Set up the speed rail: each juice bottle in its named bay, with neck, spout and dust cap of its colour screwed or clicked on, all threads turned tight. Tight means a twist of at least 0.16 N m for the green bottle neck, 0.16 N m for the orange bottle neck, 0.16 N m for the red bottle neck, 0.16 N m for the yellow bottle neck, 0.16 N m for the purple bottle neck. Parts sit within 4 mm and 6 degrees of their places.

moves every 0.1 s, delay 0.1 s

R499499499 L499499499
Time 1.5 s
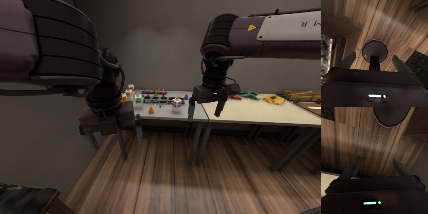C531 R544567338500600500403500475110e587499276 L471567304500600500597500525110e429488232 E486531

R499497499 L499497499
R500492498e499492501 L500492498e500492502
R500484498e500484502 L500485498e500484502
R499477499e498479502 L499479498e501479502
R499473499e495477501 L499474498e502479500
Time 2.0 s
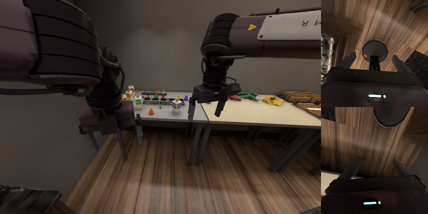C531 R544566338500600500403500475110e587500276 L471566304500600500597500525110e429489232 E486531

R499474499e496477500 L499474499e502479500
R499478498e498479501 L499478499e501479501
R499479498e499480502 L499479499e501479502
R500478499e499479502 L500479499e501480501
R500479499e498479501 L500479499e501480502
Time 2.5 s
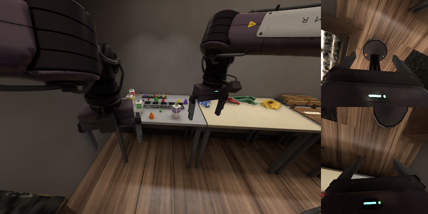C531 R544565338500600500403500475110e586499275 L471565304500600500597500525110e429489231 E486531

R499481498e499480502 L499480499e500480502
R499480498e499480502 L499480498e500480502
R499482498e500481503 L499483498e499480503
R499488499e502485504 L499489499e498483505
R499495499
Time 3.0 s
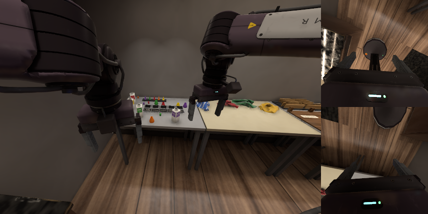C531 R544566338500600500403500475110e587500275 L471566304500600500597500525110e429489231 E486531

L500499499
hold
hold
hold
hold
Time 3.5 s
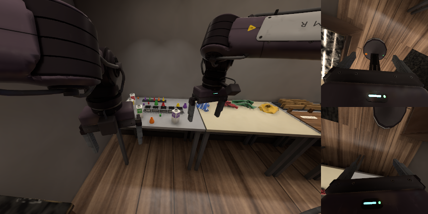C531 R544567338500600500403500475110e587499276 L471567304500600500597500525110e429488232 E486531

R501499499
R503498499501499500500
R505496499
R508495498502498501500
R511495499503497501500
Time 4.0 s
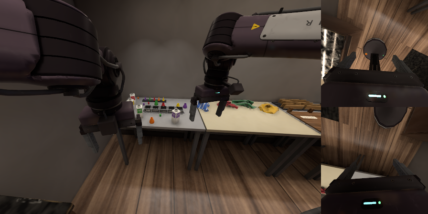C531 R546566338500600501404500473110e588499275 L471567304500600500597500525110e429488232 E486531

R514494499503496501500
R516493498503496501500e509500487
R518493498504495502500e511501484
R520493497505494502500e513504484
R522494496505494502500e515506484
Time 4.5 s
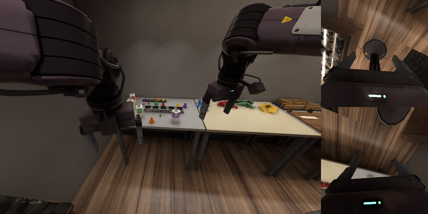C531 R554563338496600507406499465110e594500268 L471567304500600500597500525110e429488232 E486531

R523495496505493502500e516507483 L499499498
R522496495505491502500e517509482
R522497494506490503500e518511481
R521498494506489503500e519514481
R520501493507488503500e519517482
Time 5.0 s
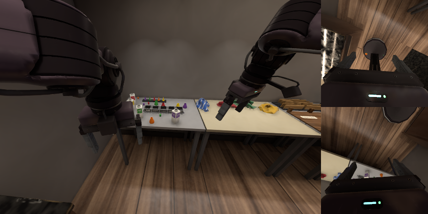C531 R567561336488598516413498450110e604505258 L470567304500600500597500525110e428488232 E486531

R518504493507487503500e520519482
R514505493507485503500e519521484
R511507493508484503500e519524486
R507509494509483503500
R502511495509482504500
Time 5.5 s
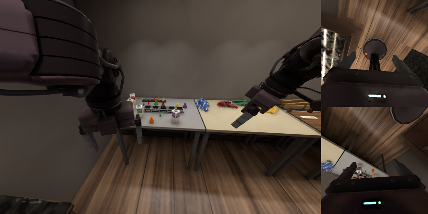C531 R576564334476594525430502428110e615517248 L470567304500600500597500525110e428488232 E486531

R498513496509481504500
R494515498509481504500e515533500
R488518501508482505500e515536506
R482522503506483507500e513536512
R476524504504484508500e511537518
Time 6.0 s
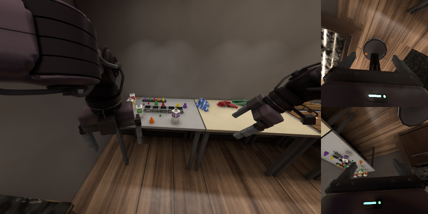C531 R572573334458586528459510409110e624535246 L470566304500600500597500525110e428488232 E486531

R471526505502485508500e508536525
R466526505501486507500e504534530
R461525504499486507500e500529534
R458524502499485505500e496522536
R457522500499485503500e493516538
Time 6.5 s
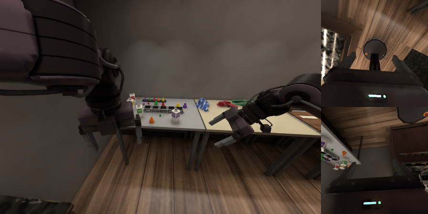C531 R555588336439578515485507401110e628554259 L470567304500600500597500525110e428488232 E486531

R457521497500484501500e490513538
R458519495501484499500e487508538 Le502500502
R461518494501484497500e486502536
R465516493502485495500e483496534
R469517492502485493500e482490533
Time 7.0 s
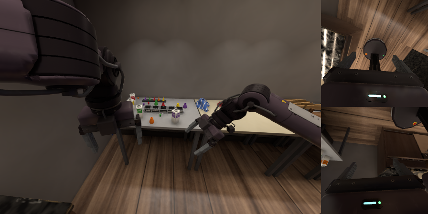C531 R532599335439579496516508402110e622559279 L470567304500600500597500525110e428488232 E486531

R474517492503485492500e481486530
R480515493504487491500e481485526
R486515493504488490500e481483523
R491514495504488489500e479480522
R495513498505489488500e479477519
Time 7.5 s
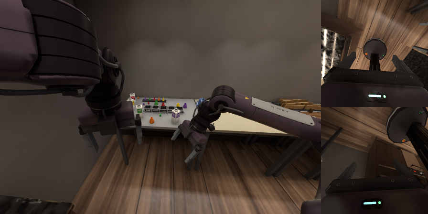C531 R521608332455589487542508410110e612552294 L470566304500600500597500525110e428488232 E486531

R500512500505491488500e481479515
R504509501505492489500e482479511
R507508502505493489500e483478508
R509506504505494489500e484477506
R510504505505495490500e484479505
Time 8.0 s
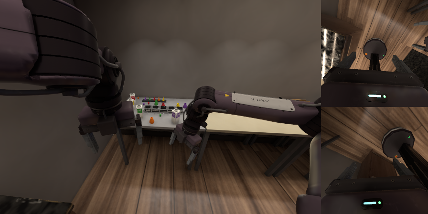C531 R523614333478597490558505419110e603540301 L471566304500600500597500525110e429488232 E486531

R511502506505496490500e486481503
R512502506504497491500e487484502
R511500506504498492500e489485501
R510499505504498494500e491487500
R508499503503498495500e492490500
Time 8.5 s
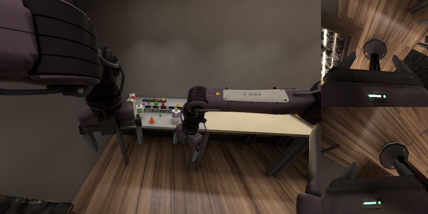C531 R529616337494600497563502423110e596530302 L471566304500600500597500525110e429488232 E486531

R507499502502499496500e493493501
R505498502501499497500e494495501
R502499501501500498500
hold
R499499498
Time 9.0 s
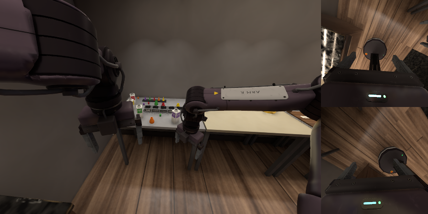C531 R532615339500600500565500424110e594526301 L471566304500600500597500525110e429488232 E486531

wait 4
R499499498
hold
R499498498
hold
hold
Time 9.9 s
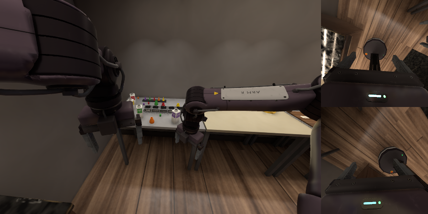C531 R532615338500600500565500424110e594526301 L471566304500600500597500525110e429488232 E486531

hold
B501500500
B504500499
B509500497
B513500496
B518499495
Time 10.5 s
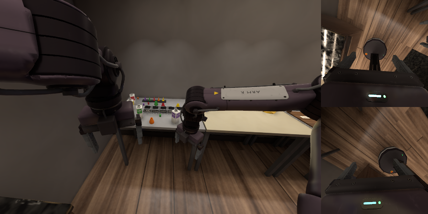C531 R532615339500600500565500424110e593526302 L471566304500600500597500525110e428488233 E486531

B522499494
B525499492
B529499491
B533499490
B536499489
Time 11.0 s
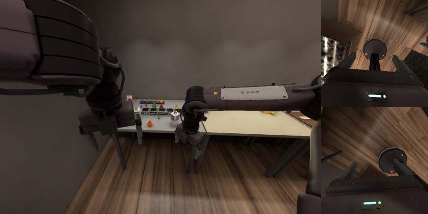C531 R532615338500600500565500424110e593526302 L470566304500600500597500525110e429488232 E486531

B539499488
B542499488
B545498487
B547498486
B550498485
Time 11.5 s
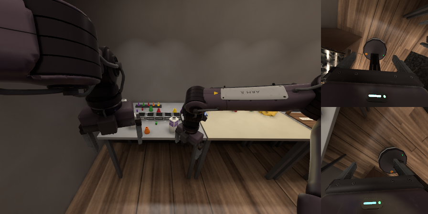C531 R532615338500600500565500424110e594526302 L471566304500600500597500525110e429488232 E486531

B551498484
B553498484
B554498484
B555498484
B556498483
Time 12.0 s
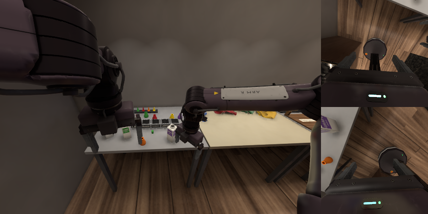C531 R532615338500600500565500424110e594526301 L471566304500600500597500525110e429488232 E486531

B556498483
B556498483
B555498484
B554498484
B553497484
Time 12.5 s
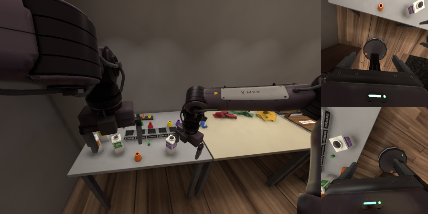C531 R532615338500600500565500424110e594526301 L471566304500600500597500525110e429488231 E486531

B552498484
B550498485
B548498486
B546498487
B543499487
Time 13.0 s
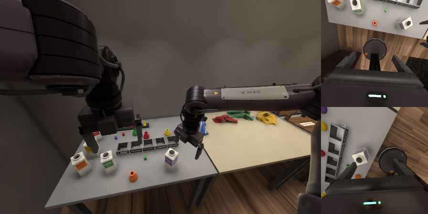C531 R532615338500600500565500424110e594526301 L471566304500600500597500525110e429488231 E486531

B540499487
B537499489
B534499490
B531499491
B527499492
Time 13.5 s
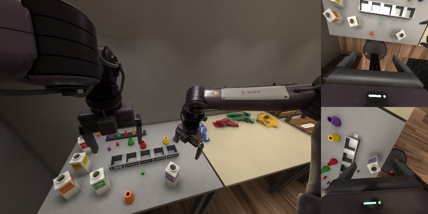C531 R532615338500600500565500424110e594526301 L471566304500600500597500525110e429488231 E486531

B523499493
B518499494
B514500496
B510500497
R499499498 B506500498
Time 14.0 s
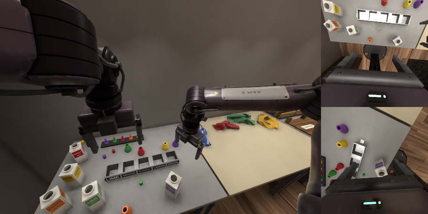C531 R532615338500600500565500424110e594526300 L471566303500600500597500525110e428488231 E486531

hold
hold
hold
hold
hold
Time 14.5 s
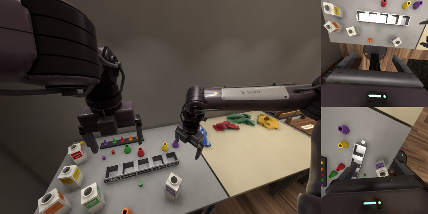C531 R532615338500600500565500424110e594526301 L471566304500600500597500525110e429488232 E486531

hold
E507512
E521538
E537568
E548588
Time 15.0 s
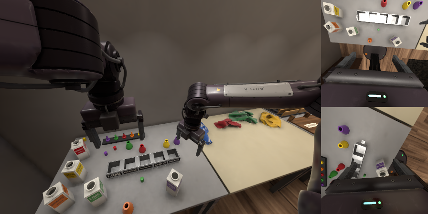C534 R535614337500600500562500422110e596525299 L473565305500600500597500522110e429487234 E487534

E548587
E535565
hold
hold
hold
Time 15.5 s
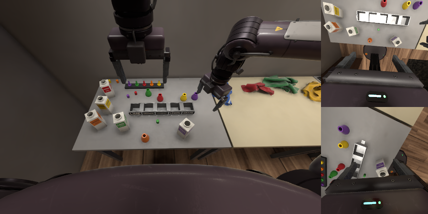C556 R557607332500600500544500410110e608518281 L489558313500600500600500501110e431480253 E499556

hold
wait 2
L498500499
L493503500500497500500
L487508501500493500500
L476515503500485499500e480508514
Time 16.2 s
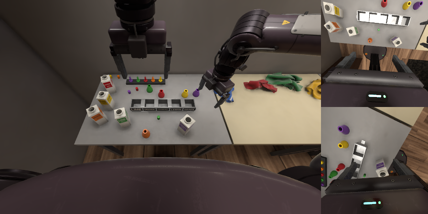C557 R558607331500600500544500410110e608518280 L489558313500600500600500502110e431480254 E500557

L466520506500478499500e468515524
L461524507500473500500e464522529
L462524507500470501500e465525527
L471518505500475501500e475519517
L481512502501483501500
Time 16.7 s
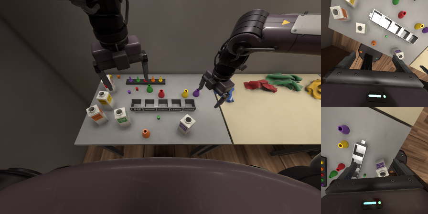C558 R558606331500600500544500410110e609517280 L472569317501600499590500543110e414489264 E500557

L484510501501485501500
L482513502500482500500
L475521505500473500500
L469532506500464500500e475525514
L467545506500456500500e471533517
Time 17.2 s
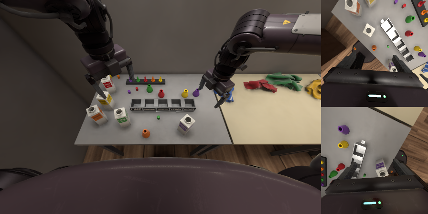C557 R558606331500600500544500410110e608518280 L461578319500600500567500575110e405495267 E500557

L468554506500451500500e475534516
L474558504501452500500e482531515
L483558502501458501500e486534519
L491552500500469501500e490534521
L496543499500479500500e493531517
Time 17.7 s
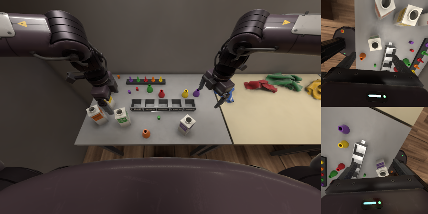C558 R558606331500600500544500410110e609517280 L446607322500600500488500599110e393513276 E500557

L499529500501489500500e496522512
L499516499e498514507
L500507499
L501503499
L501501499
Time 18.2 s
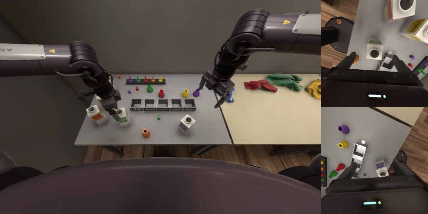C558 R558606331500600500544500410110e609517280 L445622322500600500468500595110e391524281 E500557

L500500499
hold
hold
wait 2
L500499498
hold
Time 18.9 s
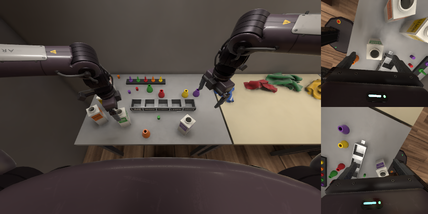C558 R558606331500600500544500410110e609517280 L445622322500600500469500595110e391524281 E500557

hold
L500499499
hold
L500500499500500500470
L500504499
L500511499
L500522499e499517509
L500531499e499525512
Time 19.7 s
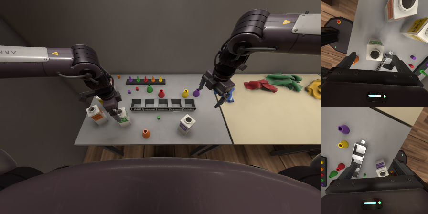C558 R558606331500600500544500410110e609517280 L445624322500600500469500595110e391525282 E500557

L500532499e498524510
L500528499e499522508
L500520499
L500511499501500500474
L500505499
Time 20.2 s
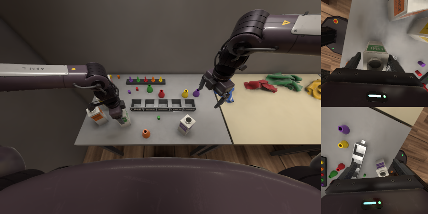C558 R558607331500600500544500410110e609518280 L445640322500600500469500595080e390537286 E500557

hold
hold
L500499499
L500494499
L500487499500501500500
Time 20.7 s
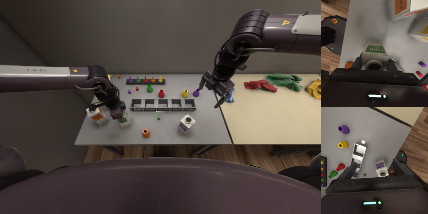C558 R558607331500600500544500410110e609518280 L445641322499600500469500595058e390537287 E500557

L502475501500503500500
L504465505500506500500
L508460515500509500500
L513461523500511500500
L516473526500510500500
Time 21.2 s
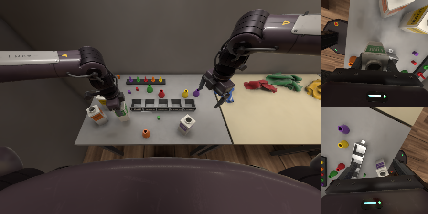C557 R558606331500600500544500410110e609518280 L448625327500600500479500598058e391531286 E500557

L515485524500508500500e522489516
L510494518500505500500e518493513
L508497514500504500500
L510499517500504500500
L514500524501506500500
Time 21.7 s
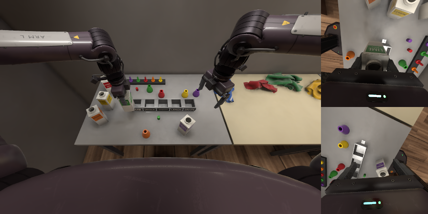C558 R558607331500600500544500410110e609518280 L454619338500600500492500600058e400526292 E500557

L515505527501506500500
L514509525500504500500
L509510515500502500500
L503508505
L499505499
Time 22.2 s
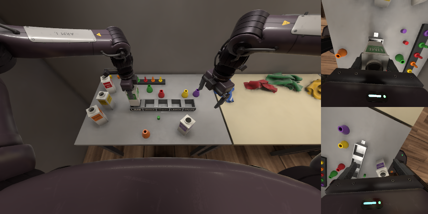C558 R558607331500600500544500410110e609518280 L460623350499600500499500600058e411528300 E500557

L499503498
hold
hold
hold
hold
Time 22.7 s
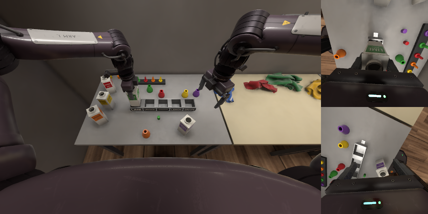C558 R558607331500600500544500410110e609518280 L461625350500600500499500600058e412529300 E500557

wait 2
L499500499
hold
L498501500
L498502500
L499502499
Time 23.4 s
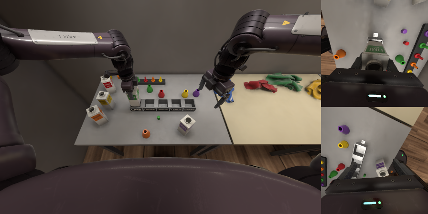C558 R558607331500600500544500410110e609518280 L460625351500600500499500600058e412529300 E500557

L500502499
L500503499
L500504499
L499504499
L499504499
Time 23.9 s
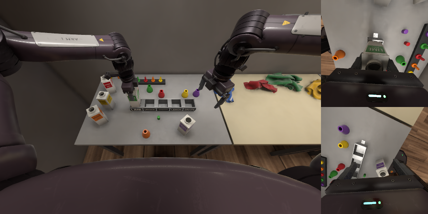C558 R558607331500600500544500410110e609518280 L460628350500600500499500600058e412530301 E500557

L500503499
L500501499
hold
hold
R495501494500499500500 L499505499
R489503488500497500500 L499512499
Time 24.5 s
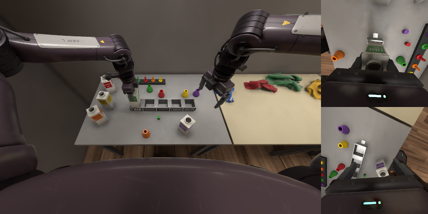C558 R558607331500600500544500410110e609518280 L460629351500600500499500600058e412531301 E500557

R480507482500493500500 L499519498
R475509477500490500500 L500523498
R479507479500491500500 L500521499
R484505484500493500500 L499514499500500499516
R483507484500492500500 L500506499
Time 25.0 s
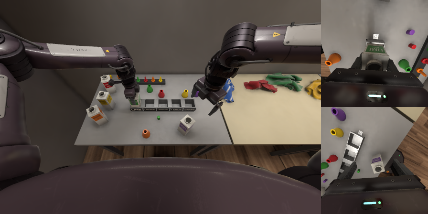C558 R549610322500600500555500416110e607518282 L460639350499600500499500600058e413536303 E500557

R480510480500491500500
R477516478500491501500
R477522479500492501500e485503516
R486521486500495500500
R495515494
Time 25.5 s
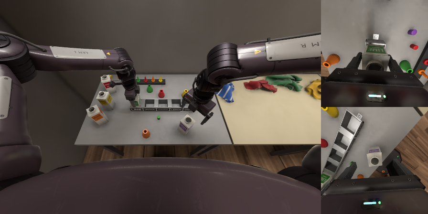C558 R538618312500600500567500426110e602519288 L460641351500600500499500600074e413537304 E500557

R499508498 L500493499
L500485499
R500500498 L500472499
L498461498500499500506
R500499499 L486456492500496500500e488477486
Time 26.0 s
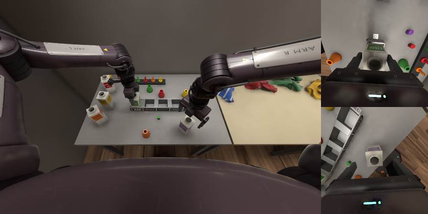C558 R537623311500600500568500427110e600520290 L460634351500600500499500600074e412534302 E500557

L472458486500492500500
L459470480500487500500
L452484477500484500500
L456493479499485500500
L466497484499487500500
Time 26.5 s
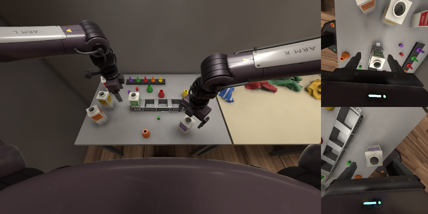C558 R537622311500600500568500427110e600520291 L444616343501600501481499598080e396526289 E500557

L478499489500491501500
L485499492500494501500
L481499489500493501500
L472499486500489500500
L461501481500486500500e480508473
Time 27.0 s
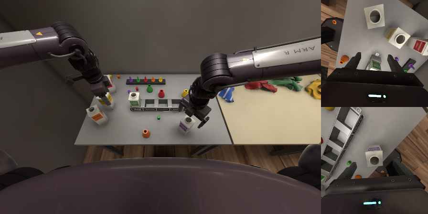C558 R537623311500600500568500427110e600520291 L430616337500600500464500593080e387529279 E500557

L454503477500486500500e479511468
L458507479500489500500
L467511484500492500500
L482511491
L494509496
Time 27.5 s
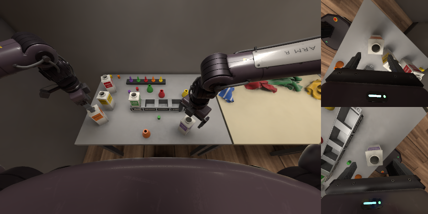C557 R537622311500600500568500427110e601520291 L409619327501600501444500583080e376536263 E500557

L500506499
L501503499
L501501499
hold
hold
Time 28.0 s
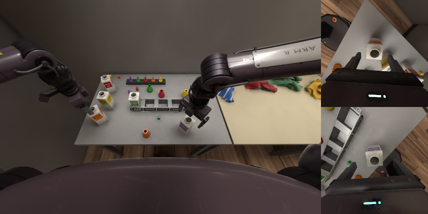C558 R537622311500600500568500427110e600520291 L407622326500600500443500582080e375538261 E500557

L501499499
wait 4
R502500499
L502499499
hold
hold
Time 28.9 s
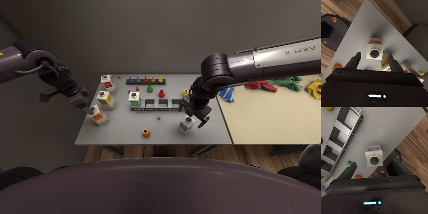C558 R537622311500600500568500427110e601520291 L407623326500600500443500582080e375538261 E500557

hold
L501504499
L501511499
L501522499
L501531500
L501531499
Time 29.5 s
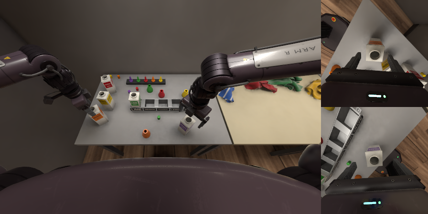C557 R537622311500600500568500427110e601520291 L407628326500600500443500582080e375539263 E500557

L500527499500499500500
L500519499
L501511499500500501474
L501504499
hold
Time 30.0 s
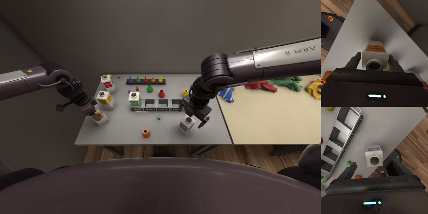C558 R537622311500600500568500427110e601520291 L407641326500600500443500582080e377542266 E500557

L501499499
hold
hold
hold
hold
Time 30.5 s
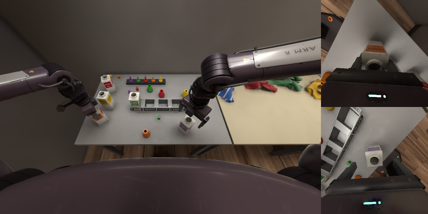C558 R537622311500600500568500427110e601520291 L407642326500600500443500582058e377542267 E500557

L501498499
L501492499
L501483499500501500500
L503470499500503500500
L506457500500504500500
L513446503500506500500
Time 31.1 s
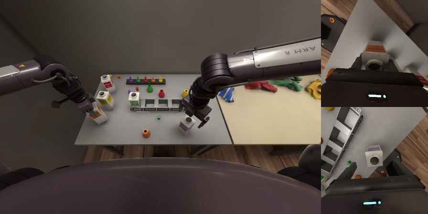C558 R537622311500600500568500427110e601520291 L408632326500600500446500584058e376541265 E500557

L521441505500508500500
L531444509500509500500e516467517
L541450512500510500500e525457523
L550460515500511500500e535452527
L556470516500511500500e542456529
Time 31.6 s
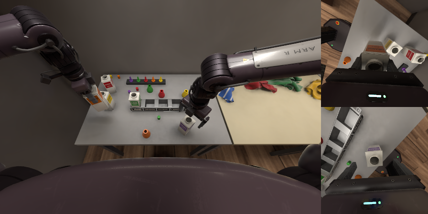C557 R537623311500600500568500427110e601520291 L424604332500600500460500592058e382527269 E500557

L559479518500510500500e544468532
L561487518500511500500e544481534
L562493519500511499500e546489534
L562497519500511499500e548494532
L561507518501511499500e549501532
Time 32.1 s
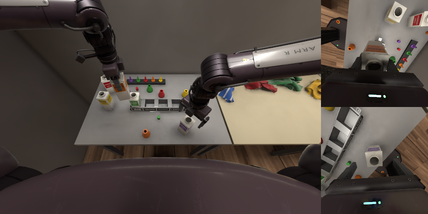C558 R537623311500600500568500427110e600520291 L456595342500600499479501598058e405511286 E500557

L557520516501510500500e548508530
L546536513501509500500e540518528
L533547510500508499500e529530527
L518548506500506499500
L507542503501504499500
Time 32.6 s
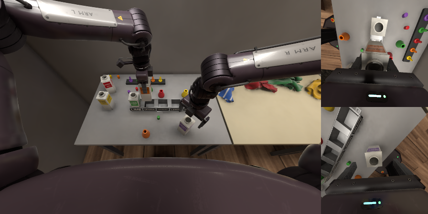C558 R537623311500600500568500427110e600520290 L481612350500600499497501600058e427517301 E500557

R499499498 L500529500
L499517498
L499507499
L499503499
L499501499
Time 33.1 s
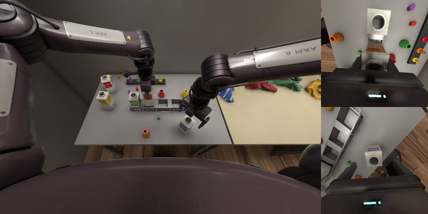C558 R537622311500600500568500427110e600520290 L483624351500600500499500600058e430525306 E500557

hold
hold
L499499499
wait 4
L498499498
hold
hold
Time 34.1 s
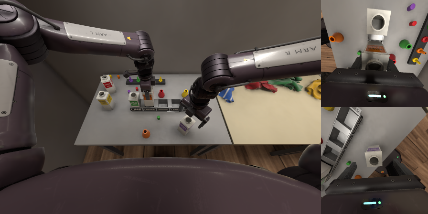C558 R537623311500600500568500427110e600520290 L483625350500600500499500600058e429525306 E500557

hold
L499501500
L499503500
L499504499
L499504499
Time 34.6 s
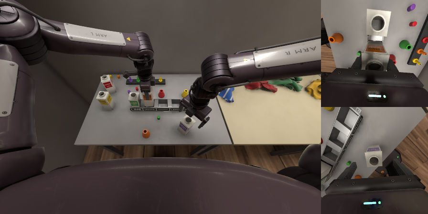C558 R537623311500600500568500427110e600520290 L482626351500600500499500600058e429526306 E500557

L499503499
L500503499
L500504499
L499504499
L499503499
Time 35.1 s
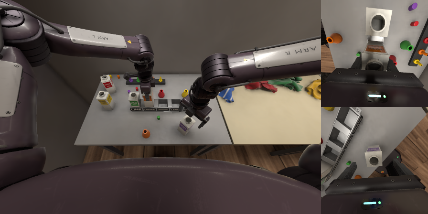C558 R537623311500600500568500427110e600520290 L482628351500600500499500600058e430527306 E500557

hold
hold
L499498499500500501500
hold
L499499499
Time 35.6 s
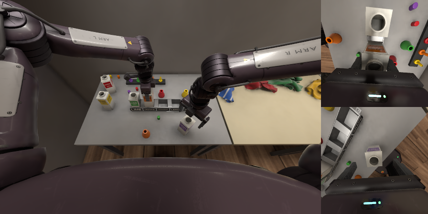C558 R537623311500600500568500427110e600520290 L482629351500600500499500600058e430528306 E500557

R499502499500500500470 L499502499
R499507499 L499508499
R500517499 L499515499
R500528499 L499522498
R500532499 L499523498
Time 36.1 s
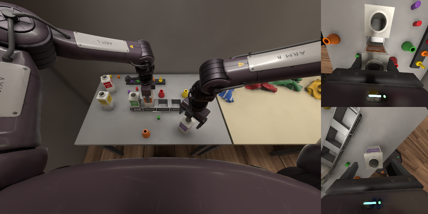C558 R537626311500600500568500427100e600522292 L482632351500600500499500600058e431530308 E500557

R499530499e492514512 L499518499
R499523499e495511509 L499510499500500500516
R499515499e497513507
R499508499500500500474e501512504
Re500506502
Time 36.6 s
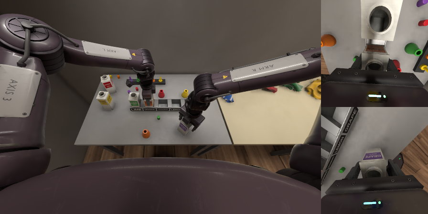C558 R537641311500600500568500427080e597530297 L482641351500600500499500600063e432534309 E500557

L500500499
hold
R500499498
hold
hold
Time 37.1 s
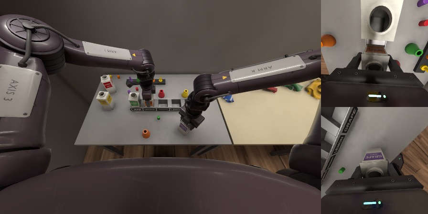C558 R537642311500600500568500427058e597531298 L482641351500600500499500600074e432535309 E500557

hold
R499496499
R500490500501501500500
R501480504501505500500 L499496499
R503469511500511500500 L499489499
R506465522499517500500 L500478499
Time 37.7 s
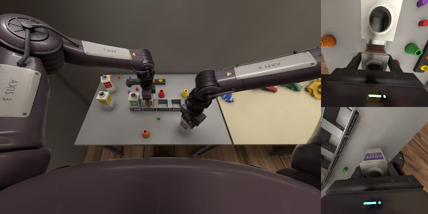C558 R537636312500600500564501423058e599529296 L482640351500600500499500600074e432534309 E500557

R510469535500523500500 L500466499
R511477538500523500500e499492497 L492459503500495499506
R510485531500519500500 L477457510500486498500
R506491523500514499500 L462465518501476496500
R504495517501510499500 L451478524502466495500
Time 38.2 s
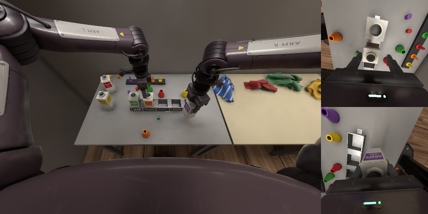C558 R542623329499600500531500405058e600524292 L476620354502600501485500599074e425525305 E500557

R505496519501510500500 L445489528502459494500
R508494529500514500500 L444494530503455494500
R511496536500516500500 L444497530505453495500e474511490
R512501537501514500500 L444498530507452496500e478511491
R510505528501510500500 L443498530507452497500e484512494
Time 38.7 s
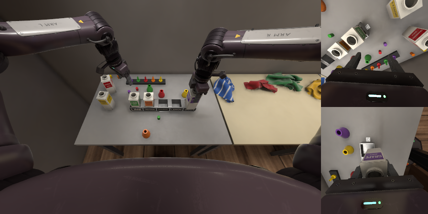C558 R547621345500600500507500400058e598525295 L446616370508599512417500556080e408528298 E500557

R505507514 L442498530507453498500e491512498
R501507503 L443500529507456499500e498512503
R500504500 L445502528507461501500e505512507
R500502499500500500500 L451505524505470502500e512512511
L461509519504479501500
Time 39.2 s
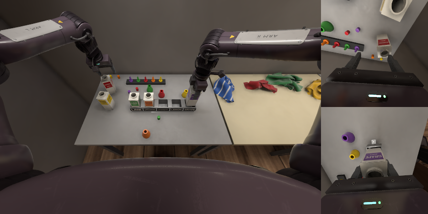C558 R549624351500600501501501400058e595528298 L418616385496597525401500484080e402534296 E500557

L475511513503488501500
L489511505
R501499498 L497508500
L500504499
hold
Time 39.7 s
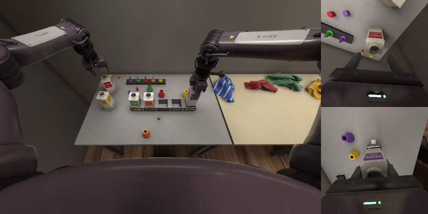C558 R549625351500600500501500400058e595528298 L405622391489596527407500463080e405539299 E500557

hold
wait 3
L502499497
hold
L501498498
hold
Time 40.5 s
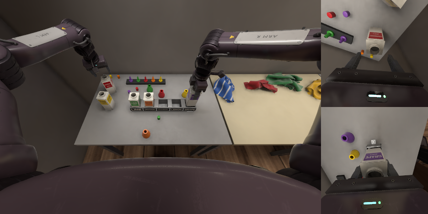C558 R549625351500600500501500400058e595528298 L406622391489596528407500464080e405539299 E500557

hold
hold
R501501499
R501503500
R501504500
R501504499
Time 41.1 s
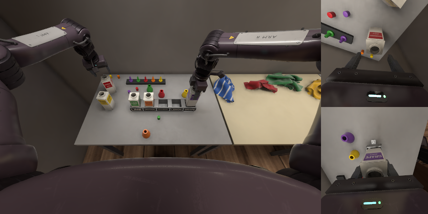C558 R549626351500600500501500400058e595528298 L406622391489596528407500464080e405539299 E500557

R501504498
R501504498
R500504499
R500503499
hold
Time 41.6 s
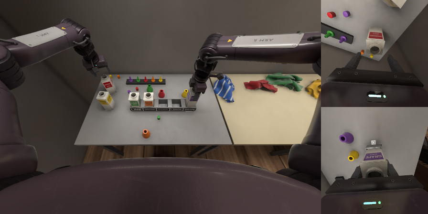C558 R549628351500600500501500400058e595530298 L406622391489596528407500464080e405539299 E500557

R501500499
hold
hold
R500505499 L501505498
R500511499 L501512498
R500519499e493508507 L500523499
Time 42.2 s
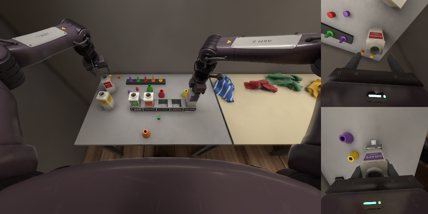C558 R549630351500600500501500400058e595531299 L406623392489596528407500464080e405540299 E500557

R500523499 L500530499
R500520498 L500531498
R501514499500500500516 L501527498
R501506498e498509503 L501518498
R500501498 L501511498500499500474
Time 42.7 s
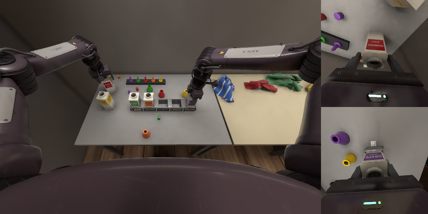C558 R549640351500600500501500400058e593535301 L406638391489596527407500464080e407547301 E500557

hold
L501500498500500500500
L500499498
hold
hold
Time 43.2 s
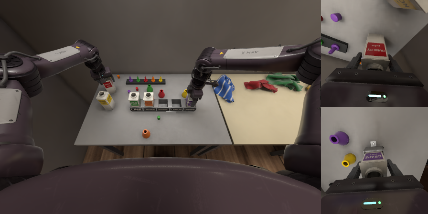C558 R549641351500600500501500400074e594536301 L406641391489596527407500463067e407549301 E500557

hold
hold
L500498498
L500492498500501500500
R501498499 L502483498500502500500
R501492499 L506469497500507500500
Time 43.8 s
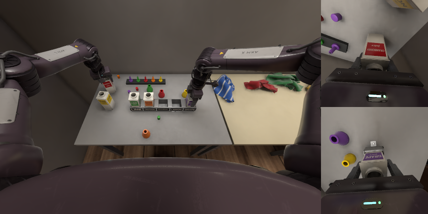C558 R549641351500600500501500400074e594536301 L406639391489596527407500464058e407549301 E500557

R501484499 L512457495500512500500
R500469498 L524449490500518500500
R504458498 L536449484500522500500
R524463496 L548456480500525500500e496473490
R544477493 L556465478500528500500e501477494
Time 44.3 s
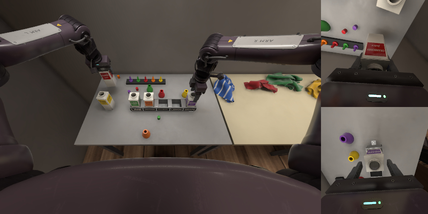C558 R551626351500600500501500400074e596531298 L418616387498595530400500494058e401536296 E500557

R548491494 L562473476499530500500
R539501495 L564480475499530500500
R527503497 L564483474500531500500
R521503497 L562485473500532499500
R527504495e508501492 L562485473500532499500
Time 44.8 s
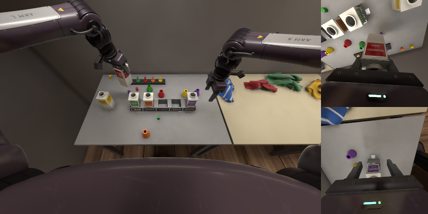C558 R571624349499600500501500400074e607529289 L451603374514596526413499549058e401527293 E500557

R536509494 L562484473500532499500e523487509
R539515494e514513490 L564485473500532500500
R536520495e513518492 L563490472500531500500
R523520496e507515497 L562500473499529500500
R508515498e502513502 L558512474499527499500
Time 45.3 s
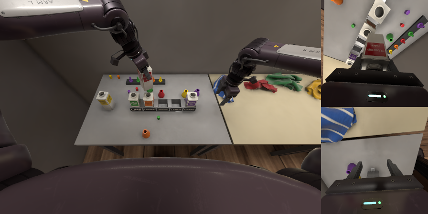C558 R589632347500600500501500400074e614534283 L486597360526596513456499590058e412520297 E500557

R500507500 L547531478500525499500
L534545483500522499500
L520548489500517499500
R499499498 L509542494501512500500
L502529497501506500500
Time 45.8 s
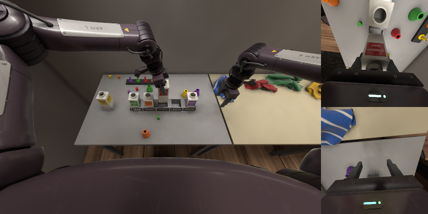C558 R590635347500600500501500400074e615537282 L506617351529596501496500600058e427526305 E500557

L499516498
L498508499
L498504499
hold
hold
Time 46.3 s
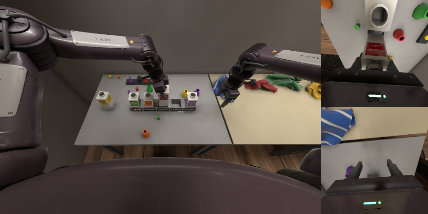C558 R590635346500600500501500400074e615537282 L507625351529596500499500600058e429531307 E500557

hold
hold
hold
R497498499 L497499499
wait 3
L499499499
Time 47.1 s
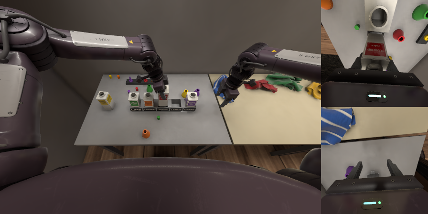C558 R590635347500600500501500400074e615537282 L506625351529596500499500600058e429531307 E500557

L497500500
L496501500
L496501500
L498501499
L499502499
L499504499
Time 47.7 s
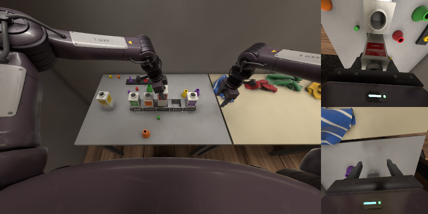C558 R590635347500600500501500400074e615537282 L505625351529596500499500600058e428531307 E500557

L499504499
L499503499
L499505499
R499499499 L499507499
L499499499
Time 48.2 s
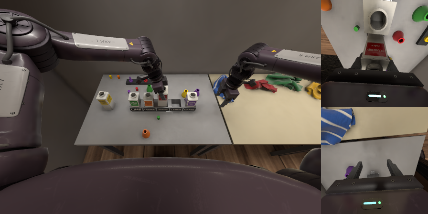C557 R590635347500600500501500400074e615537283 L506627352529596500499500600058e429532308 E500557

hold
hold
hold
hold
hold
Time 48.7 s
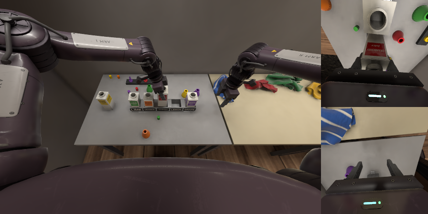C558 R590635346500600500501500400074e615537282 L506626351529596501499500600058e428532307 E500557

L499498499
L499496499
L499496499
R499499499 L499497499
hold
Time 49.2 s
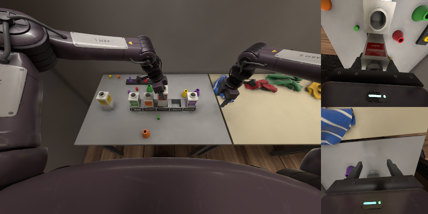C558 R590635346500600500501500400074e615537282 L505626351529596500499500600058e428532307 E500557

L499498499
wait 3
L500499498
L501500498499500499500
L502500498
L501500499
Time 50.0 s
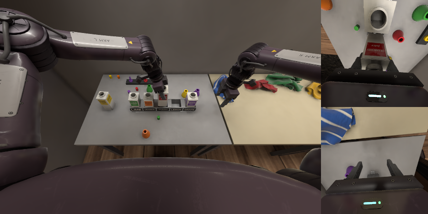C558 R590635347500600500501500400074e615537282 L506625351530596500499500600058e428532307 E500557

L500501499
L499502499
L498503499
L499504499
L499504498
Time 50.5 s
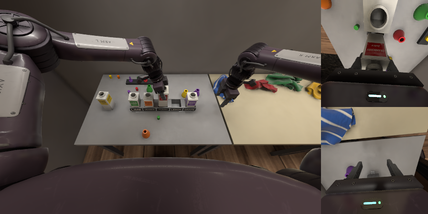C558 R590635347500600500501500400074e615537282 L506627351530595500499501600058e429532308 E500557

L499504498
hold
L499501499
hold
hold
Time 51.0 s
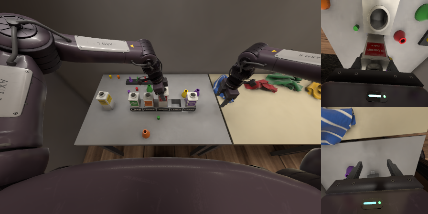C558 R590635347500600500501500400074e615537282 L506629351530595500499501600058e429534308 E500557

hold
L499504499
L499511499
L499518499501500500500
L499523499
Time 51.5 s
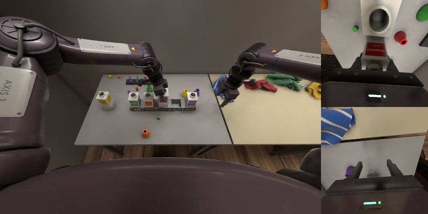C558 R590635347500600500501500400074e615537282 L506632351530595500499501600058e429535309 E500557

L499520499
L498514498500500500516
L499506498
L499502499
L499500499
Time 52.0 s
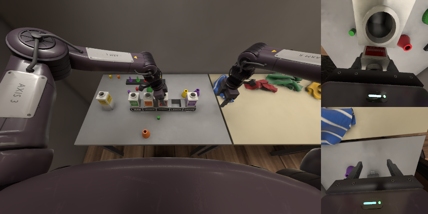C558 R590635347500600500501500400074e615537282 L506640351530595500499500600058e431540310 E500557

hold
hold
L499498499
L499492499
L499484499
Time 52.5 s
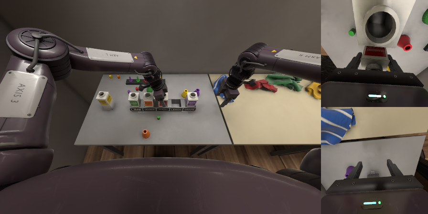C558 R590635347500600500501500400074e615537282 L506640351530596500499500600074e431540310 E500557

L499471499
L496461499500498500506
L478461500500486502500
L459468501499472504500
L446479503498460506500
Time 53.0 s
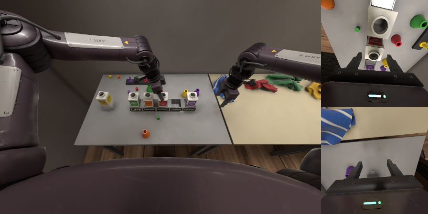C558 R589635347500600500501500400074e615537282 L500623351527596504485500599074e425532307 E500557

L443489503497453506500e474495488
L446495502495450506500e481498491
L449496500494450506500e486502494
L451497500494450505500e489503495
L453497499493449503500e491501495
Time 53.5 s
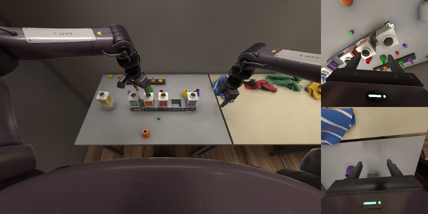C558 R590635347500600500501500400074e615537282 L471618353508599512413501550080e410529300 E500557

L454497499493449502500e493496495
L455497498492449500500e494493494
L455498498492450499500e491495492
L455497498493450498500e486502491
L454497499494449496500e483503489
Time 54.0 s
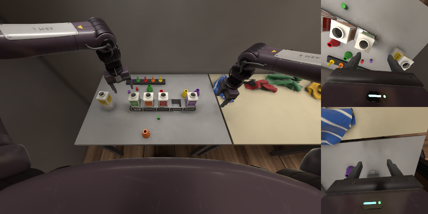C558 R590635347500600500501500400074e615537282 L447617352500600500410500457080e404527295 E500557

L452499499495450495500e480505486
L451500500496452494500
L450502500497456494500
L456506500498466496500
L466509500499478497500
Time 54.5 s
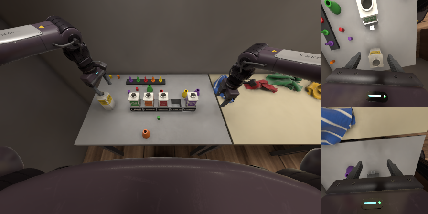C558 R590634347500600500501500400074e616537282 L421617353513599498477501403080e391532286 E500557

L480510500500489499500
L492509500
L499506499
L501503498
L500501499500500500500
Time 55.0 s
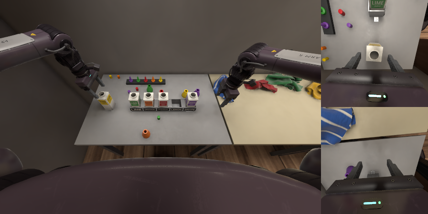C558 R590635347500600500501500400074e616537282 L413622353515599499492500400080e387536282 E500557

L500500499
hold
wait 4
L501499499
hold
hold
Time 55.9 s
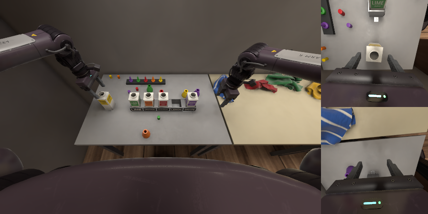C558 R590635347500600500501500400074e616537282 L413623353515599499492500400080e387536283 E500557

hold
L500505499
L500512499
L500523499
L501531499e505511509
L501531499e505509508
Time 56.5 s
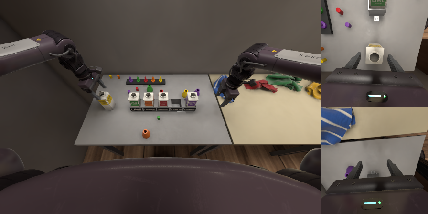C558 R590635347500600500501500400074e616537282 L413628353515599499492500400080e387539284 E500557

L500527499
L500519498
L500511498500500500474
L500504499
L500501499
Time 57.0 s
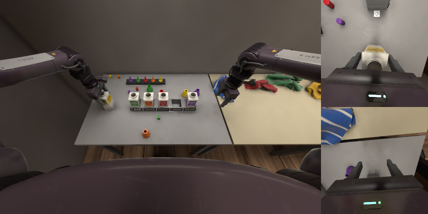C558 R590634347500600500501500400074e616537282 L414641353515599499492500400080e389543286 E500557

hold
hold
hold
L500498499
L500493499
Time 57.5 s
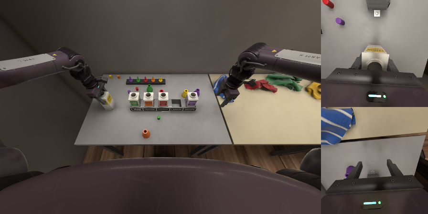C558 R590634347500600500501500400074e616537282 L414642353515599499492500400058e389543286 E500557

L500485499
L502472499
L505459498
L511449498500499500500
L518444498
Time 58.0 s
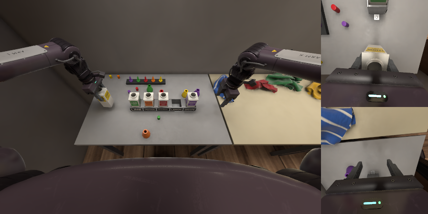C558 R590634347500600500501500400074e616537282 L415630353515599499492500400058e388539284 E500557

L529445498e512471503
L539451499500499500500e519466507
L549461498e523470510
L555471497500499500500e525479514
L559481497e528482516
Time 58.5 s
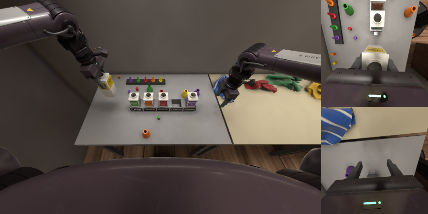C558 R590635347500600500501500400074e616537282 L432604353514599500494500400058e394524285 E500557

L561488497500499499500e531485518
L562491497500498499500e533491520
L562493497e534496521
L562494497500499500500e538497521
L562493498e541497519
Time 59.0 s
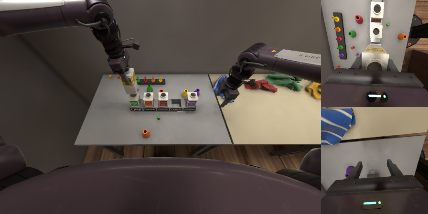C558 R590635347500600500501500400074e615537282 L465597352514599499496500400058e409517293 E500557

L561493498500499499500e544498517
L561493497500499499500
L562497497
L561504497501499500500
L557515497501498500500
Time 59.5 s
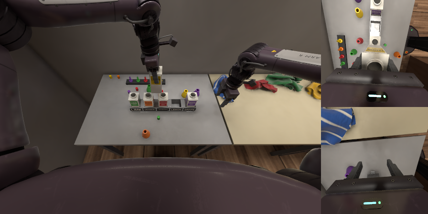C558 R590635347500600500501500400074e615537282 L500594352514599499498499400058e433516302 E500557

L552526497
L540539498500499499500
L528548499
L515547499
L505538499
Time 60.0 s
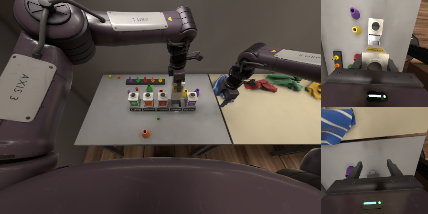C558 R589635347500600500501500400074e615537282 L525611351514599499500499400058e455528307 E500557

L499525499
L498514499
L498507499
L499503499
L499501499
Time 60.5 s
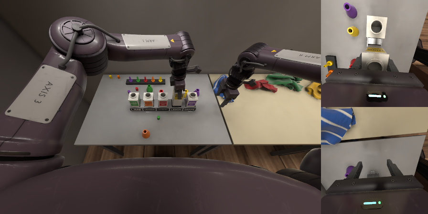C558 R589635347500600500501500400074e615537282 L528624351515599500500500400058e457536309 E500557

hold
hold
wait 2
L498499498
L497499498
hold
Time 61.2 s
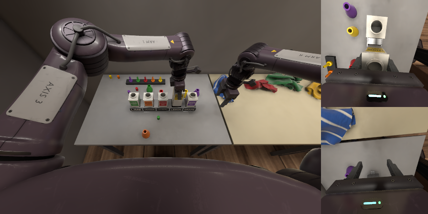C558 R589635347500600500501500400074e615537282 L527625351515599500500500400058e457536309 E500557

hold
hold
L498500499
L498502499
L498503499
L498503499
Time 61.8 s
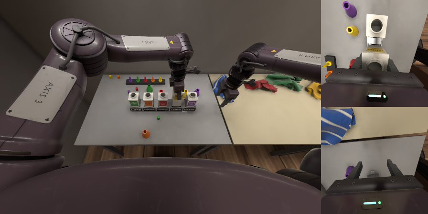C558 R589635347500600500501500400074e615537282 L527626351515599500500500400058e457536309 E500557

L498504499
L499504499
L499504498
L498504498501499500500
L498503499
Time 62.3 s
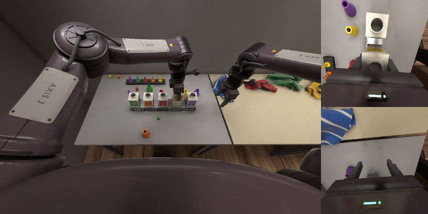C558 R589635347500600500501500400074e615537282 L527628351515599500500500400058e457538309 E500557

L498500499500500500500
L498499499
hold
hold
L498505499
L498511498
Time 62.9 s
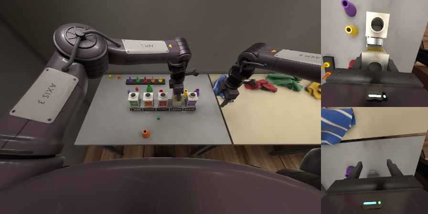C558 R589635347500600500501500400074e615537282 L527629351515599500501500400058e456538310 E500557

L498519498
L498523499
L498520499
L498514499500500501516
L498508498
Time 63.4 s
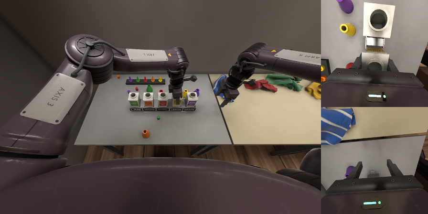C558 R589635347500600500501500400074e615537282 L527639351516599500500500400058e457544310 E500557

hold
hold
hold
hold
L500497499
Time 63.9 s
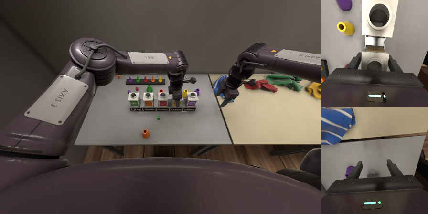C558 R589635347500600500501500400074e615537282 L527641351515599500500500400074e458545310 E500557

L499492499
L499485499e501491499
L499473499e500484498
L497462496500499500492e497477497
L486460486500497501500e482475498
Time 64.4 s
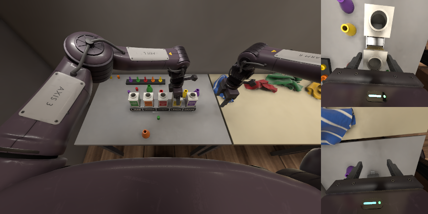C558 R589635347500600500501500400074e615537282 L527634351515599500501500400074e457541310 E500557

L474465474500494502500
L463480464499491502500
L458495459499489503500
L461504462499489503500
L469506468499490503500
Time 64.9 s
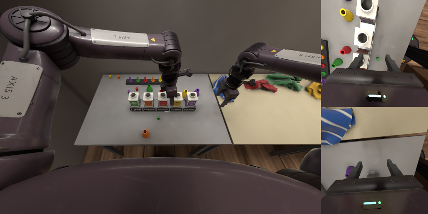C558 R589634347500600500501500400074e615537282 L513621337511599502514500401066e438531309 E500557

L479505477499493503500
L485504484499495502500
L484504484499495502500e490500498
L479506480499493502500e486500497
L471509472499490502500e479502495
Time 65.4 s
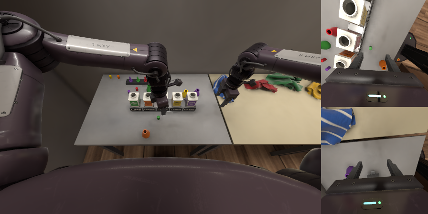C558 R590635347500600500501500400074e615537282 L501623325507600502527500404066e427532307 E500557

L463515464499488503500e477497492
L461522461499488503500e478501492
L464528464498489503500e481512495
L473532473498492502500e487517498
L483531483499495502500e493524502
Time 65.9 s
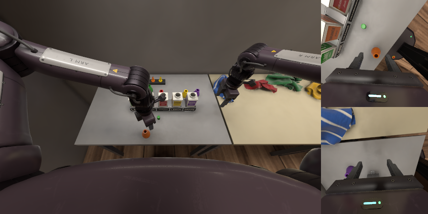C557 R590635347500600500501500400074e615537283 L483634308501600501546500411066e415534304 E500557

L492523492
L498514497500499500500
L499507498
L499503499
hold
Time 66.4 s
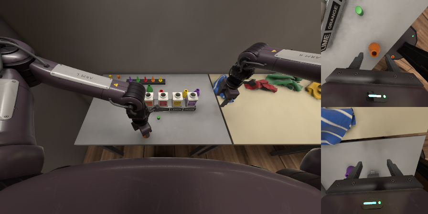C558 R590635347500600500501500400074e615537282 L479644303500600500551500414066e413542305 E500557

hold
L499500499
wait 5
L500500500
hold
L500500499
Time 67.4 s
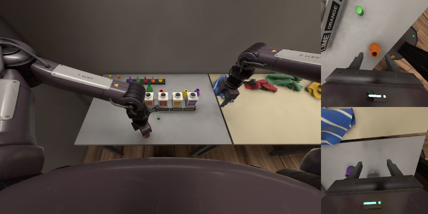C558 R590634347500600500501500400074e615537283 L479645303500600500551500414066e413542305 E500557

hold
hold
L499504499
L499510499
L499519499
L499526499
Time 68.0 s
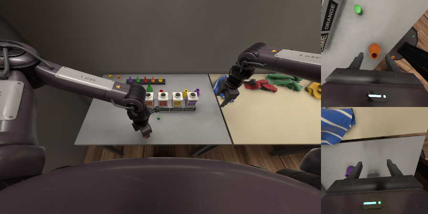C558 R590634347500600500501500400074e615537283 L479648303500600500551500414066e414544305 E500557

L499527498
L499523499
L499516499
L499510499500500500476
hold
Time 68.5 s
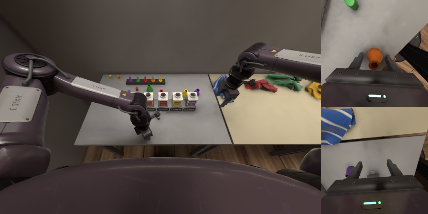C558 R590634347500600500501500400074e615537282 L479661303500600500551500414066e416552306 E500557

L500501499
hold
hold
hold
hold
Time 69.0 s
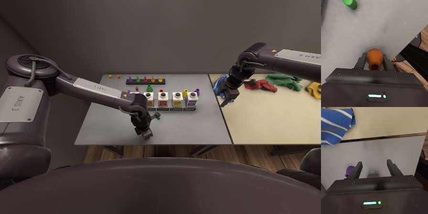C558 R590634347500600500501500400074e615537282 L479661303500600500551500414047e416553307 E500557

hold
L499498500500500500495
L499492500e500494500
L499484500500498500500e499489500
L500471502501493500500e494482496
Re498501503 L500458506500487500500e491477495
L500449516500480500500e492474494
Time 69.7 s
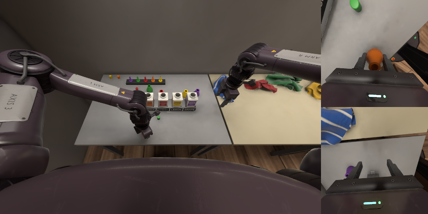C558 R590634347500600500501500400074e615537282 L479654304500600500555500416047e415547306 E500557

L501445528500475500500e493469493
L501453536500474500500e502468494
L502462539500475500500e508475497
L503475534500480500500e508486500
L501485526500486500500
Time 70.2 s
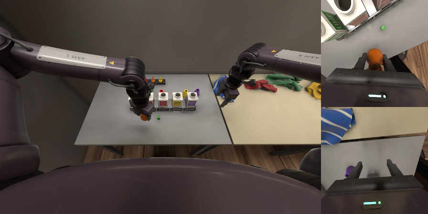C558 R590635347500600500501500400074e615537283 L480629320500600500585500448047e413533303 E500557

L500490520500490500500
L500492519500491500500
L501490528501488500500e515488502
L503487538501485500500e521487504
L503488543501485500500e523495506
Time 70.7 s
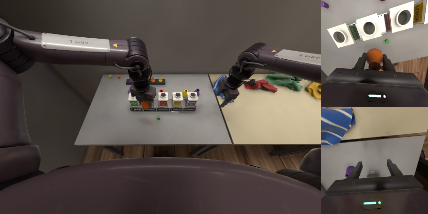C558 R590634347500600500501500400074e616537282 L481623334500600500595500469047e418529303 E500557

L502495539500488500500e522503508
L500502526500494500500e516505506
L499507511501498500500
L499507501
hold
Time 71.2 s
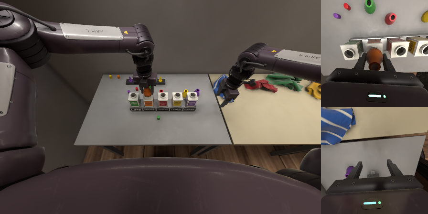C558 R590635346500600500501500400074e615537282 L482621350499600500599500486047e426529306 E500557

L499500498
hold
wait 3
L499499499
hold
hold
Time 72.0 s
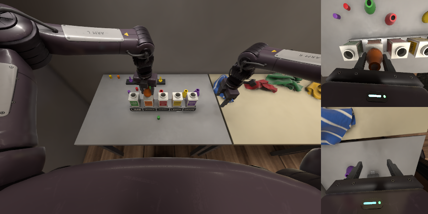C558 R590635347500600500501500400074e615537282 L482622351500600500599500486047e427529306 E500557

hold
L499504499500486499500
L499507499500474499500
L498507499500481500500
L499505499
L499504499500499500500
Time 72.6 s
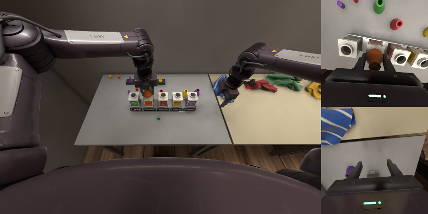C558 R590635347500600500501500400074e615537282 L482625351500600500599500511047e426532307 E500557

L499503499500502500500
L498501499500513500500
L498501499500526500500e506494500
L499501499500539500500
L499501499500549500500
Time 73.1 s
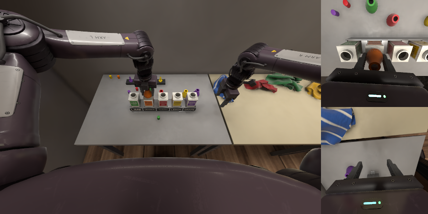C558 R590635347500600500501500400074e615537282 L482626351500600500599500485047e426532307 E500557

L499501499500554500500e511489499
L499501498500555500500
L499501498500555500500e513487498
L500501499500554500500
L500501499500554500500e508494499
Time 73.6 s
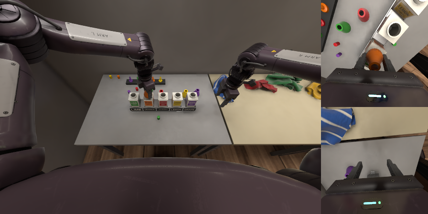C558 R590635347500600500501500400074e615537282 L482626351500600499540500408047e430525306 E500557

L500501498500555500500e504501501
L500501498500555500500
L499501498500555500500e502502501
L499501498500555500500
L499501498500554500500e502502501
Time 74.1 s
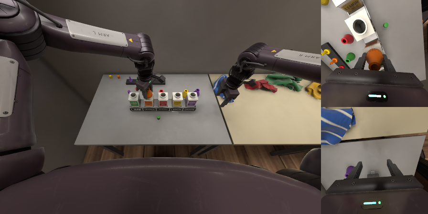C558 R590635347500600500501500400074e615537282 L482626351499600500442500418047e432522305 E500557

L500501498500554500500e500505502
L500501498500555500500e501503502
L499501498500555500500e502501501
L499501497500554500500e500505502
L499501497499554500500
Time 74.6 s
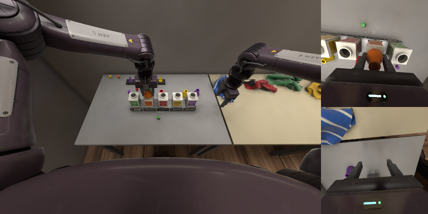C558 R590635347500600500501500400074e615537282 L482626351499600501400499507047e432522305 E500557

L499501498499555500500e503501501
L499501497500555500500e501504502
L499501497500554500500e501502501
L499501498499554500500e502502501
L498501498499554500500e502504502
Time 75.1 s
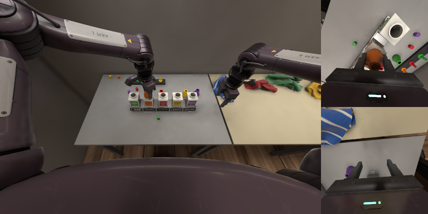C558 R590635347500600500501500400074e615537282 L482626351500600501454499589047e431522305 E500557

L498501498499554500500e502503502
L498501498500554500500e502503502
L498501498500554500500
L498501498500552500500
L498501498500542501500
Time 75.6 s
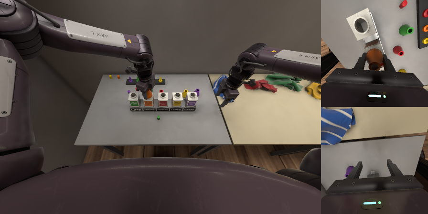C558 R590635347500600500501500400074e615537282 L482627351501600500552499586047e431522305 E500557

L498501498500529501500
L498501499499515500500
hold
hold
hold
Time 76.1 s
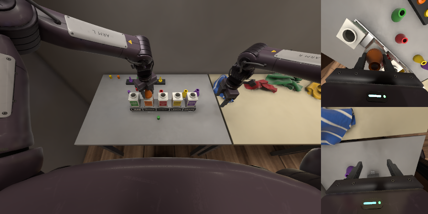C558 R590635347500600500501500400074e615537282 L482627351501600500579499561047e434519304 E500557

L499499499500500500500
hold
hold
hold
L499499499500500500515
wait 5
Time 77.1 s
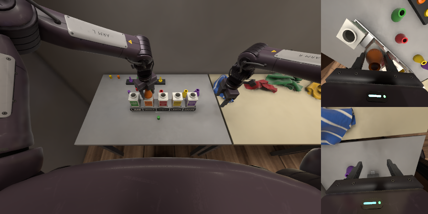C558 R590635347500600500501500400074e615537282 L482626351501600500580500561062e434518303 E500557

L499500499500494500500
L499500498500482500500
L499499498500469500500
L499499499500456500500
L499500499500447500500
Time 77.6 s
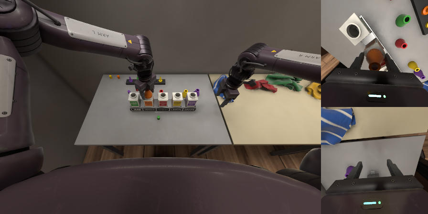C558 R590635347500600500501500400074e615537282 L482626351501600500561500579062e432520304 E500557

L499500499500444500500
L499499499500444500500
L499499499500444500500
L499500498500443501500
L499500498500443501500
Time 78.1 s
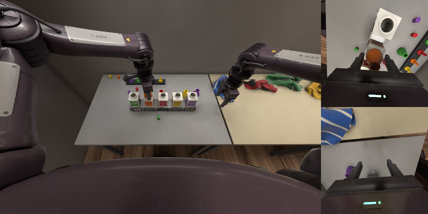C558 R590635347500600500501500400074e615537282 L482626351501600500463500593062e428529306 E500557

L499499499500444500500e499512503
L499499499500444500500e501504501
L499500499501443500500e501503501
L500499499501443500500e503500501
L499500498500443500500
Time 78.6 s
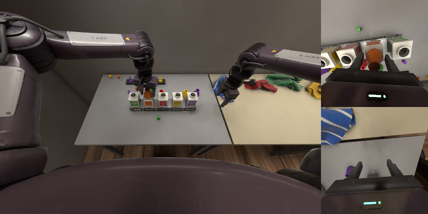C558 R590635347500600500501500400074e615537282 L482626351500600500401500512062e426533307 E500557

L499499499500444500500e503501501
L499500499500444500500e503498500
L499499499500443500500e505499501
L499499498500443500500e504500501
L499499499500443500500e502502501
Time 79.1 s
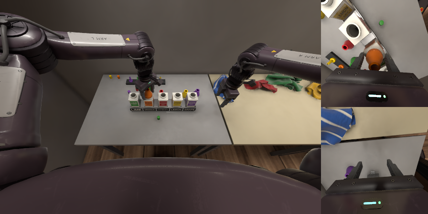C558 R590635347500600500501500400074e615537282 L482627351500600500442500419062e427533307 E500557

L499500499500444500500e504500501
L499500499500444500500
L499499498500443500500e502502501
L499500498500443500500e501500500
L499499499501443500500e502499500
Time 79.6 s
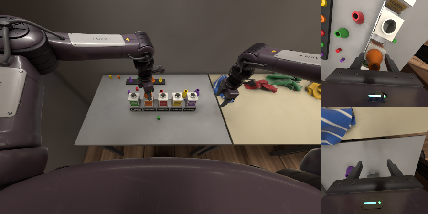C558 R590635347500600500501500400074e615537282 L482627351500600499544499410062e426534307 E500557

L499499499500443500500e502503501
L499499499500448500500e503501501
L499500499500461500500
L499499499500475500478
L499499499500488500500
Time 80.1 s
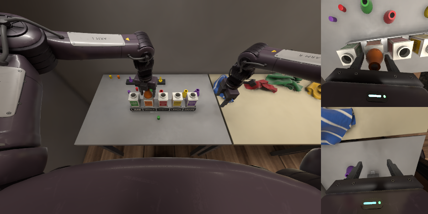C558 R590635347500600500501500400074e615537282 L482627351500600500599500484062e426534307 E500557

hold
hold
hold
hold
hold
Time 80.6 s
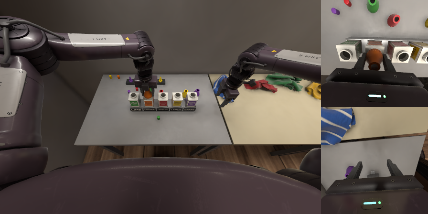C558 R590635347500600500501500400074e615537282 L482626351500600500600500495047e426534308 E500557

hold
L499500498500504499500
L499500498500516499490e504495500
L499500498500530500500
L499500498500543500500
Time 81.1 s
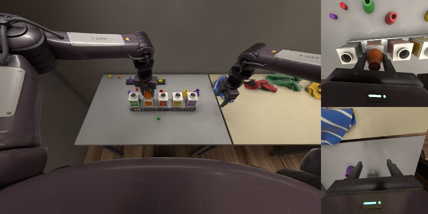C558 R590635347500600500501500400074e615537282 L482627351500600500598500478047e426533307 E500557

L499500498500551500500e509490499
L499500498500554500500
L499500498500554500500
L499500499499554500500e511488498
L499500499499554500500
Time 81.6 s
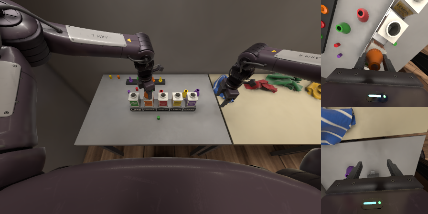C558 R590635347500600500501500400074e615537282 L482627351500600500537500407047e429527306 E500557

L499500498500554500500
L499500498500554500500e503499500
L499500498499554500500e502502501
L499500499499554500500e502504502
L499500498500554500500
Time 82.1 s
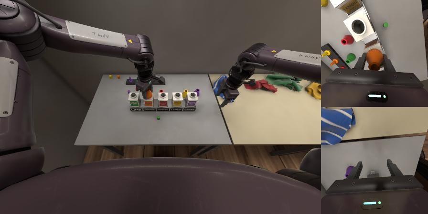C558 R590635347500600500501500400074e615537282 L482627351500600500440500420047e431523305 E500557

L499500498500554500500e503501501
L499500499499554500500e501505502
L499500499499555500500e503504502
L499500498500555500500e503501501
L499500498500554500500e502504502
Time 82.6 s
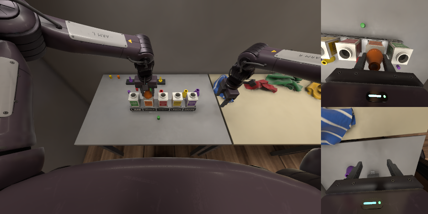C558 R590635347500600500501500400074e615537282 L482627351500600500400500510047e431523305 E500557

L499500499500554500500e503503502
L499500499500554500500e503501501
L499500499500554500500e503501501
L499500498500554500500e503502501
L499500498500554500500e502503502
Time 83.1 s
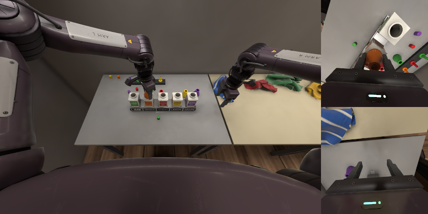C558 R590635347500600500501500400074e615537282 L482627351500600500456500590047e431523305 E500557

L499500499500554500500e503503502
L499500499500554500500e503502501
L499500499500554500500e503502501
L499500498500555500500
L499500498500550500500
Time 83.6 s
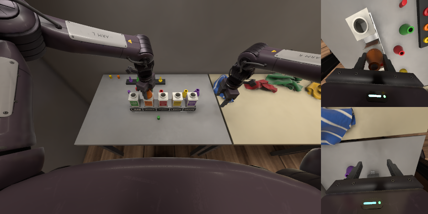C558 R590635347500600500501500400074e615537282 L482627351500600500554500584047e431523305 E500557

L499500499500538500500
L499500499500524500500
L499500498500511500500
hold
hold
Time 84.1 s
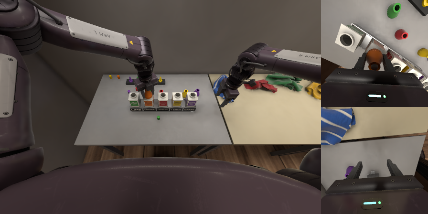C558 R590635347500600500501500400074e615537282 L482627351500600500588500547047e434519304 E500557

L499500499500500500515
hold
hold
hold
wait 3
L499499499500490500500
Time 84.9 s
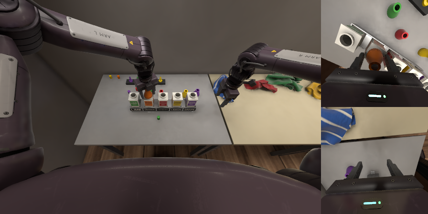C558 R590635347500600500501500400074e615537282 L482627351500600500588500547062e434519304 E500557

L499499499500477499500
L499499499500463499500
L499499499500453500500
L499500499500448500500
L499500498500446500500
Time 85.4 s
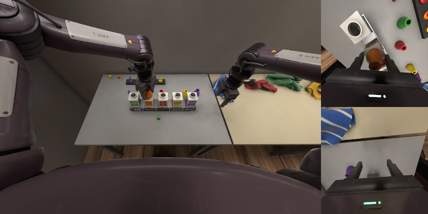C558 R590635347500600500501500400074e615537282 L482627351500600500553500585062e431523305 E500557

L499499498500445500500
L499499499500446500500
L499500499500446500500
L499500499500446500500
L499499499500446500500
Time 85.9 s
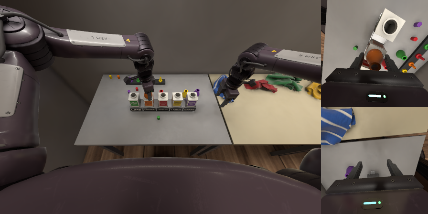C558 R590635347500600500501500400074e615537282 L482627351500600500455500589062e427531307 E500557

L499499499500446500500e501503501
L499500499500446500500
L500499498500446500500e504500501
L499499498500446500500e505498501
L499499499500446500500e505499501
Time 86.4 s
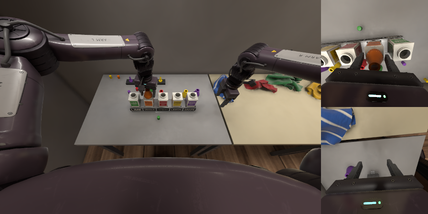C558 R590635347500600500501500400074e615537282 L482627351500600500400500508062e426534307 E500557

L499500499500446500500e504501501
L499499499500446500500e503501501
L499499499500446500500e504499501
L499500499500446500500
L499500498500446501500e503502501
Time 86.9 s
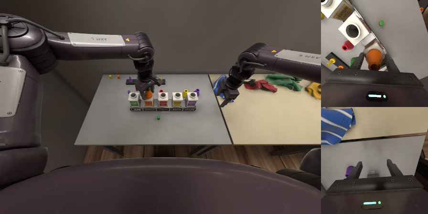C558 R590635347500600500501500400074e615537282 L482627351500600500441500419062e426533307 E500557

L499499499500446500500e504500501
L499499499500446500500e504500501
L499499499500446500500e502502501
L499499499500446500500e503500501
L499499499500446500500e502502501
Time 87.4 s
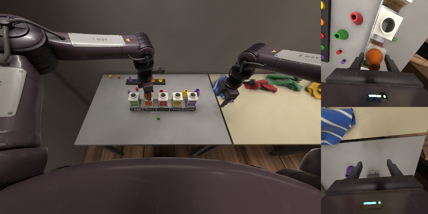C558 R590635347500600500501500400074e615537282 L482627351500600499538500408062e426534307 E500557

L499499499500446500500e503501501
L499500498500446500500
L499499498500456500500e501507502
L498500499500469500477
L499499499500483500500
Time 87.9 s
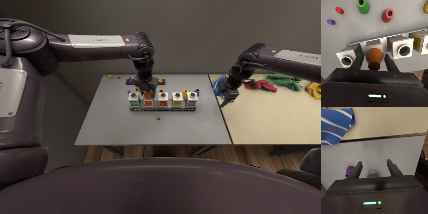C558 R590635347500600500501500400074e615537282 L482627351500600499598500479062e426535308 E500557

L499500499500493500500
hold
hold
L499499498
L499499498500502500500
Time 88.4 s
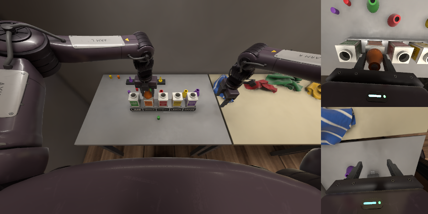C558 R590635347500600500501500400074e615537282 L482627351500600499600500495047e426536308 E500557

L499499499500511500500
L499499498500523500500
L499499498500536500500e505492499
L499499498500547500500
L499499498500553500500e508488499
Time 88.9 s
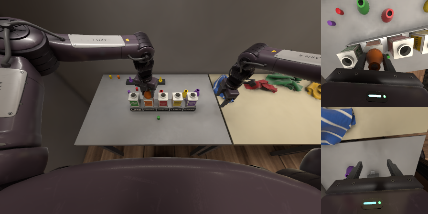C558 R590635347500600500501500400074e615537282 L482627351500600500593500463047e426534307 E500557

L499500498500554500500
L499500498500554500500e510487498
L499499499499554500500
L499499498499554500500
L500499498500554500500
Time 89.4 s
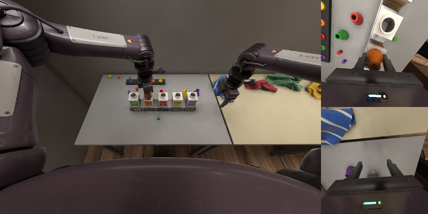C558 R590635347500600500501500400074e615537282 L482627351500600500518500402047e430527306 E500557

L499500498500554500500
L499499498499554500500e504500501
L499499498499554500500
L499500499499554500500e502502501
L499500499500554500500e500505502
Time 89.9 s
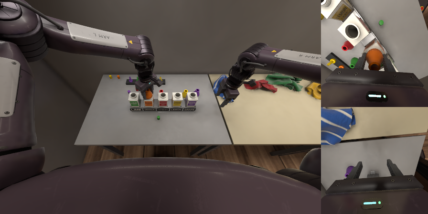C558 R590635347500600500501500400074e615537282 L482628351500600500425500434047e432523305 E500557

L499500499500554500500e501503501
L498500499500555500500e502501501
L498500498500555500500e501504502
L499500498500554500500
L499500499500554500500e504501501
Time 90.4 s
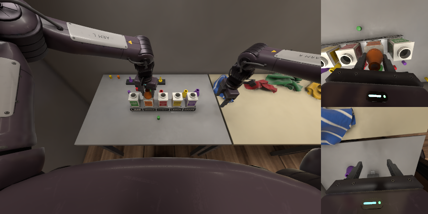C558 R590635347500600500501500400074e615537282 L482628351500600500405500530047e431524305 E500557

L499499499500554500500e503503502
L499500499500554500500e503502501
L499500499500554500500e502503501
L499499498500554500500e501502501
L499499498500554500500e502501501
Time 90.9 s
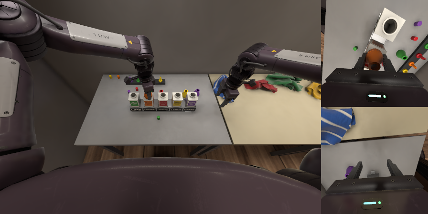C558 R590635347500600500501500400074e615537282 L482628351500600500476500597047e431523305 E500557

L499500499500555500500e502503502
L499500499500555500500
L499500499500553500500
L499499498500544500500
L499499498500532500500
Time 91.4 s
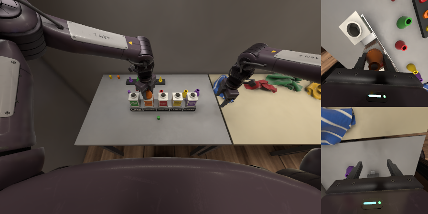C558 R590635347500600500501500400074e615537282 L482628351500600500570500571047e433522305 E500557

L499499499500518500500
hold
hold
L499499498500500500515
hold
hold
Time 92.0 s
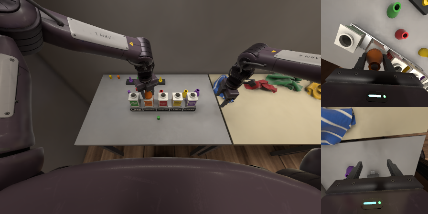C558 R590635347500600500501500400074e615537282 L482628351500600500589500546047e434519304 E500557

L499499499
hold
hold
L499500499500499500500
L499500499500490500500
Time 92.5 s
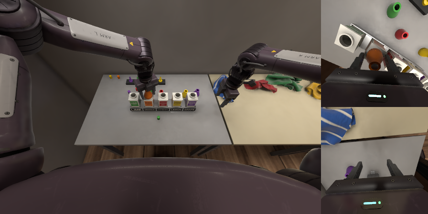C558 R590635347500600500501500400074e615537282 L482628351500600500588500547062e435519304 E500557

L499499499500477499500
L499499499500463499500
L499500498500453500500
L499500499500448500500
L499499499500446500500
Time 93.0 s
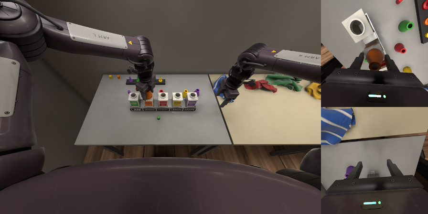C558 R590635347500600500501500400074e615537282 L482628351500600500545500589062e431523305 E500557

L499499499500446500500
L499500498500446500500
L499500498500446500500
L499499499500446500500
L499499499500446500500
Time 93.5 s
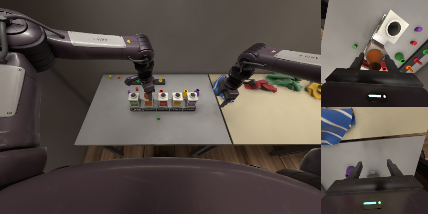C558 R590635347500600500501500400074e615537282 L482628351500600500447500585062e427531307 E500557

L499500499500446500500e503505502
L499500499500446500500
L499499499501447500500e504500501
L499499498500446500500e502499500
L499499498500446500500e505499501
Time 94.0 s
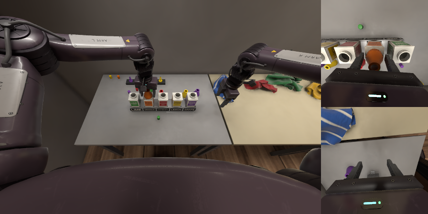C558 R590635347500600500501500400074e615537282 L482628351500600500400500499062e426534308 E500557

L499499499500446500500e503502501
L499499499500447500500e503501501
L499500499500456500500
L500499499500469500477
L499500499500482500500
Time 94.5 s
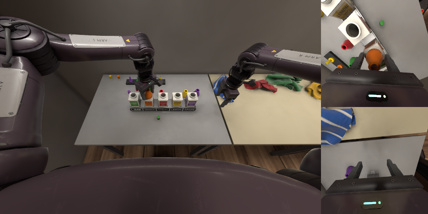C558 R590635347500600500501500400074e615537282 L482628351500600500439500420062e426535308 E500557

hold
L499499499
hold
hold
L499499498500501500500
L499499498500510500500e504495500
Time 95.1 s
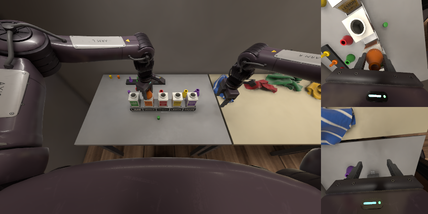C558 R590635347500600500501500400074e615537282 L482628351500600500448499415047e426536308 E500557

L499499499500521500500
L499499499500534500500
L499499498500545500500
L499499498500549500500
L499499498500550500500e508488498
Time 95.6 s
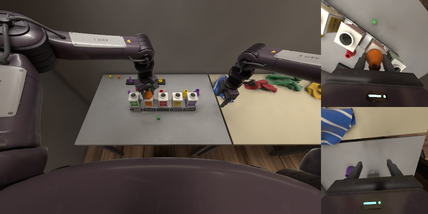C558 R590635347500600500501500400074e615537282 L482628351499600500410500457047e427532307 E500557

L499499499500551500500
L499499499500551500500
L499499498500550500500e510489498
L499499498500550499500
L499499498500551499500e505495499
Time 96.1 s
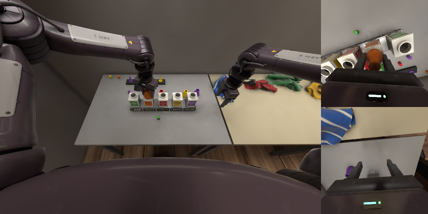C558 R590635347500600500501500400074e615537282 L482628351500600501413499548047e431525306 E500557

L499499498500552500500e503501501
L499499499500552500500e503502501
L500500499500552500500e504503502
L500500499500539500500
L500500498500522500500
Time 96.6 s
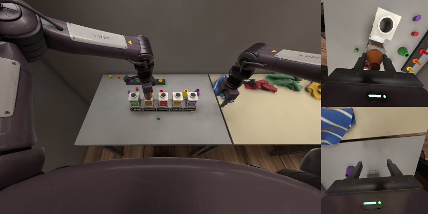C558 R590635347500600500501500400074e615537282 L482628351500600500484500599048e431524305 E500557

L499499498500512500500
L499499498500509500500
L500499498500511500490
L500499498500512500500e501504502
L501499498500510500500
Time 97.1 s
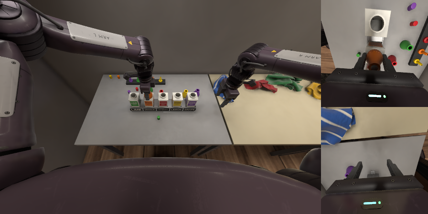C558 R590635347500600500501500400074e616537282 L482628351500600500503500600047e432523305 E500557

L501499498500508500500
L500499498500508499500e500505502
L500499498500507499500
L500499498500507500500
L500499498500507500500
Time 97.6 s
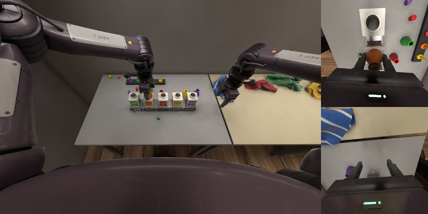C558 R590635346500600500501500400074e615537282 L482628351500600500512500599047e431525305 E500557

L499499498500506500500
hold
hold
L499499498500503500517
hold
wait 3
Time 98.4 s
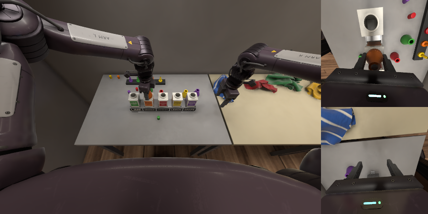C558 R590635346500600500501500400074e615537282 L482628351500600500516500599047e431524305 E500557

hold
L499497499
L499491500
L499481499
L499467499
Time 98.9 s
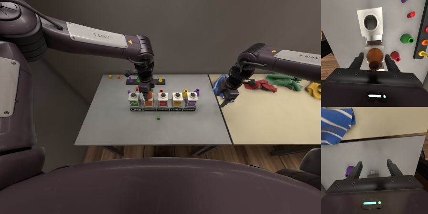C558 R590635347500600500501500400074e615537282 L482627351500600500519500598064e431523305 E500557

L503461498500492500503
L514470496500473500500
L522482495500457500500
L523492495500450500500
L520497495500451500503
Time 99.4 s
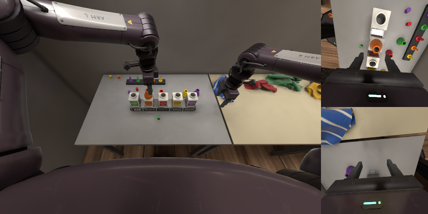C558 R590635347500600500501500400074e615537283 L488611350500600500482500598064e433519304 E500557

L516499496500458500500e515505504
L512500496500466500500e514500501
L509500497500474500500e511501501
L509500497500475499500e511500501
L513501497501466500500e513503502
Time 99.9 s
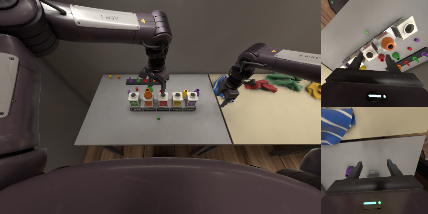C558 R590635347500600500501500400074e615537282 L497611348500600500421500562067e438521305 E500557

L516502496501456500500e517504503
L519505495500451500500e519506503
L519508495500450500500e520508503
L517512496500453500500e518515505
L513514497500462500500e512517505
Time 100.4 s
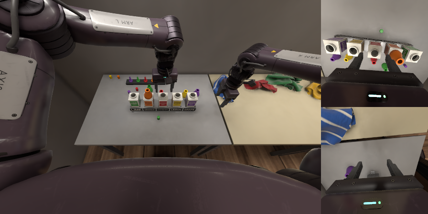C558 R590635347500600500501500400074e615537282 L506613347499600500401499486067e446523306 E500557

L507515497500477500500
L502511498501490500500
L499505498
hold
L499499499
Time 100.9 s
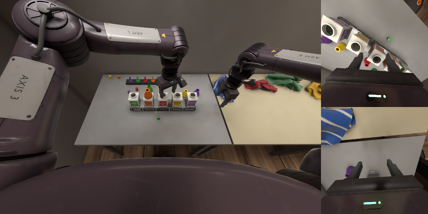C558 R589635347500600500501500400074e615537282 L510620346499600500414499449067e449528308 E500557

hold
B501500500
B507500500
B516499500
B525499500
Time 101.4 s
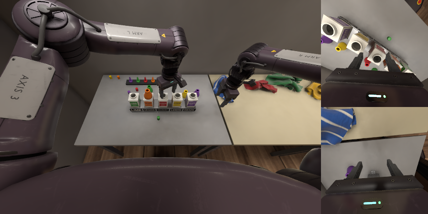C557 R589634347500600500501500400074e615537283 L510619347499600501414500450067e449529308 E500557

B533499500
B539499500
B542498500
B543498500
B542499499
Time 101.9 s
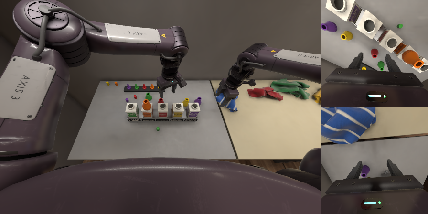C558 R589635347500600500501500400074e615537280 L510620346499600500414500450067e450529305 E500557

B540499499
B535499500
B528499501
B520499500
B511499500
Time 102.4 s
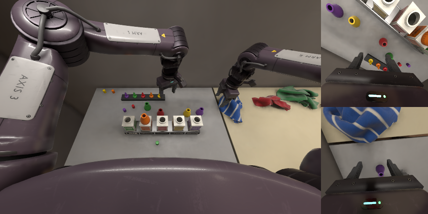C558 R589635346500600500501500400074e615537280 L510620345499600500414499450067e449528306 E500557

hold
hold
hold
hold
hold
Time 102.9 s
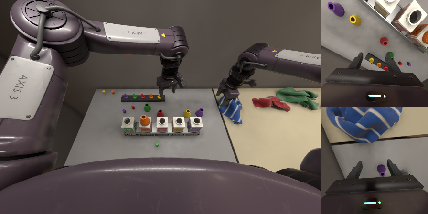C557 R589634347500600500501500400074e615537283 L510619346499600501414500450067e449528309 E500557

hold
hold
hold
hold
hold
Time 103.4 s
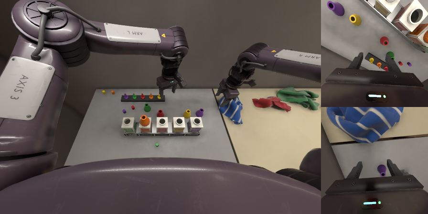C558 R589635347500600500501500400074e615537282 L510620346499600500414500450067e449528308 E500557

R496500498500493500500 L496503496
R492500497500485500500 L492506491
R486500495500472500500 L488509487
R482500493500459500500e497503505 L486511486
R482501492501451500500e497501504 L487511487
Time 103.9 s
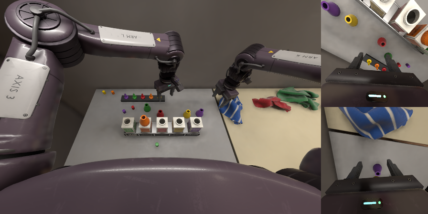C558 R585635345500600500532500405074e614537283 L507623342499600500414500450067e445529308 E500557

R484502493501450500500 L489512489
R486501495500454500500 L489521488
R488501495500461500500e496504506 L488531487
R490500496500469500500 L490536491
R492500496500474500500 L495534495500500499500
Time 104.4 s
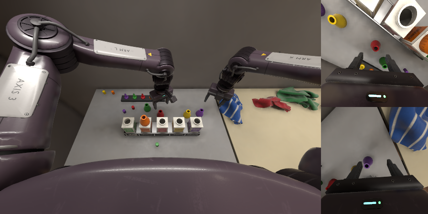C558 R578636343500600500592500461074e614537284 L501635337499600500414500450067e439534310 E500557

R489500496500467500500 L498524497
R486501494500457500500e495501506 L499513498
R484503493500450500500e495504507 L499506499
R483506493500449500500e493500508 L499503499
R483509493500455500500e493505509
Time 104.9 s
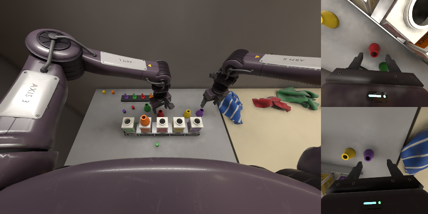C558 R571638340500600500594500535074e612537286 L500645336500600500414500450067e439541311 E500557

R484513493500464500500e494509509
R489514495500480500500 L499499499
R495513498
R498508499
hold
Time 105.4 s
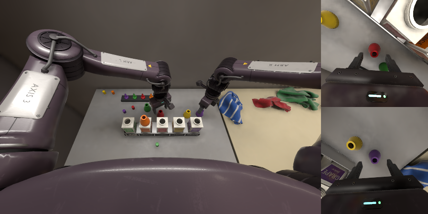C558 R566645338500600499570500571074e610540290 L500645336500600500414500450067e439541311 E500557

hold
R500499499
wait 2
L499504499
L499510499
L499520499
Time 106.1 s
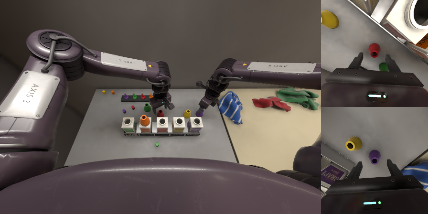C558 R566645338500600500571500571074e609540290 L500646336500600500414500450067e439542311 E500557

L499526499
R499499499 L499527499
L499523500
L500516499e507510500
L499510499500499500475e506505501
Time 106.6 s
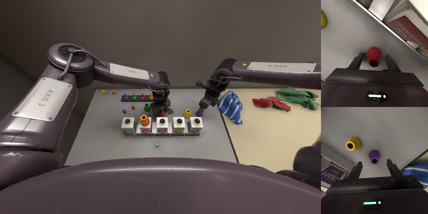C558 R566645338500600500571500571074e609540290 L500659336500600500414500450067e442550312 E500557

hold
L499500499500500500500
L499499499
hold
hold
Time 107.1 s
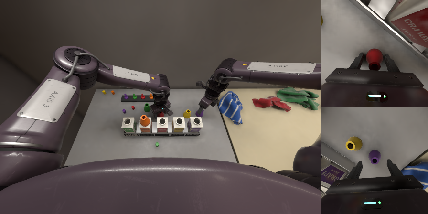C558 R566645338500600500571500571074e609540290 L500662336500600500414500449056e443551312 E500557

hold
hold
L499498499500500500494
L499493499500498500500
L499485499500495500500
L499473498500484500500
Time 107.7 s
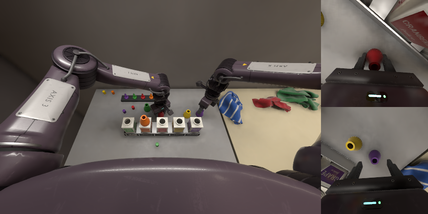C558 R566645338500600500571500571074e609540290 L500660336500600500415500447047e442550312 E500557

L499462497500471500500
L500455495500460500500
L500452494500452500500e490479497
L500453491500447500500e494469495
L500456487500447500500e497465493
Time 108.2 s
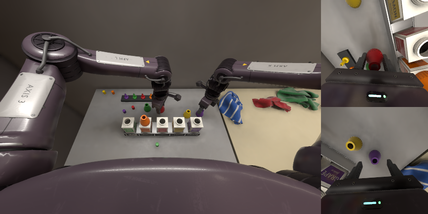C558 R566645338500600500571500571074e610540290 L501637334500600500467500405047e436542311 E500557

L501461481499450500500e498470493
L501468477499454500500e498475493
L501480477500465500500e501478493
L500490480500476500500e501486495
L501495481499481500500e500497499
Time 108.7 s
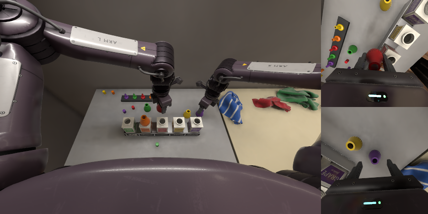C558 R566645338500600500571500571074e610540290 L501621324500600501546501411047e434526307 E500557

L501498481499482500500e499503501
L501499474500481500500
L502499469500480500500
L501502475500487500500
L500506485
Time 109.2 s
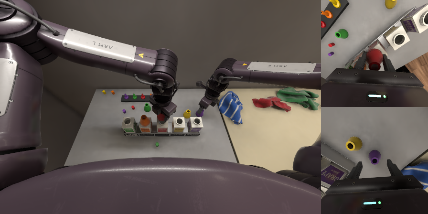C558 R566645338500600500571500571074e609540290 L503620311500600500573500432047e433526307 E500557

L500505493
L499503498
hold
hold
hold
hold
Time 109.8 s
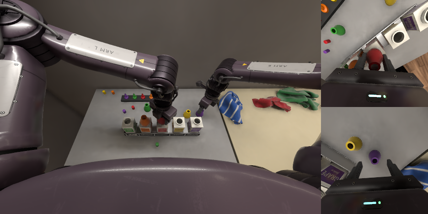C558 R566645338500600500571500571074e609540290 L503622309500600500574500433047e434528307 E500557

L500499499500499500500
hold
L499499499
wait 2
L499504499501486500500
L499507499501474499500
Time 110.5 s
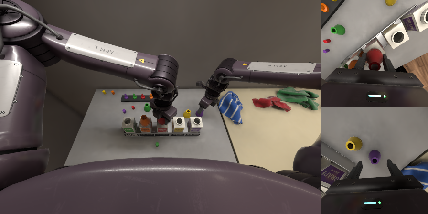C558 R566645338500600500571500571074e609540290 L503622309500600500576500436047e434528307 E500557

L499507499500481499500
L499505499
L499504499e503499500
L499502499500502500500
L499501499500512500500
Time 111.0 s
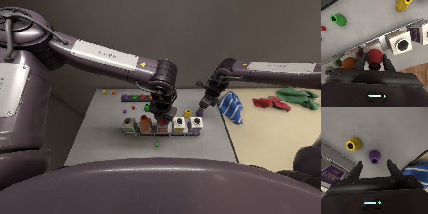C558 R566645338500600500571500571074e609540290 L503626309500600500589500454047e433531308 E500557

L500501499500525500500
L499501499500540500500
L500501499500550500500e505489497
L500501499500554500500
L500501499500555500500
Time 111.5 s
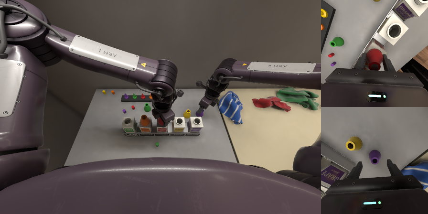C558 R566645338500600500571500571074e610540290 L503626309500600500543500410047e435528308 E500557

L500501498500555500500e506487496
L500501498500555499500
L500501498500555500500
L500501498500555500500e508487495
L500501498500555499500
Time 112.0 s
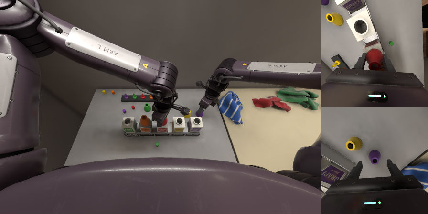C558 R566645338500600500571500571074e610540290 L503626309499600500445500416047e438521305 E500557

L499501498500555499500e507487494
L500501498500555499500
L500501498500555500500
L500501498500555500500e510487492
L499501498500555499500
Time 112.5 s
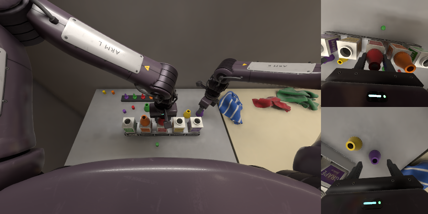C558 R566645338500600500571500571074e610540290 L503626309499600500400499504047e442514302 E500557

L499501498500555499500
L499501498500555500500e512487492
L499501498500554500500
L499501498500554500500
L499501498500555500500e514489490
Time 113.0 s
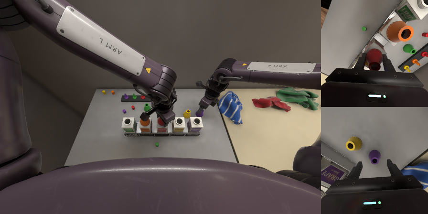C558 R566645338500600500571500571074e609540290 L503626309500600500451500587047e447506297 E500557

L499501498500555500500
L499501498500554500500
L499501498500554500500
L499501498500555500500e509496494
L499501498500555500500e506499497
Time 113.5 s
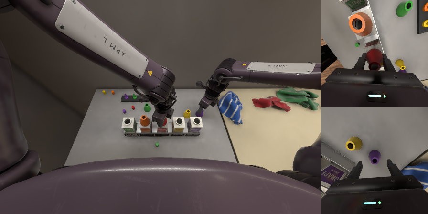C558 R566645338500600500571500571074e609540290 L503626309500600500550500587047e453500291 E500557

L499501499500554500500e503502501
L499501499500552500500
L499501499500542500500
L499501499500529500500
L499501499500515500500
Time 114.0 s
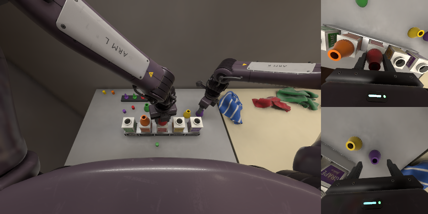C558 R566645338500600500571500571074e609540290 L503627309500600500599500515047e456498289 E500557

L499501499500505500500
hold
hold
L499499499
hold
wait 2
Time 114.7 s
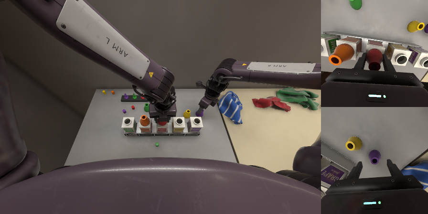C558 R566645338500600500571500571074e609540290 L503626309500600500600500507047e457498287 E500557

L499500499500500500515
hold
hold
hold
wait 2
L499499499500495500500
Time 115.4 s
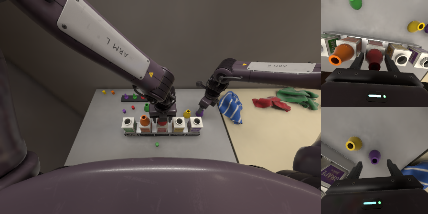C558 R566645338500600500571500571074e609540290 L503627309500600500600500507062e457498288 E500557

L500499498500483500500
L500499498500470500500
L499499498500457500500
L499499499501448500500
L499500499500445500500
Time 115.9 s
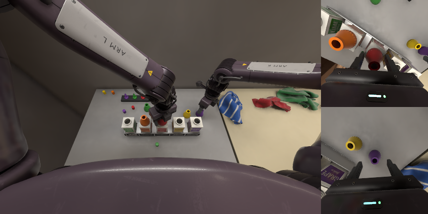C558 R566645338500600500571500571074e609540290 L503626309500600500583500556062e453500291 E500557

L499500499500445500500e490512511
L499499499500445500500
L499499499500445500500
L499499499500445500500
L499500499500445500500e492513510
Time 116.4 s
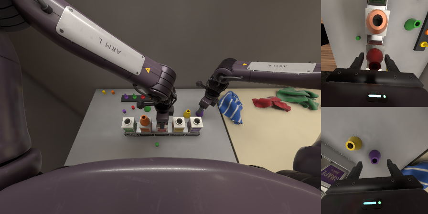C558 R566645338500600500571500571074e609540290 L503626309500600500503500600062e446506297 E500557

L499500499500444500500
L499499499500444500500
L499499499500445500500
L500500499500445501500e495513507
L499500498500445501500
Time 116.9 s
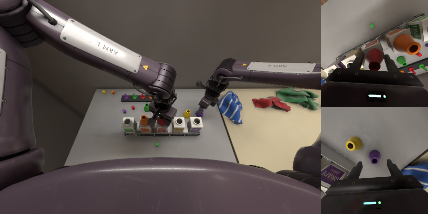C558 R566645338500600500571500571074e609540290 L503626309500600499410500543062e440514302 E500557

L499499498501445500500
L499499499501445500500
L499500499500445500500e496513506
L499500499500445500500
L499500499500445500500
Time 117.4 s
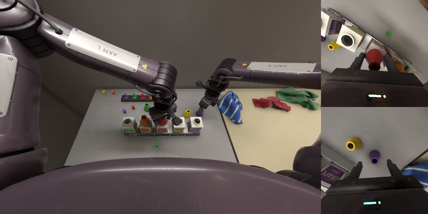C558 R566645338500600500571500571074e610540290 L503626309500600500417500444062e437522305 E500557

L500500499500445500500e496514505
L499499499500445500500
L499499499500445500500
L499500499500444500500e498506502
L499500499500444500500e501499500
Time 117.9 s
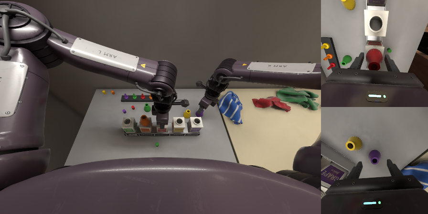C558 R566645338500600500571500571074e609540290 L503626309500600500507500400062e434529308 E500557

L500499498500450500500
L499499498500462500500e498507502
L499500499500475500477
L499500500500488500500
hold
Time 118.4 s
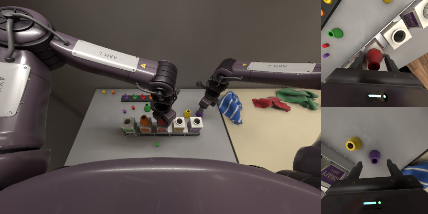C558 R566645338500600500571500571074e609540290 L503627308500600500570500428062e434531308 E500557

L499499499
hold
hold
L499499498500505500500
L499499498500516500492
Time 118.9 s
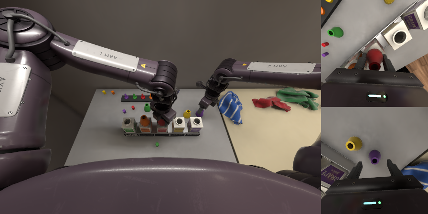C558 R566646338500600500571500571074e609540290 L503627309500600500571500430047e434531308 E500557

L499499498500530500500e502492498
L499499499500543500500
L499499499500551500500e505487496
L499500499500553500500
L499500499500554500500
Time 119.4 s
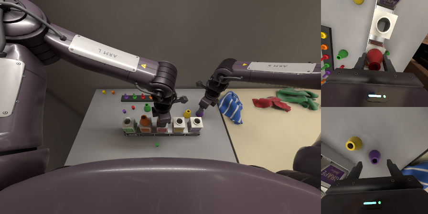C558 R566645338500600500571500571074e609540290 L503626309500600500507500400047e435527307 E500557

L499499498500554500500e507486495
L499499498500554500500
L499499499500554500500
L499499499500554500500e506488495
L499499499500554500500
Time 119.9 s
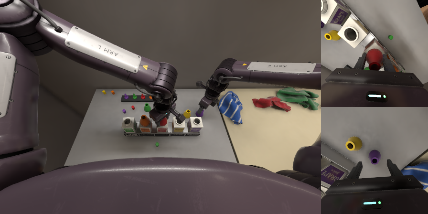C558 R566645338500600500571500571074e609540290 L503627309500600500419500442047e438520305 E500557

L499499499500555500500e509486493
L499499499500555500500
L499499498500554499500
L499500498500554499500e510487492
L500500499500554500500
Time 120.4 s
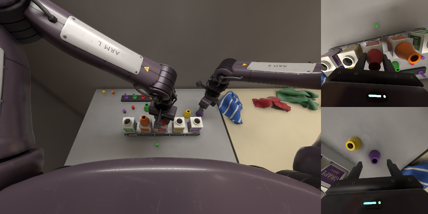C558 R566645338500600500571500571074e609540290 L503627308500600500408500539047e442512301 E500557

L500499499500554500500
L499499499499554500500
L499499499499554500500e512488490
L499499499500554500500
L499499498500554500500
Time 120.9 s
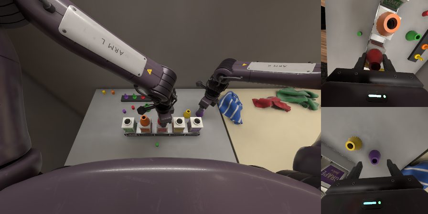C558 R566645338500600500571500571074e609540290 L503627309499600500486500599047e449505296 E500557

L499499498499554500500e513490489
L499500498499554500500
L499500498500555500500e507496495
L499499498499555500500e503499499
L499499499499554500500e500501502
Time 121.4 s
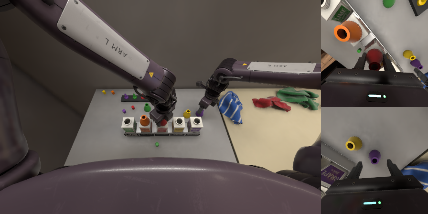C558 R566645338500600500571500571074e609540290 L503627309499600501578500563047e454500290 E500557

L499500499499554500500
L499500498500549500500
L499499498500538500500
L499499499500525500500
L499499499499512500500
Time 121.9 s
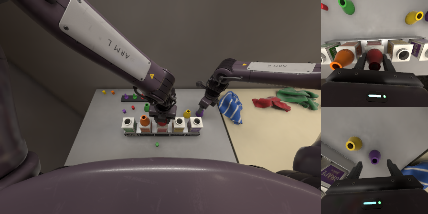C558 R566645338500600500571500571074e609540290 L503627309500600501599500483047e458498288 E500557

hold
hold
hold
L500499499500499500515
hold
L499499499
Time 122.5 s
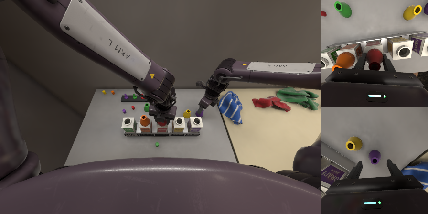C558 R566645338500600500571500571074e609540290 L503627309500600500597500477047e458497287 E500557

hold
hold
hold
L499500499500496500500
L499500499500484500500
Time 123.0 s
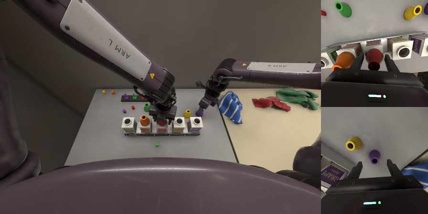C558 R566645338500600500571500571074e609540290 L503627309500600500597500478062e458497287 E500557

L499499499500470500500
L499499499501458500500
L499500499501450500500
L499500499500446499500
L499499499500446499500e488511511
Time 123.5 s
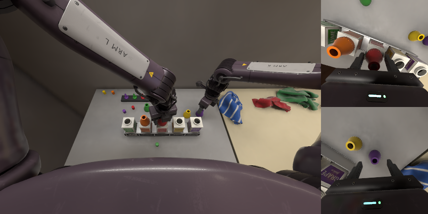C558 R566645338500600500571500571074e609540290 L503627309499600500593500538062e453501292 E500557

L499499499500446500500
L500499498500446500500
L500500498500446500500
L499500499500446500500
L499500500500446500500e492513509
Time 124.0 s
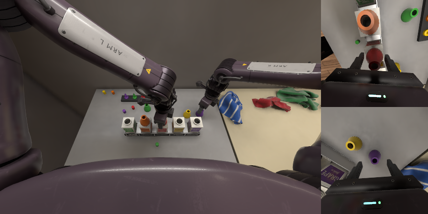C558 R566645338500600500571500571074e609540290 L503627308500600500515500599062e446507298 E500557

L499499499500446500500
L499499499500446500500
L499500499500446500500
L499500499500446500500e494513507
L499499499500446501500
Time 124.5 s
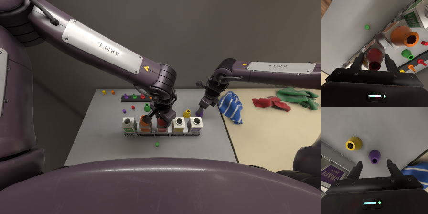C558 R566645338500600500571500571074e609540290 L503627309500600499424501565062e441515303 E500557

L499499499501446501500
L500500498501446500500
L499500499500446500500e494514506
L499499500500446500500
L499499499500446500500
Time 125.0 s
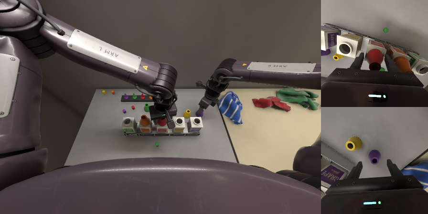C558 R566645338500600500571500571074e609540290 L503627308500600500405500468062e437522306 E500557

L499500498500446500500e496512504
L499500499500446500500
L499499499500446500500
L499500499500446500500e497510503
L499500499500446500500e501500500
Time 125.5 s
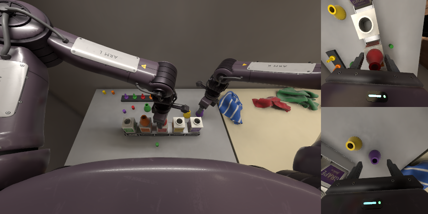C558 R566645338500600500571500571074e609540290 L503627309500600500478500402062e434530308 E500557

L499499499500446500500
L499499498500451500500e499504501
L499500499500462500500e503495499
L499499499500476500478
L499499499500489500500
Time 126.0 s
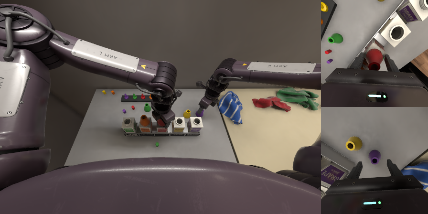C558 R566645338500600500571500571074e609540290 L503627309500600500564500423062e435530308 E500557

L499500499500497500500
hold
hold
hold
hold
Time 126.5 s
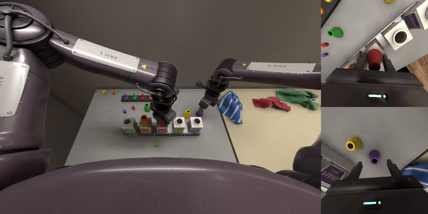C558 R566646338500600500571500571074e609540290 L503627309500600500571500430047e435530308 E500557

hold
L499499498500505500500
L499499498500516500490e503494498
L499499498500529500500
L499499498500543500500
L499500499500551500500e506487496
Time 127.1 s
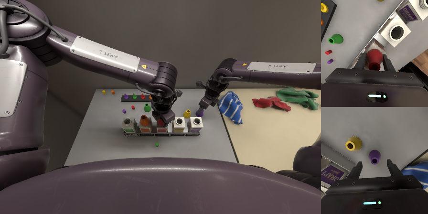C558 R566645338500600500571500571074e609540290 L503627308500600500553500415047e435527307 E500557

L499500499500553500500
L499499499500554500500
L499499499500555500500
L499499499500555500500e508486494
L499500499500554500500
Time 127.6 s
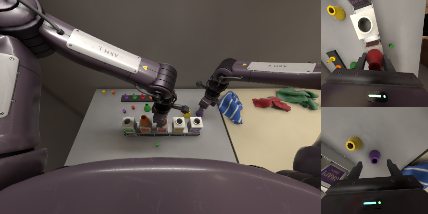C558 R566645338500600500571500571074e609540290 L503627309500600500457500410047e438521305 E500557

L499499499500554500500
L499499499500554500500e509486493
L499500499500554500500
L499500499500554500500
L499500499500554500500e510487492
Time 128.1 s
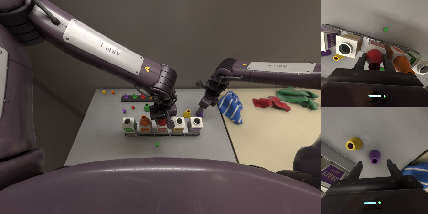C558 R566645338500600500571500571074e609540290 L503627309500600500401500490047e443513301 E500557

L499500499500554500500
L500500499500554500500
L500500499500555500500e513487490
L499500499500554500500
L499500499500554500500
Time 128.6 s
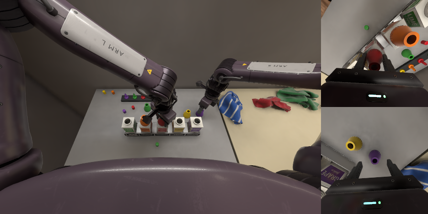C558 R566645338500600500571500571074e609540290 L503627309499600500440500580047e449506296 E500557

L500500499500554500500e513489490
L500500499499554500500
L499500499500554500500e507496495
L499500498500554499500e502499498
L499500498499555499500e500501501
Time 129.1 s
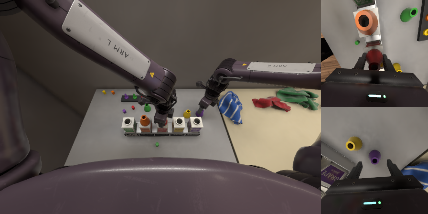C558 R566645338500600500571500571074e609540290 L503628309499600500537500593047e455501291 E500557

L499500498499555500500e500502503
L499500498500554500500e501501501
L500500498500554500500
L500500498500549500500
L499500499499538500500
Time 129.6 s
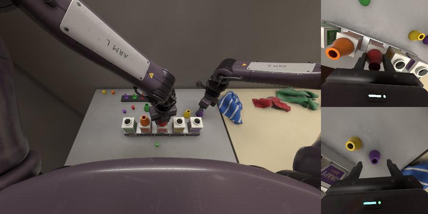C558 R566645338500600500571500571074e609540290 L503628309500600501599500517047e456499289 E500557

L499500499499525500500
L499499499500511500500
L499499498500503500500
hold
hold
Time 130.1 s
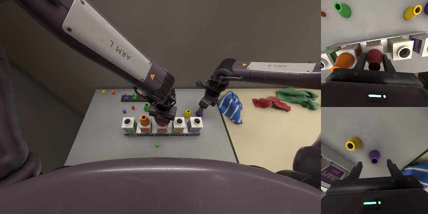C558 R566645338500600500571500571074e609540290 L503628309500600500597500476047e459498287 E500557

L499499499500500500515
hold
hold
hold
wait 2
L499500499500495500500
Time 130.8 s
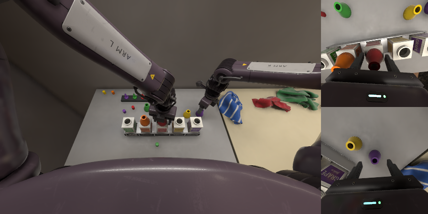C558 R566645338500600500571500571074e609540290 L503628309500600500597500476062e459498287 E500557

L499500499500483500500
L499499499500470500500
L499499499500458500500
L499500499500450500500
L499500498500447500500
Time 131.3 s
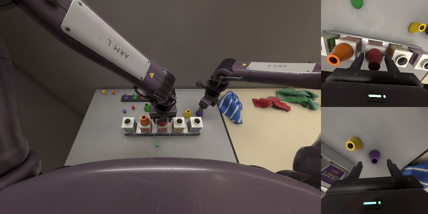C558 R566645338500600500571500571074e609540290 L503628309500600500598500519062e455500290 E500557

L499499499500446500500e489511511
L499499499501446500500
L500499499501446500500
L499500499500446500500
L499500499500446500500e490513510
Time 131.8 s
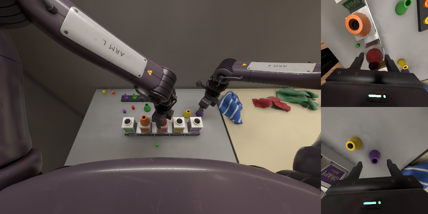C558 R566645338500600500571500571074e609540290 L503628308499600500536500593062e448506297 E500557

L499500499500446500500
L499499499501447500500
L499499498501447500500
L499500498500446500500e492513508
L499500499500446500500
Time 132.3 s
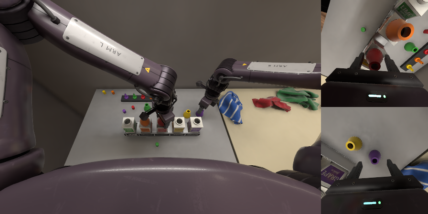C558 R566645338500600500571500571074e609540290 L503628309500600500440500580062e442513302 E500557

L499500500500446500500
L500499499500446500500
L499499499500451500500e495512505
L499500499501463500500
L499500499501476500477
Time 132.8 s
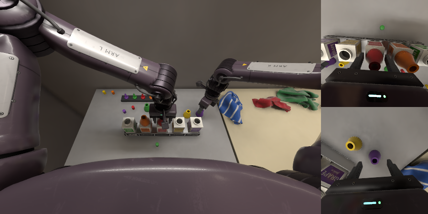C558 R566645338500600500571500571074e609540290 L503628309500600499400500493062e438521305 E500557

L499499498500488500500
L500499499
hold
hold
hold
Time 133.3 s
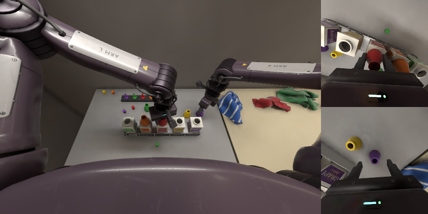C558 R566645338500600500571500571074e609540290 L503628309500600500405500470047e438523306 E500557

L499500499500505500491
L499500499500516500500
L499500499500528500500
L499500499500539500500e506490496
L499500499500547500500
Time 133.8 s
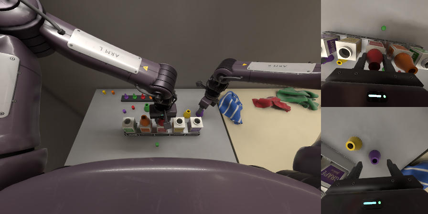C558 R566645338500600500571500571074e609540290 L503628309500600500400500501047e438521305 E500557

L499500499500550500500
L499500499500551500500e510486493
L499500499500551500500
L499500498500551500500
L499500498500550500500
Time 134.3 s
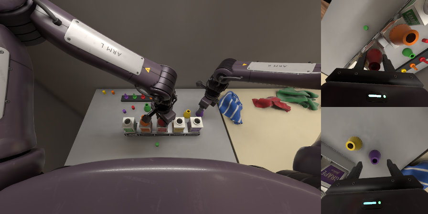C558 R566645338500600500571500571074e609540290 L503628309500600500435500576047e443514302 E500557

L500500499500551500500
L500500499500551499500e511487491
L500500498500552499490
L499500498500553500490
L498500498500547500490
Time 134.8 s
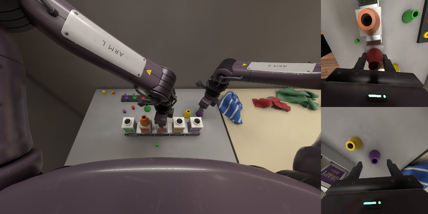C558 R566645338500600500571500571074e609540290 L503628309500600500531500595048e447507297 E500557

L498500498500530500500
L499499498500516500500
L500499498500512500500
L500499498500511500500
L499499498500510500500
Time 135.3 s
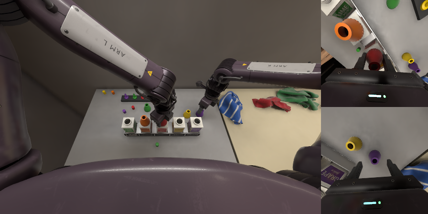C558 R566645338500600500571500571074e609540290 L503628309500600500566500575047e450504295 E500557

L499499498500509500500
L499499499500508500500
L499499499500507500500
L499500499500507500500
L499500498500507500500
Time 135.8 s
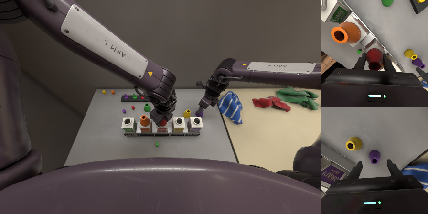C558 R566645338500600500571500571074e609540290 L503628309500600500574500568047e451503294 E500557

L499499498500507500500
L499499499500506500500
L499499499500505500500
hold
hold
R499504499500499500492 L499499499500503500517
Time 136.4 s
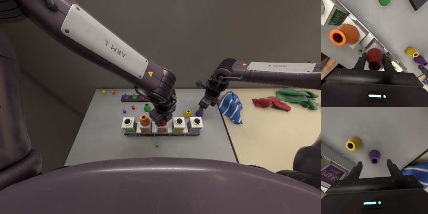C558 R566645338500600500571500571074e609540290 L503628309500600500577500563047e451503294 E500557

R499510500
R500519500
R500526500
R499526499501500500500e497521505
R499522499e499519503 L499499499
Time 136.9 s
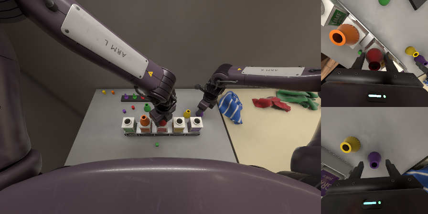C558 R566654339500600499570501571066e608544292 L503628309500600500578500562063e452503294 E500557

R500516498e497513503 L499493498
R499510499500500500476 L499485499
R499504499 L499472499
L497462502500497500503e486480482
L489469514500480500500e482489490
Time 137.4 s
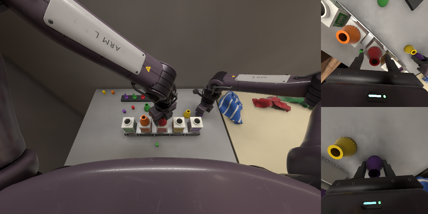C558 R566662338500600499570501571047e607550293 L503621309500600500579500561064e449499290 E500557

L482483527500462500500e479502503
R500500500500500500495 L479498532500452500500e482512512
R499500500 L479508530500450500500e486517516
L483511525500454500500e488518516
R500498498 L486510519500460500500e491517514
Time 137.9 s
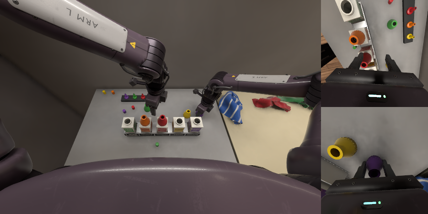C558 R566662339500600499570501571047e607550293 L495614322500600500523500597067e439500291 E500557

R500492498501499500500 L490507513501470500500
R499484499500496500500 L493504509501479500500
R498471498500486500500 L493505509500478500500
R497460496500475500500 L490508512500471500500e489521513
R495450493500463500500 L487512517501462500500e486527516
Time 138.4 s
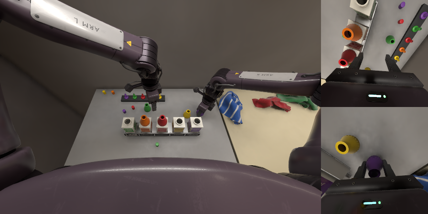C558 R566655338500600500563500578047e609547291 L489618330500600500466500594067e434507296 E500557

R492446488500454499500 L485515520501454500500e490526514
R488448481500450499500 L485518521500450500500
R485454476499451500500 L485520521500449500500
R484466475499458500500 L486524521500449500500
R484478477499468500500e497486497 L487529519501451500500
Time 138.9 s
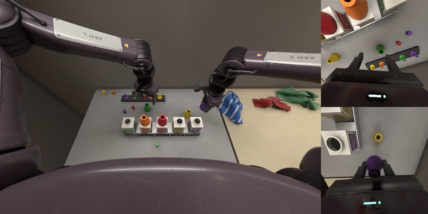C558 R561628331500600501484499599047e613532284 L482627341500600499407500536067e428521303 E500557

R487488482499478500500 L490532514501461500500
R490493486499485500500 L493530509500473500500
R489493482500483500500 L496523504500486500500
R485491475500478500500 L499515501
R481493470500477500500 L500507498501500500500
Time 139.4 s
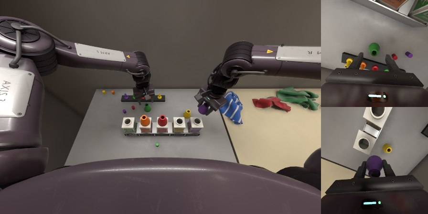C558 R555621321500600500443500582047e613528281 L478643348500600499404500474067e427536308 E500557

R479498469500480500500 L499502498
R485504478500488500500
R493509490
R498508497
hold
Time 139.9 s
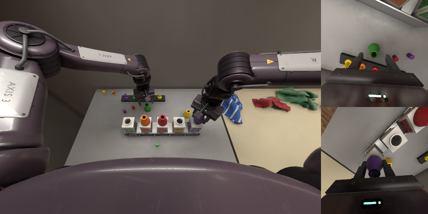C558 R547621309500600500422500563047e611527283 L478645349500600500404500474067e427537309 E500557

hold
R499499499
hold
hold
hold
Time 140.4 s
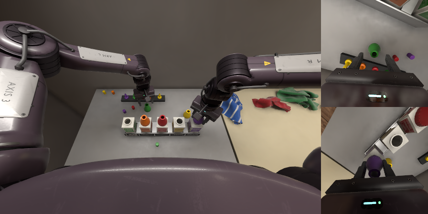C558 R547622309500600500422500563047e611527284 L478645348500600500404500474067e427537309 E500557

hold
R500500499
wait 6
R500503499500488500500e496496502
R500507499500478500500
R500506500500484500500
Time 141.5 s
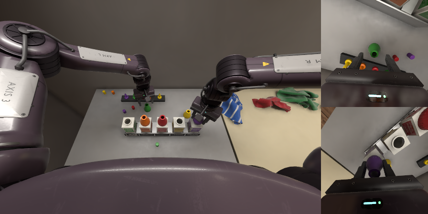C558 R547624309500600500415500553047e611527284 L478645348500600500404500474067e427537308 E500557

R499505499500494500500
R499504498
R499502498501502500504
R499503499501513500500
R499503499500526500500
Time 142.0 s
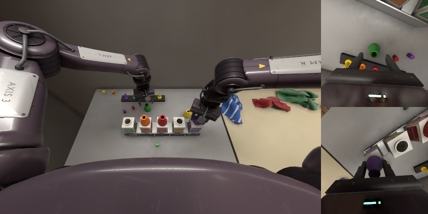C558 R547625309500600500412500548047e610527285 L478645348500600500404500474067e427537309 E500557

R500502499500540500500
R500501499500549500500
R500501499500554500500e500504502 L500499499
R500501499500555500500
R499501499500555500500
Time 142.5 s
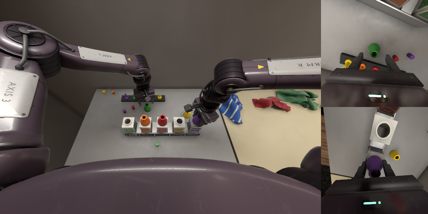C558 R547626309500600500475500597047e611530285 L478646349500600500404500474067e427537309 E500557

R499501499500555500500
R499501499500555500500e502505501
R499501500500555500500
R499501500500556500500
R500501500501556500500e501505501
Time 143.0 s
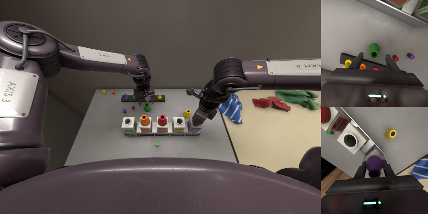C558 R547626309500600499570500572047e612532286 L478645349500600500404500474067e427537309 E500557

R500501500501555500500e501500500
R500501500501555500500e498494500
R500501500501555500500
R500501500501555500500e500502501
R500501500501555500500
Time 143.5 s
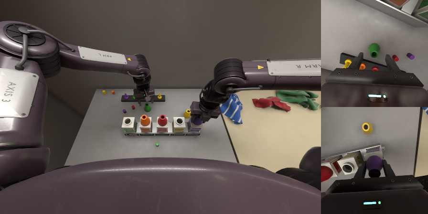C557 R547626309500600500597500477047e612532285 L478645349500600500404500474067e427537309 E500557

R500501500501555500500
R500501500501555500500e499498501
R500501501500555500500e497493501
R500501500500555500500
R501501500501555500500e499504501
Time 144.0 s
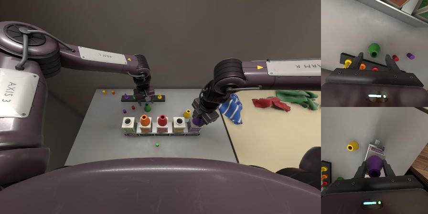C557 R547626309500600499531499405047e612532286 L478645349500600500404500474067e427537309 E500557

R501501500501555500500
R501501500501556500500
R501501500501556499500e498498502
R501501500500555499500e496492502
R501501500500555499500
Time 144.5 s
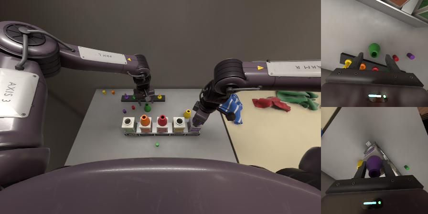C558 R547626309500600500435500424047e612533285 L478645349500600500404500474067e427537309 E500557

R501501499501553499500e499502502
R501501499501542500500
R500501499500530500500
R500500499500516499500
hold
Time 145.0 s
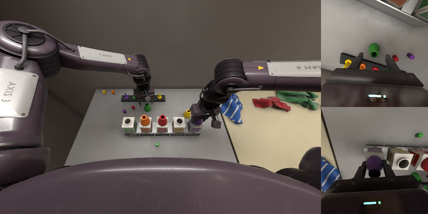C558 R547626309500600500401500490047e612534285 L478645349500600500404500474067e427537309 E500557

hold
R500500499500501500515
hold
hold
R500500499500500499500
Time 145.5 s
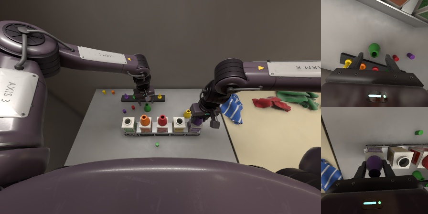C558 R547626309500600500400499492048e613534285 L478645348500600500404500474067e427537309 E500557

R500500499
hold
R499499499500498500500
R499499499500487500500
R499498499500473500500e498495501
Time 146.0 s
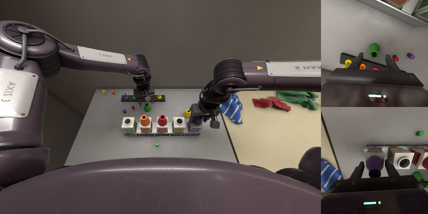C558 R547627309500600500401500488062e612534285 L478645348500600500404500474067e427537308 E500557

R499498499500458500500
R499499499500447500500
R499499499500443500500e497495501
R500499499500442500500
R500499499500442500500e497494501
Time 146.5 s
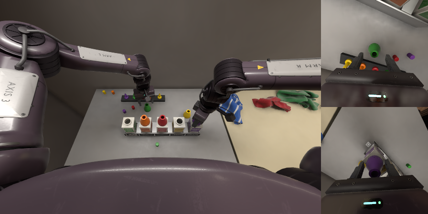C558 R547626309500600500447500415062e611531285 L478645348500600500404500474067e427537308 E500557

R499499499500442500500
R499500499501442500500e497494501
R499500499500442500500
R499499499500442500500
R500499499500442500500e497494500
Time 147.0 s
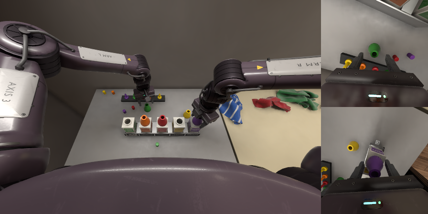C558 R547627309500600500551500414062e610529285 L478646348500600500404500474067e427537309 E500557

R500499499500442500500
R499499499500442500500
R499499499500442500500e496493501
R500500499500442500500
R499499499500442500500e501501501
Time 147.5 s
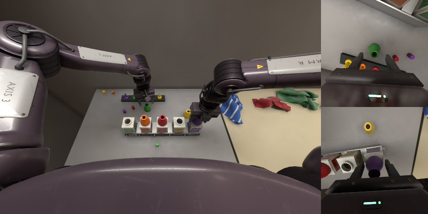C558 R547626309500600500600500506062e609525285 L478645348500600500404500474067e427537308 E500557

R499499499500442500500
R500500499500442500500
R500500499500442500500
R499499499500441500500e499502502
R499499499500441500500
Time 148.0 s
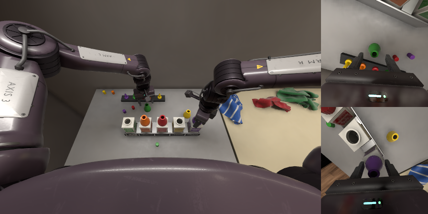C558 R547627309500600500540500592062e609525285 L478645348500600500404500474067e427537308 E500557

R499499499500442500500
R500499499500442500500
R500499499500442500500
R499500499500444500500
R499500499500455500500e494494502
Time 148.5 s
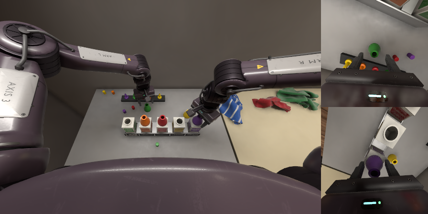C558 R547626309500600500445500584062e609524285 L478645348500600500404500474067e427537308 E500557

R500499499500469500478
R499499499500484500500
hold
R500499499
hold
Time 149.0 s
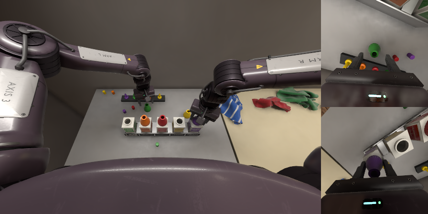C558 R547627309500600500412500547047e608522285 L478645348500600500404500474067e427537309 E500557

hold
R499499499500502500500
R499499499500513500500
R500499499500526500490
R500499499500539500500
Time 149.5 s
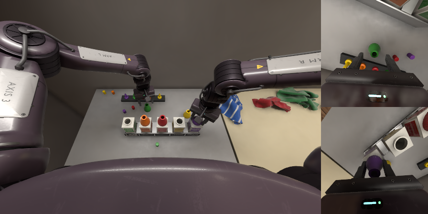C558 R547627309500600500419500559047e608523285 L478645348500600500404500474067e427537308 E500557

R499499499500549500500e500504502
R499500499500553499500
R499500499500554499500
R499499499501554500500
R500499499501554500500e502505500
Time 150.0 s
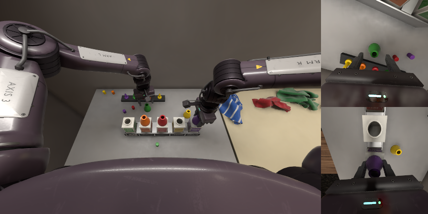C558 R547627309500600499499501600047e609526285 L478645348500600500404500474067e427537308 E500557

R500499499501554500500
R499499499500554500500
R499500500500554500500e501505502
R499500500501555500500
R499499500501555500500
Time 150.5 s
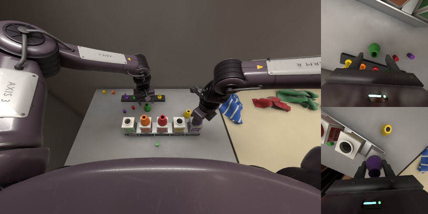C558 R547627309500600499585501553047e611529285 L478645348500600500404500474067e427537309 E500557

R499499499501554500500e501504501
R499500500501554500500
R499500500501554500500
R499499500501554500500e500504501
R500499499501554500500
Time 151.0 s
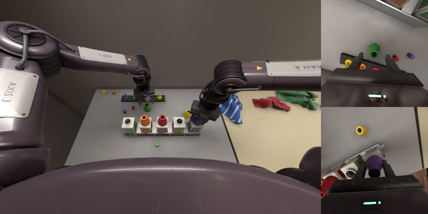C558 R547627309500600500589500455047e612533285 L478646348500600500404500474067e427537309 E500557

R500499499500554500500
R499499499500554500500e499503502
R499500499500554499500
R500500499500555499500e497494502
R500499499500555500500
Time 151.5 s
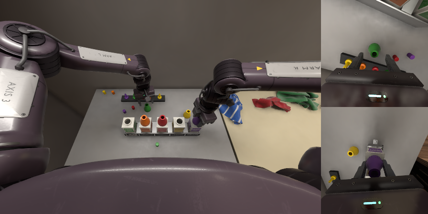C558 R547627309500600500508500400047e612534285 L478645348500600500404500474067e427537309 E500557

R500499499500554500500e498499501
R500500499500554499500
R500500499500555499500
R500499499500554499500e500504502
R500499499500552500500
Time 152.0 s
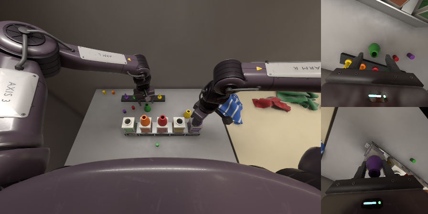C558 R547627309500600500419500442047e612534285 L478645348500600500404500474067e427537308 E500557

R500499499500542500500
R500499499500529499500
R500499499500515499500
hold
hold
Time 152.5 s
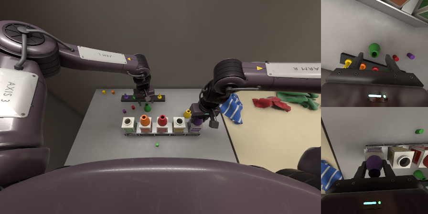C558 R547627309500600500400500495047e613536285 L478645348500600500404500474067e427537308 E500557

R500500498501500500515
hold
R499499499500500499500
hold
hold
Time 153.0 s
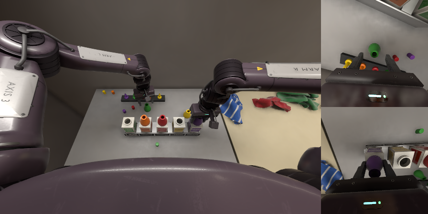C558 R547627309500600500400500495056e613536285 L478645348500600500404500474067e427537309 E500557

R500499499
R500499499500498500500
R500499499500488500500e498496501
R499499499500475500500
R499499499500461500500
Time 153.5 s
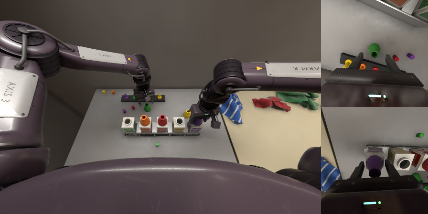C558 R547627309500600500402500482062e612536285 L478645348500600500404500474067e427537308 E500557

R499500499500451500500e498496501
R499500499500447500500
R499499499500446500500
R500499499500446500500e497495501
R500499499500446500500
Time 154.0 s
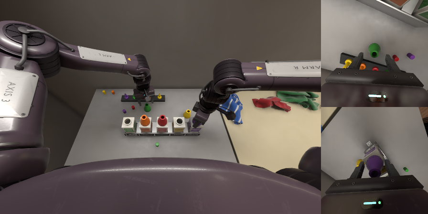C558 R547627309500600500456500410062e612534285 L478645348500600500404500474067e427537308 E500557

R499499498500445500500
R499499498500446500500e497494501
R499499499500446500500
R499499499501446500500
R500500499501446500500e496496501
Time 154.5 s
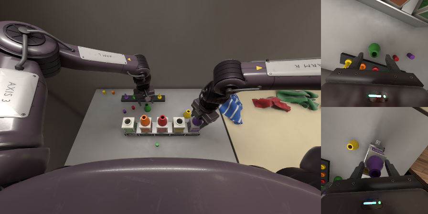C558 R547627309500600500554500416062e611531285 L478645348500600500404500474067e427537308 E500557

R500500499500446500500
R499499499500446500500
R499499499500446500500e496493501
R499499499500446500500
R499499499500445500500
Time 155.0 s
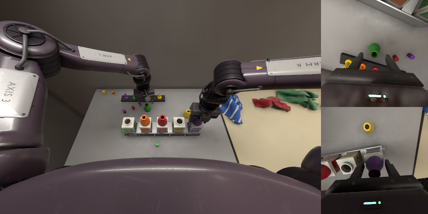C558 R547627309500600500600500502062e610528285 L478645348500600500404500474067e427537308 E500557

R500499499500446500500e496494501
R500499499500446500500
R499499499500446500500e500500501
R499500499500446500500
R500500499500446500500
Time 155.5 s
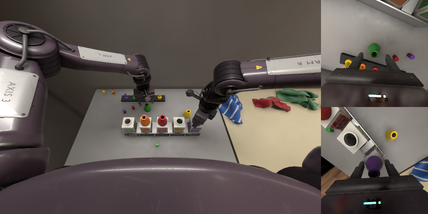C558 R547627309500600500550500587062e609526285 L478645348500600500404500474067e427537309 E500557

R500499499500446500500
R499499499500446500500
R499499499500446500500e500504502
R500499499500446500500
R500500499500448500500
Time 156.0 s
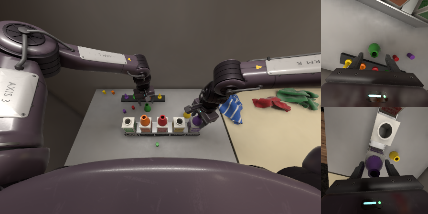C558 R547627309500600500452500588062e609525285 L478645348500600500404500474067e427537309 E500557

R499499499500458500500
R499499499500471500477
R499499499500485500500
hold
hold
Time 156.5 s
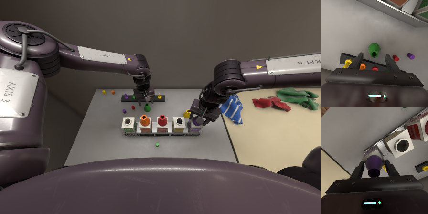C558 R547627309500600500412500548062e609525285 L478645348500600500404500474067e427537308 E500557

hold
hold
R500500498500502500500
R500500498500512500492
R500500499500525499500
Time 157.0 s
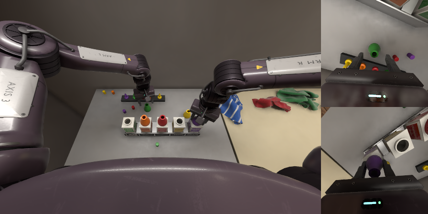C558 R547627309500600500414500551046e609525285 L478645348500600500404500474067e427537308 E500557

R500500499500539499500
R500500499500550500500e500504502
R500500499500554500500
R499500499500554500500
R499500499500554500500
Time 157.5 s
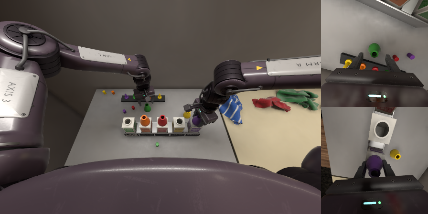C558 R547627309500600500480500598046e610528285 L478646348500600500404500474067e427537309 E500557

R499500499500554500500e499505502
R499500499500554500500
R499500500500554500500
R499500500500554500500e500505502
R499500500500555500500
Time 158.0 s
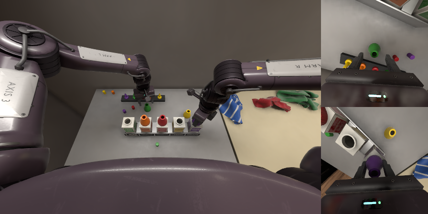C558 R547627309500600499573501569046e611531285 L478645348500600500404500474067e427537309 E500557

R499500500501555500500
R499500500501554500500e501504501
R499500500501554500500
R500500500501554500500
R500500500501554500500e502504500
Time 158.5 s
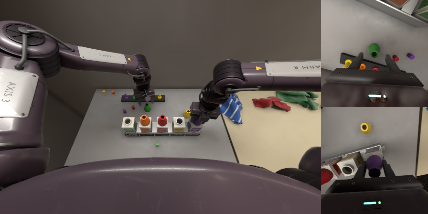C558 R547627309500600499596500473046e612533286 L478645349500600500404500474067e427537309 E500557

R500500500501555500500
R500500500501555500500e497495501
R500500500501554500500
R500500500500554499500e499499502
R499500500500554499500
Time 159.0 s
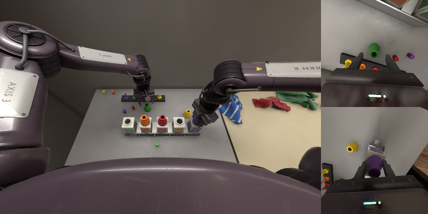C558 R547628309500600500527500404046e612534285 L478645349500600500404500474067e427537309 E500557

R500500499501554499500
R500500499501555500500e498498501
R500500499501555500500e497492501
R500500499500554500500
R500500499500554500500e498504502
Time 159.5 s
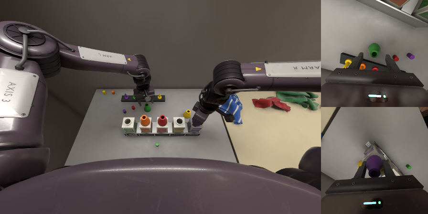C558 R547628309500600500431500427046e612533286 L478646348500600500404500474067e427537309 E500557

R500500499500552500500
R500500499500541500500
R500500498500529499500
R499500498500516499500
hold
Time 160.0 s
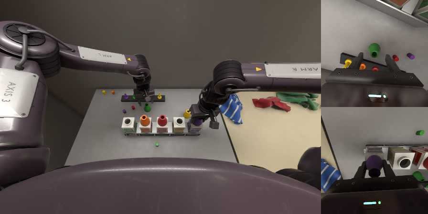C558 R547628309500600500400500494046e613536285 L478645348500600500404500474067e427537308 E500557

R500500499
hold
R500500499500500500515
hold
hold
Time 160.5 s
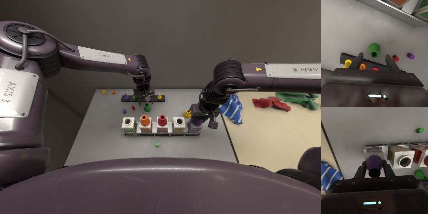C558 R547628309500600500400500496046e613536285 L478645348500600500404500474067e427537308 E500557

hold
hold
hold
R499499499500498500500e496496502
R499499499500487500500
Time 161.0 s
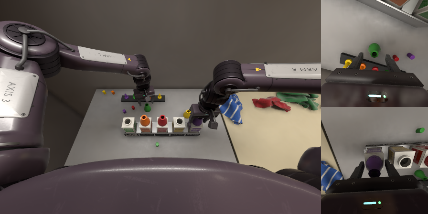C558 R547628309500600500400500496061e613536285 L478645348500600500404500474067e427537308 E500557

R499499499500474500500
R499499499500461500500
R500499499500451500500e497495501
R500499499500447500500
R499499499501446500500
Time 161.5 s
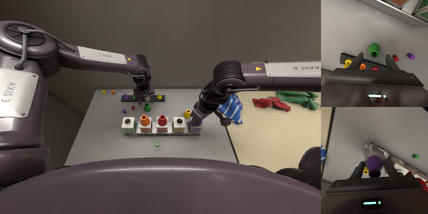C558 R547628309500600500424500435061e612534285 L478645348500600500404500474067e427537308 E500557

R499500498500446500500e496494502
R500499499500446499500
R499499500501445500500
R499500499500445500500e498496501
R500499499500446500500
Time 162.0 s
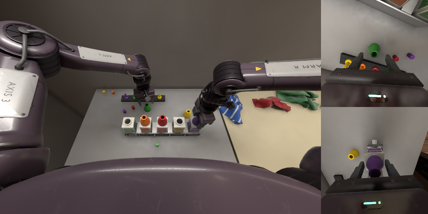C558 R547628309500600500516500401061e611531285 L478645348500600500404500474067e427537308 E500557

R499499499500446500500e497494501
R499499498500446500500
R499499499500446500500
R500499499500446500500e496493501
R500500499500446500500
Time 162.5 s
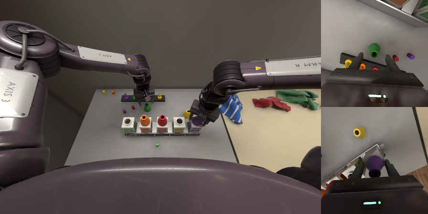C558 R547628309500600499593500462061e610529285 L478645348500600500404500474067e427537308 E500557

R499499499501446500500
R499499499500448500500
R499499499500458500500
R499499499500471500478e502504501
R500499499500485500500
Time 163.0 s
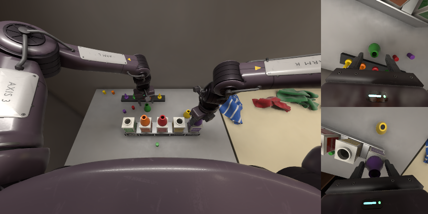C558 R547628309500600500587500549061e609526285 L478645348500600500404500474067e427537308 E500557

R500500499
hold
hold
hold
R499499499500502500500
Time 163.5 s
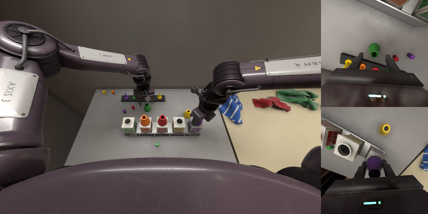C558 R547628309500600500583500556047e610527285 L478645348500600500404500474067e427537308 E500557

R499499499500511500500
R500499499500523500490
R500499499501537500500
R500499499501546500500
R499500499500549499500e500503503
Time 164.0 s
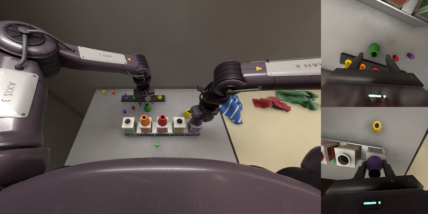C558 R547628309499600500599501516047e611529285 L478645348500600500404500474067e427537308 E500557

R499500500500551499500
R500499499500551499500
R500499499501551500500e500505501
R500500499501550500500
R500500499500550500500
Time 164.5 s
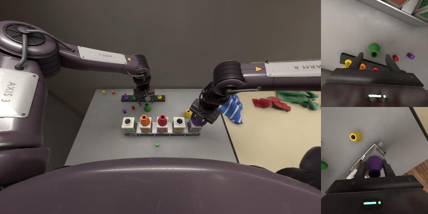C558 R547628309500600500570500429047e611532285 L478645348500600500404500474067e427537308 E500557

R500499500500551500500e498503502
R500499500500552500500
R499499499500553500500
R498500500500551500500e500503502
R499500500500535500500
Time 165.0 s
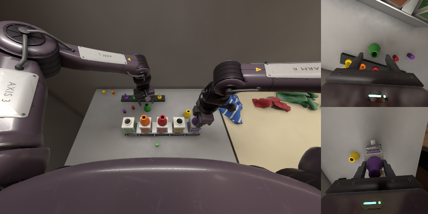C558 R547628309500600500485500401047e612534286 L478645348500600500404500474067e427537309 E500557

R499499500500520500500
R499499500500513500500
R500499500500510500500
R500499500501510500500
R499499500501510500500
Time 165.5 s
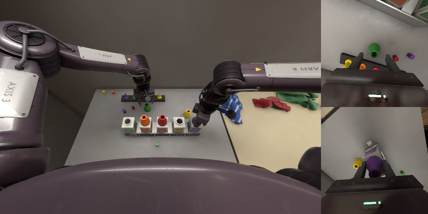C558 R547628309500600500457500410047e612535286 L478645348500600500404500474067e427537309 E500557

R499499500500511500500
R499499501500513500500
R499499501500511500500
hold
hold
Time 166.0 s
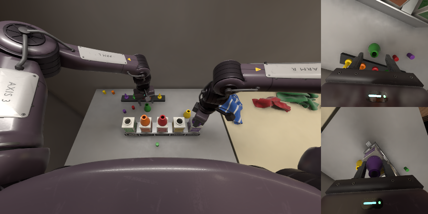C558 R547628309500600500445500416046e612535286 L478645349500600500404500474067e427537309 E500557

R500500500501504500517 L499504499
L499510499
L500520499
L500527500e504522504
L499527499e505523504
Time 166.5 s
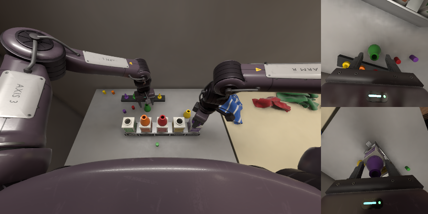C558 R547628309500600500443500418063e612535285 L478652348500600500403500474067e428540309 E500557

R499497499 L499522499e505518503
R499492498e496491500 L499515499e505513501
R499484498e497484496 L499511498500500500475
R499469499e497474491
R499458502500496500503e496469488
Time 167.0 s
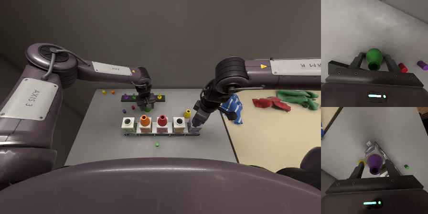C558 R547623309500600500442500418063e612531284 L478662348500600499404500474067e430548310 E500557

R498461514499479499500e491472495
R497471526499462499500e483473502
R497485529500459500500e483480505
R497495524500465500500e486489508
R498500516500474500500 L500500499
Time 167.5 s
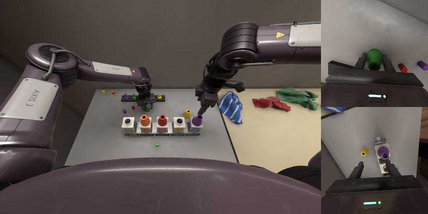C558 R546608320500600500490500401066e607517282 L478661349500600500404500474047e430548311 E500557

R498502512501480500500 L500499499500499500500
R499507514501474500500 L500494498500498500500
R498512518500464500500 L499486498500495500500
R497519518500455500500 L499475499501485500500
R498525516501449500500 L498466497500474500500
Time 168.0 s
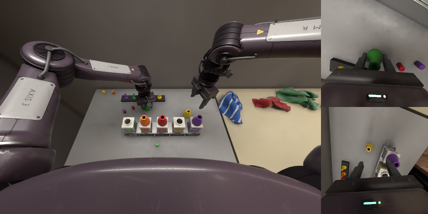C558 R545613329500600500545500411066e602516286 L478657348500600500406500467047e429547310 E500557

R498530512501447500500e493520518 L496459493500462500500
R498532509500447500500e497527518 L495456489500453500500
R499536506500447500500e496529517 L494457486500450500500
R499538505501449500500e496527514 L492461482499449500500e484482491
R500537502501458500500e494522512 L490466478499449500500e485475489
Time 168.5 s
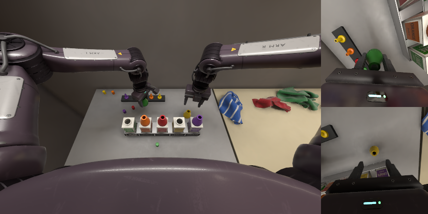C558 R545631335500600499599500489066e598526295 L476635343500600501458501409047e418540306 E500557

R500533500501470500500e495520510 L488471474499449500500e484477487
R499525499500483500500e497519508 L487478473499453500500e483480486
R499516499e499516505 L488484474500459500500e485488488
R500507500 L491490480500470500500e489492491
R500503500 L493494485499479500500e494492493
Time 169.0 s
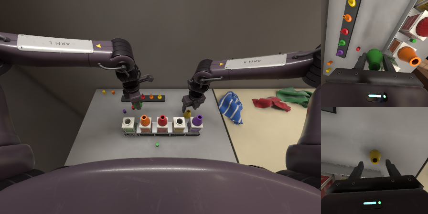C558 R545645336500600499596500527066e597537300 L470623330500600501541501409047e408529299 E500557

L494495485499481500500e494494494
L492494481500478500500e489499492
L488493473500470500500e483498487
R500499498 L484493466500463500500e480494482
L483496464500466500500e480497482
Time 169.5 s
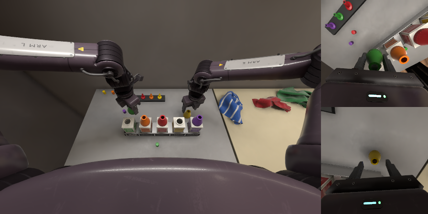C558 R545646336500600499596500527066e597538300 L464620319500600500578500437047e401526293 E500557

L486500468499474500500e482503485
L491506480499486500500
L496509491
L499507497
L501503498
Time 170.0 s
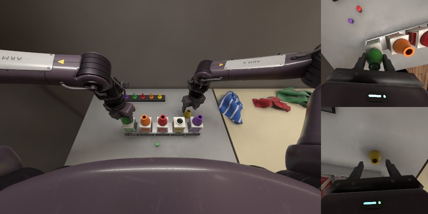C558 R545645336500600500596500527066e597538300 L459622308500600500594500465047e394527286 E500557

L501500499
hold
hold
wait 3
R501499499
L501499499
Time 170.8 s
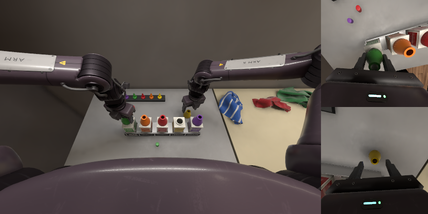C558 R545645336500600500596500527066e597538300 L459622308500600500594500465047e394527287 E500557

hold
hold
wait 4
L500502500
L499504500500498500500
L499504500500487500500
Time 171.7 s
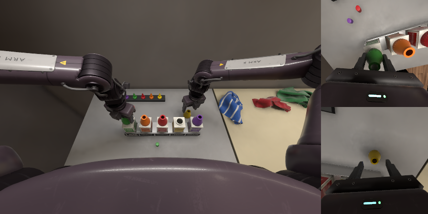C558 R545645336500600500596500527066e597538300 L460623309500600500594500465047e394528287 E500557

L500504499501478500500
L500504499501484500500
L500504499
L500504499
L500504499500502500500
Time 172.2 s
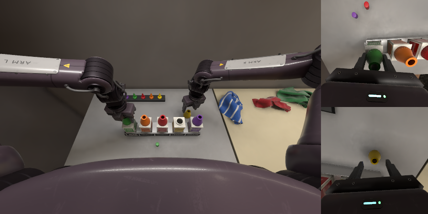C558 R545645336500600500596500527066e597538300 L459625309500600501599500486047e394530288 E500557

L500504498500513500500
L501502499500526500500e503496502
L501502499499539500500
L501502499499549500500
L501502498500554500500e504494501
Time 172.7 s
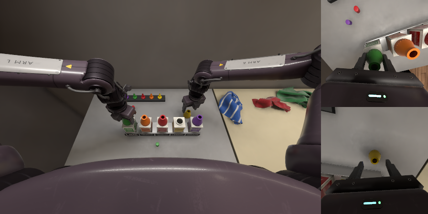C557 R545646337500600500596500527066e597538300 L459626309500600500588500453047e394529288 E500557

L501502498500556500500
L501502498500556500500
L501502498500555500500e505494501
L501502498500555500500
L501502498500555500500
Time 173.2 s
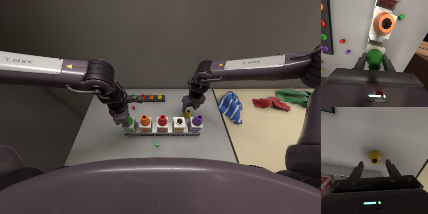C557 R545646337500600500596500527066e597538300 L460626309500600500506500400047e396526288 E500557

L500502497500555500500e504494501
L500502497500555500500
L500502497500556500500
L500502497500556500500e499505502
L499502497500555499500
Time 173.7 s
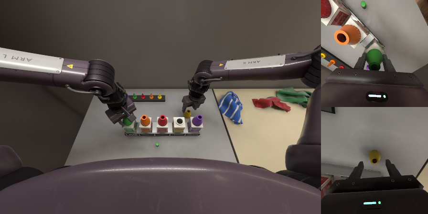C558 R545646336500600500596500527066e597538300 L460626308500600500418500443047e397522288 E500557

L499502497500555499500
L499502497500556500500
L500502497500556500500e500503502
L499502498500555500500
L499502498500555500500
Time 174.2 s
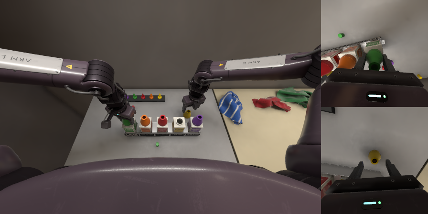C558 R545645336500600500596500527066e597538300 L459626308500600500409500540047e397523287 E500557

L499502498500555500500e500502501
L499502498499555500500
L499502499499556500500
L499502499499556500500
L499502499500555500500
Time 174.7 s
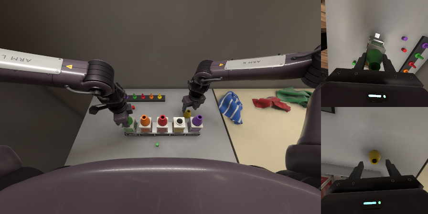C558 R545645336500600500596500527066e597538300 L459626308499600500487500599047e397523287 E500557

L499501499500555500500e498508502
L500501499499555500500
L500502499499553500500
L500501499500543500500
L500501499500530500500
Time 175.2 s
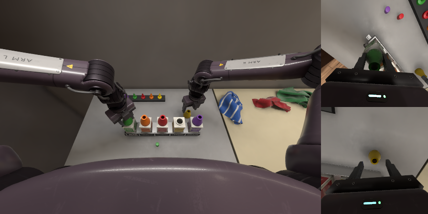C558 R545645336500600500596500527066e597538300 L459626309500600500577500564047e397523288 E500557

L499501499500516500500
L499501499500506500500
hold
hold
L500499499500500500500
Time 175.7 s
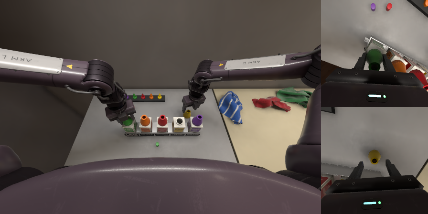C558 R545645336500600500596500527066e597538300 L459626309500600500592500540047e397523287 E500557

hold
hold
hold
L500500499500500500515
hold
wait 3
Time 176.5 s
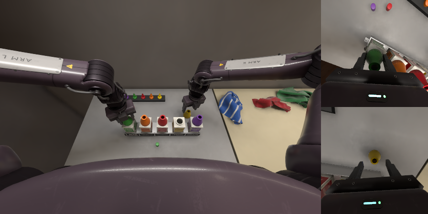C558 R545645336500600500596500527066e597538300 L459626309500600500592500540057e397523287 E500557

L500499499
L500499498500495500500
L501499497500483500500
L501499497500469500500
L500499498500455500500
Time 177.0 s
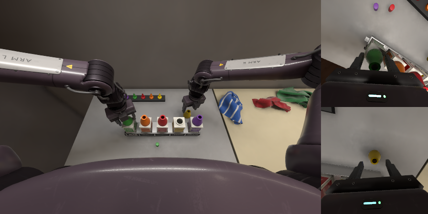C558 R545645336500600500596500527066e597538300 L459626308500600500586500550062e397523287 E500557

L500500499500446500500e499505502
L500500499500442500500
L500499499500442500500
L500499499500442500500
L500500499500442500500e501505502
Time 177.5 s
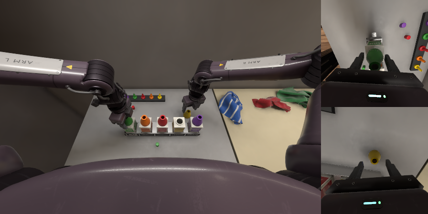C558 R545646336500600500596500527066e597538300 L459626308500600500506500600062e395527288 E500557

L500500499500442500500
L500499499500442500500
L500499499500442500500
L500500499500442501500e501505503
L501500499500442500500
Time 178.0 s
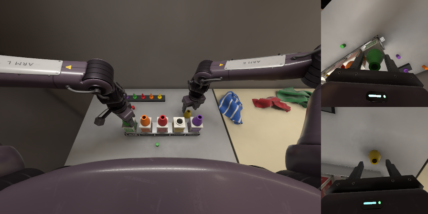C558 R545646336500600500596500527066e597538300 L459626308500600500414501551062e393531288 E500557

L501499499500442500500
L500499499500442500500e502500501
L500500499500442500500e505493501
L500500498500442500500
L500499498500442500500e500503501
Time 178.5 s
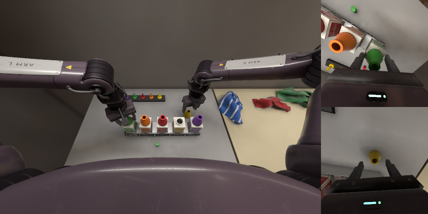C558 R545645336500600500596500527066e597538300 L460626308500600500410500456062e394531288 E500557

L500499499500442500500
L500499500500442500500e501501501
L500500499500442500500e504494501
L500499499500442501500
L500499499500441500500e500502501
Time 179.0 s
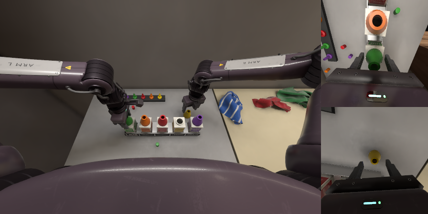C558 R545646336500600500596500527066e597538300 L459626308501600500509500400062e393531288 E500557

L500500499500441500500
L500500499500442500500
L500499499500447500500e501505502
L500499499500459500500
L500499499500474500477
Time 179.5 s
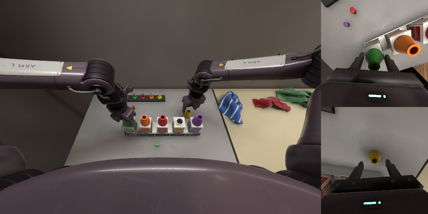C558 R545645336500600500596500527066e597538300 L459626308500600500592500460062e393534288 E500557

L500500498500488500500
hold
hold
hold
hold
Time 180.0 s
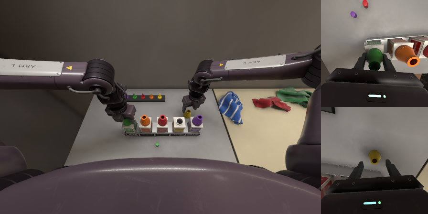C558 R545645336500600500596500527066e597538300 L459626308500600500599500484047e393534288 E500557

L500499499500505500500
L500499499500516500500
L500499499500529500490e501495500
L501499499500542500500
L501499499500551500500
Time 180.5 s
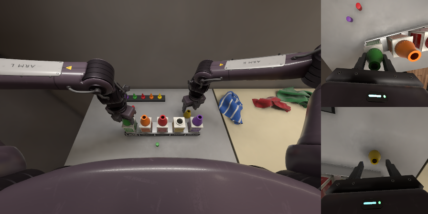C558 R545645336500600500596500527066e597538300 L459626308500600500592500461047e393533288 E500557

L501500499500554500500e502496501
L500500499500554499500
L501500499500554499500e502494499
L501500499500554500500
L501499499500555500500
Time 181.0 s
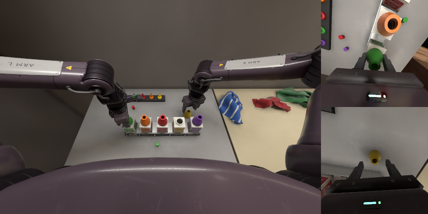C558 R545645336500600500596500527066e597538300 L459627308500600500517500402047e394531288 E500557

L500500499500555500500e502495500
L500500499500554500500
L500500498500554500500
L500500498500554500500e504493501
L500500498499554500500
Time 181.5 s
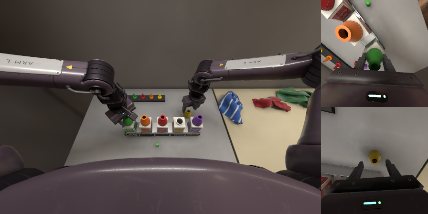C558 R545645336500600500596500527066e597538300 L459627308500600500425500434047e395528288 E500557

L500500498499554500500
L500500498500555500500e504494500
L500500498500555500500
L500500498500554500500
L499500498500554500500e505492500
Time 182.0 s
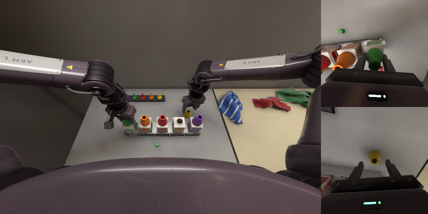C558 R545645336500600500596500527066e597538300 L459627308500600500405500531047e396524287 E500557

L499500498499554500500e502500502
L499500499499554501500
L500500499500554500500
L500499499500554500500
L500499499500555500500e500505502
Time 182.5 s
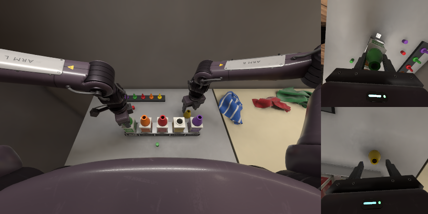C558 R545646336500600500596500527066e597538300 L459627308500600500476500597047e397523288 E500557

L500500499500555500500
L500500499500554500500
L499500499500554500500
L500499499500550500500
L500499499500538500500
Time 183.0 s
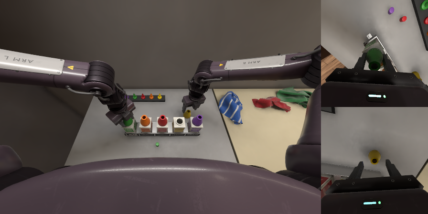C558 R545646336500600500596500527066e597538300 L459627308500600500571500571047e397523288 E500557

L500500499500524500500
L500500499500512500500
hold
hold
L500499499500500500515
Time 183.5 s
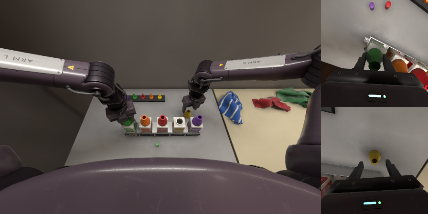C558 R545646336500600500596500527066e597538300 L459627308500600500593500537047e398522288 E500557

hold
hold
hold
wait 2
L500500499500499500500
L500500499500489500500
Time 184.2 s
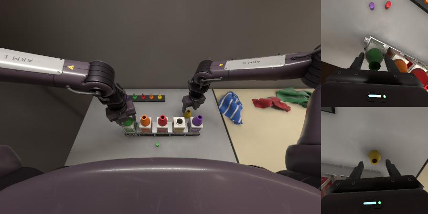C558 R545646336500600500596500527066e597538300 L459627308500600500593500537062e398522288 E500557

L500500499500477500500e501501501
L500499499500464500500
L500499499500453500500
L500499499500447500500
L500499499500445500500e498505501
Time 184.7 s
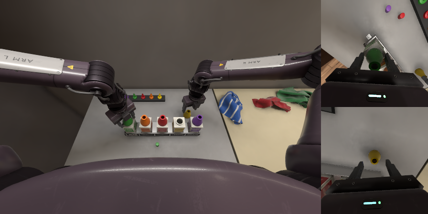C558 R545645336500600500596500527066e597538300 L459627308500600500563500578062e397524288 E500557

L500500499500445501500
L500500499500446501500
L500499499501446500500
L500499499501446500500e499505501
L500500498500446500500
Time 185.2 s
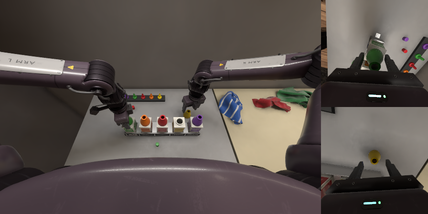C558 R545645336500600500596500527066e597538300 L459627308500600500465500594062e395528288 E500557

L500500499500446500500
L500499499500446500500e499506501
L501499499500445500500
L500499499500445500500
L500500499500446500500e499505501
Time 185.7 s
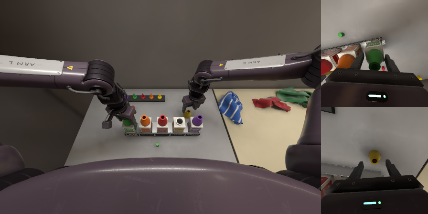C558 R545646336500600500596500527066e597538300 L459627308500600499402500519062e394531288 E500557

L500500499500446500500
L500499499500446501500
L500499499500446501500e502500502
L500500499500446500500e503493500
L500500499500446500500
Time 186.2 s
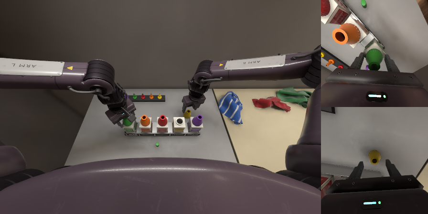C558 R545646336500600500596500527066e597538300 L459627308500600500433500426062e393533288 E500557

L500499499500446500500e500502501
L500499499500445500500
L500499499500445500500
L500500499500446500500e504496501
L501500499500446500500
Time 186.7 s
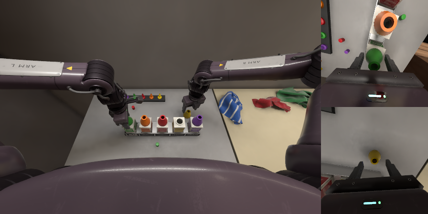C558 R545646336500600500596500527066e597538300 L459627308500600500529500404062e393534288 E500557

L501499499500446500500e502498501
L500499498500446500500
L500499499500456500500
L500500499500468500477
L500500499500482500500
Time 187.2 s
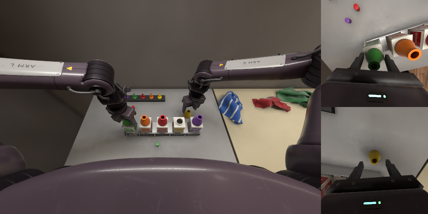C558 R545645336500600500596500527066e597538300 L459627308500600500595500469062e393533288 E500557

hold
L500499499
hold
hold
hold
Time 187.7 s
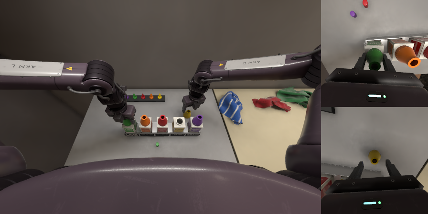C558 R545645336500600500596500527066e597538300 L459627308500600500599500485047e393534288 E500557

L500499499500510500500
L500499499500523500500e503495501
L500499499500537500500
L500499499500548500500
L501499499500553500500e503495501
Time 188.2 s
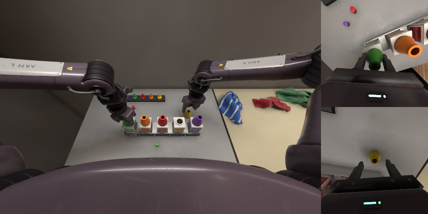C558 R545646336500600500596500527066e597538300 L459627308500600500584500445047e393533288 E500557

L501499499500554500500
L501500499500554500500
L501500499501554500500e504494501
L500499499501554499500
L500499499500554499500
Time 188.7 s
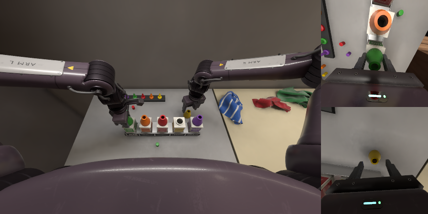C558 R545645336500600500596500527066e597538300 L459627308500600500497500400047e395530288 E500557

L501500499500554500500e504493501
L501500499500554500500
L501499498500555500500
L500499498500555500500e503494500
L500499498500554500500
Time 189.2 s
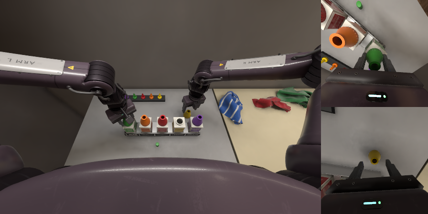C558 R545645336500600500596500527066e597538300 L459627308500600500413500450047e396527288 E500557

L500500498500554500500e503492500
L500500498499554500500
L500500498499554500500e500501501
L500499499499555500500
L500499499499554500500
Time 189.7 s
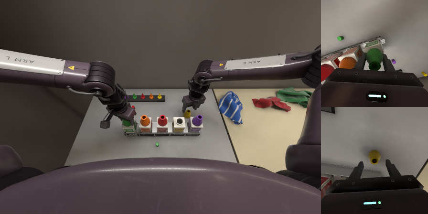C558 R545645336500600500596500527066e597538300 L459627308499600500412499548047e397524288 E500557

L500500499500554499500
L500500498500554499500e499501500
L500499498500554500500e499506502
L500499498500554500500
L500500499499554500500
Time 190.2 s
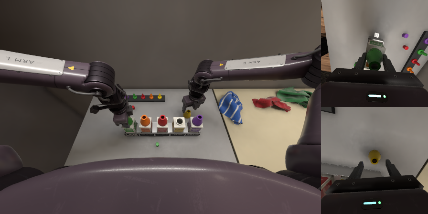C558 R545645336500600500596500527066e597538300 L459628308500600501495499600047e397524288 E500557

L500500499499555500500
L500499498500555500500e500503501
L500499498500553500500
L500500499499544500500
L500500499499532500500
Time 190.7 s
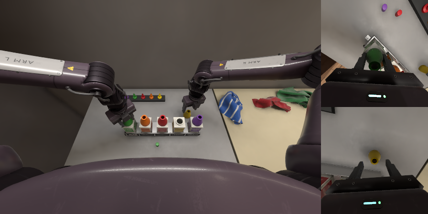C558 R545645336500600500596500527066e597538300 L459628308500600501582500558047e397524288 E500557

L500499498500518500500
hold
hold
L500499499499500501515
hold
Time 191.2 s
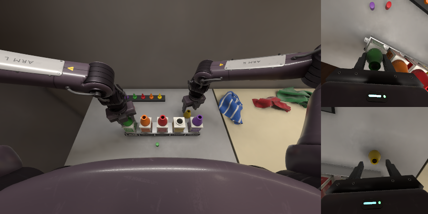C558 R545645336500600500596500527066e597538300 L459628308500600501593500538047e397524288 E500557

hold
hold
hold
hold
L500499499500499500500
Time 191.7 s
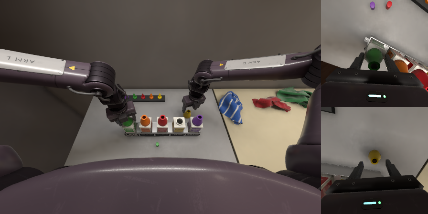C558 R545645336500600500596500527066e597538300 L459628308499600500593501538062e398523288 E500557

L500500499500490500500
L500500499500477500500
L500499499501464500500
L500499499501453500500e498505501
L500500499500447500500
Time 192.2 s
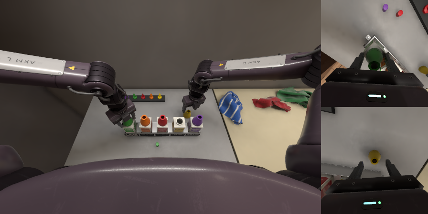C558 R545645336500600500596500527066e597538300 L459628308499600500570500572062e397525288 E500557

L500500499500446500500
L500500499500446500500e498506501
L500499499500446500500
L500499499500446500500
L500499499501446500500e498506501
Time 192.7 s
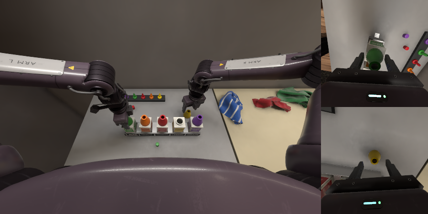C558 R545645336500600500596500527066e597538300 L459627308500600499475501597062e395528288 E500557

L500499499501446500500
L501500499500446500500
L500500499500446500500e501505502
L500500499500446500500
L500499499500446500500
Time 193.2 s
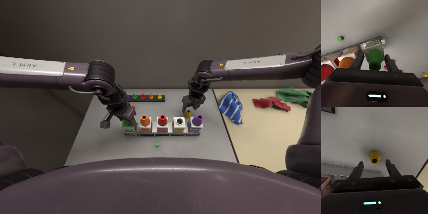C558 R545645336500600500596500527066e597538300 L459628308500600500404500529062e394532289 E500557

L500499499500446500500e499505501
L500499499500446500500
L500500499500447500500e504496501
L500500499500456500500
L501499499500469500477e503497501
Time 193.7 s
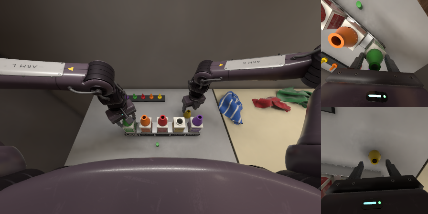C558 R545646336500600500596500527066e597538300 L459628308500600500424500435062e393533288 E500557

L500499498500482500500
L500499499
hold
hold
hold
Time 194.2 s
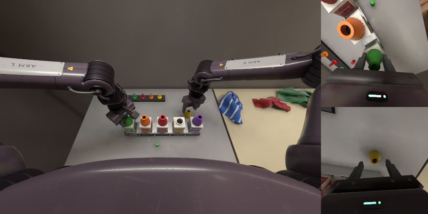C558 R545645336500600500596500527066e597538300 L459628308501600500440500420047e393532288 E500557

L500500499500501500500
L500500499500510500500
L500500499500521500490
L500500499500534500500
L500500499500545500500e505495502
L500500499500549500500
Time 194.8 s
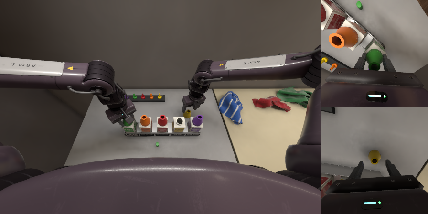C558 R545645336500600500596500527066e597538300 L459628308501600499414500449047e394532288 E500557

L500500499501550500500
L500500499501551500500e504494501
L500500499500551500500
L500500499500551500500
L501500499500551500500e503493501
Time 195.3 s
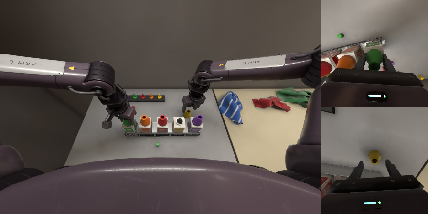C558 R545645336500600500596500527066e597538300 L459628308500600499409500541047e395529288 E500557

L501500499500551500500
L501500499500551500500
L501500498500553500490
L501500498500552499500e503493499
L501499498500539499500
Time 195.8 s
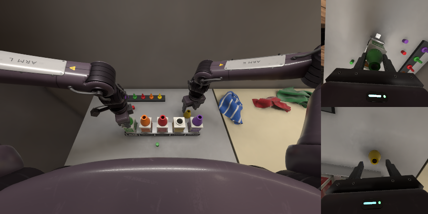C558 R545645336500600500596500527066e597538300 L459628308499600500478500598048e397526288 E500557

L500499498500521500500
L501499498500513500500
L501499498500511500500
L500499498500511500500
L500499498500510500500
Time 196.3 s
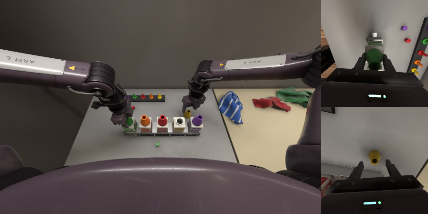C558 R545645336500600500596500527066e597538299 L459628308500600500510500600047e397524288 E500557

L500499498500509500500
L501499498500508500500
L501500498500507500500
L500500498500506500500
L500500498500506500500
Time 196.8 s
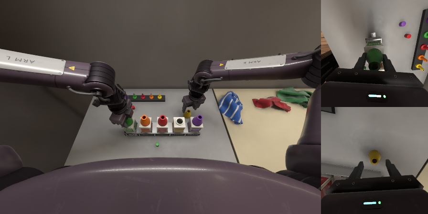C558 R545645336500600500596500527066e597538299 L459628308500600500521500598047e397523288 E500557

L500500498500506500500
L500499498500505500500
hold
hold
R500504499 L500499498500503500517
R500510499
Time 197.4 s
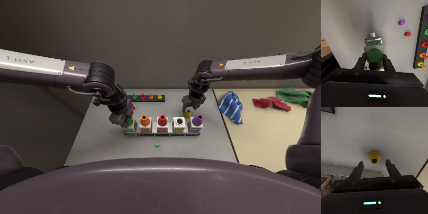C558 R545645336500600500596500527066e597538299 L459628308500600500526500597047e397523288 E500557

R501519499
R501526499
R500527500
R500523500501500501500 L500499500
R500516499 L500494499
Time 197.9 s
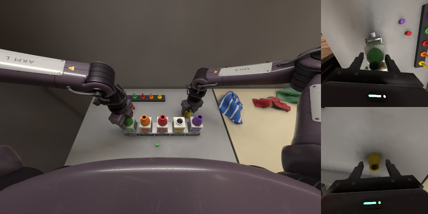C558 R545656337500600499596500527066e595544302 L459628308500600500528500596064e397523288 E500557

R501510499501500500476 L500486499
L500473499
R500501498500500500500 L500464502500499500466e499483488
R500499499e499504501 L503466520500498500500e508483496
L507475540499496500500
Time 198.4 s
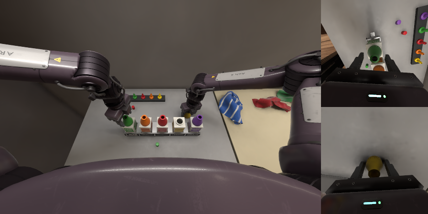C558 R545662337500600500596500527052e595547303 L459617309500600500528500596064e396519283 E500557

L509490552499495500500
L509502553500494500500
R500499499500500500494 L507507544501494500500
R499498498 L505506533501495500500
R499493498500499500500 L503505522501497500500
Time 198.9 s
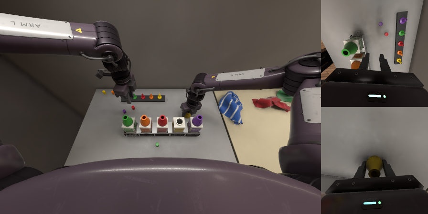C558 R545662336500600500596500527047e595548302 L463613333500600499518501598030e407517291 E500557

R499486499500495500500 L502504516501498500500
R500476498500485500500 L503506521501497500500
R499468497500474500500 L505510530501495500500e525507516
R498461497500463500500 L507518540500494500500
R498458496500455500500e502474493 L508526547500493500500
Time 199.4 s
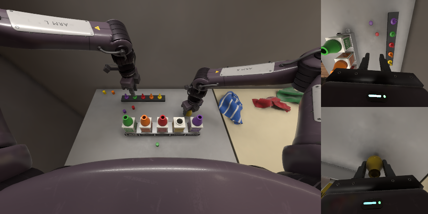C558 R545652336499600500588500547047e596541301 L465617348500600500512500599030e416520298 E500557

R496458494500451500500e503478492 L507535545501493500500e536536525
R494461491499450499500 L506541537501494500500e531543521
R492463488499450499500 L503541523501496500500
R490465486500450500500 L501536511501497500500
R487470481500451500500 L499526503
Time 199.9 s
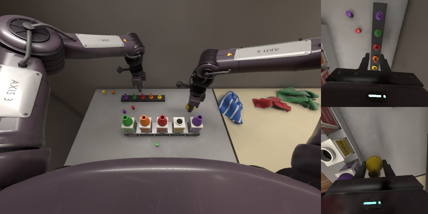C558 R542630332500600500517500599047e597527295 L469635369500600499500501600030e432536309 E500557

R486476479500454500500 L499515500
R486483481500463500500 L500507499e502512502
R488490484499473500500 L500503499e500510501
R490495487499481500500 Le501507501
R491497488500484500500
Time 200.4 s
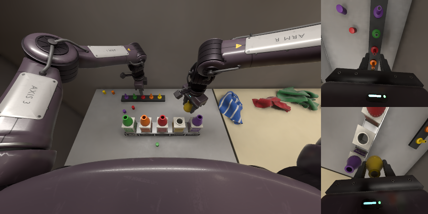C558 R536619323500600500444500583047e596518292 L469644370500600500499500600030e434543311 E500557

R487497483500478500500
R483498475500471500500
R481500473500472500500
R482505475500477500500e484495506
R488509483500487500500
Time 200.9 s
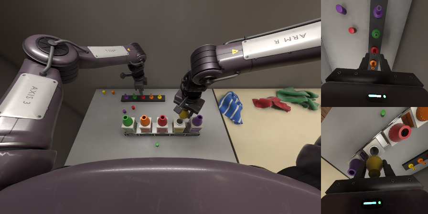C558 R528618313500600500414500551047e591515293 L469644370500600500499500600030e434544311 E500557

R495510493
R499507497
R500503499
hold
hold
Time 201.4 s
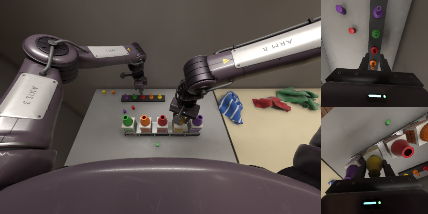C558 R525622309500600500409500540047e588515295 L469644370500600500499500600030e434544311 E500557

hold
hold
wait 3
R500503499500486500500
R501507499500474500500
R500507499500481500500
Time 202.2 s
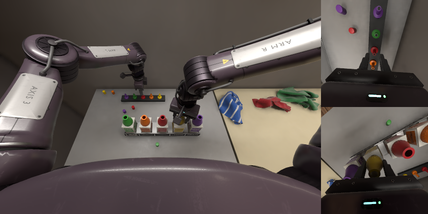C558 R525623309500600500406500533047e587515296 L469644370500600500499500600030e434544311 E500557

R500505499500493500500
R500504499
R500502499501502500500
R500501499501513500500
R500501499500526500500
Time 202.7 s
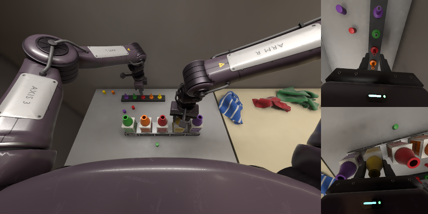C558 R525626309500600500401500517047e587516297 L469644370500600500499500600030e434544311 E500557

R499501499500539500500
R499501499500550500500e503509504
R499501500500554500500
R499501500501555500500
R499501499501555500500
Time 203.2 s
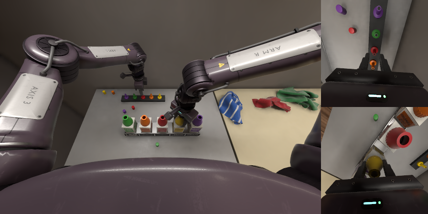C558 R525626309500600499439501579047e588520298 L469644370500600500499500600030e434544311 E500557

R500501499500555500500e504511503
R500501500500555500500
R499501500501555500500e503510503
R499501499501556500500
R500501500501556500500e503509502
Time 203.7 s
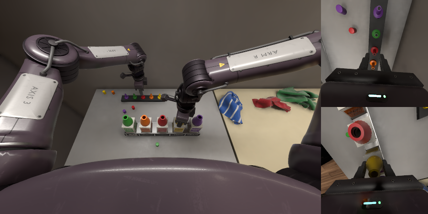C558 R525626309500600500536500593047e591525299 L469644370500600500499500600030e434544311 E500557

R500501500500555500500
R500501500500555500500
R500501500501555500500e502509502
R500501500501556500500e499500501
R500501500500555500500e498496500
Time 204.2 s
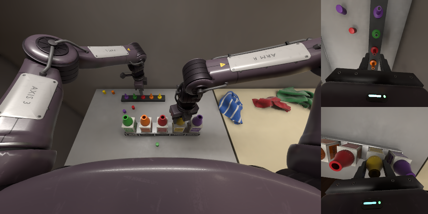C558 R525626309500600500598500517047e593530300 L469644370500600500499500600030e434544311 E500557

R500501499500555500500
R500501499501555500500
R500501499501555500500e498501501
R500501499500555500500e496494500
R500501499500555500500
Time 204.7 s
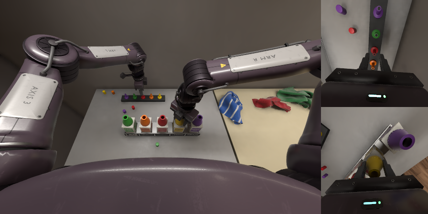C558 R525626309500600500566500425047e593530300 L469644370500600500499500600030e434544311 E500557

R500501499500555500500e500507502
R500501499500555500500e499497500
R500501499500555500500
R500501499500555500500e500504501
R500501499500555500500
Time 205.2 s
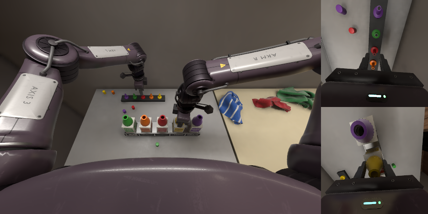C558 R525626309500600500470500405047e593529300 L469644370500600500499500600030e434544311 E500557

R500501499500553500500
R500501499500543500500e501506502
R500501499500530500500
R500501499500516500500
hold
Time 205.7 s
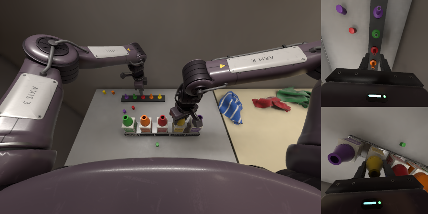C558 R525627309500600500409500459047e593532300 L469644370500600500499500600030e434544311 E500557

hold
R500499499
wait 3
R500500499500500500514
hold
hold
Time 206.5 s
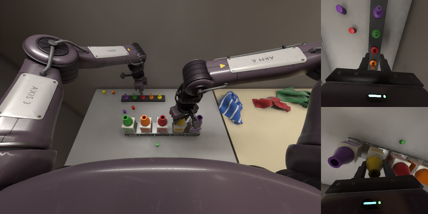C558 R525627309500600500407500463047e593533300 L469644370500600500499500600030e434544311 E500557

hold
hold
hold
R499499499500499500500
R499499499501489500500e495489499
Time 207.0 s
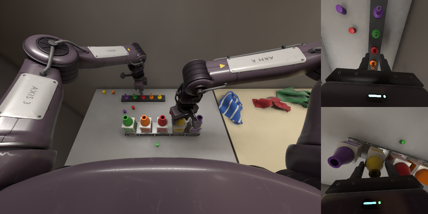C558 R525627309500600500407500463061e593533300 L469644370500600500499500600030e434544311 E500557

R499499499501476500500e494483498
R499498499500461500500
R500499499500450500500
R500499499500444500500e496491499
R500499499500442500500
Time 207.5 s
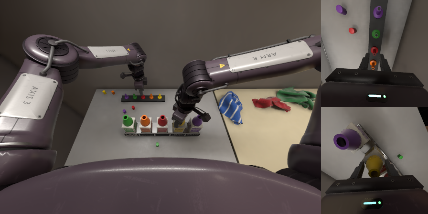C558 R525627309500600500449500414061e592527299 L469644370500600500499500600030e434544311 E500557

R500499499500443500500
R500500499500443500500
R500500499500442500500
R499499499500442500500
R500499499500443500500e494491498
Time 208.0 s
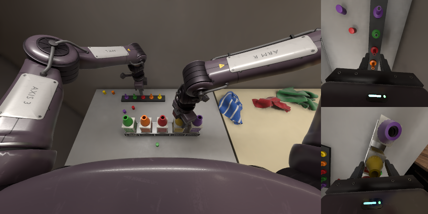C558 R525627309500600500553500415061e590523299 L469644370500600500499500600030e434544311 E500557

R500499499501443500500
R500499499501442500500
R500499499500442500500e493490498
R500500499500443500500
R499500499500443500500e492489498
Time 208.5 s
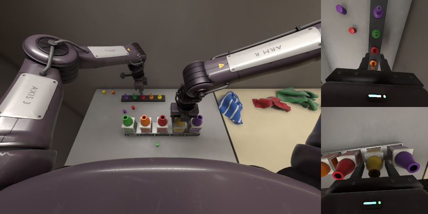C558 R525627309500600500600500508061e587518297 L469644370500600500499500600030e434544311 E500557

R500500498500442500500
R500499499500442500500
R500499499500442500500
R500499499500442500500
R500499499500443500500e500502501
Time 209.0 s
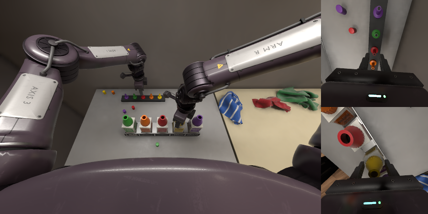C558 R525627309500600500539500592061e584513296 L469644370500600500499500600030e434544311 E500557

R500499499500443500500
R500500499500443500500e498500501
R500500499500442500500e500503502
R499499499500442500500
R500499499500443500500
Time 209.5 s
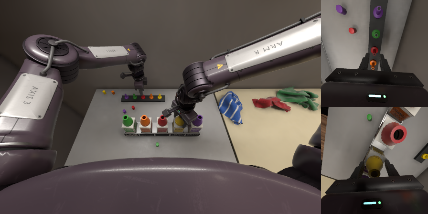C558 R525627309500600500437500577061e584512296 L469644370500600500499500600030e434544311 E500557

R500499499500454500500
R500500499500467500478
R500500499500481500500
hold
R500499499
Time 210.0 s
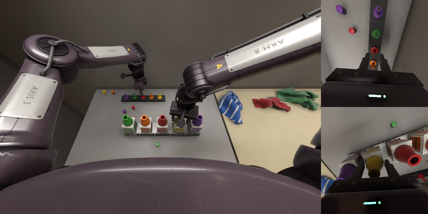C558 R525627309500600500403500524053e582510295 L469644370500600500499500600030e434544311 E500557

hold
hold
R500499499500501500492
R500499499500510500500
R500499499500522500500
R500499499500536500500
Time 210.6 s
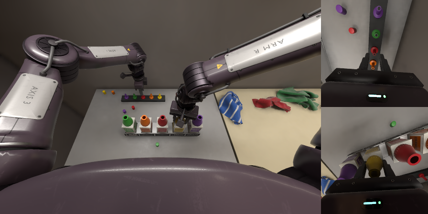C558 R525627309500600500405500530046e582510295 L469644370500600500499500600030e434544311 E500557

R500500499500548500500
R499500498500553500500e504509504
R499499499500554500500
R499499499500554500500
R500500499500555500500
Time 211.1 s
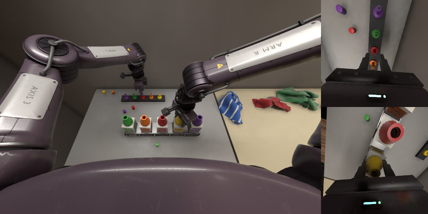C558 R525627309500600500460500592046e585514296 L469644370500600500499500600030e434544311 E500557

R500500499501555500500e505511504
R499499499501554500500
R499499499500554500500
R500500499500554500500e504510503
R500500499501554501500
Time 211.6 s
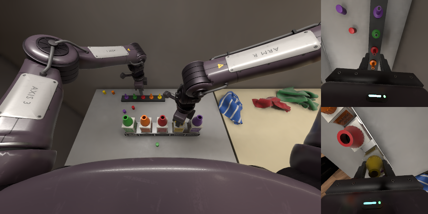C558 R525627309500600500558500581046e588521298 L469644370500600500499500600030e434544311 E500557

R499500499501554500500
R499499499500554500500e502507502
R499499500500554500500
R500499499501554500500
R500500499501555500500
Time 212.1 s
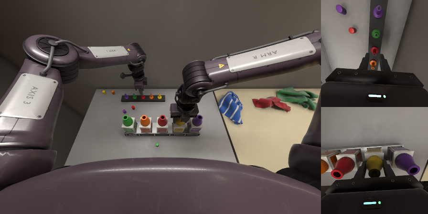C558 R525627309500600499600500493046e590525299 L469644370500600500499500600030e434544311 E500557

R500500499501555500500e503508502
R500500500500554500500
R500499500500554500500
R500499499500554500500e501506501
R499500499501554500500e497495500
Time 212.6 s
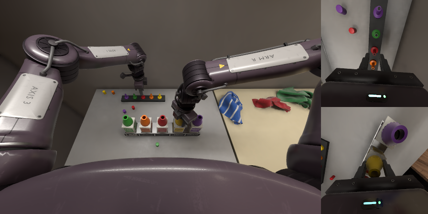C558 R525627309500600499545500411046e593531300 L469644370500600500499500600030e434544311 E500557

R499500499501554500500
R500499499500554500500e499504501
R500499499500555500500e499502501
R500500499500555500500e497496500
R500500499500553500500
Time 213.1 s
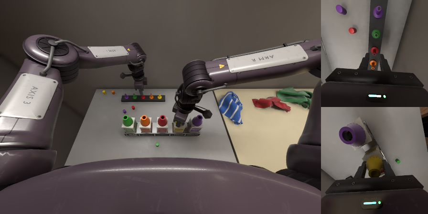C558 R525627309500600500447500415046e593530300 L469644370500600500499500600030e434544311 E500557

R500499499500544500500
R500499499500532500500e500503501
R500499499500518500500
hold
hold
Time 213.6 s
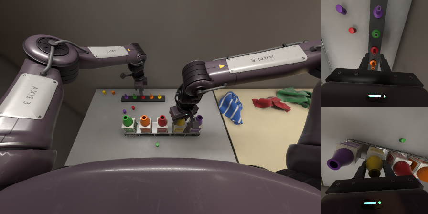C558 R525628309500600500405500469046e593531300 L469644370500600500499500600030e434544311 E500557

R500499499501500500515
hold
hold
hold
hold
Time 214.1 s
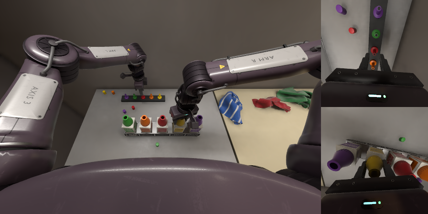C558 R525628309500600500405500470046e593531300 L469644370500600500499500600030e434544311 E500557

hold
R499500498500499499500
R499500498500490499500
R500500499500477500500
R500499499500463500500
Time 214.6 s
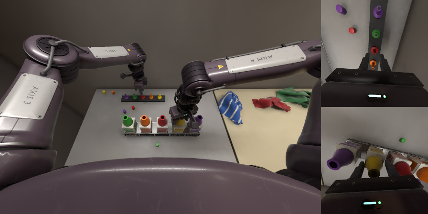C558 R525628309500600500407501464061e592531300 L469644370500600500499500600030e434544311 E500557

R500499499500452500500e497492499
R500499499500447500500
R500499499500446500500
R499500499500446500500e495491499
R500500499500446500500
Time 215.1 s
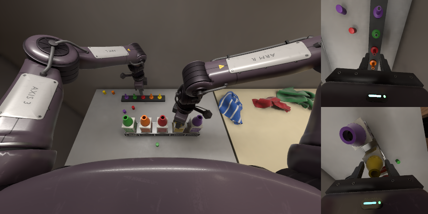C558 R525628309500600500467500406061e592528300 L469644370500600500499500600030e434544311 E500557

R500499499500446500500
R500499499500446500500e495490498
R500499499500446500500
R500499499500446500500
R500499499500446500500e494492499
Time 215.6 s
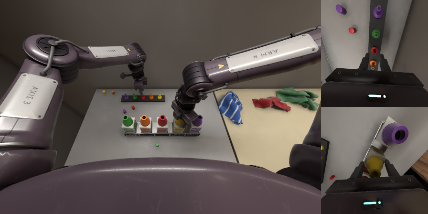C558 R525627309500600500563500423061e589522298 L469644370500600500499500600030e434544311 E500557

R499499499500446500500
R500500499501446500500
R500500499501446500500e493490498
R500499499500446500500
R499499499500445500500
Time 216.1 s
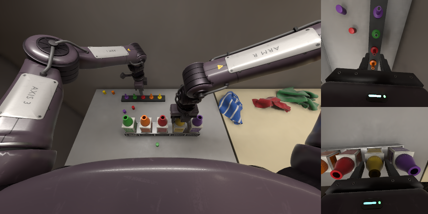C558 R525628309500600500599500514061e586517297 L469644370500600500499500600030e434544311 E500557

R500499499500445500500e492490497
R500499499500446500500e496496499
R500499499500446500500
R500500498500446500500
R500500498500446500500e500503501
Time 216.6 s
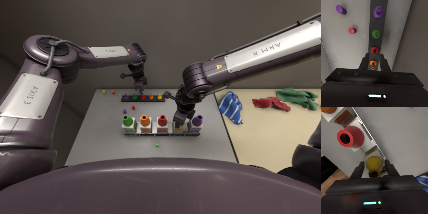C558 R525628309500600500539500592061e584513296 L469644370500600500499500600030e434544311 E500557

R500500499500446500500
R500499499500446500500e498499500
R500499499500446500500e501504502
R500499499500446500500
R500500499500447500500
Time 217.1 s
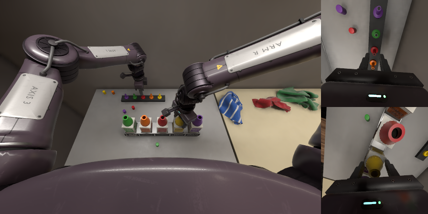C558 R525627309500600500442500581061e584513296 L469644370500600500499500600030e434544311 E500557

R500499499500455500500
R500499499500468499478
R499499499500483500500
R499500499500494500500
hold
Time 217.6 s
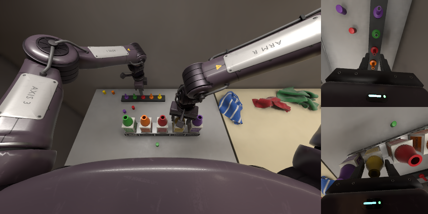C558 R525627309500600500403500524061e582510295 L469644370500600500499500600030e434544311 E500557

hold
hold
R500499499500501500500
R500499499500510500500
R500499499500523500490
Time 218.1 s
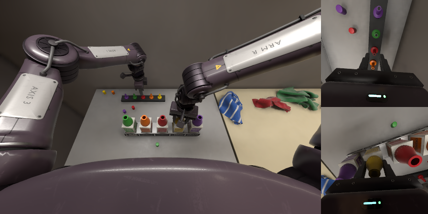C558 R525627309500600500403500524047e582510295 L469644370500600500499500600030e434544311 E500557

R500499499500537500500
R500500499500547500500
R500500499501553500500e506510504
R500499499501554500500
R500499499500554500500
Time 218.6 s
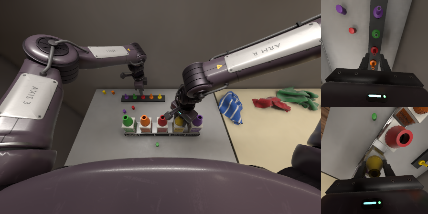C558 R525628309500600500443500582047e585515297 L469644370500600500499500600030e434544311 E500557

R500500499500554500500
R499500499500554500500e504509503
R499499499500555500500
R499499499500555500500
R500500499500554500500
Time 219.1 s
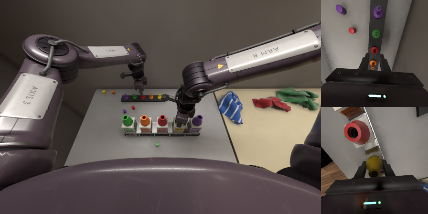C558 R525627309500600500540500592047e588520298 L469644370500600500499500600030e434544311 E500557

R500500499501554500500e504509503
R499499499501554500500
R499499499500555500500
R500500499500555500500e503509502
R500500499501554500500
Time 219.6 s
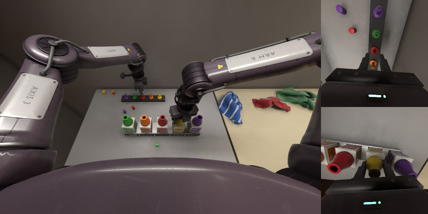C558 R525628309500600500599500513047e591526300 L469644370500600500499500600030e434544311 E500557

R499499499501554500500
R500499499500554500500e501509502
R500500500500554500500
R500500499501554500500
R499499499501554500500e500503501
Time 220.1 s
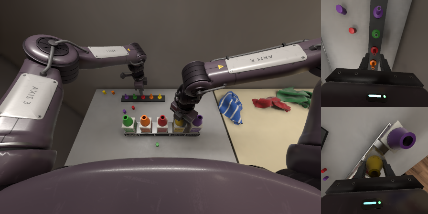C558 R525628309500600499563499422047e592531300 L469644370500600500499500600030e434544311 E500557

R500499499501554500500e498493499
R500499499500554500500
R499499499500555500500e501505501
R500500499500555500500e498497500
R500500499501554500500e498495500
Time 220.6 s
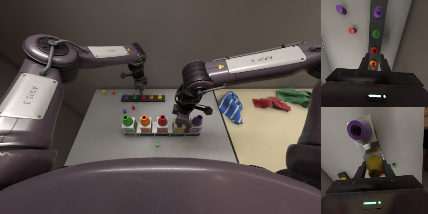C558 R525628309500600500466500406047e593531300 L469644370500600500499500600030e434544311 E500557

R500499499501553500500
R500499499500544500500
R500500500500532500500e500504501
R500499499500518500500
R500499499
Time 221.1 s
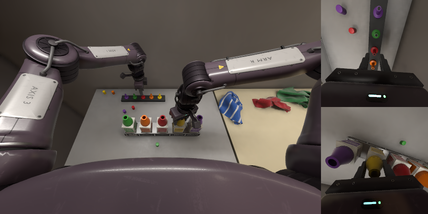C558 R525628309500600500406500465047e593532300 L469644370500600500499500600030e434544311 E500557

hold
hold
R500499499500500500515
hold
hold
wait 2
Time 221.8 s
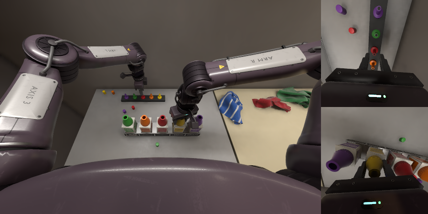C558 R525628309500600500405500470052e593532300 L469644370500600500499500600030e434544311 E500557

hold
R499500499500499500500
R499500499500490500500
R500499499501477500500
R500499499501464500500
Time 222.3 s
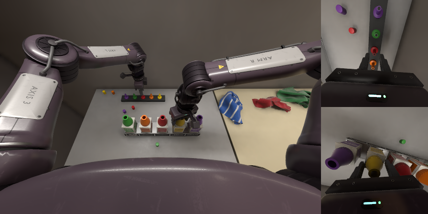C558 R525628309500600500408500460062e593532300 L469644370500600500499500600030e434544311 E500557

R500499499500453500500e494493500
R500500499500447499500
R500499499500446500500e495491499
R499499498500446500500
R500499498500446500500
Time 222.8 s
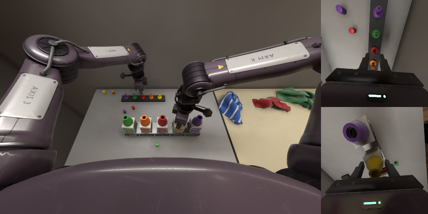C558 R525628309500600500477500403062e591528300 L469644370500600500499500600030e434544311 E500557

R500500499500446500500e495491499
R500500499500446500500
R499499499500446500500
R500499499500446500500e495491498
R500499500500446500500
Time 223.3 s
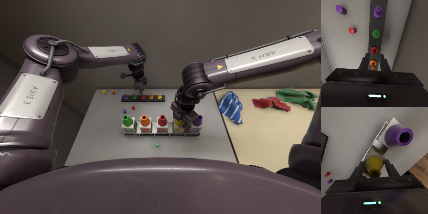C558 R525628309500600500571500429062e589523299 L469644370500600500499500600030e434544311 E500557

R500499499500446500500
R499499499500446500500e494491499
R500500499500446500500
R500500499500446500500e493489498
R500499499500447500500
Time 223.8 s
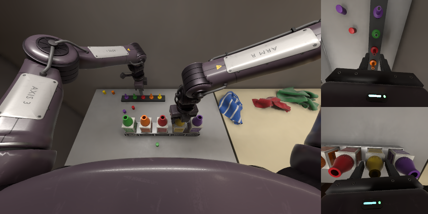C558 R525628309500600500597500524062e586518298 L469644370500600500499500600030e434544311 E500557

R500499499500456500500
R500499499500469501477
R500499499500483500500
R500500499500494500500
hold
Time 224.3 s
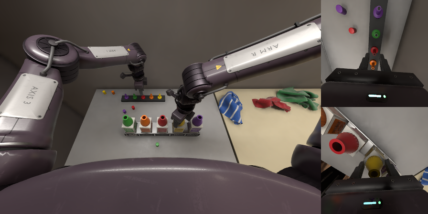C558 R525628309500600500566500575062e584514297 L469644370500600500499500600030e434544311 E500557

hold
hold
hold
R500499499500509500500e499500500
R500499499500522500492
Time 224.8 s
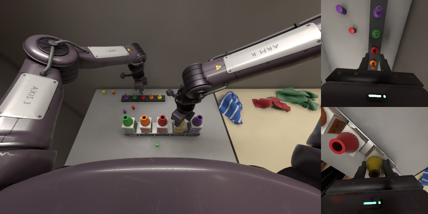C558 R525628309500600500568500574046e584514297 L469644370500600500499500600030e434544311 E500557

R500499499500535500500
R500499499500544500500
R500500499501549500500e504510504
R500500499500551500500
R499499499500550500500e503508503
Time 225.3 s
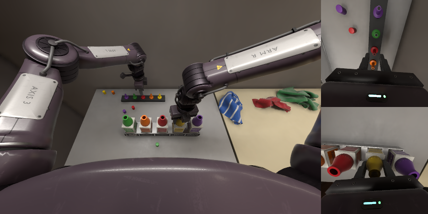C558 R525628309500600500600500507046e586518298 L469644370500600500499500600030e434544311 E500557

R499499499500550500500
R499499499500551500500
R500499499500551500500e504510502
R499500499501551500500
R499500499501551500500
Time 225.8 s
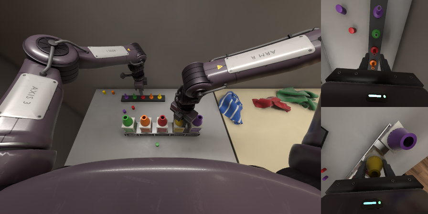C558 R525628309500600500565500424047e589523299 L469644370500600500499500600030e434544311 E500557

R499499499500553500500e503510503
R500500499500553500500
R500500499500539500491e502505501
R500500499500522500500
R500499499500513500500
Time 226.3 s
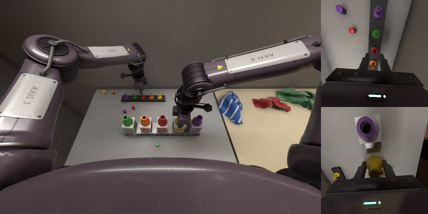C558 R525628309500600500492500400047e591527300 L469644370500600500499500600030e434544311 E500557

R500499499500511500500
R500499499500510500500
R500499499500510500500
R500499499500512500500
R500499499500513500500
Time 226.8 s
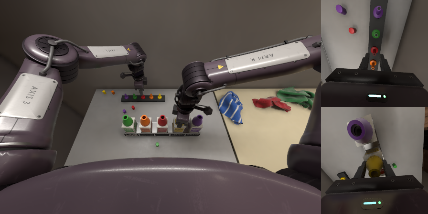C558 R525628309500600500475500403047e591527300 L469644370500600500499500600030e434544311 E500557

R500500499500510500500
hold
hold
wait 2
R500500499500502500517 L500505498
L500512498
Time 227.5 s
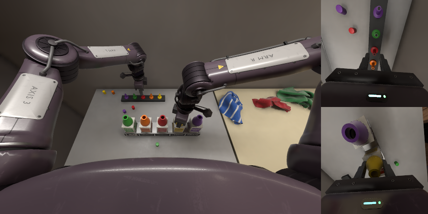C558 R525628309500600500466500406046e592528300 L469644370500600500499500600030e434544311 E500557

L500519498
L500522499
L500519499
R499498499 L500512499500500500470
R499493499 L500505498
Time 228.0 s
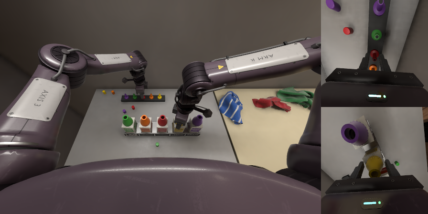C558 R525628309500600500464500407063e592528300 L469654370500600500499500600030e436550311 E500557

R500486499
R500474499
R502463501e505478488
R512462511501500501500e510472479
R523470524501501501500e518480477
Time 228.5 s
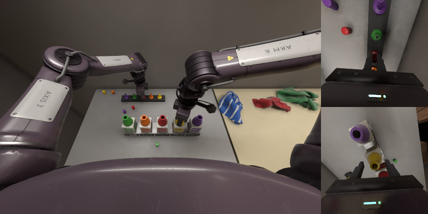C558 R525618309500600500464500407063e594523296 L469655370500600500499500600012e436551311 E500557

R533488534501503502500e521498482
R539504541501503503500e521510488 L500498500
R541513543501503503500 L500494499
R541515542502503503500 L500486497
R541515541502504502500 L504476489
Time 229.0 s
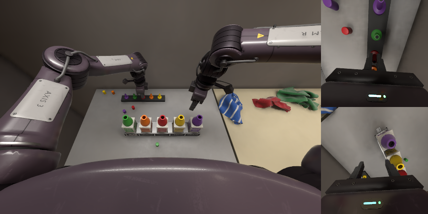C558 R543613328495600501460499408063e605521287 L469654370500600499499501600012e436550311 E500557

R540514541502504502500 L509469479
R540515542502504503500 L515464468
R540515542502503503500 L520462460
R539516541502503502500e497518511 L523463456
R536518539503503502500e494523515 L524464454
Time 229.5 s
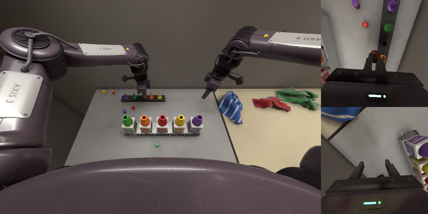C558 R566622352489599504454499411063e609529287 L476638358500600500499500600012e427538309 E500557

R528522530e492521515 L524465453
R518523520501502501500 L524465453e503474493
R507519511 L524466453e509467491
R501514503 L525466452e512467490
R499507500 L525468451e512475492
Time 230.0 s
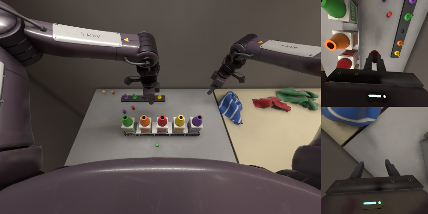C558 R579633366487599506451499413063e606538292 L489619333500600500499500600012e425524304 E500557

L525471453e513478492
R498499499501500500500 L521478459e515479491
L517486467e513486494
L511497479
L504505490
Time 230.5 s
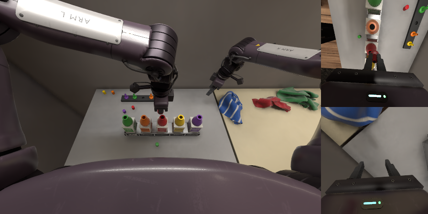C558 R579635367487599507451500413063e606539293 L502605311500600500499500600012e432512299 E500557

R499499500 L500506497
L499503499
hold
hold
hold
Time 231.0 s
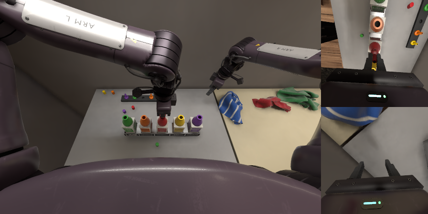C558 R579635367487599507451500413063e606539293 L503607308500600499499501600012e433513300 E500557

hold
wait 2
R498499499
R498498499 L498499499
R498498498
hold
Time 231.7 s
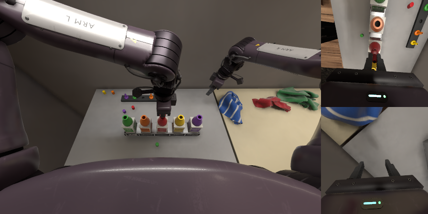C558 R579635367487599507451500413063e606539293 L503607308500600500499500600012e433513300 E500557

R499499499
hold
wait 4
L499501498
L499503499501500500500
L499505499
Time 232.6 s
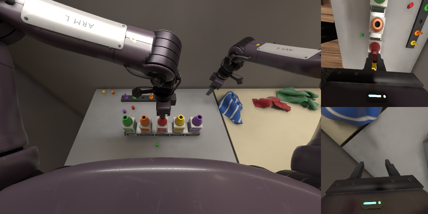C558 R579635367487599507451500413063e606539293 L503607308500600500499500600012e433513300 E500557

L499504499
L499503499
L499503499
L499504499
L499505499
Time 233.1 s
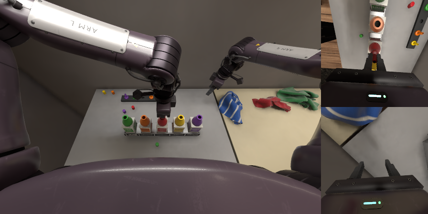C558 R579635367487599507451500413063e606539293 L503610308500600500499500600012e433514301 E500557

L499505499
L499505499
L499504499
L499503499
L498504499
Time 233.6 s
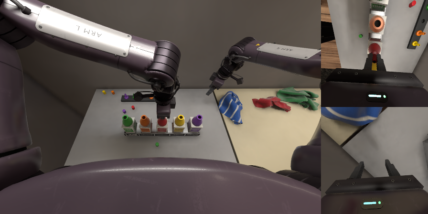C558 R579635367487599507451500413063e606539293 L503612309500600500499500600012e434515302 E500557

L498506499
L498507499
L498509499
L498510499
L498511498
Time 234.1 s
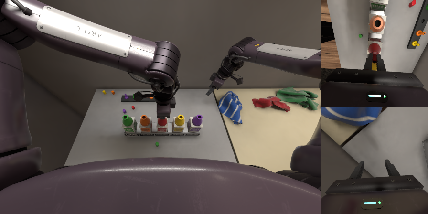C557 R579635367487599507451500413063e606539294 L503613309500600501499499600012e434516303 E500557

L498512498
L498514498
L498515498
L499500500
L499500499
hold
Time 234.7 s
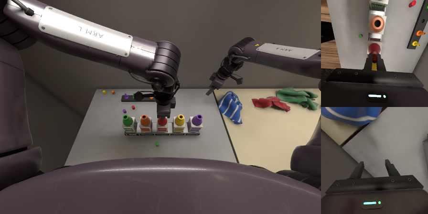C557 R579635367487599507451500413063e605539294 L503612309500600500499500600012e434516303 E500557

hold
hold
hold
hold
L498500498500500500517
L498499498
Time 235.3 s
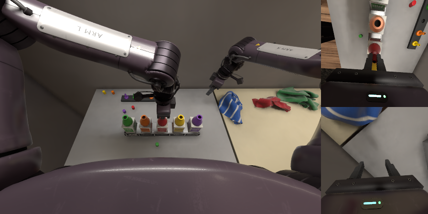C558 R579635367487599507451500413063e606539293 L503612309500600500499500600012e434516302 E500557

L498494498
L499486500500500500519
L497474504
L495468513
L489479532
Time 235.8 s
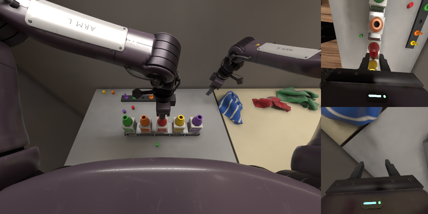C558 R579635367487599507451500413063e606539293 L502607309500600500499500600031e432513300 E500557

L483495549
L481506553
L483510548
L488509535
L492507523
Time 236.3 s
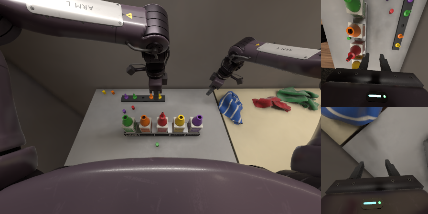C558 R579635367487599507451500413063e606539293 L495604333500600500499500600031e431513300 E500557

L493506517
L493507519
L490512528500501499500e510508506
L487520538e514513509
L485529543
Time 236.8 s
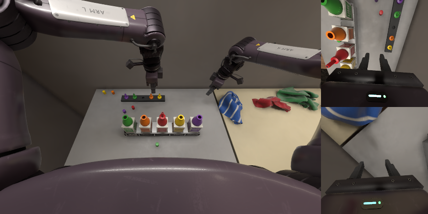C558 R579635367487599507451500413063e606539293 L491608347500600500499500600031e434516302 E500557

L485537543
L487545536
L490550527e518546515
L494548516e514546512
L497540507e509537507
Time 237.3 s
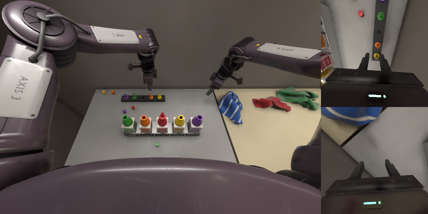C558 R579635367487599507451500413063e606539293 L484630368500600499500501600031e443533309 E500557

L499526501e505525504
L499515499
L499507499
L499504498
L499501498
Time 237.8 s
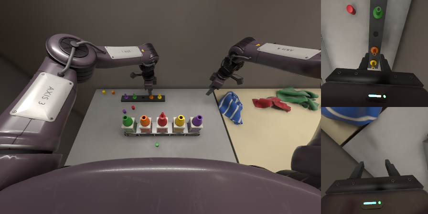C558 R579635367487599507451500413063e606539293 L483644370500600500500500600031e445544311 E500557

hold
hold
hold
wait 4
L499505497
L500512497
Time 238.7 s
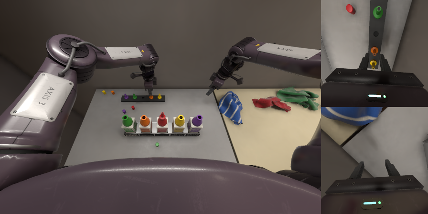C558 R579635367487599507451500413063e606539293 L483644370500600500500500600031e445544311 E500557

L500519498
L500522499
L499519499e508521500
L498512499501500500470e504517500
L498505498
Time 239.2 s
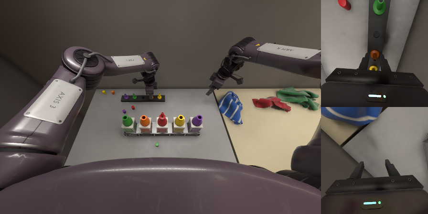C558 R579635367487599507451500413063e606539293 L484654370500600500500500600031e447551312 E500557

L499501498
hold
hold
hold
hold
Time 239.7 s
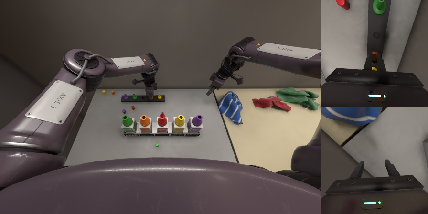C558 R579635367487599507451500413063e606539293 L484655370500600500500500600012e446553312 E500557

hold
L499498498
L499492498
L498484497
L498472489
L498462477
L497456464
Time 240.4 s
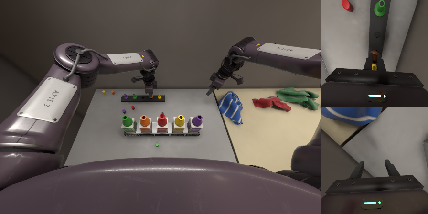C558 R579635367487599507451500413063e606539292 L484649368500600501500499600012e443548311 E500557

L496455454
L496457448
L496459445
L496461444e477468483
L496463444e481466481
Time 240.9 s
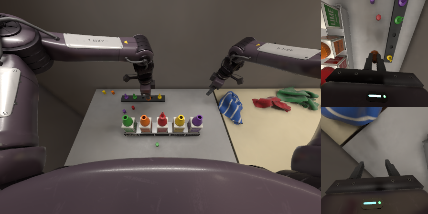C558 R579635367487599507451500413063e606539293 L483625344501600501500499600012e423532306 E500557

L496464442e484467479
L496466443e485472479
L497473449e490474480
L497483458e493481484
L498495473
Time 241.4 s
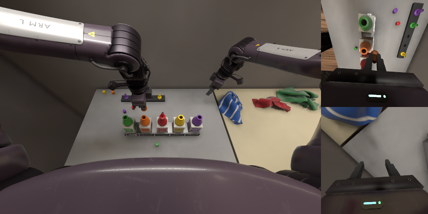C558 R579635367487599507451500413063e606539293 L481607316500600502500498600012e413514294 E500557

L499504486
L499506495
L499503498
hold
hold
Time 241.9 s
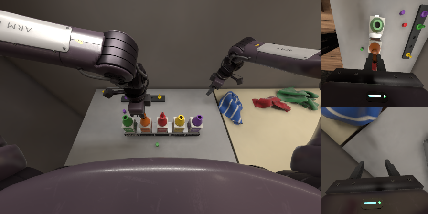C558 R579635367487599507451500413063e606539293 L481607308500600500500500600012e412513292 E500557

hold
hold
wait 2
L500500499
L500500500
hold
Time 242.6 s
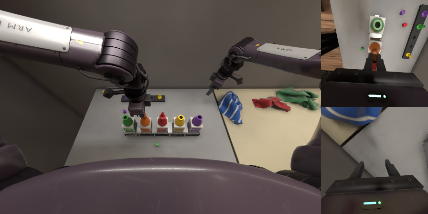C558 R579635367487599507451500413063e606539293 L481607308500600500500500600012e412513292 E500557

L499500499
hold
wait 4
L499501499
L499503499
L500504500
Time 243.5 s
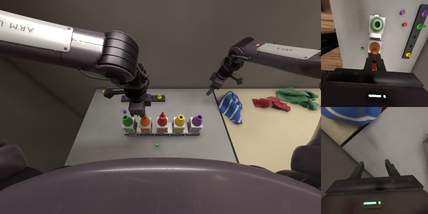C558 R579635367487599507451500413063e606539293 L481608308500600500500500600012e412513293 E500557

L500503500
L499503499
L499503499
L499504499
L499505499
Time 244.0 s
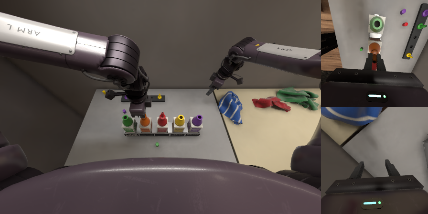C558 R579635367487599507451500413063e606539293 L481610309500600500500500600012e412514294 E500557

L499505498
L499505499
L499504499
L499503499
L499504499
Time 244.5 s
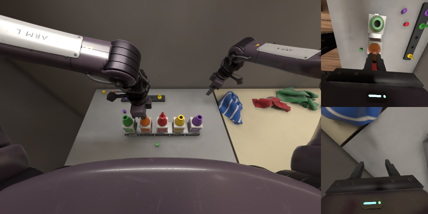C558 R579635367487599507451500413063e606539293 L481612309500600500500500600012e413515295 E500557

L499506499
L499507499
L499509499
L499510498499500500500
L499511498
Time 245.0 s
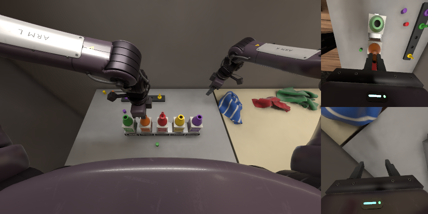C557 R579635367487599507451500413063e606539294 L481613309500600501500499600012e413516296 E500557

L498512498
L498514498
L498515498
L499500500500500500500
L499500499
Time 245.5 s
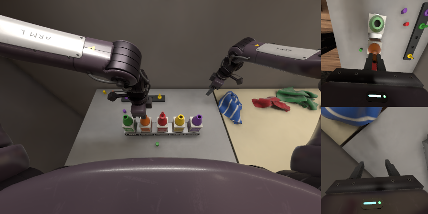C557 R579635368487599508451500413063e605540295 L481613310500600500500500600012e413516296 E500557

hold
hold
hold
hold
L499500499500500500517
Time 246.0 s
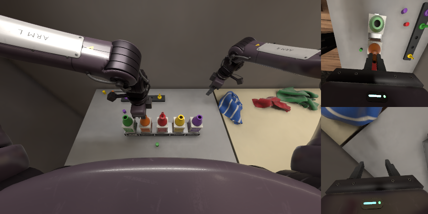C558 R579635367487599507451500413063e606539293 L481613309500600500500500600012e413516295 E500557

hold
L499499498
L499494498
L499485499
L497473503500499500500
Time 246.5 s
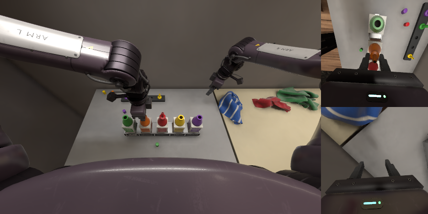C558 R579635367487599507451500413063e606539293 L481612308500600500500500600029e413515294 E500557

L494467510
L487484528500497500500
L479507545499495500500
L475524552499494500500e501513510
L475530553500494500500e505514512
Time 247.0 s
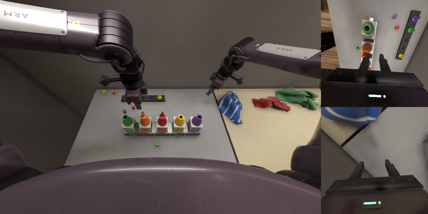C557 R579635367487599508451500413063e606539294 L476603321500600499495501600029e410514292 E500557

L476531551501494500500
L476531550501493500500
L476531550501493500500
L477532550501493500500
L478534549501494500500e519531520
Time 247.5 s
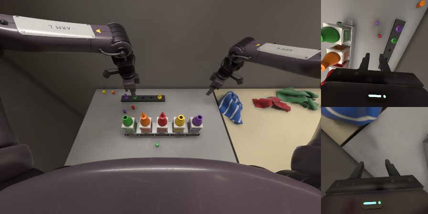C558 R579635367487599507451500413063e606539293 L463620349501600499482501598029e414523299 E500557

L480536544501495501500e522535520
L485537531501496501500e519535516
L491535519502497500500e512534511
L496526508
L499515501
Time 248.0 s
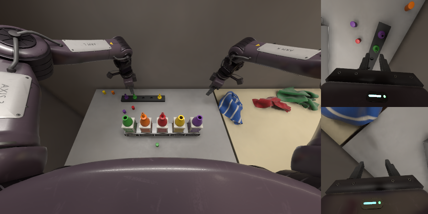C558 R579635366487599507451500413063e606539292 L454639369500600499474501596029e422540307 E500557

L500507499
L500504498500500500500
hold
hold
L499500499
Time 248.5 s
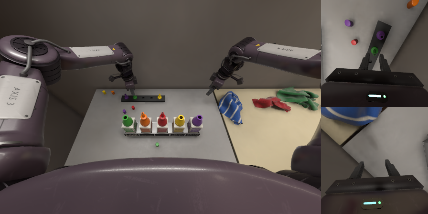C558 R579635367487599507451500413063e606539293 L453644370500600500473500596029e423543308 E500557

hold
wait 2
L500505499
L500511499
L500519499
L499523499
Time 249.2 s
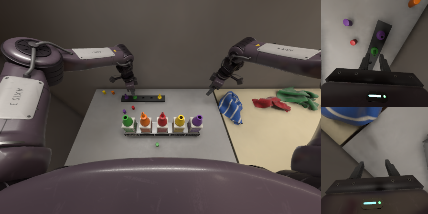C558 R579635367487599507451500413063e606539293 L454647370500600500473500596029e423545308 E500557

L499519498
L500512498500500500472
hold
hold
L499499499
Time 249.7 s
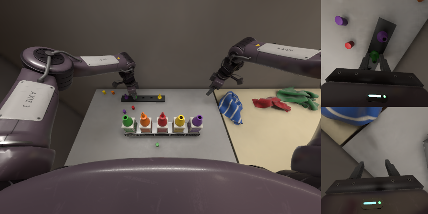C558 R579635367487599507451500413063e606539293 L454656370500600499473501596029e426550309 E500557

hold
hold
L499499499
L499493499
L499484497
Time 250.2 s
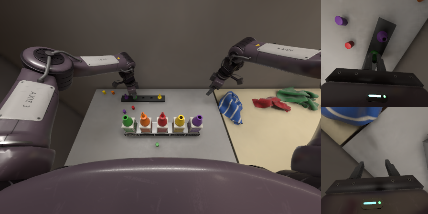C558 R579635367487599507451500413063e606539293 L454655370500600499473501596012e426550309 E500557

L500471488
L501462478
L502456464
L503455454
L503457448
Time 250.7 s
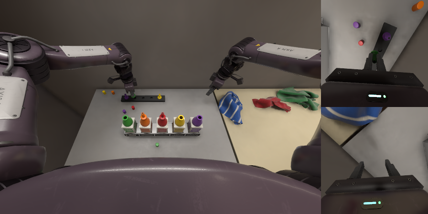C558 R579635366487599507451500413063e606539292 L455639361500600500473500596012e415539304 E500557

L503460445
L504461444e476478477
L504462444e482474476
L504464443e485473474
L504467444e487473473
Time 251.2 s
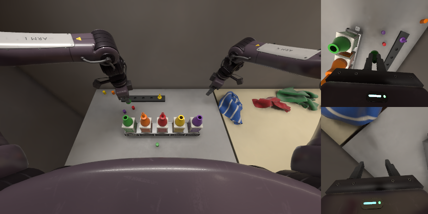C558 R579635367487599507451500413063e606539293 L457617333500600501473499596012e399526291 E500557

L503473449e490480477
L503482458e494483482
L502495473e498489490
L501504486e500497498
L500506494e501501502
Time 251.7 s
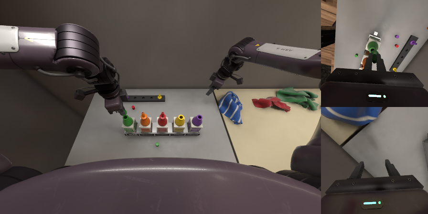C557 R579635367487599507451500413063e606539294 L459606310500600500473500596012e394515279 E500557

L500503498
hold
hold
hold
hold
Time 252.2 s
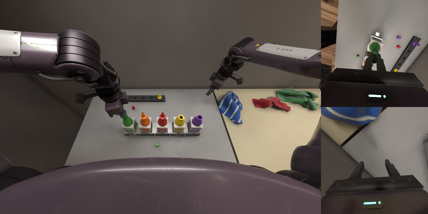C558 R579635367487599507451500413063e606539293 L459607308500600499473501596012e394515279 E500557

hold
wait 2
L499501499501500500500
L499503500
L500505500
L500504500
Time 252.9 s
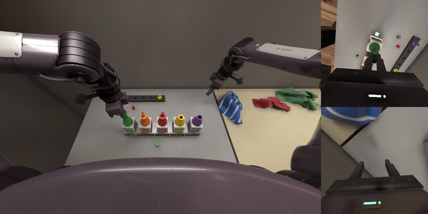C558 R579635367487599507451500413063e606539293 L459608308500600500473500596012e394516279 E500557

L499502499
L499503499
L500505498
L500505499
L500505499
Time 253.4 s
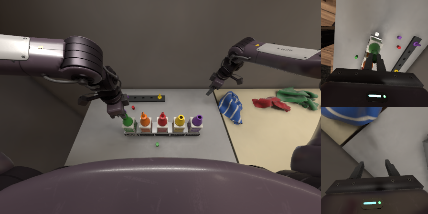C558 R579635367487599507451500413063e606539293 L459611308500600500473500596012e394517281 E500557

L500504499
L499504499
L499504499
L499505499
L499506499
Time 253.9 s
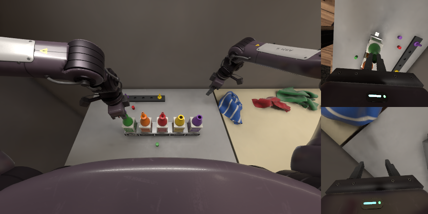C557 R579635367487599507451500413063e606539294 L459613309500600500473500596012e394518282 E500557

L499508499
L499509499
L499510498
L499511499
L499513499
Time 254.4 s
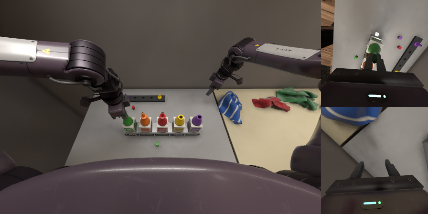C557 R579635367487599507451500413063e606540294 L459613309500600500473500596012e395518283 E500557

L498514499
L499500500
hold
hold
hold
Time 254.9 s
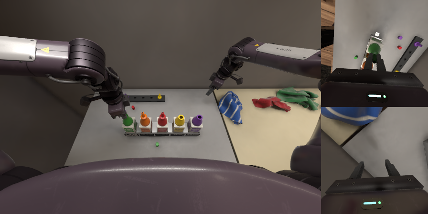C558 R579635367487599507451500413063e606540294 L459612309500600499473501596012e395518282 E500557

hold
hold
L499500498500500500517
hold
L499494499
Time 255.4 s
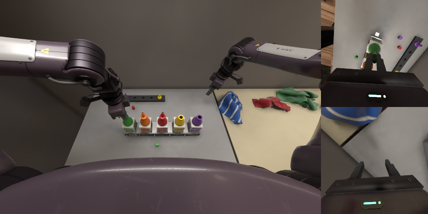C558 R579635367487599507451500413063e606539293 L459613309500600500473500596012e395518282 E500557

L499486499501499500516
L498473502501496500500
L496467508500490501500e503485491
L490480524498474502500e512483499
L485500539497459504500e518492513
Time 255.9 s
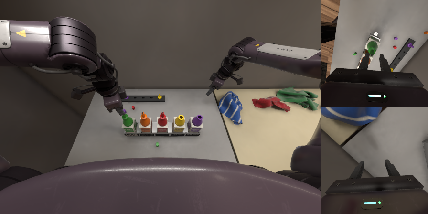C557 R579635367487599507451500413063e606539293 L458602312499600500461499592030e394514278 E500557

L483513544497452504500e518505523
L484519541496450504500e515513526
L486520536496450503500e514517525
L487519533496449502500e512519523
L488518532496449501500e510521521
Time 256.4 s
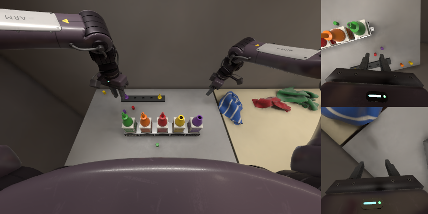C558 R579635367487599507451500413063e606539293 L450609334497599489403500525030e402516287 E500557

L489518532495449500500e509523519
L489519533495449499500e508525517
L489519535496450498500
L490520536497450497500
L490522536497450496500
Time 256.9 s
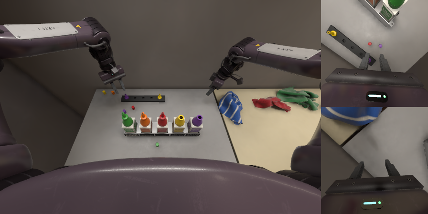C558 R579635367487599507451500413063e606539293 L444620353513598484425500434030e406529297 E500557

L490529534498451496500
L492535530499455496500
L494537521500465497500
L497533511501476498500
L499524504501488499500
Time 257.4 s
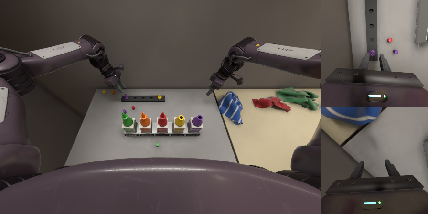C558 R579635367487599507451500413063e606539292 L440637369528596497494499400030e405546300 E500557

L500514500
L501506499
L501503498
hold
hold
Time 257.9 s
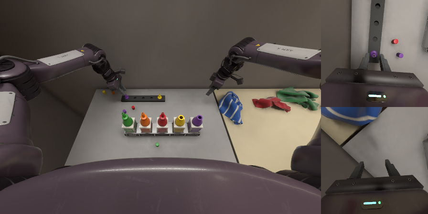C558 R579635367487599507451500413063e606539293 L439644370529596500500499400030e404551300 E500557

hold
hold
hold
L501499498
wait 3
L500505498
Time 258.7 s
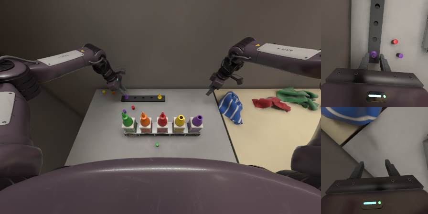C558 R579635367487599507451500413063e606539293 L440644369529596500500500400030e404551300 E500557

L501512498
L501519499
L500522499
L500519498
L500512499501499499470
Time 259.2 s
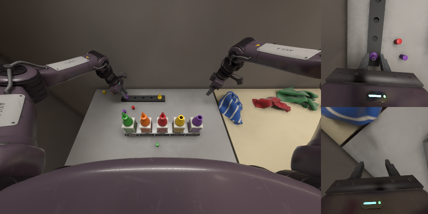C558 R579635367487599507451500413063e606539293 L440652369529596499500499400030e405555300 E500557

L500505499
L500501498500500500500
hold
hold
hold
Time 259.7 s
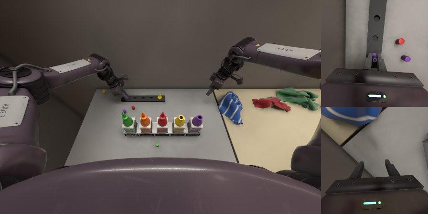C558 R579635367487599507451500413063e606539293 L440655369529596500501500400012e406557301 E500557

L499498499
L500493499
L502485497
L510475492
L520467487
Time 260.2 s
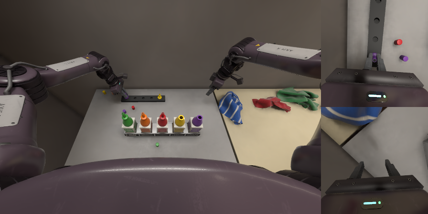C558 R579635367487599507451500413063e606539293 L441651369529596500501500400012e405556300 E500557

L534467479
L545469473e495487498
L551473470e500489501
L553476469
R500500499 L553480468
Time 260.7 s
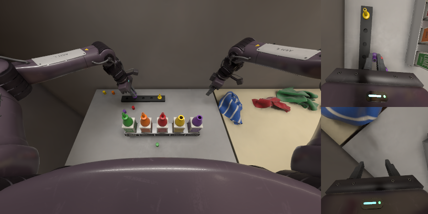C558 R579635367487599507451500413063e606540293 L463635357529596500501500400012e400549297 E500557

L553481468
L553480469
L553480468e523493513
L553480468e527493514
L554480469e532493515
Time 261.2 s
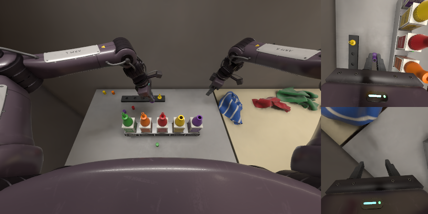C558 R579635367487599507451500413063e606539293 L492624340529596500501500400012e408546302 E500557

L554480469e537494515
L553480468e539492513
L553480468e543486510
L552480469e546480507
L552481469e548482504
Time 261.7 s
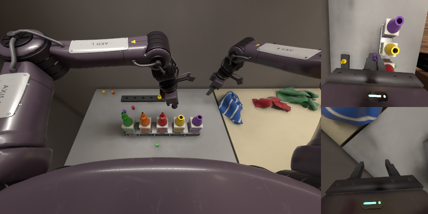C558 R579635367487599507451500413063e606539293 L522613323529596500501500400012e427540309 E500557

L550482470e548488501
L544486473e543494499
L535489478e535494497
L522495486e522499498
L510501493e512502499
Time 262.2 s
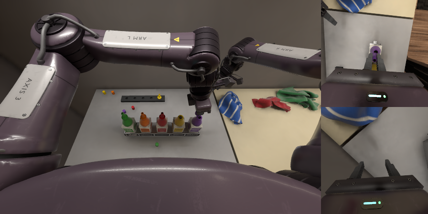C558 R579635367487599507451500413063e605539293 L546606310529596500501500400012e451534309 E500557

L502503497
hold
L499500499
hold
hold
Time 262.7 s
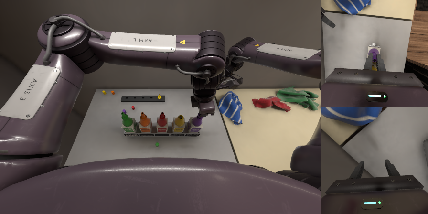C558 R579635367487599507451500413063e605539293 L548607309529596500501500400012e454534309 E500557

hold
hold
hold
L498499499
hold
L498499499
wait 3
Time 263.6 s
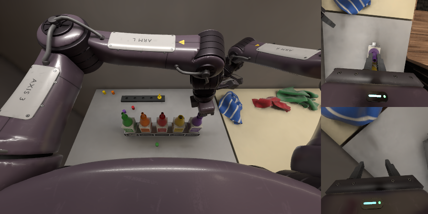C558 R579635367487599507451500413063e605539293 L547607309529596500501500400012e453534309 E500557

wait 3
L499501499
L499503499
L499504498
L499504498
L499503499
L499503499
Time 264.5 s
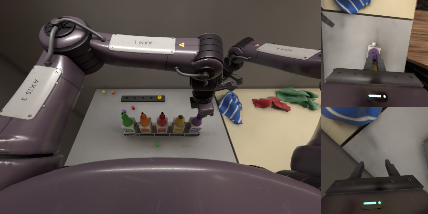C558 R579635367487599507451500413063e605539293 L548608309529596500501500400012e454535309 E500557

L499504499
L499505499
L499505499
L499504499
L499504499
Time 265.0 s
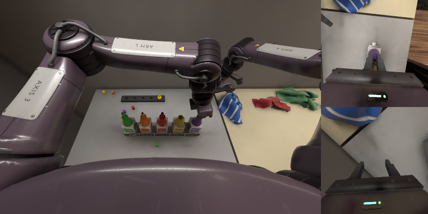C558 R579635367487599507451500413063e605539293 L548611309529596500501500400012e454536310 E500557

L499503499
L498504499
L498505499
L498507499
L498508499
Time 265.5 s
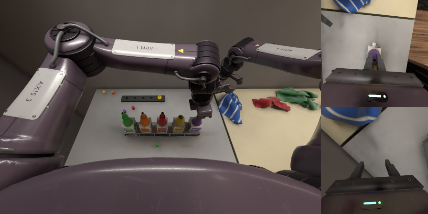C558 R579635367487599507451500413063e606539293 L548612309530595500501500400012e454537310 E500557

L498510499
L498511499
L498512499
L498513498
L498515498
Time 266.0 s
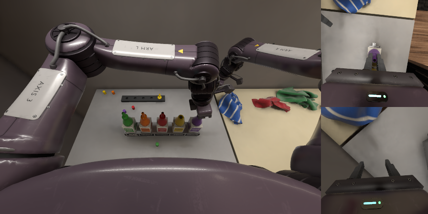C557 R579635367487599507451500413063e606540294 L548612310530595500501500400012e454538311 E500557

L498516498
L498518498
R500500500 L500500500500500500500
L499500499
L500500499500500500500
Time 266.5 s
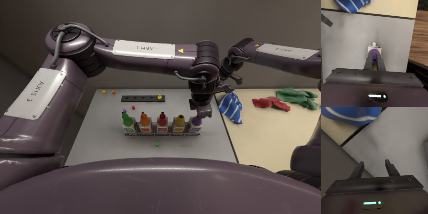C557 R579636367487599507451500413063e605540294 L548612310530595500501500400012e454537310 E500557

hold
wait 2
L499500499
L498500498500500500517
hold
hold
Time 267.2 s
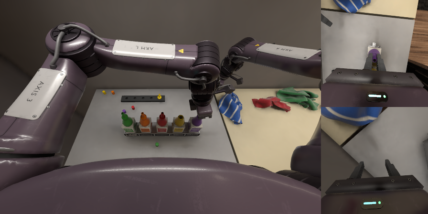C558 R579635367487599507451500413063e605539293 L548612309530596500501500400012e454537310 E500557

hold
hold
hold
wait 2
L499496499
L499489499
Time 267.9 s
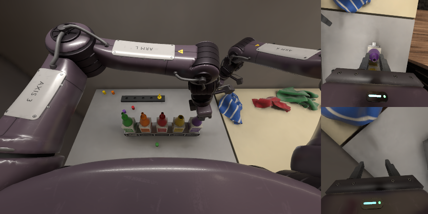C558 R579635367487599507451500413063e605539293 L548612309530596500501500400029e454538310 E500557

L494481502500499500508
L485473506500497500500e487478496
R496497499500500500467 L470478513500493500500e473477496
R490494499 L453495522500489500500e457493499
R477493500 L442510527500485500500e449508500
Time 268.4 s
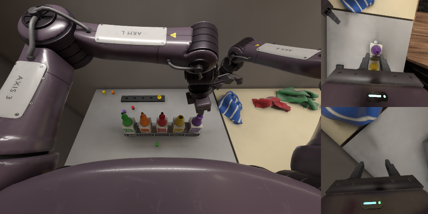C558 R578635367487599507451500413063e605539293 L541603312529596502506500400029e446530309 E500557

R462494501 L439516529500483500500e449513497
R449497501 L440517529500481500500e451512493
R440499502 L441516528500480500500
R435501502 L441516528500479500500
R433503501 L440516528500478501500
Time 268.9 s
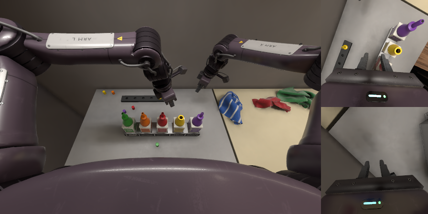C558 R557633368487599507451500413030e597539299 L510610328528595511538500408037e419535305 E500557

R433504502e458505521 L440516528500477501500
R434504502e452506520 L441516529500477500500
R434505502e449507517 L440516529500477500500
R435507502 L440516528500476501500
R441509502 L441515528501476501500e480506484
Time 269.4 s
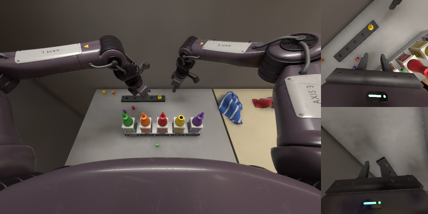C558 R521636370487599507451500413030e575542310 L477620344520596521574499432037e399542295 E500557

R452512501 L441515528501476500500
R468513500 L442515528500476500500
R485512499 L442516527500477501500
R497509499 L443515528501478501500e494506494
R502505499 L443515527500478500500e497505497
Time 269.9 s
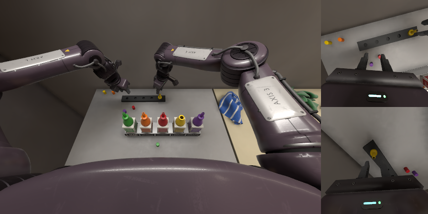C558 R499642370487599507451500413030e555548312 L445629360509596528596500472037e390546287 E500557

R502502499 L442514527500479500500e501508502
L441515527500480501500e505508506
R500500498 L441516527501482501500e509508510
L443516527501483501500
R502499499 L450518523500486500500
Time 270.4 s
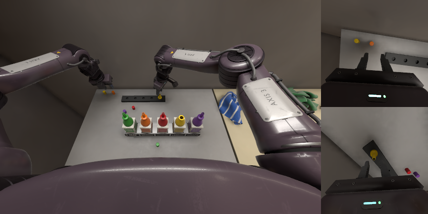C558 R498644371487599507451500413030e555549312 L412638375497596529599500510037e390550287 E500557

L462521518501490500500
L476521511501494501500
L491516505
L500510501
L502505498
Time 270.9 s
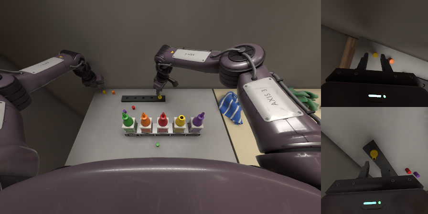C558 R499644371487599507451500413030e555549312 L393649384492596528596500527037e397557293 E500557

hold
hold
hold
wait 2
R503499498 L503498498
L504498498
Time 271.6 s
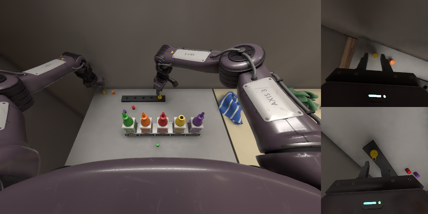C558 R499644371487599507451500413030e555549312 L393650384492596528596500527037e397557293 E500557

R502499498
hold
hold
R502505498
R503512498
R503519498
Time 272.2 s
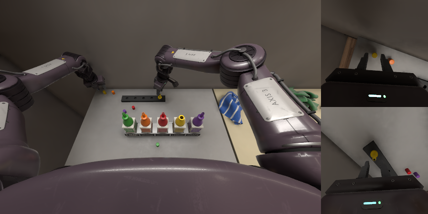C558 R499645370487599507451500413030e556550312 L394650384492596528596500527037e397557293 E500557

R502522499
R501519499
R501512498501500500470
R501505498
hold
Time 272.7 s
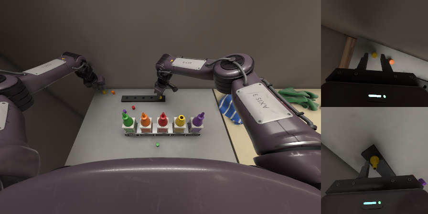C558 R499655370487599508451500413030e554556312 L394650384492596528596500527037e397557293 E500557

hold
hold
hold
hold
R501493499
R502486497
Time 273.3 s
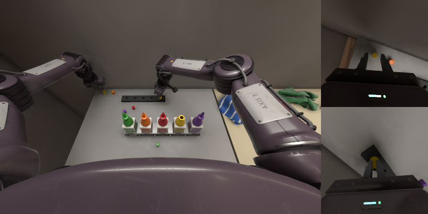C558 R499655370487599508451500413011e554556312 L394650384492596528596500527037e397557293 E500557

R504476492500499500500
R507467484500496500500e518476500
R512461472499493500500
R517459462499491500500
R519460456499488500500
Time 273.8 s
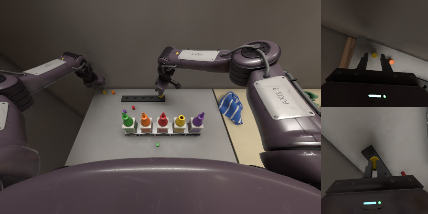C558 R502641364487599507456501410011e564546312 L394650384492596528596500527037e397557293 E500557

R520463453499487500500
R520465452499486500500e534476485
R520466451500486500500
R521467450499487500500
R522468450499487500500
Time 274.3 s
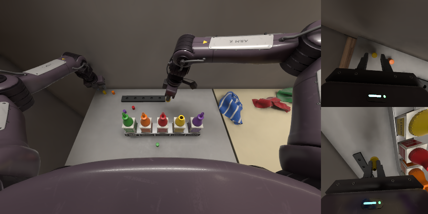C558 R512621339485599504478501402011e586532304 L394650384492596528596500527037e397558294 E500557

R521470451499488499500e528485478
R520472452499489499500e525488478
R518479458499492500500e522492479
R515488466499495500500e518491481
R509498479e508493489
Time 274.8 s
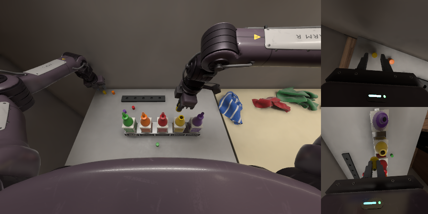C558 R523606314485599501498501400011e603525291 L393650384492596528596500527037e397558294 E500557

R504505490e502495496
R501505497e500498500
R500503499e499501502
hold
hold
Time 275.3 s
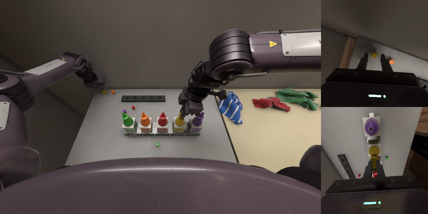C558 R525607309485599500500500400011e605523288 L393650384492596528596500527037e397558294 E500557

hold
hold
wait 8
R501501499
R501503499
R501504499
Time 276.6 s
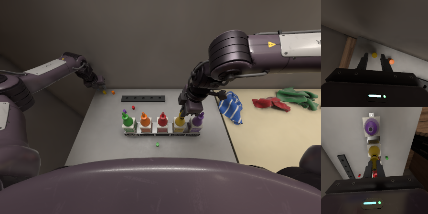C558 R525608309485599500500500400011e605523288 L393650384492596528596500527037e397558294 E500557

R501504499
R501503498
R501503498
R501504499
R501505499
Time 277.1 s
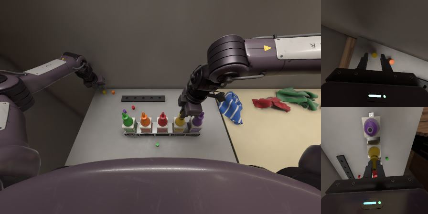C558 R525610309485599500500500400011e605524289 L393650384492596528596500527037e397558294 E500557

R501505499
R500504499
R500504499
R501504499
R501505499
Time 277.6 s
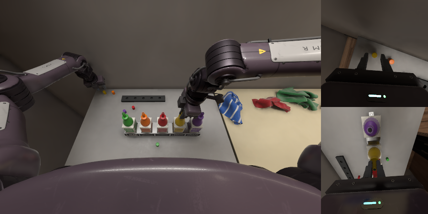C558 R525612309485599500500500400011e605525290 L393650384492596528596500527037e397558294 E500557

R501506499
R501507499
R501509499
R501510499
R501512499
R501513499
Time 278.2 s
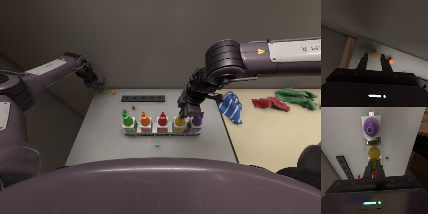C557 R525612310485599500500500400011e605526291 L393650385492596528596500527037e397558295 E500557

R501514499
R501515499
R501500500500500500500
hold
hold
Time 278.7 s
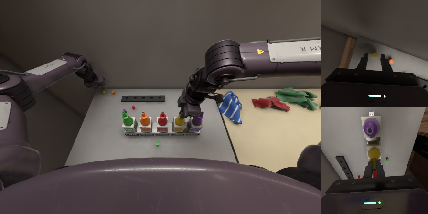C557 R525612310485599500500500400011e605526290 L393650385492596528596500527037e397558295 E500557

hold
hold
hold
hold
R501500499501500500517 L501505499
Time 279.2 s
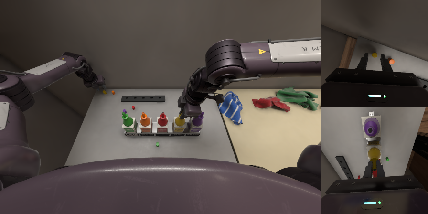C558 R525612309485599500500500400011e605526290 L393650384492596528596500527037e397558294 E500557

L501511499
L501517499
L501521499
L501518498
R500499499 L501510498500500500464
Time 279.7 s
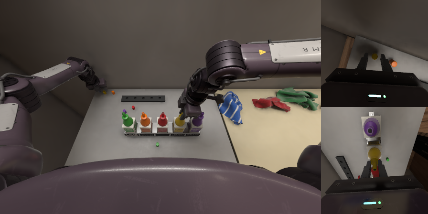C558 R525613309485599500500500400027e605526290 L393658384492596528596500527037e399562295 E500557

R500493498 L501504498
R501486498500500500540 L501500499
R503475502500500500540
R506467508500500500537
R514469524e500481488
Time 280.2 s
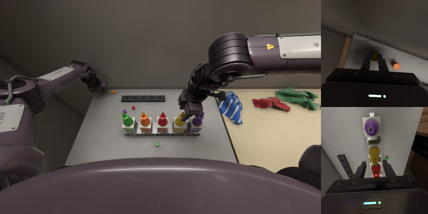C558 R525607309485599500500501400057e606524288 L394661384492596528596500527019e400564296 E500557

R521477540e498482490
R523487543e496491498
R521495537e495498503 L501498499
R516498527 L502493498
R511499518 L504486496501501500500
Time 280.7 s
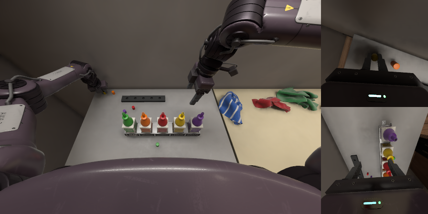C558 R535596328485599500501500400079e606518284 L394661384492596528596500527018e400563296 E500557

R509499516 L513476491501504500500
R512500520 L525471484500508500500
R517501530 L538469478499512500500e485482488
R521503538 L548471473499514500500e487482489
R521505538 L552473470500516500500e489485490
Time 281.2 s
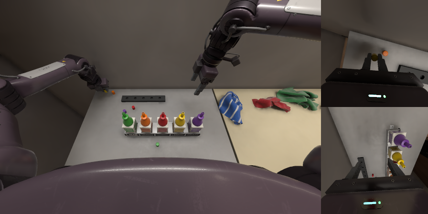C558 R542596341485599500501500400079e603518287 L404649379495595529599500515018e392556290 E500557

R518507531 L553476469500518500500
R511507520 L554476469499519500500
R506508509 L555478468499520500500
R503505502 L556478468500521499500
L555478468500521499500e505489505
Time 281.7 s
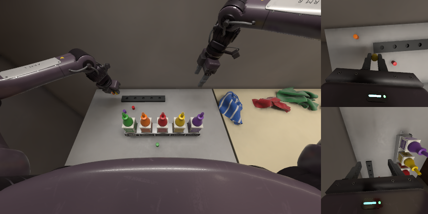C558 R549600356485599500501500400079e598519291 L433635362505596529598501482018e387550284 E500557

L555478468499521500500
R500499499 L555478468499522500500
L554478469499522500500
L554478469500522500500
L554478468500521500500e522488519
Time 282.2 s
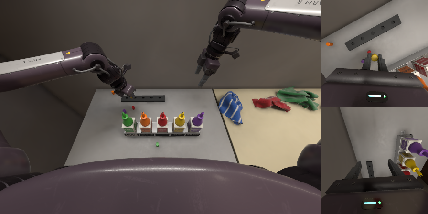C558 R549600356485599500500500400079e598520292 L463623346516596524583500444018e391544288 E500557

L554478467500521500500e526485520
L554477468500520499500
L554478468499519499500
L553478468499519500500e537482519
L553478468500518500500e541473515
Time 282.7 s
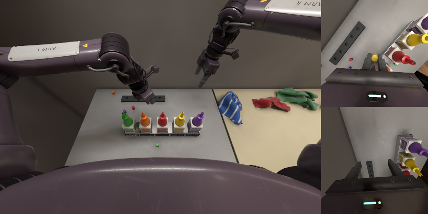C558 R549601356485599500501501400079e598520292 L492612329524596517556500417018e404538299 E500557

L552478468500516500500e542475512
L550480469500514499500e542483510
L544484473500511499500
L534488479500507499500
L521495486500504500500
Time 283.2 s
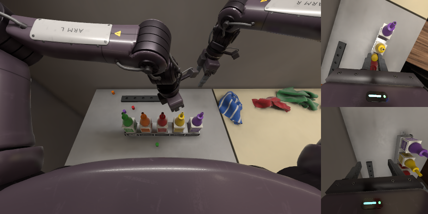C558 R549601356485599500500501400079e598520292 L520601313528596509530500405018e427526305 E500557

L510501493
L503502497500500499500
L500501498
hold
L499500499
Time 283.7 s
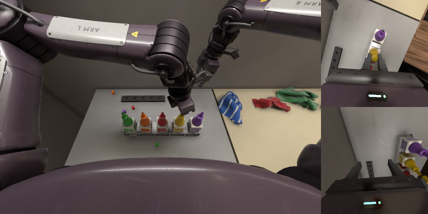C558 R549601356485599500500501400079e598520292 L526600309529596508527500404018e433526307 E500557

hold
hold
hold
hold
R498499499 L497500499
R497498499 L496500499
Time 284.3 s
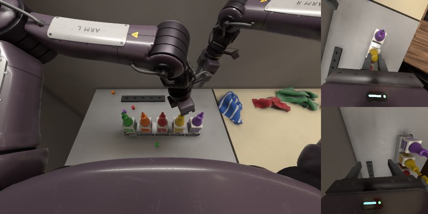C558 R549601356485599500500501400079e598520292 L526601309529596508527500404018e433526307 E500557

hold
hold
hold
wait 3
L499501499
L499503499
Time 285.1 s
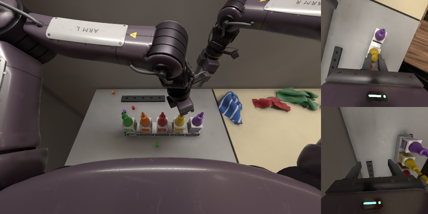C558 R548600356485599500500501400079e598520292 L526601309529596508527500404018e433526307 E500557

L499505498
L499505498
L499505499
L499505499
L499505499
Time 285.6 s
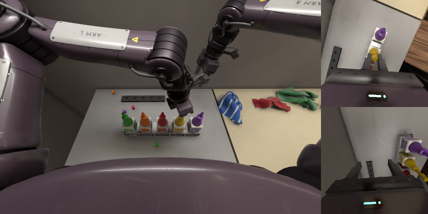C558 R548600356485599500500501400079e598520292 L526603309529596508527500404018e433528307 E500557

L499505499
L499505499
L499505499
L499504498
L499504499
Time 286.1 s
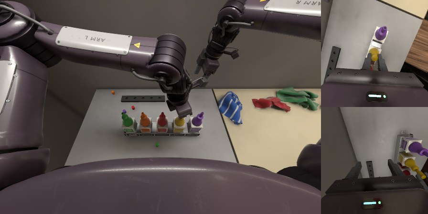C558 R548600356485599500500501400079e598520292 L526607309529596508527500404018e433529308 E500557

L499504499
L499503499
L498505499
R499500499 L498506499
L499507499
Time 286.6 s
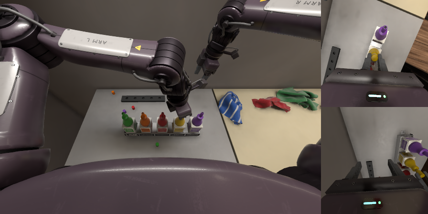C558 R549600356485599501500501400079e598520292 L526608309529595508527500404018e433530308 E500557

L499508498
L499509498
L499511498
L499512498
L500500499500500500500
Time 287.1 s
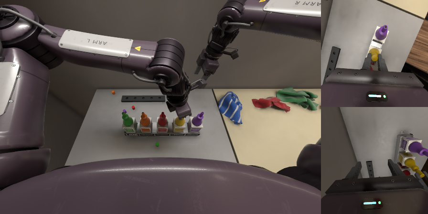C557 R549600356485599501500501400079e598520293 L526608309529595509527501404018e433531309 E500557

L500500499499500501500
hold
L499500498
hold
hold
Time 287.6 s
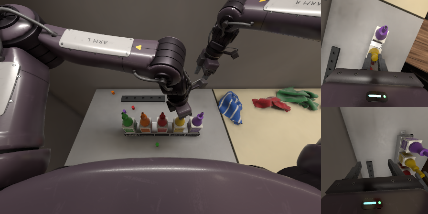C558 R548600356485599500501500400079e598520292 L526608309528596508527500404018e433530308 E500557

L499500498500500500516
L499499498
L499493498
L497486500500500500514
L488480507500498500500
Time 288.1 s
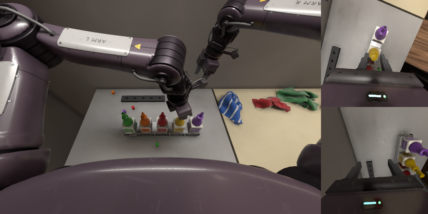C558 R548600356485599500500501400079e598520292 L525606309528596508527500404036e433530308 E500557

L476480515500495500500
L461491524500491500500
L450505531500487500500e457507489
L446515534500485500500e456511487
L446519534500484500500e460515486
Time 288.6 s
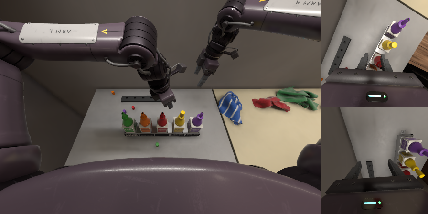C558 R548601356485599500501501400079e598520292 L507603321527596512542500409036e418529304 E500557

L447521533500482500500e465516485
L448521533500481500500e470515485
L448521533500481500500e474514485
L447521534500480500500
L447521534501479501500
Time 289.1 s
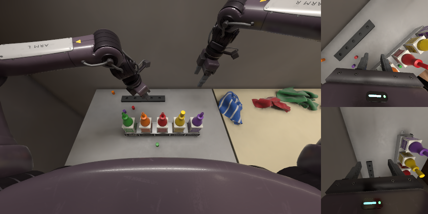C558 R549600356485599500500501400079e598520292 L478614340522596520570499429036e399537295 E500557

L448521533501480501500
L448521533500480500500
L448521533500480500500e492510494
L448521533501480500500e496507497
L448521533501481501500
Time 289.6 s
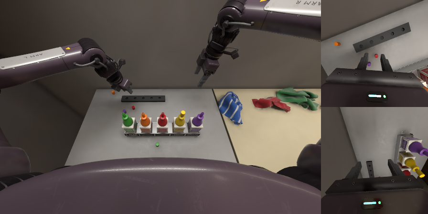C558 R549600356485599501501501400079e598520292 L450626359512596526592499460036e391544288 E500557

L448521532500482501500
L449522532500483500500
L450524532501484500500
L452525530501486500500e512512513
L461524525501490500500e516510514
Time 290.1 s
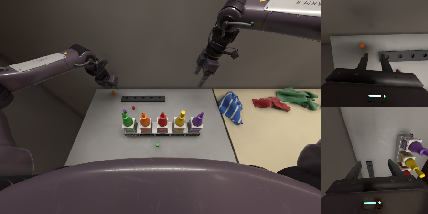C558 R549600356485599500500501400079e598520292 L421640377503596529600500492036e392550290 E500557

L472521519501494501500e516514515
L486517509e512512510
L496512503501499500500
L500506500
L502503499
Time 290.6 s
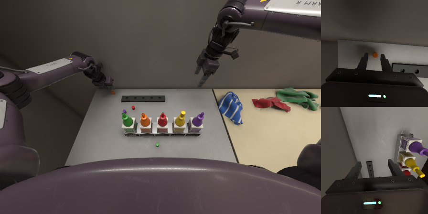C558 R549600356485599500501501400079e598520291 L410650384500596529600500501036e397555294 E500557

hold
hold
hold
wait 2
L502498498
hold
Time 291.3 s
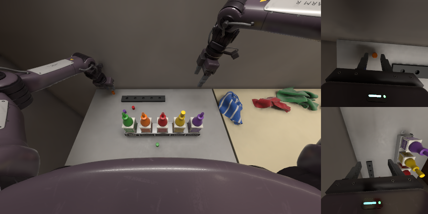C558 R549600356485599500500501400079e598520292 L410650384500595530600500501036e397556294 E500557

hold
hold
L501504499
L502511499
L502518498
L501521498
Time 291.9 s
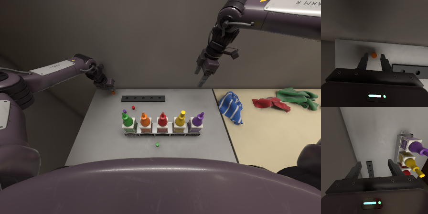C558 R549600356485599500500501400079e598520292 L411653384500595530600500501036e398557295 E500557

L501517499500500500500
L501511499500500500464
hold
hold
hold
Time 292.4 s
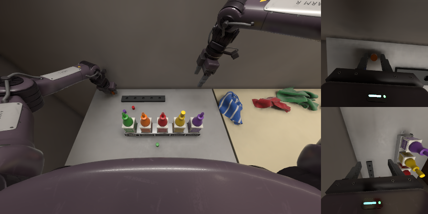C558 R549600356485599500501501400079e598520291 L411661384500596529600500501036e400561296 E500557

hold
hold
hold
L501493498
L503486496500502500500
L509476489500506500500
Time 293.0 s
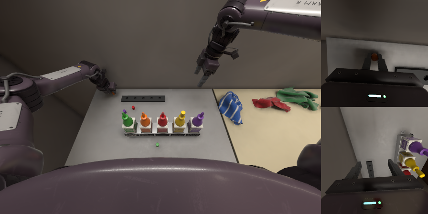C558 R549600356485599500500501400079e598520291 L411660384500596530600500500018e399561296 E500557

L517469481500511500500e485481489
L527465471500516500500e482477486
L534464464499521500500
L538465460499524500500
L540467458500526500500
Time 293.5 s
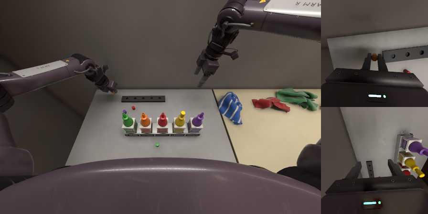C558 R549601356485599500501501400079e598520292 L422644372507595529597500476018e390551288 E500557

L541469457500528500500
L541470457499529500500
L541470457499530499500
L542469456499530499500e498487495
L541469456499530500500e501485499
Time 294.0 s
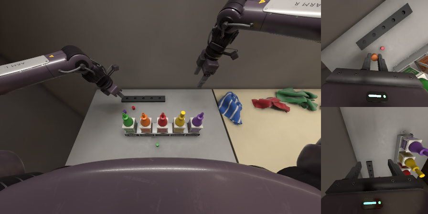C558 R549601356485599500500500400079e598520292 L444627350520595522572501431018e383545279 E500557

L541469456499529500500e506485504
L541469456499528500500
L541470456500527500500
L540471456499525500500
L538472458499521500500
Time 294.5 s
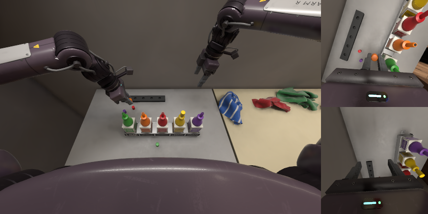C558 R549600356485599500500500400079e598520292 L466610326528596509527501404018e385536279 E500557

L533476463499516499500
L527483470499511499500
L518492481499506500500
L509499490e506494505
L504501495
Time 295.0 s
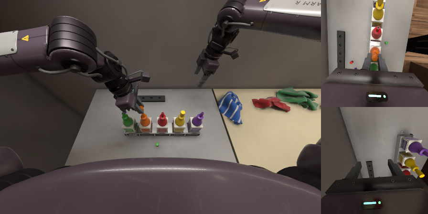C558 R548601356485599500500501400079e598520292 L481600309529596500501500400018e391530285 E500557

L501501498
hold
hold
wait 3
L499500499
hold
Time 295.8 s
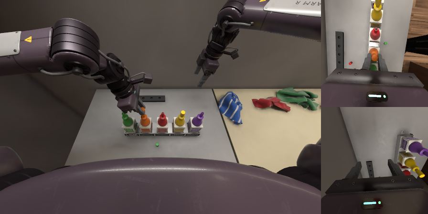C558 R548600356485599500500501400079e598520292 L482600308529596500501500400018e391529285 E500557

hold
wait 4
L500501499501500500500
L500503499
L500505498
L500505499
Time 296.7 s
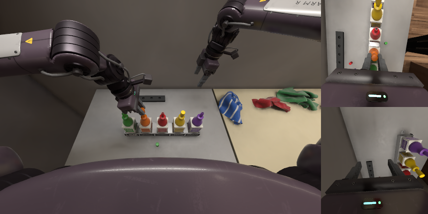C558 R549600356485599500500501400079e598520292 L482601309529596500501500400018e391530285 E500557

L500505499
L500505499
L500505499
L500505499
L500505499
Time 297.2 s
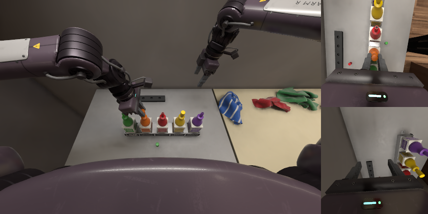C558 R549600356485599500500501400079e598520292 L482604309529596500501500400018e391531286 E500557

L500505498
L500505499
L500505499
L500504499
L499504498
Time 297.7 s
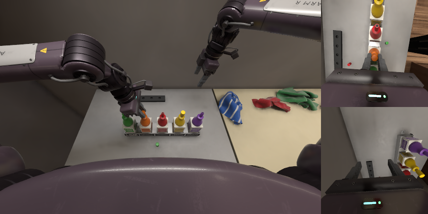C558 R549600356485599500500501400079e598520292 L482607309529596500501500400018e391533286 E500557

L499505499
L500507499
L500508499
L500509498
L500511498
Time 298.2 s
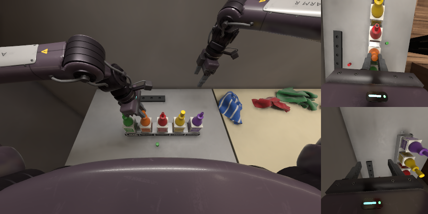C557 R549600356485599501500501400079e598520293 L482608309530595501501501400018e391533287 E500557

L500512499
L500500500500500500500
L500500499
hold
hold
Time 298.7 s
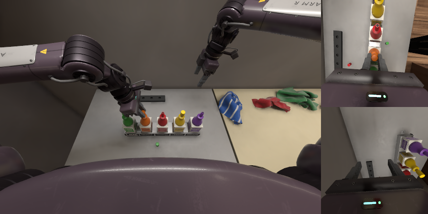C558 R549601356485599500500500400079e598520292 L482608309530595501501501400018e391534286 E500557

hold
hold
hold
R505503501 L500500498499500500516
R510508504
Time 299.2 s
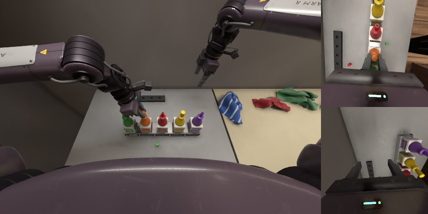C558 R549600356485599500500501400079e598520292 L482608309530595501501501400018e391533286 E500557

R518514508 L500500499499500500500
R524517510
R521514508 L500499499
R515511505 L500498498
R514512506 L499493498
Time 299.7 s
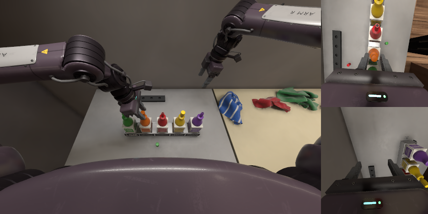C558 R558607360485599500501500400079e599523293 L482608308530595500501499400034e391534286 E500557

R516519507 L498488500
R519532508 L494482508500500501500
R519543508 L487481518500500502500
R514544506 L477492532500500504500e502490498
R507538503e499527509 L469505542500500506500e506487501
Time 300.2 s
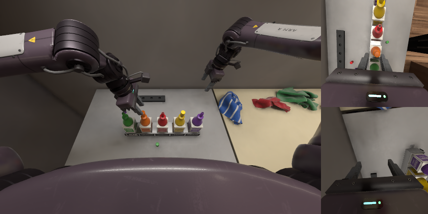C557 R566619365485599500500500400079e600531296 L480602311529596500500500400034e390531285 E500557

R502527500e500524507 L465514547500500507500e510492507
R501517499e499516504 L465519546500500507500e514493511
R500506499e498508503 L465522545500500508500e518492514
R500501498 L466523545501500508500e521496517
L467525544501500508500e522502520
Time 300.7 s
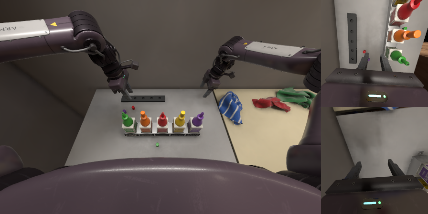C558 R569636366485599500501500400079e601540298 L461609337517599498501498400034e396526288 E500557

L467528543501500508500
L469531541501500508500
L473534537501500507500
L480534527501500505500
L487531516501500503500
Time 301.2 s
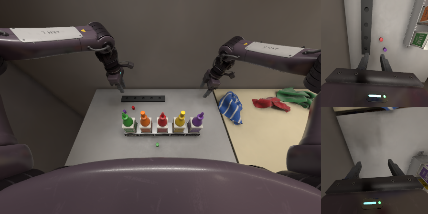C558 R569636366485599501500501400079e601540297 L444624360503600499501499400034e408530298 E500557

L493524507501500502500
L497516501
L500507499
hold
hold
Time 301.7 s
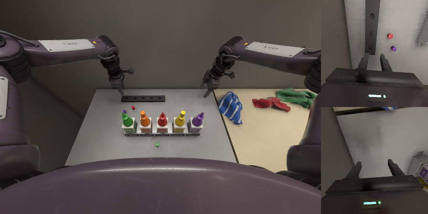C558 R569636366485599501500501400079e601540297 L440636365500600499501499400034e411537302 E500557

L500500499
hold
B497497500
B489488500
B478477500
B469468499
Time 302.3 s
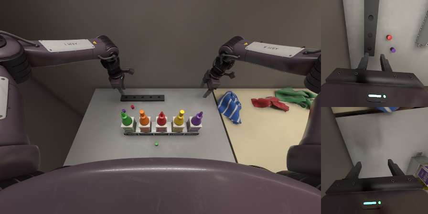C558 R570636365485599500501500400079e601540297 L441637364500600499501499400034e412536302 E500557

B466465498
B468468499
B477476500
B489488500
hold
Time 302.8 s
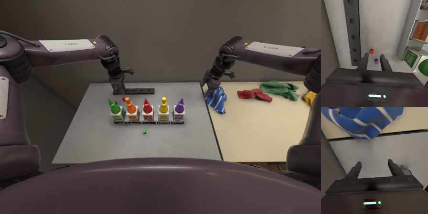C557 R568636367484599501500501400079e598541300 L439635366499600500501500400034e408537305 E500557

hold
R498499499
hold
hold
hold
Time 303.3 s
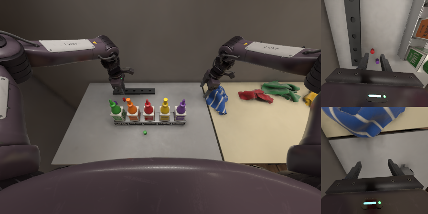C558 R569636365485599500500501400079e601540297 L441636365500600499501499400034e412537302 E500557

hold
hold
hold
L494502500
L490505501501500500500
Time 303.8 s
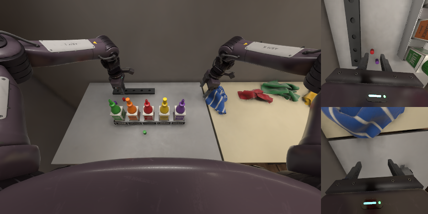C558 R569636366485599500501500400079e601540297 L440636365500600499501499400034e411537302 E500557

L488508502
L488511502e500516503
L489521502
L492529501
L496525500
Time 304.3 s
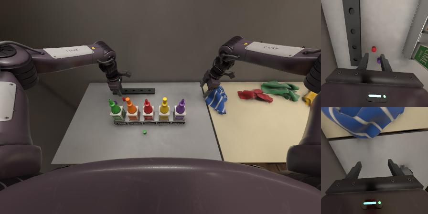C558 R569636366485599501500501400079e601540297 L434644367500600500501500400034e410542302 E500557

L499515499
L500507498
L500503498
hold
L499500499
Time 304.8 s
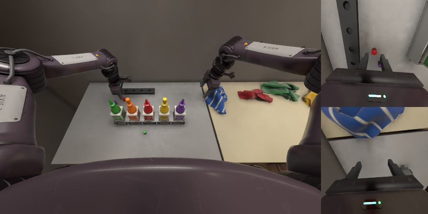C558 R569636366485599501500501400079e601540297 L433651367500600500501500400034e411547303 E500557

L500500499
hold
hold
hold
hold
L500504499
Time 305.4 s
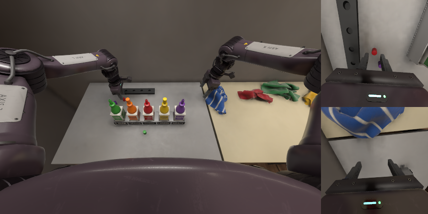C558 R569636366485599500500501400079e601540297 L434651367500600500501500400034e411547304 E500557

L500511499
L500518498
L500521499
L500517499
L499511499501499500466
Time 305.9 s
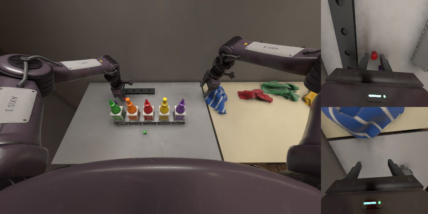C558 R569636366485599500500501400079e601540297 L434659367500600500501500400034e413552304 E500557

hold
L500501498500500500500
hold
hold
hold
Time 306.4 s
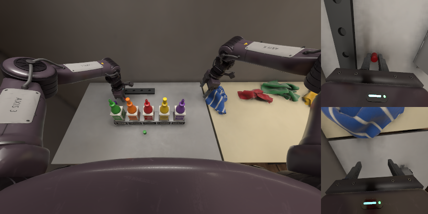C558 R569636366485599501500501400079e601540297 L434662367500600500501500400019e413554305 E500557

L500498499
L500492499
L500484498
L501470497
L504457495
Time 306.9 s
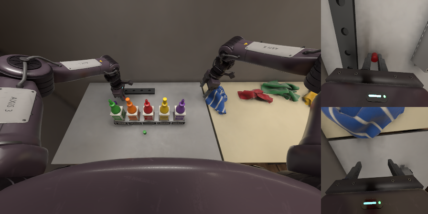C558 R569636366485599500500501400079e601540297 L434657367500600500501500400018e412552304 E500557

L511447490
L517442484
L524443478
L531448473e499473493
L537455469e505468494
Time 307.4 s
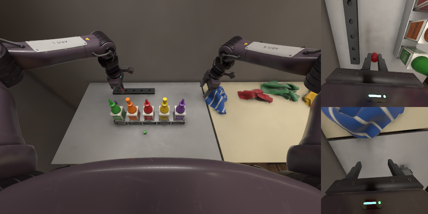C558 R569636366485599500500501400079e601540297 L443628360500600501501501400018e406538299 E500557

L541461466e511464494
L544467463e514468495
L545471461e516473496
L546472461e519474497
L545474462e522474497
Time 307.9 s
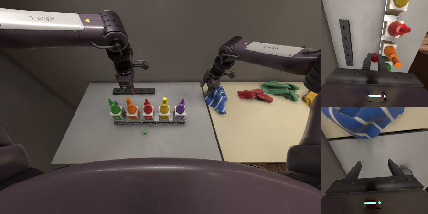C558 R569636366485599500500501400079e601540297 L466608341499600501501501400018e409520295 E500557

L539479466e520481499
L532484472e516490501
L520493482e511497503
L510500491
L503502496
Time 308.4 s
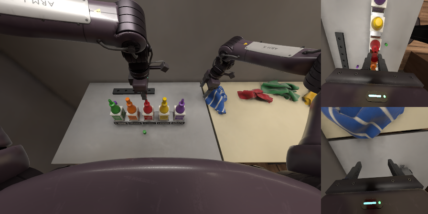C558 R569636366485599500500501400079e600540298 L483600327499600500501500400018e418511294 E500557

L500502498500500499500
hold
hold
hold
hold
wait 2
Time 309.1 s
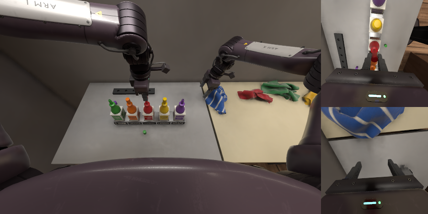C558 R569636366485599501500501400079e600540298 L484601327500600500501500400018e418512295 E500557

L499501499
L500503499
L500505499
L499505499
L499505498
L499505498
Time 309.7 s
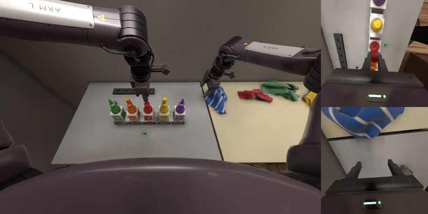C558 R569636366485599500500501400079e600540298 L484603327500600500501500400018e419513295 E500557

L499505499
L499505499
L499505499
L499505499
L500505499
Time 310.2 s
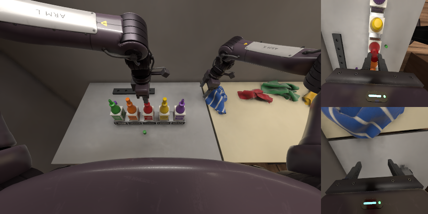C558 R569636366485599500500501400079e600540298 L484606327500600500501500400018e419514297 E500557

L500504499
L499504499
L499504498
L499504498
L499505498
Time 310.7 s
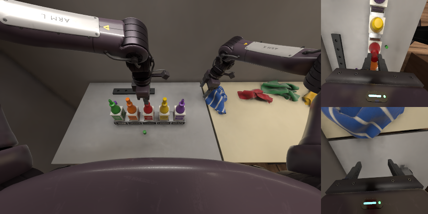C558 R569636366485599501500501400079e600540298 L484609327500600500501500400018e419515297 E500557

L499507498
L499508499
L499509499
L499510499
L499512499
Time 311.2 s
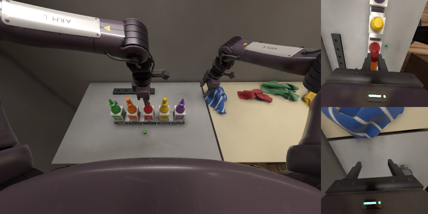C557 R569636366485599501500501400079e600541299 L484609328500600501501501400018e419516298 E500557

L499500500500500500500
L500500499
hold
hold
L499500498
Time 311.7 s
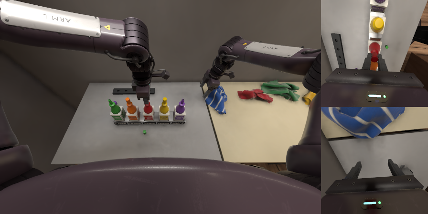C558 R569636366485599500501500400079e600540298 L484609327500600500501500400018e419515297 E500557

hold
hold
L500500498499500500516
L500499498
L499493498
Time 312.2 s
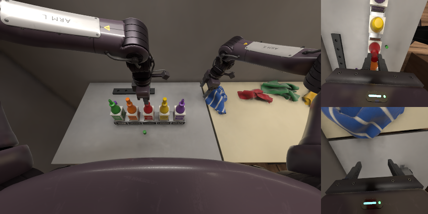C558 R569636366485599501500501400079e600540298 L484609327500600500501500400018e419515298 E500557

L499485497500500499518
L496475490500496499500e493487489
L493471481500491499500e490480482
L491482475500488498500e485488484
L491498474500488498500e483501491
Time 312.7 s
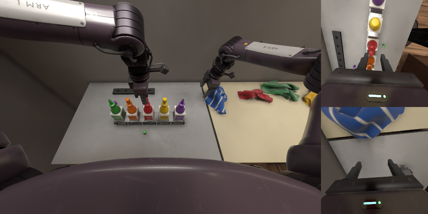C558 R569636366485599500500501400079e600540297 L483599323501600500508500400036e416510292 E500557

L492506479500489498500e486507496
L494510484500490498500
L494521483500485498500
L493535481501479497500
L494549483502471496500
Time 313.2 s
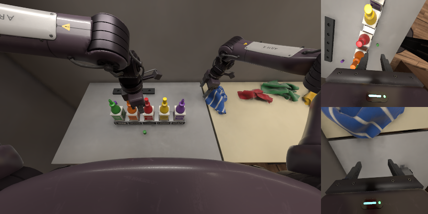C558 R569636366485599500500501400079e600540298 L479604312504600501531500405036e407513290 E500557

L495559486502466496500
L497564491503466496500
L498563495504469496500
L498555497503476497500e508536515
L499544498502484499500
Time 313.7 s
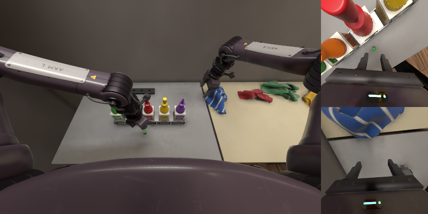C558 R569636366485599500500501400079e600540298 L477635306509599510579499438036e405533298 E500557

L499529499502492500500
L499517499
L499508500
L500503500
L500501499
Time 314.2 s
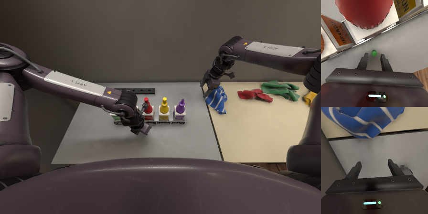C558 R569636366485599501500501400079e600540298 L477650306507599513587500451036e408543302 E500557

hold
hold
hold
L499505499
L499511499e496513499
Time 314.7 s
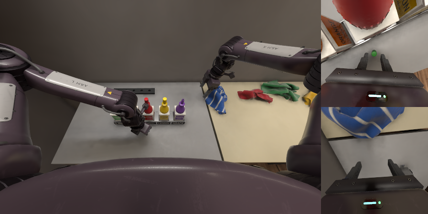C558 R569636366485599500500501400079e600540298 L477651306508599513587500451036e409543302 E500557

L499518498e497522500
L499521499
L500518499
L500512499500500499464
L500505499
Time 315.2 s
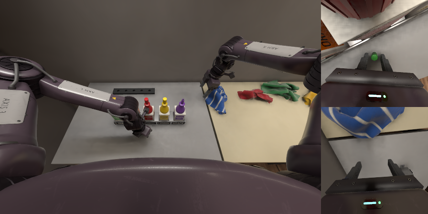C558 R569636366485599500500501400079e601540298 L477660306507599513587500451036e409552303 E500557

hold
hold
hold
hold
L500498499
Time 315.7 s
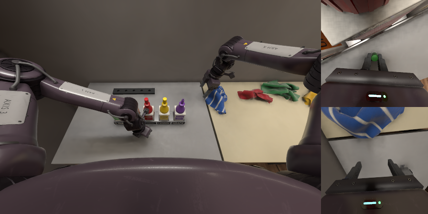C558 R569636366485599500500501400079e600540298 L477661306508599513587499451019e408553303 E500557

L499493499
L499485499
L499472499
L497459500
L494447502e488467489
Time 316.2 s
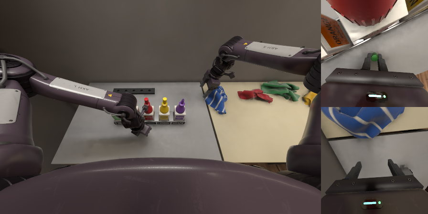C558 R569636366485599500500501400079e600540298 L477652306509599513587499451018e406549301 E500557

L490441505e484462483
L484439508
L479441510
L474448513
L471456515e479486470
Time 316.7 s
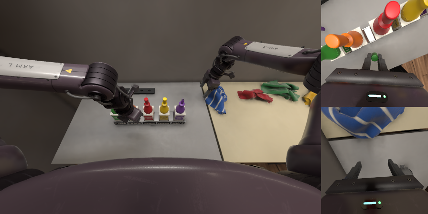C558 R569636366485599500500501400079e600540298 L469621310509599514587499451018e395532290 E500557

L474468514e485487475
L479479511e491488481
L484486509e496492488
L485488509e495496490
L477484513e494494485
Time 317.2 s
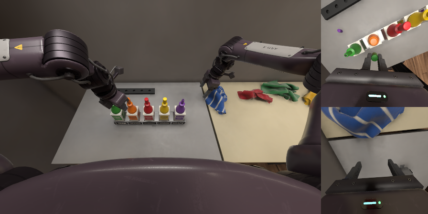C558 R569636366485599500500501400079e600541298 L457607317508599513587499451018e386526276 E500557

L469480516e492495482
L466481518e492500485
L468487516
L479498511
L491506505
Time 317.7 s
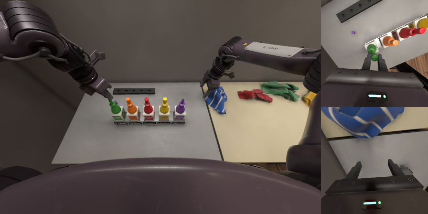C558 R569636366485599501500501400079e601541298 L441599326509599513587499451018e381525267 E500557

L498506501
hold
L501500498
hold
hold
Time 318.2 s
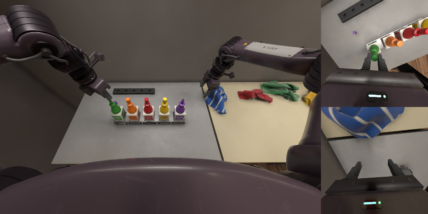C558 R569636366485599501500501400079e601540298 L440601327508599513587499451018e381526267 E500557

hold
hold
hold
L500499499500500501500
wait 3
L499501498
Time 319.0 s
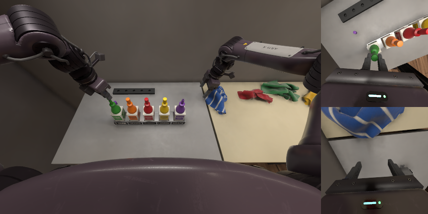C558 R569636366485599500500501400079e601540298 L440601327507599513587500451018e381526268 E500557

L499502497
L499503497
L500503498
L500503499
L500504499
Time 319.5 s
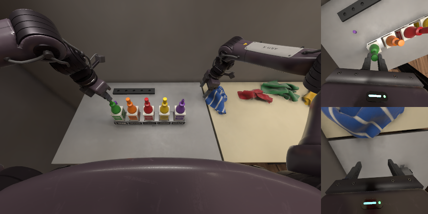C558 R569636366485599500500501400079e601540298 L440603326508599513587500451018e381527267 E500557

L500504499
L500505499
L500505499
L500505499
L500505499
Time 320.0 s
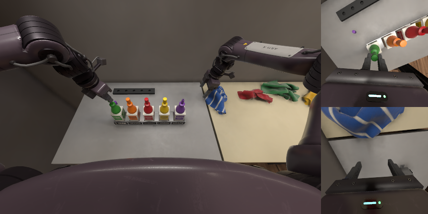C558 R569636366485599500500501400079e601540298 L440606327508599513587500451018e380528268 E500557

L500505499
L500505499
L500504498
L500503498
L500504499
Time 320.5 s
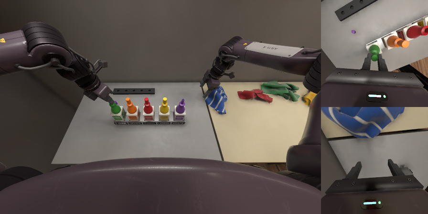C558 R569636366485599501500501400079e601540298 L440608327508599513587500451018e380529268 E500557

L500505499
L500507499
L499508499
L499509498
L499511498
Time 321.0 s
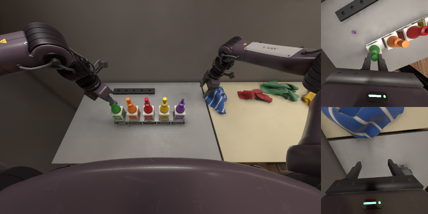C557 R569636366485599501500501400079e600541299 L440609327508599514587500451018e380529269 E500557

L499512498
L499500500500500500500
L499500499499500500500
hold
hold
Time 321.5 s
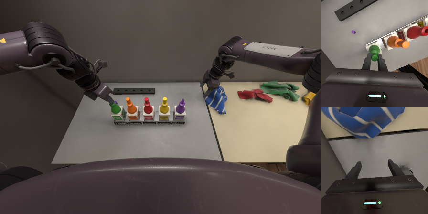C558 R569636366485599500501500400079e600541298 L440608327508599513587499451018e380529268 E500557

hold
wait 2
L500500499500500500516
L500499499
L500493499
L499486500500500500518
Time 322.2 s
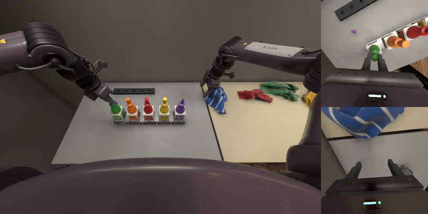C558 R569636366485599501500501400079e601540298 L440609327508599513587500451018e380530268 E500557

L495478507500501501500
L490475517499502501500e510483506
L484487528498503501500e514480511
L480501535498504502500e515488518
L483507529498503501500e513495518
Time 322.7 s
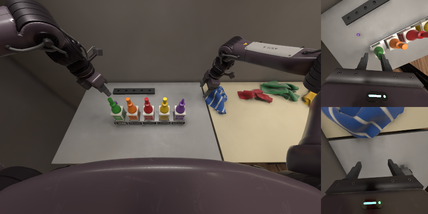C557 R569636366485599501500501400079e601541298 L435600334507599511586500448036e383524270 E500557

L488508519499502501500
L490508515500503501500
L490511516499503501500
L487521521498504502500
L485534526498506502500
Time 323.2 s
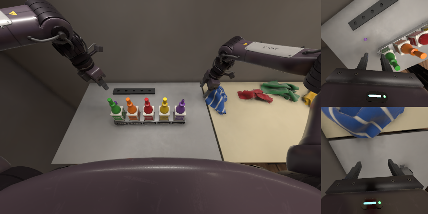C558 R569636366485599501500501400079e601540298 L428605347506600508582499443036e388523277 E500557

L486547525497507502500
L488555519497507503500e517528531
L492559512498507503500e514535527
L495558507499506503500e512538522
L497551503499504502500e512536518
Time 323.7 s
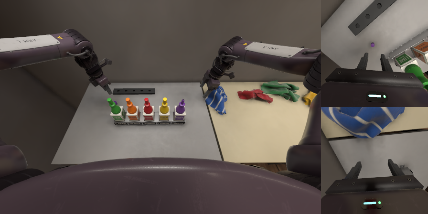C558 R569636366485599500500501400079e601540297 L421631358502600501575499434036e396534291 E500557

L498541500499503501500
L500527499
L500514499
L500506499
L501503499
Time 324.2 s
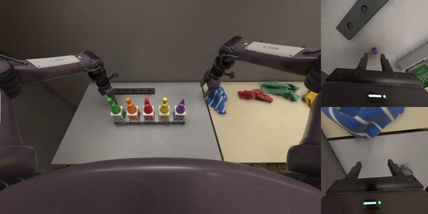C558 R569636366485599501500501400079e601540297 L420650360500600499571500430036e399546296 E500557

hold
L500500498
hold
hold
hold
L500504499
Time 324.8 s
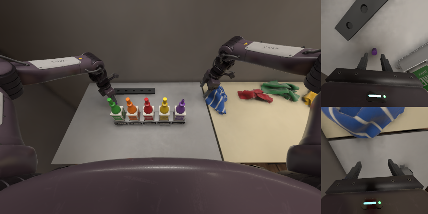C558 R569636366485599500500501400079e601540297 L420651360500600500571500430036e399546296 E500557

L500511498
L500518498
L499520499
L499517499
L500511499501500500464
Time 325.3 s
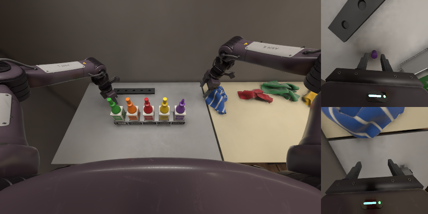C558 R569636366485599500500501400079e601540297 L420658359500600499571500430036e401550298 E500557

L501505499
hold
hold
hold
hold
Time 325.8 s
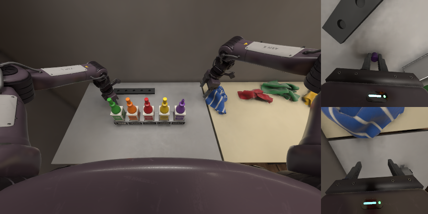C558 R569636366485599501500501400079e601540297 L420662359500600500571500430019e401552298 E500557

L500498499
L500492499
L501484498
L506470496
L514458495500501500500e499478498
L526452491499503500500e502474499
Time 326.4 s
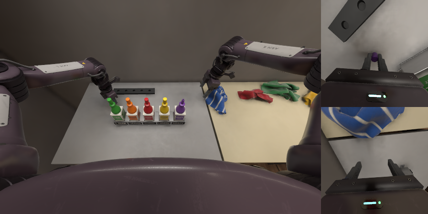C558 R569636366485599500500501400079e601540297 L421655359500600500571500430018e399549296 E500557

L538451487499503500500
L547455484500503500500
L551460483500504500500
L554466483499504500500e520483510
L557469483499504500500e528476512
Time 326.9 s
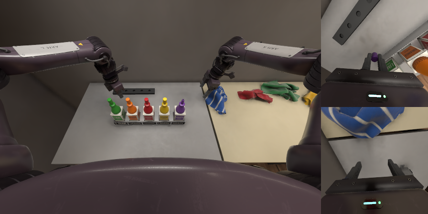C558 R569636366485599500500501400079e601540298 L442630353500600501567501426018e400537295 E500557

L558470482500505500500e533472511
L558470481500505500500e534472508
L557470481500504500500e537474507
L556470481500504499500e540475505
L556471481499504499500e541478503
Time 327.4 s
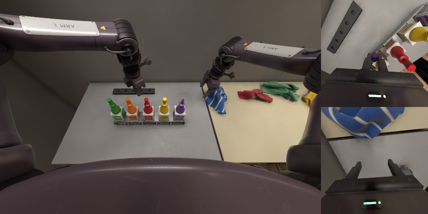C558 R569636366485599500500501400079e600540297 L473614343499600500561501421018e417522300 E500557

L556471481499504500500e545477499
L557471482500504500500e547479497
L558472482500504500500e547486497
L559477481500504499500e549487493
L557484481500503499500e550490490
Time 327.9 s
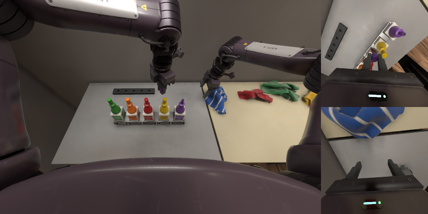C558 R569636366485599500500501400079e600540298 L505598334499600500554500416018e441510299 E500557

L546499484500502499500e542500495
L533513489500502499500
L517518494
L504515498
L499508499
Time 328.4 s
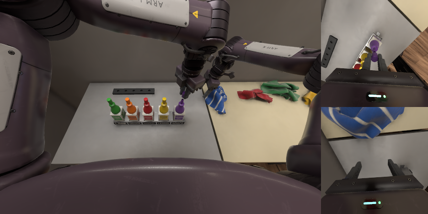C558 R568636366485599501500501400079e599540298 L527599327500600499551500414018e459510297 E500557

L498503498
L499500498
hold
hold
hold
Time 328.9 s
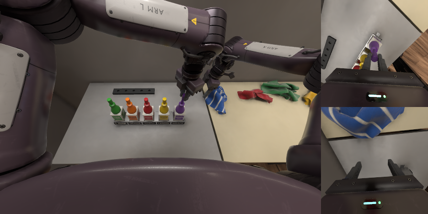C558 R569636366485599501500501400079e600540298 L528602327500600500551500414018e459511298 E500557

hold
hold
L498499499
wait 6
L498501498
L498503498
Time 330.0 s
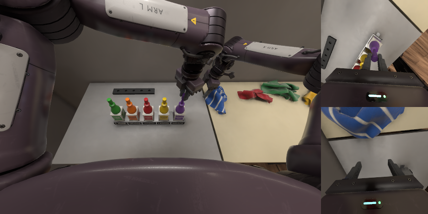C558 R569636366485599500500501400079e600540298 L527602327500600500551500414018e459511298 E500557

L498505498501500500500
L498505498
L498505498
L499505499
L499505499
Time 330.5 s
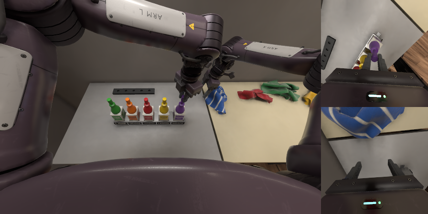C558 R569636366485599501500501400079e600540298 L527605327500600500551500414018e459512299 E500557

L499505499
L499505498
L499505499
L498505499
L498504499
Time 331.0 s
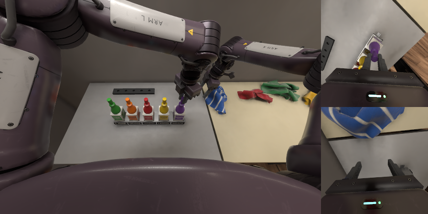C558 R569636366485599501500501400079e600540298 L527608327500600500551500414018e459514300 E500557

L499503499
L499503499
L499504498
L499505498
L499507498
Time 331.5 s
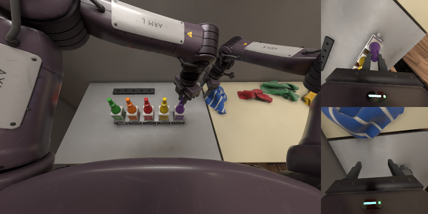C558 R569636366485599501500501400079e600540298 L527609327500600501551501414018e459515301 E500557

L499508498
L499510498
L499511498499500501500
L499512498
L499500500500500500500
L499500499
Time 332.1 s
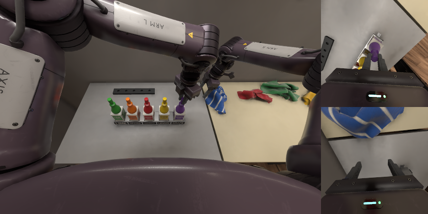C557 R569636366485599501500501400079e600541299 L527609328500600501551501414018e460516302 E500557

hold
hold
hold
hold
L499500498499500500516
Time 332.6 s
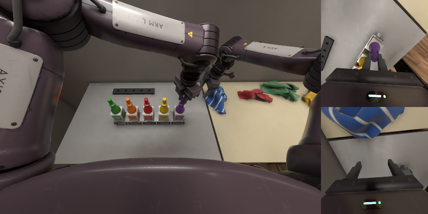C558 R569636366485599501500501400079e600540298 L527609327500600501551500414018e460515301 E500557

L498499498
L498493498
L498485500500500500540
L494474507500500500540
L487468516500501500536
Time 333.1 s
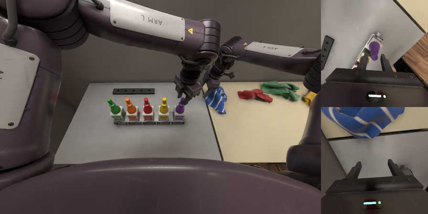C558 R569636366485599500500501400079e600540297 L527606327500600500551500414044e459514300 E500557

L478473529
L472483537
L474491534e497498499
L480495526e500499499
L485498518
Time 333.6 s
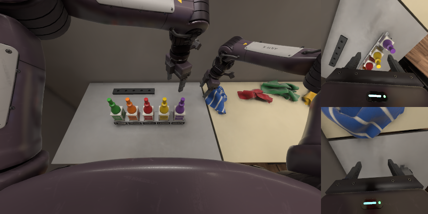C558 R569636366485599500500501400079e600540298 L516595343500600499551499414080e455509298 E500557

L487499515
L482501523
L475503533
L474508535
L477512530
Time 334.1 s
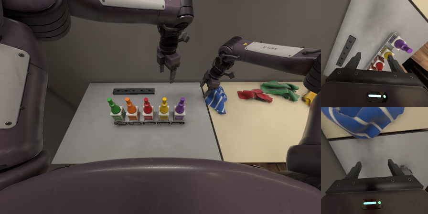C558 R569636366485599501500501400079e600540298 L508595354500600499551499414080e456511299 E500557

L485513518
L493512506
L497507500
hold
hold
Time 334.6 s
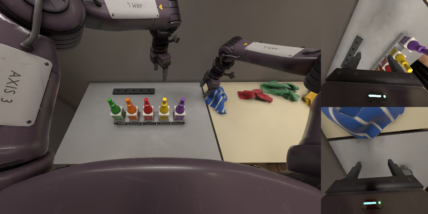C558 R569636366485599501500501400079e600540297 L500601365500600499551500414080e457517302 E500557

hold
hold
hold
hold
hold
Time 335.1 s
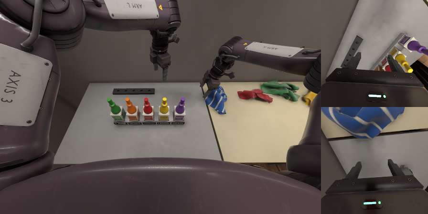C558 R569636366485599500500501400079e600540297 L500601366500600499551500414080e457517302 E500557

hold
hold
hold
hold
hold
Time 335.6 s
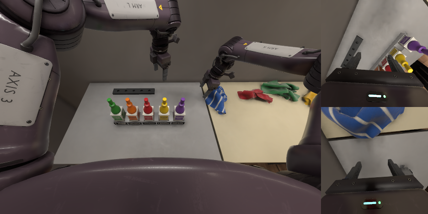C558 R569636366485599500500501400079e600540297 L500601366500600499551500414080e457517302 E500557

done
